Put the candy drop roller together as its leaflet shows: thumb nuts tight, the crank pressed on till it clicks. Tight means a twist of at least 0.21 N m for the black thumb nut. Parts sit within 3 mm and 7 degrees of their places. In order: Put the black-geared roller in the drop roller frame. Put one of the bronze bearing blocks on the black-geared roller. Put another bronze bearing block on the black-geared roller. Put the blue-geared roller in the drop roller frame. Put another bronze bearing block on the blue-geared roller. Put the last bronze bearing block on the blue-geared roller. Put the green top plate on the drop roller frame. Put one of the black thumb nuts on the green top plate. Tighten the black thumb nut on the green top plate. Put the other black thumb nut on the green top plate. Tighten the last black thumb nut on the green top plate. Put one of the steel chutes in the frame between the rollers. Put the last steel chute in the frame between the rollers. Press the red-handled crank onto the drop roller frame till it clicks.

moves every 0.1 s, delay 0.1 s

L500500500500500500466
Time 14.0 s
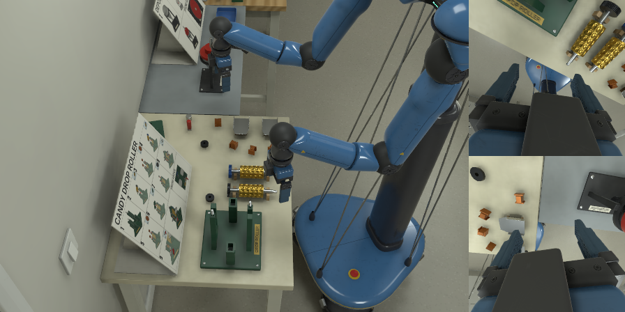C550 R485829620500600500473500596094e562792609 L529829499500600500473500596094e605796500

R504502495500500501500 L494505505500502502500
R509506488500500503500 L486513513500506504500
R512508483 L477520522500510506500
R513508483 L469526528500513508500
R509506488 L466529531499515509500
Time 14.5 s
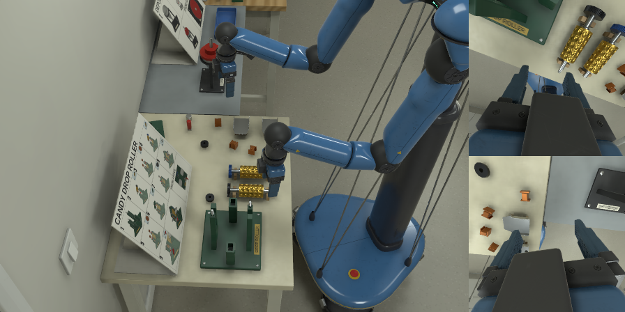C550 R489832614497600500473499596094e567794607 L521836506493600500484499599060e603796501

L466530532499515510500
L472528526499512508500
L483527516499507505500
L492518507500503503500
R501499499 L498507502
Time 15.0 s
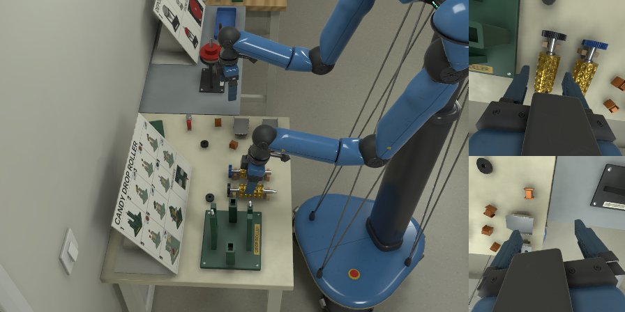C550 R491833612498600500473499596094e570794606 L507852519481598501505500600060e597794505

hold
hold
L500502500
L500513500
L500524500500501501500
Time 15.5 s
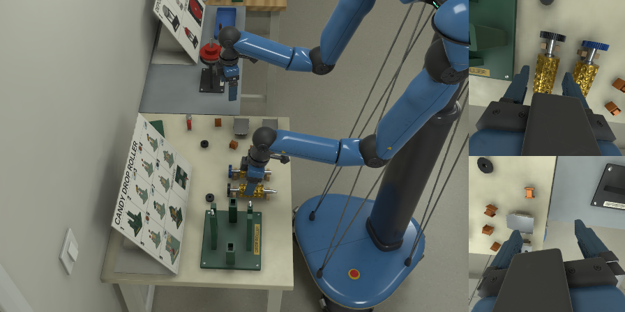C550 R491833612498600500473499596094e570794606 L507854519480598501505500600060e597794505

L501526500
L501521500
L500511500
hold
L500499500
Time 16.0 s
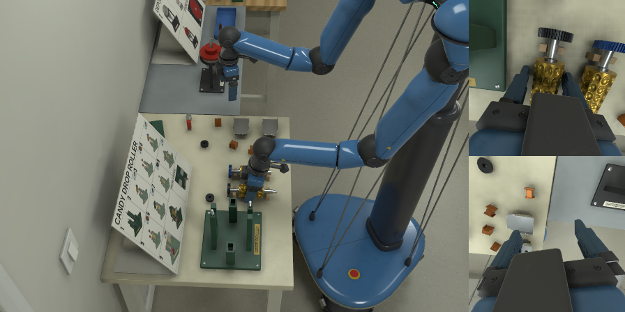C550 R491833612498600500473499596094e570794606 L507864519480598501506500600060e597794505

L501499500500500500460
L500500500500500500460
L500500500500500500460
L500499500500500500460
L500499500500500500460
L500500500500500500490
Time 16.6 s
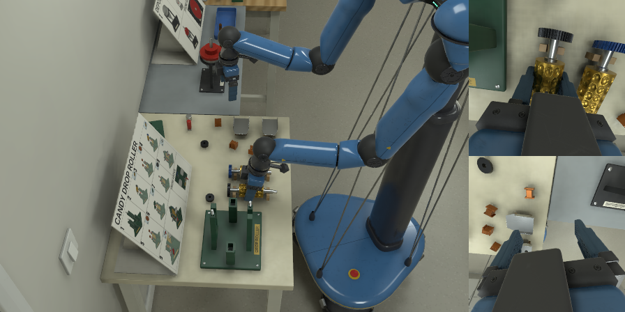C550 R491833612498600500473499596094e570794606 L507864519480598501506500600043e597794505

L500500500500500500490
L500500500500500500490
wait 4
L500496500
L500491500
L499482498
L498473496
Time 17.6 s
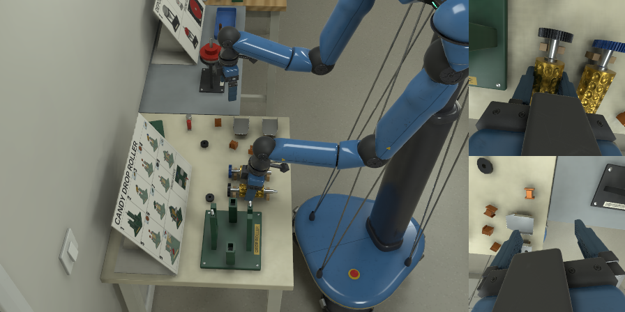C550 R491833612498600500473499596094e570794606 L507863519480598501506500600043e597794505

L497467492
L496459488
L494454484
L492452481
L489452477
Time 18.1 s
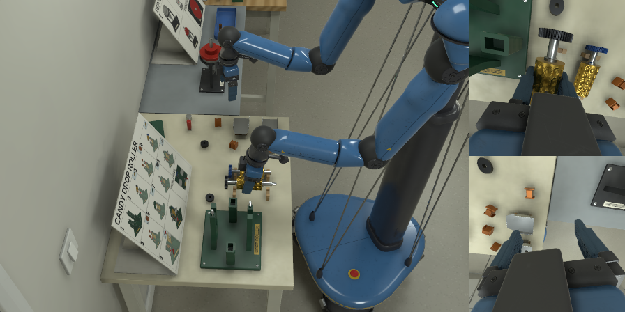C550 R491833612498600500473499596094e569794606 L505843512480598502506500600043e596794503

L485454474
L479462469
L474469464
L474473460
L478475459
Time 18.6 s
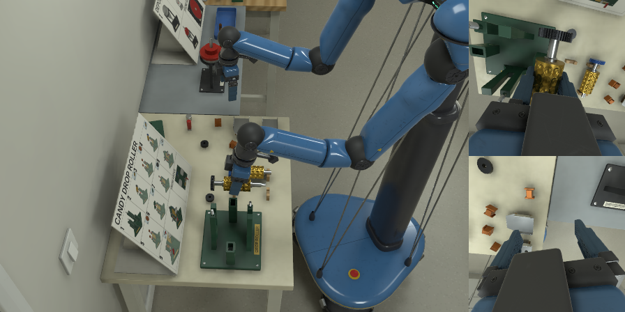C550 R491833612498600500473499596094e570794606 L494825496480598502506500600043e584789499

L490476460
L501477463
R502499501500500500500 L505489473
L505503485
L504512495
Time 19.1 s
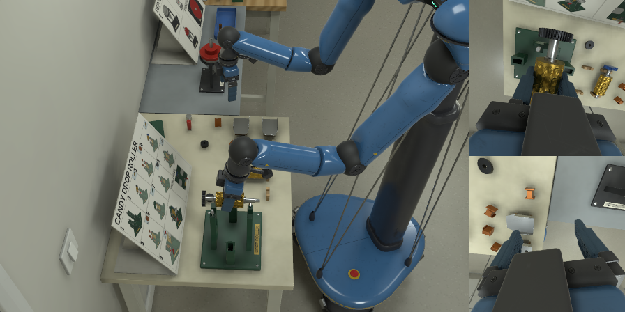C550 R491833612498600500473499596094e569794606 L490818476480598502506499600043e577784491

L502514499
L501514501
L501511501
L501504501
L502498500
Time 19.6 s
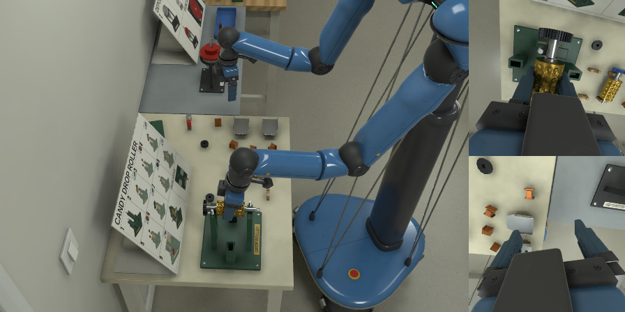C550 R491833612498600500473499596094e569794606 L490827476480598501506500600043e579786491

hold
hold
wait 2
L502495501
L502494501
hold
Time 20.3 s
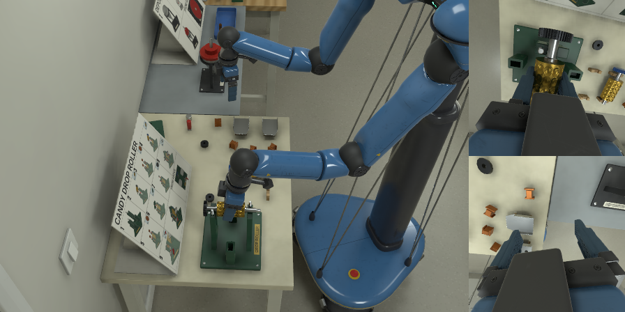C550 R491833612498600500473499596094e569794606 L491827476480598501506500600043e579786491

hold
hold
L501498501
L502500501
L502503501
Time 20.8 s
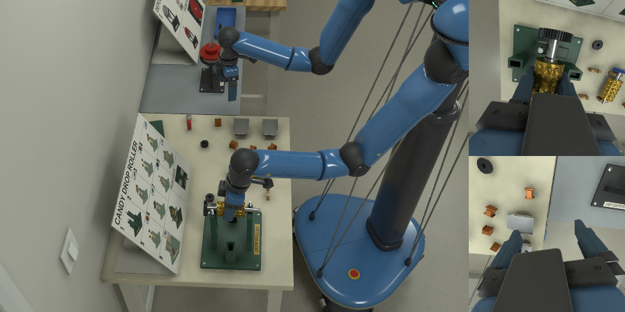C550 R491833612498600500473499596094e569794606 L491827476480598501506500600043e579786491

L502505500
L502512500
L502519501
L501523501
L501523501
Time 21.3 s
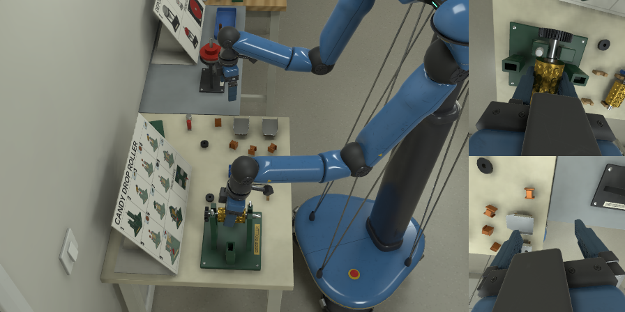C550 R491833612498600500473499596094e569794606 L491837476480598501506500600043e581787491

L501522501
L502520500
L502515500
L501508501
hold
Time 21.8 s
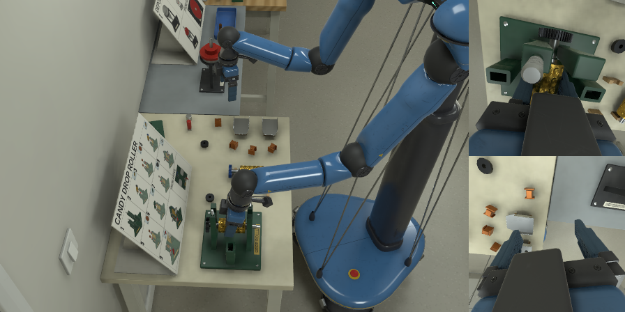C550 R491833612498600500473499596094e569794606 L491850476480598501506500600043e581787491

L501497501
hold
hold
L501500500500500500510
hold
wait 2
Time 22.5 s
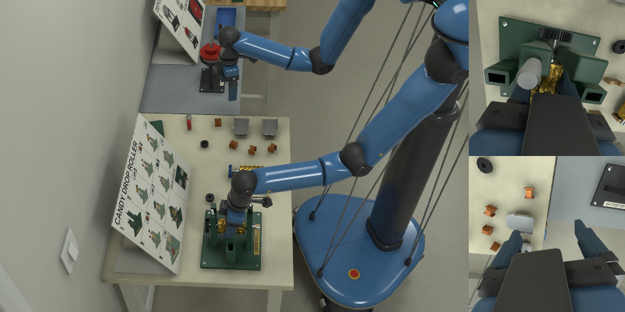C550 R491833612498600500473499596094e569794606 L491850476480598501506500600053e581787491

hold
hold
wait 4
L500500500
hold
hold
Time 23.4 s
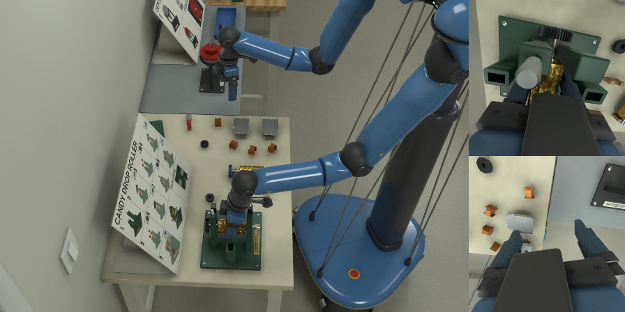C550 R491833612498600500473499596094e569794606 L491850476480598501506500600053e581787491

L500486500
L500471500
L500462500
L501458500500500500489
L502457504
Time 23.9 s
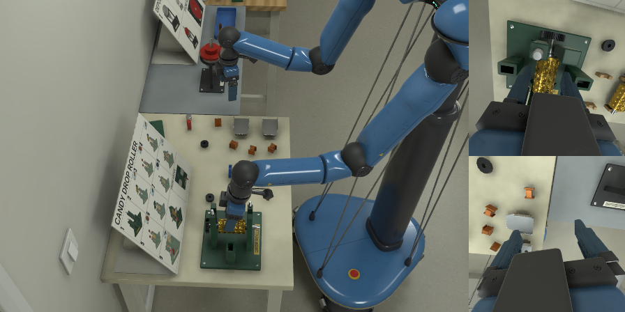C550 R491833612498600500473499596094e569794606 L491837476480598501506500600053e581787491

L504462510500501499500
L510481526499505498500
L517500542498508497500
L521511550498509496500
L521512551499510497500
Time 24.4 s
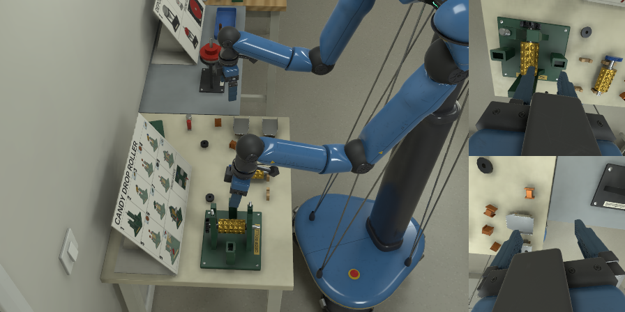C550 R491833612498600500473499596094e569794606 L497827490483598501514502599042e583788495

L521513550499510497500
L521513549499509497500
L521513549499509497500
L521512549499509497500
L521512549499509496500
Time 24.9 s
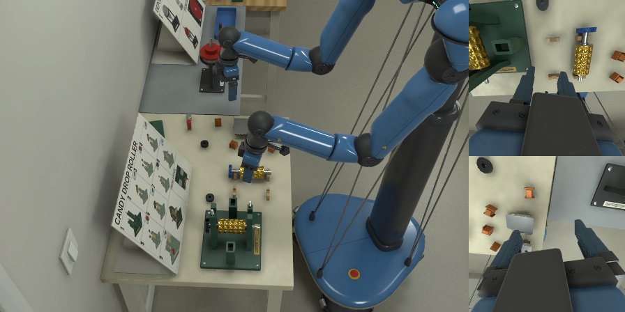C550 R491833612498600500473499596094e569794606 L508834517488599500531503595042e592792504

L520512549500509496500
L520512549500509497500
L521512549500509497500
L521512550500509497500
L520512550500509497500
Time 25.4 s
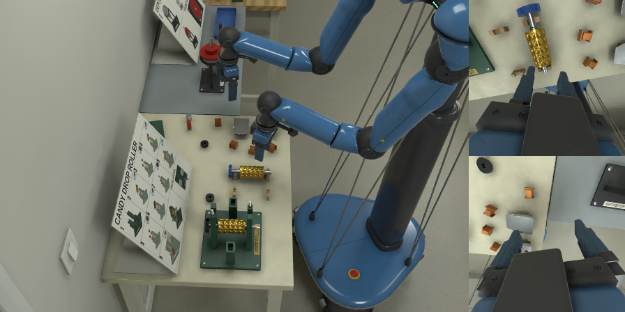C550 R491833612498600500473499596094e569794606 L520841544495600500547503588042e595793512

L520512549500509497500
L519513545500509497500
L514516533501506498500
L507517519501503499500
L503511507
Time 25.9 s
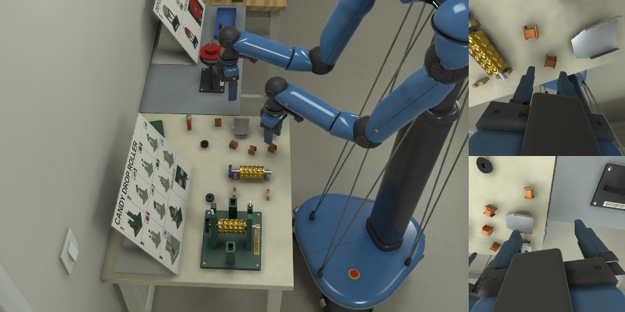C550 R491833612498600500473499596094e569794606 L529849567499600500560501580042e595791520

L501503501
hold
hold
L500513500
L500525500
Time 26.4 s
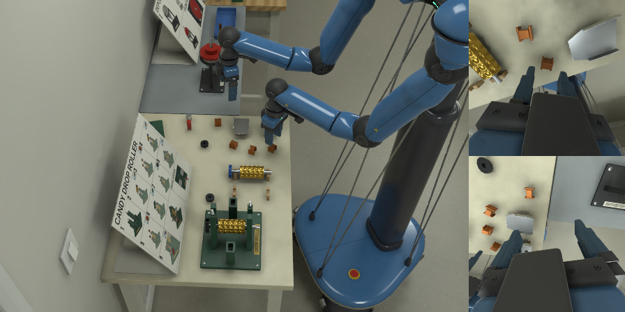C550 R491833612498600500473499596094e569794606 L529851568499600500560500580042e595791521

L500526500
L499520500
L500511500
L502507500500500499460
L502507500500500499460
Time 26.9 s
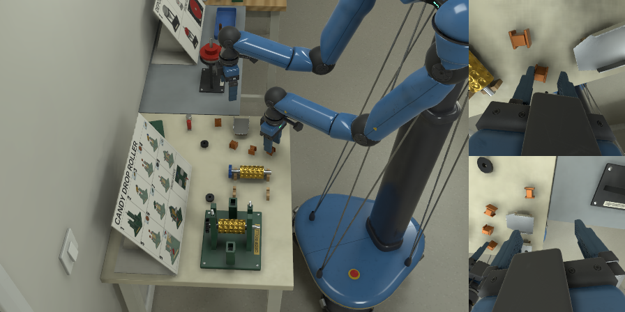C550 R491833612498600500473499596094e569794606 L529860568499600500560501580043e594790522

L502507500501500499460
hold
hold
L503507500501500499469
hold
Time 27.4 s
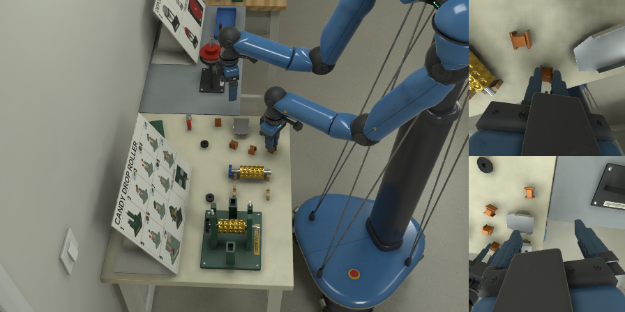C550 R491833612498600500473499596094e569794606 L529860568499600499560501580018e593790522

hold
hold
hold
L499500500500500500500
hold
hold
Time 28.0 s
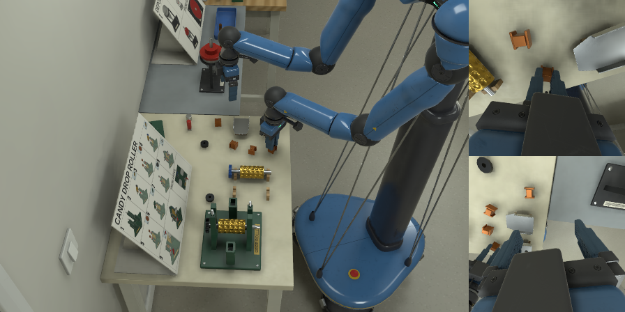C550 R491833612498600500473499596094e569794606 L529860568499600500560501580017e593790522

hold
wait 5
L500500500500500500525
hold
hold
hold
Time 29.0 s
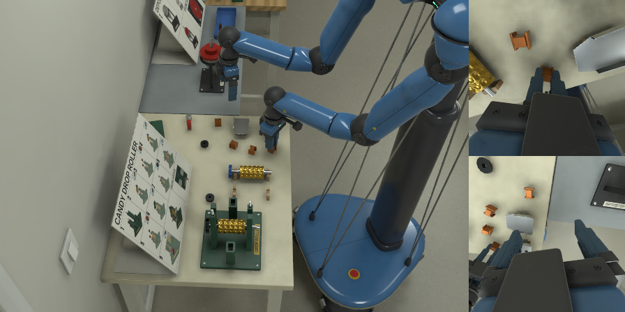C550 R491833612498600500473499596094e569794606 L528860568499600500560501580017e593790522

hold
hold
hold
hold
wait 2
L503494500501500499500
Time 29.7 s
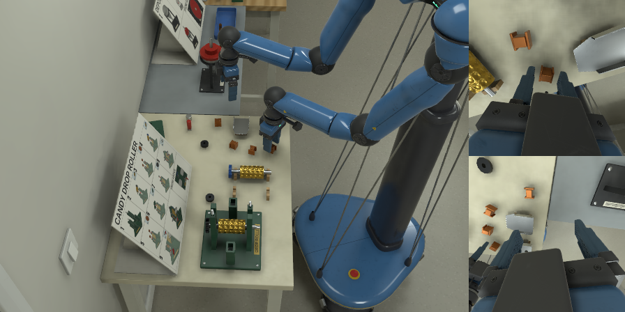C550 R491833612498600500473499596094e569794606 L528860568499600500560501580042e593790522

L505488500
L504484499500500499500
L503483500500500498500
L501488500
hold
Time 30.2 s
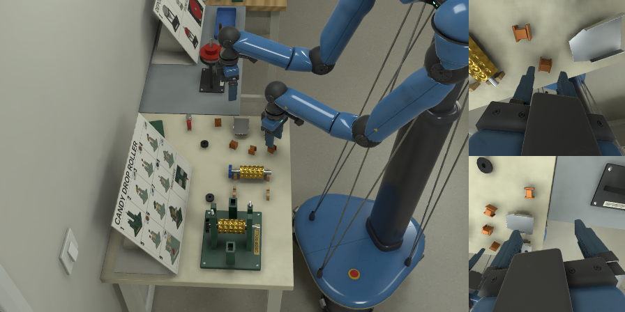C550 R491833612498600500473499596094e569794606 L530853568501600501560499580042e594791521

L500500500500500500500
hold
L500502500
L499510499500500501500
L497519499
L497521499500500501500
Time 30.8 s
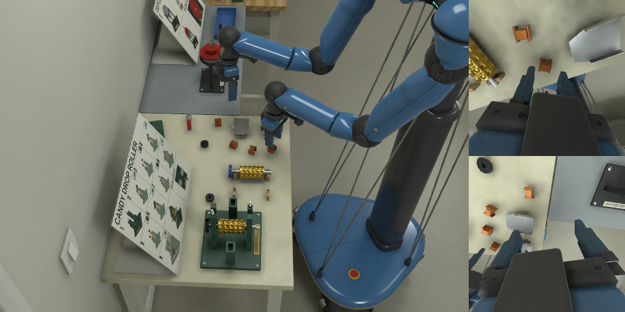C550 R491833612498600500473499596094e569794606 L530855568501600501560499580042e594791521

L499517500
L501510500
hold
hold
L500500500500500500460
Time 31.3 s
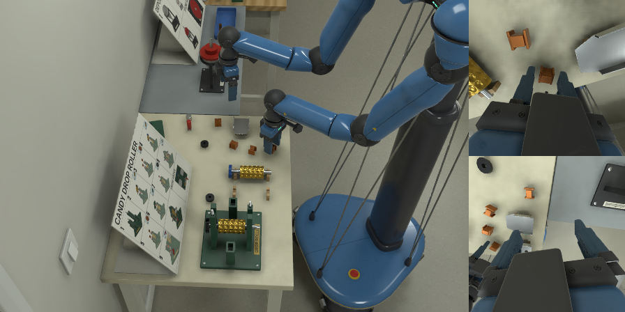C550 R491833612498600500473499596094e569794606 L529862568500600501560500580042e593790522

L500500500500500500460
L500499500500500500460
hold
hold
L500500500500500500469
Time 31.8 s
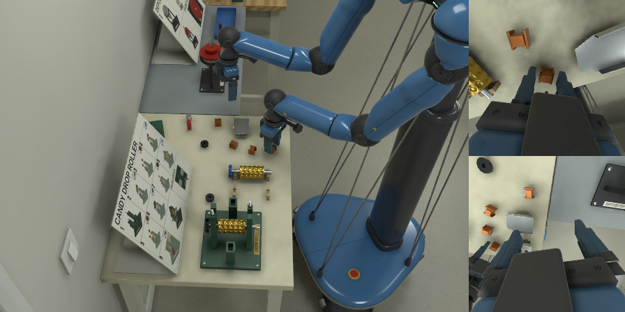C550 R491833612498600500473499596094e569794606 L529862568500600501560500580031e593790522

hold
hold
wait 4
R512499499 L501491496
R525499498500500501500 L503482491499501500500
R537500497 L508482477499502500500
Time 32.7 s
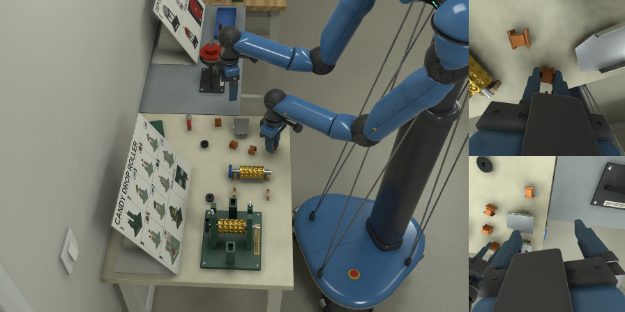C550 R493833612498600500473499596094e571795606 L529861567500600500560500580024e594790521

R546500496500500501500 L512487463499502500500
R549499495500500502500 L515489454499502500500
R546499496 L516489450499503500500
R538500497500500501500 L516489449499503500500
R527501498 L516489449498503500500
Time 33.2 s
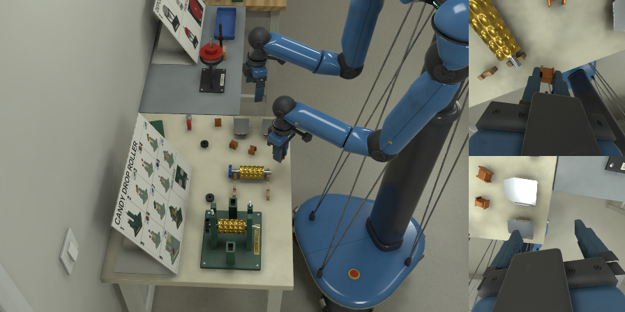C550 R516833610494600500473498596094e595798604 L536853547500600499563501578024e606796510

R513501499 L515489450498503500500
R503500500 L515489450498503500500
L516489449498503500500
L516489449498503500500
L516489449498503500500
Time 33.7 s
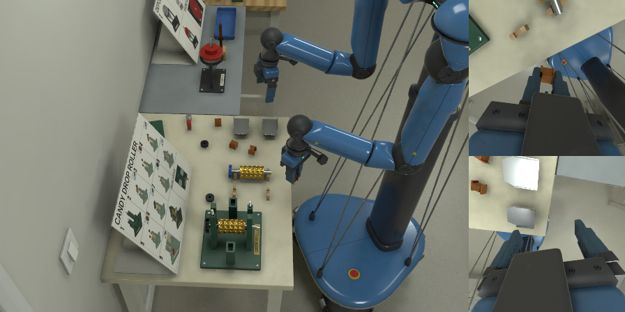C550 R523833609494600500473498596094e603797603 L544846519499600498568502574024e622798501

L515489449498503500500
L516489449498503500500
L516489449498502500500
L515489449498502500500
L515489449498503499500
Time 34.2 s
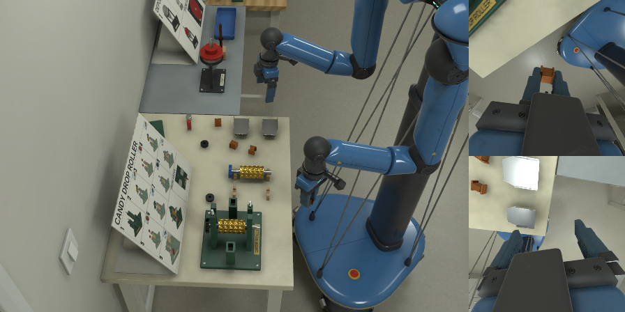C550 R523833609494600500473498596094e603797603 L553840491498600496571504570024e632797501

L516489449498503499500
L517488449497503500500
L519488450497503500500
L520489450497502500500
L521489450496502501500
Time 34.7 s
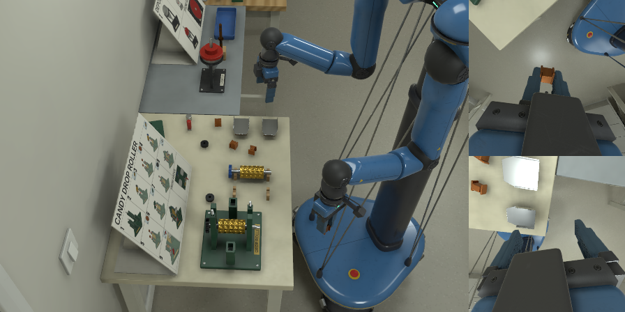C550 R523833609494600500473498596094e603797603 L562834464498600493575506566024e631797504

L522488451496503501500
L523488451496503500500
L523489451497503500500
L523489451497503500500
L523488451
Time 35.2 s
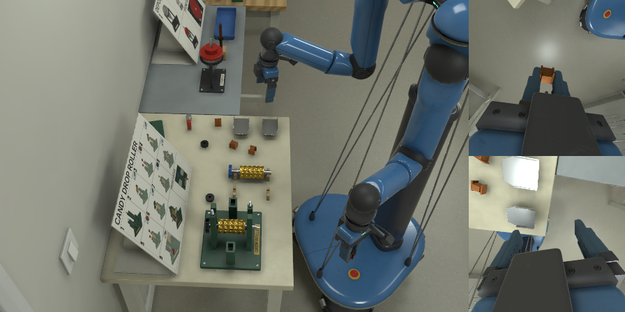C550 R523833609494600500473498596094e603797603 L575828437496599489578510561024e625798502

L524488451498502499500
L524489451499503499500
L524489452499504499500
L524488452499503498500
L524488451499502498500
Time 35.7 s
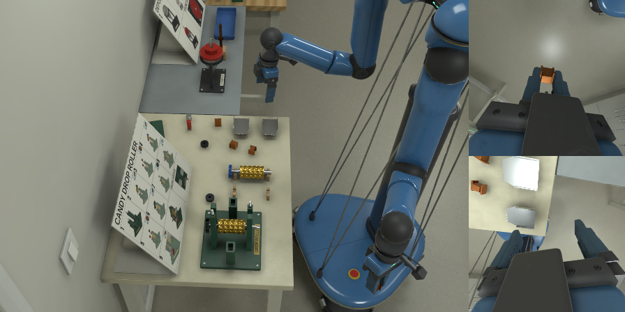C550 R523833609494600500473498596094e603797603 L588822411496599487582511557024e618797487

L523488451499503499500
L523488452499503499500
L524488452499503499500
L524488452499503499500
L523488454499502499500
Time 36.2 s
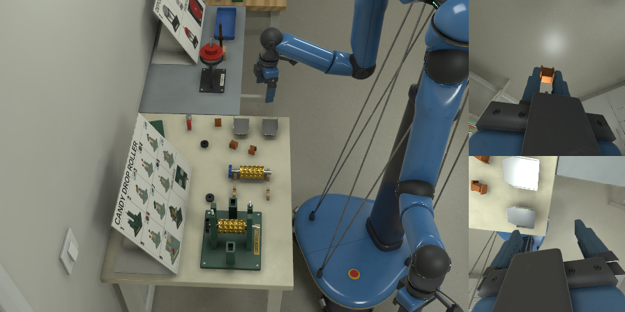C550 R523833609494600500473498596094e603797603 L601816385497599486585510552024e616790465

L519489462499502499500
L514492471
L507495484
hold
hold
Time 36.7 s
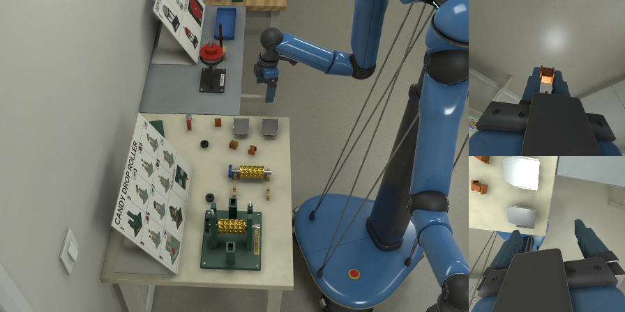C550 R523833609494600500473498596094e603797603 L610812367498599486586509550024e618782450

hold
hold
hold
B500497497
B500490487
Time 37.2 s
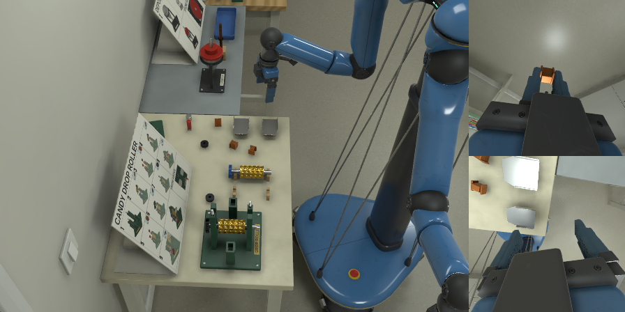C550 R523833609494600500473498596094e603797603 L609812367498599486586509549024e618783450

B501479474
R499502504500500500500 B501467461
B501457449
B500450439
B500445433
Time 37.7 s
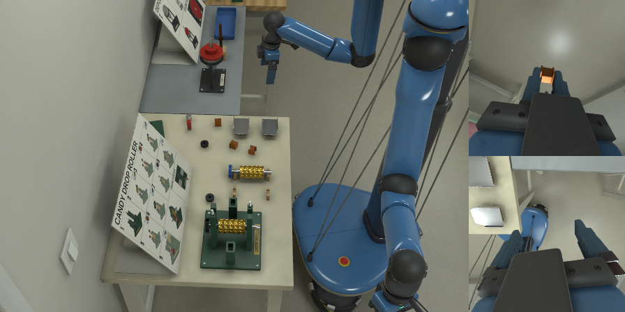C550 R527833639494600502487497599094e605797619 L579812387496599487593509537024e602782465

B499442429
B499441427
B499442428
B499445433
B500450439
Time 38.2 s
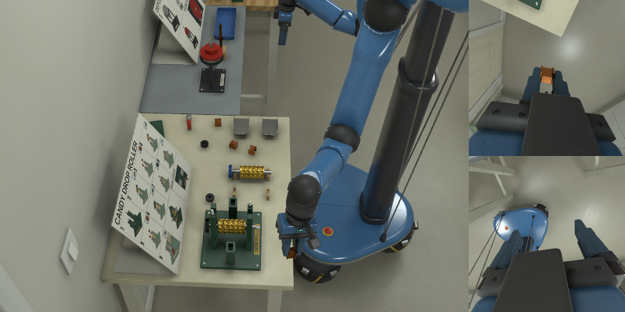C550 R547833695495600503514498599094e616797654 L528812439492599488599509511024e572782506

B500457447
B501467459
B501478472
B501489486
hold
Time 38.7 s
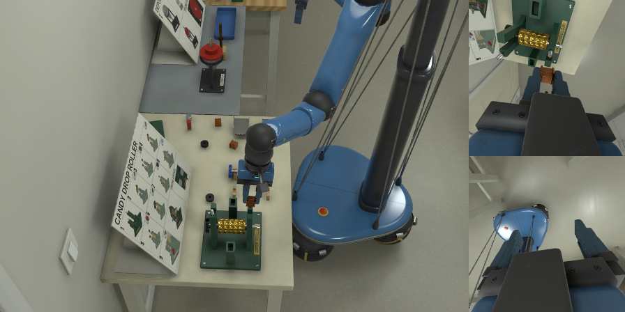C550 R566833725495600503530499595094e629797675 L507811475490599488599509495024e559783538

hold
hold
hold
hold
hold
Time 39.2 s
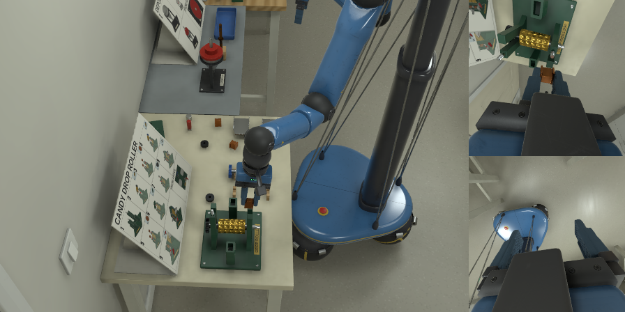C550 R566833724495600504530498595094e629797676 L506812474490599489599509495024e558782539

hold
R500499499
hold
hold
L501501501503500498500
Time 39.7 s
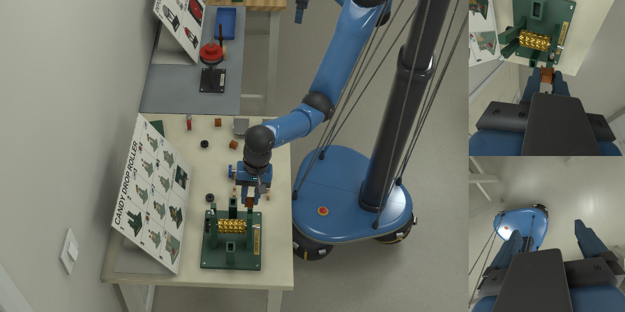C550 R566833724495600504530498595094e629797676 L506812474490599489599509495024e559783539

L502505503506500495500
L502509502507501493500
L501511501507501494500
L500513500504500497500
L500515500
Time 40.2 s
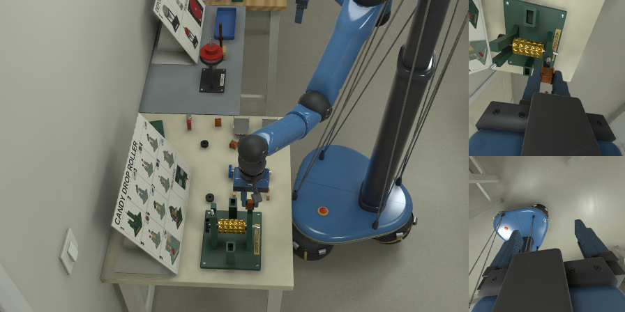C550 R566833725495600504530498595094e629797676 L507816475499600500600501494024e555779535

L501511501500500500500
hold
hold
L500499500
hold
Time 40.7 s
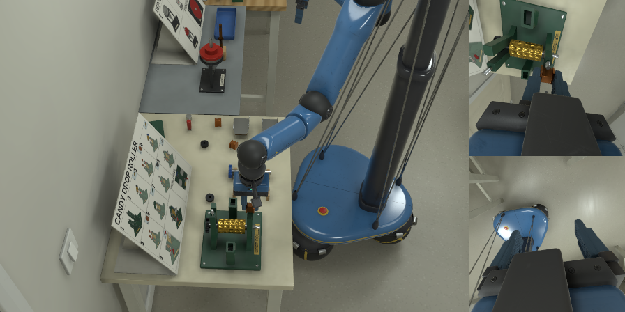C550 R566833725495600504530498595094e629797676 L507820475500600500600500494024e556780536

hold
L500501500
L500503501501500500500
L500505501
L500506500
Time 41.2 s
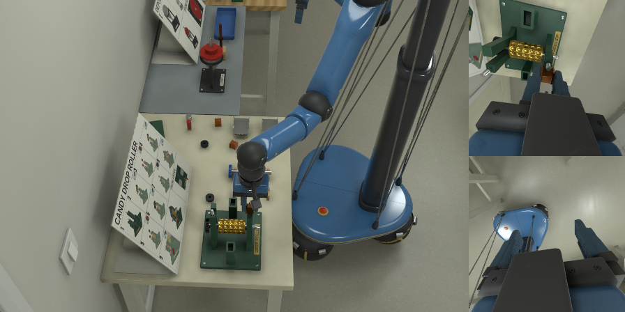C550 R566833725495600504530498595094e629797676 L507821475500600501600500494024e556779536

L501512500
L501518500
L500522500
L500524500
L500525500
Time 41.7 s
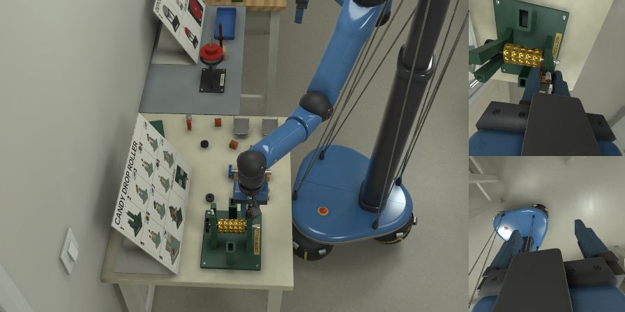C550 R566833725495600504530498595094e629797676 L507831475500600501600500494024e557780536

L501523500
L501517500
L500510500
L500504500
hold
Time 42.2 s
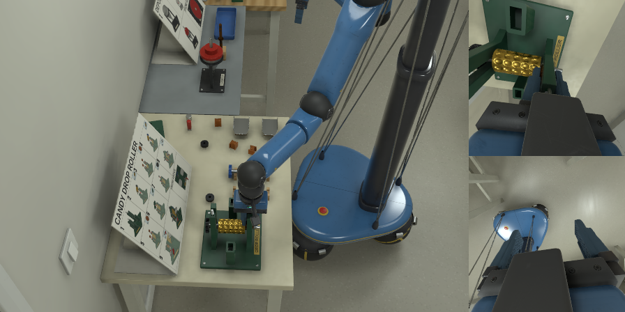C550 R566833725495600504530498595094e629797676 L507840475500600501600500494024e557781537

hold
hold
L500501500500499500510
L500501500500499500509
hold
hold
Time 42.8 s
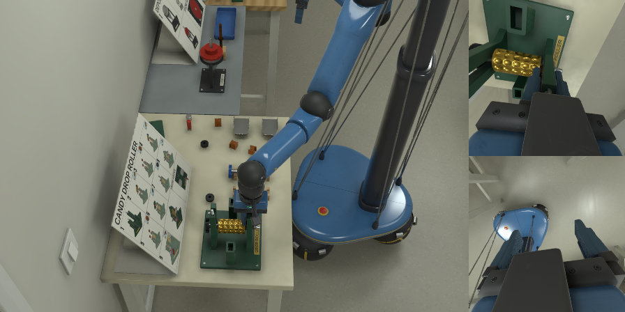C550 R566833725495600504530498595094e629797676 L507840475500600501600500495024e557781537

hold
hold
hold
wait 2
L500487500
L500473500500501500509
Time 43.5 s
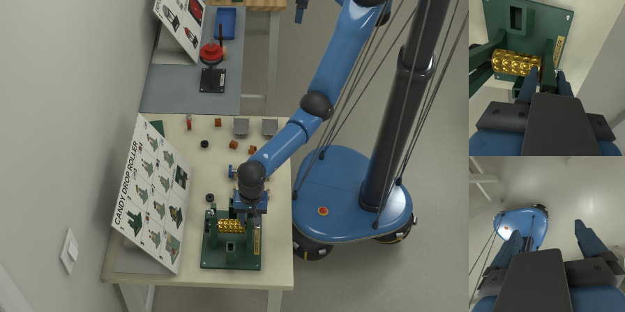C550 R566833725495600504530498595094e629797676 L507841475500600501600500495033e557781537

L500464500
L500459500498500501500
L499454499493502505500
L498454502490505508500
L496468518491507507500
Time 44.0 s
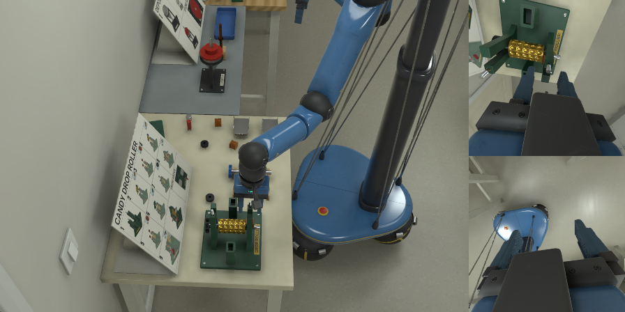C550 R566833724495600504530498595094e629797676 L507820475496600496600504493042e558781538

L494486535493507505500
L493504544496506503500
L493516548500506501500
L494520549502506499500
L494520549503506497500
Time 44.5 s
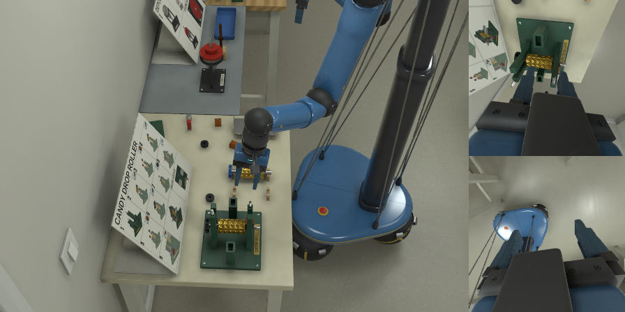C550 R566833725495600504530498595094e629797676 L504815493486598486597511480042e564790552

L495520548504506496500
L495520548504505496500
L495519549504505496500
L495519549504506496500
L495519549504506496500
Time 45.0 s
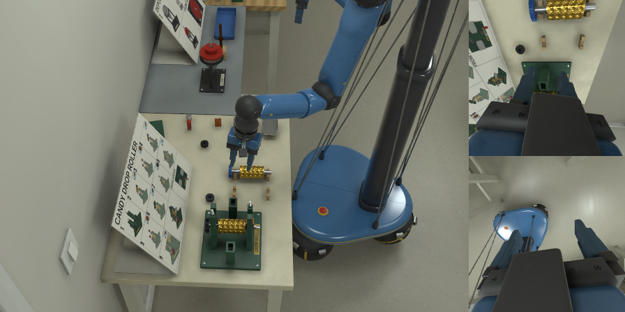C550 R566833725495600504530498595094e629797676 L501826520492599493595506471042e569794565

L495519549504505497500
L495519549503505498500
L495519548501506498500
L495519548501506499500
L495519547501505499500
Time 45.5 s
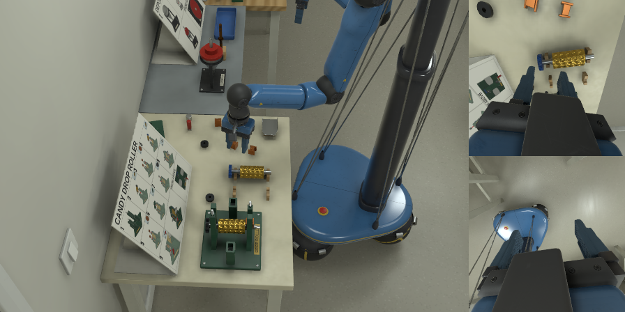C550 R566833725495600504530498595094e629797676 L498837547498600498592501461042e573796573

L494519547501505498500
L494518544501505499500
L496519530501504500500
L498520516501502500500
L500512506
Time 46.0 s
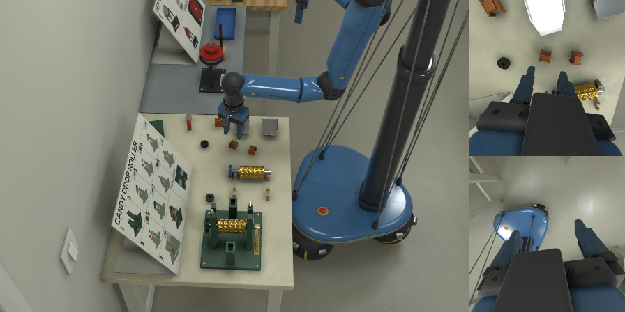C550 R566833725495600504530498595094e629797676 L495847571500600499588500452042e575796577

L500503501501500500500
L500500500
hold
hold
hold
L500512500
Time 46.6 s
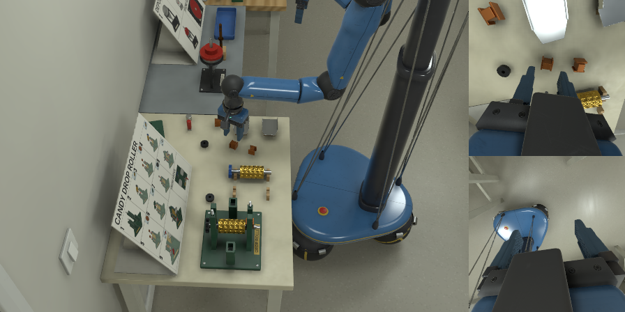C550 R566833725495600504530498595094e629797676 L495851572500600500588500452042e575796577

L500525500
L501526500
L500520500
L500511500
L500503500
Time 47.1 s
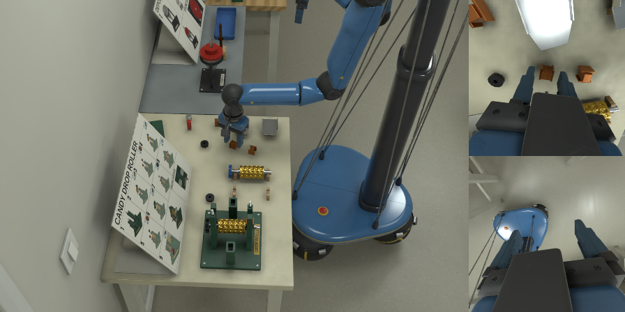C550 R566833725495600504530498595094e629797676 L495861572500600500588500452042e574796577

hold
L501500500500500500460
L500500500500500500460
L500500500500500500460
hold
L500499500500500500472
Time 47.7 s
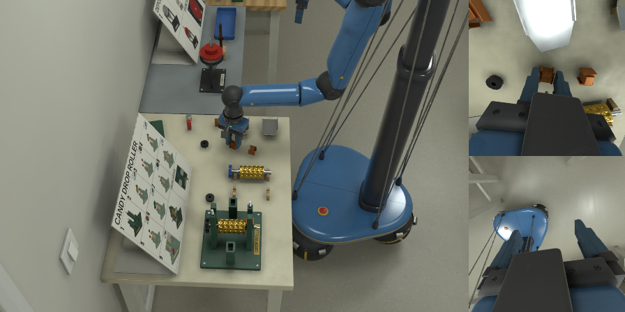C550 R566833725495600504530498595094e629797676 L495862572500600500588500452024e574796577

hold
hold
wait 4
L499491495500499500500
L498481487500498500500
L496477473500496500500
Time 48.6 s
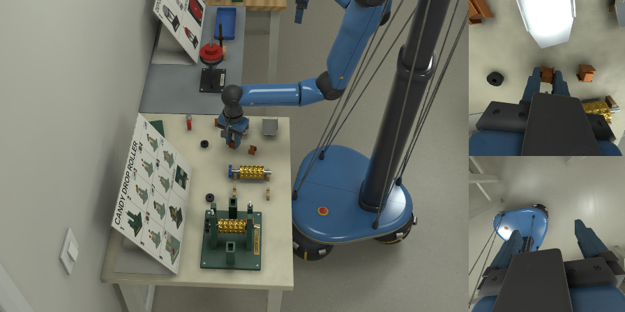C550 R566833725495600504530498595094e629797676 L495859571500600500588500453024e574796577

L494478460500495500500
L493478452500494500500
L493477450500493500500
L492477450499493500500
L492477451499494500500
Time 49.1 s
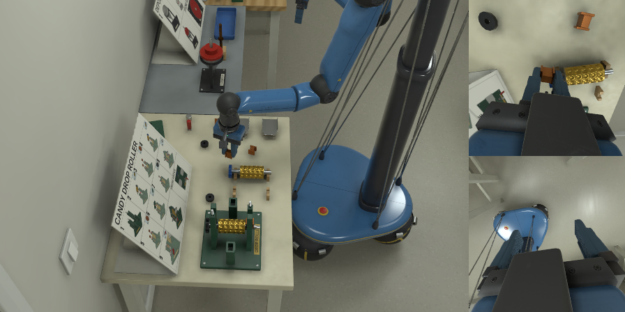C550 R566833725495600504530498595094e629797676 L491847547500600501593501463024e568795572

L492477452500494500500
L492476451500493500500
L493476450499493500500
L493477451499494500500
L493477451500494499500
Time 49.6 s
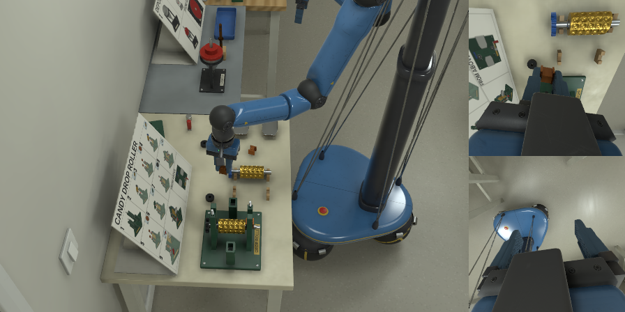C550 R566833725495600504530498595094e629797676 L487834520500600501597501475024e557789560

L492477451500493500500
L492476451500493500500
L493476451499493500500
L493476451499493500500
L493478454500494500500
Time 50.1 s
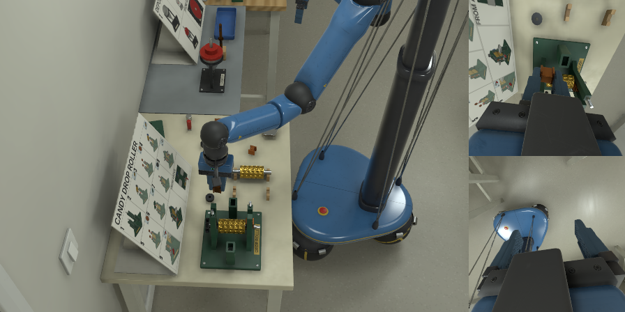C550 R566833725495600504530498595094e629797676 L483822493500600501599500487024e545778543

L493484462500495501500
L495492471499496501500
L498504483499498500500
L499512494
L500509499
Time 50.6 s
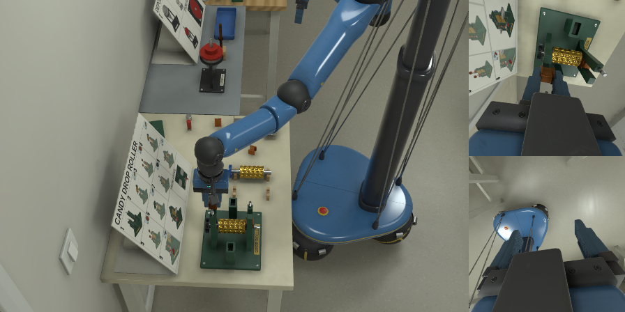C550 R566833724495600504530498595094e629797676 L480818476500600501600500494024e538764530

hold
L500500500
hold
hold
L500501501
L500503501
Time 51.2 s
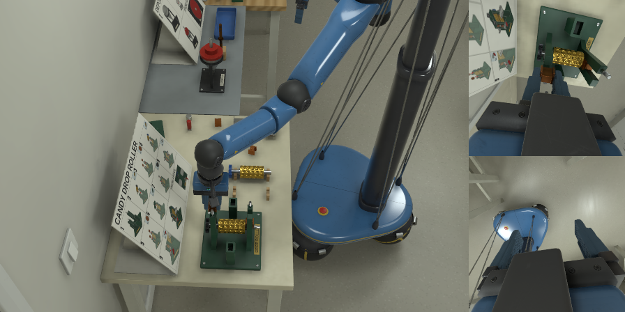C550 R566833725495600504530498595094e629797676 L480820476500600501600500494024e538764530

L500505501
L500507500
L500513500
L500518500
L500522500
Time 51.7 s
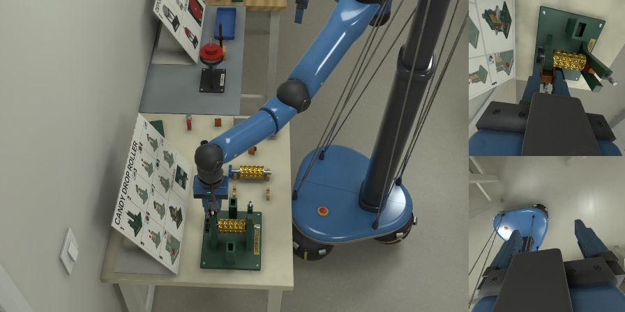C550 R566833725495600504530498595094e629797676 L480826476500600501600500494024e538764530

L500524500
L500524500
L500522500
L500515500
L500509500
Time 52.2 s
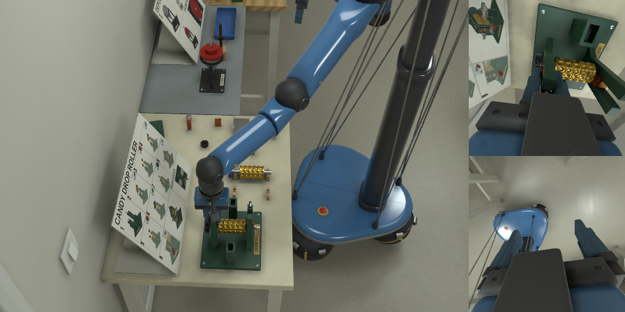C550 R566833725495600504530498595094e629797676 L480839476500600501600500494024e537762529

L500504500
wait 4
L499500501
hold
hold
L499500500500500500510
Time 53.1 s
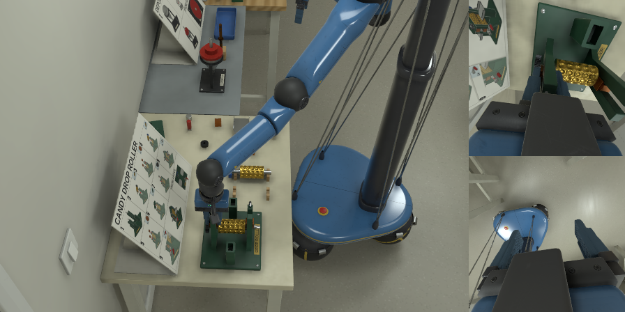C550 R566833725495600504530498595094e629797676 L480840476500600500600500494024e536761529

L499500500500500500509
hold
hold
hold
hold
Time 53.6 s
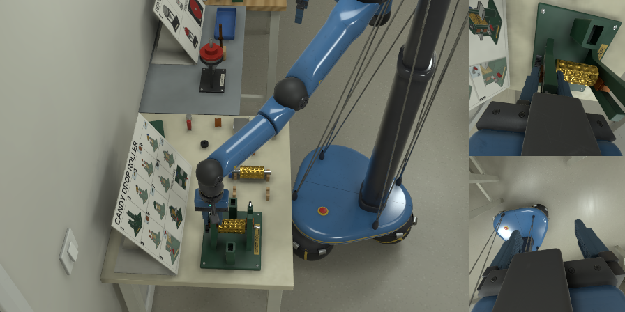C550 R566833725495600504530498595094e629797676 L479840477500600500600500494033e536760529

hold
hold
hold
hold
L501500500
hold
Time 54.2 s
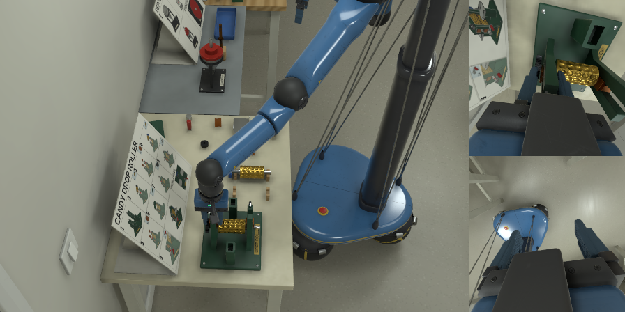C550 R566833725495600504530498595094e629797676 L479840477500600500600500494033e536760528

hold
hold
L500487500
L500474501500499500527
L502466504
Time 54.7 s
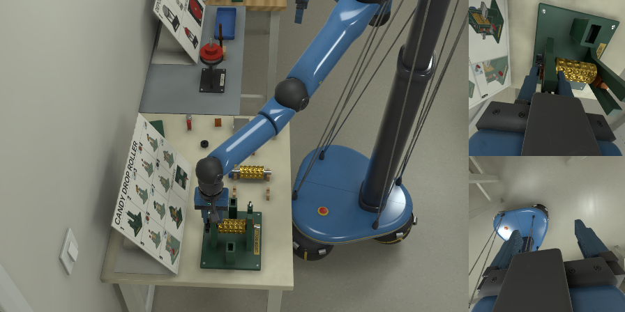C550 R566833724495600504530498595094e629797676 L479836476500600500600500495033e537762529

L505465508501497500500
L509470520501488501500
L514478532501478503500
L518488540501472503500
L520495543502471503500
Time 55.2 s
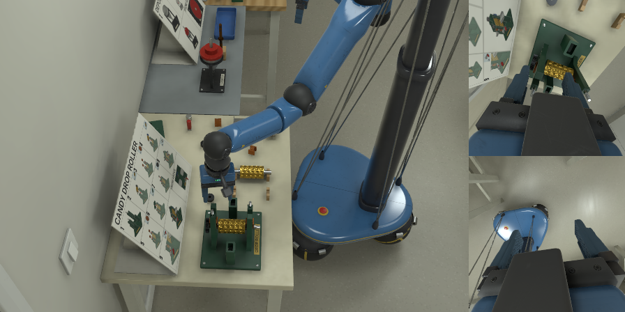C550 R566833724495600504530498595094e629797676 L484821487496600500598504518060e544774537

L520505543503471503500
L518515541503470503500
L518522539503470503500
L518526539503471503500
L517528539504471503500
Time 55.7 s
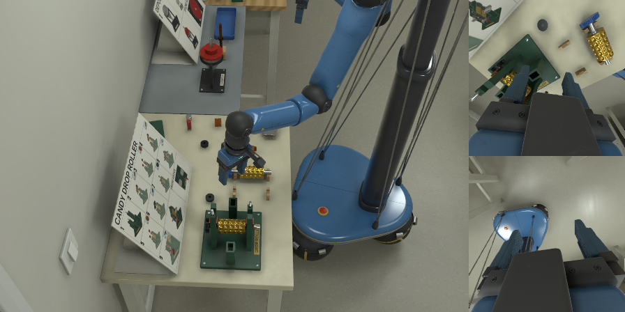C550 R566833725495600504530498595094e629797676 L494827509489599500573508568060e560789554

L517527538505472503500
L518527538505472503500
L518527538504472503500
L516526537505473503500
L514524533505474504500
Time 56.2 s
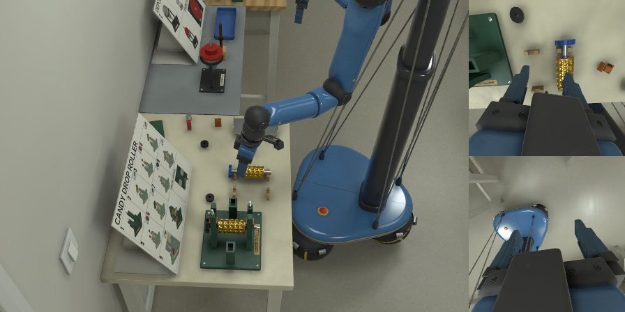C550 R566833725495600504530498595094e629797676 L504842530483599500527504596060e579797571

L510523523504482503500
L506522512502493501500
L502514504
L501505501500500500500
hold
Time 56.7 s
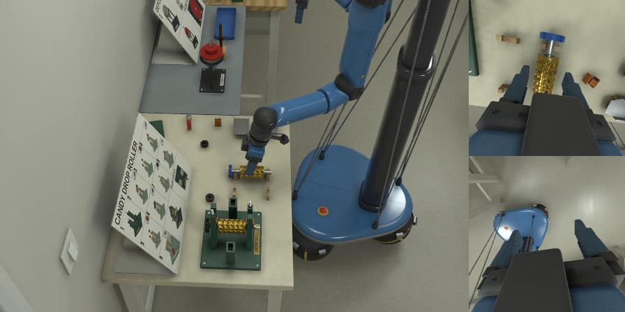C550 R566833725495600504530498595094e629797676 L508853539480598501506500600060e589798578

L500499500
hold
hold
L500513500
L500525500
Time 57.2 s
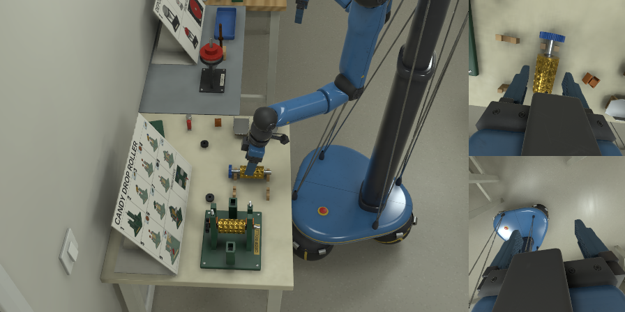C550 R566833725495600504530498595094e629797676 L508853539480598501506500600060e589798578

L500526500
L500521500
L500511500
L501503500
hold
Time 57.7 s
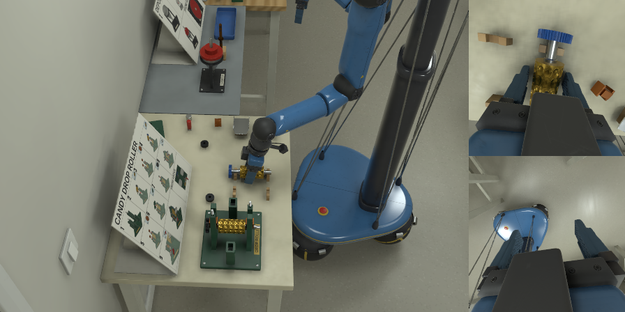C550 R566833725495600504530498595094e629797676 L508864539480598501506500600060e589798578

L500500500500500500460
L500499500500500500460
L500499500500500500460
hold
L500500500500500500460
L500500500500500500460
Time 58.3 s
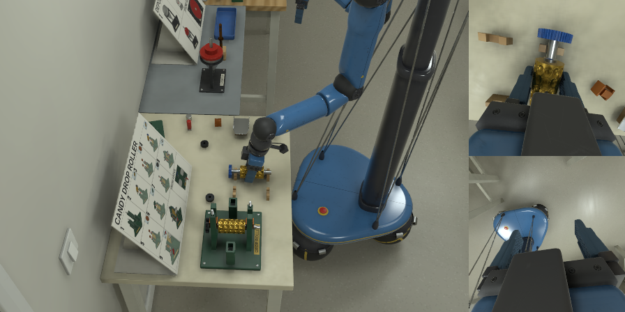C550 R566833725495600504530498595094e629797676 L508864539480598501506500600043e589798578

L500500500500500500490
L500500500500500500490
L500500500500500500490
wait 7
L499500500
hold
hold
L499496500
L499490500
L497481498
L495471494
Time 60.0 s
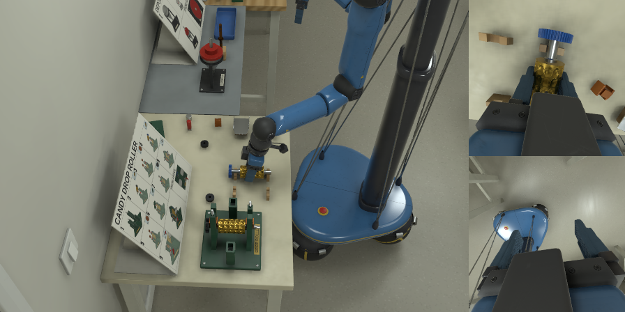C550 R566833724495600504530498595094e629798676 L508863539480598501506500600043e589798578

L493462487
L489458480
L485458473
L482458467500499500500
L481460462
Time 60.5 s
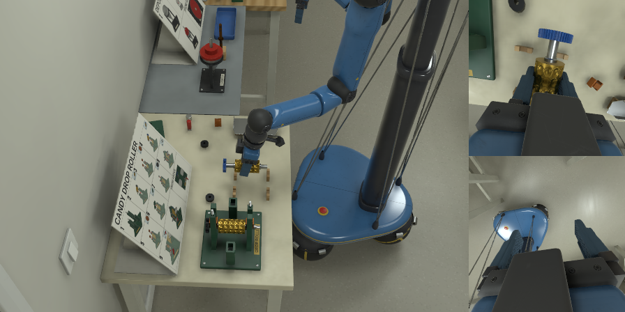C550 R566833725495600504530498595094e629797676 L503845531480598501506500600043e581797573

L482462459
L485464457
L487466456
L489467454
L492469452
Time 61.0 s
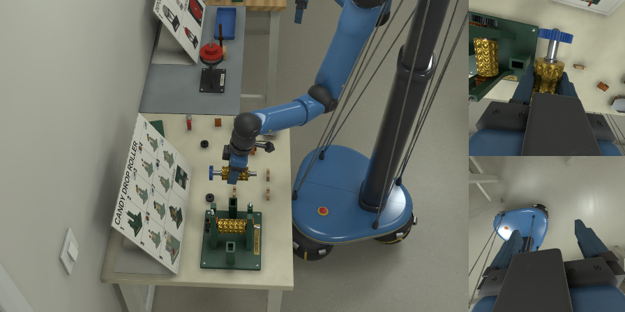C550 R566833724495600504530498595094e629797676 L493828508481598501505500600043e564791557

L495475452
L498482454
L501491460
L502499468
L503506479
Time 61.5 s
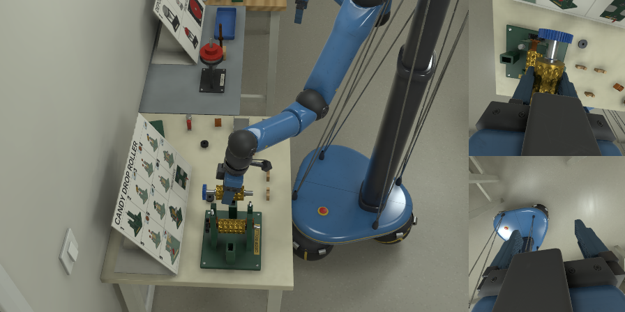C550 R566833724495600504530498595094e629797676 L490819482481598502505499600043e554780539

L502511489
L501513497
L501512501
L501505502
L501498502
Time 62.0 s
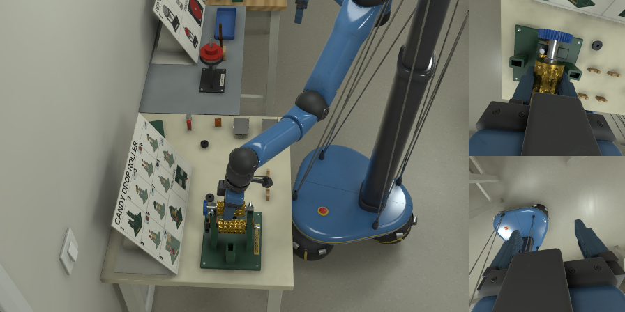C550 R566833724495600504530498595094e629797676 L490826475481598501505500600043e554778536

hold
hold
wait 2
L502495501
L502494502
hold
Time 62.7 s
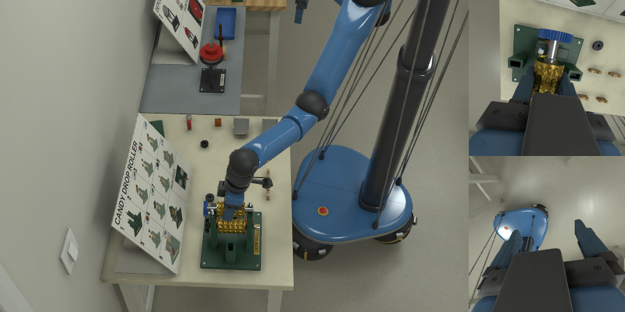C550 R566833724495600504530498595094e629797676 L490827476481598501505500600043e554779536

hold
hold
L501497501500501501500
L501500501
L502504501
L502507500
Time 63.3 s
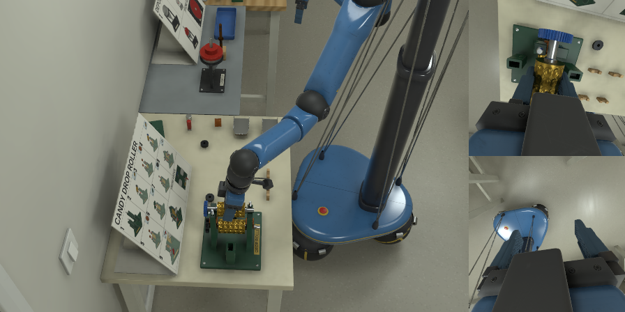C550 R566833724495600504530498595094e629797676 L491829476480598501506500600043e554779536

L501513500
L501518501
L501515502
L501508501
L501500501
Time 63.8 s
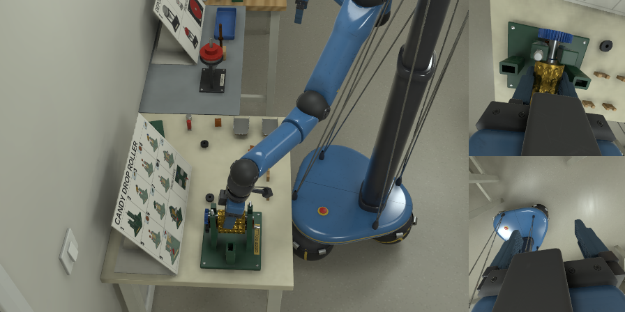C550 R566833724495600504530498595094e629797676 L491839476480598501506500600043e554779536

L502496501
hold
hold
L501499501500500500510
hold
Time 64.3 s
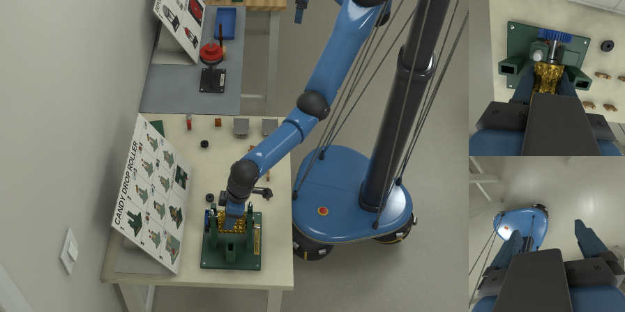C550 R566833724495600504530498595094e629797676 L491839476480598501505500600043e555779537

hold
hold
hold
hold
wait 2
L500500500
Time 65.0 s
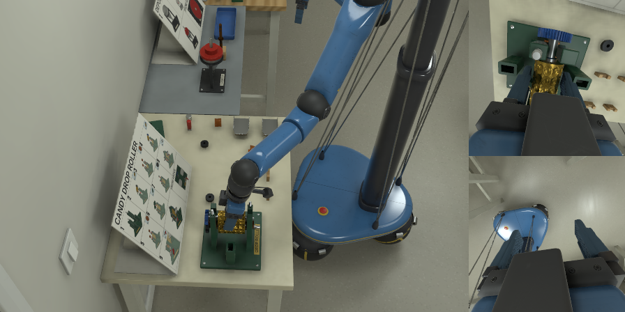C550 R566833725495600504530498595094e629797676 L491839476480598501505500600053e554779536

L500498500
L500487500
L500475501500500500489
L501467504
L503467511500501500500
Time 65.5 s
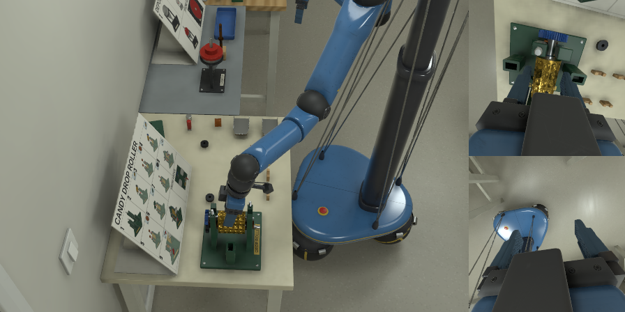C550 R566833725495600504530498595094e629797676 L491832476480598501505500600053e554779537

L506483526500503498500
L510501541499504497500
L511510548499505496500
L511513550500505496500
L511513549500505497500
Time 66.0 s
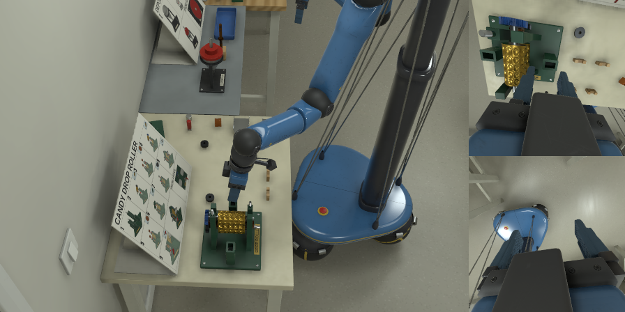C550 R566833725495600504530498595094e629797676 L495827495484599500512501599042e559787547

L512513549499505497500
L512513549499505497500
L512513548500505497500
L511513548500505496500
L511513549500506496500
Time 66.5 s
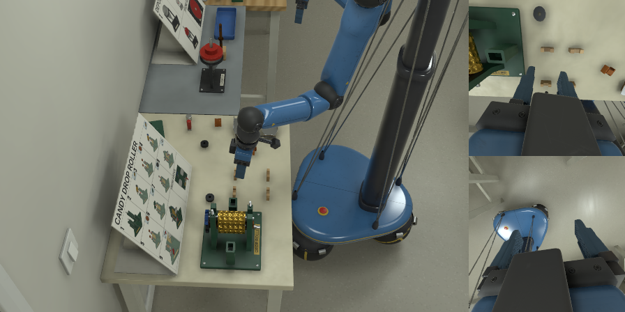C550 R566833725495600504530498595094e629797676 L502835522490599500521502598042e571795565

L511513549500505497500
L511513548500505497500
L511512548501505497500
L511512548501505497500
L511513547500505497500
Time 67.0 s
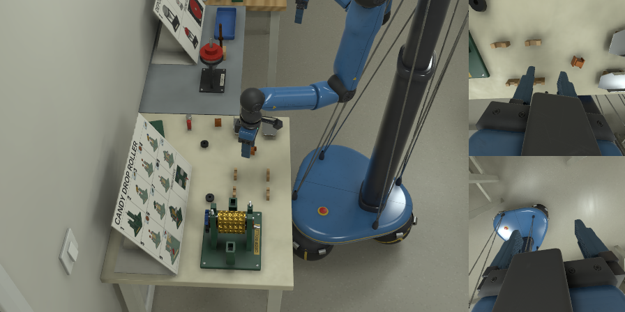C550 R566833725495600504530498595094e629797676 L508842549496600500531501595042e583797575

L511513544500505497500
L508516531
L503517517501502499500
L501512507
hold
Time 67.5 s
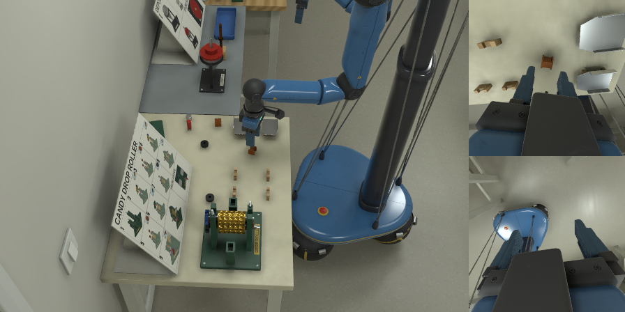C550 R566833725495600504530498595094e629797676 L512850566500600500537500593042e590798579

hold
hold
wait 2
L499500499
L499501499
hold
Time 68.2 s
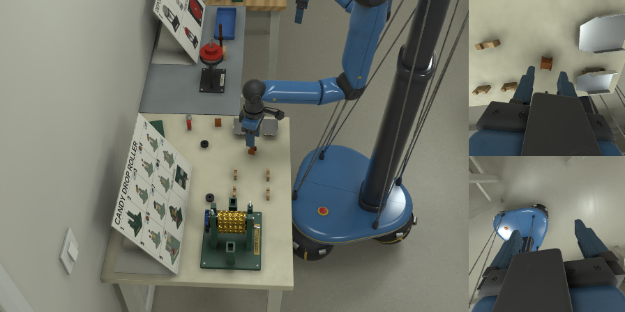C550 R566833725495600504530498595094e629797676 L512850566500600500537500593042e590798579

hold
hold
L500509500500499500500
L500518500
L500521500500499500500
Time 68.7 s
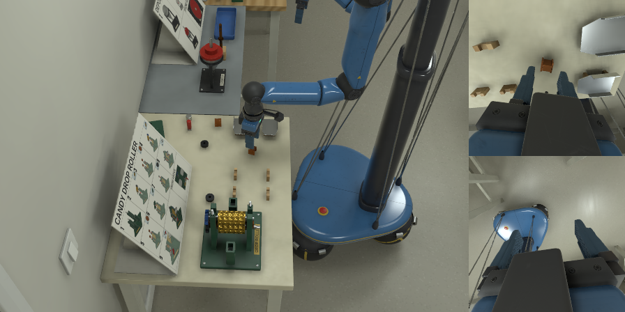C550 R566833725495600504530498595094e629797676 L512853566500600500536500593042e590798578

L500520500
L500515500
L500509500
L500504500
hold
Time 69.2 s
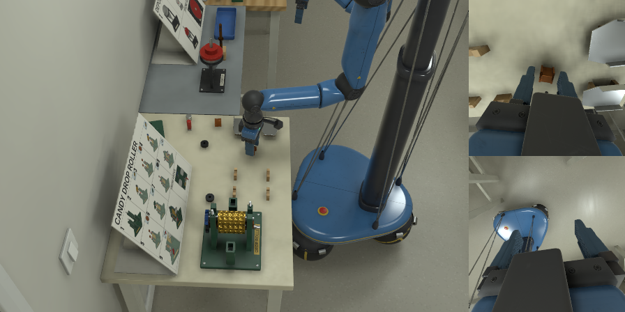C550 R566833725495600504530498595094e629797676 L511862566500600500536500593042e590798578

hold
L501500500500500500460
L501500500500500500460
L500500500500500500460
L500499500500500500460
hold
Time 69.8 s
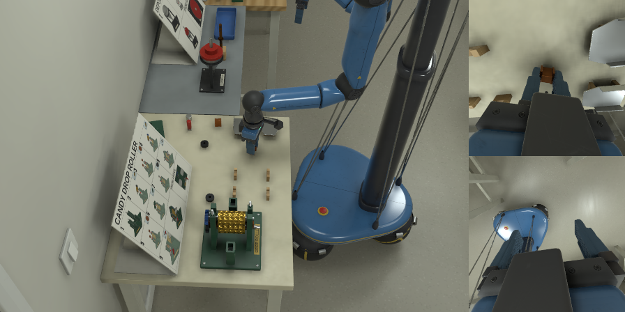C550 R566833725495600504530498595094e629797676 L512862566500600500536500593024e590798578

hold
L500500500
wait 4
L500489497500501500500
L499478492500503501500
L498470481499509502500
L498465471498514503500
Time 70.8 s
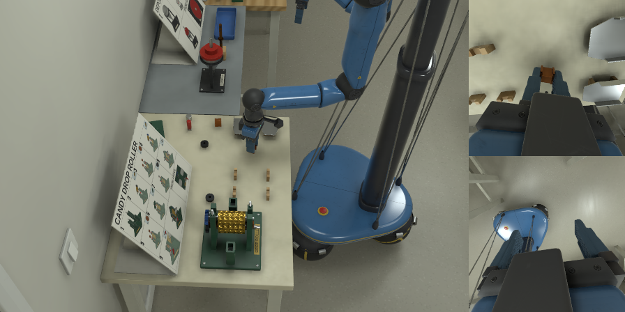C550 R566833725495600504530498595094e629797676 L511857564499600500538500593024e591798579

L498461465497516503500
L497461463497517503500
L497462461497518502500
L497465459496519502500
L497469456495518502500
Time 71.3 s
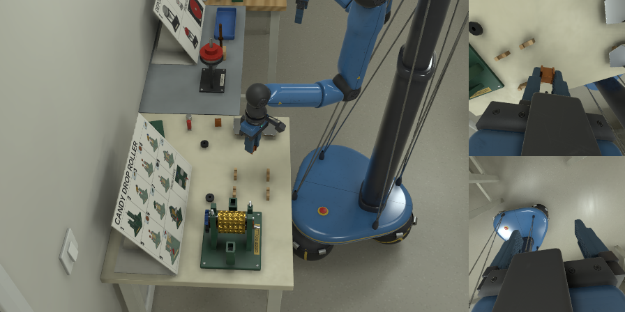C550 R566833725495600504530498595094e629797676 L510837546493600497564507577024e586798577

L497472453495517502500
L497476450494517502500
L496481448493518501500
L496483447493517501500
L497483447494517501500
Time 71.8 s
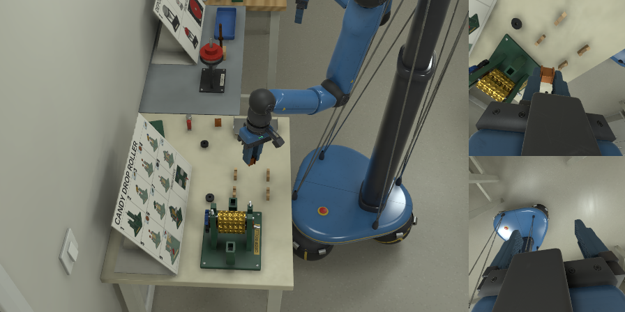C550 R566833725495600504530498595094e629797676 L508823519487599491585515550024e575796568

L497484448495517498500
L498484448496517496500
L498484448498517496500
L498485450499517495500
L499490456501517493500
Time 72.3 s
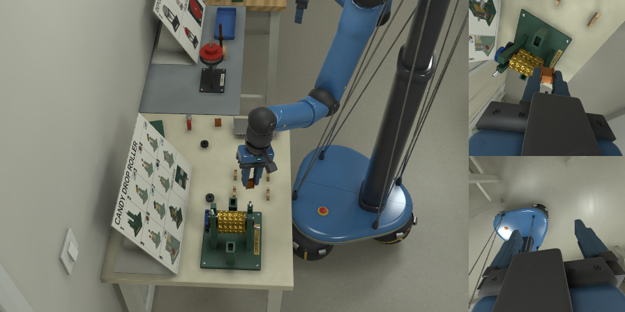C550 R566833725495600504530498595094e629797676 L507814490487599488597515518024e564789550

L500497464504516492500
L500507480507511493500
L501516496507505494500
L501519502504502496500
L500517502
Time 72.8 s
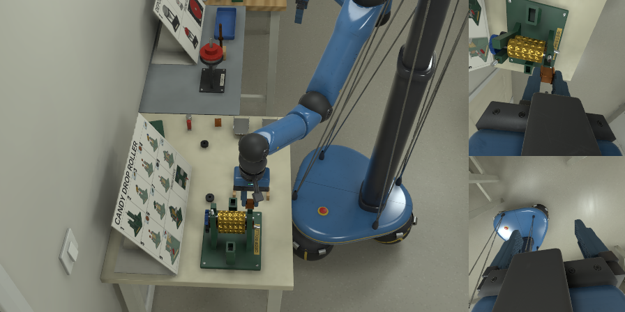C550 R566833724495600504530498595094e629797676 L507815475499600499600501495024e556779535

L500509501
L500503501
hold
hold
L500501500
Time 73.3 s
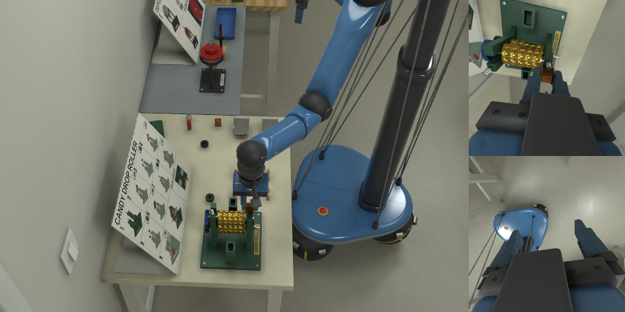C550 R566833725495600504530498595094e629797676 L507820475500600500600500495024e556779536

L500503500
L501505500
L501507501
L501512501
L500517500
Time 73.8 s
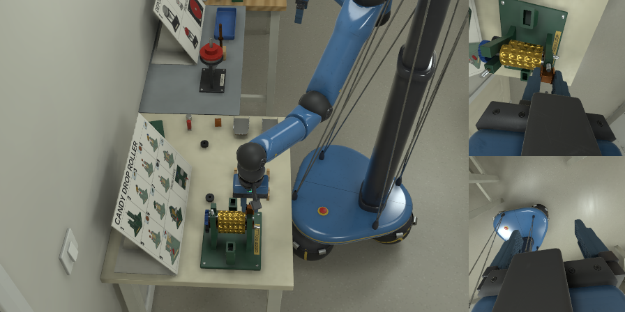C550 R566833725495600504530498595094e629797676 L507823475500600500600500495024e556780536

L500515500
L500510500
hold
hold
L500500500
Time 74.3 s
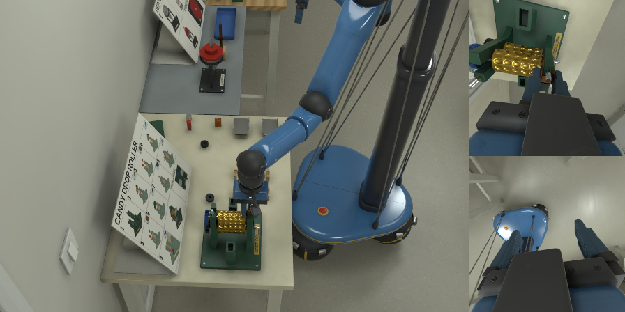C550 R566833725495600504530498595094e629797676 L507829475500600500600500495024e557780537

hold
L500501500500500500510
L500501500500500500509
hold
hold
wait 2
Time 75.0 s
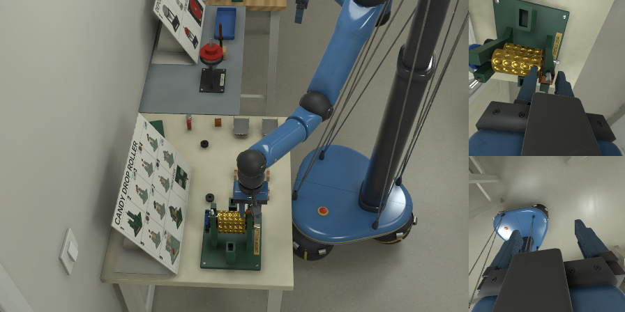C550 R566833725495600504530498595094e629797676 L507829475500600500600500495033e557781537

hold
hold
L500485500499500501500
L500472503498500502509
L501476517497500503500
L501488534497499503500
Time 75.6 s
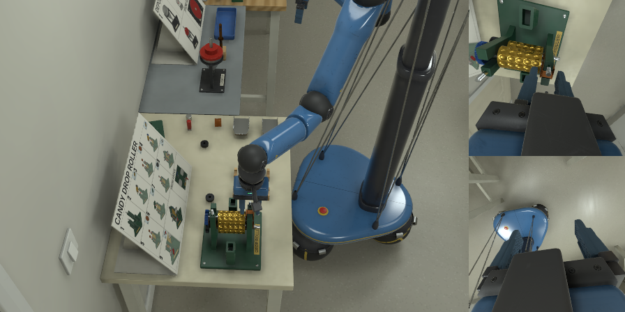C550 R566833724495600504530498595094e629797676 L507823476498600499600502495033e557781537

L502500547498499502500
L503509552499499502500
L503514554499499502500
L503514554
L503514553501499501500
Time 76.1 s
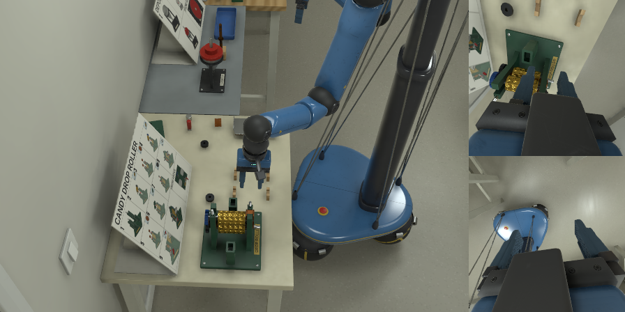C550 R566833725495600504530498595094e629797676 L508824500493600494600506496042e566792556

L503514553502499500500
L502514554503499498500
L500513554503499498500
L493513553503499498500
L487512552503499497500
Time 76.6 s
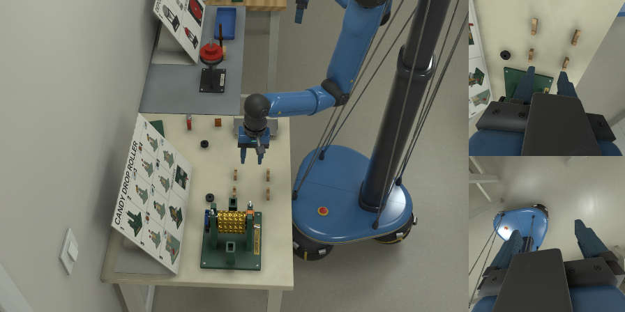C550 R566833725495600504530498595094e629797676 L509831529495600496600505498042e577797571

L482511551502499497500
L479511550502500498500
L478511549502500498500
L477510549501499499500
L477510550501499500500
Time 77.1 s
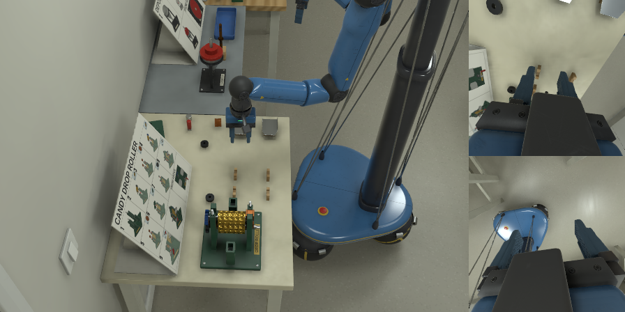C550 R566833725495600504530498595094e629797676 L500838557500600499600500500042e576797575

L478510550501499500500
L477510550
L477510549501499500500
L477510549
L478511546501499501500
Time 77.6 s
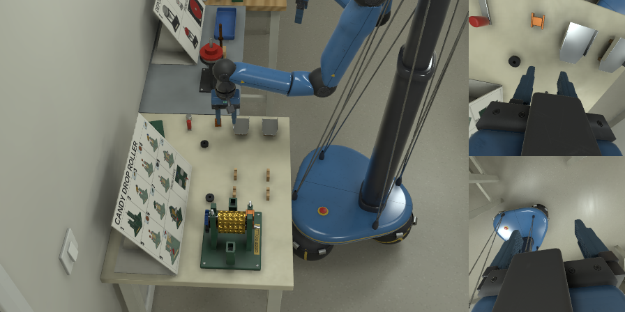C550 R566833725495600504530498595094e629797676 L488843585501600500600499502042e566795580

L484514533
L491516519
L496511508
hold
L500500500
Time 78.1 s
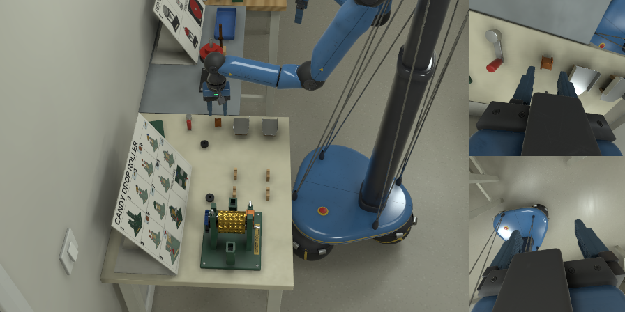C550 R566833725495600504530498595094e629797676 L481850600500600500600500503042e559792585

L500500500500500500500
hold
L500501500
L500509500
L500517500
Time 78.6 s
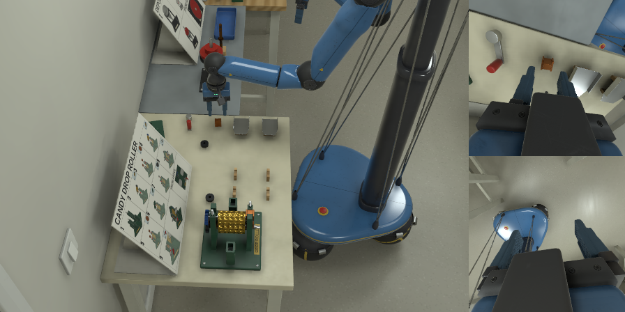C550 R566833725495600504530498595094e629797676 L480851600500600500600500503042e559792585

L500521500
L500520500
L500515500
L500509500
L500504500
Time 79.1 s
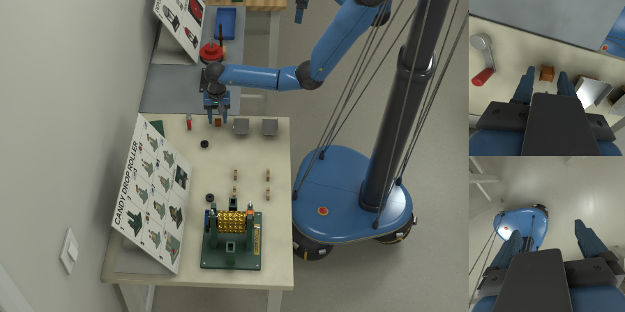C550 R566833725495600504530498595094e629797676 L481861600500600500600500503042e558792585

hold
hold
L501500500500500500460
L501500500500500500460
L500499500500500500460
hold
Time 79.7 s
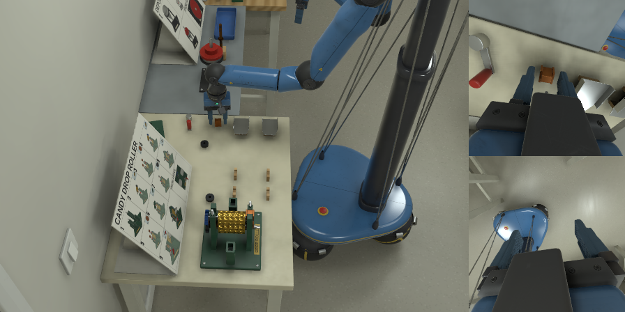C550 R566833725495600504530498595094e629797676 L481862600500600500600500503039e558792585

L500500500500500500469
hold
hold
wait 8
L501492495
L500483487
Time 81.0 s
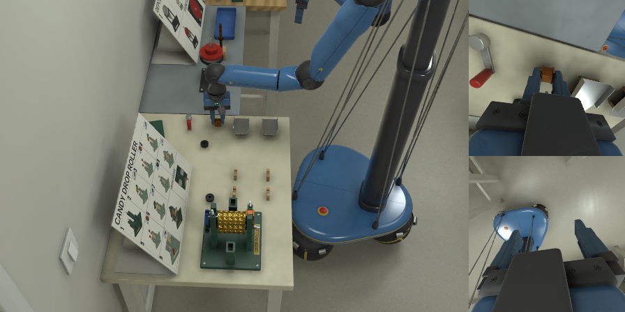C550 R566833725495600504530498595094e629797676 L481862600500600500600500503024e558792585

L499480471
L500481457500501500500
L501481449
L500481448499501500500
L500482448
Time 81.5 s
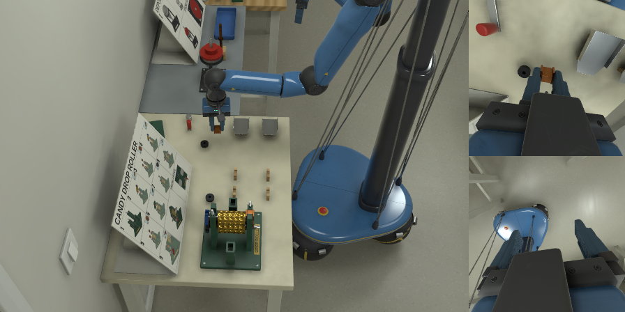C550 R566833725495600504530498595094e629797676 L481851580500600501600500502024e561793579

L499481448500501500500
L499481448500501500500
L500480448499501500500
L500481447499501500500
L500481447
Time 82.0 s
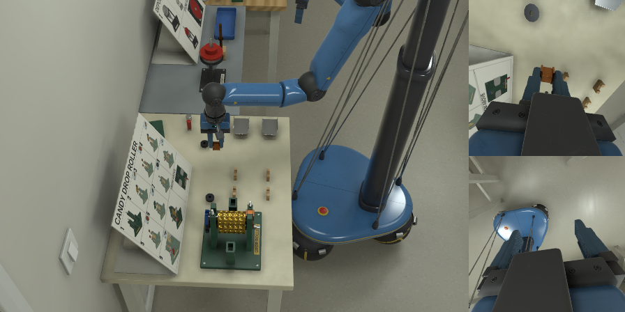C550 R566833725495600504530498595094e629797676 L481841551500600500600500500024e558792571

L500481448500501499500
L499481449
L499480448499501500500
L500480448
L500481448500501500500
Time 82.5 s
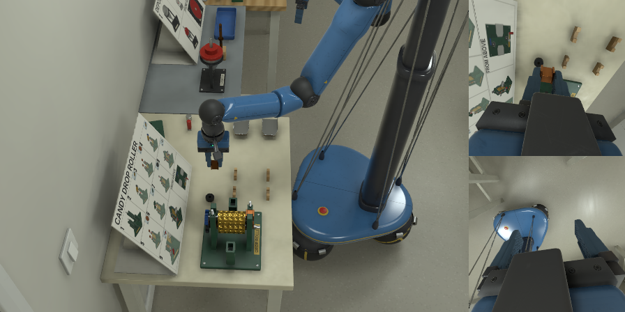C550 R566833725495600504530498595094e629797676 L480830522500600500600500498024e551787559

L500481448500501500500
L500480448500501500500
L500481448499501500500
L500481449499501500500
L500482451
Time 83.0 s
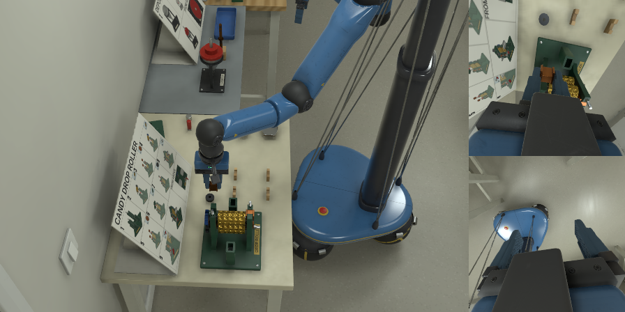C550 R566833725495600504530498595094e629797676 L480820493500600501600500496024e543776543

L500487461500501501500
L500495472
L500506484
L500513494499500500500
L500510499
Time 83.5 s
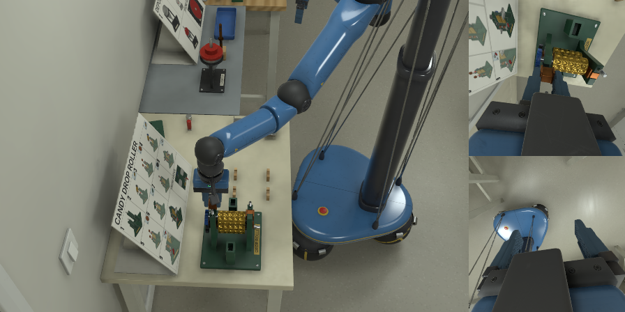C550 R566833724495600504530498595094e629797676 L480819477500600501600500495024e539765531

hold
hold
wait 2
L500499500
L500498500
hold
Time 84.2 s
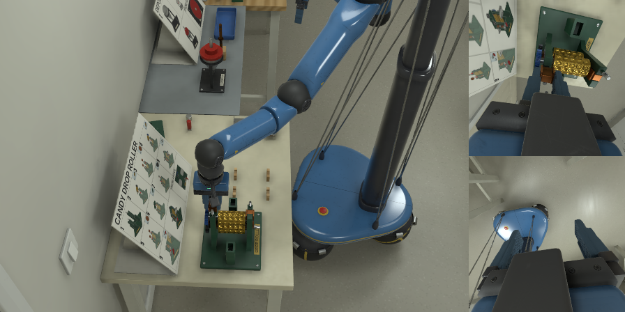C550 R566833725495600504530498595094e629797676 L480820477500600500600500495024e539765531

hold
hold
L500501500
L500504500
L500505500
L500507500
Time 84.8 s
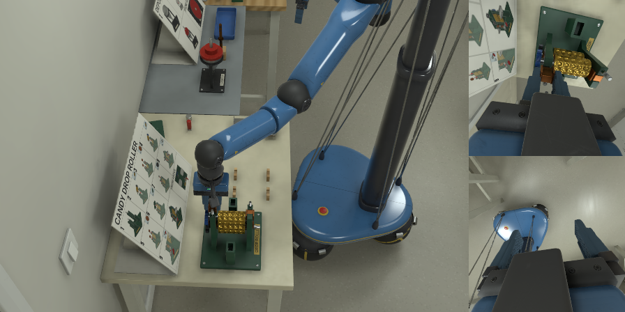C550 R566833725495600504530498595094e629797676 L480821476500600500600500495024e539765531

L500512500
L499516500
L500515501499500500500
L500510501
L500505500
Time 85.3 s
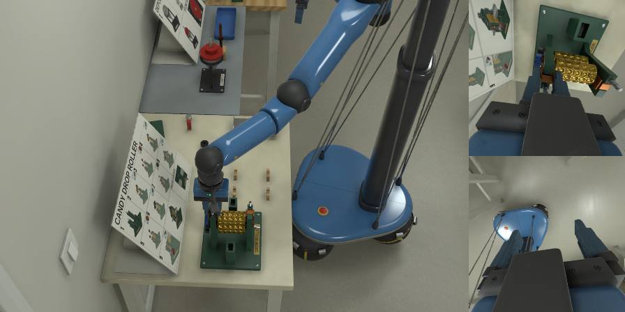C550 R566833725495600504530498595094e629797676 L480828477500600500600500495024e538764531

hold
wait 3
L500501500500500500510
L500501500500500500509
hold
hold
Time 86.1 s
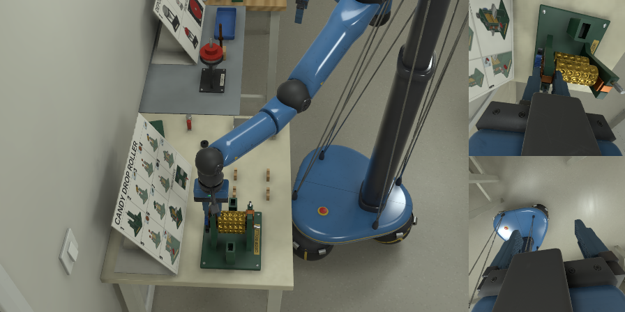C550 R566833725495600504530498595094e629797676 L480829477500600500600500495028e538764531

hold
L500499500
hold
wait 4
L497489506
L493478513501499500503
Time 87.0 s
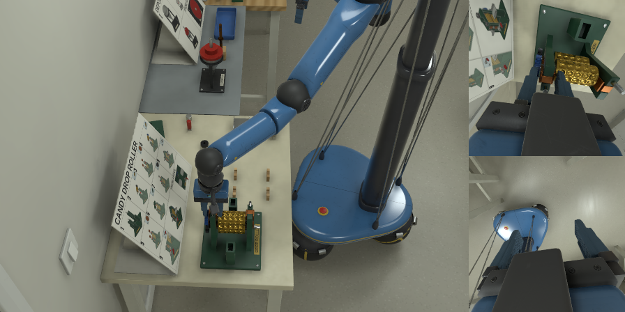C550 R566833725495600504530498595094e629797676 L480829476500600500600500495033e538764531

L487475526502498501500
L481476538502498502500
L478477545502498502500
L477478545502497502500
L478480545503497502500
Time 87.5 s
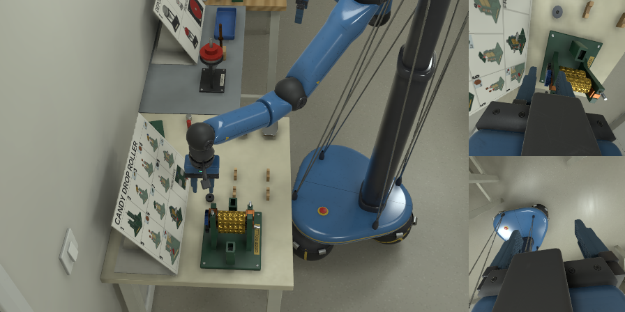C550 R566833725495600504530498595094e629797676 L471817492497600502600503498036e537769539

L478480545503497502500
L477482545503497501500
L476484546504498501500
L476486547504498501500
L476488548504497500500
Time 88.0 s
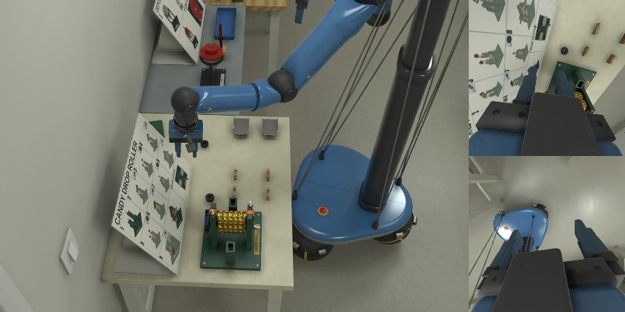C550 R566833725495600504530498595094e629797676 L459806517494600507600506503036e531769548

L477490548504497500500
L477490548504498501500
L476489548504498501500
L476489547504497500500
L477490547504497499500
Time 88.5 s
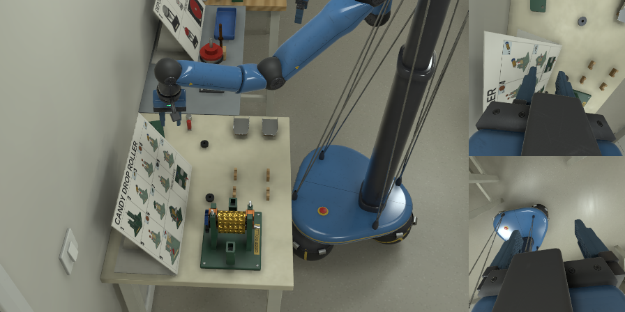C550 R566833725495600504530498595094e629797676 L446800544493599513599506509036e523765558

L477490548504497499500
L477489548504498499500
L477489548504498499500
L477489547504497499500
L478489545504497499500
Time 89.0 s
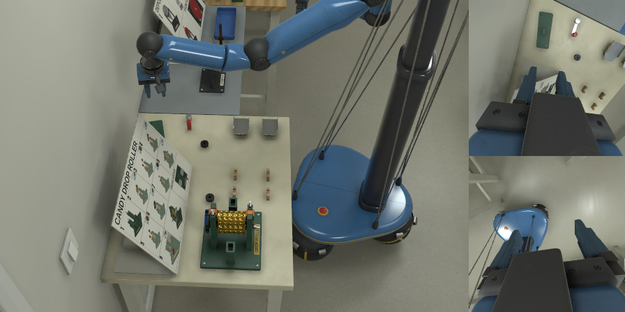C550 R566833725495600504530498595094e629797676 L433795571494598520599503514036e513755569

L482491538503498499500
L487494528502499499500
L493496514
hold
L500500499
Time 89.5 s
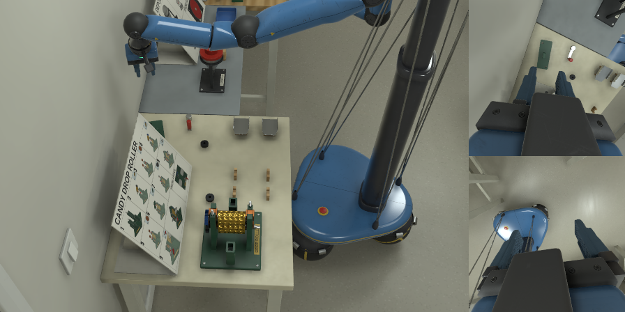C550 R566833725495600504530498595094e629797676 L424791589496597524598500518036e506742576

hold
hold
hold
R500503500 L500502501
R500507500e500507500 L500506500e500508500
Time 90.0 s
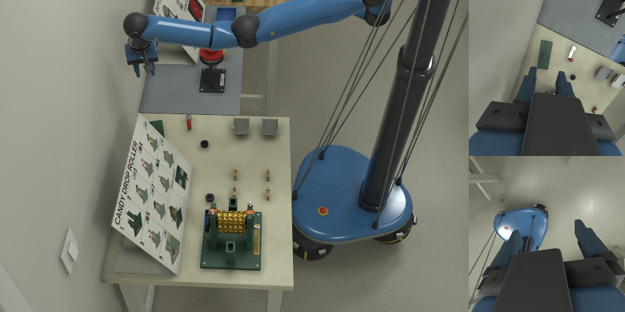C550 R566833725495600504530498595094e629797676 L424791588496597524598500518036e506742576

R501511500e500513500 L501511500e500514500
R500515500e499518500 L501516500e500518500
R500519500e500519500 L500520500e500519500
R500524500e501520499 L500524500e500521500
R500525500e501520499 L500524500e500521500
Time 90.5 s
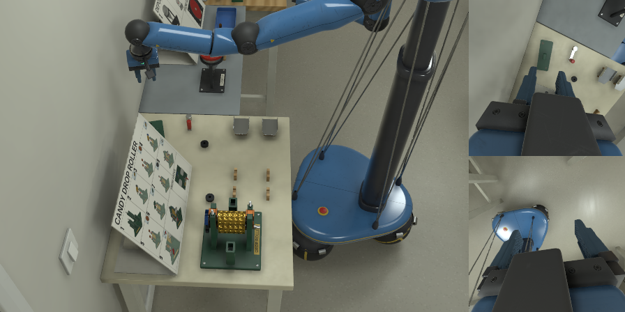C550 R566840725495600504530498595094e630804676 L424798589496597524598500518036e506749576

R500523500e501520500 L500523500e500521500
R500520500e500520500 L500520500e500520500
R501520500e500520500 L500519500e500520500
R500519500e500520500 L500518500e500520500
R500519500e500520500 L500519500e500520500
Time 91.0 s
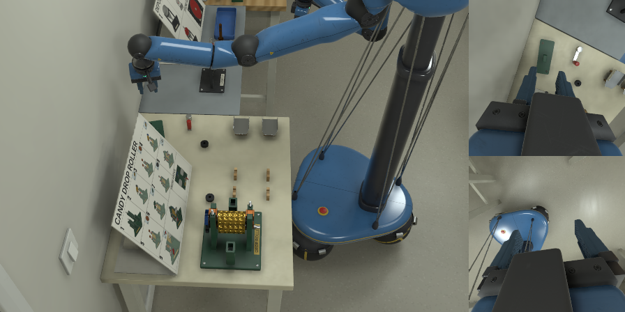C550 R566853725495600504530498595094e630816676 L424811589496597524598500518036e506761576

R500518500e500520500 L500519500e500520500
R500520500e500520500 L500520500e500521500
R500520500e500520500 L500519500e500521500
R500520500e500520500 L500520500e500521500
R500520500e500520500 L500521500e500521500
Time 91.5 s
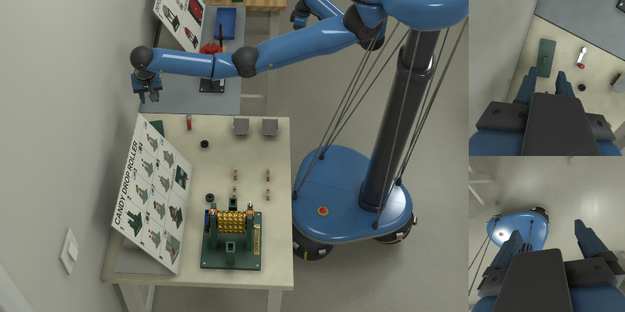C550 R566864725495600504530498595094e630827676 L424822589496597524598500518036e506772576

R500519500e500520500 L500520500e500521500
R500519500e500520500 L501519500e500521500
R501520500e500520500 L501519500e500520500
R501520500e500520500 L500520500e500520500
R500521500e500520500 L500520500e500520500
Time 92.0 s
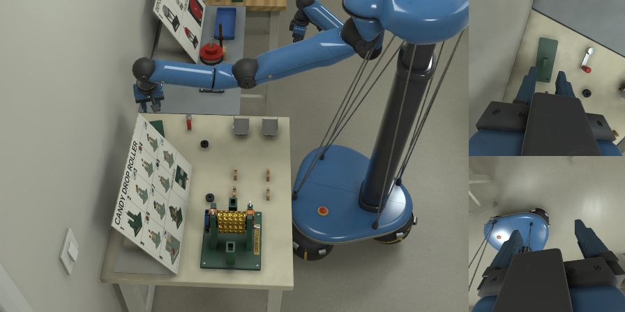C550 R566875725495600504530498595094e630838676 L424833589496597524598500518036e506783576

R500519500e500520500 L500519500e500520500
R500519500e500520500 L500519500e500520500
R500519500e500520500 L500519500e500520500
R500520500e500520500 L500520500e500520500
R500518500e500520500 L500518500e500520500
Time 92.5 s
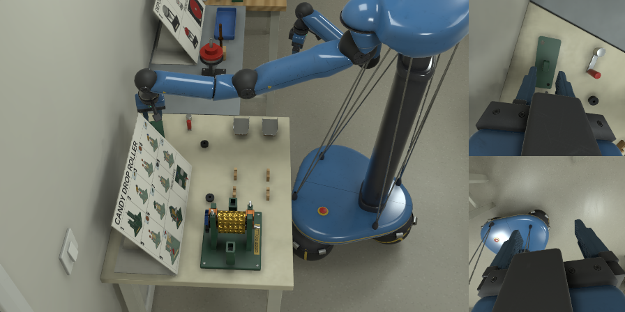C550 R566887725495600504530498595094e630849676 L424845589496597524598500518036e506794576

R500514500e499520501 L500514500e500520500
R500509500e499515501 L500509500e500514500
Re500507500 Le500507500
hold
R501501500
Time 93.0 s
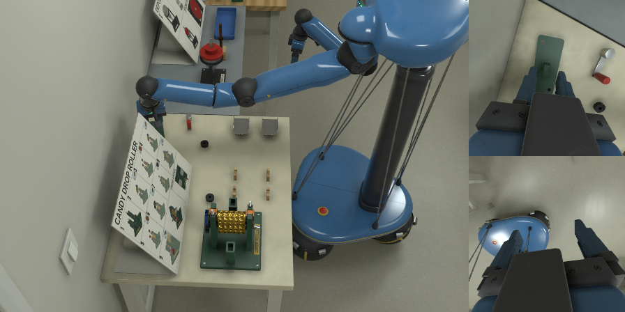C550 R566893725495600504530498595094e629858676 L424851589496597524598500518036e506802576

hold
hold
L501510499
L501519499500499500500
L501523500
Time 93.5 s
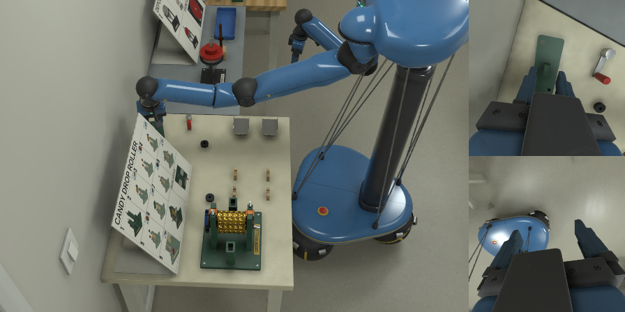C550 R566893725495600504530498595094e629858676 L424853589496597524598500517036e506803576

L500521500
L500516500
L500509500
L500504500
hold
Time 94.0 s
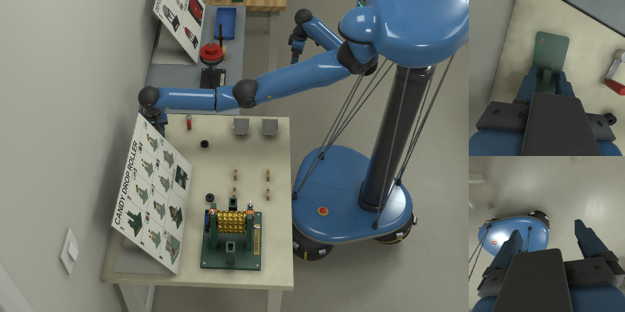C550 R566893725495600504530498595094e629858676 L424863588496597524598500518036e507804576

hold
L500499500500500500464
hold
hold
hold
hold
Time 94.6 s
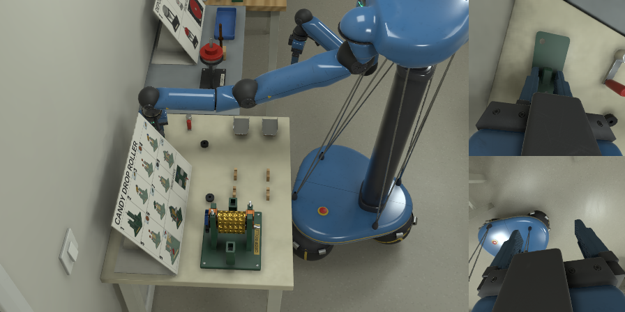C550 R566893725495600504530498595094e629858676 L424863588496597524598500518022e507804576

hold
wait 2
R500499500
R500496500e500496500 L501496500e501497500
R500491500e500490500 L501491500e501492500
R500486500e500486500 L500484500e500485500
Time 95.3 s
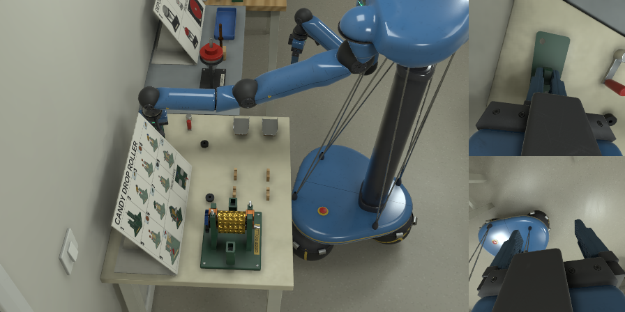C550 R566892725495600504530498595094e629857676 L424862588496597524598500518016e507803576

R501482500e500482500 L500479500e500481500
R501479500e500480500 L500474500e500480500
R501476500e499480501 L500471500e500480500
R501476500e499481501 L501474500e500481500
R501478500e499480501 L501476500e500481500
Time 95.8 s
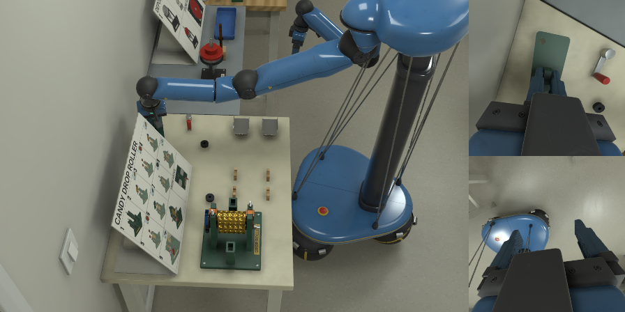C550 R566881725495600504530498595094e629848676 L424850589496597524598500518016e507794576

R500479500e500480500 L501477499e500480500
R500479500e500480500 L500477499e500479500
R501481500e501480500 L500479500e500480500
R501481500e500480500 L501478500e500480500
R501481500e501480500 L501479500e500480500
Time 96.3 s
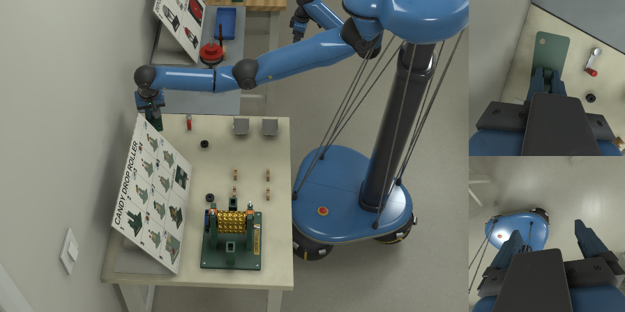C550 R566869725495600504530498595094e629837676 L424839588496597524598500518016e507783576

R501479500e500480500 L500478500e500480500
R501480500e500480500 L500478500e500480500
R500481500e500480500 L501478500e500480500
R500480500e500480500 L501478500e500480500
R501480500e500480500 L501478500e500480500
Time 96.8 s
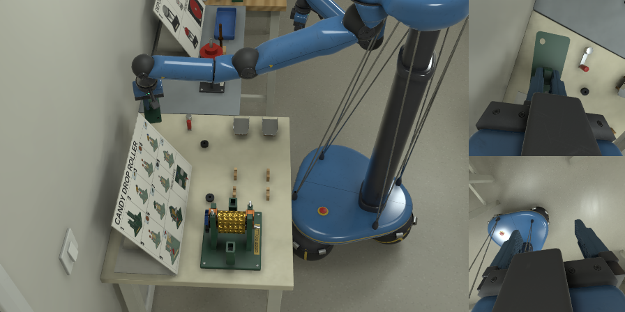C550 R566858725495600504530498595094e629826676 L424828588496597524598500518016e507772576

R501479500e500480500 L501477500e500480500
R501481500e500480500 L501478500e500480500
R501480500e500480500 L500478500e500480500
R501480500e500480500 L500478500e500480500
R501480500e500480500 L501478500e500480500
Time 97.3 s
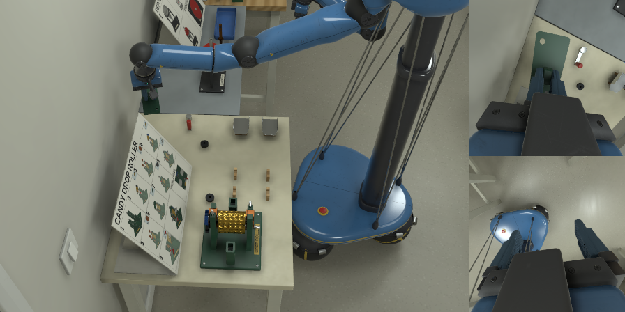C550 R566847725495600504530498595094e629815676 L424817588496597524598500518016e507761576

R501481500e500480500 L501479500e500480500
R501481500e500480500 L501479500e500480500
R500479500e500480500 L501477500e500480500
R500479500e500480500 L501477500e500480500
R501480500e500480500 L501478500e500480500
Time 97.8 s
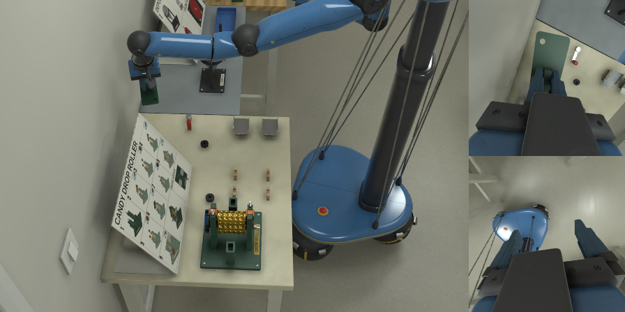C550 R566836725495600504530498595094e629804676 L424806588496597524598500518016e507750576

R501482500e501480499 L501480500e500480500
R501485500e502480499 L500483500e500479500
R501490500e501485499 L500488500e500484500
R501495500e501492500 L501492500e500493500
L501496500
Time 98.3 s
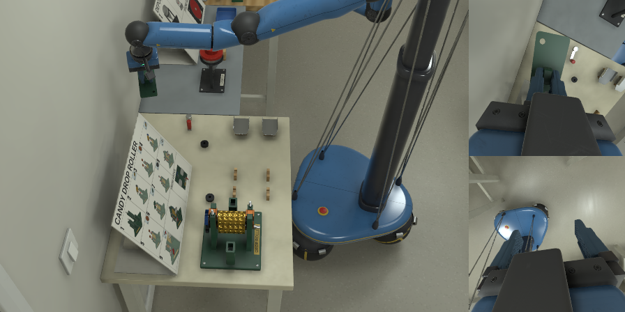C550 R566829724495600504530498595094e629793676 L424798588496597524598500518016e507739576

hold
hold
hold
hold
L509498487500496500500
L517501474499491500500
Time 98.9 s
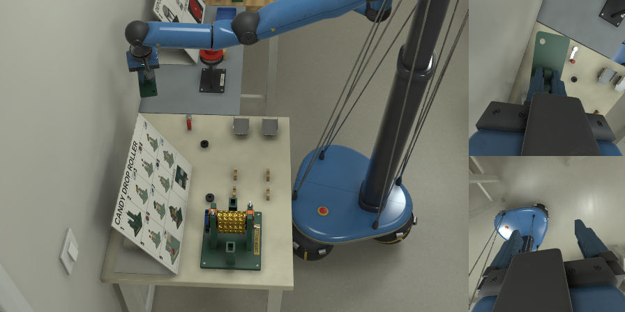C550 R566829724495600504530498595094e630793676 L424798588496597524598500518016e507739576

L524504462499487499500
L528504456499485499500
L530505452499484499500
L531505453499484499500
L530504453499484499500
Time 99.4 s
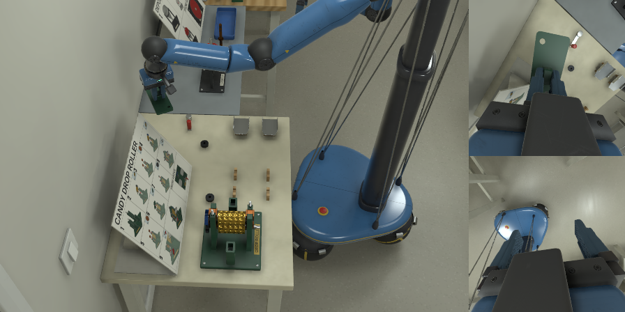C550 R566828724495600504530498595094e630793676 L436801568491597521591500542016e520759568

L530504453499484499500
L530505453499484499500
L530505453499484499500
L529504453499484500500
L530504453499484500500
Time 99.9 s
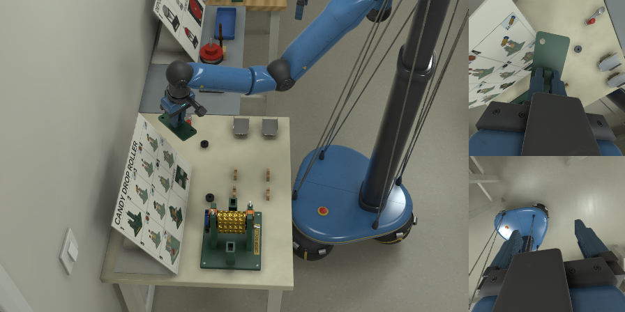C550 R566828725495600504530498595094e630793676 L453804542487598515574499567016e533770558

L530505453500484500500
L530504453500484500500
L529504453500484501500
L529504454500484501500
L530504454500484501500
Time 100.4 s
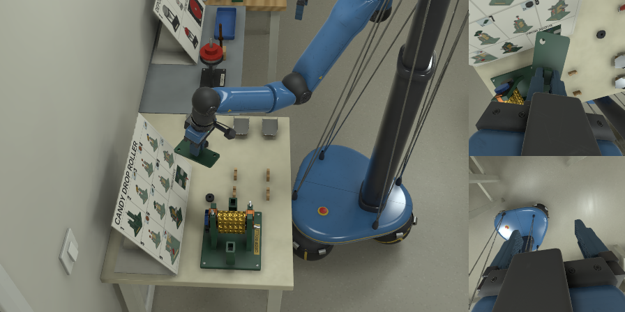C550 R566828724495600504530498595094e630793676 L469807515482598510550500587016e544775550

L530504453500484501500
L530504453500484501500
L529504454500485501500
L528503455500485502500
L526503459501486502500
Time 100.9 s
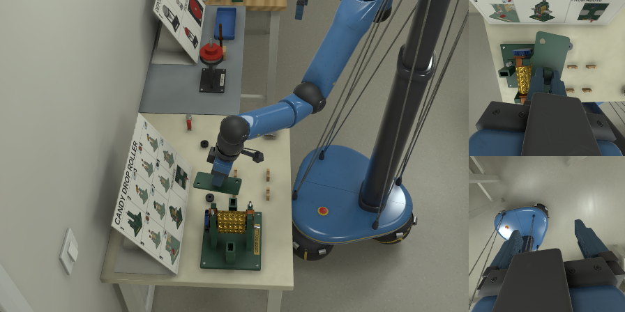C550 R566828724495600504530498595094e630793676 L485811489478597505521500598016e552776541

L519505471501490501500
L511506484500494500500
L504503494
L501500500
hold
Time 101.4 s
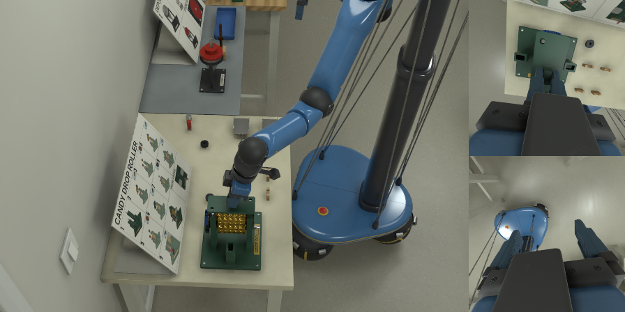C550 R566828724495600504530498595094e630793676 L493815475476597502505499600016e556775536

hold
hold
hold
L501498500500500501500
L500500501
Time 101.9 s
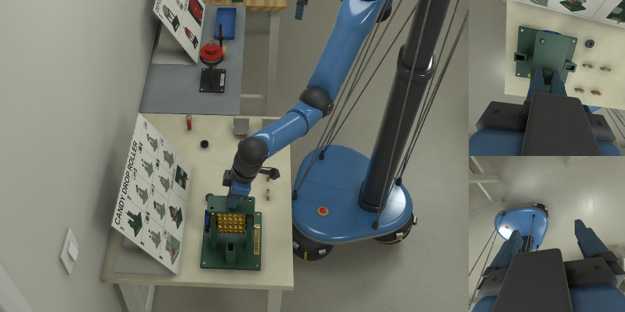C550 R566828724495600504530498595094e630793676 L493815476476597502505499600016e556775536

L500501501499500501500
L500502501
L501503500
L500503500
L500503500
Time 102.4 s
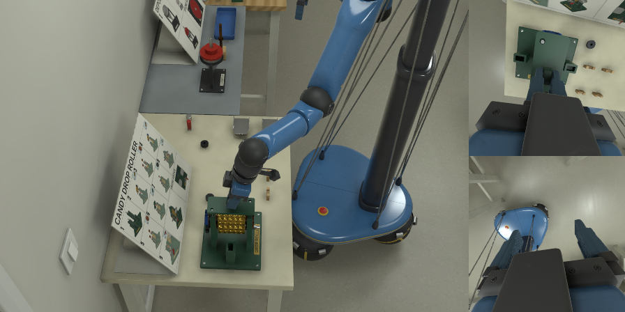C550 R566828724495600504530498595094e630793676 L493817476475597501505500600016e557776536

L500502500
L500503500
L500503500
L500503500
L500502500
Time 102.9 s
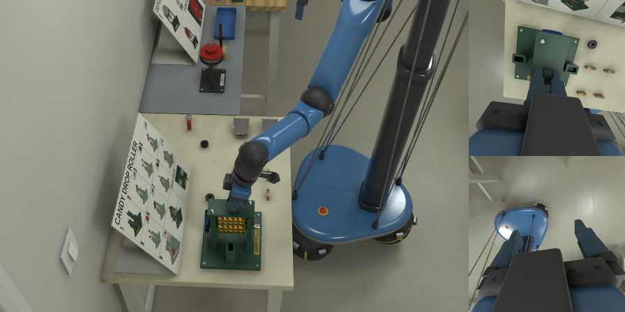C550 R566828724495600504530498595094e630793676 L493820476475597501505500600016e557776537

L500502500
L500503500
L500502500
hold
hold
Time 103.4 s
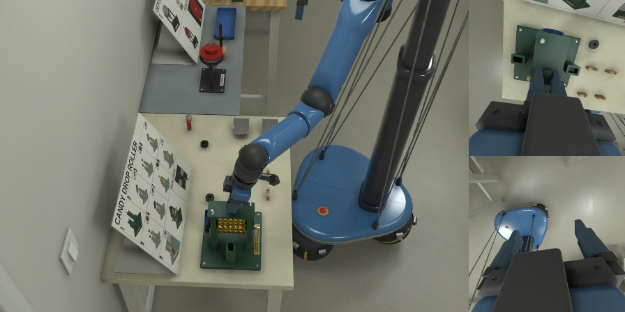C550 R566828724495600504530498595094e630793676 L493822476475597501505500600016e557776537

L500500500500500500511
hold
hold
hold
hold
hold
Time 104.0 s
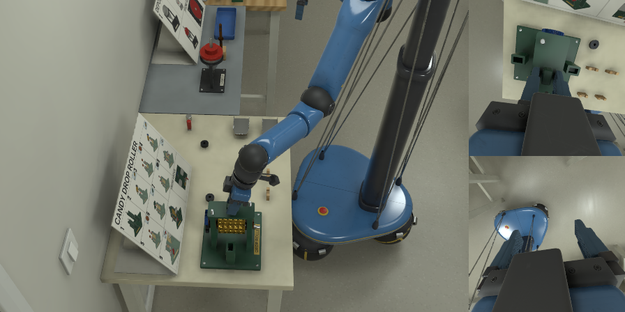C550 R566828724495600504530498595094e630793676 L493822476475597501505500600027e557776537

hold
hold
L499489503500498500500
L497479508501495499519
L491476520504486497500
L485480531506476495500
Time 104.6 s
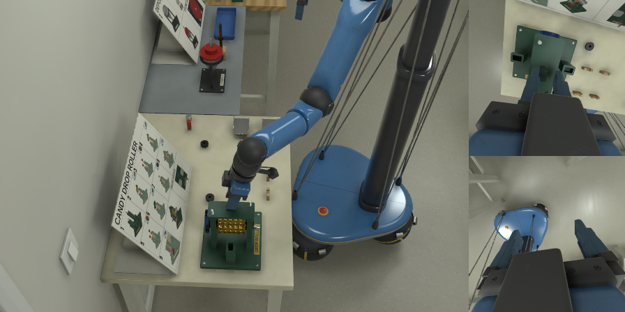C550 R566828724495600504530498595094e630793676 L492816478476597501499499600027e557776537

L483496534505473494500
L485514531505473494500
L488527528505472495500
L489534525504471495500
L489537525504471495500
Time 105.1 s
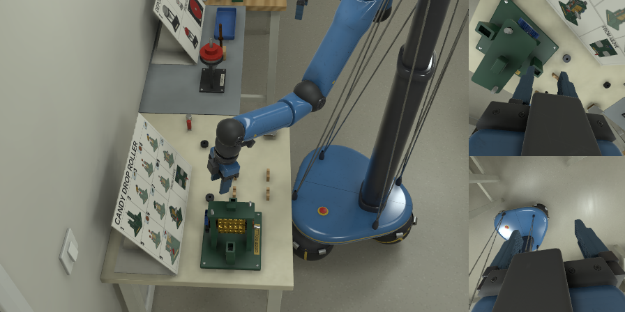C550 R566828725495600504530498595094e630793676 L484821495486599500448493585046e552778545

L488538526503471495500
L488538527502471495500
L488538527502471495500
L488536526501471495500
L490532522500473495500
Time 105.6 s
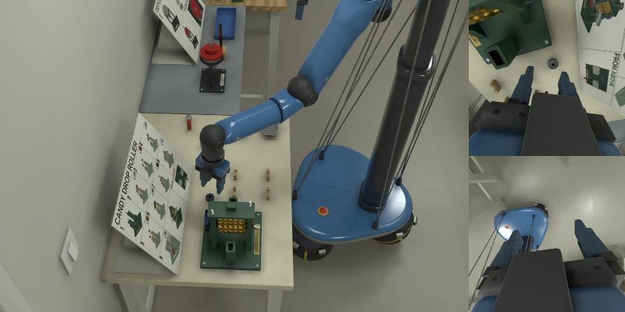C550 R566828725495600504530498595094e630793676 L478842510497600500411497545046e548778551

L493527514500483498500
L497522507500494500500
L499512502
hold
hold
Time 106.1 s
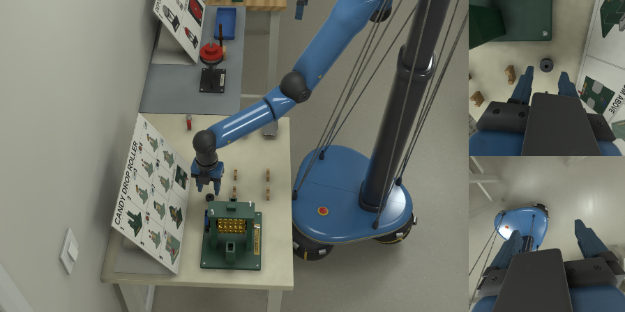C550 R566828724495600504530498595094e630793676 L475854515500600500403500525046e543775553

L501500501
L501502500
L500509500
L500517500
L500521500
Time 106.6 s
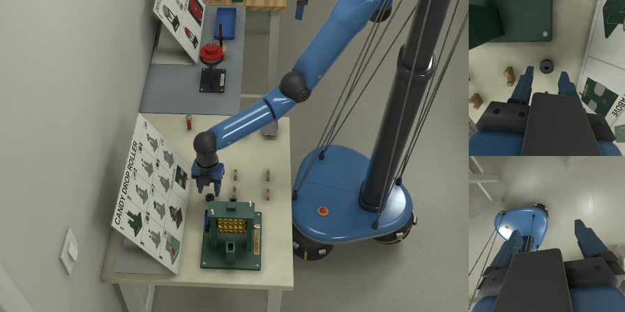C550 R566828725495600504530498595094e630793676 L475857515500600500403500525046e542775552

L500520499
L500514500
L500508500
L500504500
hold
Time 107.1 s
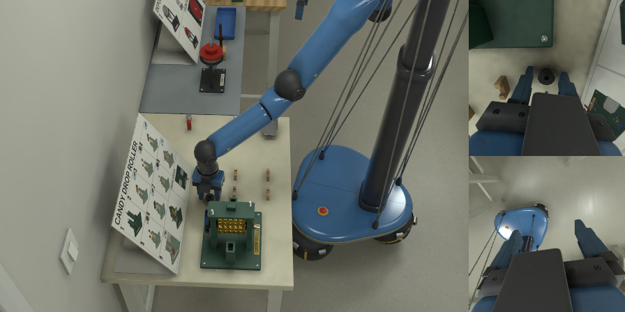C550 R566828724495600504530498595094e630793676 L475865515500600500403500525046e538771550

hold
L500499500500500500460
L500500500500500500460
L500500500500500500460
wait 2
L500500500500500500464
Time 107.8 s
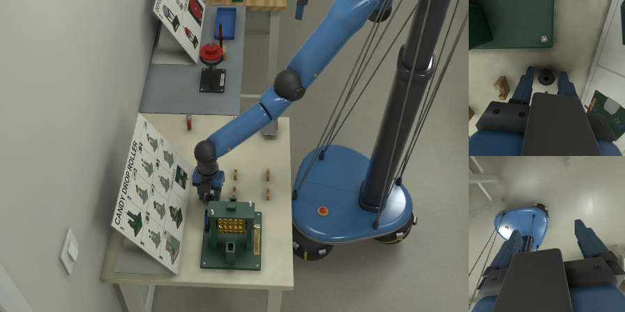C550 R566828725495600504530498595094e630793676 L475865515500600500403500525036e538771550

hold
hold
hold
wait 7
L500490499500498500500
L500478497500497500500
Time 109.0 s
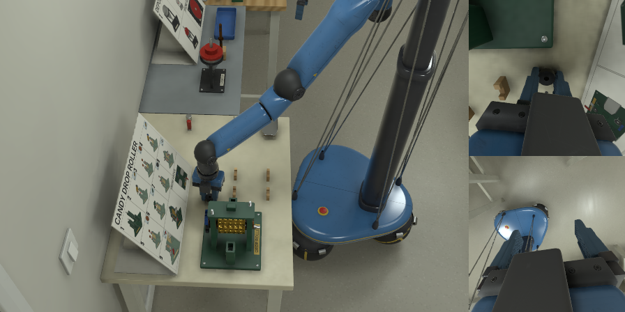C550 R566828725495600504530498595094e630793676 L475865515500600500403500525028e538771550

L501466492500493500500
L502458488500489500500
L503453486501486500500
L502451486501485499500
L502451485500486499500
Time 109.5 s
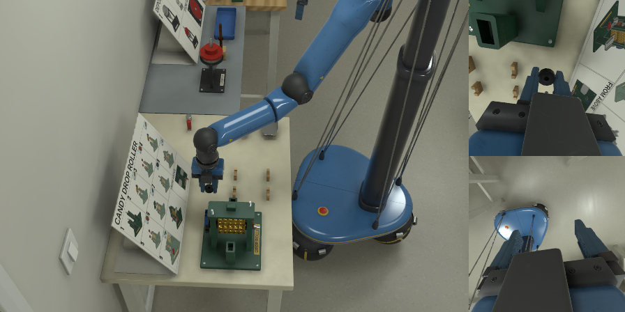C550 R566828725495600504530498595094e630793676 L476843510499600500400499506028e544775551

L502452483500486500500
L502456478500485500500
L503461470500484499500
L505473460501485499500
L505485452500485500500
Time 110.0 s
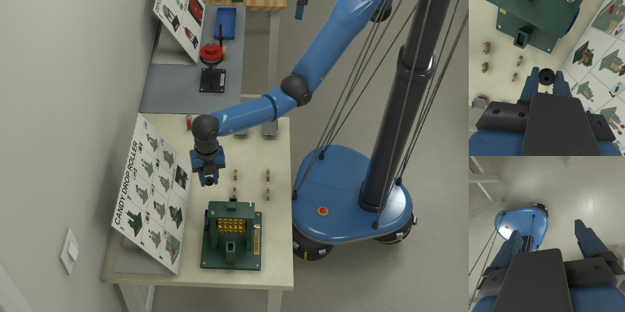C550 R566828725495600504530498595094e630793676 L477820497500600500402500478028e542771545

L505492450500485500500
L505494453500487500500
L504498465499491501500
L503501479499494501500
L501501492499497500500
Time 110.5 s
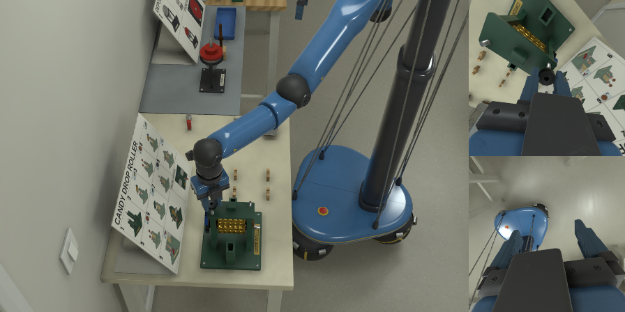C550 R566828724495600504530498595094e630793676 L479817473500600501410500456028e538758529

L500500498
hold
hold
hold
L501501500
L501503500
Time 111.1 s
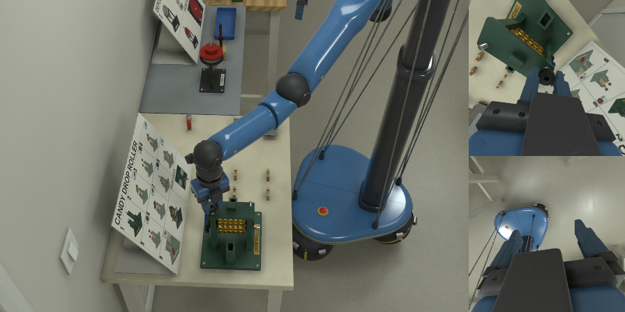C550 R566828725495600504530498595094e630793676 L479818472500600500411500455028e537756528

L500504500
L500504500
L500505500
L500505500
L500504500
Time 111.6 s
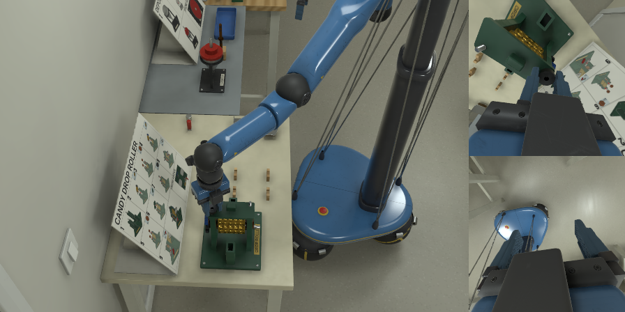C550 R566828725495600504530498595094e630793676 L480820472500600500411500455028e537756527

L500504500
hold
L500501500
hold
hold
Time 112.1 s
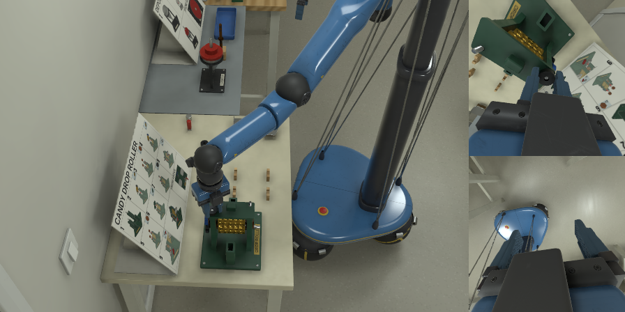C550 R566828725495600504530498595094e630793676 L480821472500600500411500455028e537755527

L500501500500521500500
L500501500500542500500
L500501500500549500500
L500501500500550500500
L500501500500550500500
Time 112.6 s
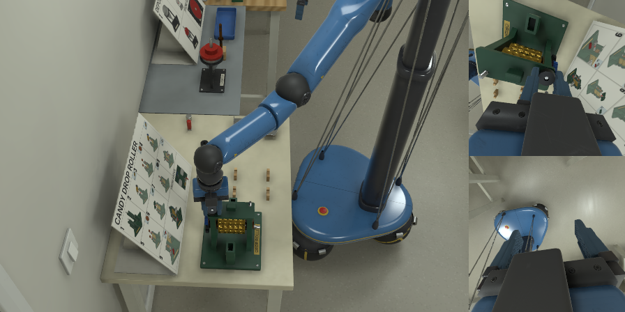C550 R566828725495600504530498595094e630793676 L480821472500600500400500503028e537756527

L500501500500550500500
L500501500500550500500
L500501500500550500500
L500501500500550500500
L500501500500550500500
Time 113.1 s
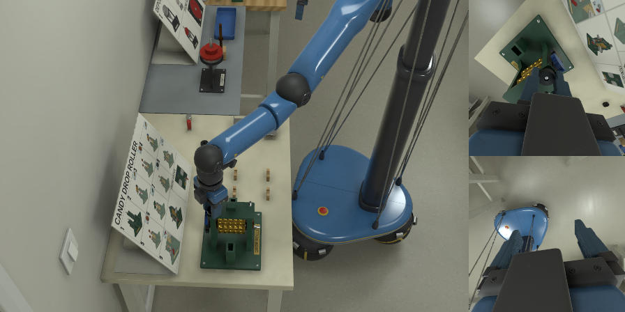C550 R566828725495600504530498595094e630793676 L480821472500600500445500584028e537756528

L500501500500550500500
L500501500500550500500
L500501500500550500500
L500501500500550500500
L500501499500550500500
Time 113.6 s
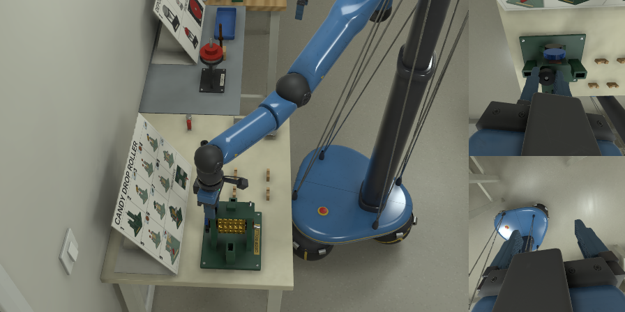C550 R566828725495600504530498595094e630793676 L480821472500600500536500593028e537756527

L500501499500550500500
L500501499500550500500
L500501499500550500500
L500501499500550500500
L500501499500550500500
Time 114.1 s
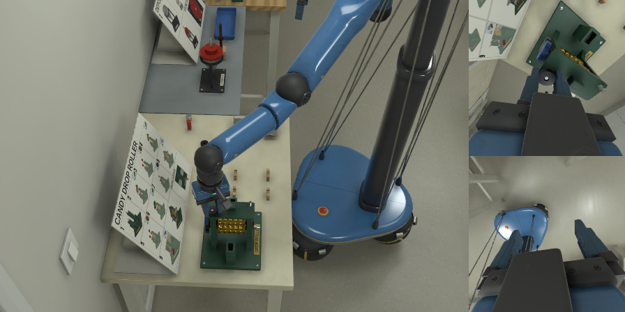C550 R566828725495600504530498595094e630793676 L480822472500600500597500524028e537755527

L500501499500549500500
L500501499500546500500
L500501499500529500500
L500501499500510500500
hold
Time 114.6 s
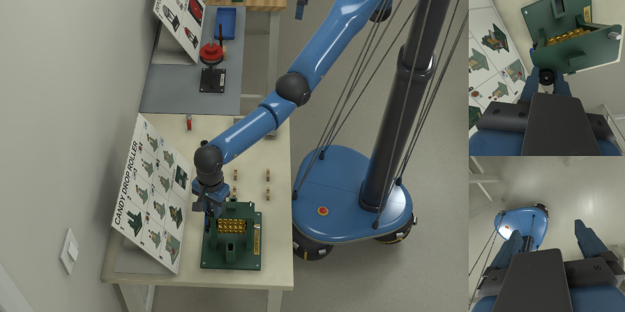C550 R566828725495600504530498595094e630793676 L480822472500600501584500446028e537755527

hold
L500500499500500500500
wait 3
L500500499500499500510
L500500499500499500508
hold
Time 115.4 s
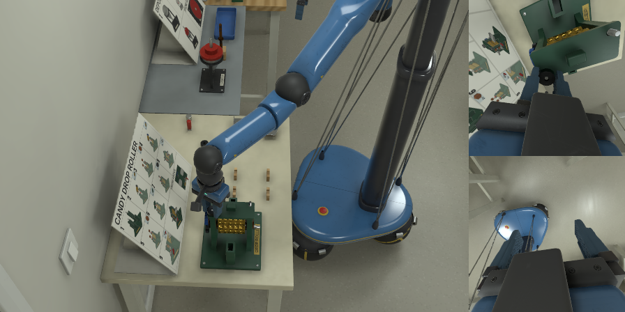C550 R566828725495600504530498595094e630793676 L480822472501600501583500445028e537755527

hold
hold
L500500500
L500500501500492500500
L500500501500472500500
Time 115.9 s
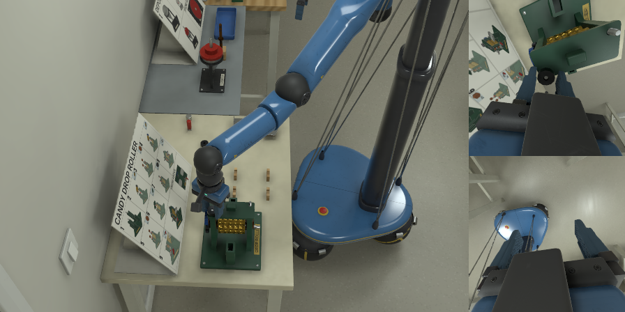C550 R566828724495600504530498595094e630793676 L480822472501600501584500445036e537755527

L500500501499455500500
L500500501499450500500
L500500500500449500500
L500500500500448500500
L500500500500449500500
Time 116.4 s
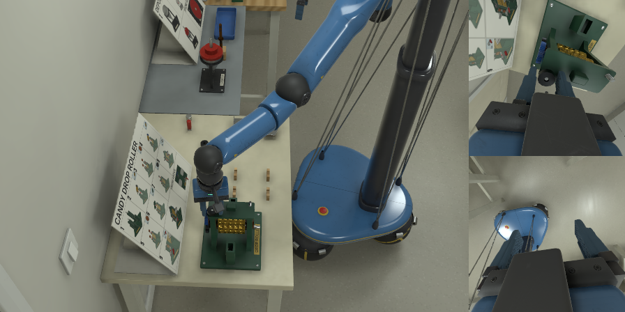C550 R566828725495600504530498595094e630793676 L480822472500600500598500519036e537755527

L500500500500449500500
L500499500500449500500
L500499500500448500500
L500500500500448500500
L500500500500449500500
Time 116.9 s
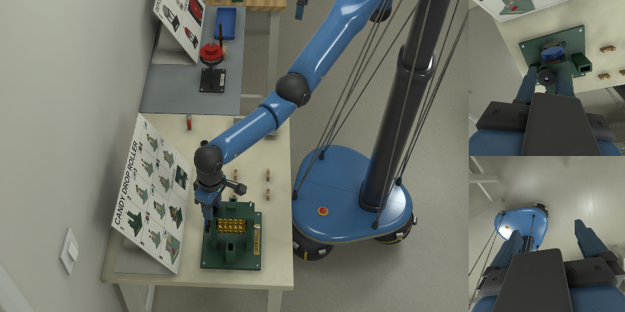C550 R566828725495600504530498595094e630793676 L479822472500600500538500592036e537756527

L501500500500449500500
L501500500500449500500
L500499500500449500500
L500499500500449500500
L500500500500449500500
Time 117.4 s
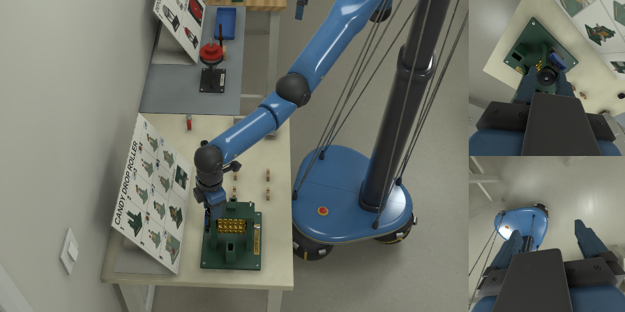C550 R566828724495600504530498595094e630793676 L480822472500600500445500583036e537756528

L500500500500449500500
L500499500500449500500
L501500500500448500500
L501500500500448500500
L500500500500449500500
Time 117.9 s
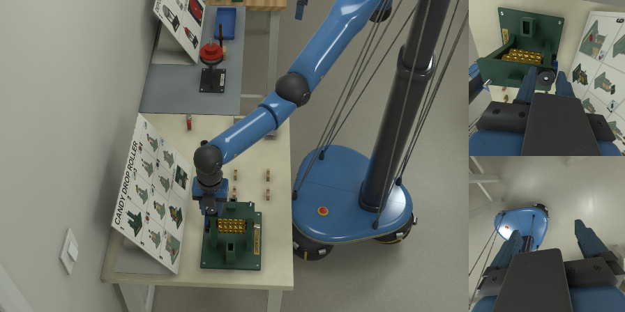C550 R566828724495600504530498595094e630793676 L479822472500600500400500500036e537755527

L500499500500449500500
L500499500500449500500
L500500500499449500500
L500500500499448500500
L500500501500456500500
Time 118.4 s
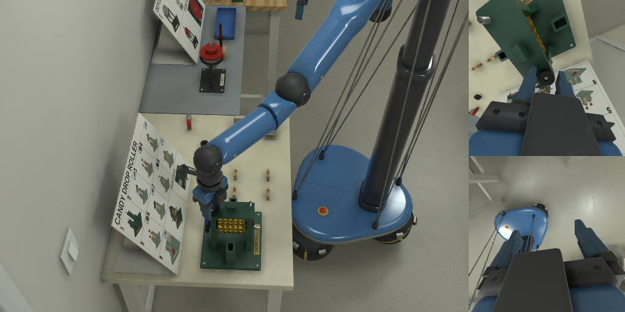C550 R566828724495600504530498595094e630793676 L479822472501600500444500417036e537755527

L501500500500477500500
L501500500500494500500
hold
hold
L500499500500500500464
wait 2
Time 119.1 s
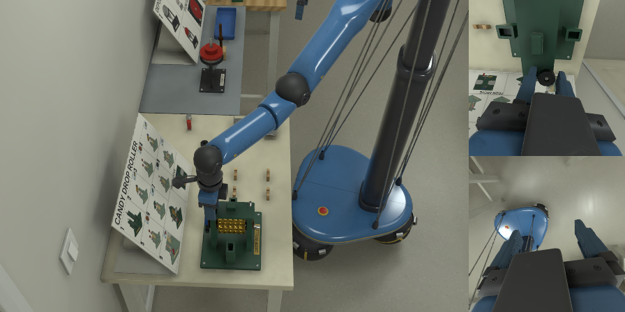C550 R566828724495600504530498595094e630793676 L480822472501600500481500402036e537755527

L500500500
hold
hold
L500500500500508500500
L500500500500528500500
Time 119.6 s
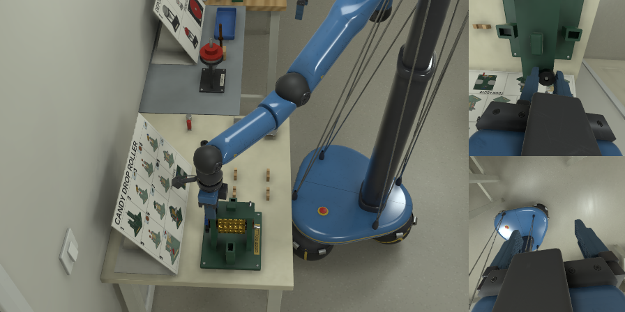C550 R566828725495600504530498595094e630793676 L480822472501600500481500402029e537755527

L500500500500545500500
L500500500500551500500
L500500500500552500500
L500500500500551500500
L500500500500551500500
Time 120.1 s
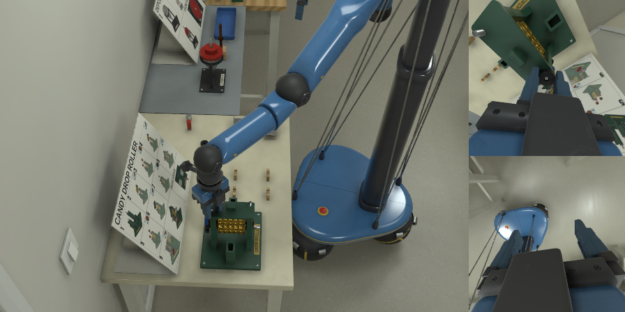C550 R566828725495600504530498595094e630793676 L480822472501600499418500443029e537756528

L500500500500552500500
L500500500500552500500
L500500500500551500500
L500500500500551500500
L500500500500552500500
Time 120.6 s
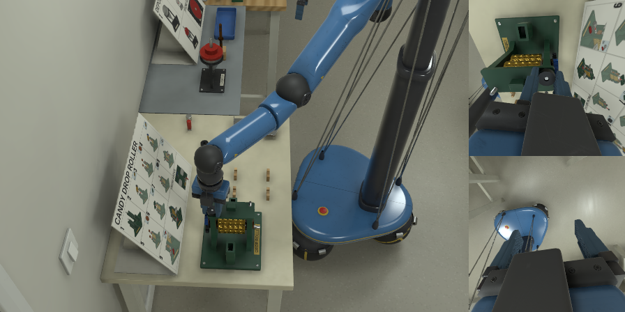C550 R566828725495600504530498595094e630793676 L480822472500600499407500537029e537756528

L500500500500552500500
L500500500500551500500
L500500500500551500500
L500500500500552500500
L500500500500552500500
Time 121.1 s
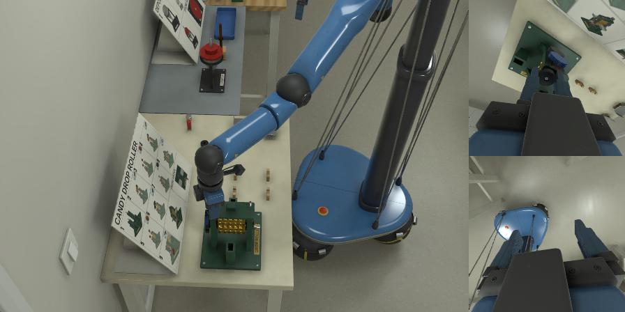C550 R566828725495600504530498595094e630793676 L480822472499600500479500598029e537756528

L500500500500551500500
L500500500500551500500
L500500500500551500500
L500500500500552500500
L500500500500552500500
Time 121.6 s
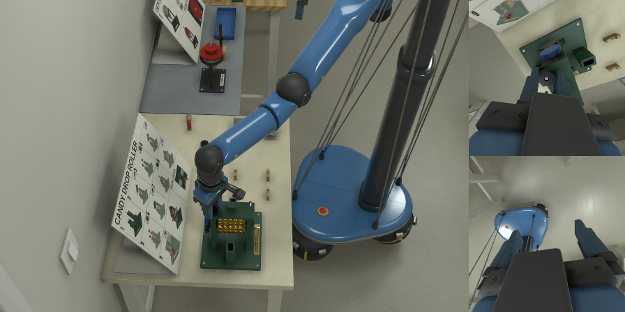C550 R566828725495600504530498595094e630793676 L480822472499600500570500572029e537756527

L500500500500551500500
L500500500500551500500
L500500500500552500500
L500500500500552500500
L500500500500543500500
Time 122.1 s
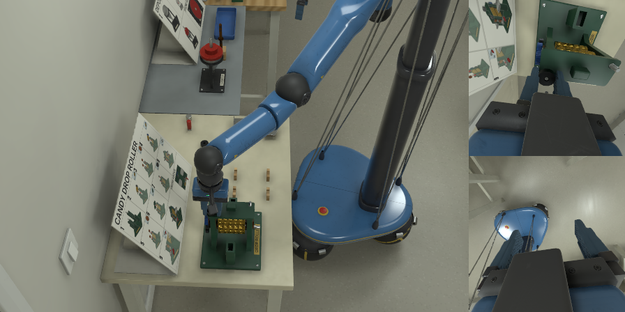C550 R566828725495600504530498595094e630793676 L480822472500600501598500481029e537755527

L500500500500523500500
hold
hold
L500500500500500500510
L500500500500500500507
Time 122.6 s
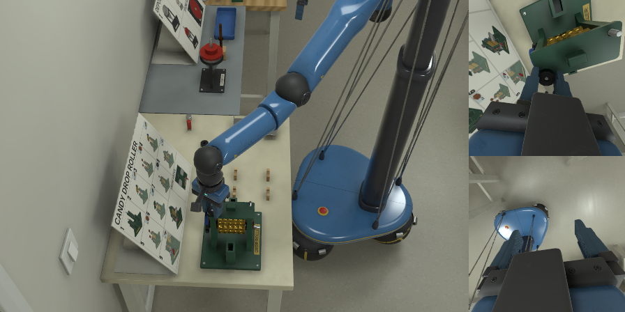C550 R566828725495600504530498595094e630793676 L480822472500600501583500445029e537755527

hold
hold
L500500500500499500500
L500499500500483500500
L500499500500462500500
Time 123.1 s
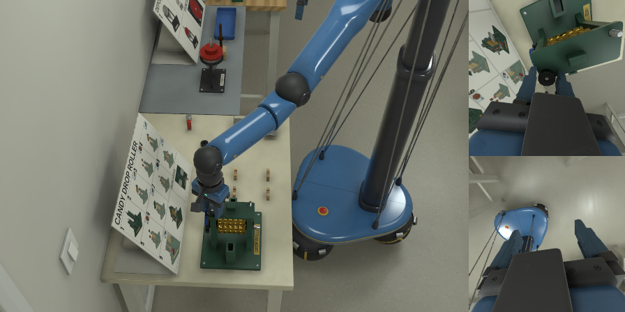C550 R566828724495600504530498595094e630793676 L479822472500600501585500448036e537755527

L500500500500451500500
L501500500500448500500
L501500500500448500500
L500500500500449500500
L500500500500449500500
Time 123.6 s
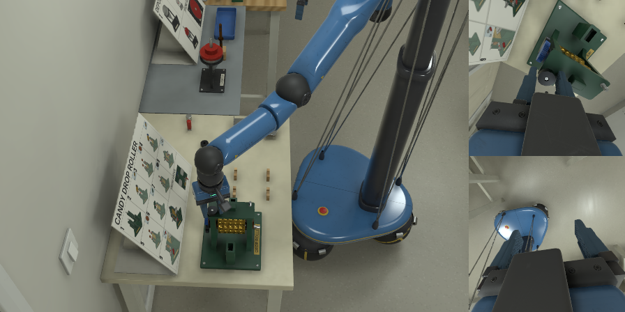C550 R566828724495600504530498595094e630793676 L480822472500600501593500538036e537755527

L500499501500449500500
L500499500500449500500
L500500500500449500500
L500500500500448500500
L500499500500448500500
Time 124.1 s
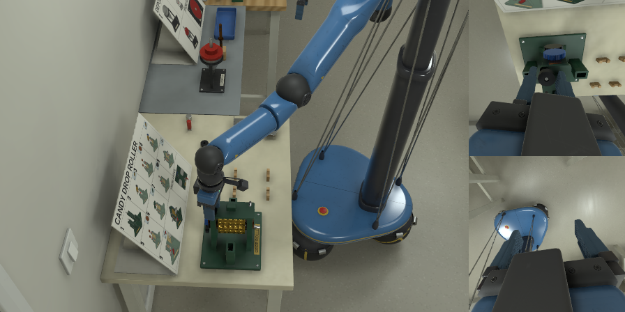C550 R566828725495600504530498595094e630793676 L480822472499600500521500598036e537756528

L500499500500449500500
L500500500500449500500
L500500500501449500500
L500499500501449500500
L501499500500448500500
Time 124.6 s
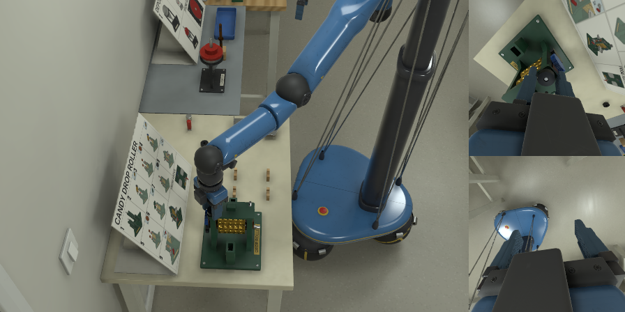C550 R566828725495600504530498595094e630793676 L479822472500600500430500572036e537756528

L501500500500448500500
L500500500500449500500
L500499500500449500500
L500500500500449500500
L500500500500450500500
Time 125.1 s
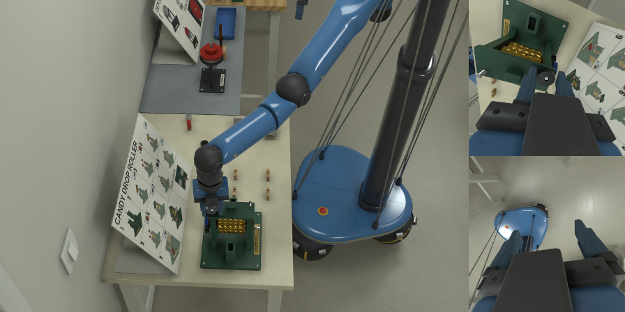C550 R566828725495600504530498595094e630793676 L480822472500600500402500481036e537756528

L500500500500466500500
L500500500500487500500
hold
hold
L501500500500500500464
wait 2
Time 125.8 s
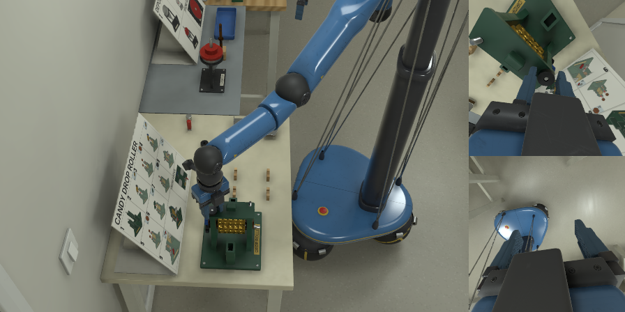C550 R566828725495600504530498595094e630793676 L480822472500600500417500444036e537755527

hold
hold
hold
L500499500500502500500
L500499500500518500500
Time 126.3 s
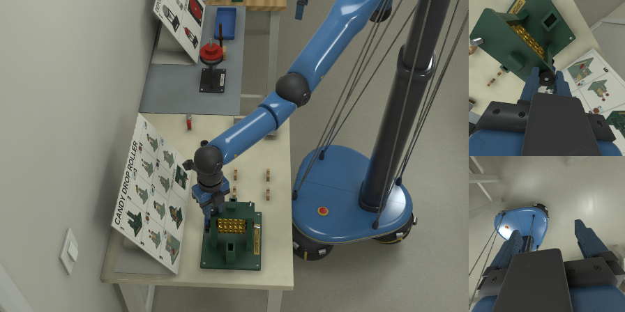C550 R566828725495600504530498595094e630793676 L480822472500600500417500444028e537755527

L500499500500538500500
L500499500500549500500
L500499500500551500500
L500499500500551500500
L500499500500552500500
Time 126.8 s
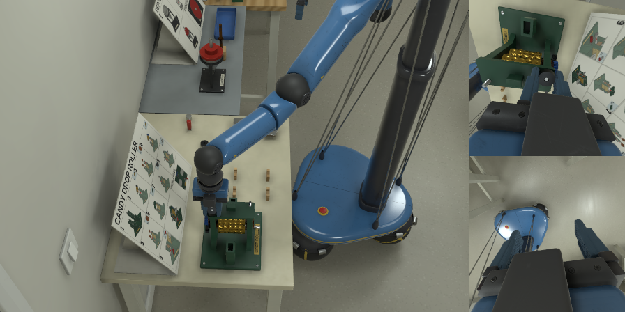C550 R566828724495600504530498595094e630793676 L480822472500600500402500518028e537756528

L500499500500552500500
L500499500500551500500
L500499500500551500500
L500499500500551500500
L500499500500552500500
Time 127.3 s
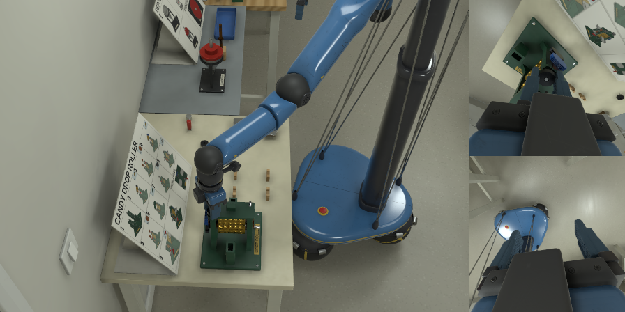C550 R566828725495600504530498595094e630793676 L479822472500600500460500592028e537756528

L500499500500552500500
L500499500500551500500
L500499500500551500500
L500499500500552500500
L500499500500552500500
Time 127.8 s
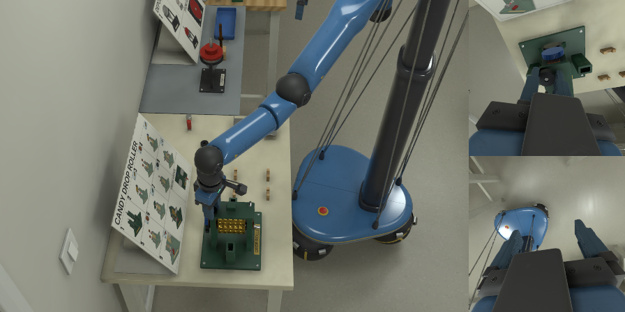C550 R566828725495600504530498595094e630793676 L479822472500600500555500584028e537756528

L500499500500551500500
L500499500500551500500
L500499500500551500500
L500499500500551500500
L500499500500552500500
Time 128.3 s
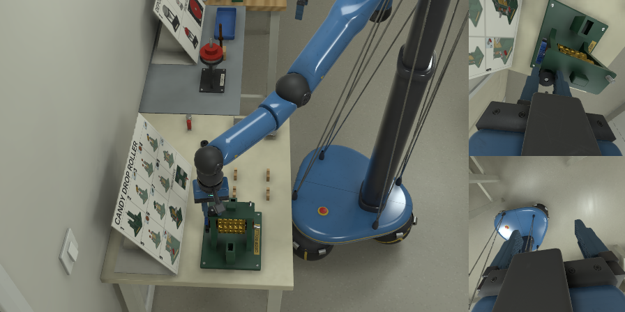C550 R566828724495600504530498595094e630793676 L480822472500600501600500501028e537756527

L500499500500550500500
L500499500500534500500
L500499500500513500500
hold
hold
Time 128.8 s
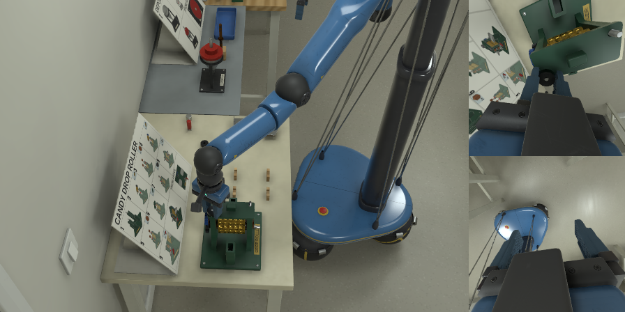C550 R566828724495600504530498595094e630793676 L480822472500600501583500445028e537755527

L500499500500500500510
L500499500500500500508
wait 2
L500500500500492500500
L500500500500472500500
L500500500500456500500
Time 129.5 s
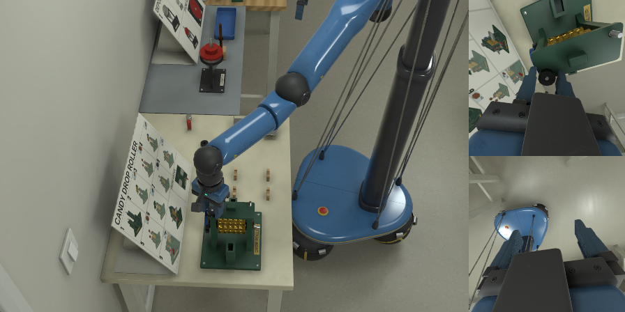C550 R566828725495600504530498595094e630793676 L479822472500600501586500449036e537755527

L501500500500450500500
L501500500500449500500
L500500500500448500500
L500500500500448500500
L500500501500449500500
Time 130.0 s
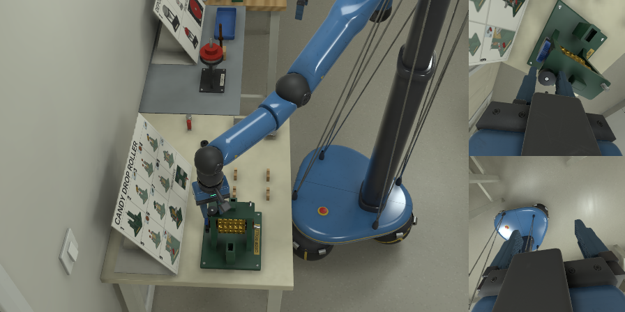C550 R566828724495600504530498595094e630793676 L480822472500600501593500538036e537755527

L500500501500449500500
L500499500500449500500
L500499500500449500500
L500500500500449500500
L500500500500448500500
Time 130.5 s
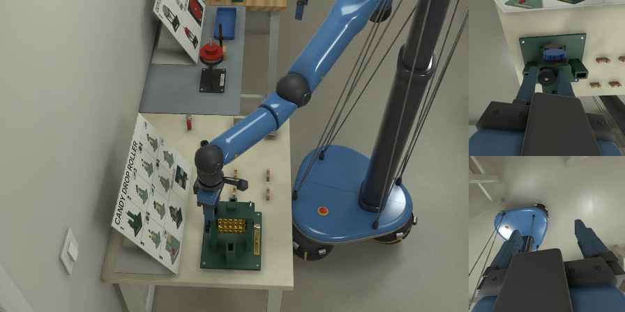C550 R566828725495600504530498595094e630793676 L479822472499600500521500598036e537756528

L500499500500448500500
L500499500500449500500
L501500500500449500500
L501500500500449500500
L500500500500449500500
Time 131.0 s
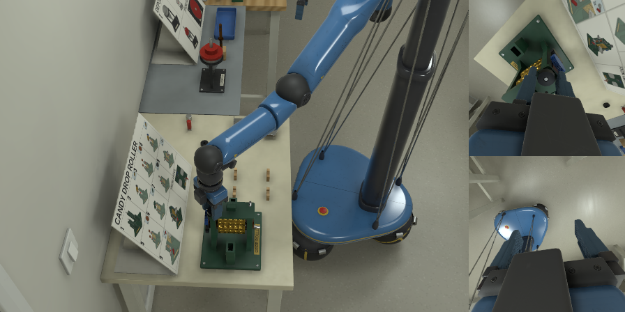C550 R566828725495600504530498595094e630793676 L479822472500600499430500571036e537756528

L500499500500448500500
L500499500500449500500
L500500500500449501500
L501500500500448501500
L501500500500449500500
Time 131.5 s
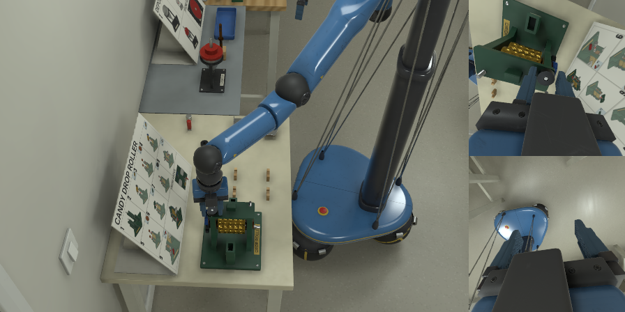C550 R566828725495600504530498595094e630793676 L479822472500600499402500482036e537756528

L500499500500449500500
L500499500500457500500
L500500500500477500500
hold
hold
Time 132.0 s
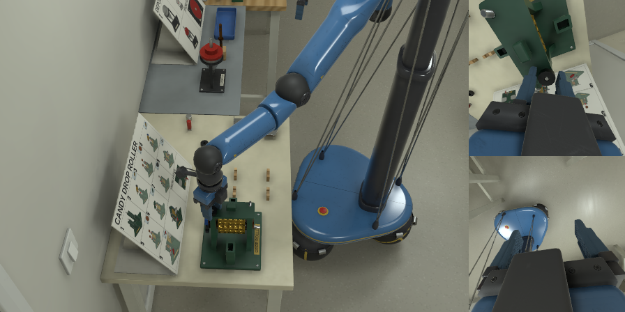C550 R566828725495600504530498595094e630793676 L480822472501600500444500417036e537755527

L500500500500500500464
hold
hold
hold
hold
hold
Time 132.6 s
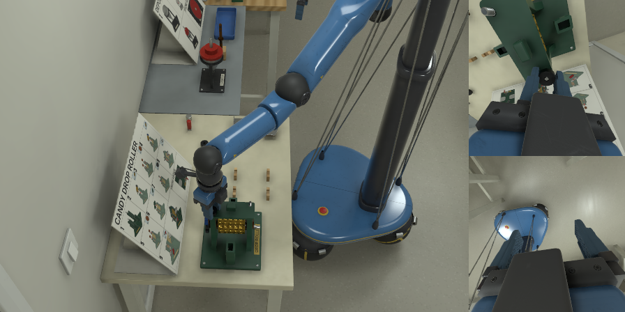C550 R566828725495600504530498595094e630793676 L479822472501600500444500417028e537755527

L500499500500501500500
L500499500500518500500
L500499500500539500500
L500499500500549500500
L500500500500551500500
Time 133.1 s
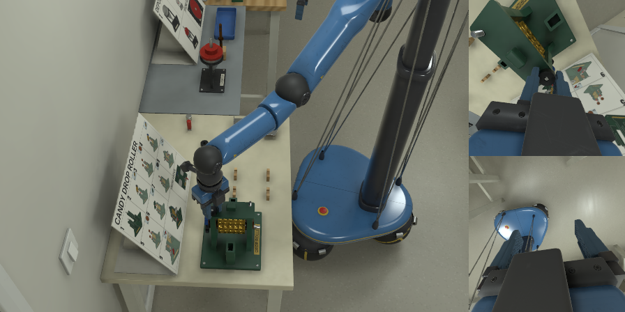C550 R566828724495600504530498595094e630793676 L480822472501600500417500444028e537756528

L500499499500551500500
L500499499500551500500
L500499499500551500500
L500499500500550500500
L500499500500540500500
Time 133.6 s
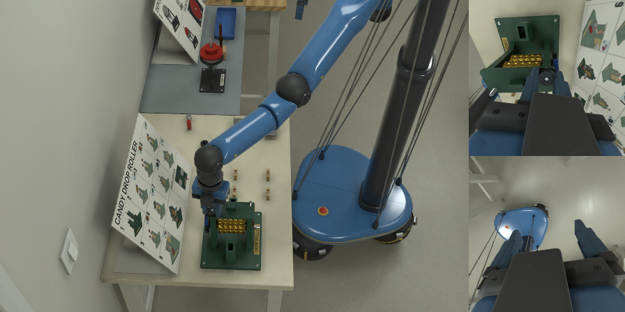C550 R566828725495600504530498595094e630793676 L480823472500600500407500537028e537756528

L500499500500526500500
L500499500500519500500
L499499500500517500500
L499499500500517500500
L500499500500518500500
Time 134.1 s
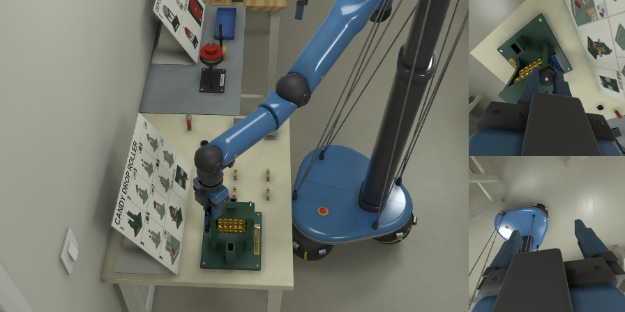C550 R566828724495600504530498595094e630793676 L480823472500600500434500575028e537756528

L500499500500529500500
L500499500500542500500
L500500500500549500500
L500500500500551500500
L500500500500551500500
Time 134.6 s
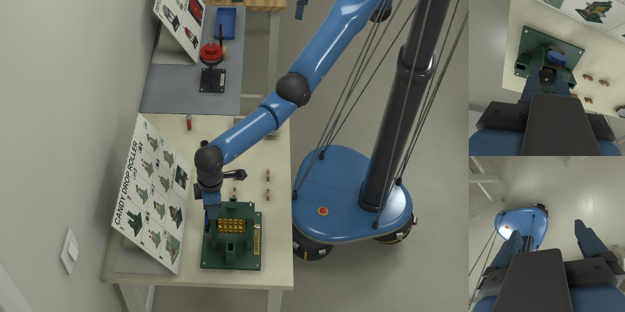C550 R566828725495600504530498595094e630793676 L480823472500600500499500600027e537756528

L500500500500551500500
L500500500500552500500
L500500500500552500500
L500500500500551500500
L500500500500551500500
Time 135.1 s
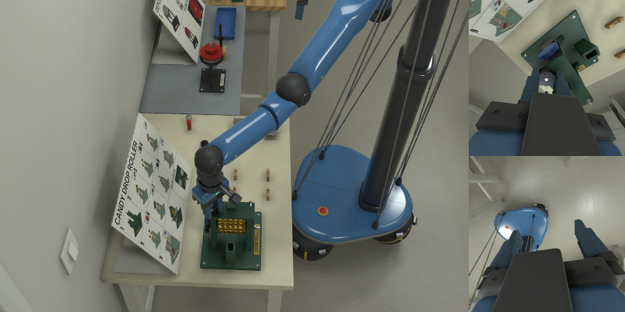C550 R566828725495600504530498595094e630793676 L480823472500600500583500556027e537756527

L500500500500551500500
L500500500500551500500
L500500500500551500500
L500500500500550500500
L500499500500534500500
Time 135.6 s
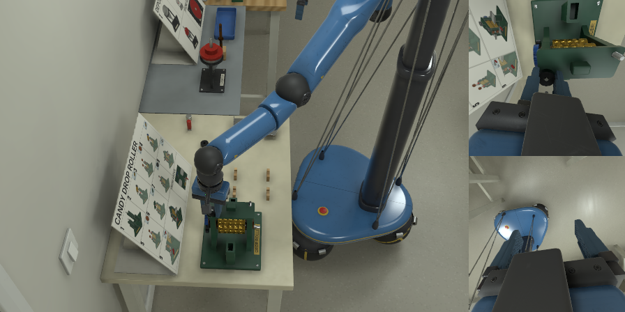C550 R566828725495600504530498595094e630793676 L480823472500600500593500464027e537755527

L500499500500514500500
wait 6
L500498500
hold
hold
L500498500500500500510
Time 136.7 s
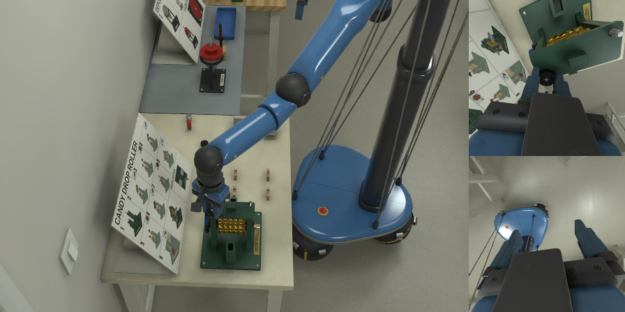C550 R566828724495600504530498595094e630793676 L480823472500600500583500444027e537756527

L500498500500500500509
hold
hold
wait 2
L501501500500492500500
L501501500500471500500
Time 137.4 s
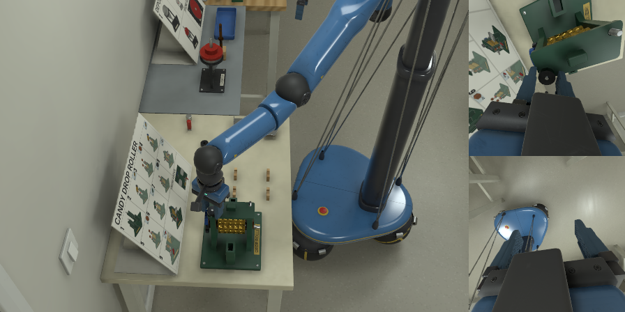C550 R566828725495600504530498595094e630793676 L479822472500600500584500446036e537755527

L500500500500455500500
L500500500501450500500
L500500500500449500500
L500499500500448500500
L500499501500448500500
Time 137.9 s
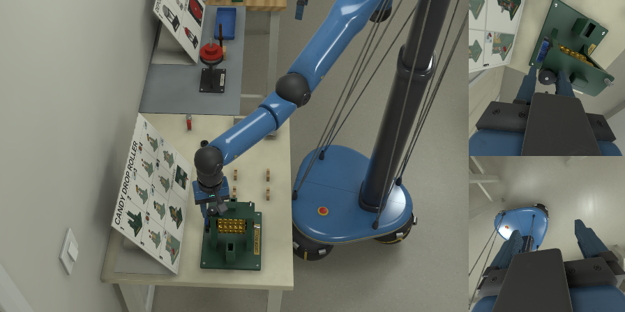C550 R566828724495600504530498595094e630793676 L480822472500600500596500528036e537755527

L500500500500449500500
L500500500500449500500
L500499500500449500500
L501500500500449500500
L501500500500449500500
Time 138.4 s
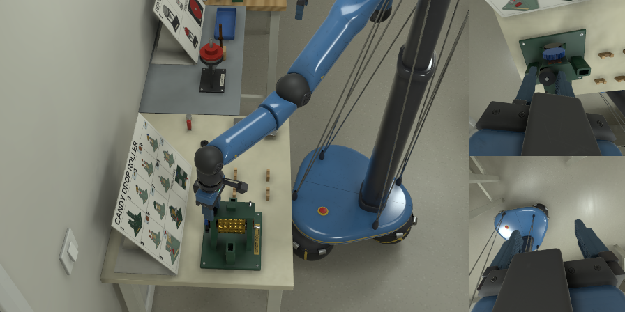C550 R566828724495600504530498595094e630793676 L479822472500600500530500595036e537756527

L500500500500448500500
L500499500500448500500
L500499500500449500500
L500500500500449500500
L500500500500449500500
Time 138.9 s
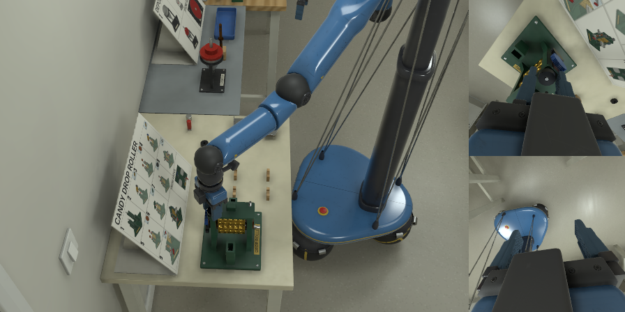C550 R566828725495600504530498595094e630793676 L480822472500600499437500578036e537756528

L500499500500449500500
L500499500500449500500
L501500500500449501500
L501500500500456501500
L501500500500476500500
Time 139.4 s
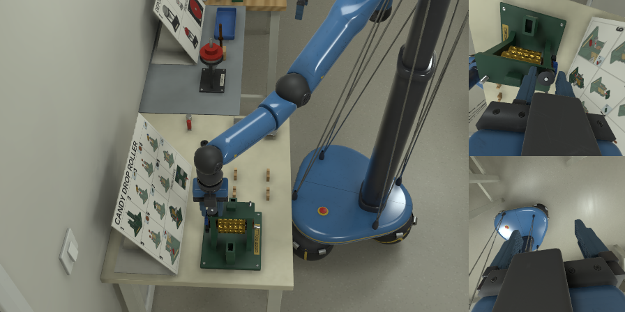C550 R566828725495600504530498595094e630793676 L480822472500600499400500493036e537756528

hold
hold
L500500501500501500464
hold
hold
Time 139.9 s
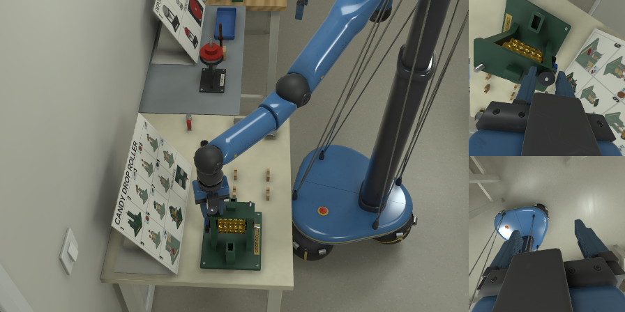C550 R566828724495600504530498595094e630793676 L480822472500600499402500480036e537756528

hold
L500499499
hold
L500499500500501500500
L500499500500517500500
L500499500500538500500
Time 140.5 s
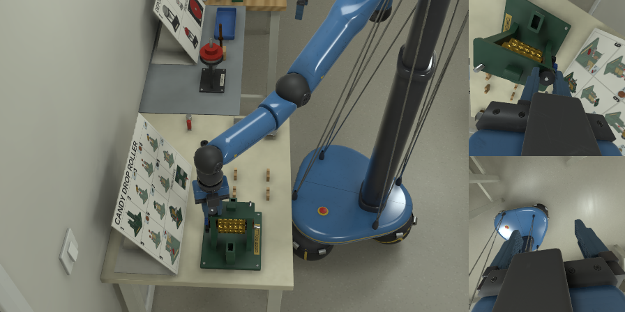C550 R566828725495600504530498595094e630793676 L480822472500600499402500481027e537756528

L500499500500549500500
L500499499500551500500
L500499499500552500500
L500499500500552500500
L500499500500551500500
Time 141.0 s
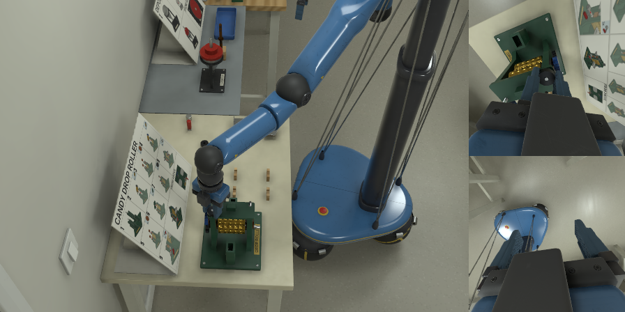C550 R566828725495600504530498595094e630793676 L480822472500600500422500563027e537756528

L500499500500551500500
L500499500500552500500
L500499500500552500500
L500499500500551500500
L500499500500551500500
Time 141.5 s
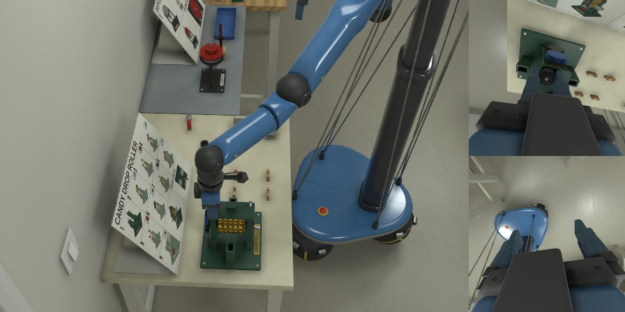C550 R566828724495600504530498595094e630793676 L480823472499600500509500600027e537756528

L500499500500551500500
L500499500500552500500
L500499500500552500500
L500499500500551500500
L500499500500551500500
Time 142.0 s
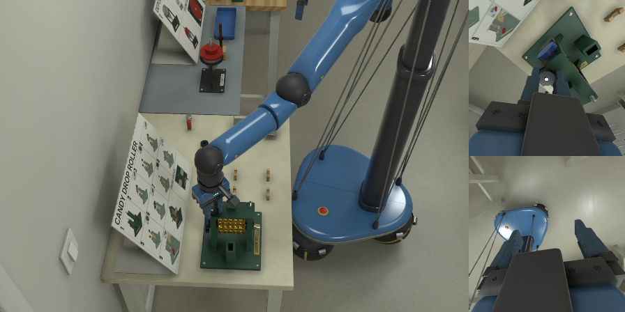C550 R566828724495600504530498595094e630793676 L480823472500600501588500548027e537755527

L500499500500551500500
L500499500500552500500
L500499500500550500500
L500499500500534500500
hold
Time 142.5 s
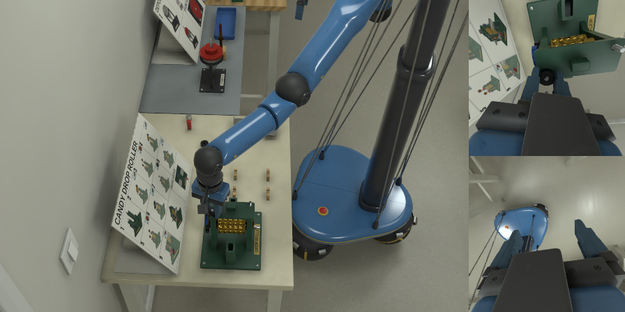C550 R566828724495600504530498595094e630793676 L480823472500600501589500455027e537755527

L500499500500502500500
hold
L500499500500500500510
L500499500500500500509
hold
hold
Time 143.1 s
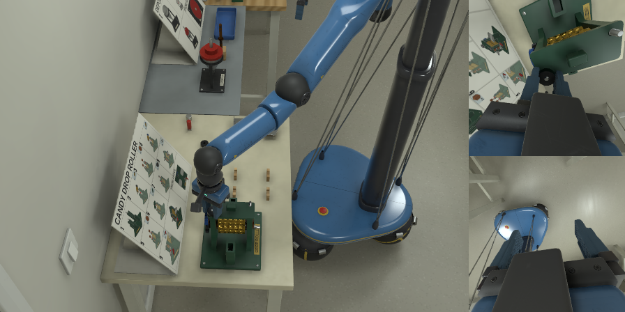C550 R566828724495600504530498595094e630793676 L479822472500600500583500444035e537755527

L501500501500499500500
L501500500500482500500
L500500500500462500500
L500500500500452500500
L500500500500449500500
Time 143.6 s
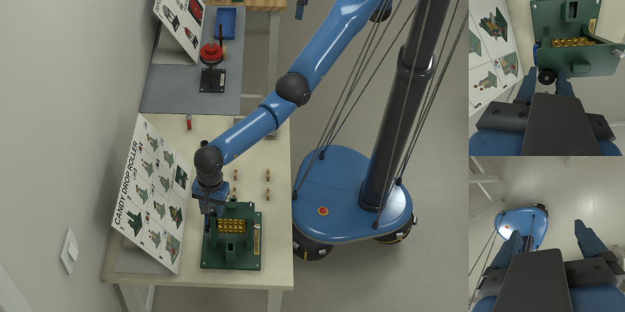C550 R566828724495600504530498595094e630793676 L479822472500600500598500479036e537755527

L500500500500448500500
L500500500500449500500
L501500500500449500500
L501499500500448500500
L500499500500448500500
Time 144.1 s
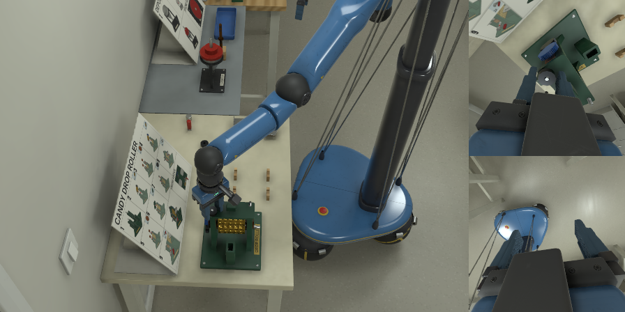C550 R566828725495600504530498595094e630793676 L480823472500600500571500570036e537755527

L500500501500449500500
L500500501500449500500
L500500500500449500500
L500499499500449500500
L500499500500449500500
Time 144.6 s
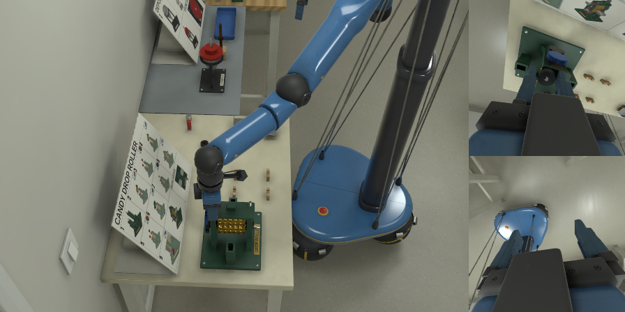C550 R566828725495600504530498595094e630793676 L480823472500600500482500598036e537756528

L500500500500449500500
L500500500500449500500
L500499500500448500500
L501500500500448500500
L501500500500449500500
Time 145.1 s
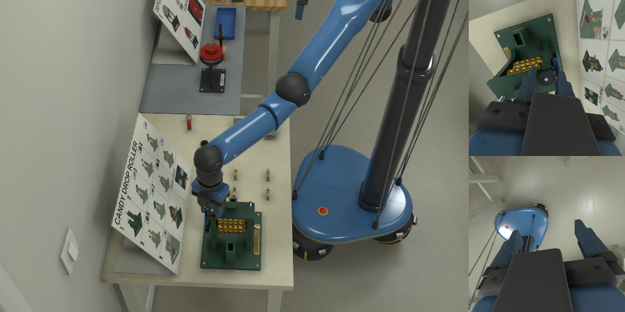C550 R566828725495600504530498595094e630793676 L479822472500600499408500539036e537756528

L501500500500449500500
L500499500500449501500
L500499500500449500500
L500500500500448500500
L500500500500450500500
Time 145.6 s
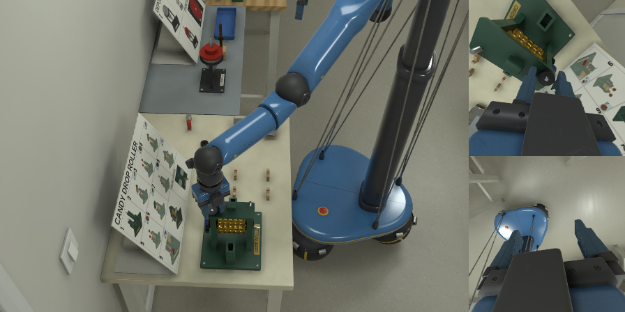C550 R566828725495600504530498595094e630793676 L480822472501600500416500445036e537755527

L500500501500467500500
L500499500500487500500
hold
hold
L500500500500500500464
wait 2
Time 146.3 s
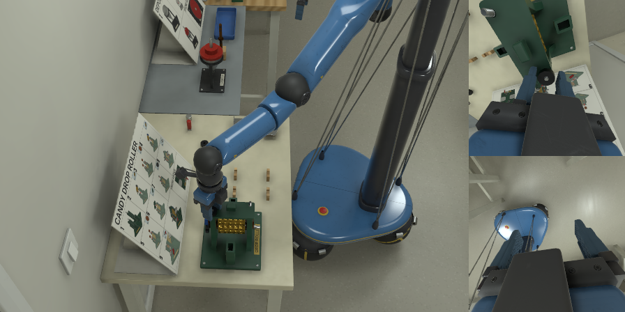C550 R566828725495600504530498595094e630793676 L480823472501600500444500417036e537755527

hold
hold
hold
L500499500499502500500
L500500500499518500500
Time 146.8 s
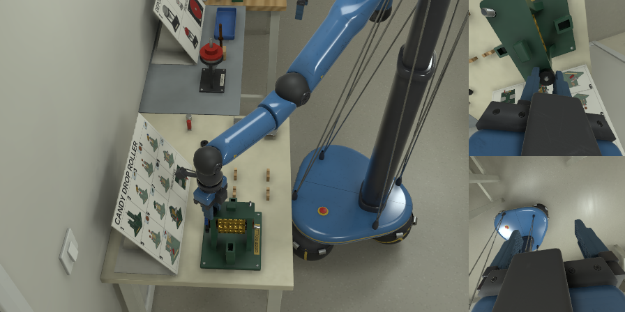C550 R566828725495600504530498595094e630793676 L480823472501600500444501417027e537755527

L500500500500539501500
L500500500500551501500
L500500500500553500500
L500500500500553500500
L500500500500553500500
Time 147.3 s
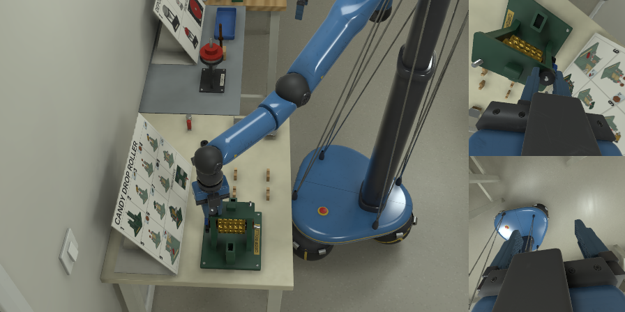C550 R566828725495600504530498595094e630793676 L480823472500600500402500482027e537756528

L500500500500553500500
L500500500500553500500
L500500500500553500500
L500500500500554500500
L500500500500554500500
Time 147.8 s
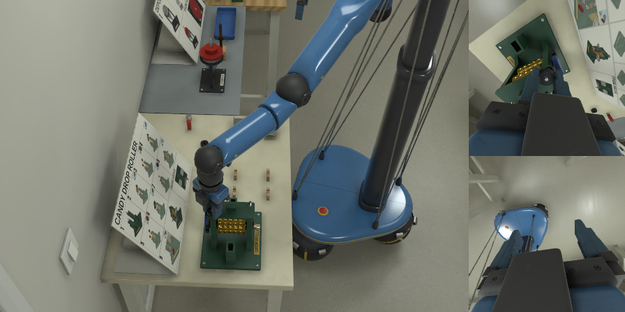C550 R566828725495600504530498595094e630793676 L480823472500600500433500574027e537756528

L500500500500553500500
L500500500500553500500
L500500500500552500500
L500500500500541500500
L500500500500527500500
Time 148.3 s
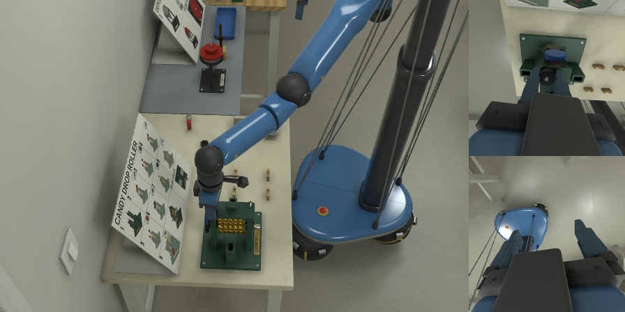C550 R566828725495600504530498595094e630793676 L480823472499600500525500597027e537756527

L500500500500519500500
L500500500500518500500
L500500500500518500500
L500500500500518500500
L500500500500518500500
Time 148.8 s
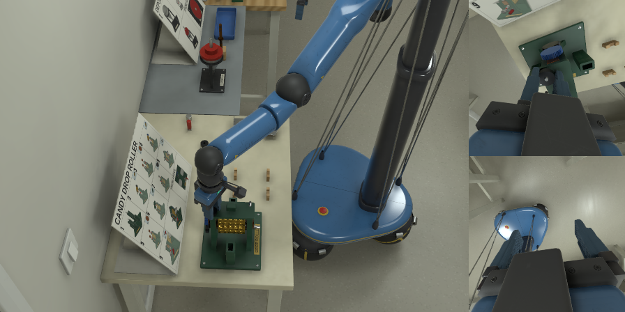C550 R566828725495600504530498595094e630793676 L480823472499600500557500582027e537756527

L500500500500518500500
L500500500500513500500
L500500500500506500500
hold
hold
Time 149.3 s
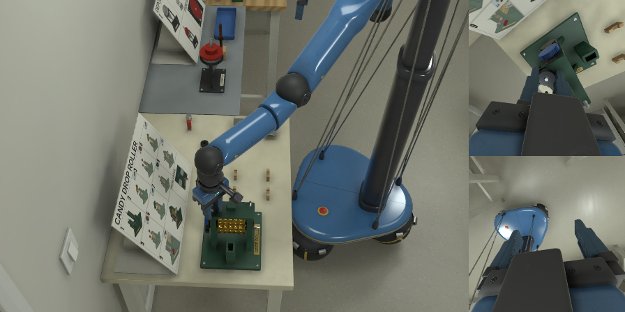C550 R566828725495600504530498595094e630793676 L480823472500600500573500568028e537755527

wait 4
L500500500500506500500
L500500500500511500500
L500500500500509500500
hold
hold
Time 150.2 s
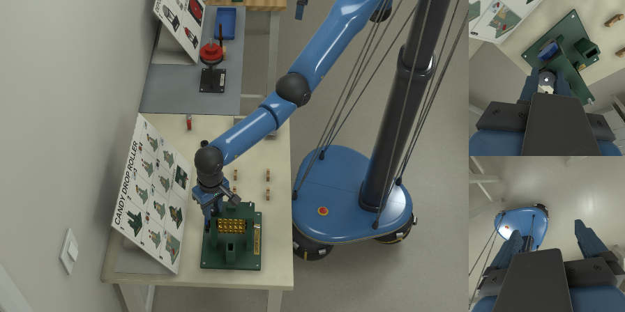C550 R566828725495600504530498595094e630793676 L480823472500600501579500561029e537755527

L500500500500506500500
L500500500500511500500
L500500500500508500500
hold
hold
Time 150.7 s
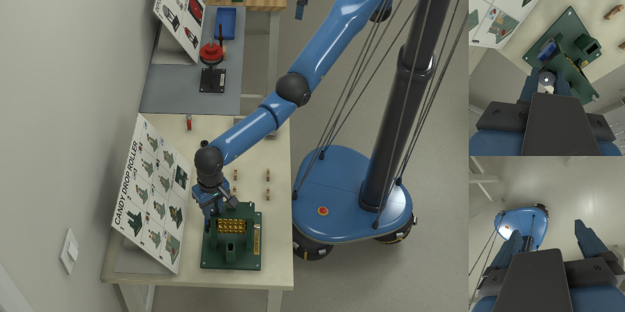C550 R566828725495600504530498595094e630793676 L480823472500600501585500553029e537755527

L500500500500507500500
L500500500500511500500
L500500500500508500500
hold
hold
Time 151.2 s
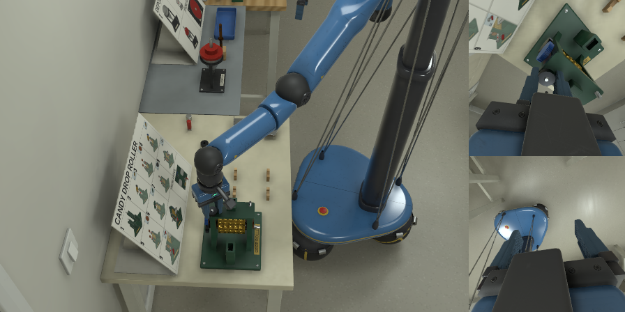C550 R566828725495600504530498595094e630793676 L480823472500600501590500544029e537755527

L500500500500506500500
L500500500500511500500
L500500500500508500500
hold
hold
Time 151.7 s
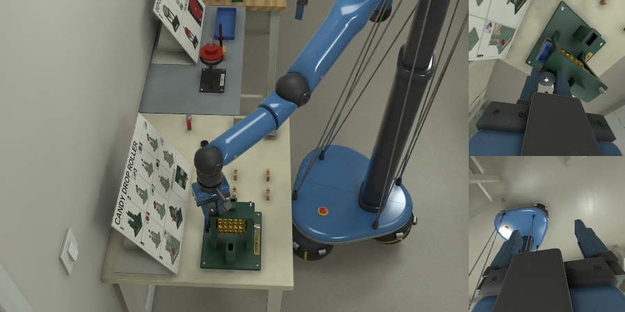C550 R566828725495600504530498595094e630793676 L480823472500600501594500534029e537755527

L500500499500506500500
L500500499500510500500
L500500500500507500500
L500500500500503500500
hold
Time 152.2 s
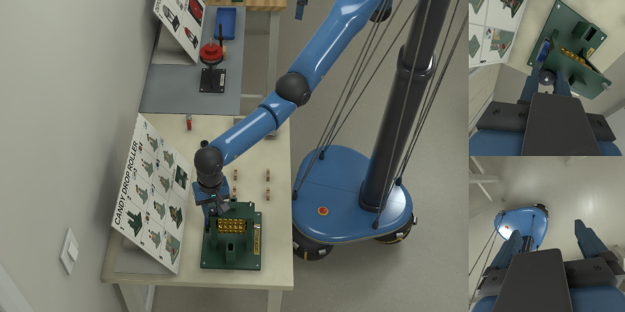C550 R566828725495600504530498595094e630793676 L480823472500600501597500525028e537755527

hold
L500500500500505500500
L500500500500510500500
L500500500500507500500
hold
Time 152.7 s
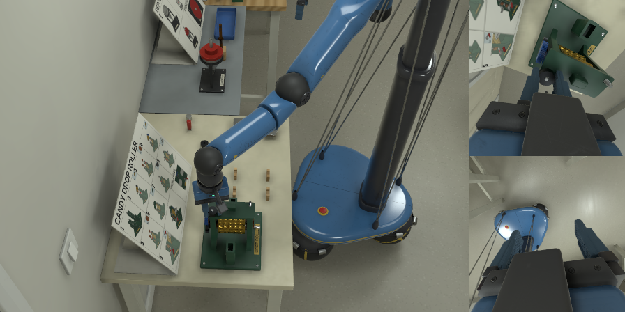C550 R566828725495600504530498595094e630793676 L480823472500600501599500517027e537755527

hold
L500500500500506500500
L500500500500511500500
L500500500500508500500
L500500500500504500500
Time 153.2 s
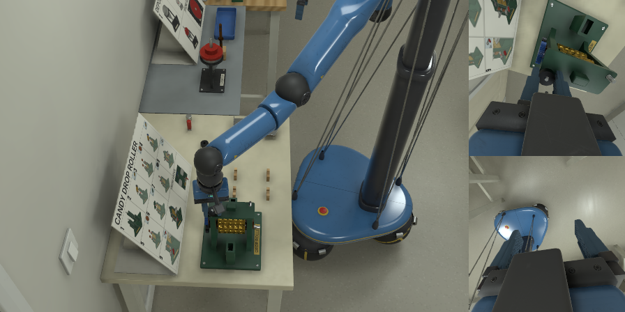C550 R566828725495600504530498595094e630793676 L480823472500600501600500508028e537755527

hold
hold
L500500500500507500500
L500500500500512500500
L500500500500509500500
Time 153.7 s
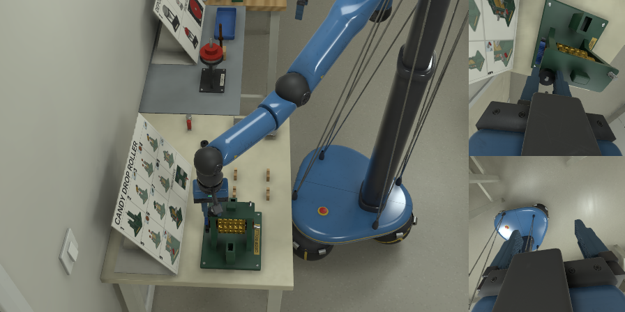C550 R566828725495600504530498595094e630793676 L480823472500600501600500503028e537755527

hold
hold
L500500500500501500511
hold
hold
hold
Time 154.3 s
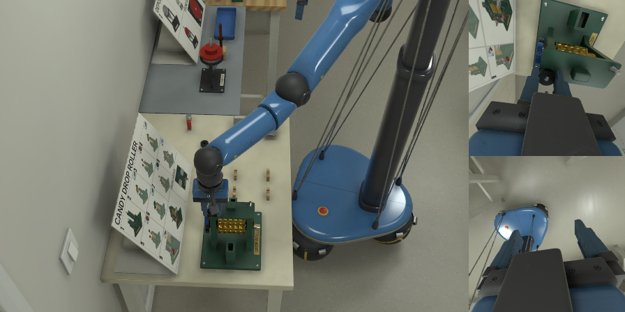C550 R566828725495600504530498595094e630793676 L480823472500600501600500496032e537755527

hold
hold
L500490504500498500500
L499481511500494500507
L497482527500484500500
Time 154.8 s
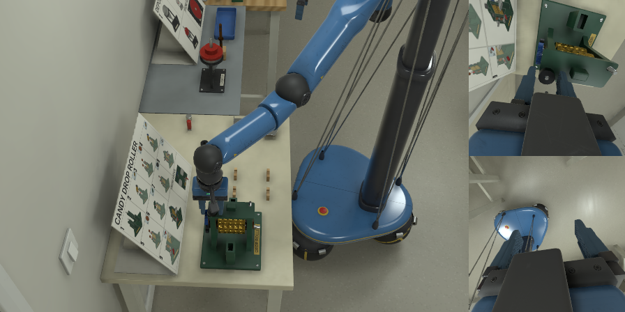C550 R566828724495600504530498595094e630793676 L479820473500600500600500497039e537756528

L496486542500474500500
L495489550500470500500
L495492551500469500500
L495498550501468500500
L495504548501469499500
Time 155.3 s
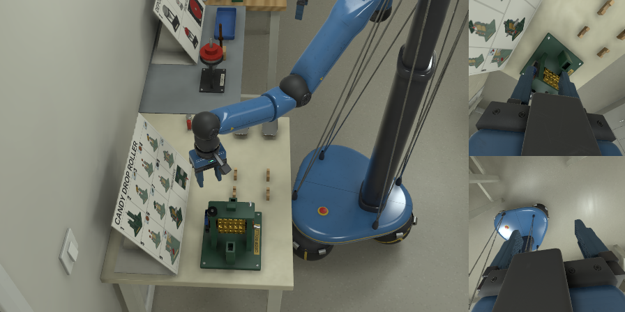C550 R566828725495600504530498595094e630793676 L477814497499600500589501546046e541769541

L495510546501469499500
L495514544500469500500
L496519544500469500500
L496523544501469500500
L495524544501469500500
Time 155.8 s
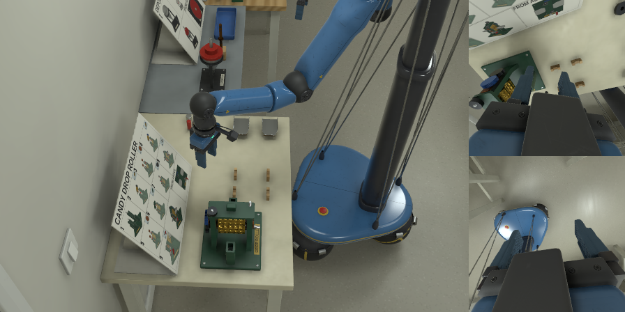C550 R566828724495600504530498595094e630793676 L474821522500600500548500588046e544777555

L495523543500469500500
L496523543500469500500
L496524544501469500500
L495524544501469500500
L495524545500469500500
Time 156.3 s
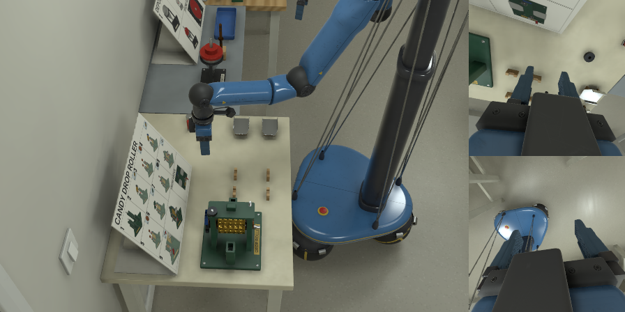C550 R566828725495600504530498595094e630793676 L472835546500600500490500600046e548782566

L495524545500469500500
L496524544500469501500
L496522541500469501500
L496521536500472500500
L497520524501482500500
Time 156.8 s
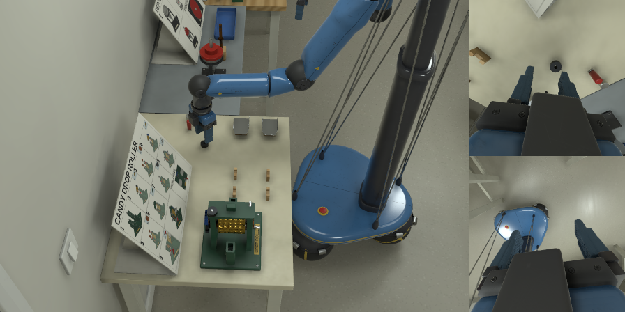C550 R566828725495600504530498595094e630793676 L469848570500600499437501577046e549783575

L499519512501493501500
L500511504
hold
L500500500500500500500
hold
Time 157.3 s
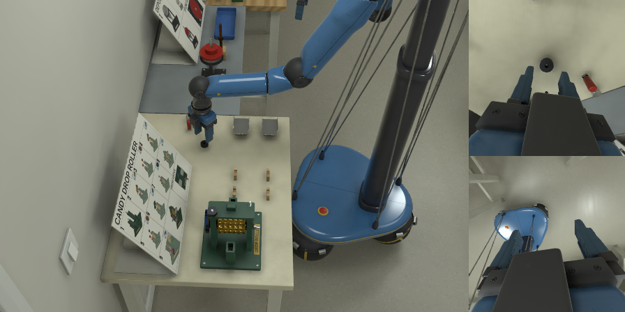C550 R566828724495600504530498595094e630793676 L469854575500600500429500570046e548783577

hold
L500508500
L500518500
L500521500
L500520500
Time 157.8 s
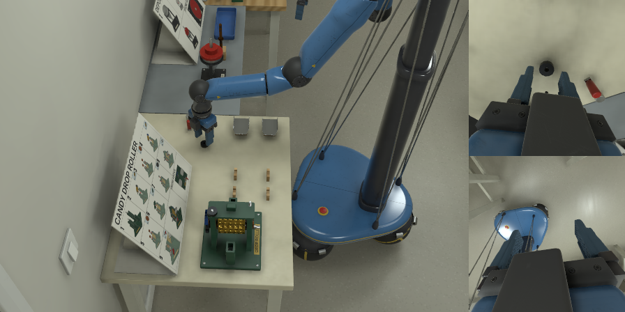C550 R566828725495600504530498595094e630793676 L469859575500600500429500570046e547782577

L500515500
L500509500
L500504500
hold
hold
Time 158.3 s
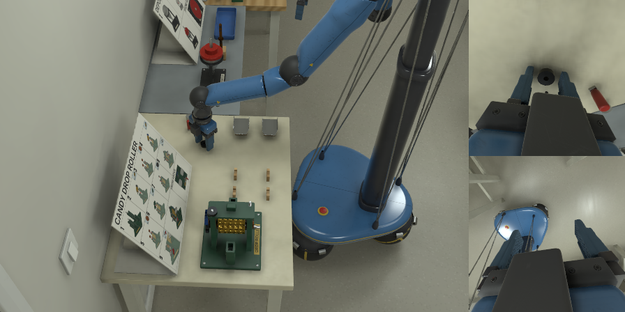C550 R566828725495600504530498595094e630793676 L469866575500600500429500570046e544781577

L500499500500500500460
L500499500500500500460
L500499500500500500460
hold
L500500500500500500460
L500500500500500500470
hold
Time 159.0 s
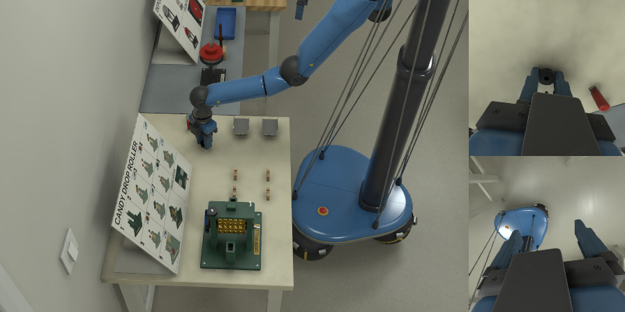C550 R566828725495600504530498595094e630793676 L469865575500600500429500570029e544781577

hold
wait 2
L502492496500498500500
L504483491500495500500
L509479478500489500500
L514478465500483500500
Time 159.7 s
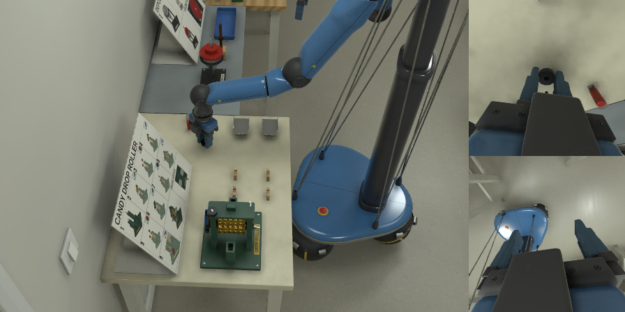C550 R566828725495600504530498595094e630793676 L470861572500600500425500566029e547782577

L517477458500479500500
L518477456500478500500
L518477456500478500500
L518477456500477499500
L517476456500477499500
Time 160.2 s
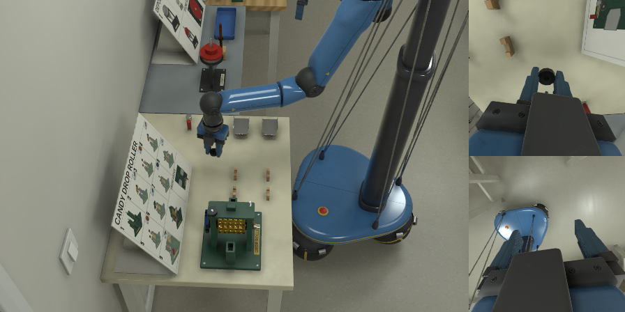C550 R566828724495600504530498595094e630793676 L479848549499600501405499531029e556786570

L517477456499478500500
L518477456499478500500
L518476456500478499500
L517476456500478499500
L517477456500477500500
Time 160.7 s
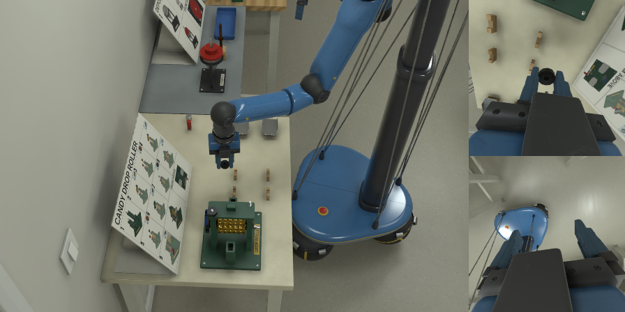C550 R566828725495600504530498595094e630793676 L489835524500600500401500488029e559786563

L517476456499477500500
L518476456499478500500
L517476456498478502500
L517476456497478503500
L517476456497478503500
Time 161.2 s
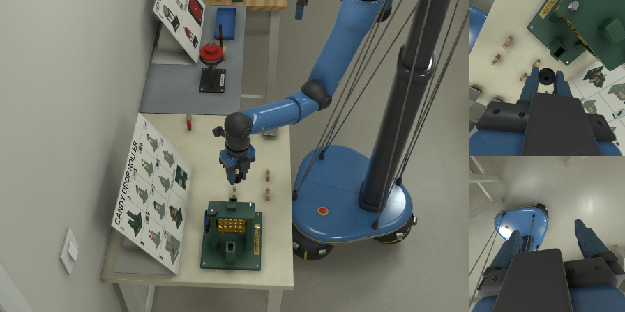C550 R566828724495600504530498595094e630793676 L498822500498600498415497447029e559783552

L517478456497478503500
L515484460499479501500
L513492468502480499500
L508503483504486498500
L504512496504493497500
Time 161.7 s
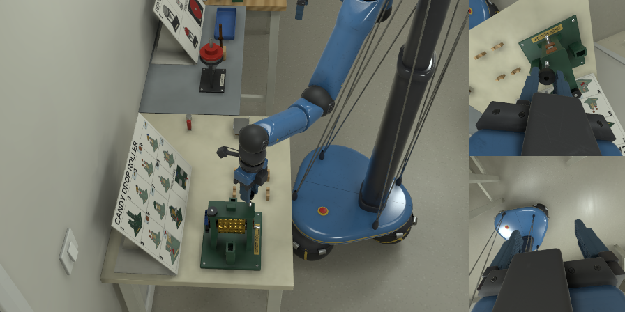C550 R566828724495600504530498595094e630793676 L507814479497600497442496419029e558778541

L501510501502497497500
hold
hold
hold
L500500500
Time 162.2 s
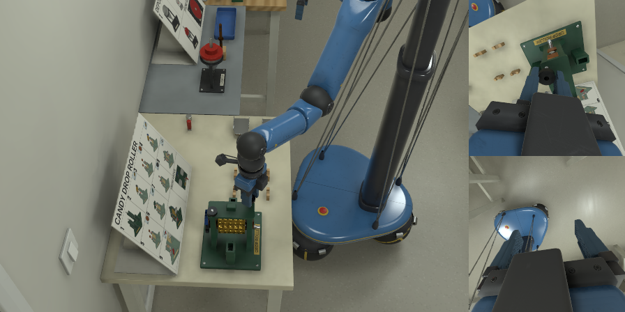C550 R566828725495600504530498595094e630793676 L507817479500600500445500416029e557777539

L500502500
L500503500
L500504500
L500505500
L501505500
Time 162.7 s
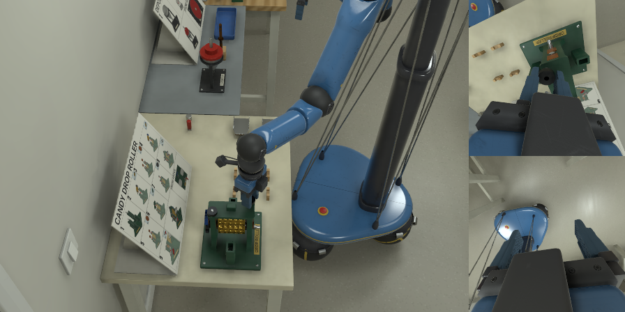C550 R566828724495600504530498595094e630793676 L507819479500600500445500416029e557777539

L501504500
L500504500
L500504500
L500503500
hold
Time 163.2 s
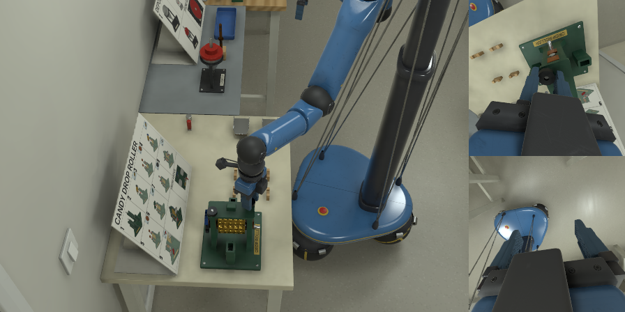C550 R566828725495600504530498595094e630793676 L507821479500600500445500416029e557778539

hold
hold
L500501500500521500500
L500501500500543500500
L501501500500550500500
L501501500500551500500
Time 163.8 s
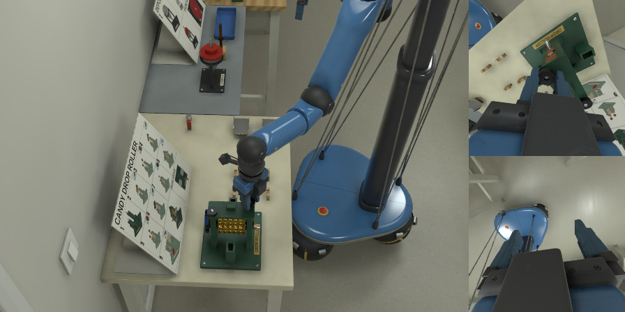C550 R566828725495600504530498595094e630793676 L507821479500600500422500437029e557778539

L501501500500551500500
L501501500500551500500
L501501500500551500500
L501501500500551500500
L501501500500550500500
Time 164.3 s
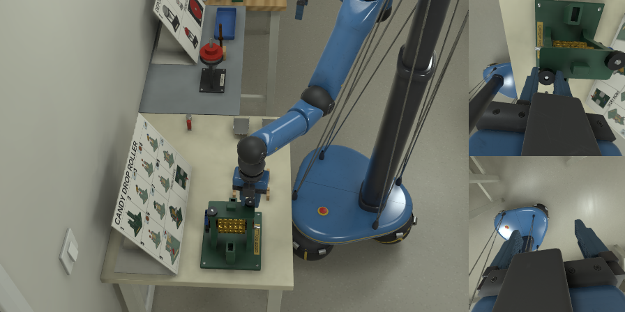C550 R566828725495600504530498595094e630793676 L507821479500600500404500528029e558778540

L501501500500550500500
L501501500500551500500
L501501499500551499500
L501501499500551499500
L501501499500551500500
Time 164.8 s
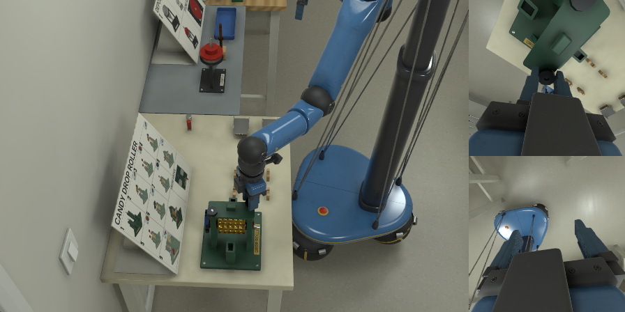C550 R566828725495600504530498595094e630793676 L507821479500600500468500595029e558778539

L500501499500550500500
L500501499500550500500
L500501499500550500500
L500501499500550500500
L500501499500551500500
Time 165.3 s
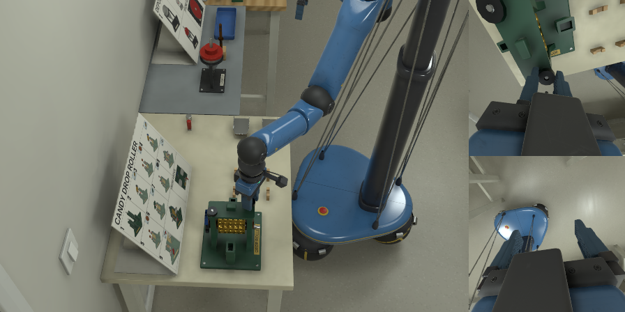C550 R566828725495600504530498595094e630793676 L507821479500600500559500581029e557777539

L500501499500551500500
L500501499500550500500
L500501499500550500500
L500501499500550500500
L500501499500547500500
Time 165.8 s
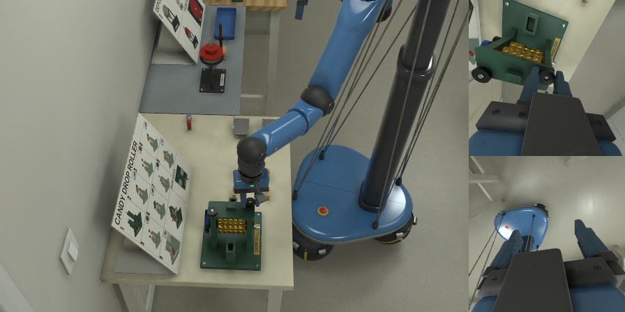C550 R566828725495600504530498595094e630793676 L507821479500600500600500497029e557777539

L500501499500529500500
L500501499500510500500
hold
hold
L500500499500500500500
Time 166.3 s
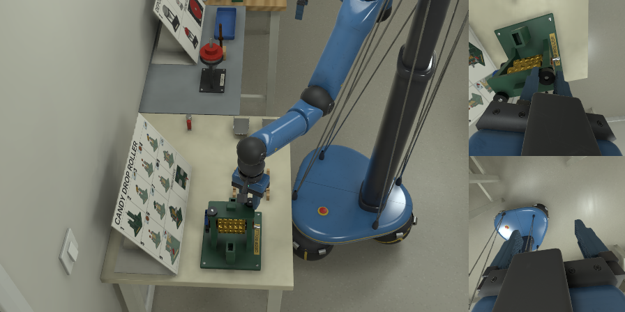C550 R566828725495600504530498595094e630793676 L507821479500600500589500454029e557777539

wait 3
L500500499500500500510
L500500499500500500507
hold
L500500499500499500500
hold
L500500500
L500500501500499500500
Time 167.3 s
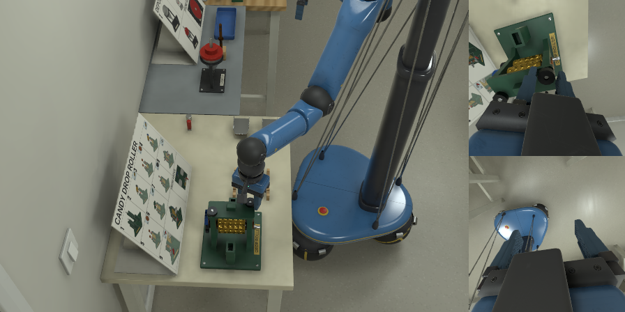C550 R566828724495600504530498595094e630793676 L507822479500600500589500454036e557777539

L500500501499482500500
L501500501499461500500
L501500501500451500500
L500500500500449500500
L500500499500449500500
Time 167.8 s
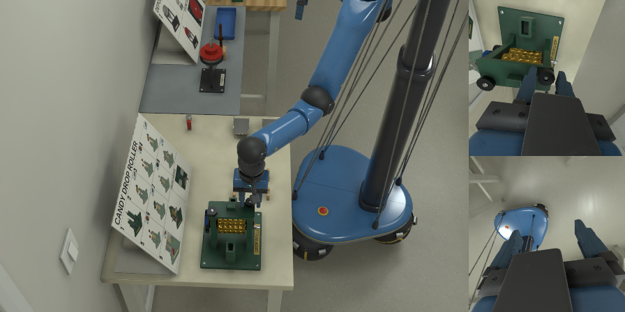C550 R566828725495600504530498595094e630793676 L507822479500600500600500500036e558778540

L500500500500449500500
L500500500500448500500
L500500500500448500500
L500499500500449500500
L500499500500449500500
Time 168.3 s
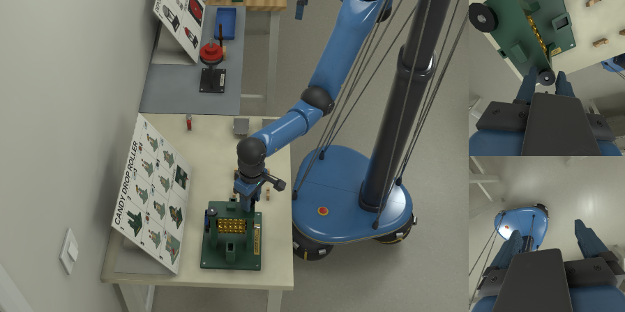C550 R566828724495600504530498595094e630793676 L507822479500600500555500584036e557778539

L500500500500449500500
L500500500500449500500
L500500500500449500500
L500500500500449500500
L501500500500448500500
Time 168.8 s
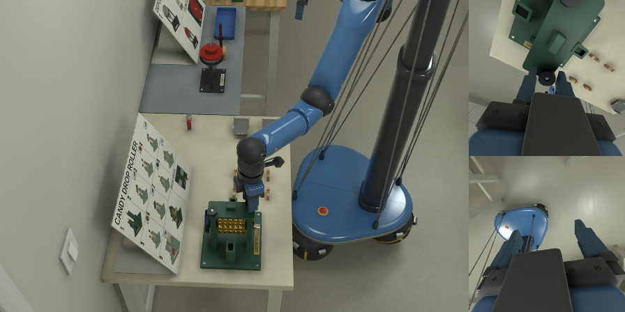C550 R566828724495600504530498595094e630793676 L507822479500600500462500592036e557777539

L501499500500448500500
L500499500500449500500
L500500500500449500500
L500500500500449500500
L500500500500449500500
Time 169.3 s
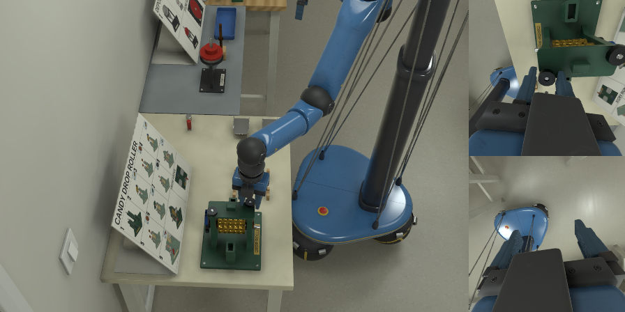C550 R566828725495600504530498595094e630793676 L507822479500600500402500519036e557777539

L500500500500449500500
L500500501500448500500
L500499500500448500500
L500499500499449500500
L500500500499449500500
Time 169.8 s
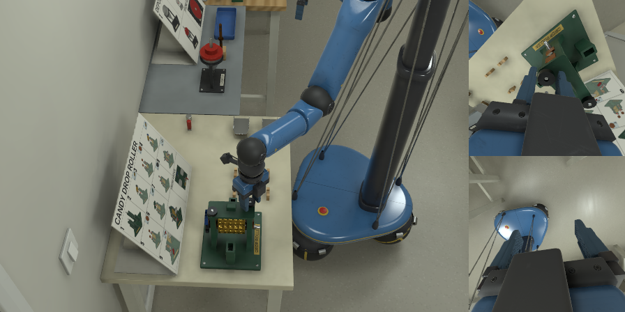C550 R566828725495600504530498595094e630793676 L507822479500600500430501429036e557777539

L500500501500450500500
L500500500500466500500
hold
L501500500500498501500
hold
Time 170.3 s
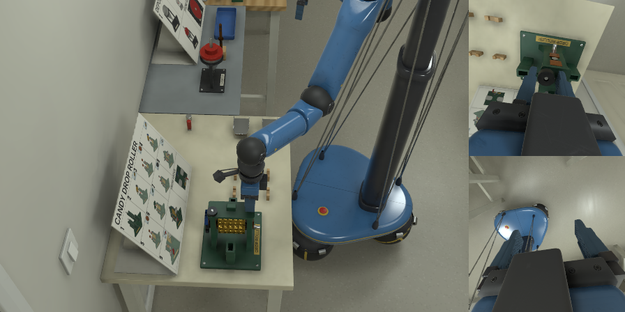C550 R566828725495600504530498595094e630793676 L507822479500600500492500400036e557777539

L500499500
hold
hold
L500500500500500499464
hold
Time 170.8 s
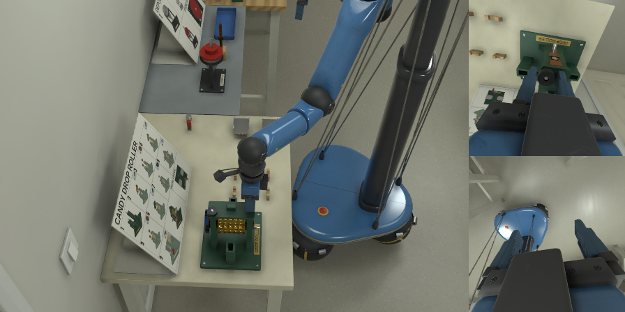C550 R566828725495600504530498595094e630793676 L507822479500600500492500400036e558778539

hold
hold
hold
hold
L500500500500508501500
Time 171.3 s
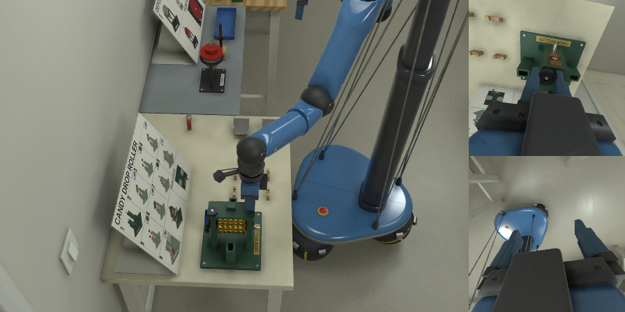C550 R566828725495600504530498595094e630793676 L507822479500600500492500400027e557777539

L500500500500528501500
L500500500500545500500
L500500500500551500500
L500500500500552500500
L500500500500551500500
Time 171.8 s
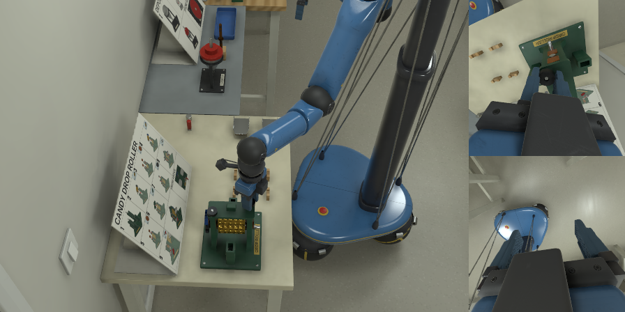C550 R566828725495600504530498595094e630793676 L507822479500600500438500421027e557778539

L500500500500551500500
L500500500500551500500
L500500500500552500500
L500500500500552500500
L500500500500551500500
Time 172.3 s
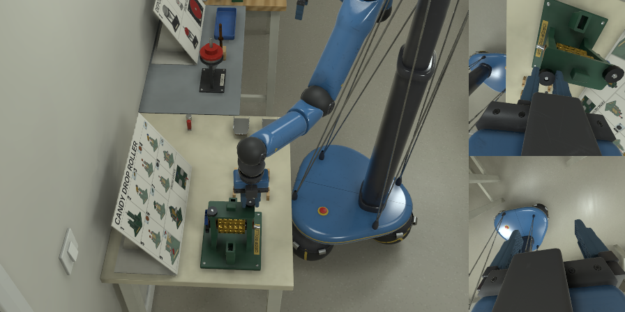C550 R566828725495600504530498595094e630793676 L507822479500600500400500508027e557778539

L500500500500551500500
L501500500500551500500
L501500500500551500500
L500500500500552500500
L500500500500552500500
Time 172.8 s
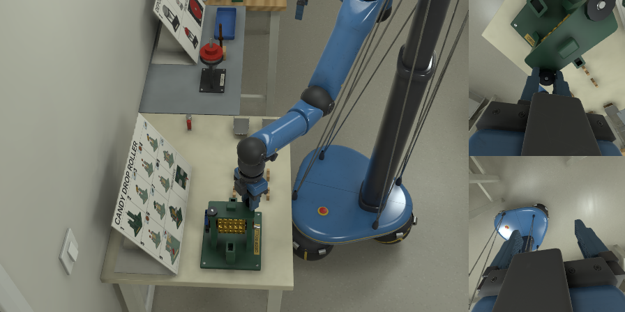C550 R566828725495600504530498595094e630793676 L507822479500600500451500587027e558778539

L500500500500551500500
L500500500500551500500
L500500500500551500500
L501500500500552500500
L501500500500552500500
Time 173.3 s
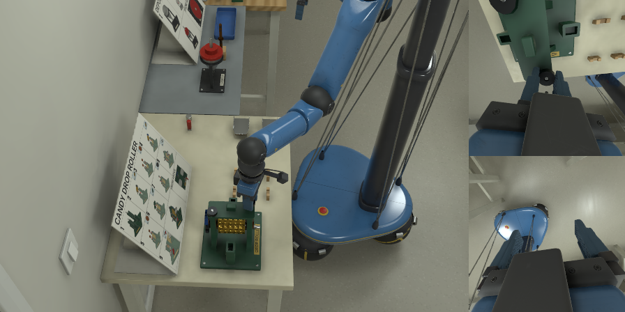C550 R566828725495600504530498595094e630793676 L507822479500600500545500589027e557778539

L501500500500551500500
L500500500500551500500
L500500500500551500500
L500500500500552500500
L500500500500552500500
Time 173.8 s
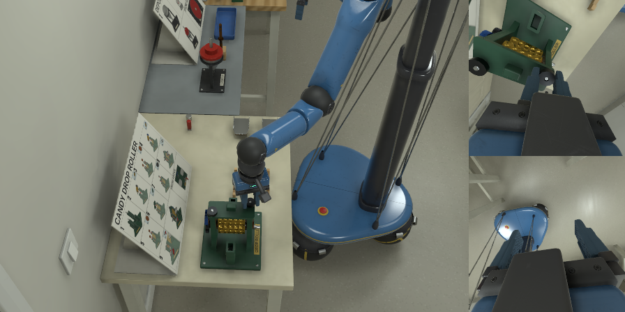C550 R566828725495600504530498595094e630793676 L507822479500600500599500513027e558778539

L500500500500543500500
L501500499500523500500
hold
hold
L500500500500500500510
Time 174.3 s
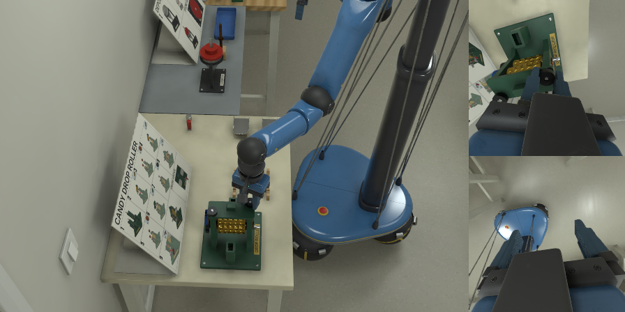C550 R566828725495600504530498595094e630793676 L507822479500600500589500454027e558778539

L500500500500500500509
hold
hold
hold
hold
L500499500500498500500
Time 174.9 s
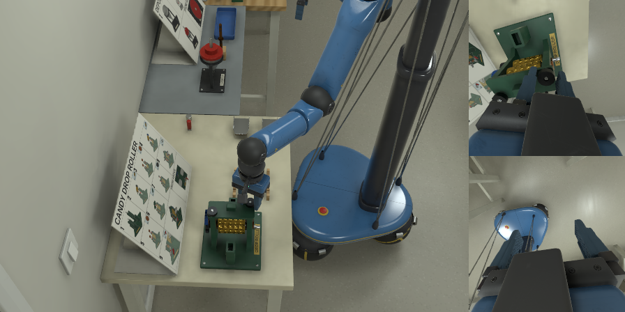C550 R566828724495600504530498595094e630793676 L507822479500600500589500454036e558778539

L500499500500482500500
L500500500500462500500
L500500500500452500500
L501500500500449500500
L501499500500448500500
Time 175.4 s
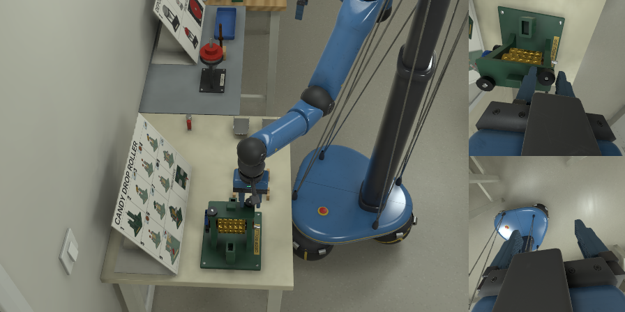C550 R566828725495600504530498595094e630793676 L507822479500600500600500500036e557778539

L500500500500449500500
L500500500500449500500
L500499500500449500500
L500499500500449500500
L500500500500448500500
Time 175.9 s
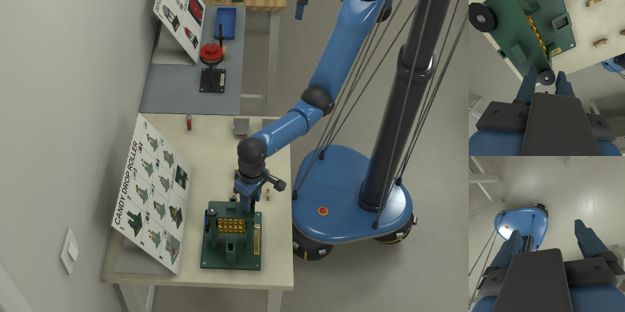C550 R566828725495600504530498595094e630793676 L507822479500600500555500583036e558778540

L500500500500448500500
L500500500500449500500
L500500500500449500500
L500500500500449500500
L500499500500449500500
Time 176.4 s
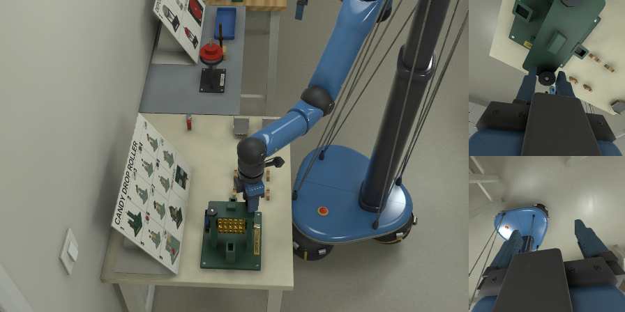C550 R566828725495600504530498595094e630793676 L507822479500600500461500592036e558778540

L500499500500449500500
L500500500500448500500
L500500500500448501500
L500500500500449501500
L501500500500449500500
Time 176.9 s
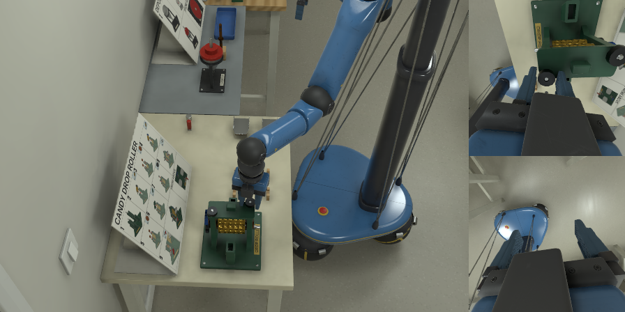C550 R566828725495600504530498595094e630793676 L507822479500600500402500519036e558778539

L501499500500449500500
L500499500500449500500
L500500500500449500500
L500500500500449500500
L500500501500448500500
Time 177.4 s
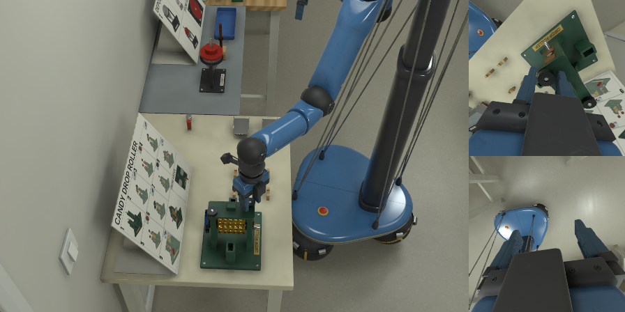C550 R566828725495600504530498595094e630793676 L507822479500600500430500429036e557778539

L500500500500448500500
L500500500500449500500
L500499500500450500500
L500499500500466500500
hold
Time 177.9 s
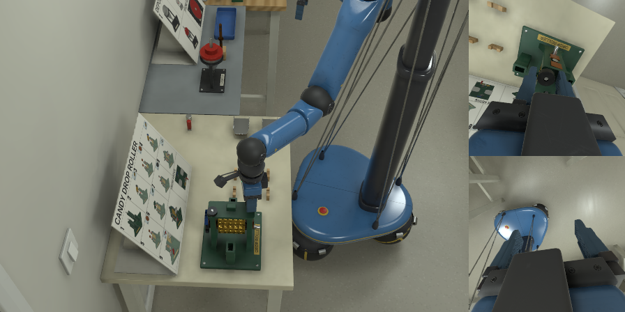C550 R566828725495600504530498595094e630793676 L507822479500600500520500402036e557777539

L500500500500498500500
hold
L500500500500500500464
hold
hold
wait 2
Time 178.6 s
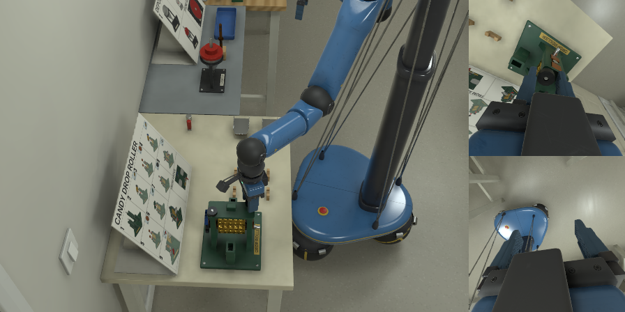C550 R566828725495600504530498595094e630793676 L507822479500600500531500405031e557777539

hold
L501499500499502500500
L501499500499518500500
L501500500500538500500
L501500500500549500500
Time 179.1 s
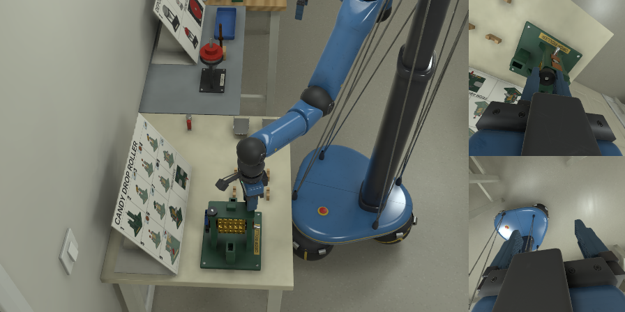C550 R566828724495600504530498595094e630793676 L507822479500600500520500402027e557778540

L501500500500551500500
L501500500500551500500
L501500499500551500500
L501500499500551500500
L501500499500551500500
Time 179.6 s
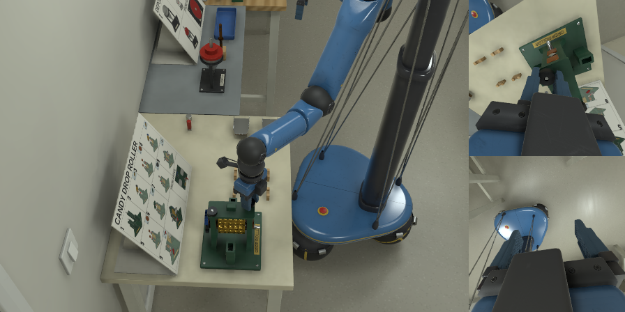C550 R566828725495600504530498595094e630793676 L507822479500600500431500427027e558778540

L501500499500552500500
L501500499500552500500
L500500499500551500500
L500500499500551500500
L500500499500552500500
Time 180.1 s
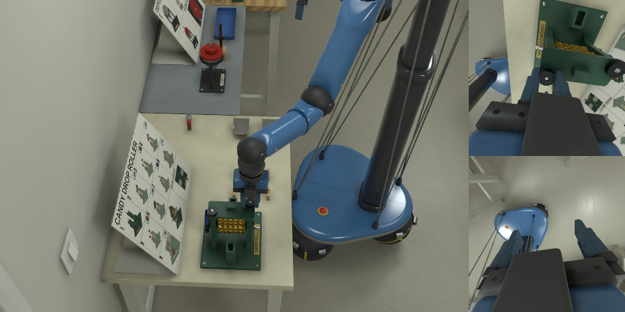C550 R566828725495600504530498595094e630793676 L507822479500600500401500517027e558778540

L500500499500552500500
L500500499500551500500
L500500499500551500500
L500500499500551500500
L500500499500551500500
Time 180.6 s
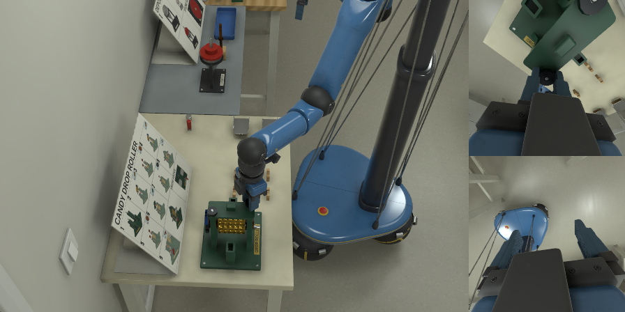C550 R566828725495600504530498595094e630793676 L507822479500600500460500591027e558778539

L500500499500552500500
L500500500500552500500
L500500500500551500500
L500500500500551500500
L500500500500551500500
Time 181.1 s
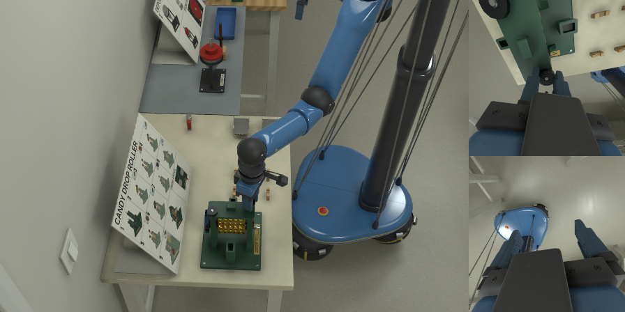C550 R566828725495600504530498595094e630793676 L507822479500600500553500585027e558778539

L500500500500552500500
L500500500500552500500
L500500500500551500500
L500500500500551500500
L500500500500550500500
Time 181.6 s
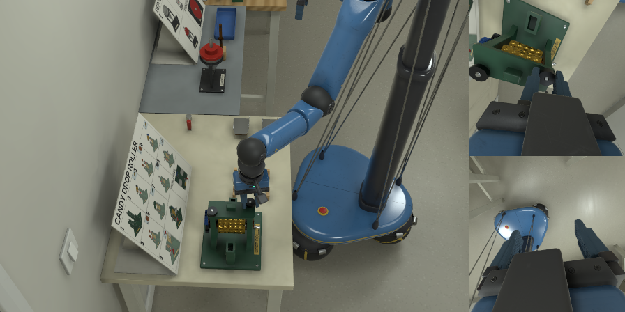C550 R566828725495600504530498595094e630793676 L507822479500600500600500503027e557778539

L501500500500534500500
L501500500500513500500
hold
hold
L501499500500500500510
L501499500500500500509
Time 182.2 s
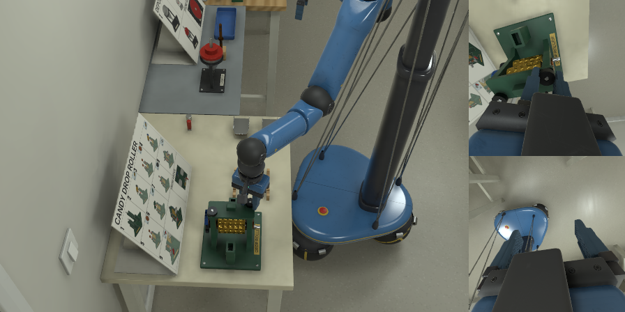C550 R566828725495600504530498595094e630793676 L507822479500600500589500454027e557778539

hold
hold
L500500500500492500500
L499500500500472500500
L499500500500455500500
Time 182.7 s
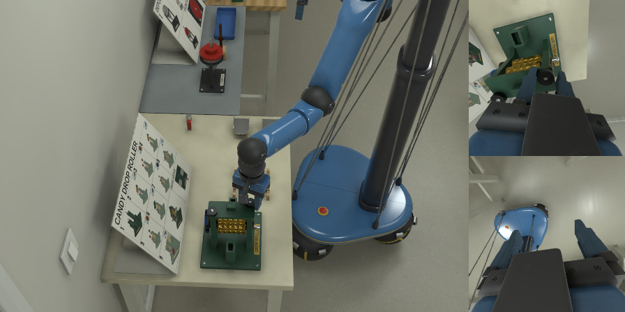C550 R566828725495600504530498595094e630793676 L507822479500600500591500459036e558778539

L500500500500449500500
L500500500500449500500
L500499500500449500500
L500499500500449500500
L500500500500449500500
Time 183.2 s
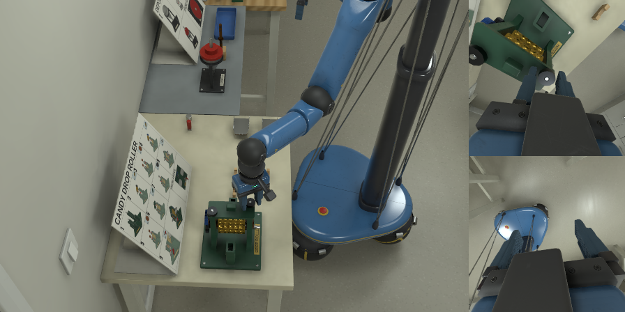C550 R566828724495600504530498595094e630793676 L507822479500600500588500548036e558778539

L500500500500448500500
L501500500500449500500
L501500500500449500500
L500500500500449500500
L500499500500449500500
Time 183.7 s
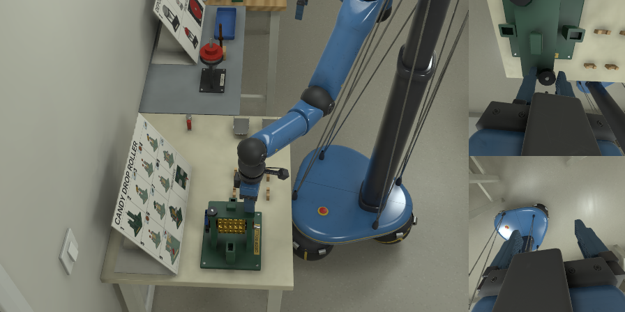C550 R566828725495600504530498595094e630793676 L507822479500600500509500600036e558778540

L500499500500448500500
L500500500500448500500
L500500500500449500500
L500500500500449500500
L500499500500449500500
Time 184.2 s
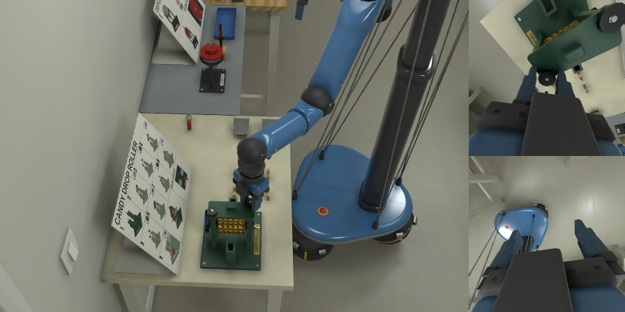C550 R566828725495600504530498595094e630793676 L507822479500600500422500563036e558778540

L500499501500449500500
L500500501500449500500
L500500500500449501500
L500500500500448501500
L501500500500448500500
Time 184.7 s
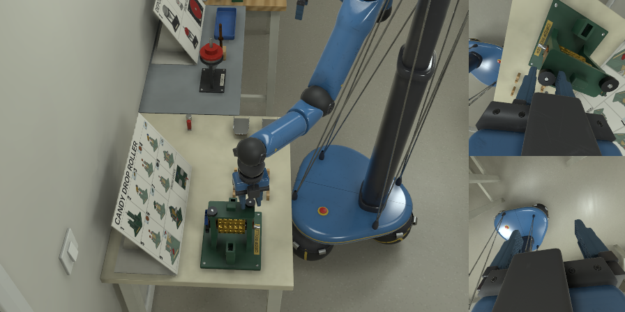C550 R566828725495600504530498595094e630793676 L507822479500600500404500471036e558778540

L500500500500449500500
L500499500500449500500
L500499500500449500500
L500500500500449500500
L500500500500448500500
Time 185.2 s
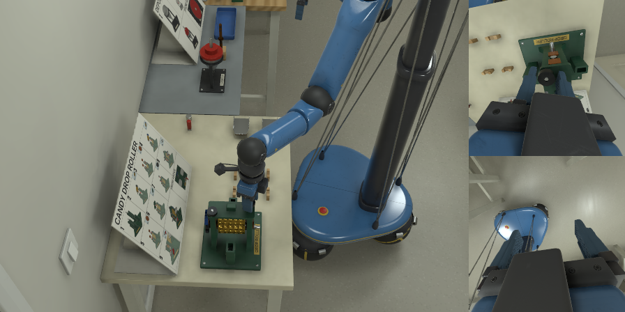C550 R566828725495600504530498595094e630793676 L507822479500600500471500404036e558778540

L500500500500457500500
L500499500500477500500
hold
hold
hold
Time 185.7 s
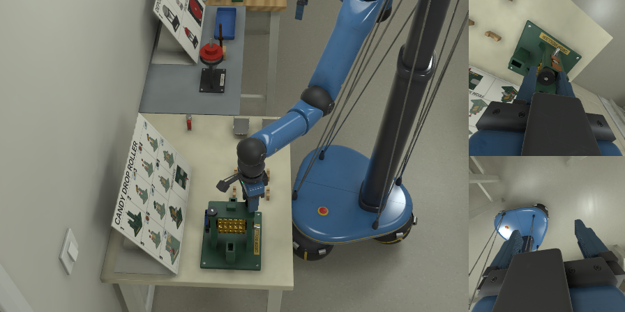C550 R566828724495600504530498595094e630793676 L507822479500600500531500405036e557778539

L501500500500500500464
hold
L500500500
hold
hold
hold
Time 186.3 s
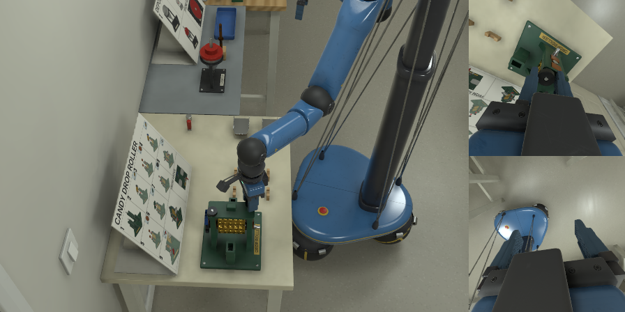C550 R566828725495600504530498595094e630793676 L507822479500600500530500405027e557778539

L500500500500508500500
L500500500500528500500
L500500500500545500500
L500500500500551500500
L500500500500551500500
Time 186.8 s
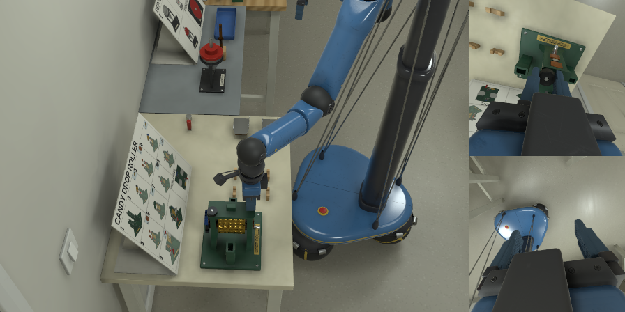C550 R566828725495600504530498595094e630793676 L507822479500600500493500400027e557778539

L500500500500551500500
L500500500500551500500
L500500500500552500500
L500500500500552500500
L500500500500551500500
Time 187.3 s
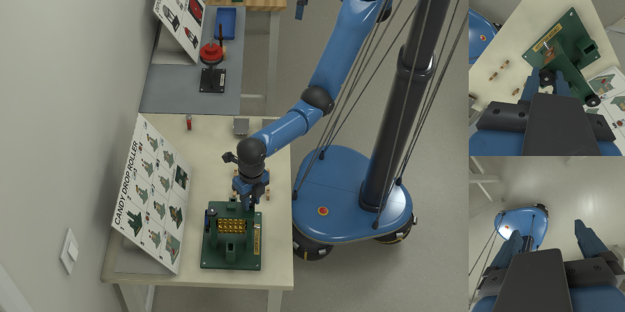C550 R566828725495600504530498595094e630793676 L507822479500600500413500451027e557778540

L500500500500551500500
L500500500500552500500
L500500500500552500500
L500500500500551500500
L501500500500551500500
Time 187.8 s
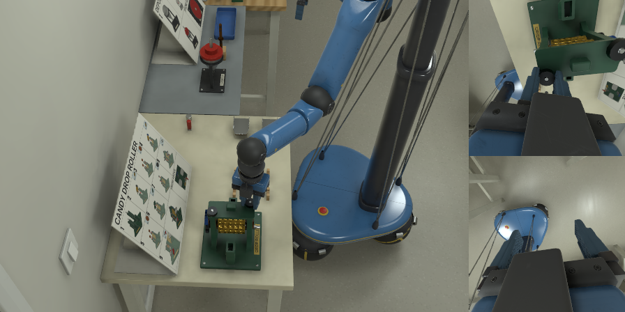C550 R566828725495600504530498595094e630793676 L507822479500600500411500545027e558778540

L501500500501551500500
L500500500501552500500
L500500500500552500500
L500500500500551500500
L501500500500551500500
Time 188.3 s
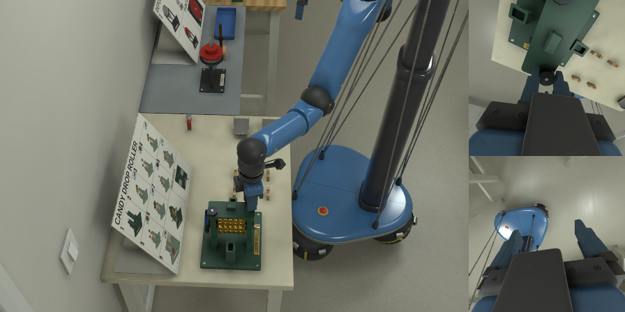C550 R566828725495600504530498595094e630793676 L507823479500600500488500599027e558778540

L501500500500552500500
L501500500500552500500
L500500500500551500500
L500500500500551500500
L501500500500551500500
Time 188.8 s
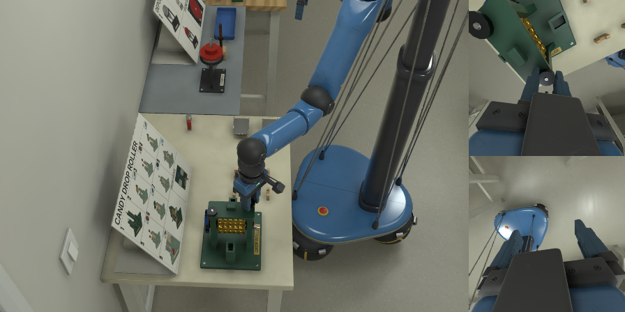C550 R566828725495600504530498595094e630793676 L507823479500600500576500565027e558778540

L501500499500551500500
L501500499500552500500
L500500500500552500500
L500500500500543500500
L500500500500523500500
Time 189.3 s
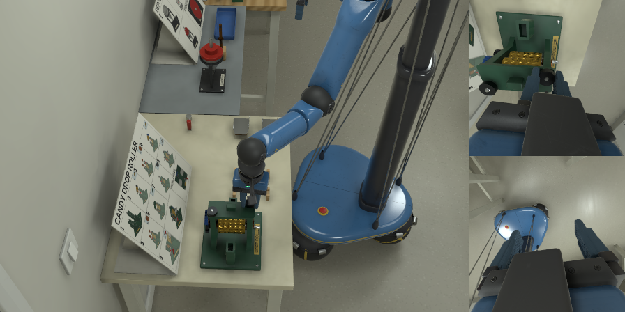C550 R566828725495600504530498595094e630793676 L507823479500600500596500473027e558778540

hold
hold
L501500499500500500510
L501500499500500500509
hold
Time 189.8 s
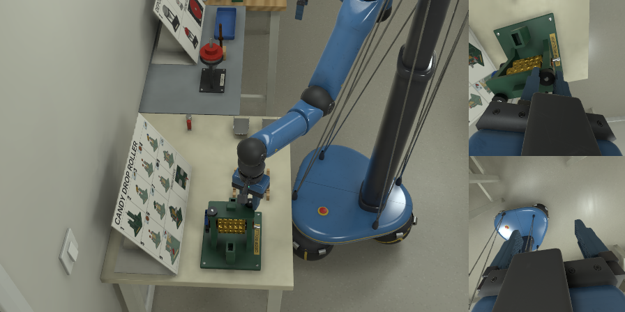C550 R566828725495600504530498595094e630793676 L507823479500600500589500454027e558778540

L500500500
L500499500500498500500
L500499500500482500500
L500500500500462500500
L500500500500452500500
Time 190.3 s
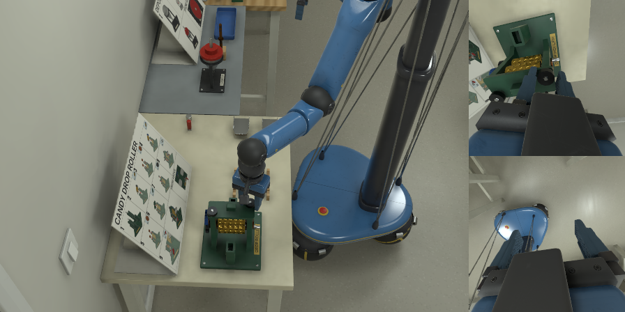C550 R566828724495600504530498595094e630793676 L507823479500600500594500465036e558778539

L500500500500449500500
L500499500500448500500
L500499500500449500500
L500500500500449500500
L500500501500449500500
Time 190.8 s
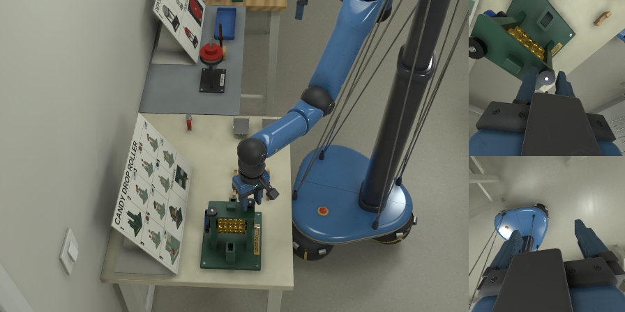C550 R566828724495600504530498595094e630793676 L507823479500600500583500556036e558778539

L500500501500449500500
L500500500500448500500
L500500500500448500500
L500499500500449500500
L500499500500449500500
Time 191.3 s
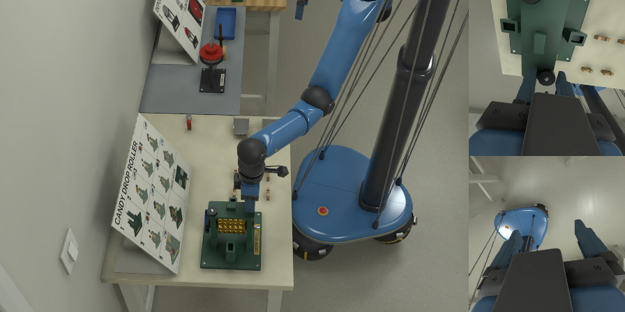C550 R566828725495600504530498595094e630793676 L507823479500600500499500600036e558778540

L500500500500449500500
L500500500501449500500
L500500500500448500500
L501499500500448500500
L501500500500449500500
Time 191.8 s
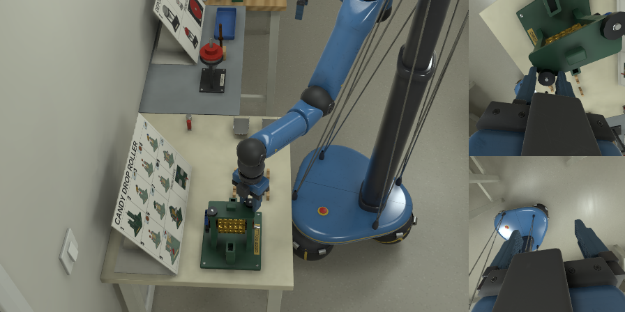C550 R566828725495600504530498595094e630793676 L507823479500600500416500555036e557778539

L500500500500449500500
L500500500500449500500
L500499500500449500500
L500499500500449500500
L500500500500449500500
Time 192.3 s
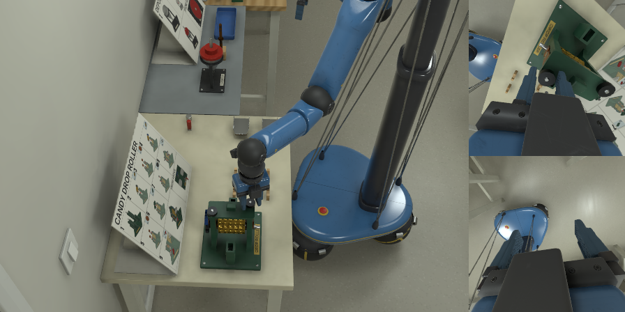C550 R566828725495600504530498595094e630793676 L507823479500600500408500461036e557778539

L500500500499449500500
L500500500499448500500
L500500500500448501500
L500500500500449501500
L500499500500450500500
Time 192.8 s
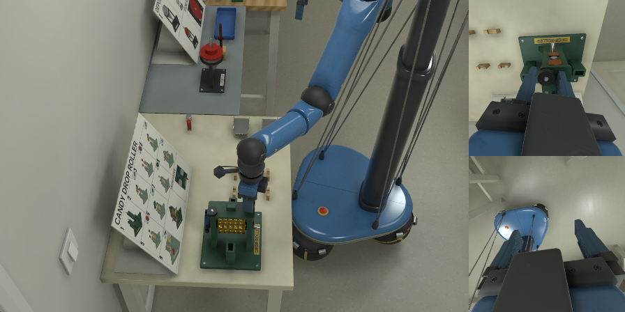C550 R566828725495600504530498595094e630793676 L507823479500600500481500402036e558778540

L500499500500466500500
L500500500500487500500
hold
hold
L500499500500501500464
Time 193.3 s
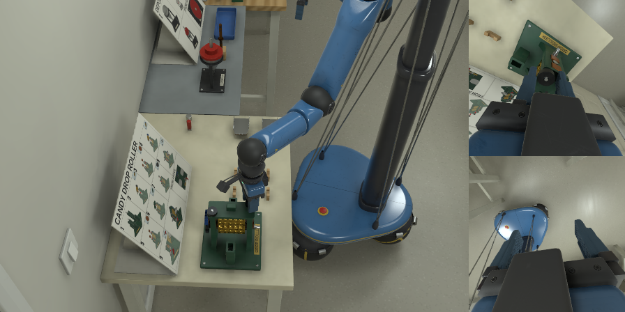C550 R566828725495600504530498595094e630793676 L507823479500600500531500405036e558778540

hold
hold
hold
hold
hold
L501500500500501500500
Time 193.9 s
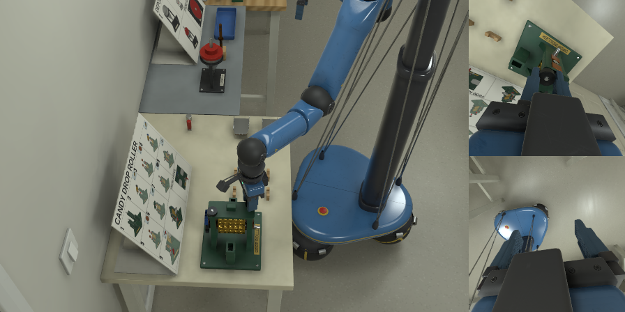C550 R566828725495600504530498595094e630793676 L507823479500600500530500405027e558778540

L501500500500518500500
L501500500500539500500
L501500500500550500500
L501500500500552500500
L501500500500552500500
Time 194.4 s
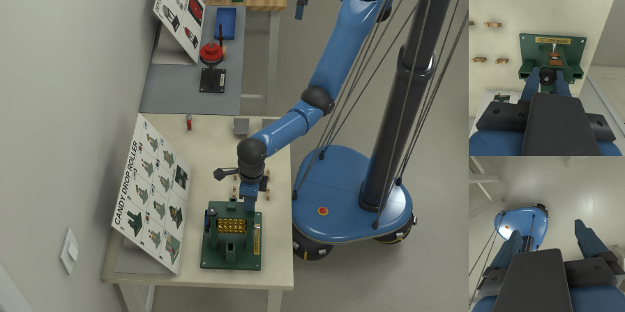C550 R566828725495600504530498595094e630793676 L507823479500600500472500404027e558778540

L501500500500552500500
L501500499500553500500
L500500499500553500500
L500500499500552500500
L500500499500552500500
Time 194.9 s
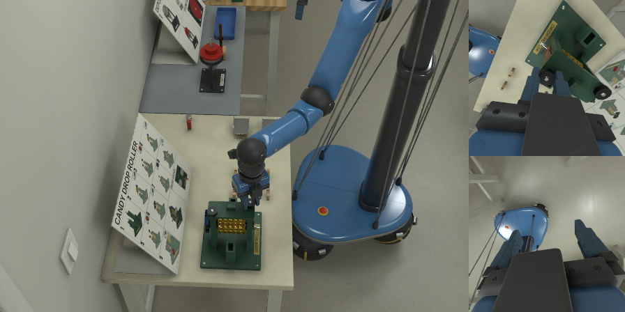C550 R566828725495600504530498595094e630793676 L507823479500600500404500472027e558778539

L500500499500553500500
L500500499500553500500
L500500499500553500500
L500500499500552500500
L500500499500552500500
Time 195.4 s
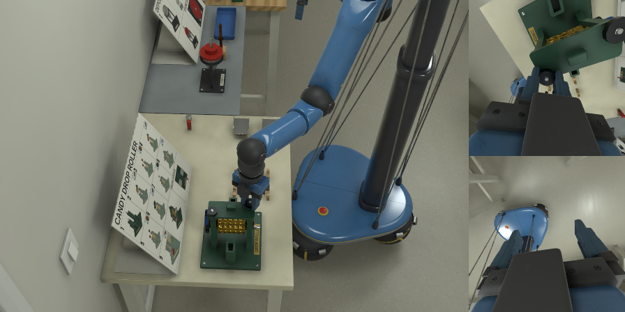C550 R566828725495600504530498595094e630793676 L507823479500600500425500566027e558778539

L500500499500553500500
L500500499500553500500
L500500500500552500500
L500500500500552500500
L500500500500553500500
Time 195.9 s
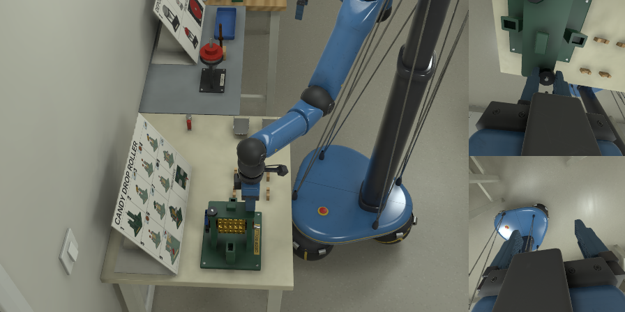C550 R566828725495600504530498595094e630793676 L507823479500600500515500599027e558778540

L500500500500553500500
L500500500500551500500
L500500500500540500500
L500500500500527500500
L500500500500520500500
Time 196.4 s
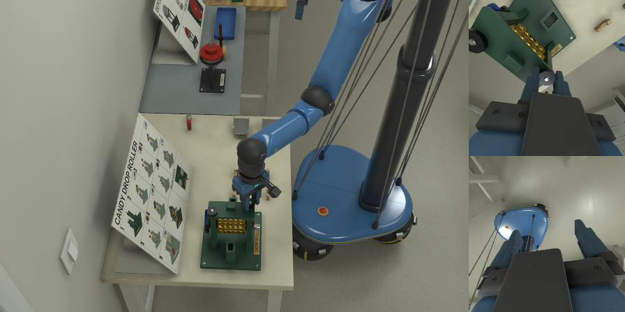C550 R566828724495600504530498595094e630793676 L507823479500600500585500553027e558778540

L500500500500517500500
L500500500500517500500
L500500500500518500500
L500500500500518500500
L500500500500518500500
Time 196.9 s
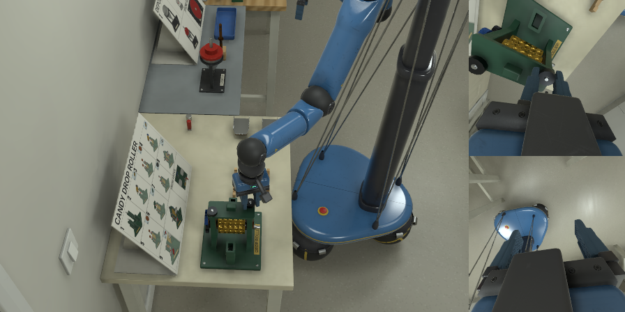C550 R566828725495600504530498595094e630793676 L507823479500600500597500522027e558778540

L500500500500513500500
hold
hold
L500500500500502500511
hold
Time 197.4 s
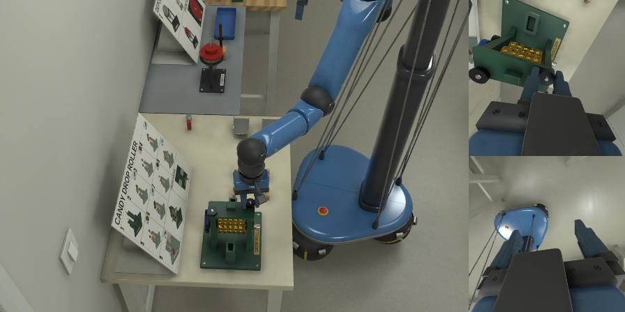C550 R566828725495600504530498595094e630793676 L507823479500600500600500509028e558778540

L500500500500501500500
hold
hold
hold
hold
hold
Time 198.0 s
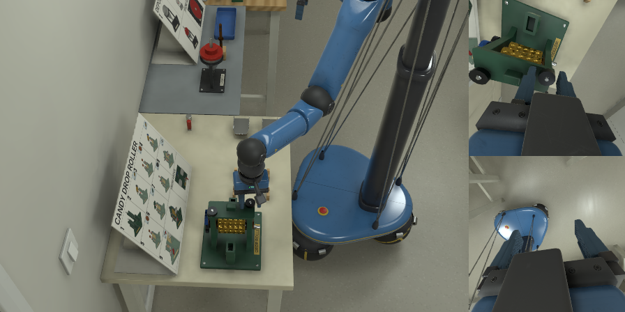C550 R566828725495600504530498595094e630793676 L507823479500600500600500508039e558778540

L500490504500497501500
L500481510499493502536
L499483523498484504500
L497489536497474506500
L496490542497469508500
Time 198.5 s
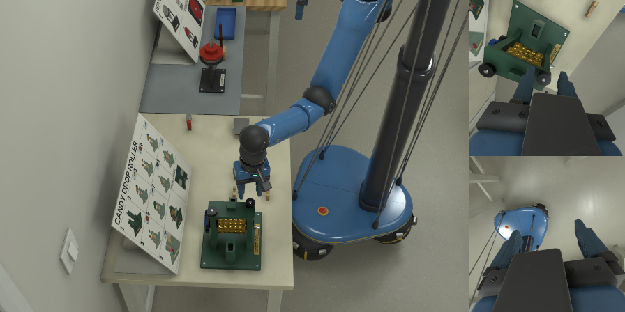C550 R566828724495600504530498595094e630793676 L506817486495600497596505526050e559780543

L497491543497469509500
L497494544498469510500
L496497544500469510500
L497501543503470508500
L498504542505470505500
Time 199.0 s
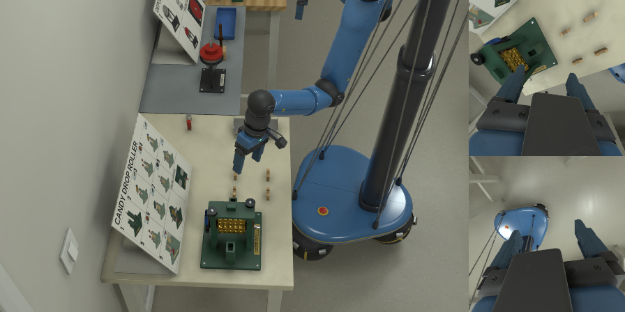C550 R566828725495600504530498595094e630793676 L504813510483598486563521575075e570789562

L498508541507469502500
L499512541509469500500
L499515542509469500500
L499517542509469499500
L499517543509468498500
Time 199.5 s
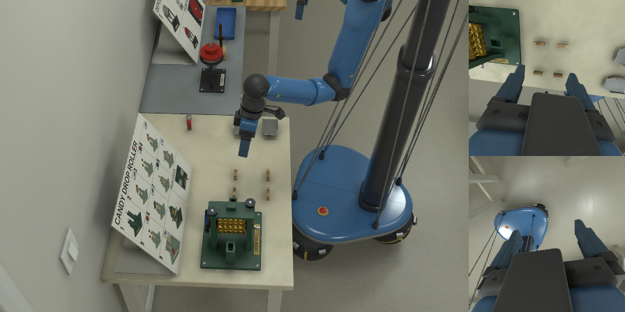C550 R566828725495600504530498595094e630793676 L504819533487599491509511599075e577792571

L500517543508468498500
L500517542507468498500
L500517541506468497500
L499517542505468498500
L498518544504468499500
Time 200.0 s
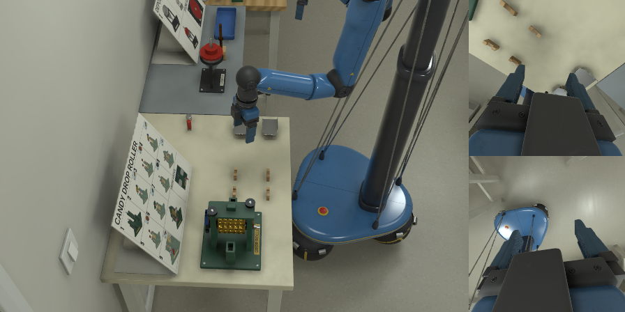C550 R566828725495600504530498595094e630793676 L503829557495600498451500587075e580793576

L498518544503468499500
L499518543502468499500
L499518543502467499500
L498517543502467499500
L498516540501468499500
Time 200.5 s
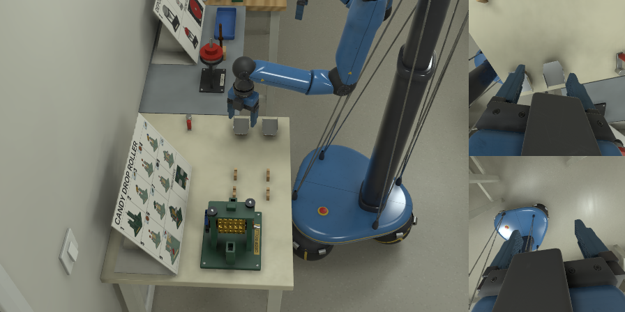C550 R566828725495600504530498595094e630793676 L503839581499600499409499542075e583793579

L498516536501471499500
L498518526501480500500
L499519514501490500500
L500512505
hold
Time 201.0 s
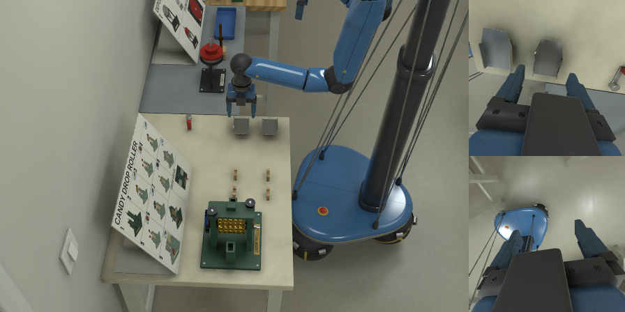C550 R566828725495600504530498595094e630793676 L502849595501600500400501506075e581793580

hold
hold
hold
L500509500
L500518500
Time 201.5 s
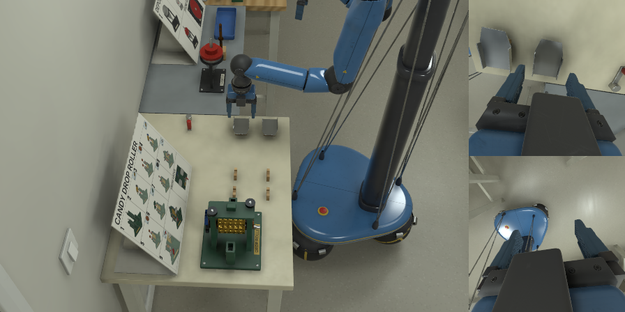C550 R566828725495600504530498595094e630793676 L502849595500600500400500506075e581793580

L500521500
L499520500
L500515500
L500509500
L500504500
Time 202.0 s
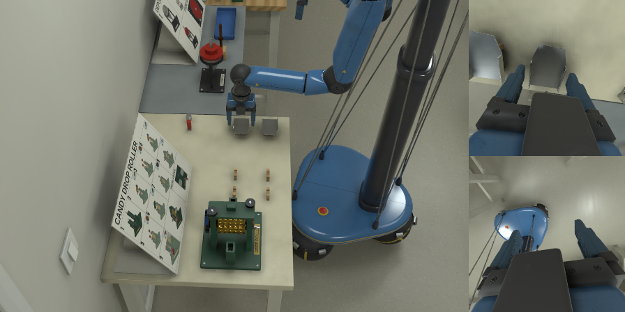C550 R566828725495600504530498595094e630793676 L502859595500600500400500506075e580793580

L500501500
hold
L500500500500499500460
L500500500500499500460
L500500500500500500460
hold
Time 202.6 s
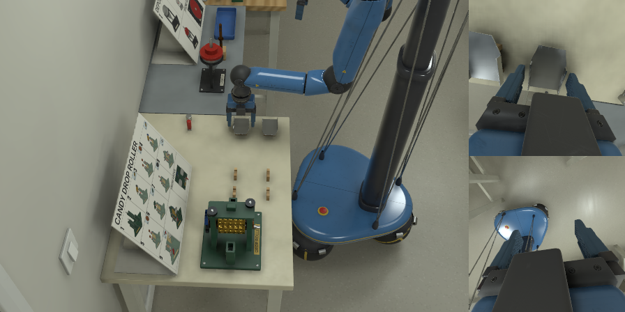C550 R566828725495600504530498595094e630793676 L502860595500600500400500505075e580793580

L500499500500500500460
L500499500500500500460
L500499500500500500490
L500500500500500500490
L500500500500500500490
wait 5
L500488499
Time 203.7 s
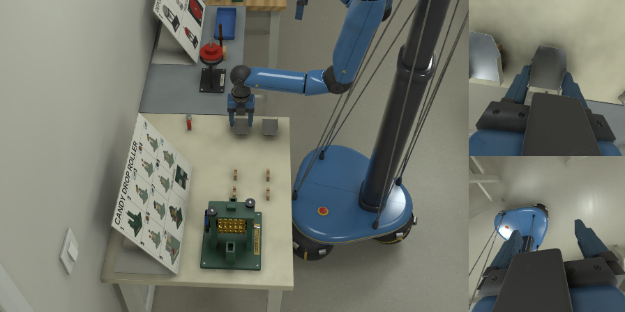C550 R566828725495600504530498595094e630793676 L502860595500600500400500505058e580793580

L500478495
L499475484
L498476471500500500500
L497475461
L497474455
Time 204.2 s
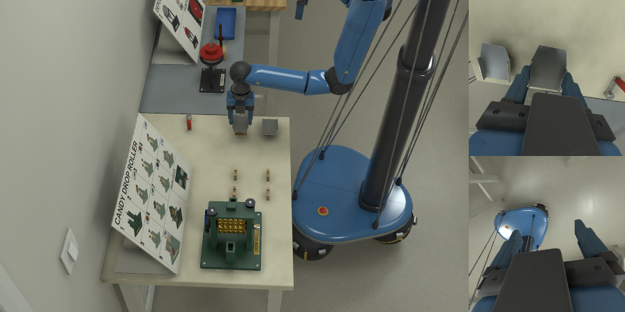C550 R566828725495600504530498595094e630793676 L501849586500600501400500505058e581793579

L497475452
L496478450
L496483449
L496486447
L496491446
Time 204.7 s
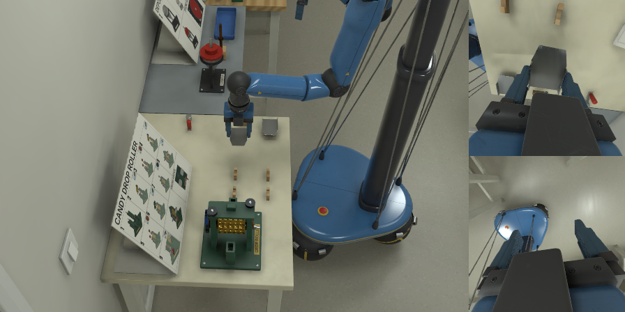C550 R566828725495600504530498595094e630793676 L500837559500600501400500505058e577792576

L495493446
L495495446
L496496445
L496496445
L496495445
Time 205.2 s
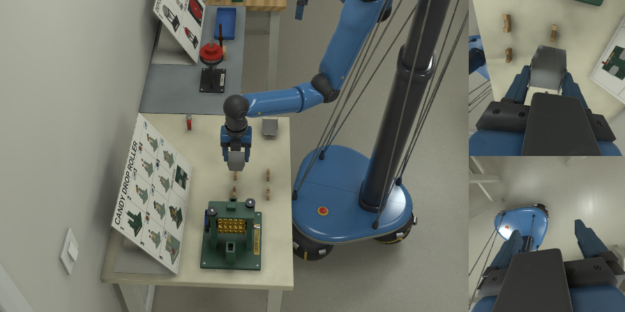C550 R566828725495600504530498595094e630793676 L497834529500600501400500505058e568790567

L495495446
L495495447
L496496451
L497498459
L498504473
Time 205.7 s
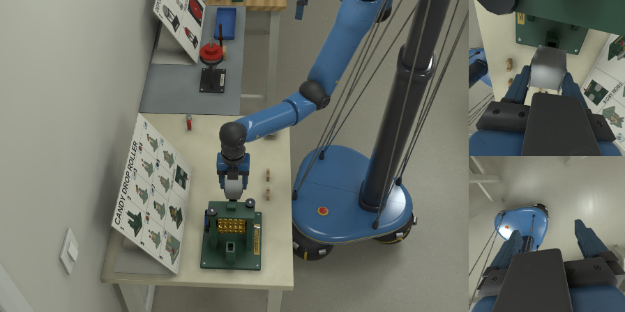C550 R566828724495600504530498595094e630793676 L495832501500600501400500505058e557783552

L499509487
L500507496
hold
hold
hold
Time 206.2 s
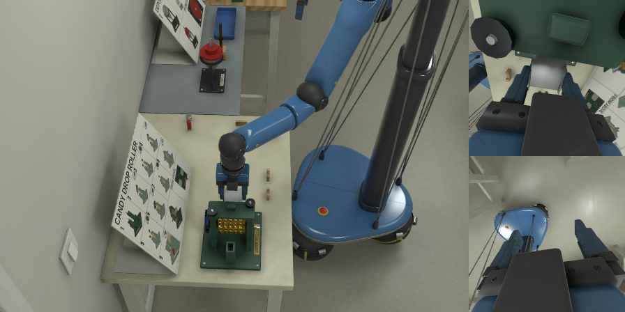C550 R566828725495600504530498595094e630793676 L495835496500600500400500505058e555780548

L500500500
L500501500
L499503500
L499504500
L500504500
L501504500
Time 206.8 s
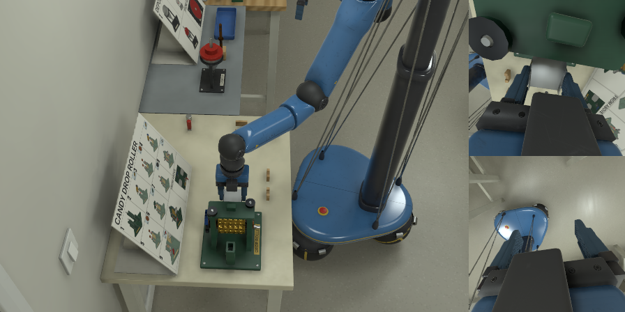C550 R566828724495600504530498595094e630793676 L494837496500600500400500505058e555780548

L501504500
L500504500
L500504500
L500504500
L500504500
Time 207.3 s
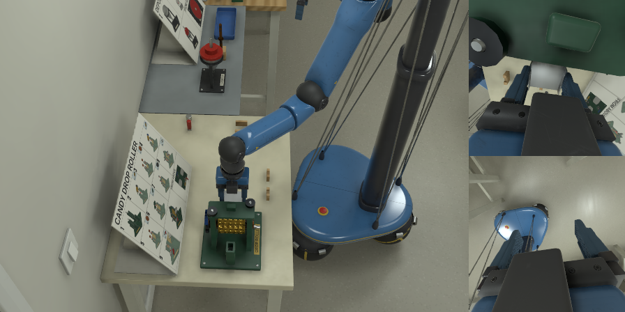C550 R566828724495600504530498595094e630793676 L494839496500600500400500505058e555780548

L500504500
L500503500
hold
hold
hold
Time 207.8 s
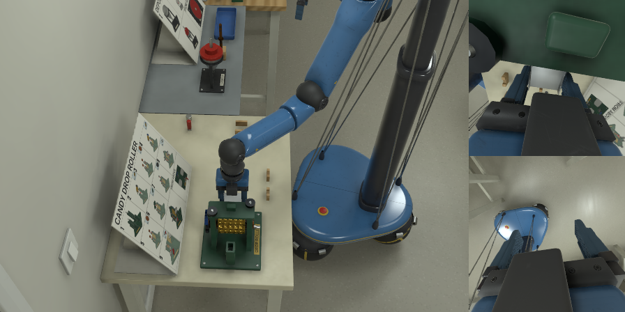C550 R566828725495600504530498595094e630793676 L494841496500600500400500505058e555780548

L500500500500500500510
hold
hold
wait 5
L502489505
L504479511500500501507
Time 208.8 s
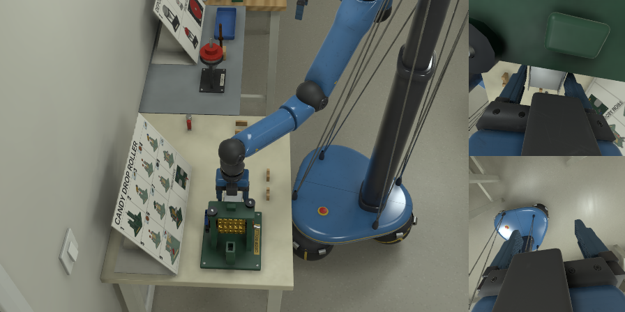C550 R566828725495600504530498595094e630793676 L494841495500600500400500505068e555780548

L509480525499500502500
L514486540
L516489547499501501500
L516490548499501502500
L516494548
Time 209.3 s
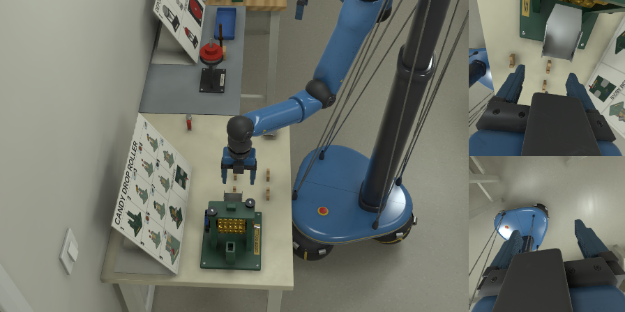C550 R566828724495600504530498595094e630793676 L500832511498600498400498506075e564787559

L516499548
L517503548
L517506548501500499500
L517508549502500498500
L517510548
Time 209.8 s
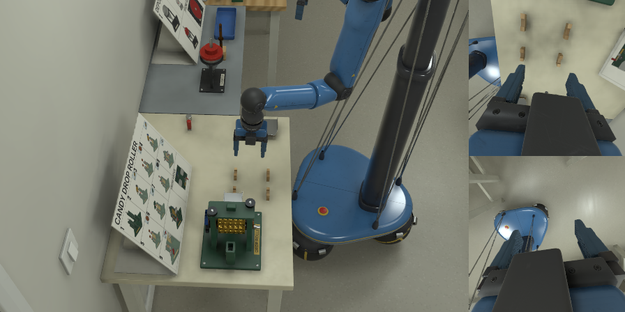C550 R566828724495600504530498595094e630793676 L509832538497600498400497506075e580792573

L517511548501500498500
L517512548501500498500
L516511547
L516511547
L517511547
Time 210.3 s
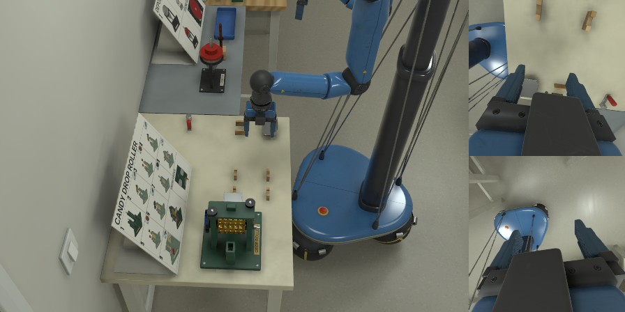C550 R566828725495600504530498595094e630793676 L518838564500600499400500506075e595793579

L517511547
L516511547
L514512544
L510515531
L506517516
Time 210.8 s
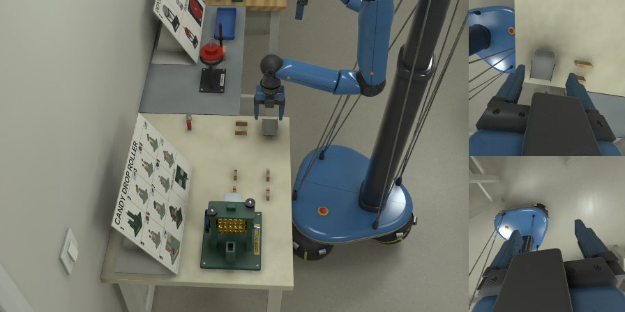C550 R566828725495600504530498595094e630793676 L527844590500600499400500506075e605792576

L502512506
L500504502
L500500501501500500500
hold
L500501500
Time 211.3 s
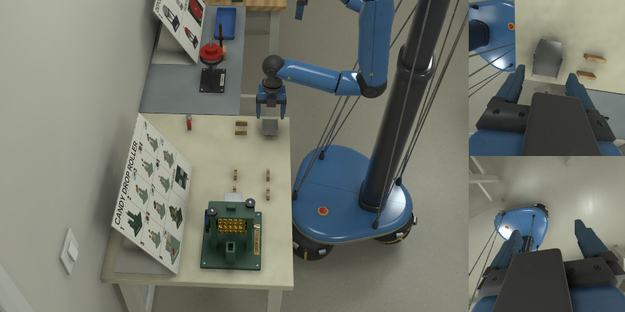C550 R566828724495600504530498595094e630793676 L528849594500600500400500506075e606792574

L500509500
L500517500
L500521500500499500500
L500521500
L500515500
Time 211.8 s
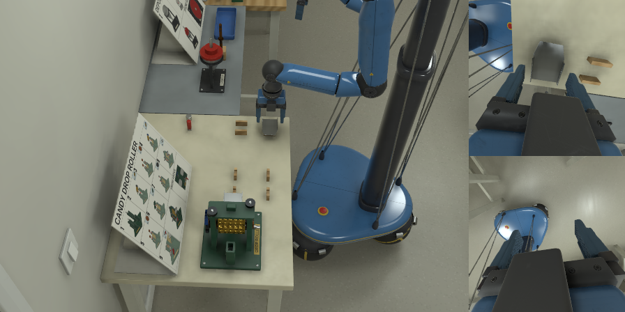C550 R566828725495600504530498595094e630793676 L528855594500600500400500505075e606792575

L500509500
L500504500
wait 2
L500500500500500500460
L500500500500500500460
L500500500500500500460
hold
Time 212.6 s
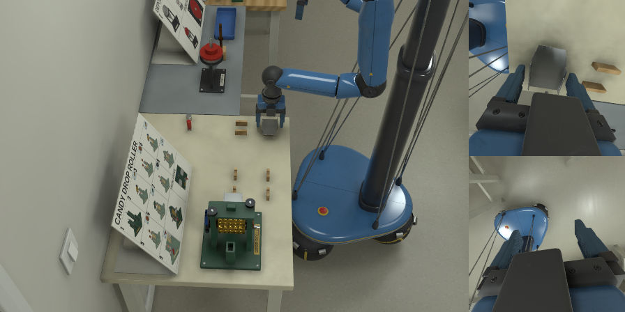C550 R566828725495600504530498595094e630793676 L528860594500600500400500505075e605792575

hold
L500499500500500500460
L500499500500500500490
L500500500500500500490
L500500500500500500490
hold
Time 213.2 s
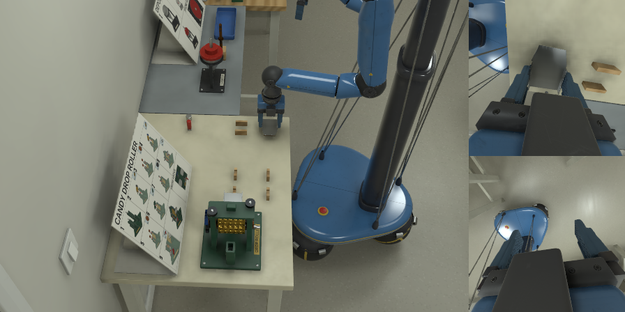C550 R566828725495600504530498595094e630793676 L528860594500600500400500505058e605792575

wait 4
L500489499
L499478496500501500500
L495477488500508500500
L492480479499516500500
L487478468498522501500
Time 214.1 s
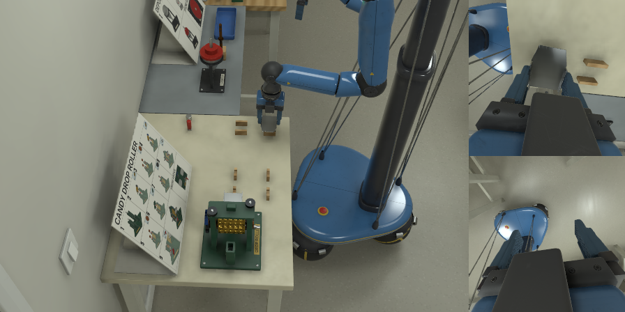C550 R566828725495600504530498595094e630793676 L527852590500600500401500514058e606792575

L483475459497527501500
L482474456497529501500
L482474455497529501500
L482474455496529500500
L482474456496530500500
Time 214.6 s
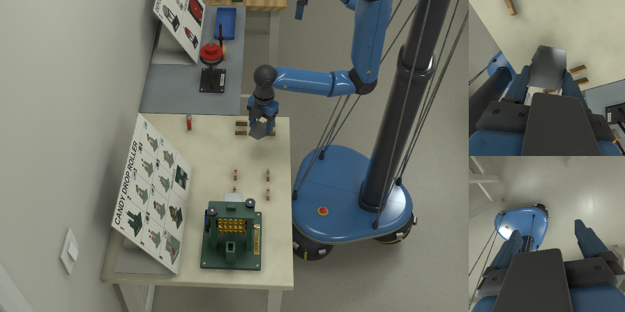C550 R566828725495600504530498595094e630793676 L518839568497600497421499561058e599793579

L483475459496531500500
L484476460496530500500
L483476459495528501500
L482475456494526503500
L481473455492526503500
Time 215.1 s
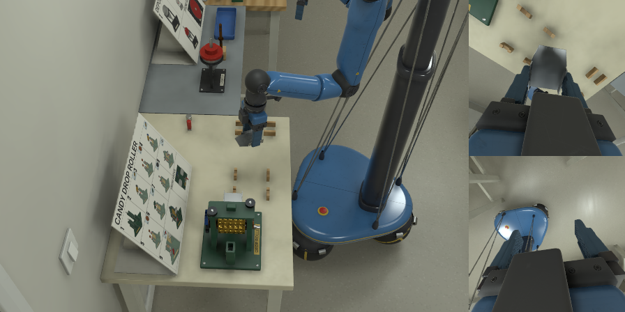C550 R566828725495600504530498595094e630793676 L508825545493599493465504594058e585793577

L482473455491527503500
L485473454491529502500
L487473453491529501500
L489473453490528499500
L491474453490528498500
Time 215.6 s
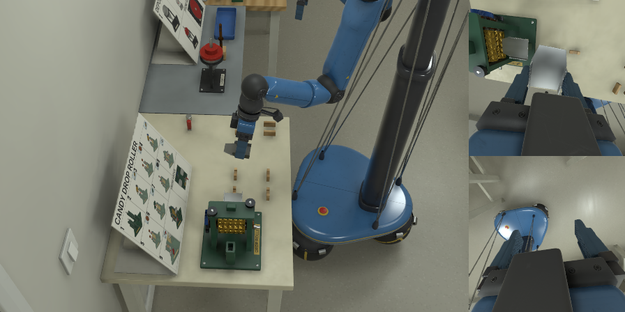C550 R566828725495600504530498595094e630793676 L500811519483597484517519597058e572791567

L493474453490526498500
L494474454491524497500
L495475457492526495500
L495476459493528493500
L495476457494529492500
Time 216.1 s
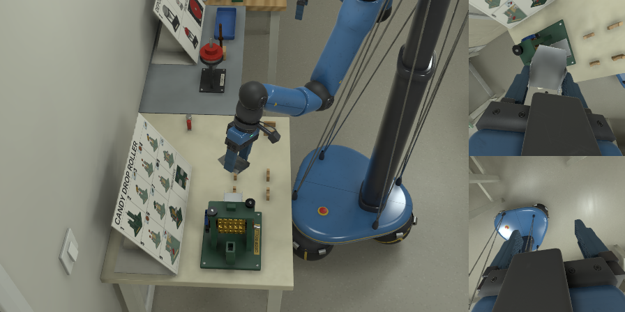C550 R566828724495600504530498595094e630793676 L496797494480595478563530572058e560784553

L494474455495529492500
L494474454495528492500
L495474454495528493500
L495474454495528493500
L495474456495527493500
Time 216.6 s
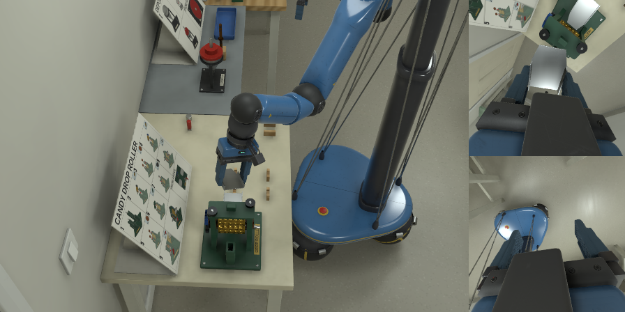C550 R566828724495600504530498595094e630793676 L493783469483596480594522525058e549770534

L496478464496523494500
L496484474497517496500
L498491486498509498500
hold
hold
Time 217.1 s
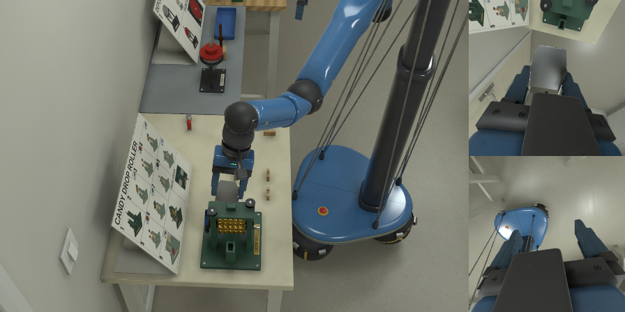C550 R566828724495600504530498595094e630793676 L491775454485597481599514493058e544755521

hold
hold
hold
R500501500 L500501500
R500506500e500507500 L500506500e500506500
R500513500e500514500 L500513500e500514499
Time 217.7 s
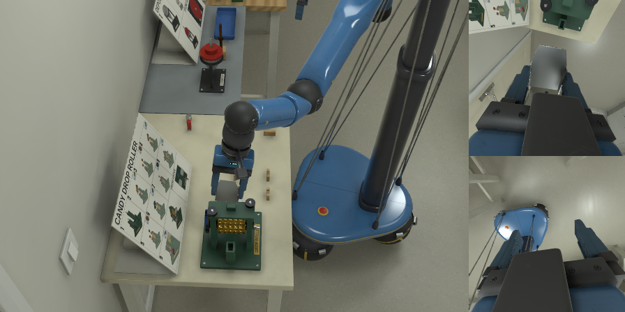C550 R566829724495600504530498595094e630793676 L491775454485597480599514493058e544756521

R500519500e500519500 L500519501e500519500
R500524500e501520499 L500523500e501521501
R500524500e501520499 L500523500e501522501
R500521500e500520500 L500520500e500520500
R501520501e500520500 L500520500e500520500
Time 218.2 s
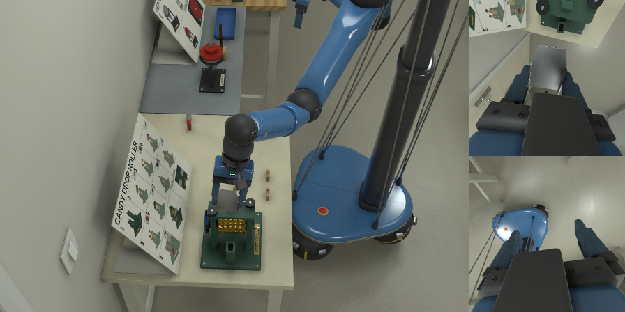C550 R566840724495600504530498595094e630802676 L491786454485597480599514493058e544766521

R501520501e500520500 L501520500e500520500
R500520500e500520500 L501519501e500520500
R500519500e500520500 L500517501e500519500
R500519500e500520500 L500518500e500519500
R500519500e500520500 L500518500e500519499
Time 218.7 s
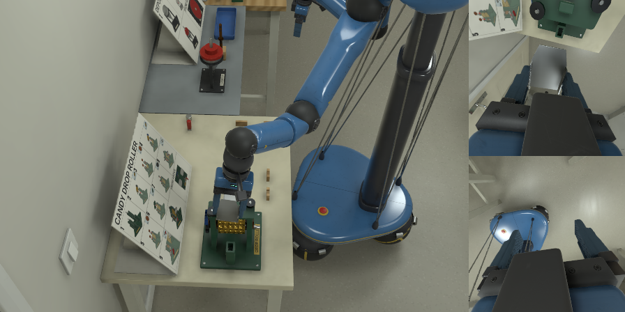C550 R566851725495600504530498595094e630813676 L491797454485597480599514493058e544777521

R500519500e500520500 L500518500e500520499
R500517500e499521501 L500517500e500519499
R500513500e498520501 L501513500e499517498
R500506500e499512501 L501506500
hold
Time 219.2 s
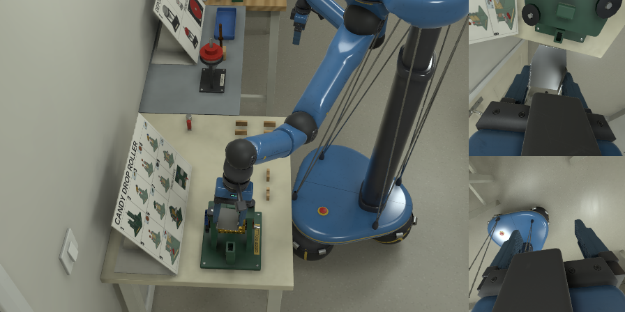C550 R566860724495600504530498595094e630825676 L491807454485597480599514493058e544788521

hold
hold
R501501500 L500500501
hold
L500510501502500499500
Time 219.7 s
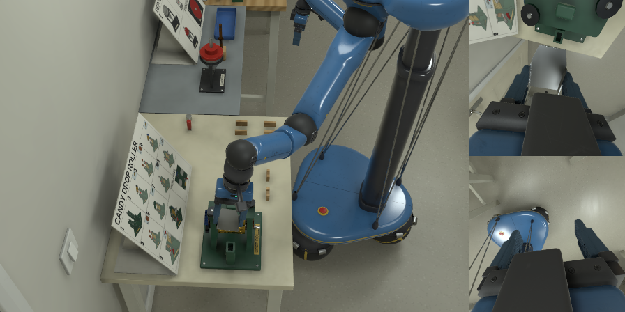C550 R566861724495600504530498595094e630825676 L491807454485597480599514493058e544788521

L501524501505500496500
L502537502508500494500
L502547503510500493500
L502547503510500493500
L502540502508500493500
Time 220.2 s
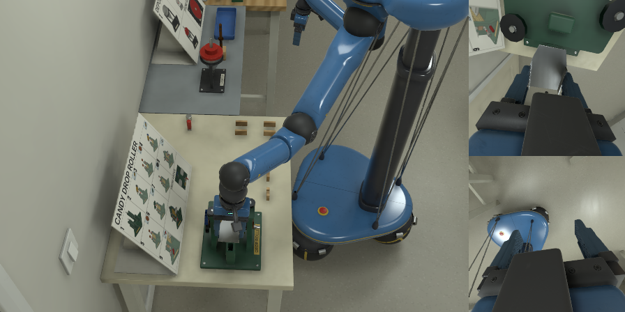C550 R566861724495600504530498595094e630825676 L492826455494600494600505494058e544787520

L501530502505500496500
L501522502502500499500
L501512501
L501504500
hold
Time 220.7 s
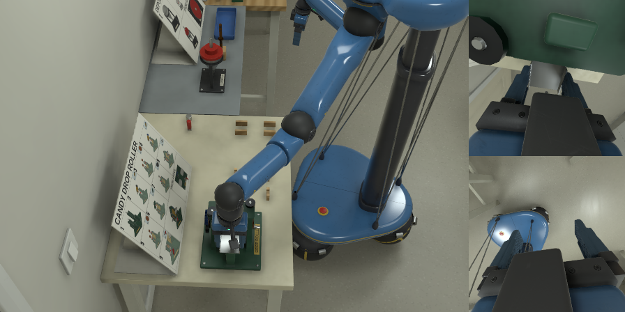C550 R566861724495600504530498595094e630825676 L492839456500600500600500495058e542783518

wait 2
L500501501
L500502501500500499500
L500504500
L500504500
L500505501
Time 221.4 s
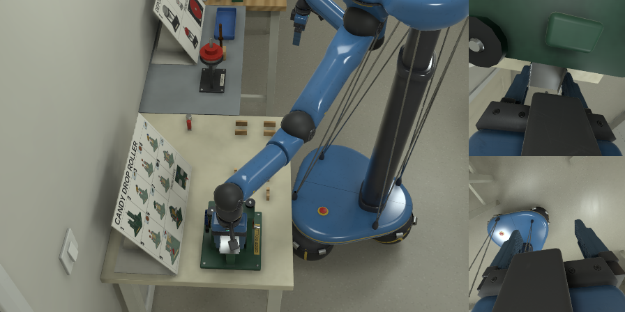C550 R566861724495600504530498595094e630825676 L492840456500600500600500495058e542783518

L500506500
L500506500
L500505500
L500504500
L500504500
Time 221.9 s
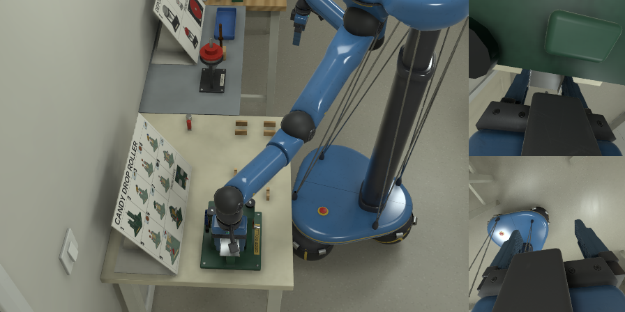C550 R566861724495600504530498595094e630825676 L492843456500600500600500495058e542783518

L500503500
hold
L500500501
hold
L500500500500500500510
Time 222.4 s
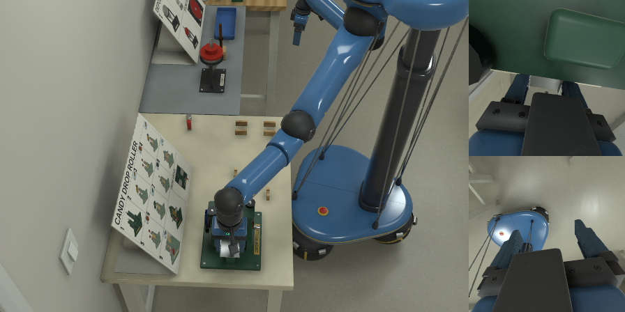C550 R566861724495600504530498595094e630825676 L492845456500600500600500495058e542783518

hold
hold
hold
hold
hold
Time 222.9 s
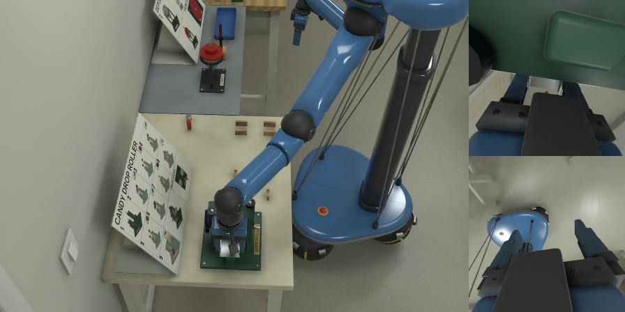C550 R566861724495600504530498595094e630825676 L492845456500600500600500495067e542783518

hold
hold
L500486502499499501500
L500472503498498502470
L498464506495496505500
L497460510492494508500
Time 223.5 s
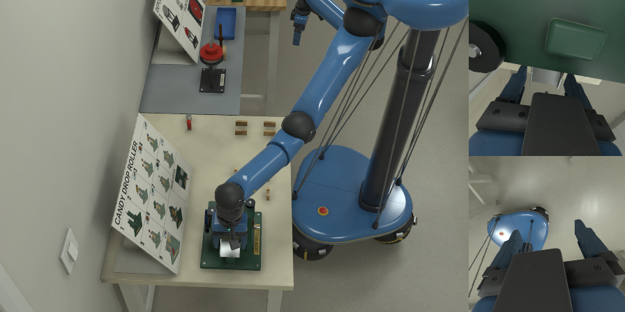C550 R566861724495600504530498595094e630825676 L492839456499600498600501496068e543785520

L497455514490492510500
L497451516489491512500
L493453521491489514500
L485458529494487515500
L478468536497486514500
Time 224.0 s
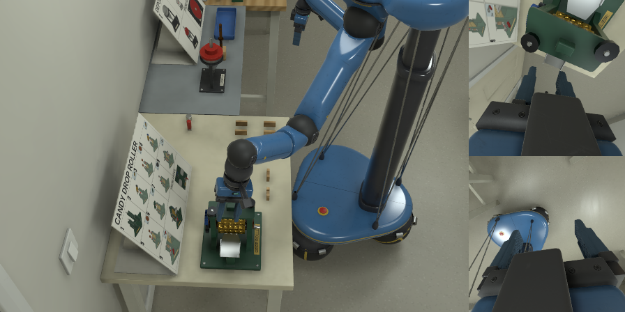C550 R566861724495600504530498595094e630825676 L490814464480596479597523510038e547798529

L474478543499485514500
L472487547502485515500
L472493548505487515500
L474497550508487512500
L476500551510487509500
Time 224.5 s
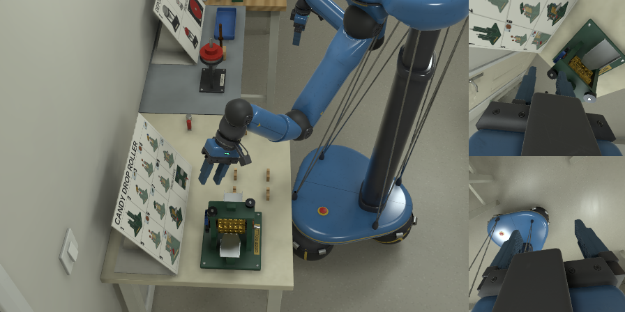C550 R566861724495600504530498595094e630825676 L476803488461587471581547535038e545805542

L478501552512488508500
L480502553513488507500
L482502554513488507500
L484503554513488507500
L486503554514488507500
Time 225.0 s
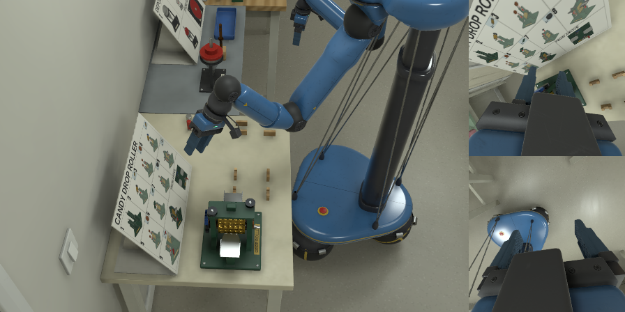C550 R566861724495600504530498595094e630825676 L464804517454586479561548563038e543809555

L488503555514488507500
L490504556514488506500
L492504556515489506500
L495505556516489504500
L497507556516489501500
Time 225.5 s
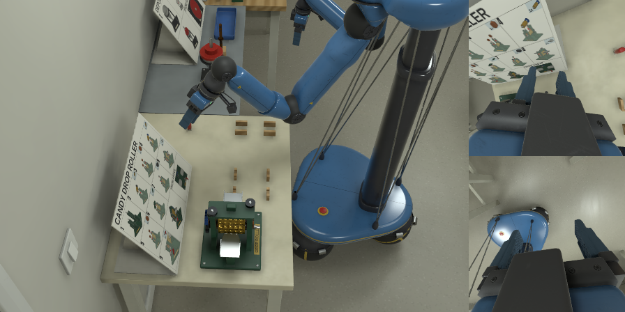C550 R566861724495600504530498595094e630825676 L458806548447584490539534586038e544812567

L498511556516488498500
L499516555515488495500
L499521552514489492500
L498526549513490491500
L496532544509490486500
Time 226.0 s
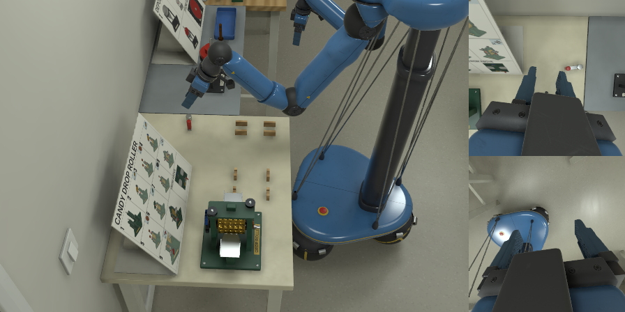C550 R566861724495600504530498595094e630825676 L457813578453588503518506598038e545814578

L496538537504491478500
L496541532501492474500
L495543529500493474500
L495539526499493477500
L497532521498494481500
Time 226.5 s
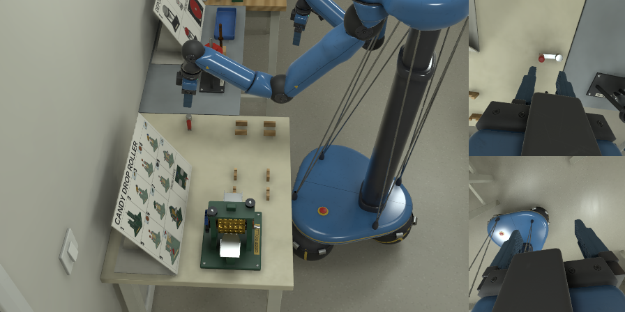C550 R566861724495600504530498595094e630825676 L454835599490599504501496600038e534806586

L498526517498495484500
L498524514499496487500
L499524510500498492500
L500520505500499497500
L500511501
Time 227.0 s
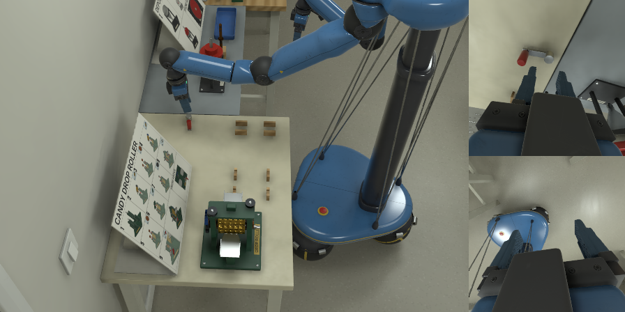C550 R566861724495600504530498595094e630825676 L453850608519598502491500600038e521792592

hold
hold
L500499500
hold
hold
hold
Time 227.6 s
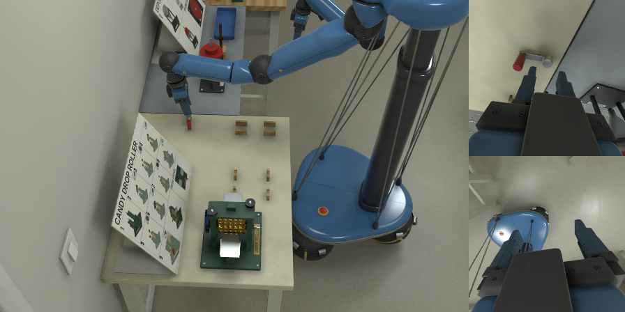C550 R566861724495600504530498595094e630825676 L453853608519598502491500600038e520792592

L499499500
hold
L500500500
hold
hold
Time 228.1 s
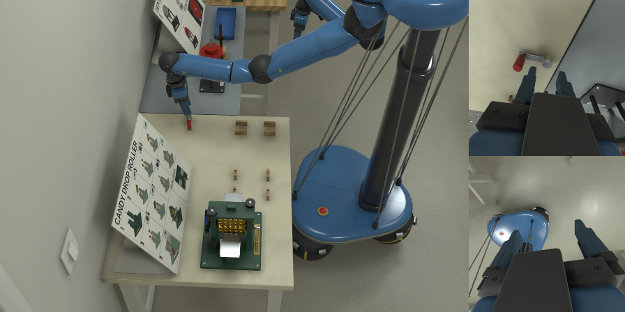C550 R566861724495600504530498595094e630825676 L453853608519598502491500600038e520791592

L500507500
L501516500
L501520500
L500520500
L500516500
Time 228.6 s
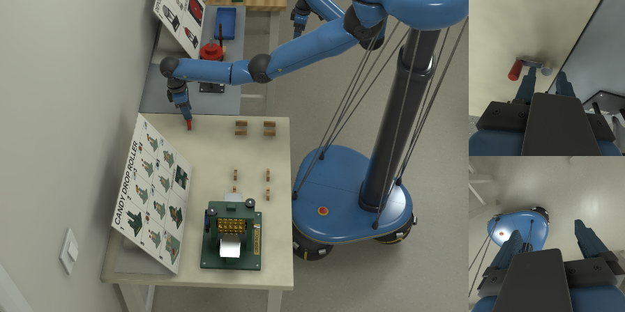C550 R566861724495600504530498595094e630825676 L453860608519598502491500600038e520791592

L500511500
L500505500
L500501500
hold
L500500500500500500462
hold
L500499500
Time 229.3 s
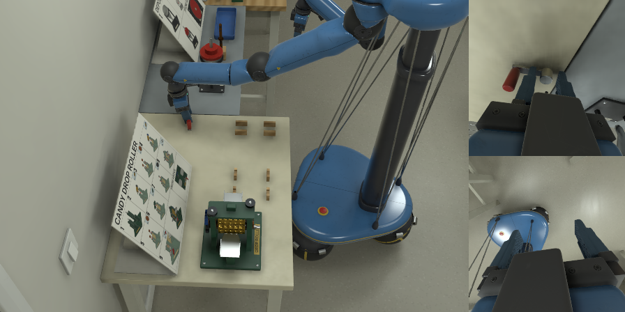C550 R566861724495600504530498595094e630825676 L453865608519598502491500600038e518789592

hold
hold
hold
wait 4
L501500500
hold
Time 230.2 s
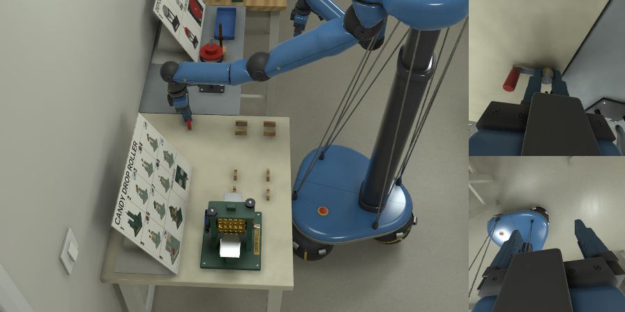C550 R566861724495600504530498595094e630825676 L453864608519598502491500600021e518789592

hold
L501489500501498499500
L502478499503495499500
L507474493507487499500
L515476485511480497500
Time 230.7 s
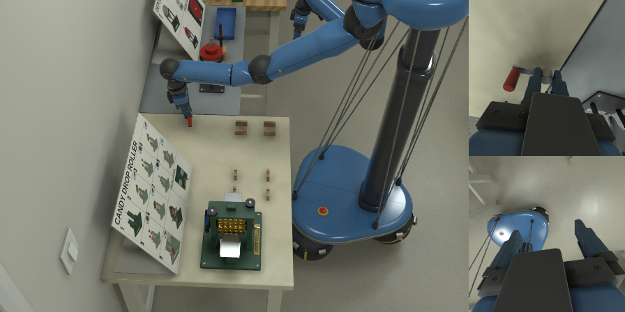C550 R566861725495600504530498595094e630825676 L453858608519598506485497599021e520791591

L524486474514477496500
L529495466515475496500
L532499463516474495500
L532499462516475494500
L530499463515476495500
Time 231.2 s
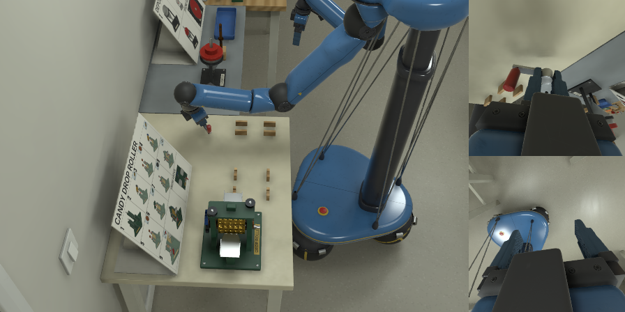C550 R566861724495600504530498595094e630825676 L468853592515590540442475577021e536808576

L530498463514477496500
L530498462515477497500
L529498461516476497500
L529498461516475498500
L528498461515475499500
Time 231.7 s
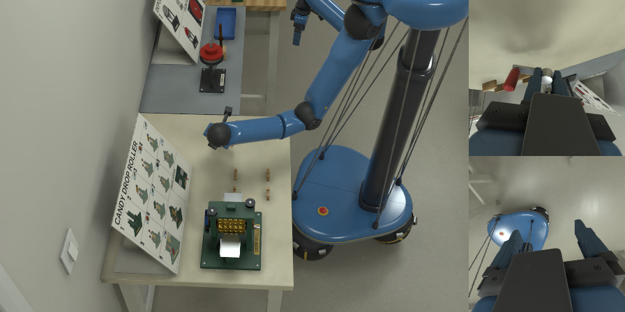C550 R566861724495600504530498595094e630825676 L484852570495574568414463534021e557818565

L528498461516476499500
L527498460517476499500
L527498459516477500500
L526497458515477501500
L522497456516477502500
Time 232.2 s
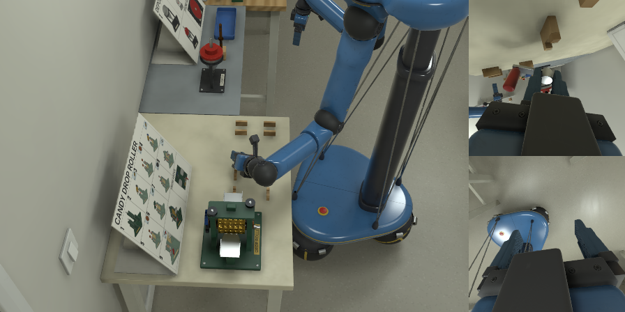C550 R566861724495600504530498595094e630825676 L499851548460551577410461479021e575823562

L518498453516477503500
L515498450516476504500
L513497448516476505500
L513497447516477505500
L513497447517478506500
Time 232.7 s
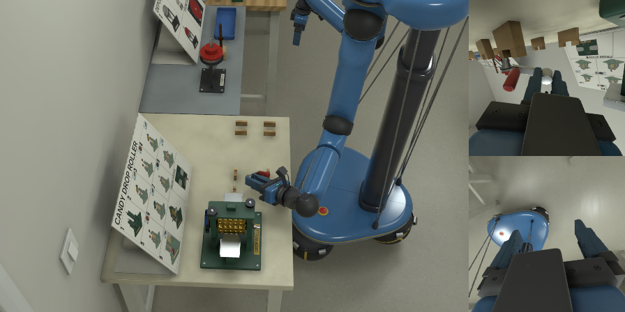C550 R566861724495600504530498595094e630825676 L509849521425523562434469432021e581823558

L514497446516478508500
L514497445516477508500
L514497444515477509500
L514497445514478510500
L513497450513480510500
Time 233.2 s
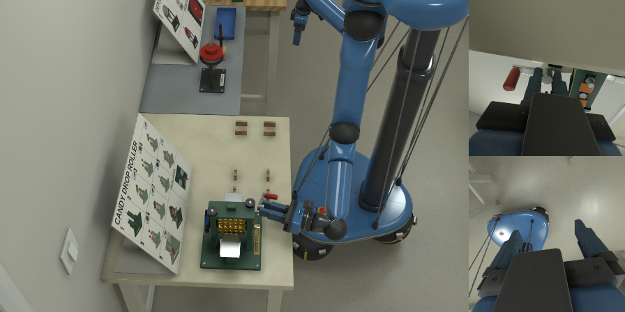C550 R566861724495600504530498595094e630825676 L517847490404495528473488405021e585820548

L510498458512483509500
L500499473507489506500
L491499487502495502500
L491500496501499500500
hold
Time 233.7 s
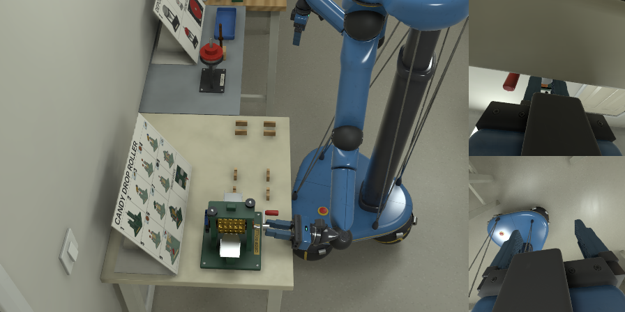C550 R566861724495600504530498595094e630825676 L519847474402481505495500400021e585817540

hold
hold
L499500501
L497500501499500500500
L496500501
L495500500
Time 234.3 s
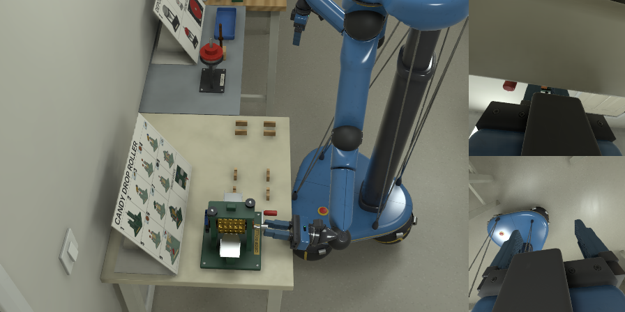C550 R566861724495600504530498595094e630825676 L518847475402481505495500400021e585817540

L495500500
L495499500500500499500
L495499500
L495500501
hold
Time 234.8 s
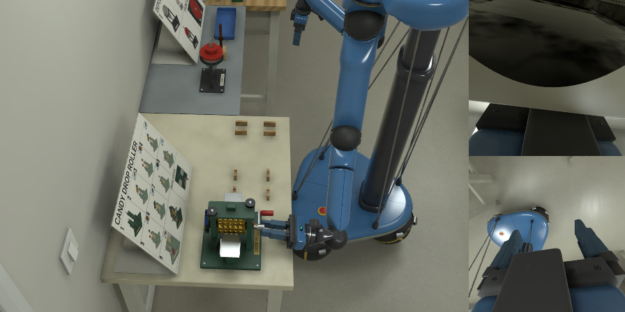C550 R566861724495600504530498595094e630825676 L515847475402482505495499400021e584817540

L499500500
hold
hold
L496499500
L493499501
L492500501
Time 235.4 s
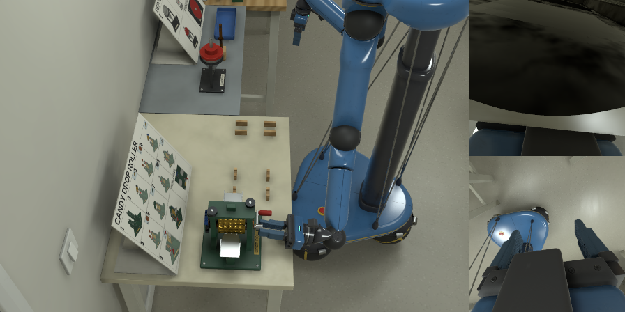C550 R566861724495600504530498595094e630825676 L514847475402482505495499400021e583817539

L490500500
L489500500
L490500500
L491500500
hold
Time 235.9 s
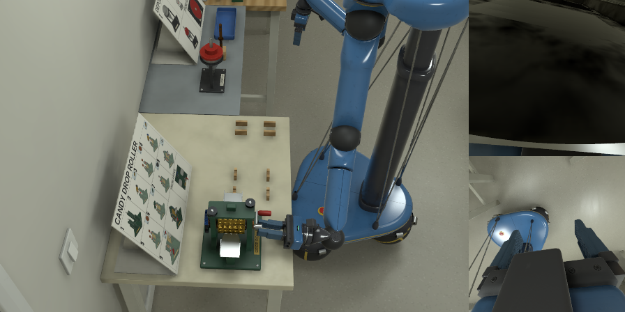C550 R566861724495600504530498595094e630825676 L513847475402482505495499400021e583816539

hold
hold
L492500500
L495500500
L498500500
L501500501
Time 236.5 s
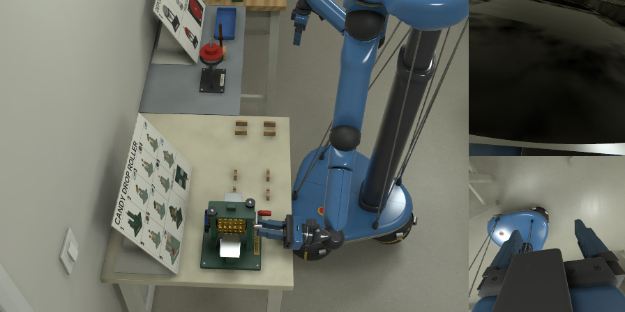C550 R566861724495600504530498595094e630825676 L513847475402482505495499400021e583816539

L501500501
L501500501
hold
hold
L501499500 B500500500
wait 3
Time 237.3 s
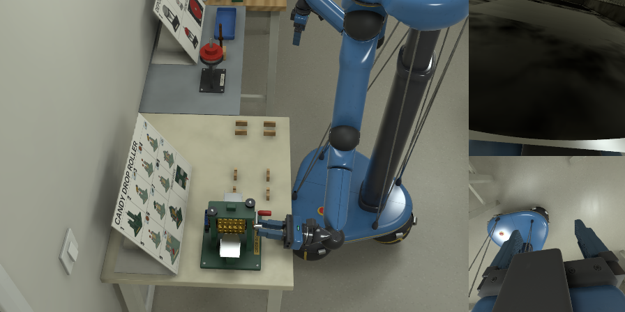C550 R566861724495600504530498595094e630825676 L513847475402482505495499400021e583817540

L501499500500500500512
hold
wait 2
L500500501
hold
hold
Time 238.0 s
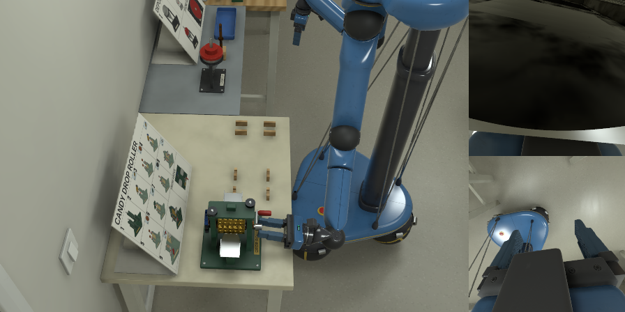C550 R566861724495600504530498595094e630825676 L513847475402482505495499400033e583817540

hold
L514498498
L525493496
L521476493
L511457491500500500540
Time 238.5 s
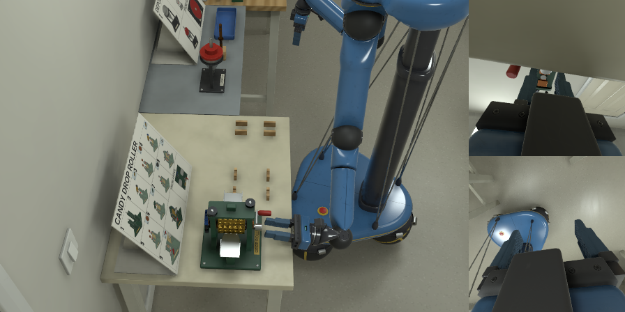C550 R566861724495600504530498595094e630825676 L520844474402482505495500400033e585817540

L507449493500500500540
L506447497500500501540
L506448502500500501540
L506449506500500501540
L505458507
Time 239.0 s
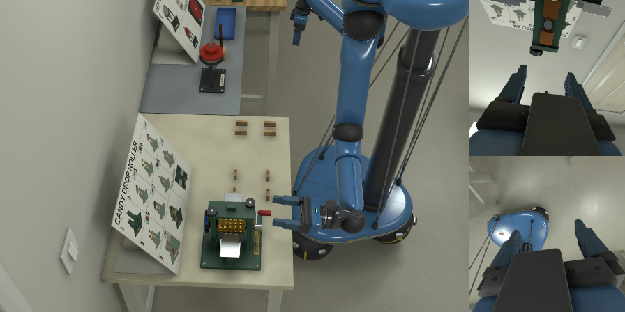C550 R566861725495600504530498595094e630825676 L524817472402483505495499400073e587820548

L504469507
L502484504
L500495501
hold
hold
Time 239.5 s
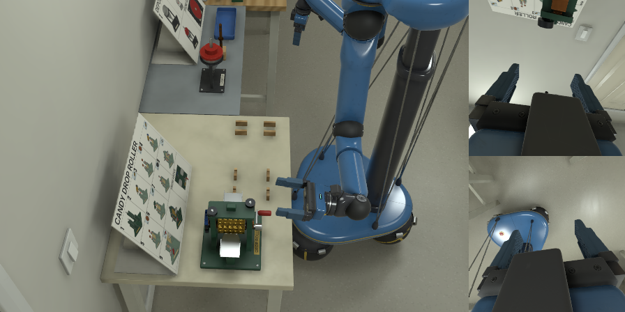C550 R566861725495600504530498595094e630825676 L525806474402482505495499400094e588821551

hold
hold
hold
hold
hold
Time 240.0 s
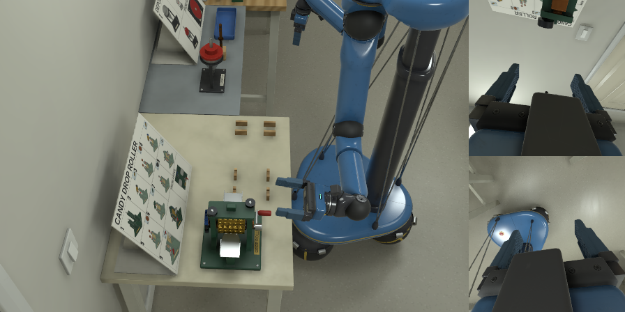C550 R566861725495600504530498595094e630825676 L525806474402482505495499400094e588821551

hold
hold
hold
hold
hold
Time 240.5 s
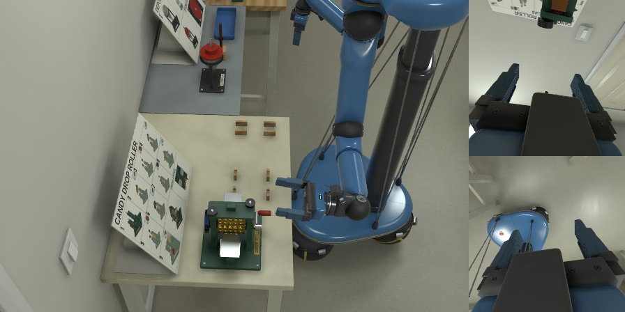C550 R566861724495600504530498595094e630825676 L525806474402482505495499400094e588821551

done
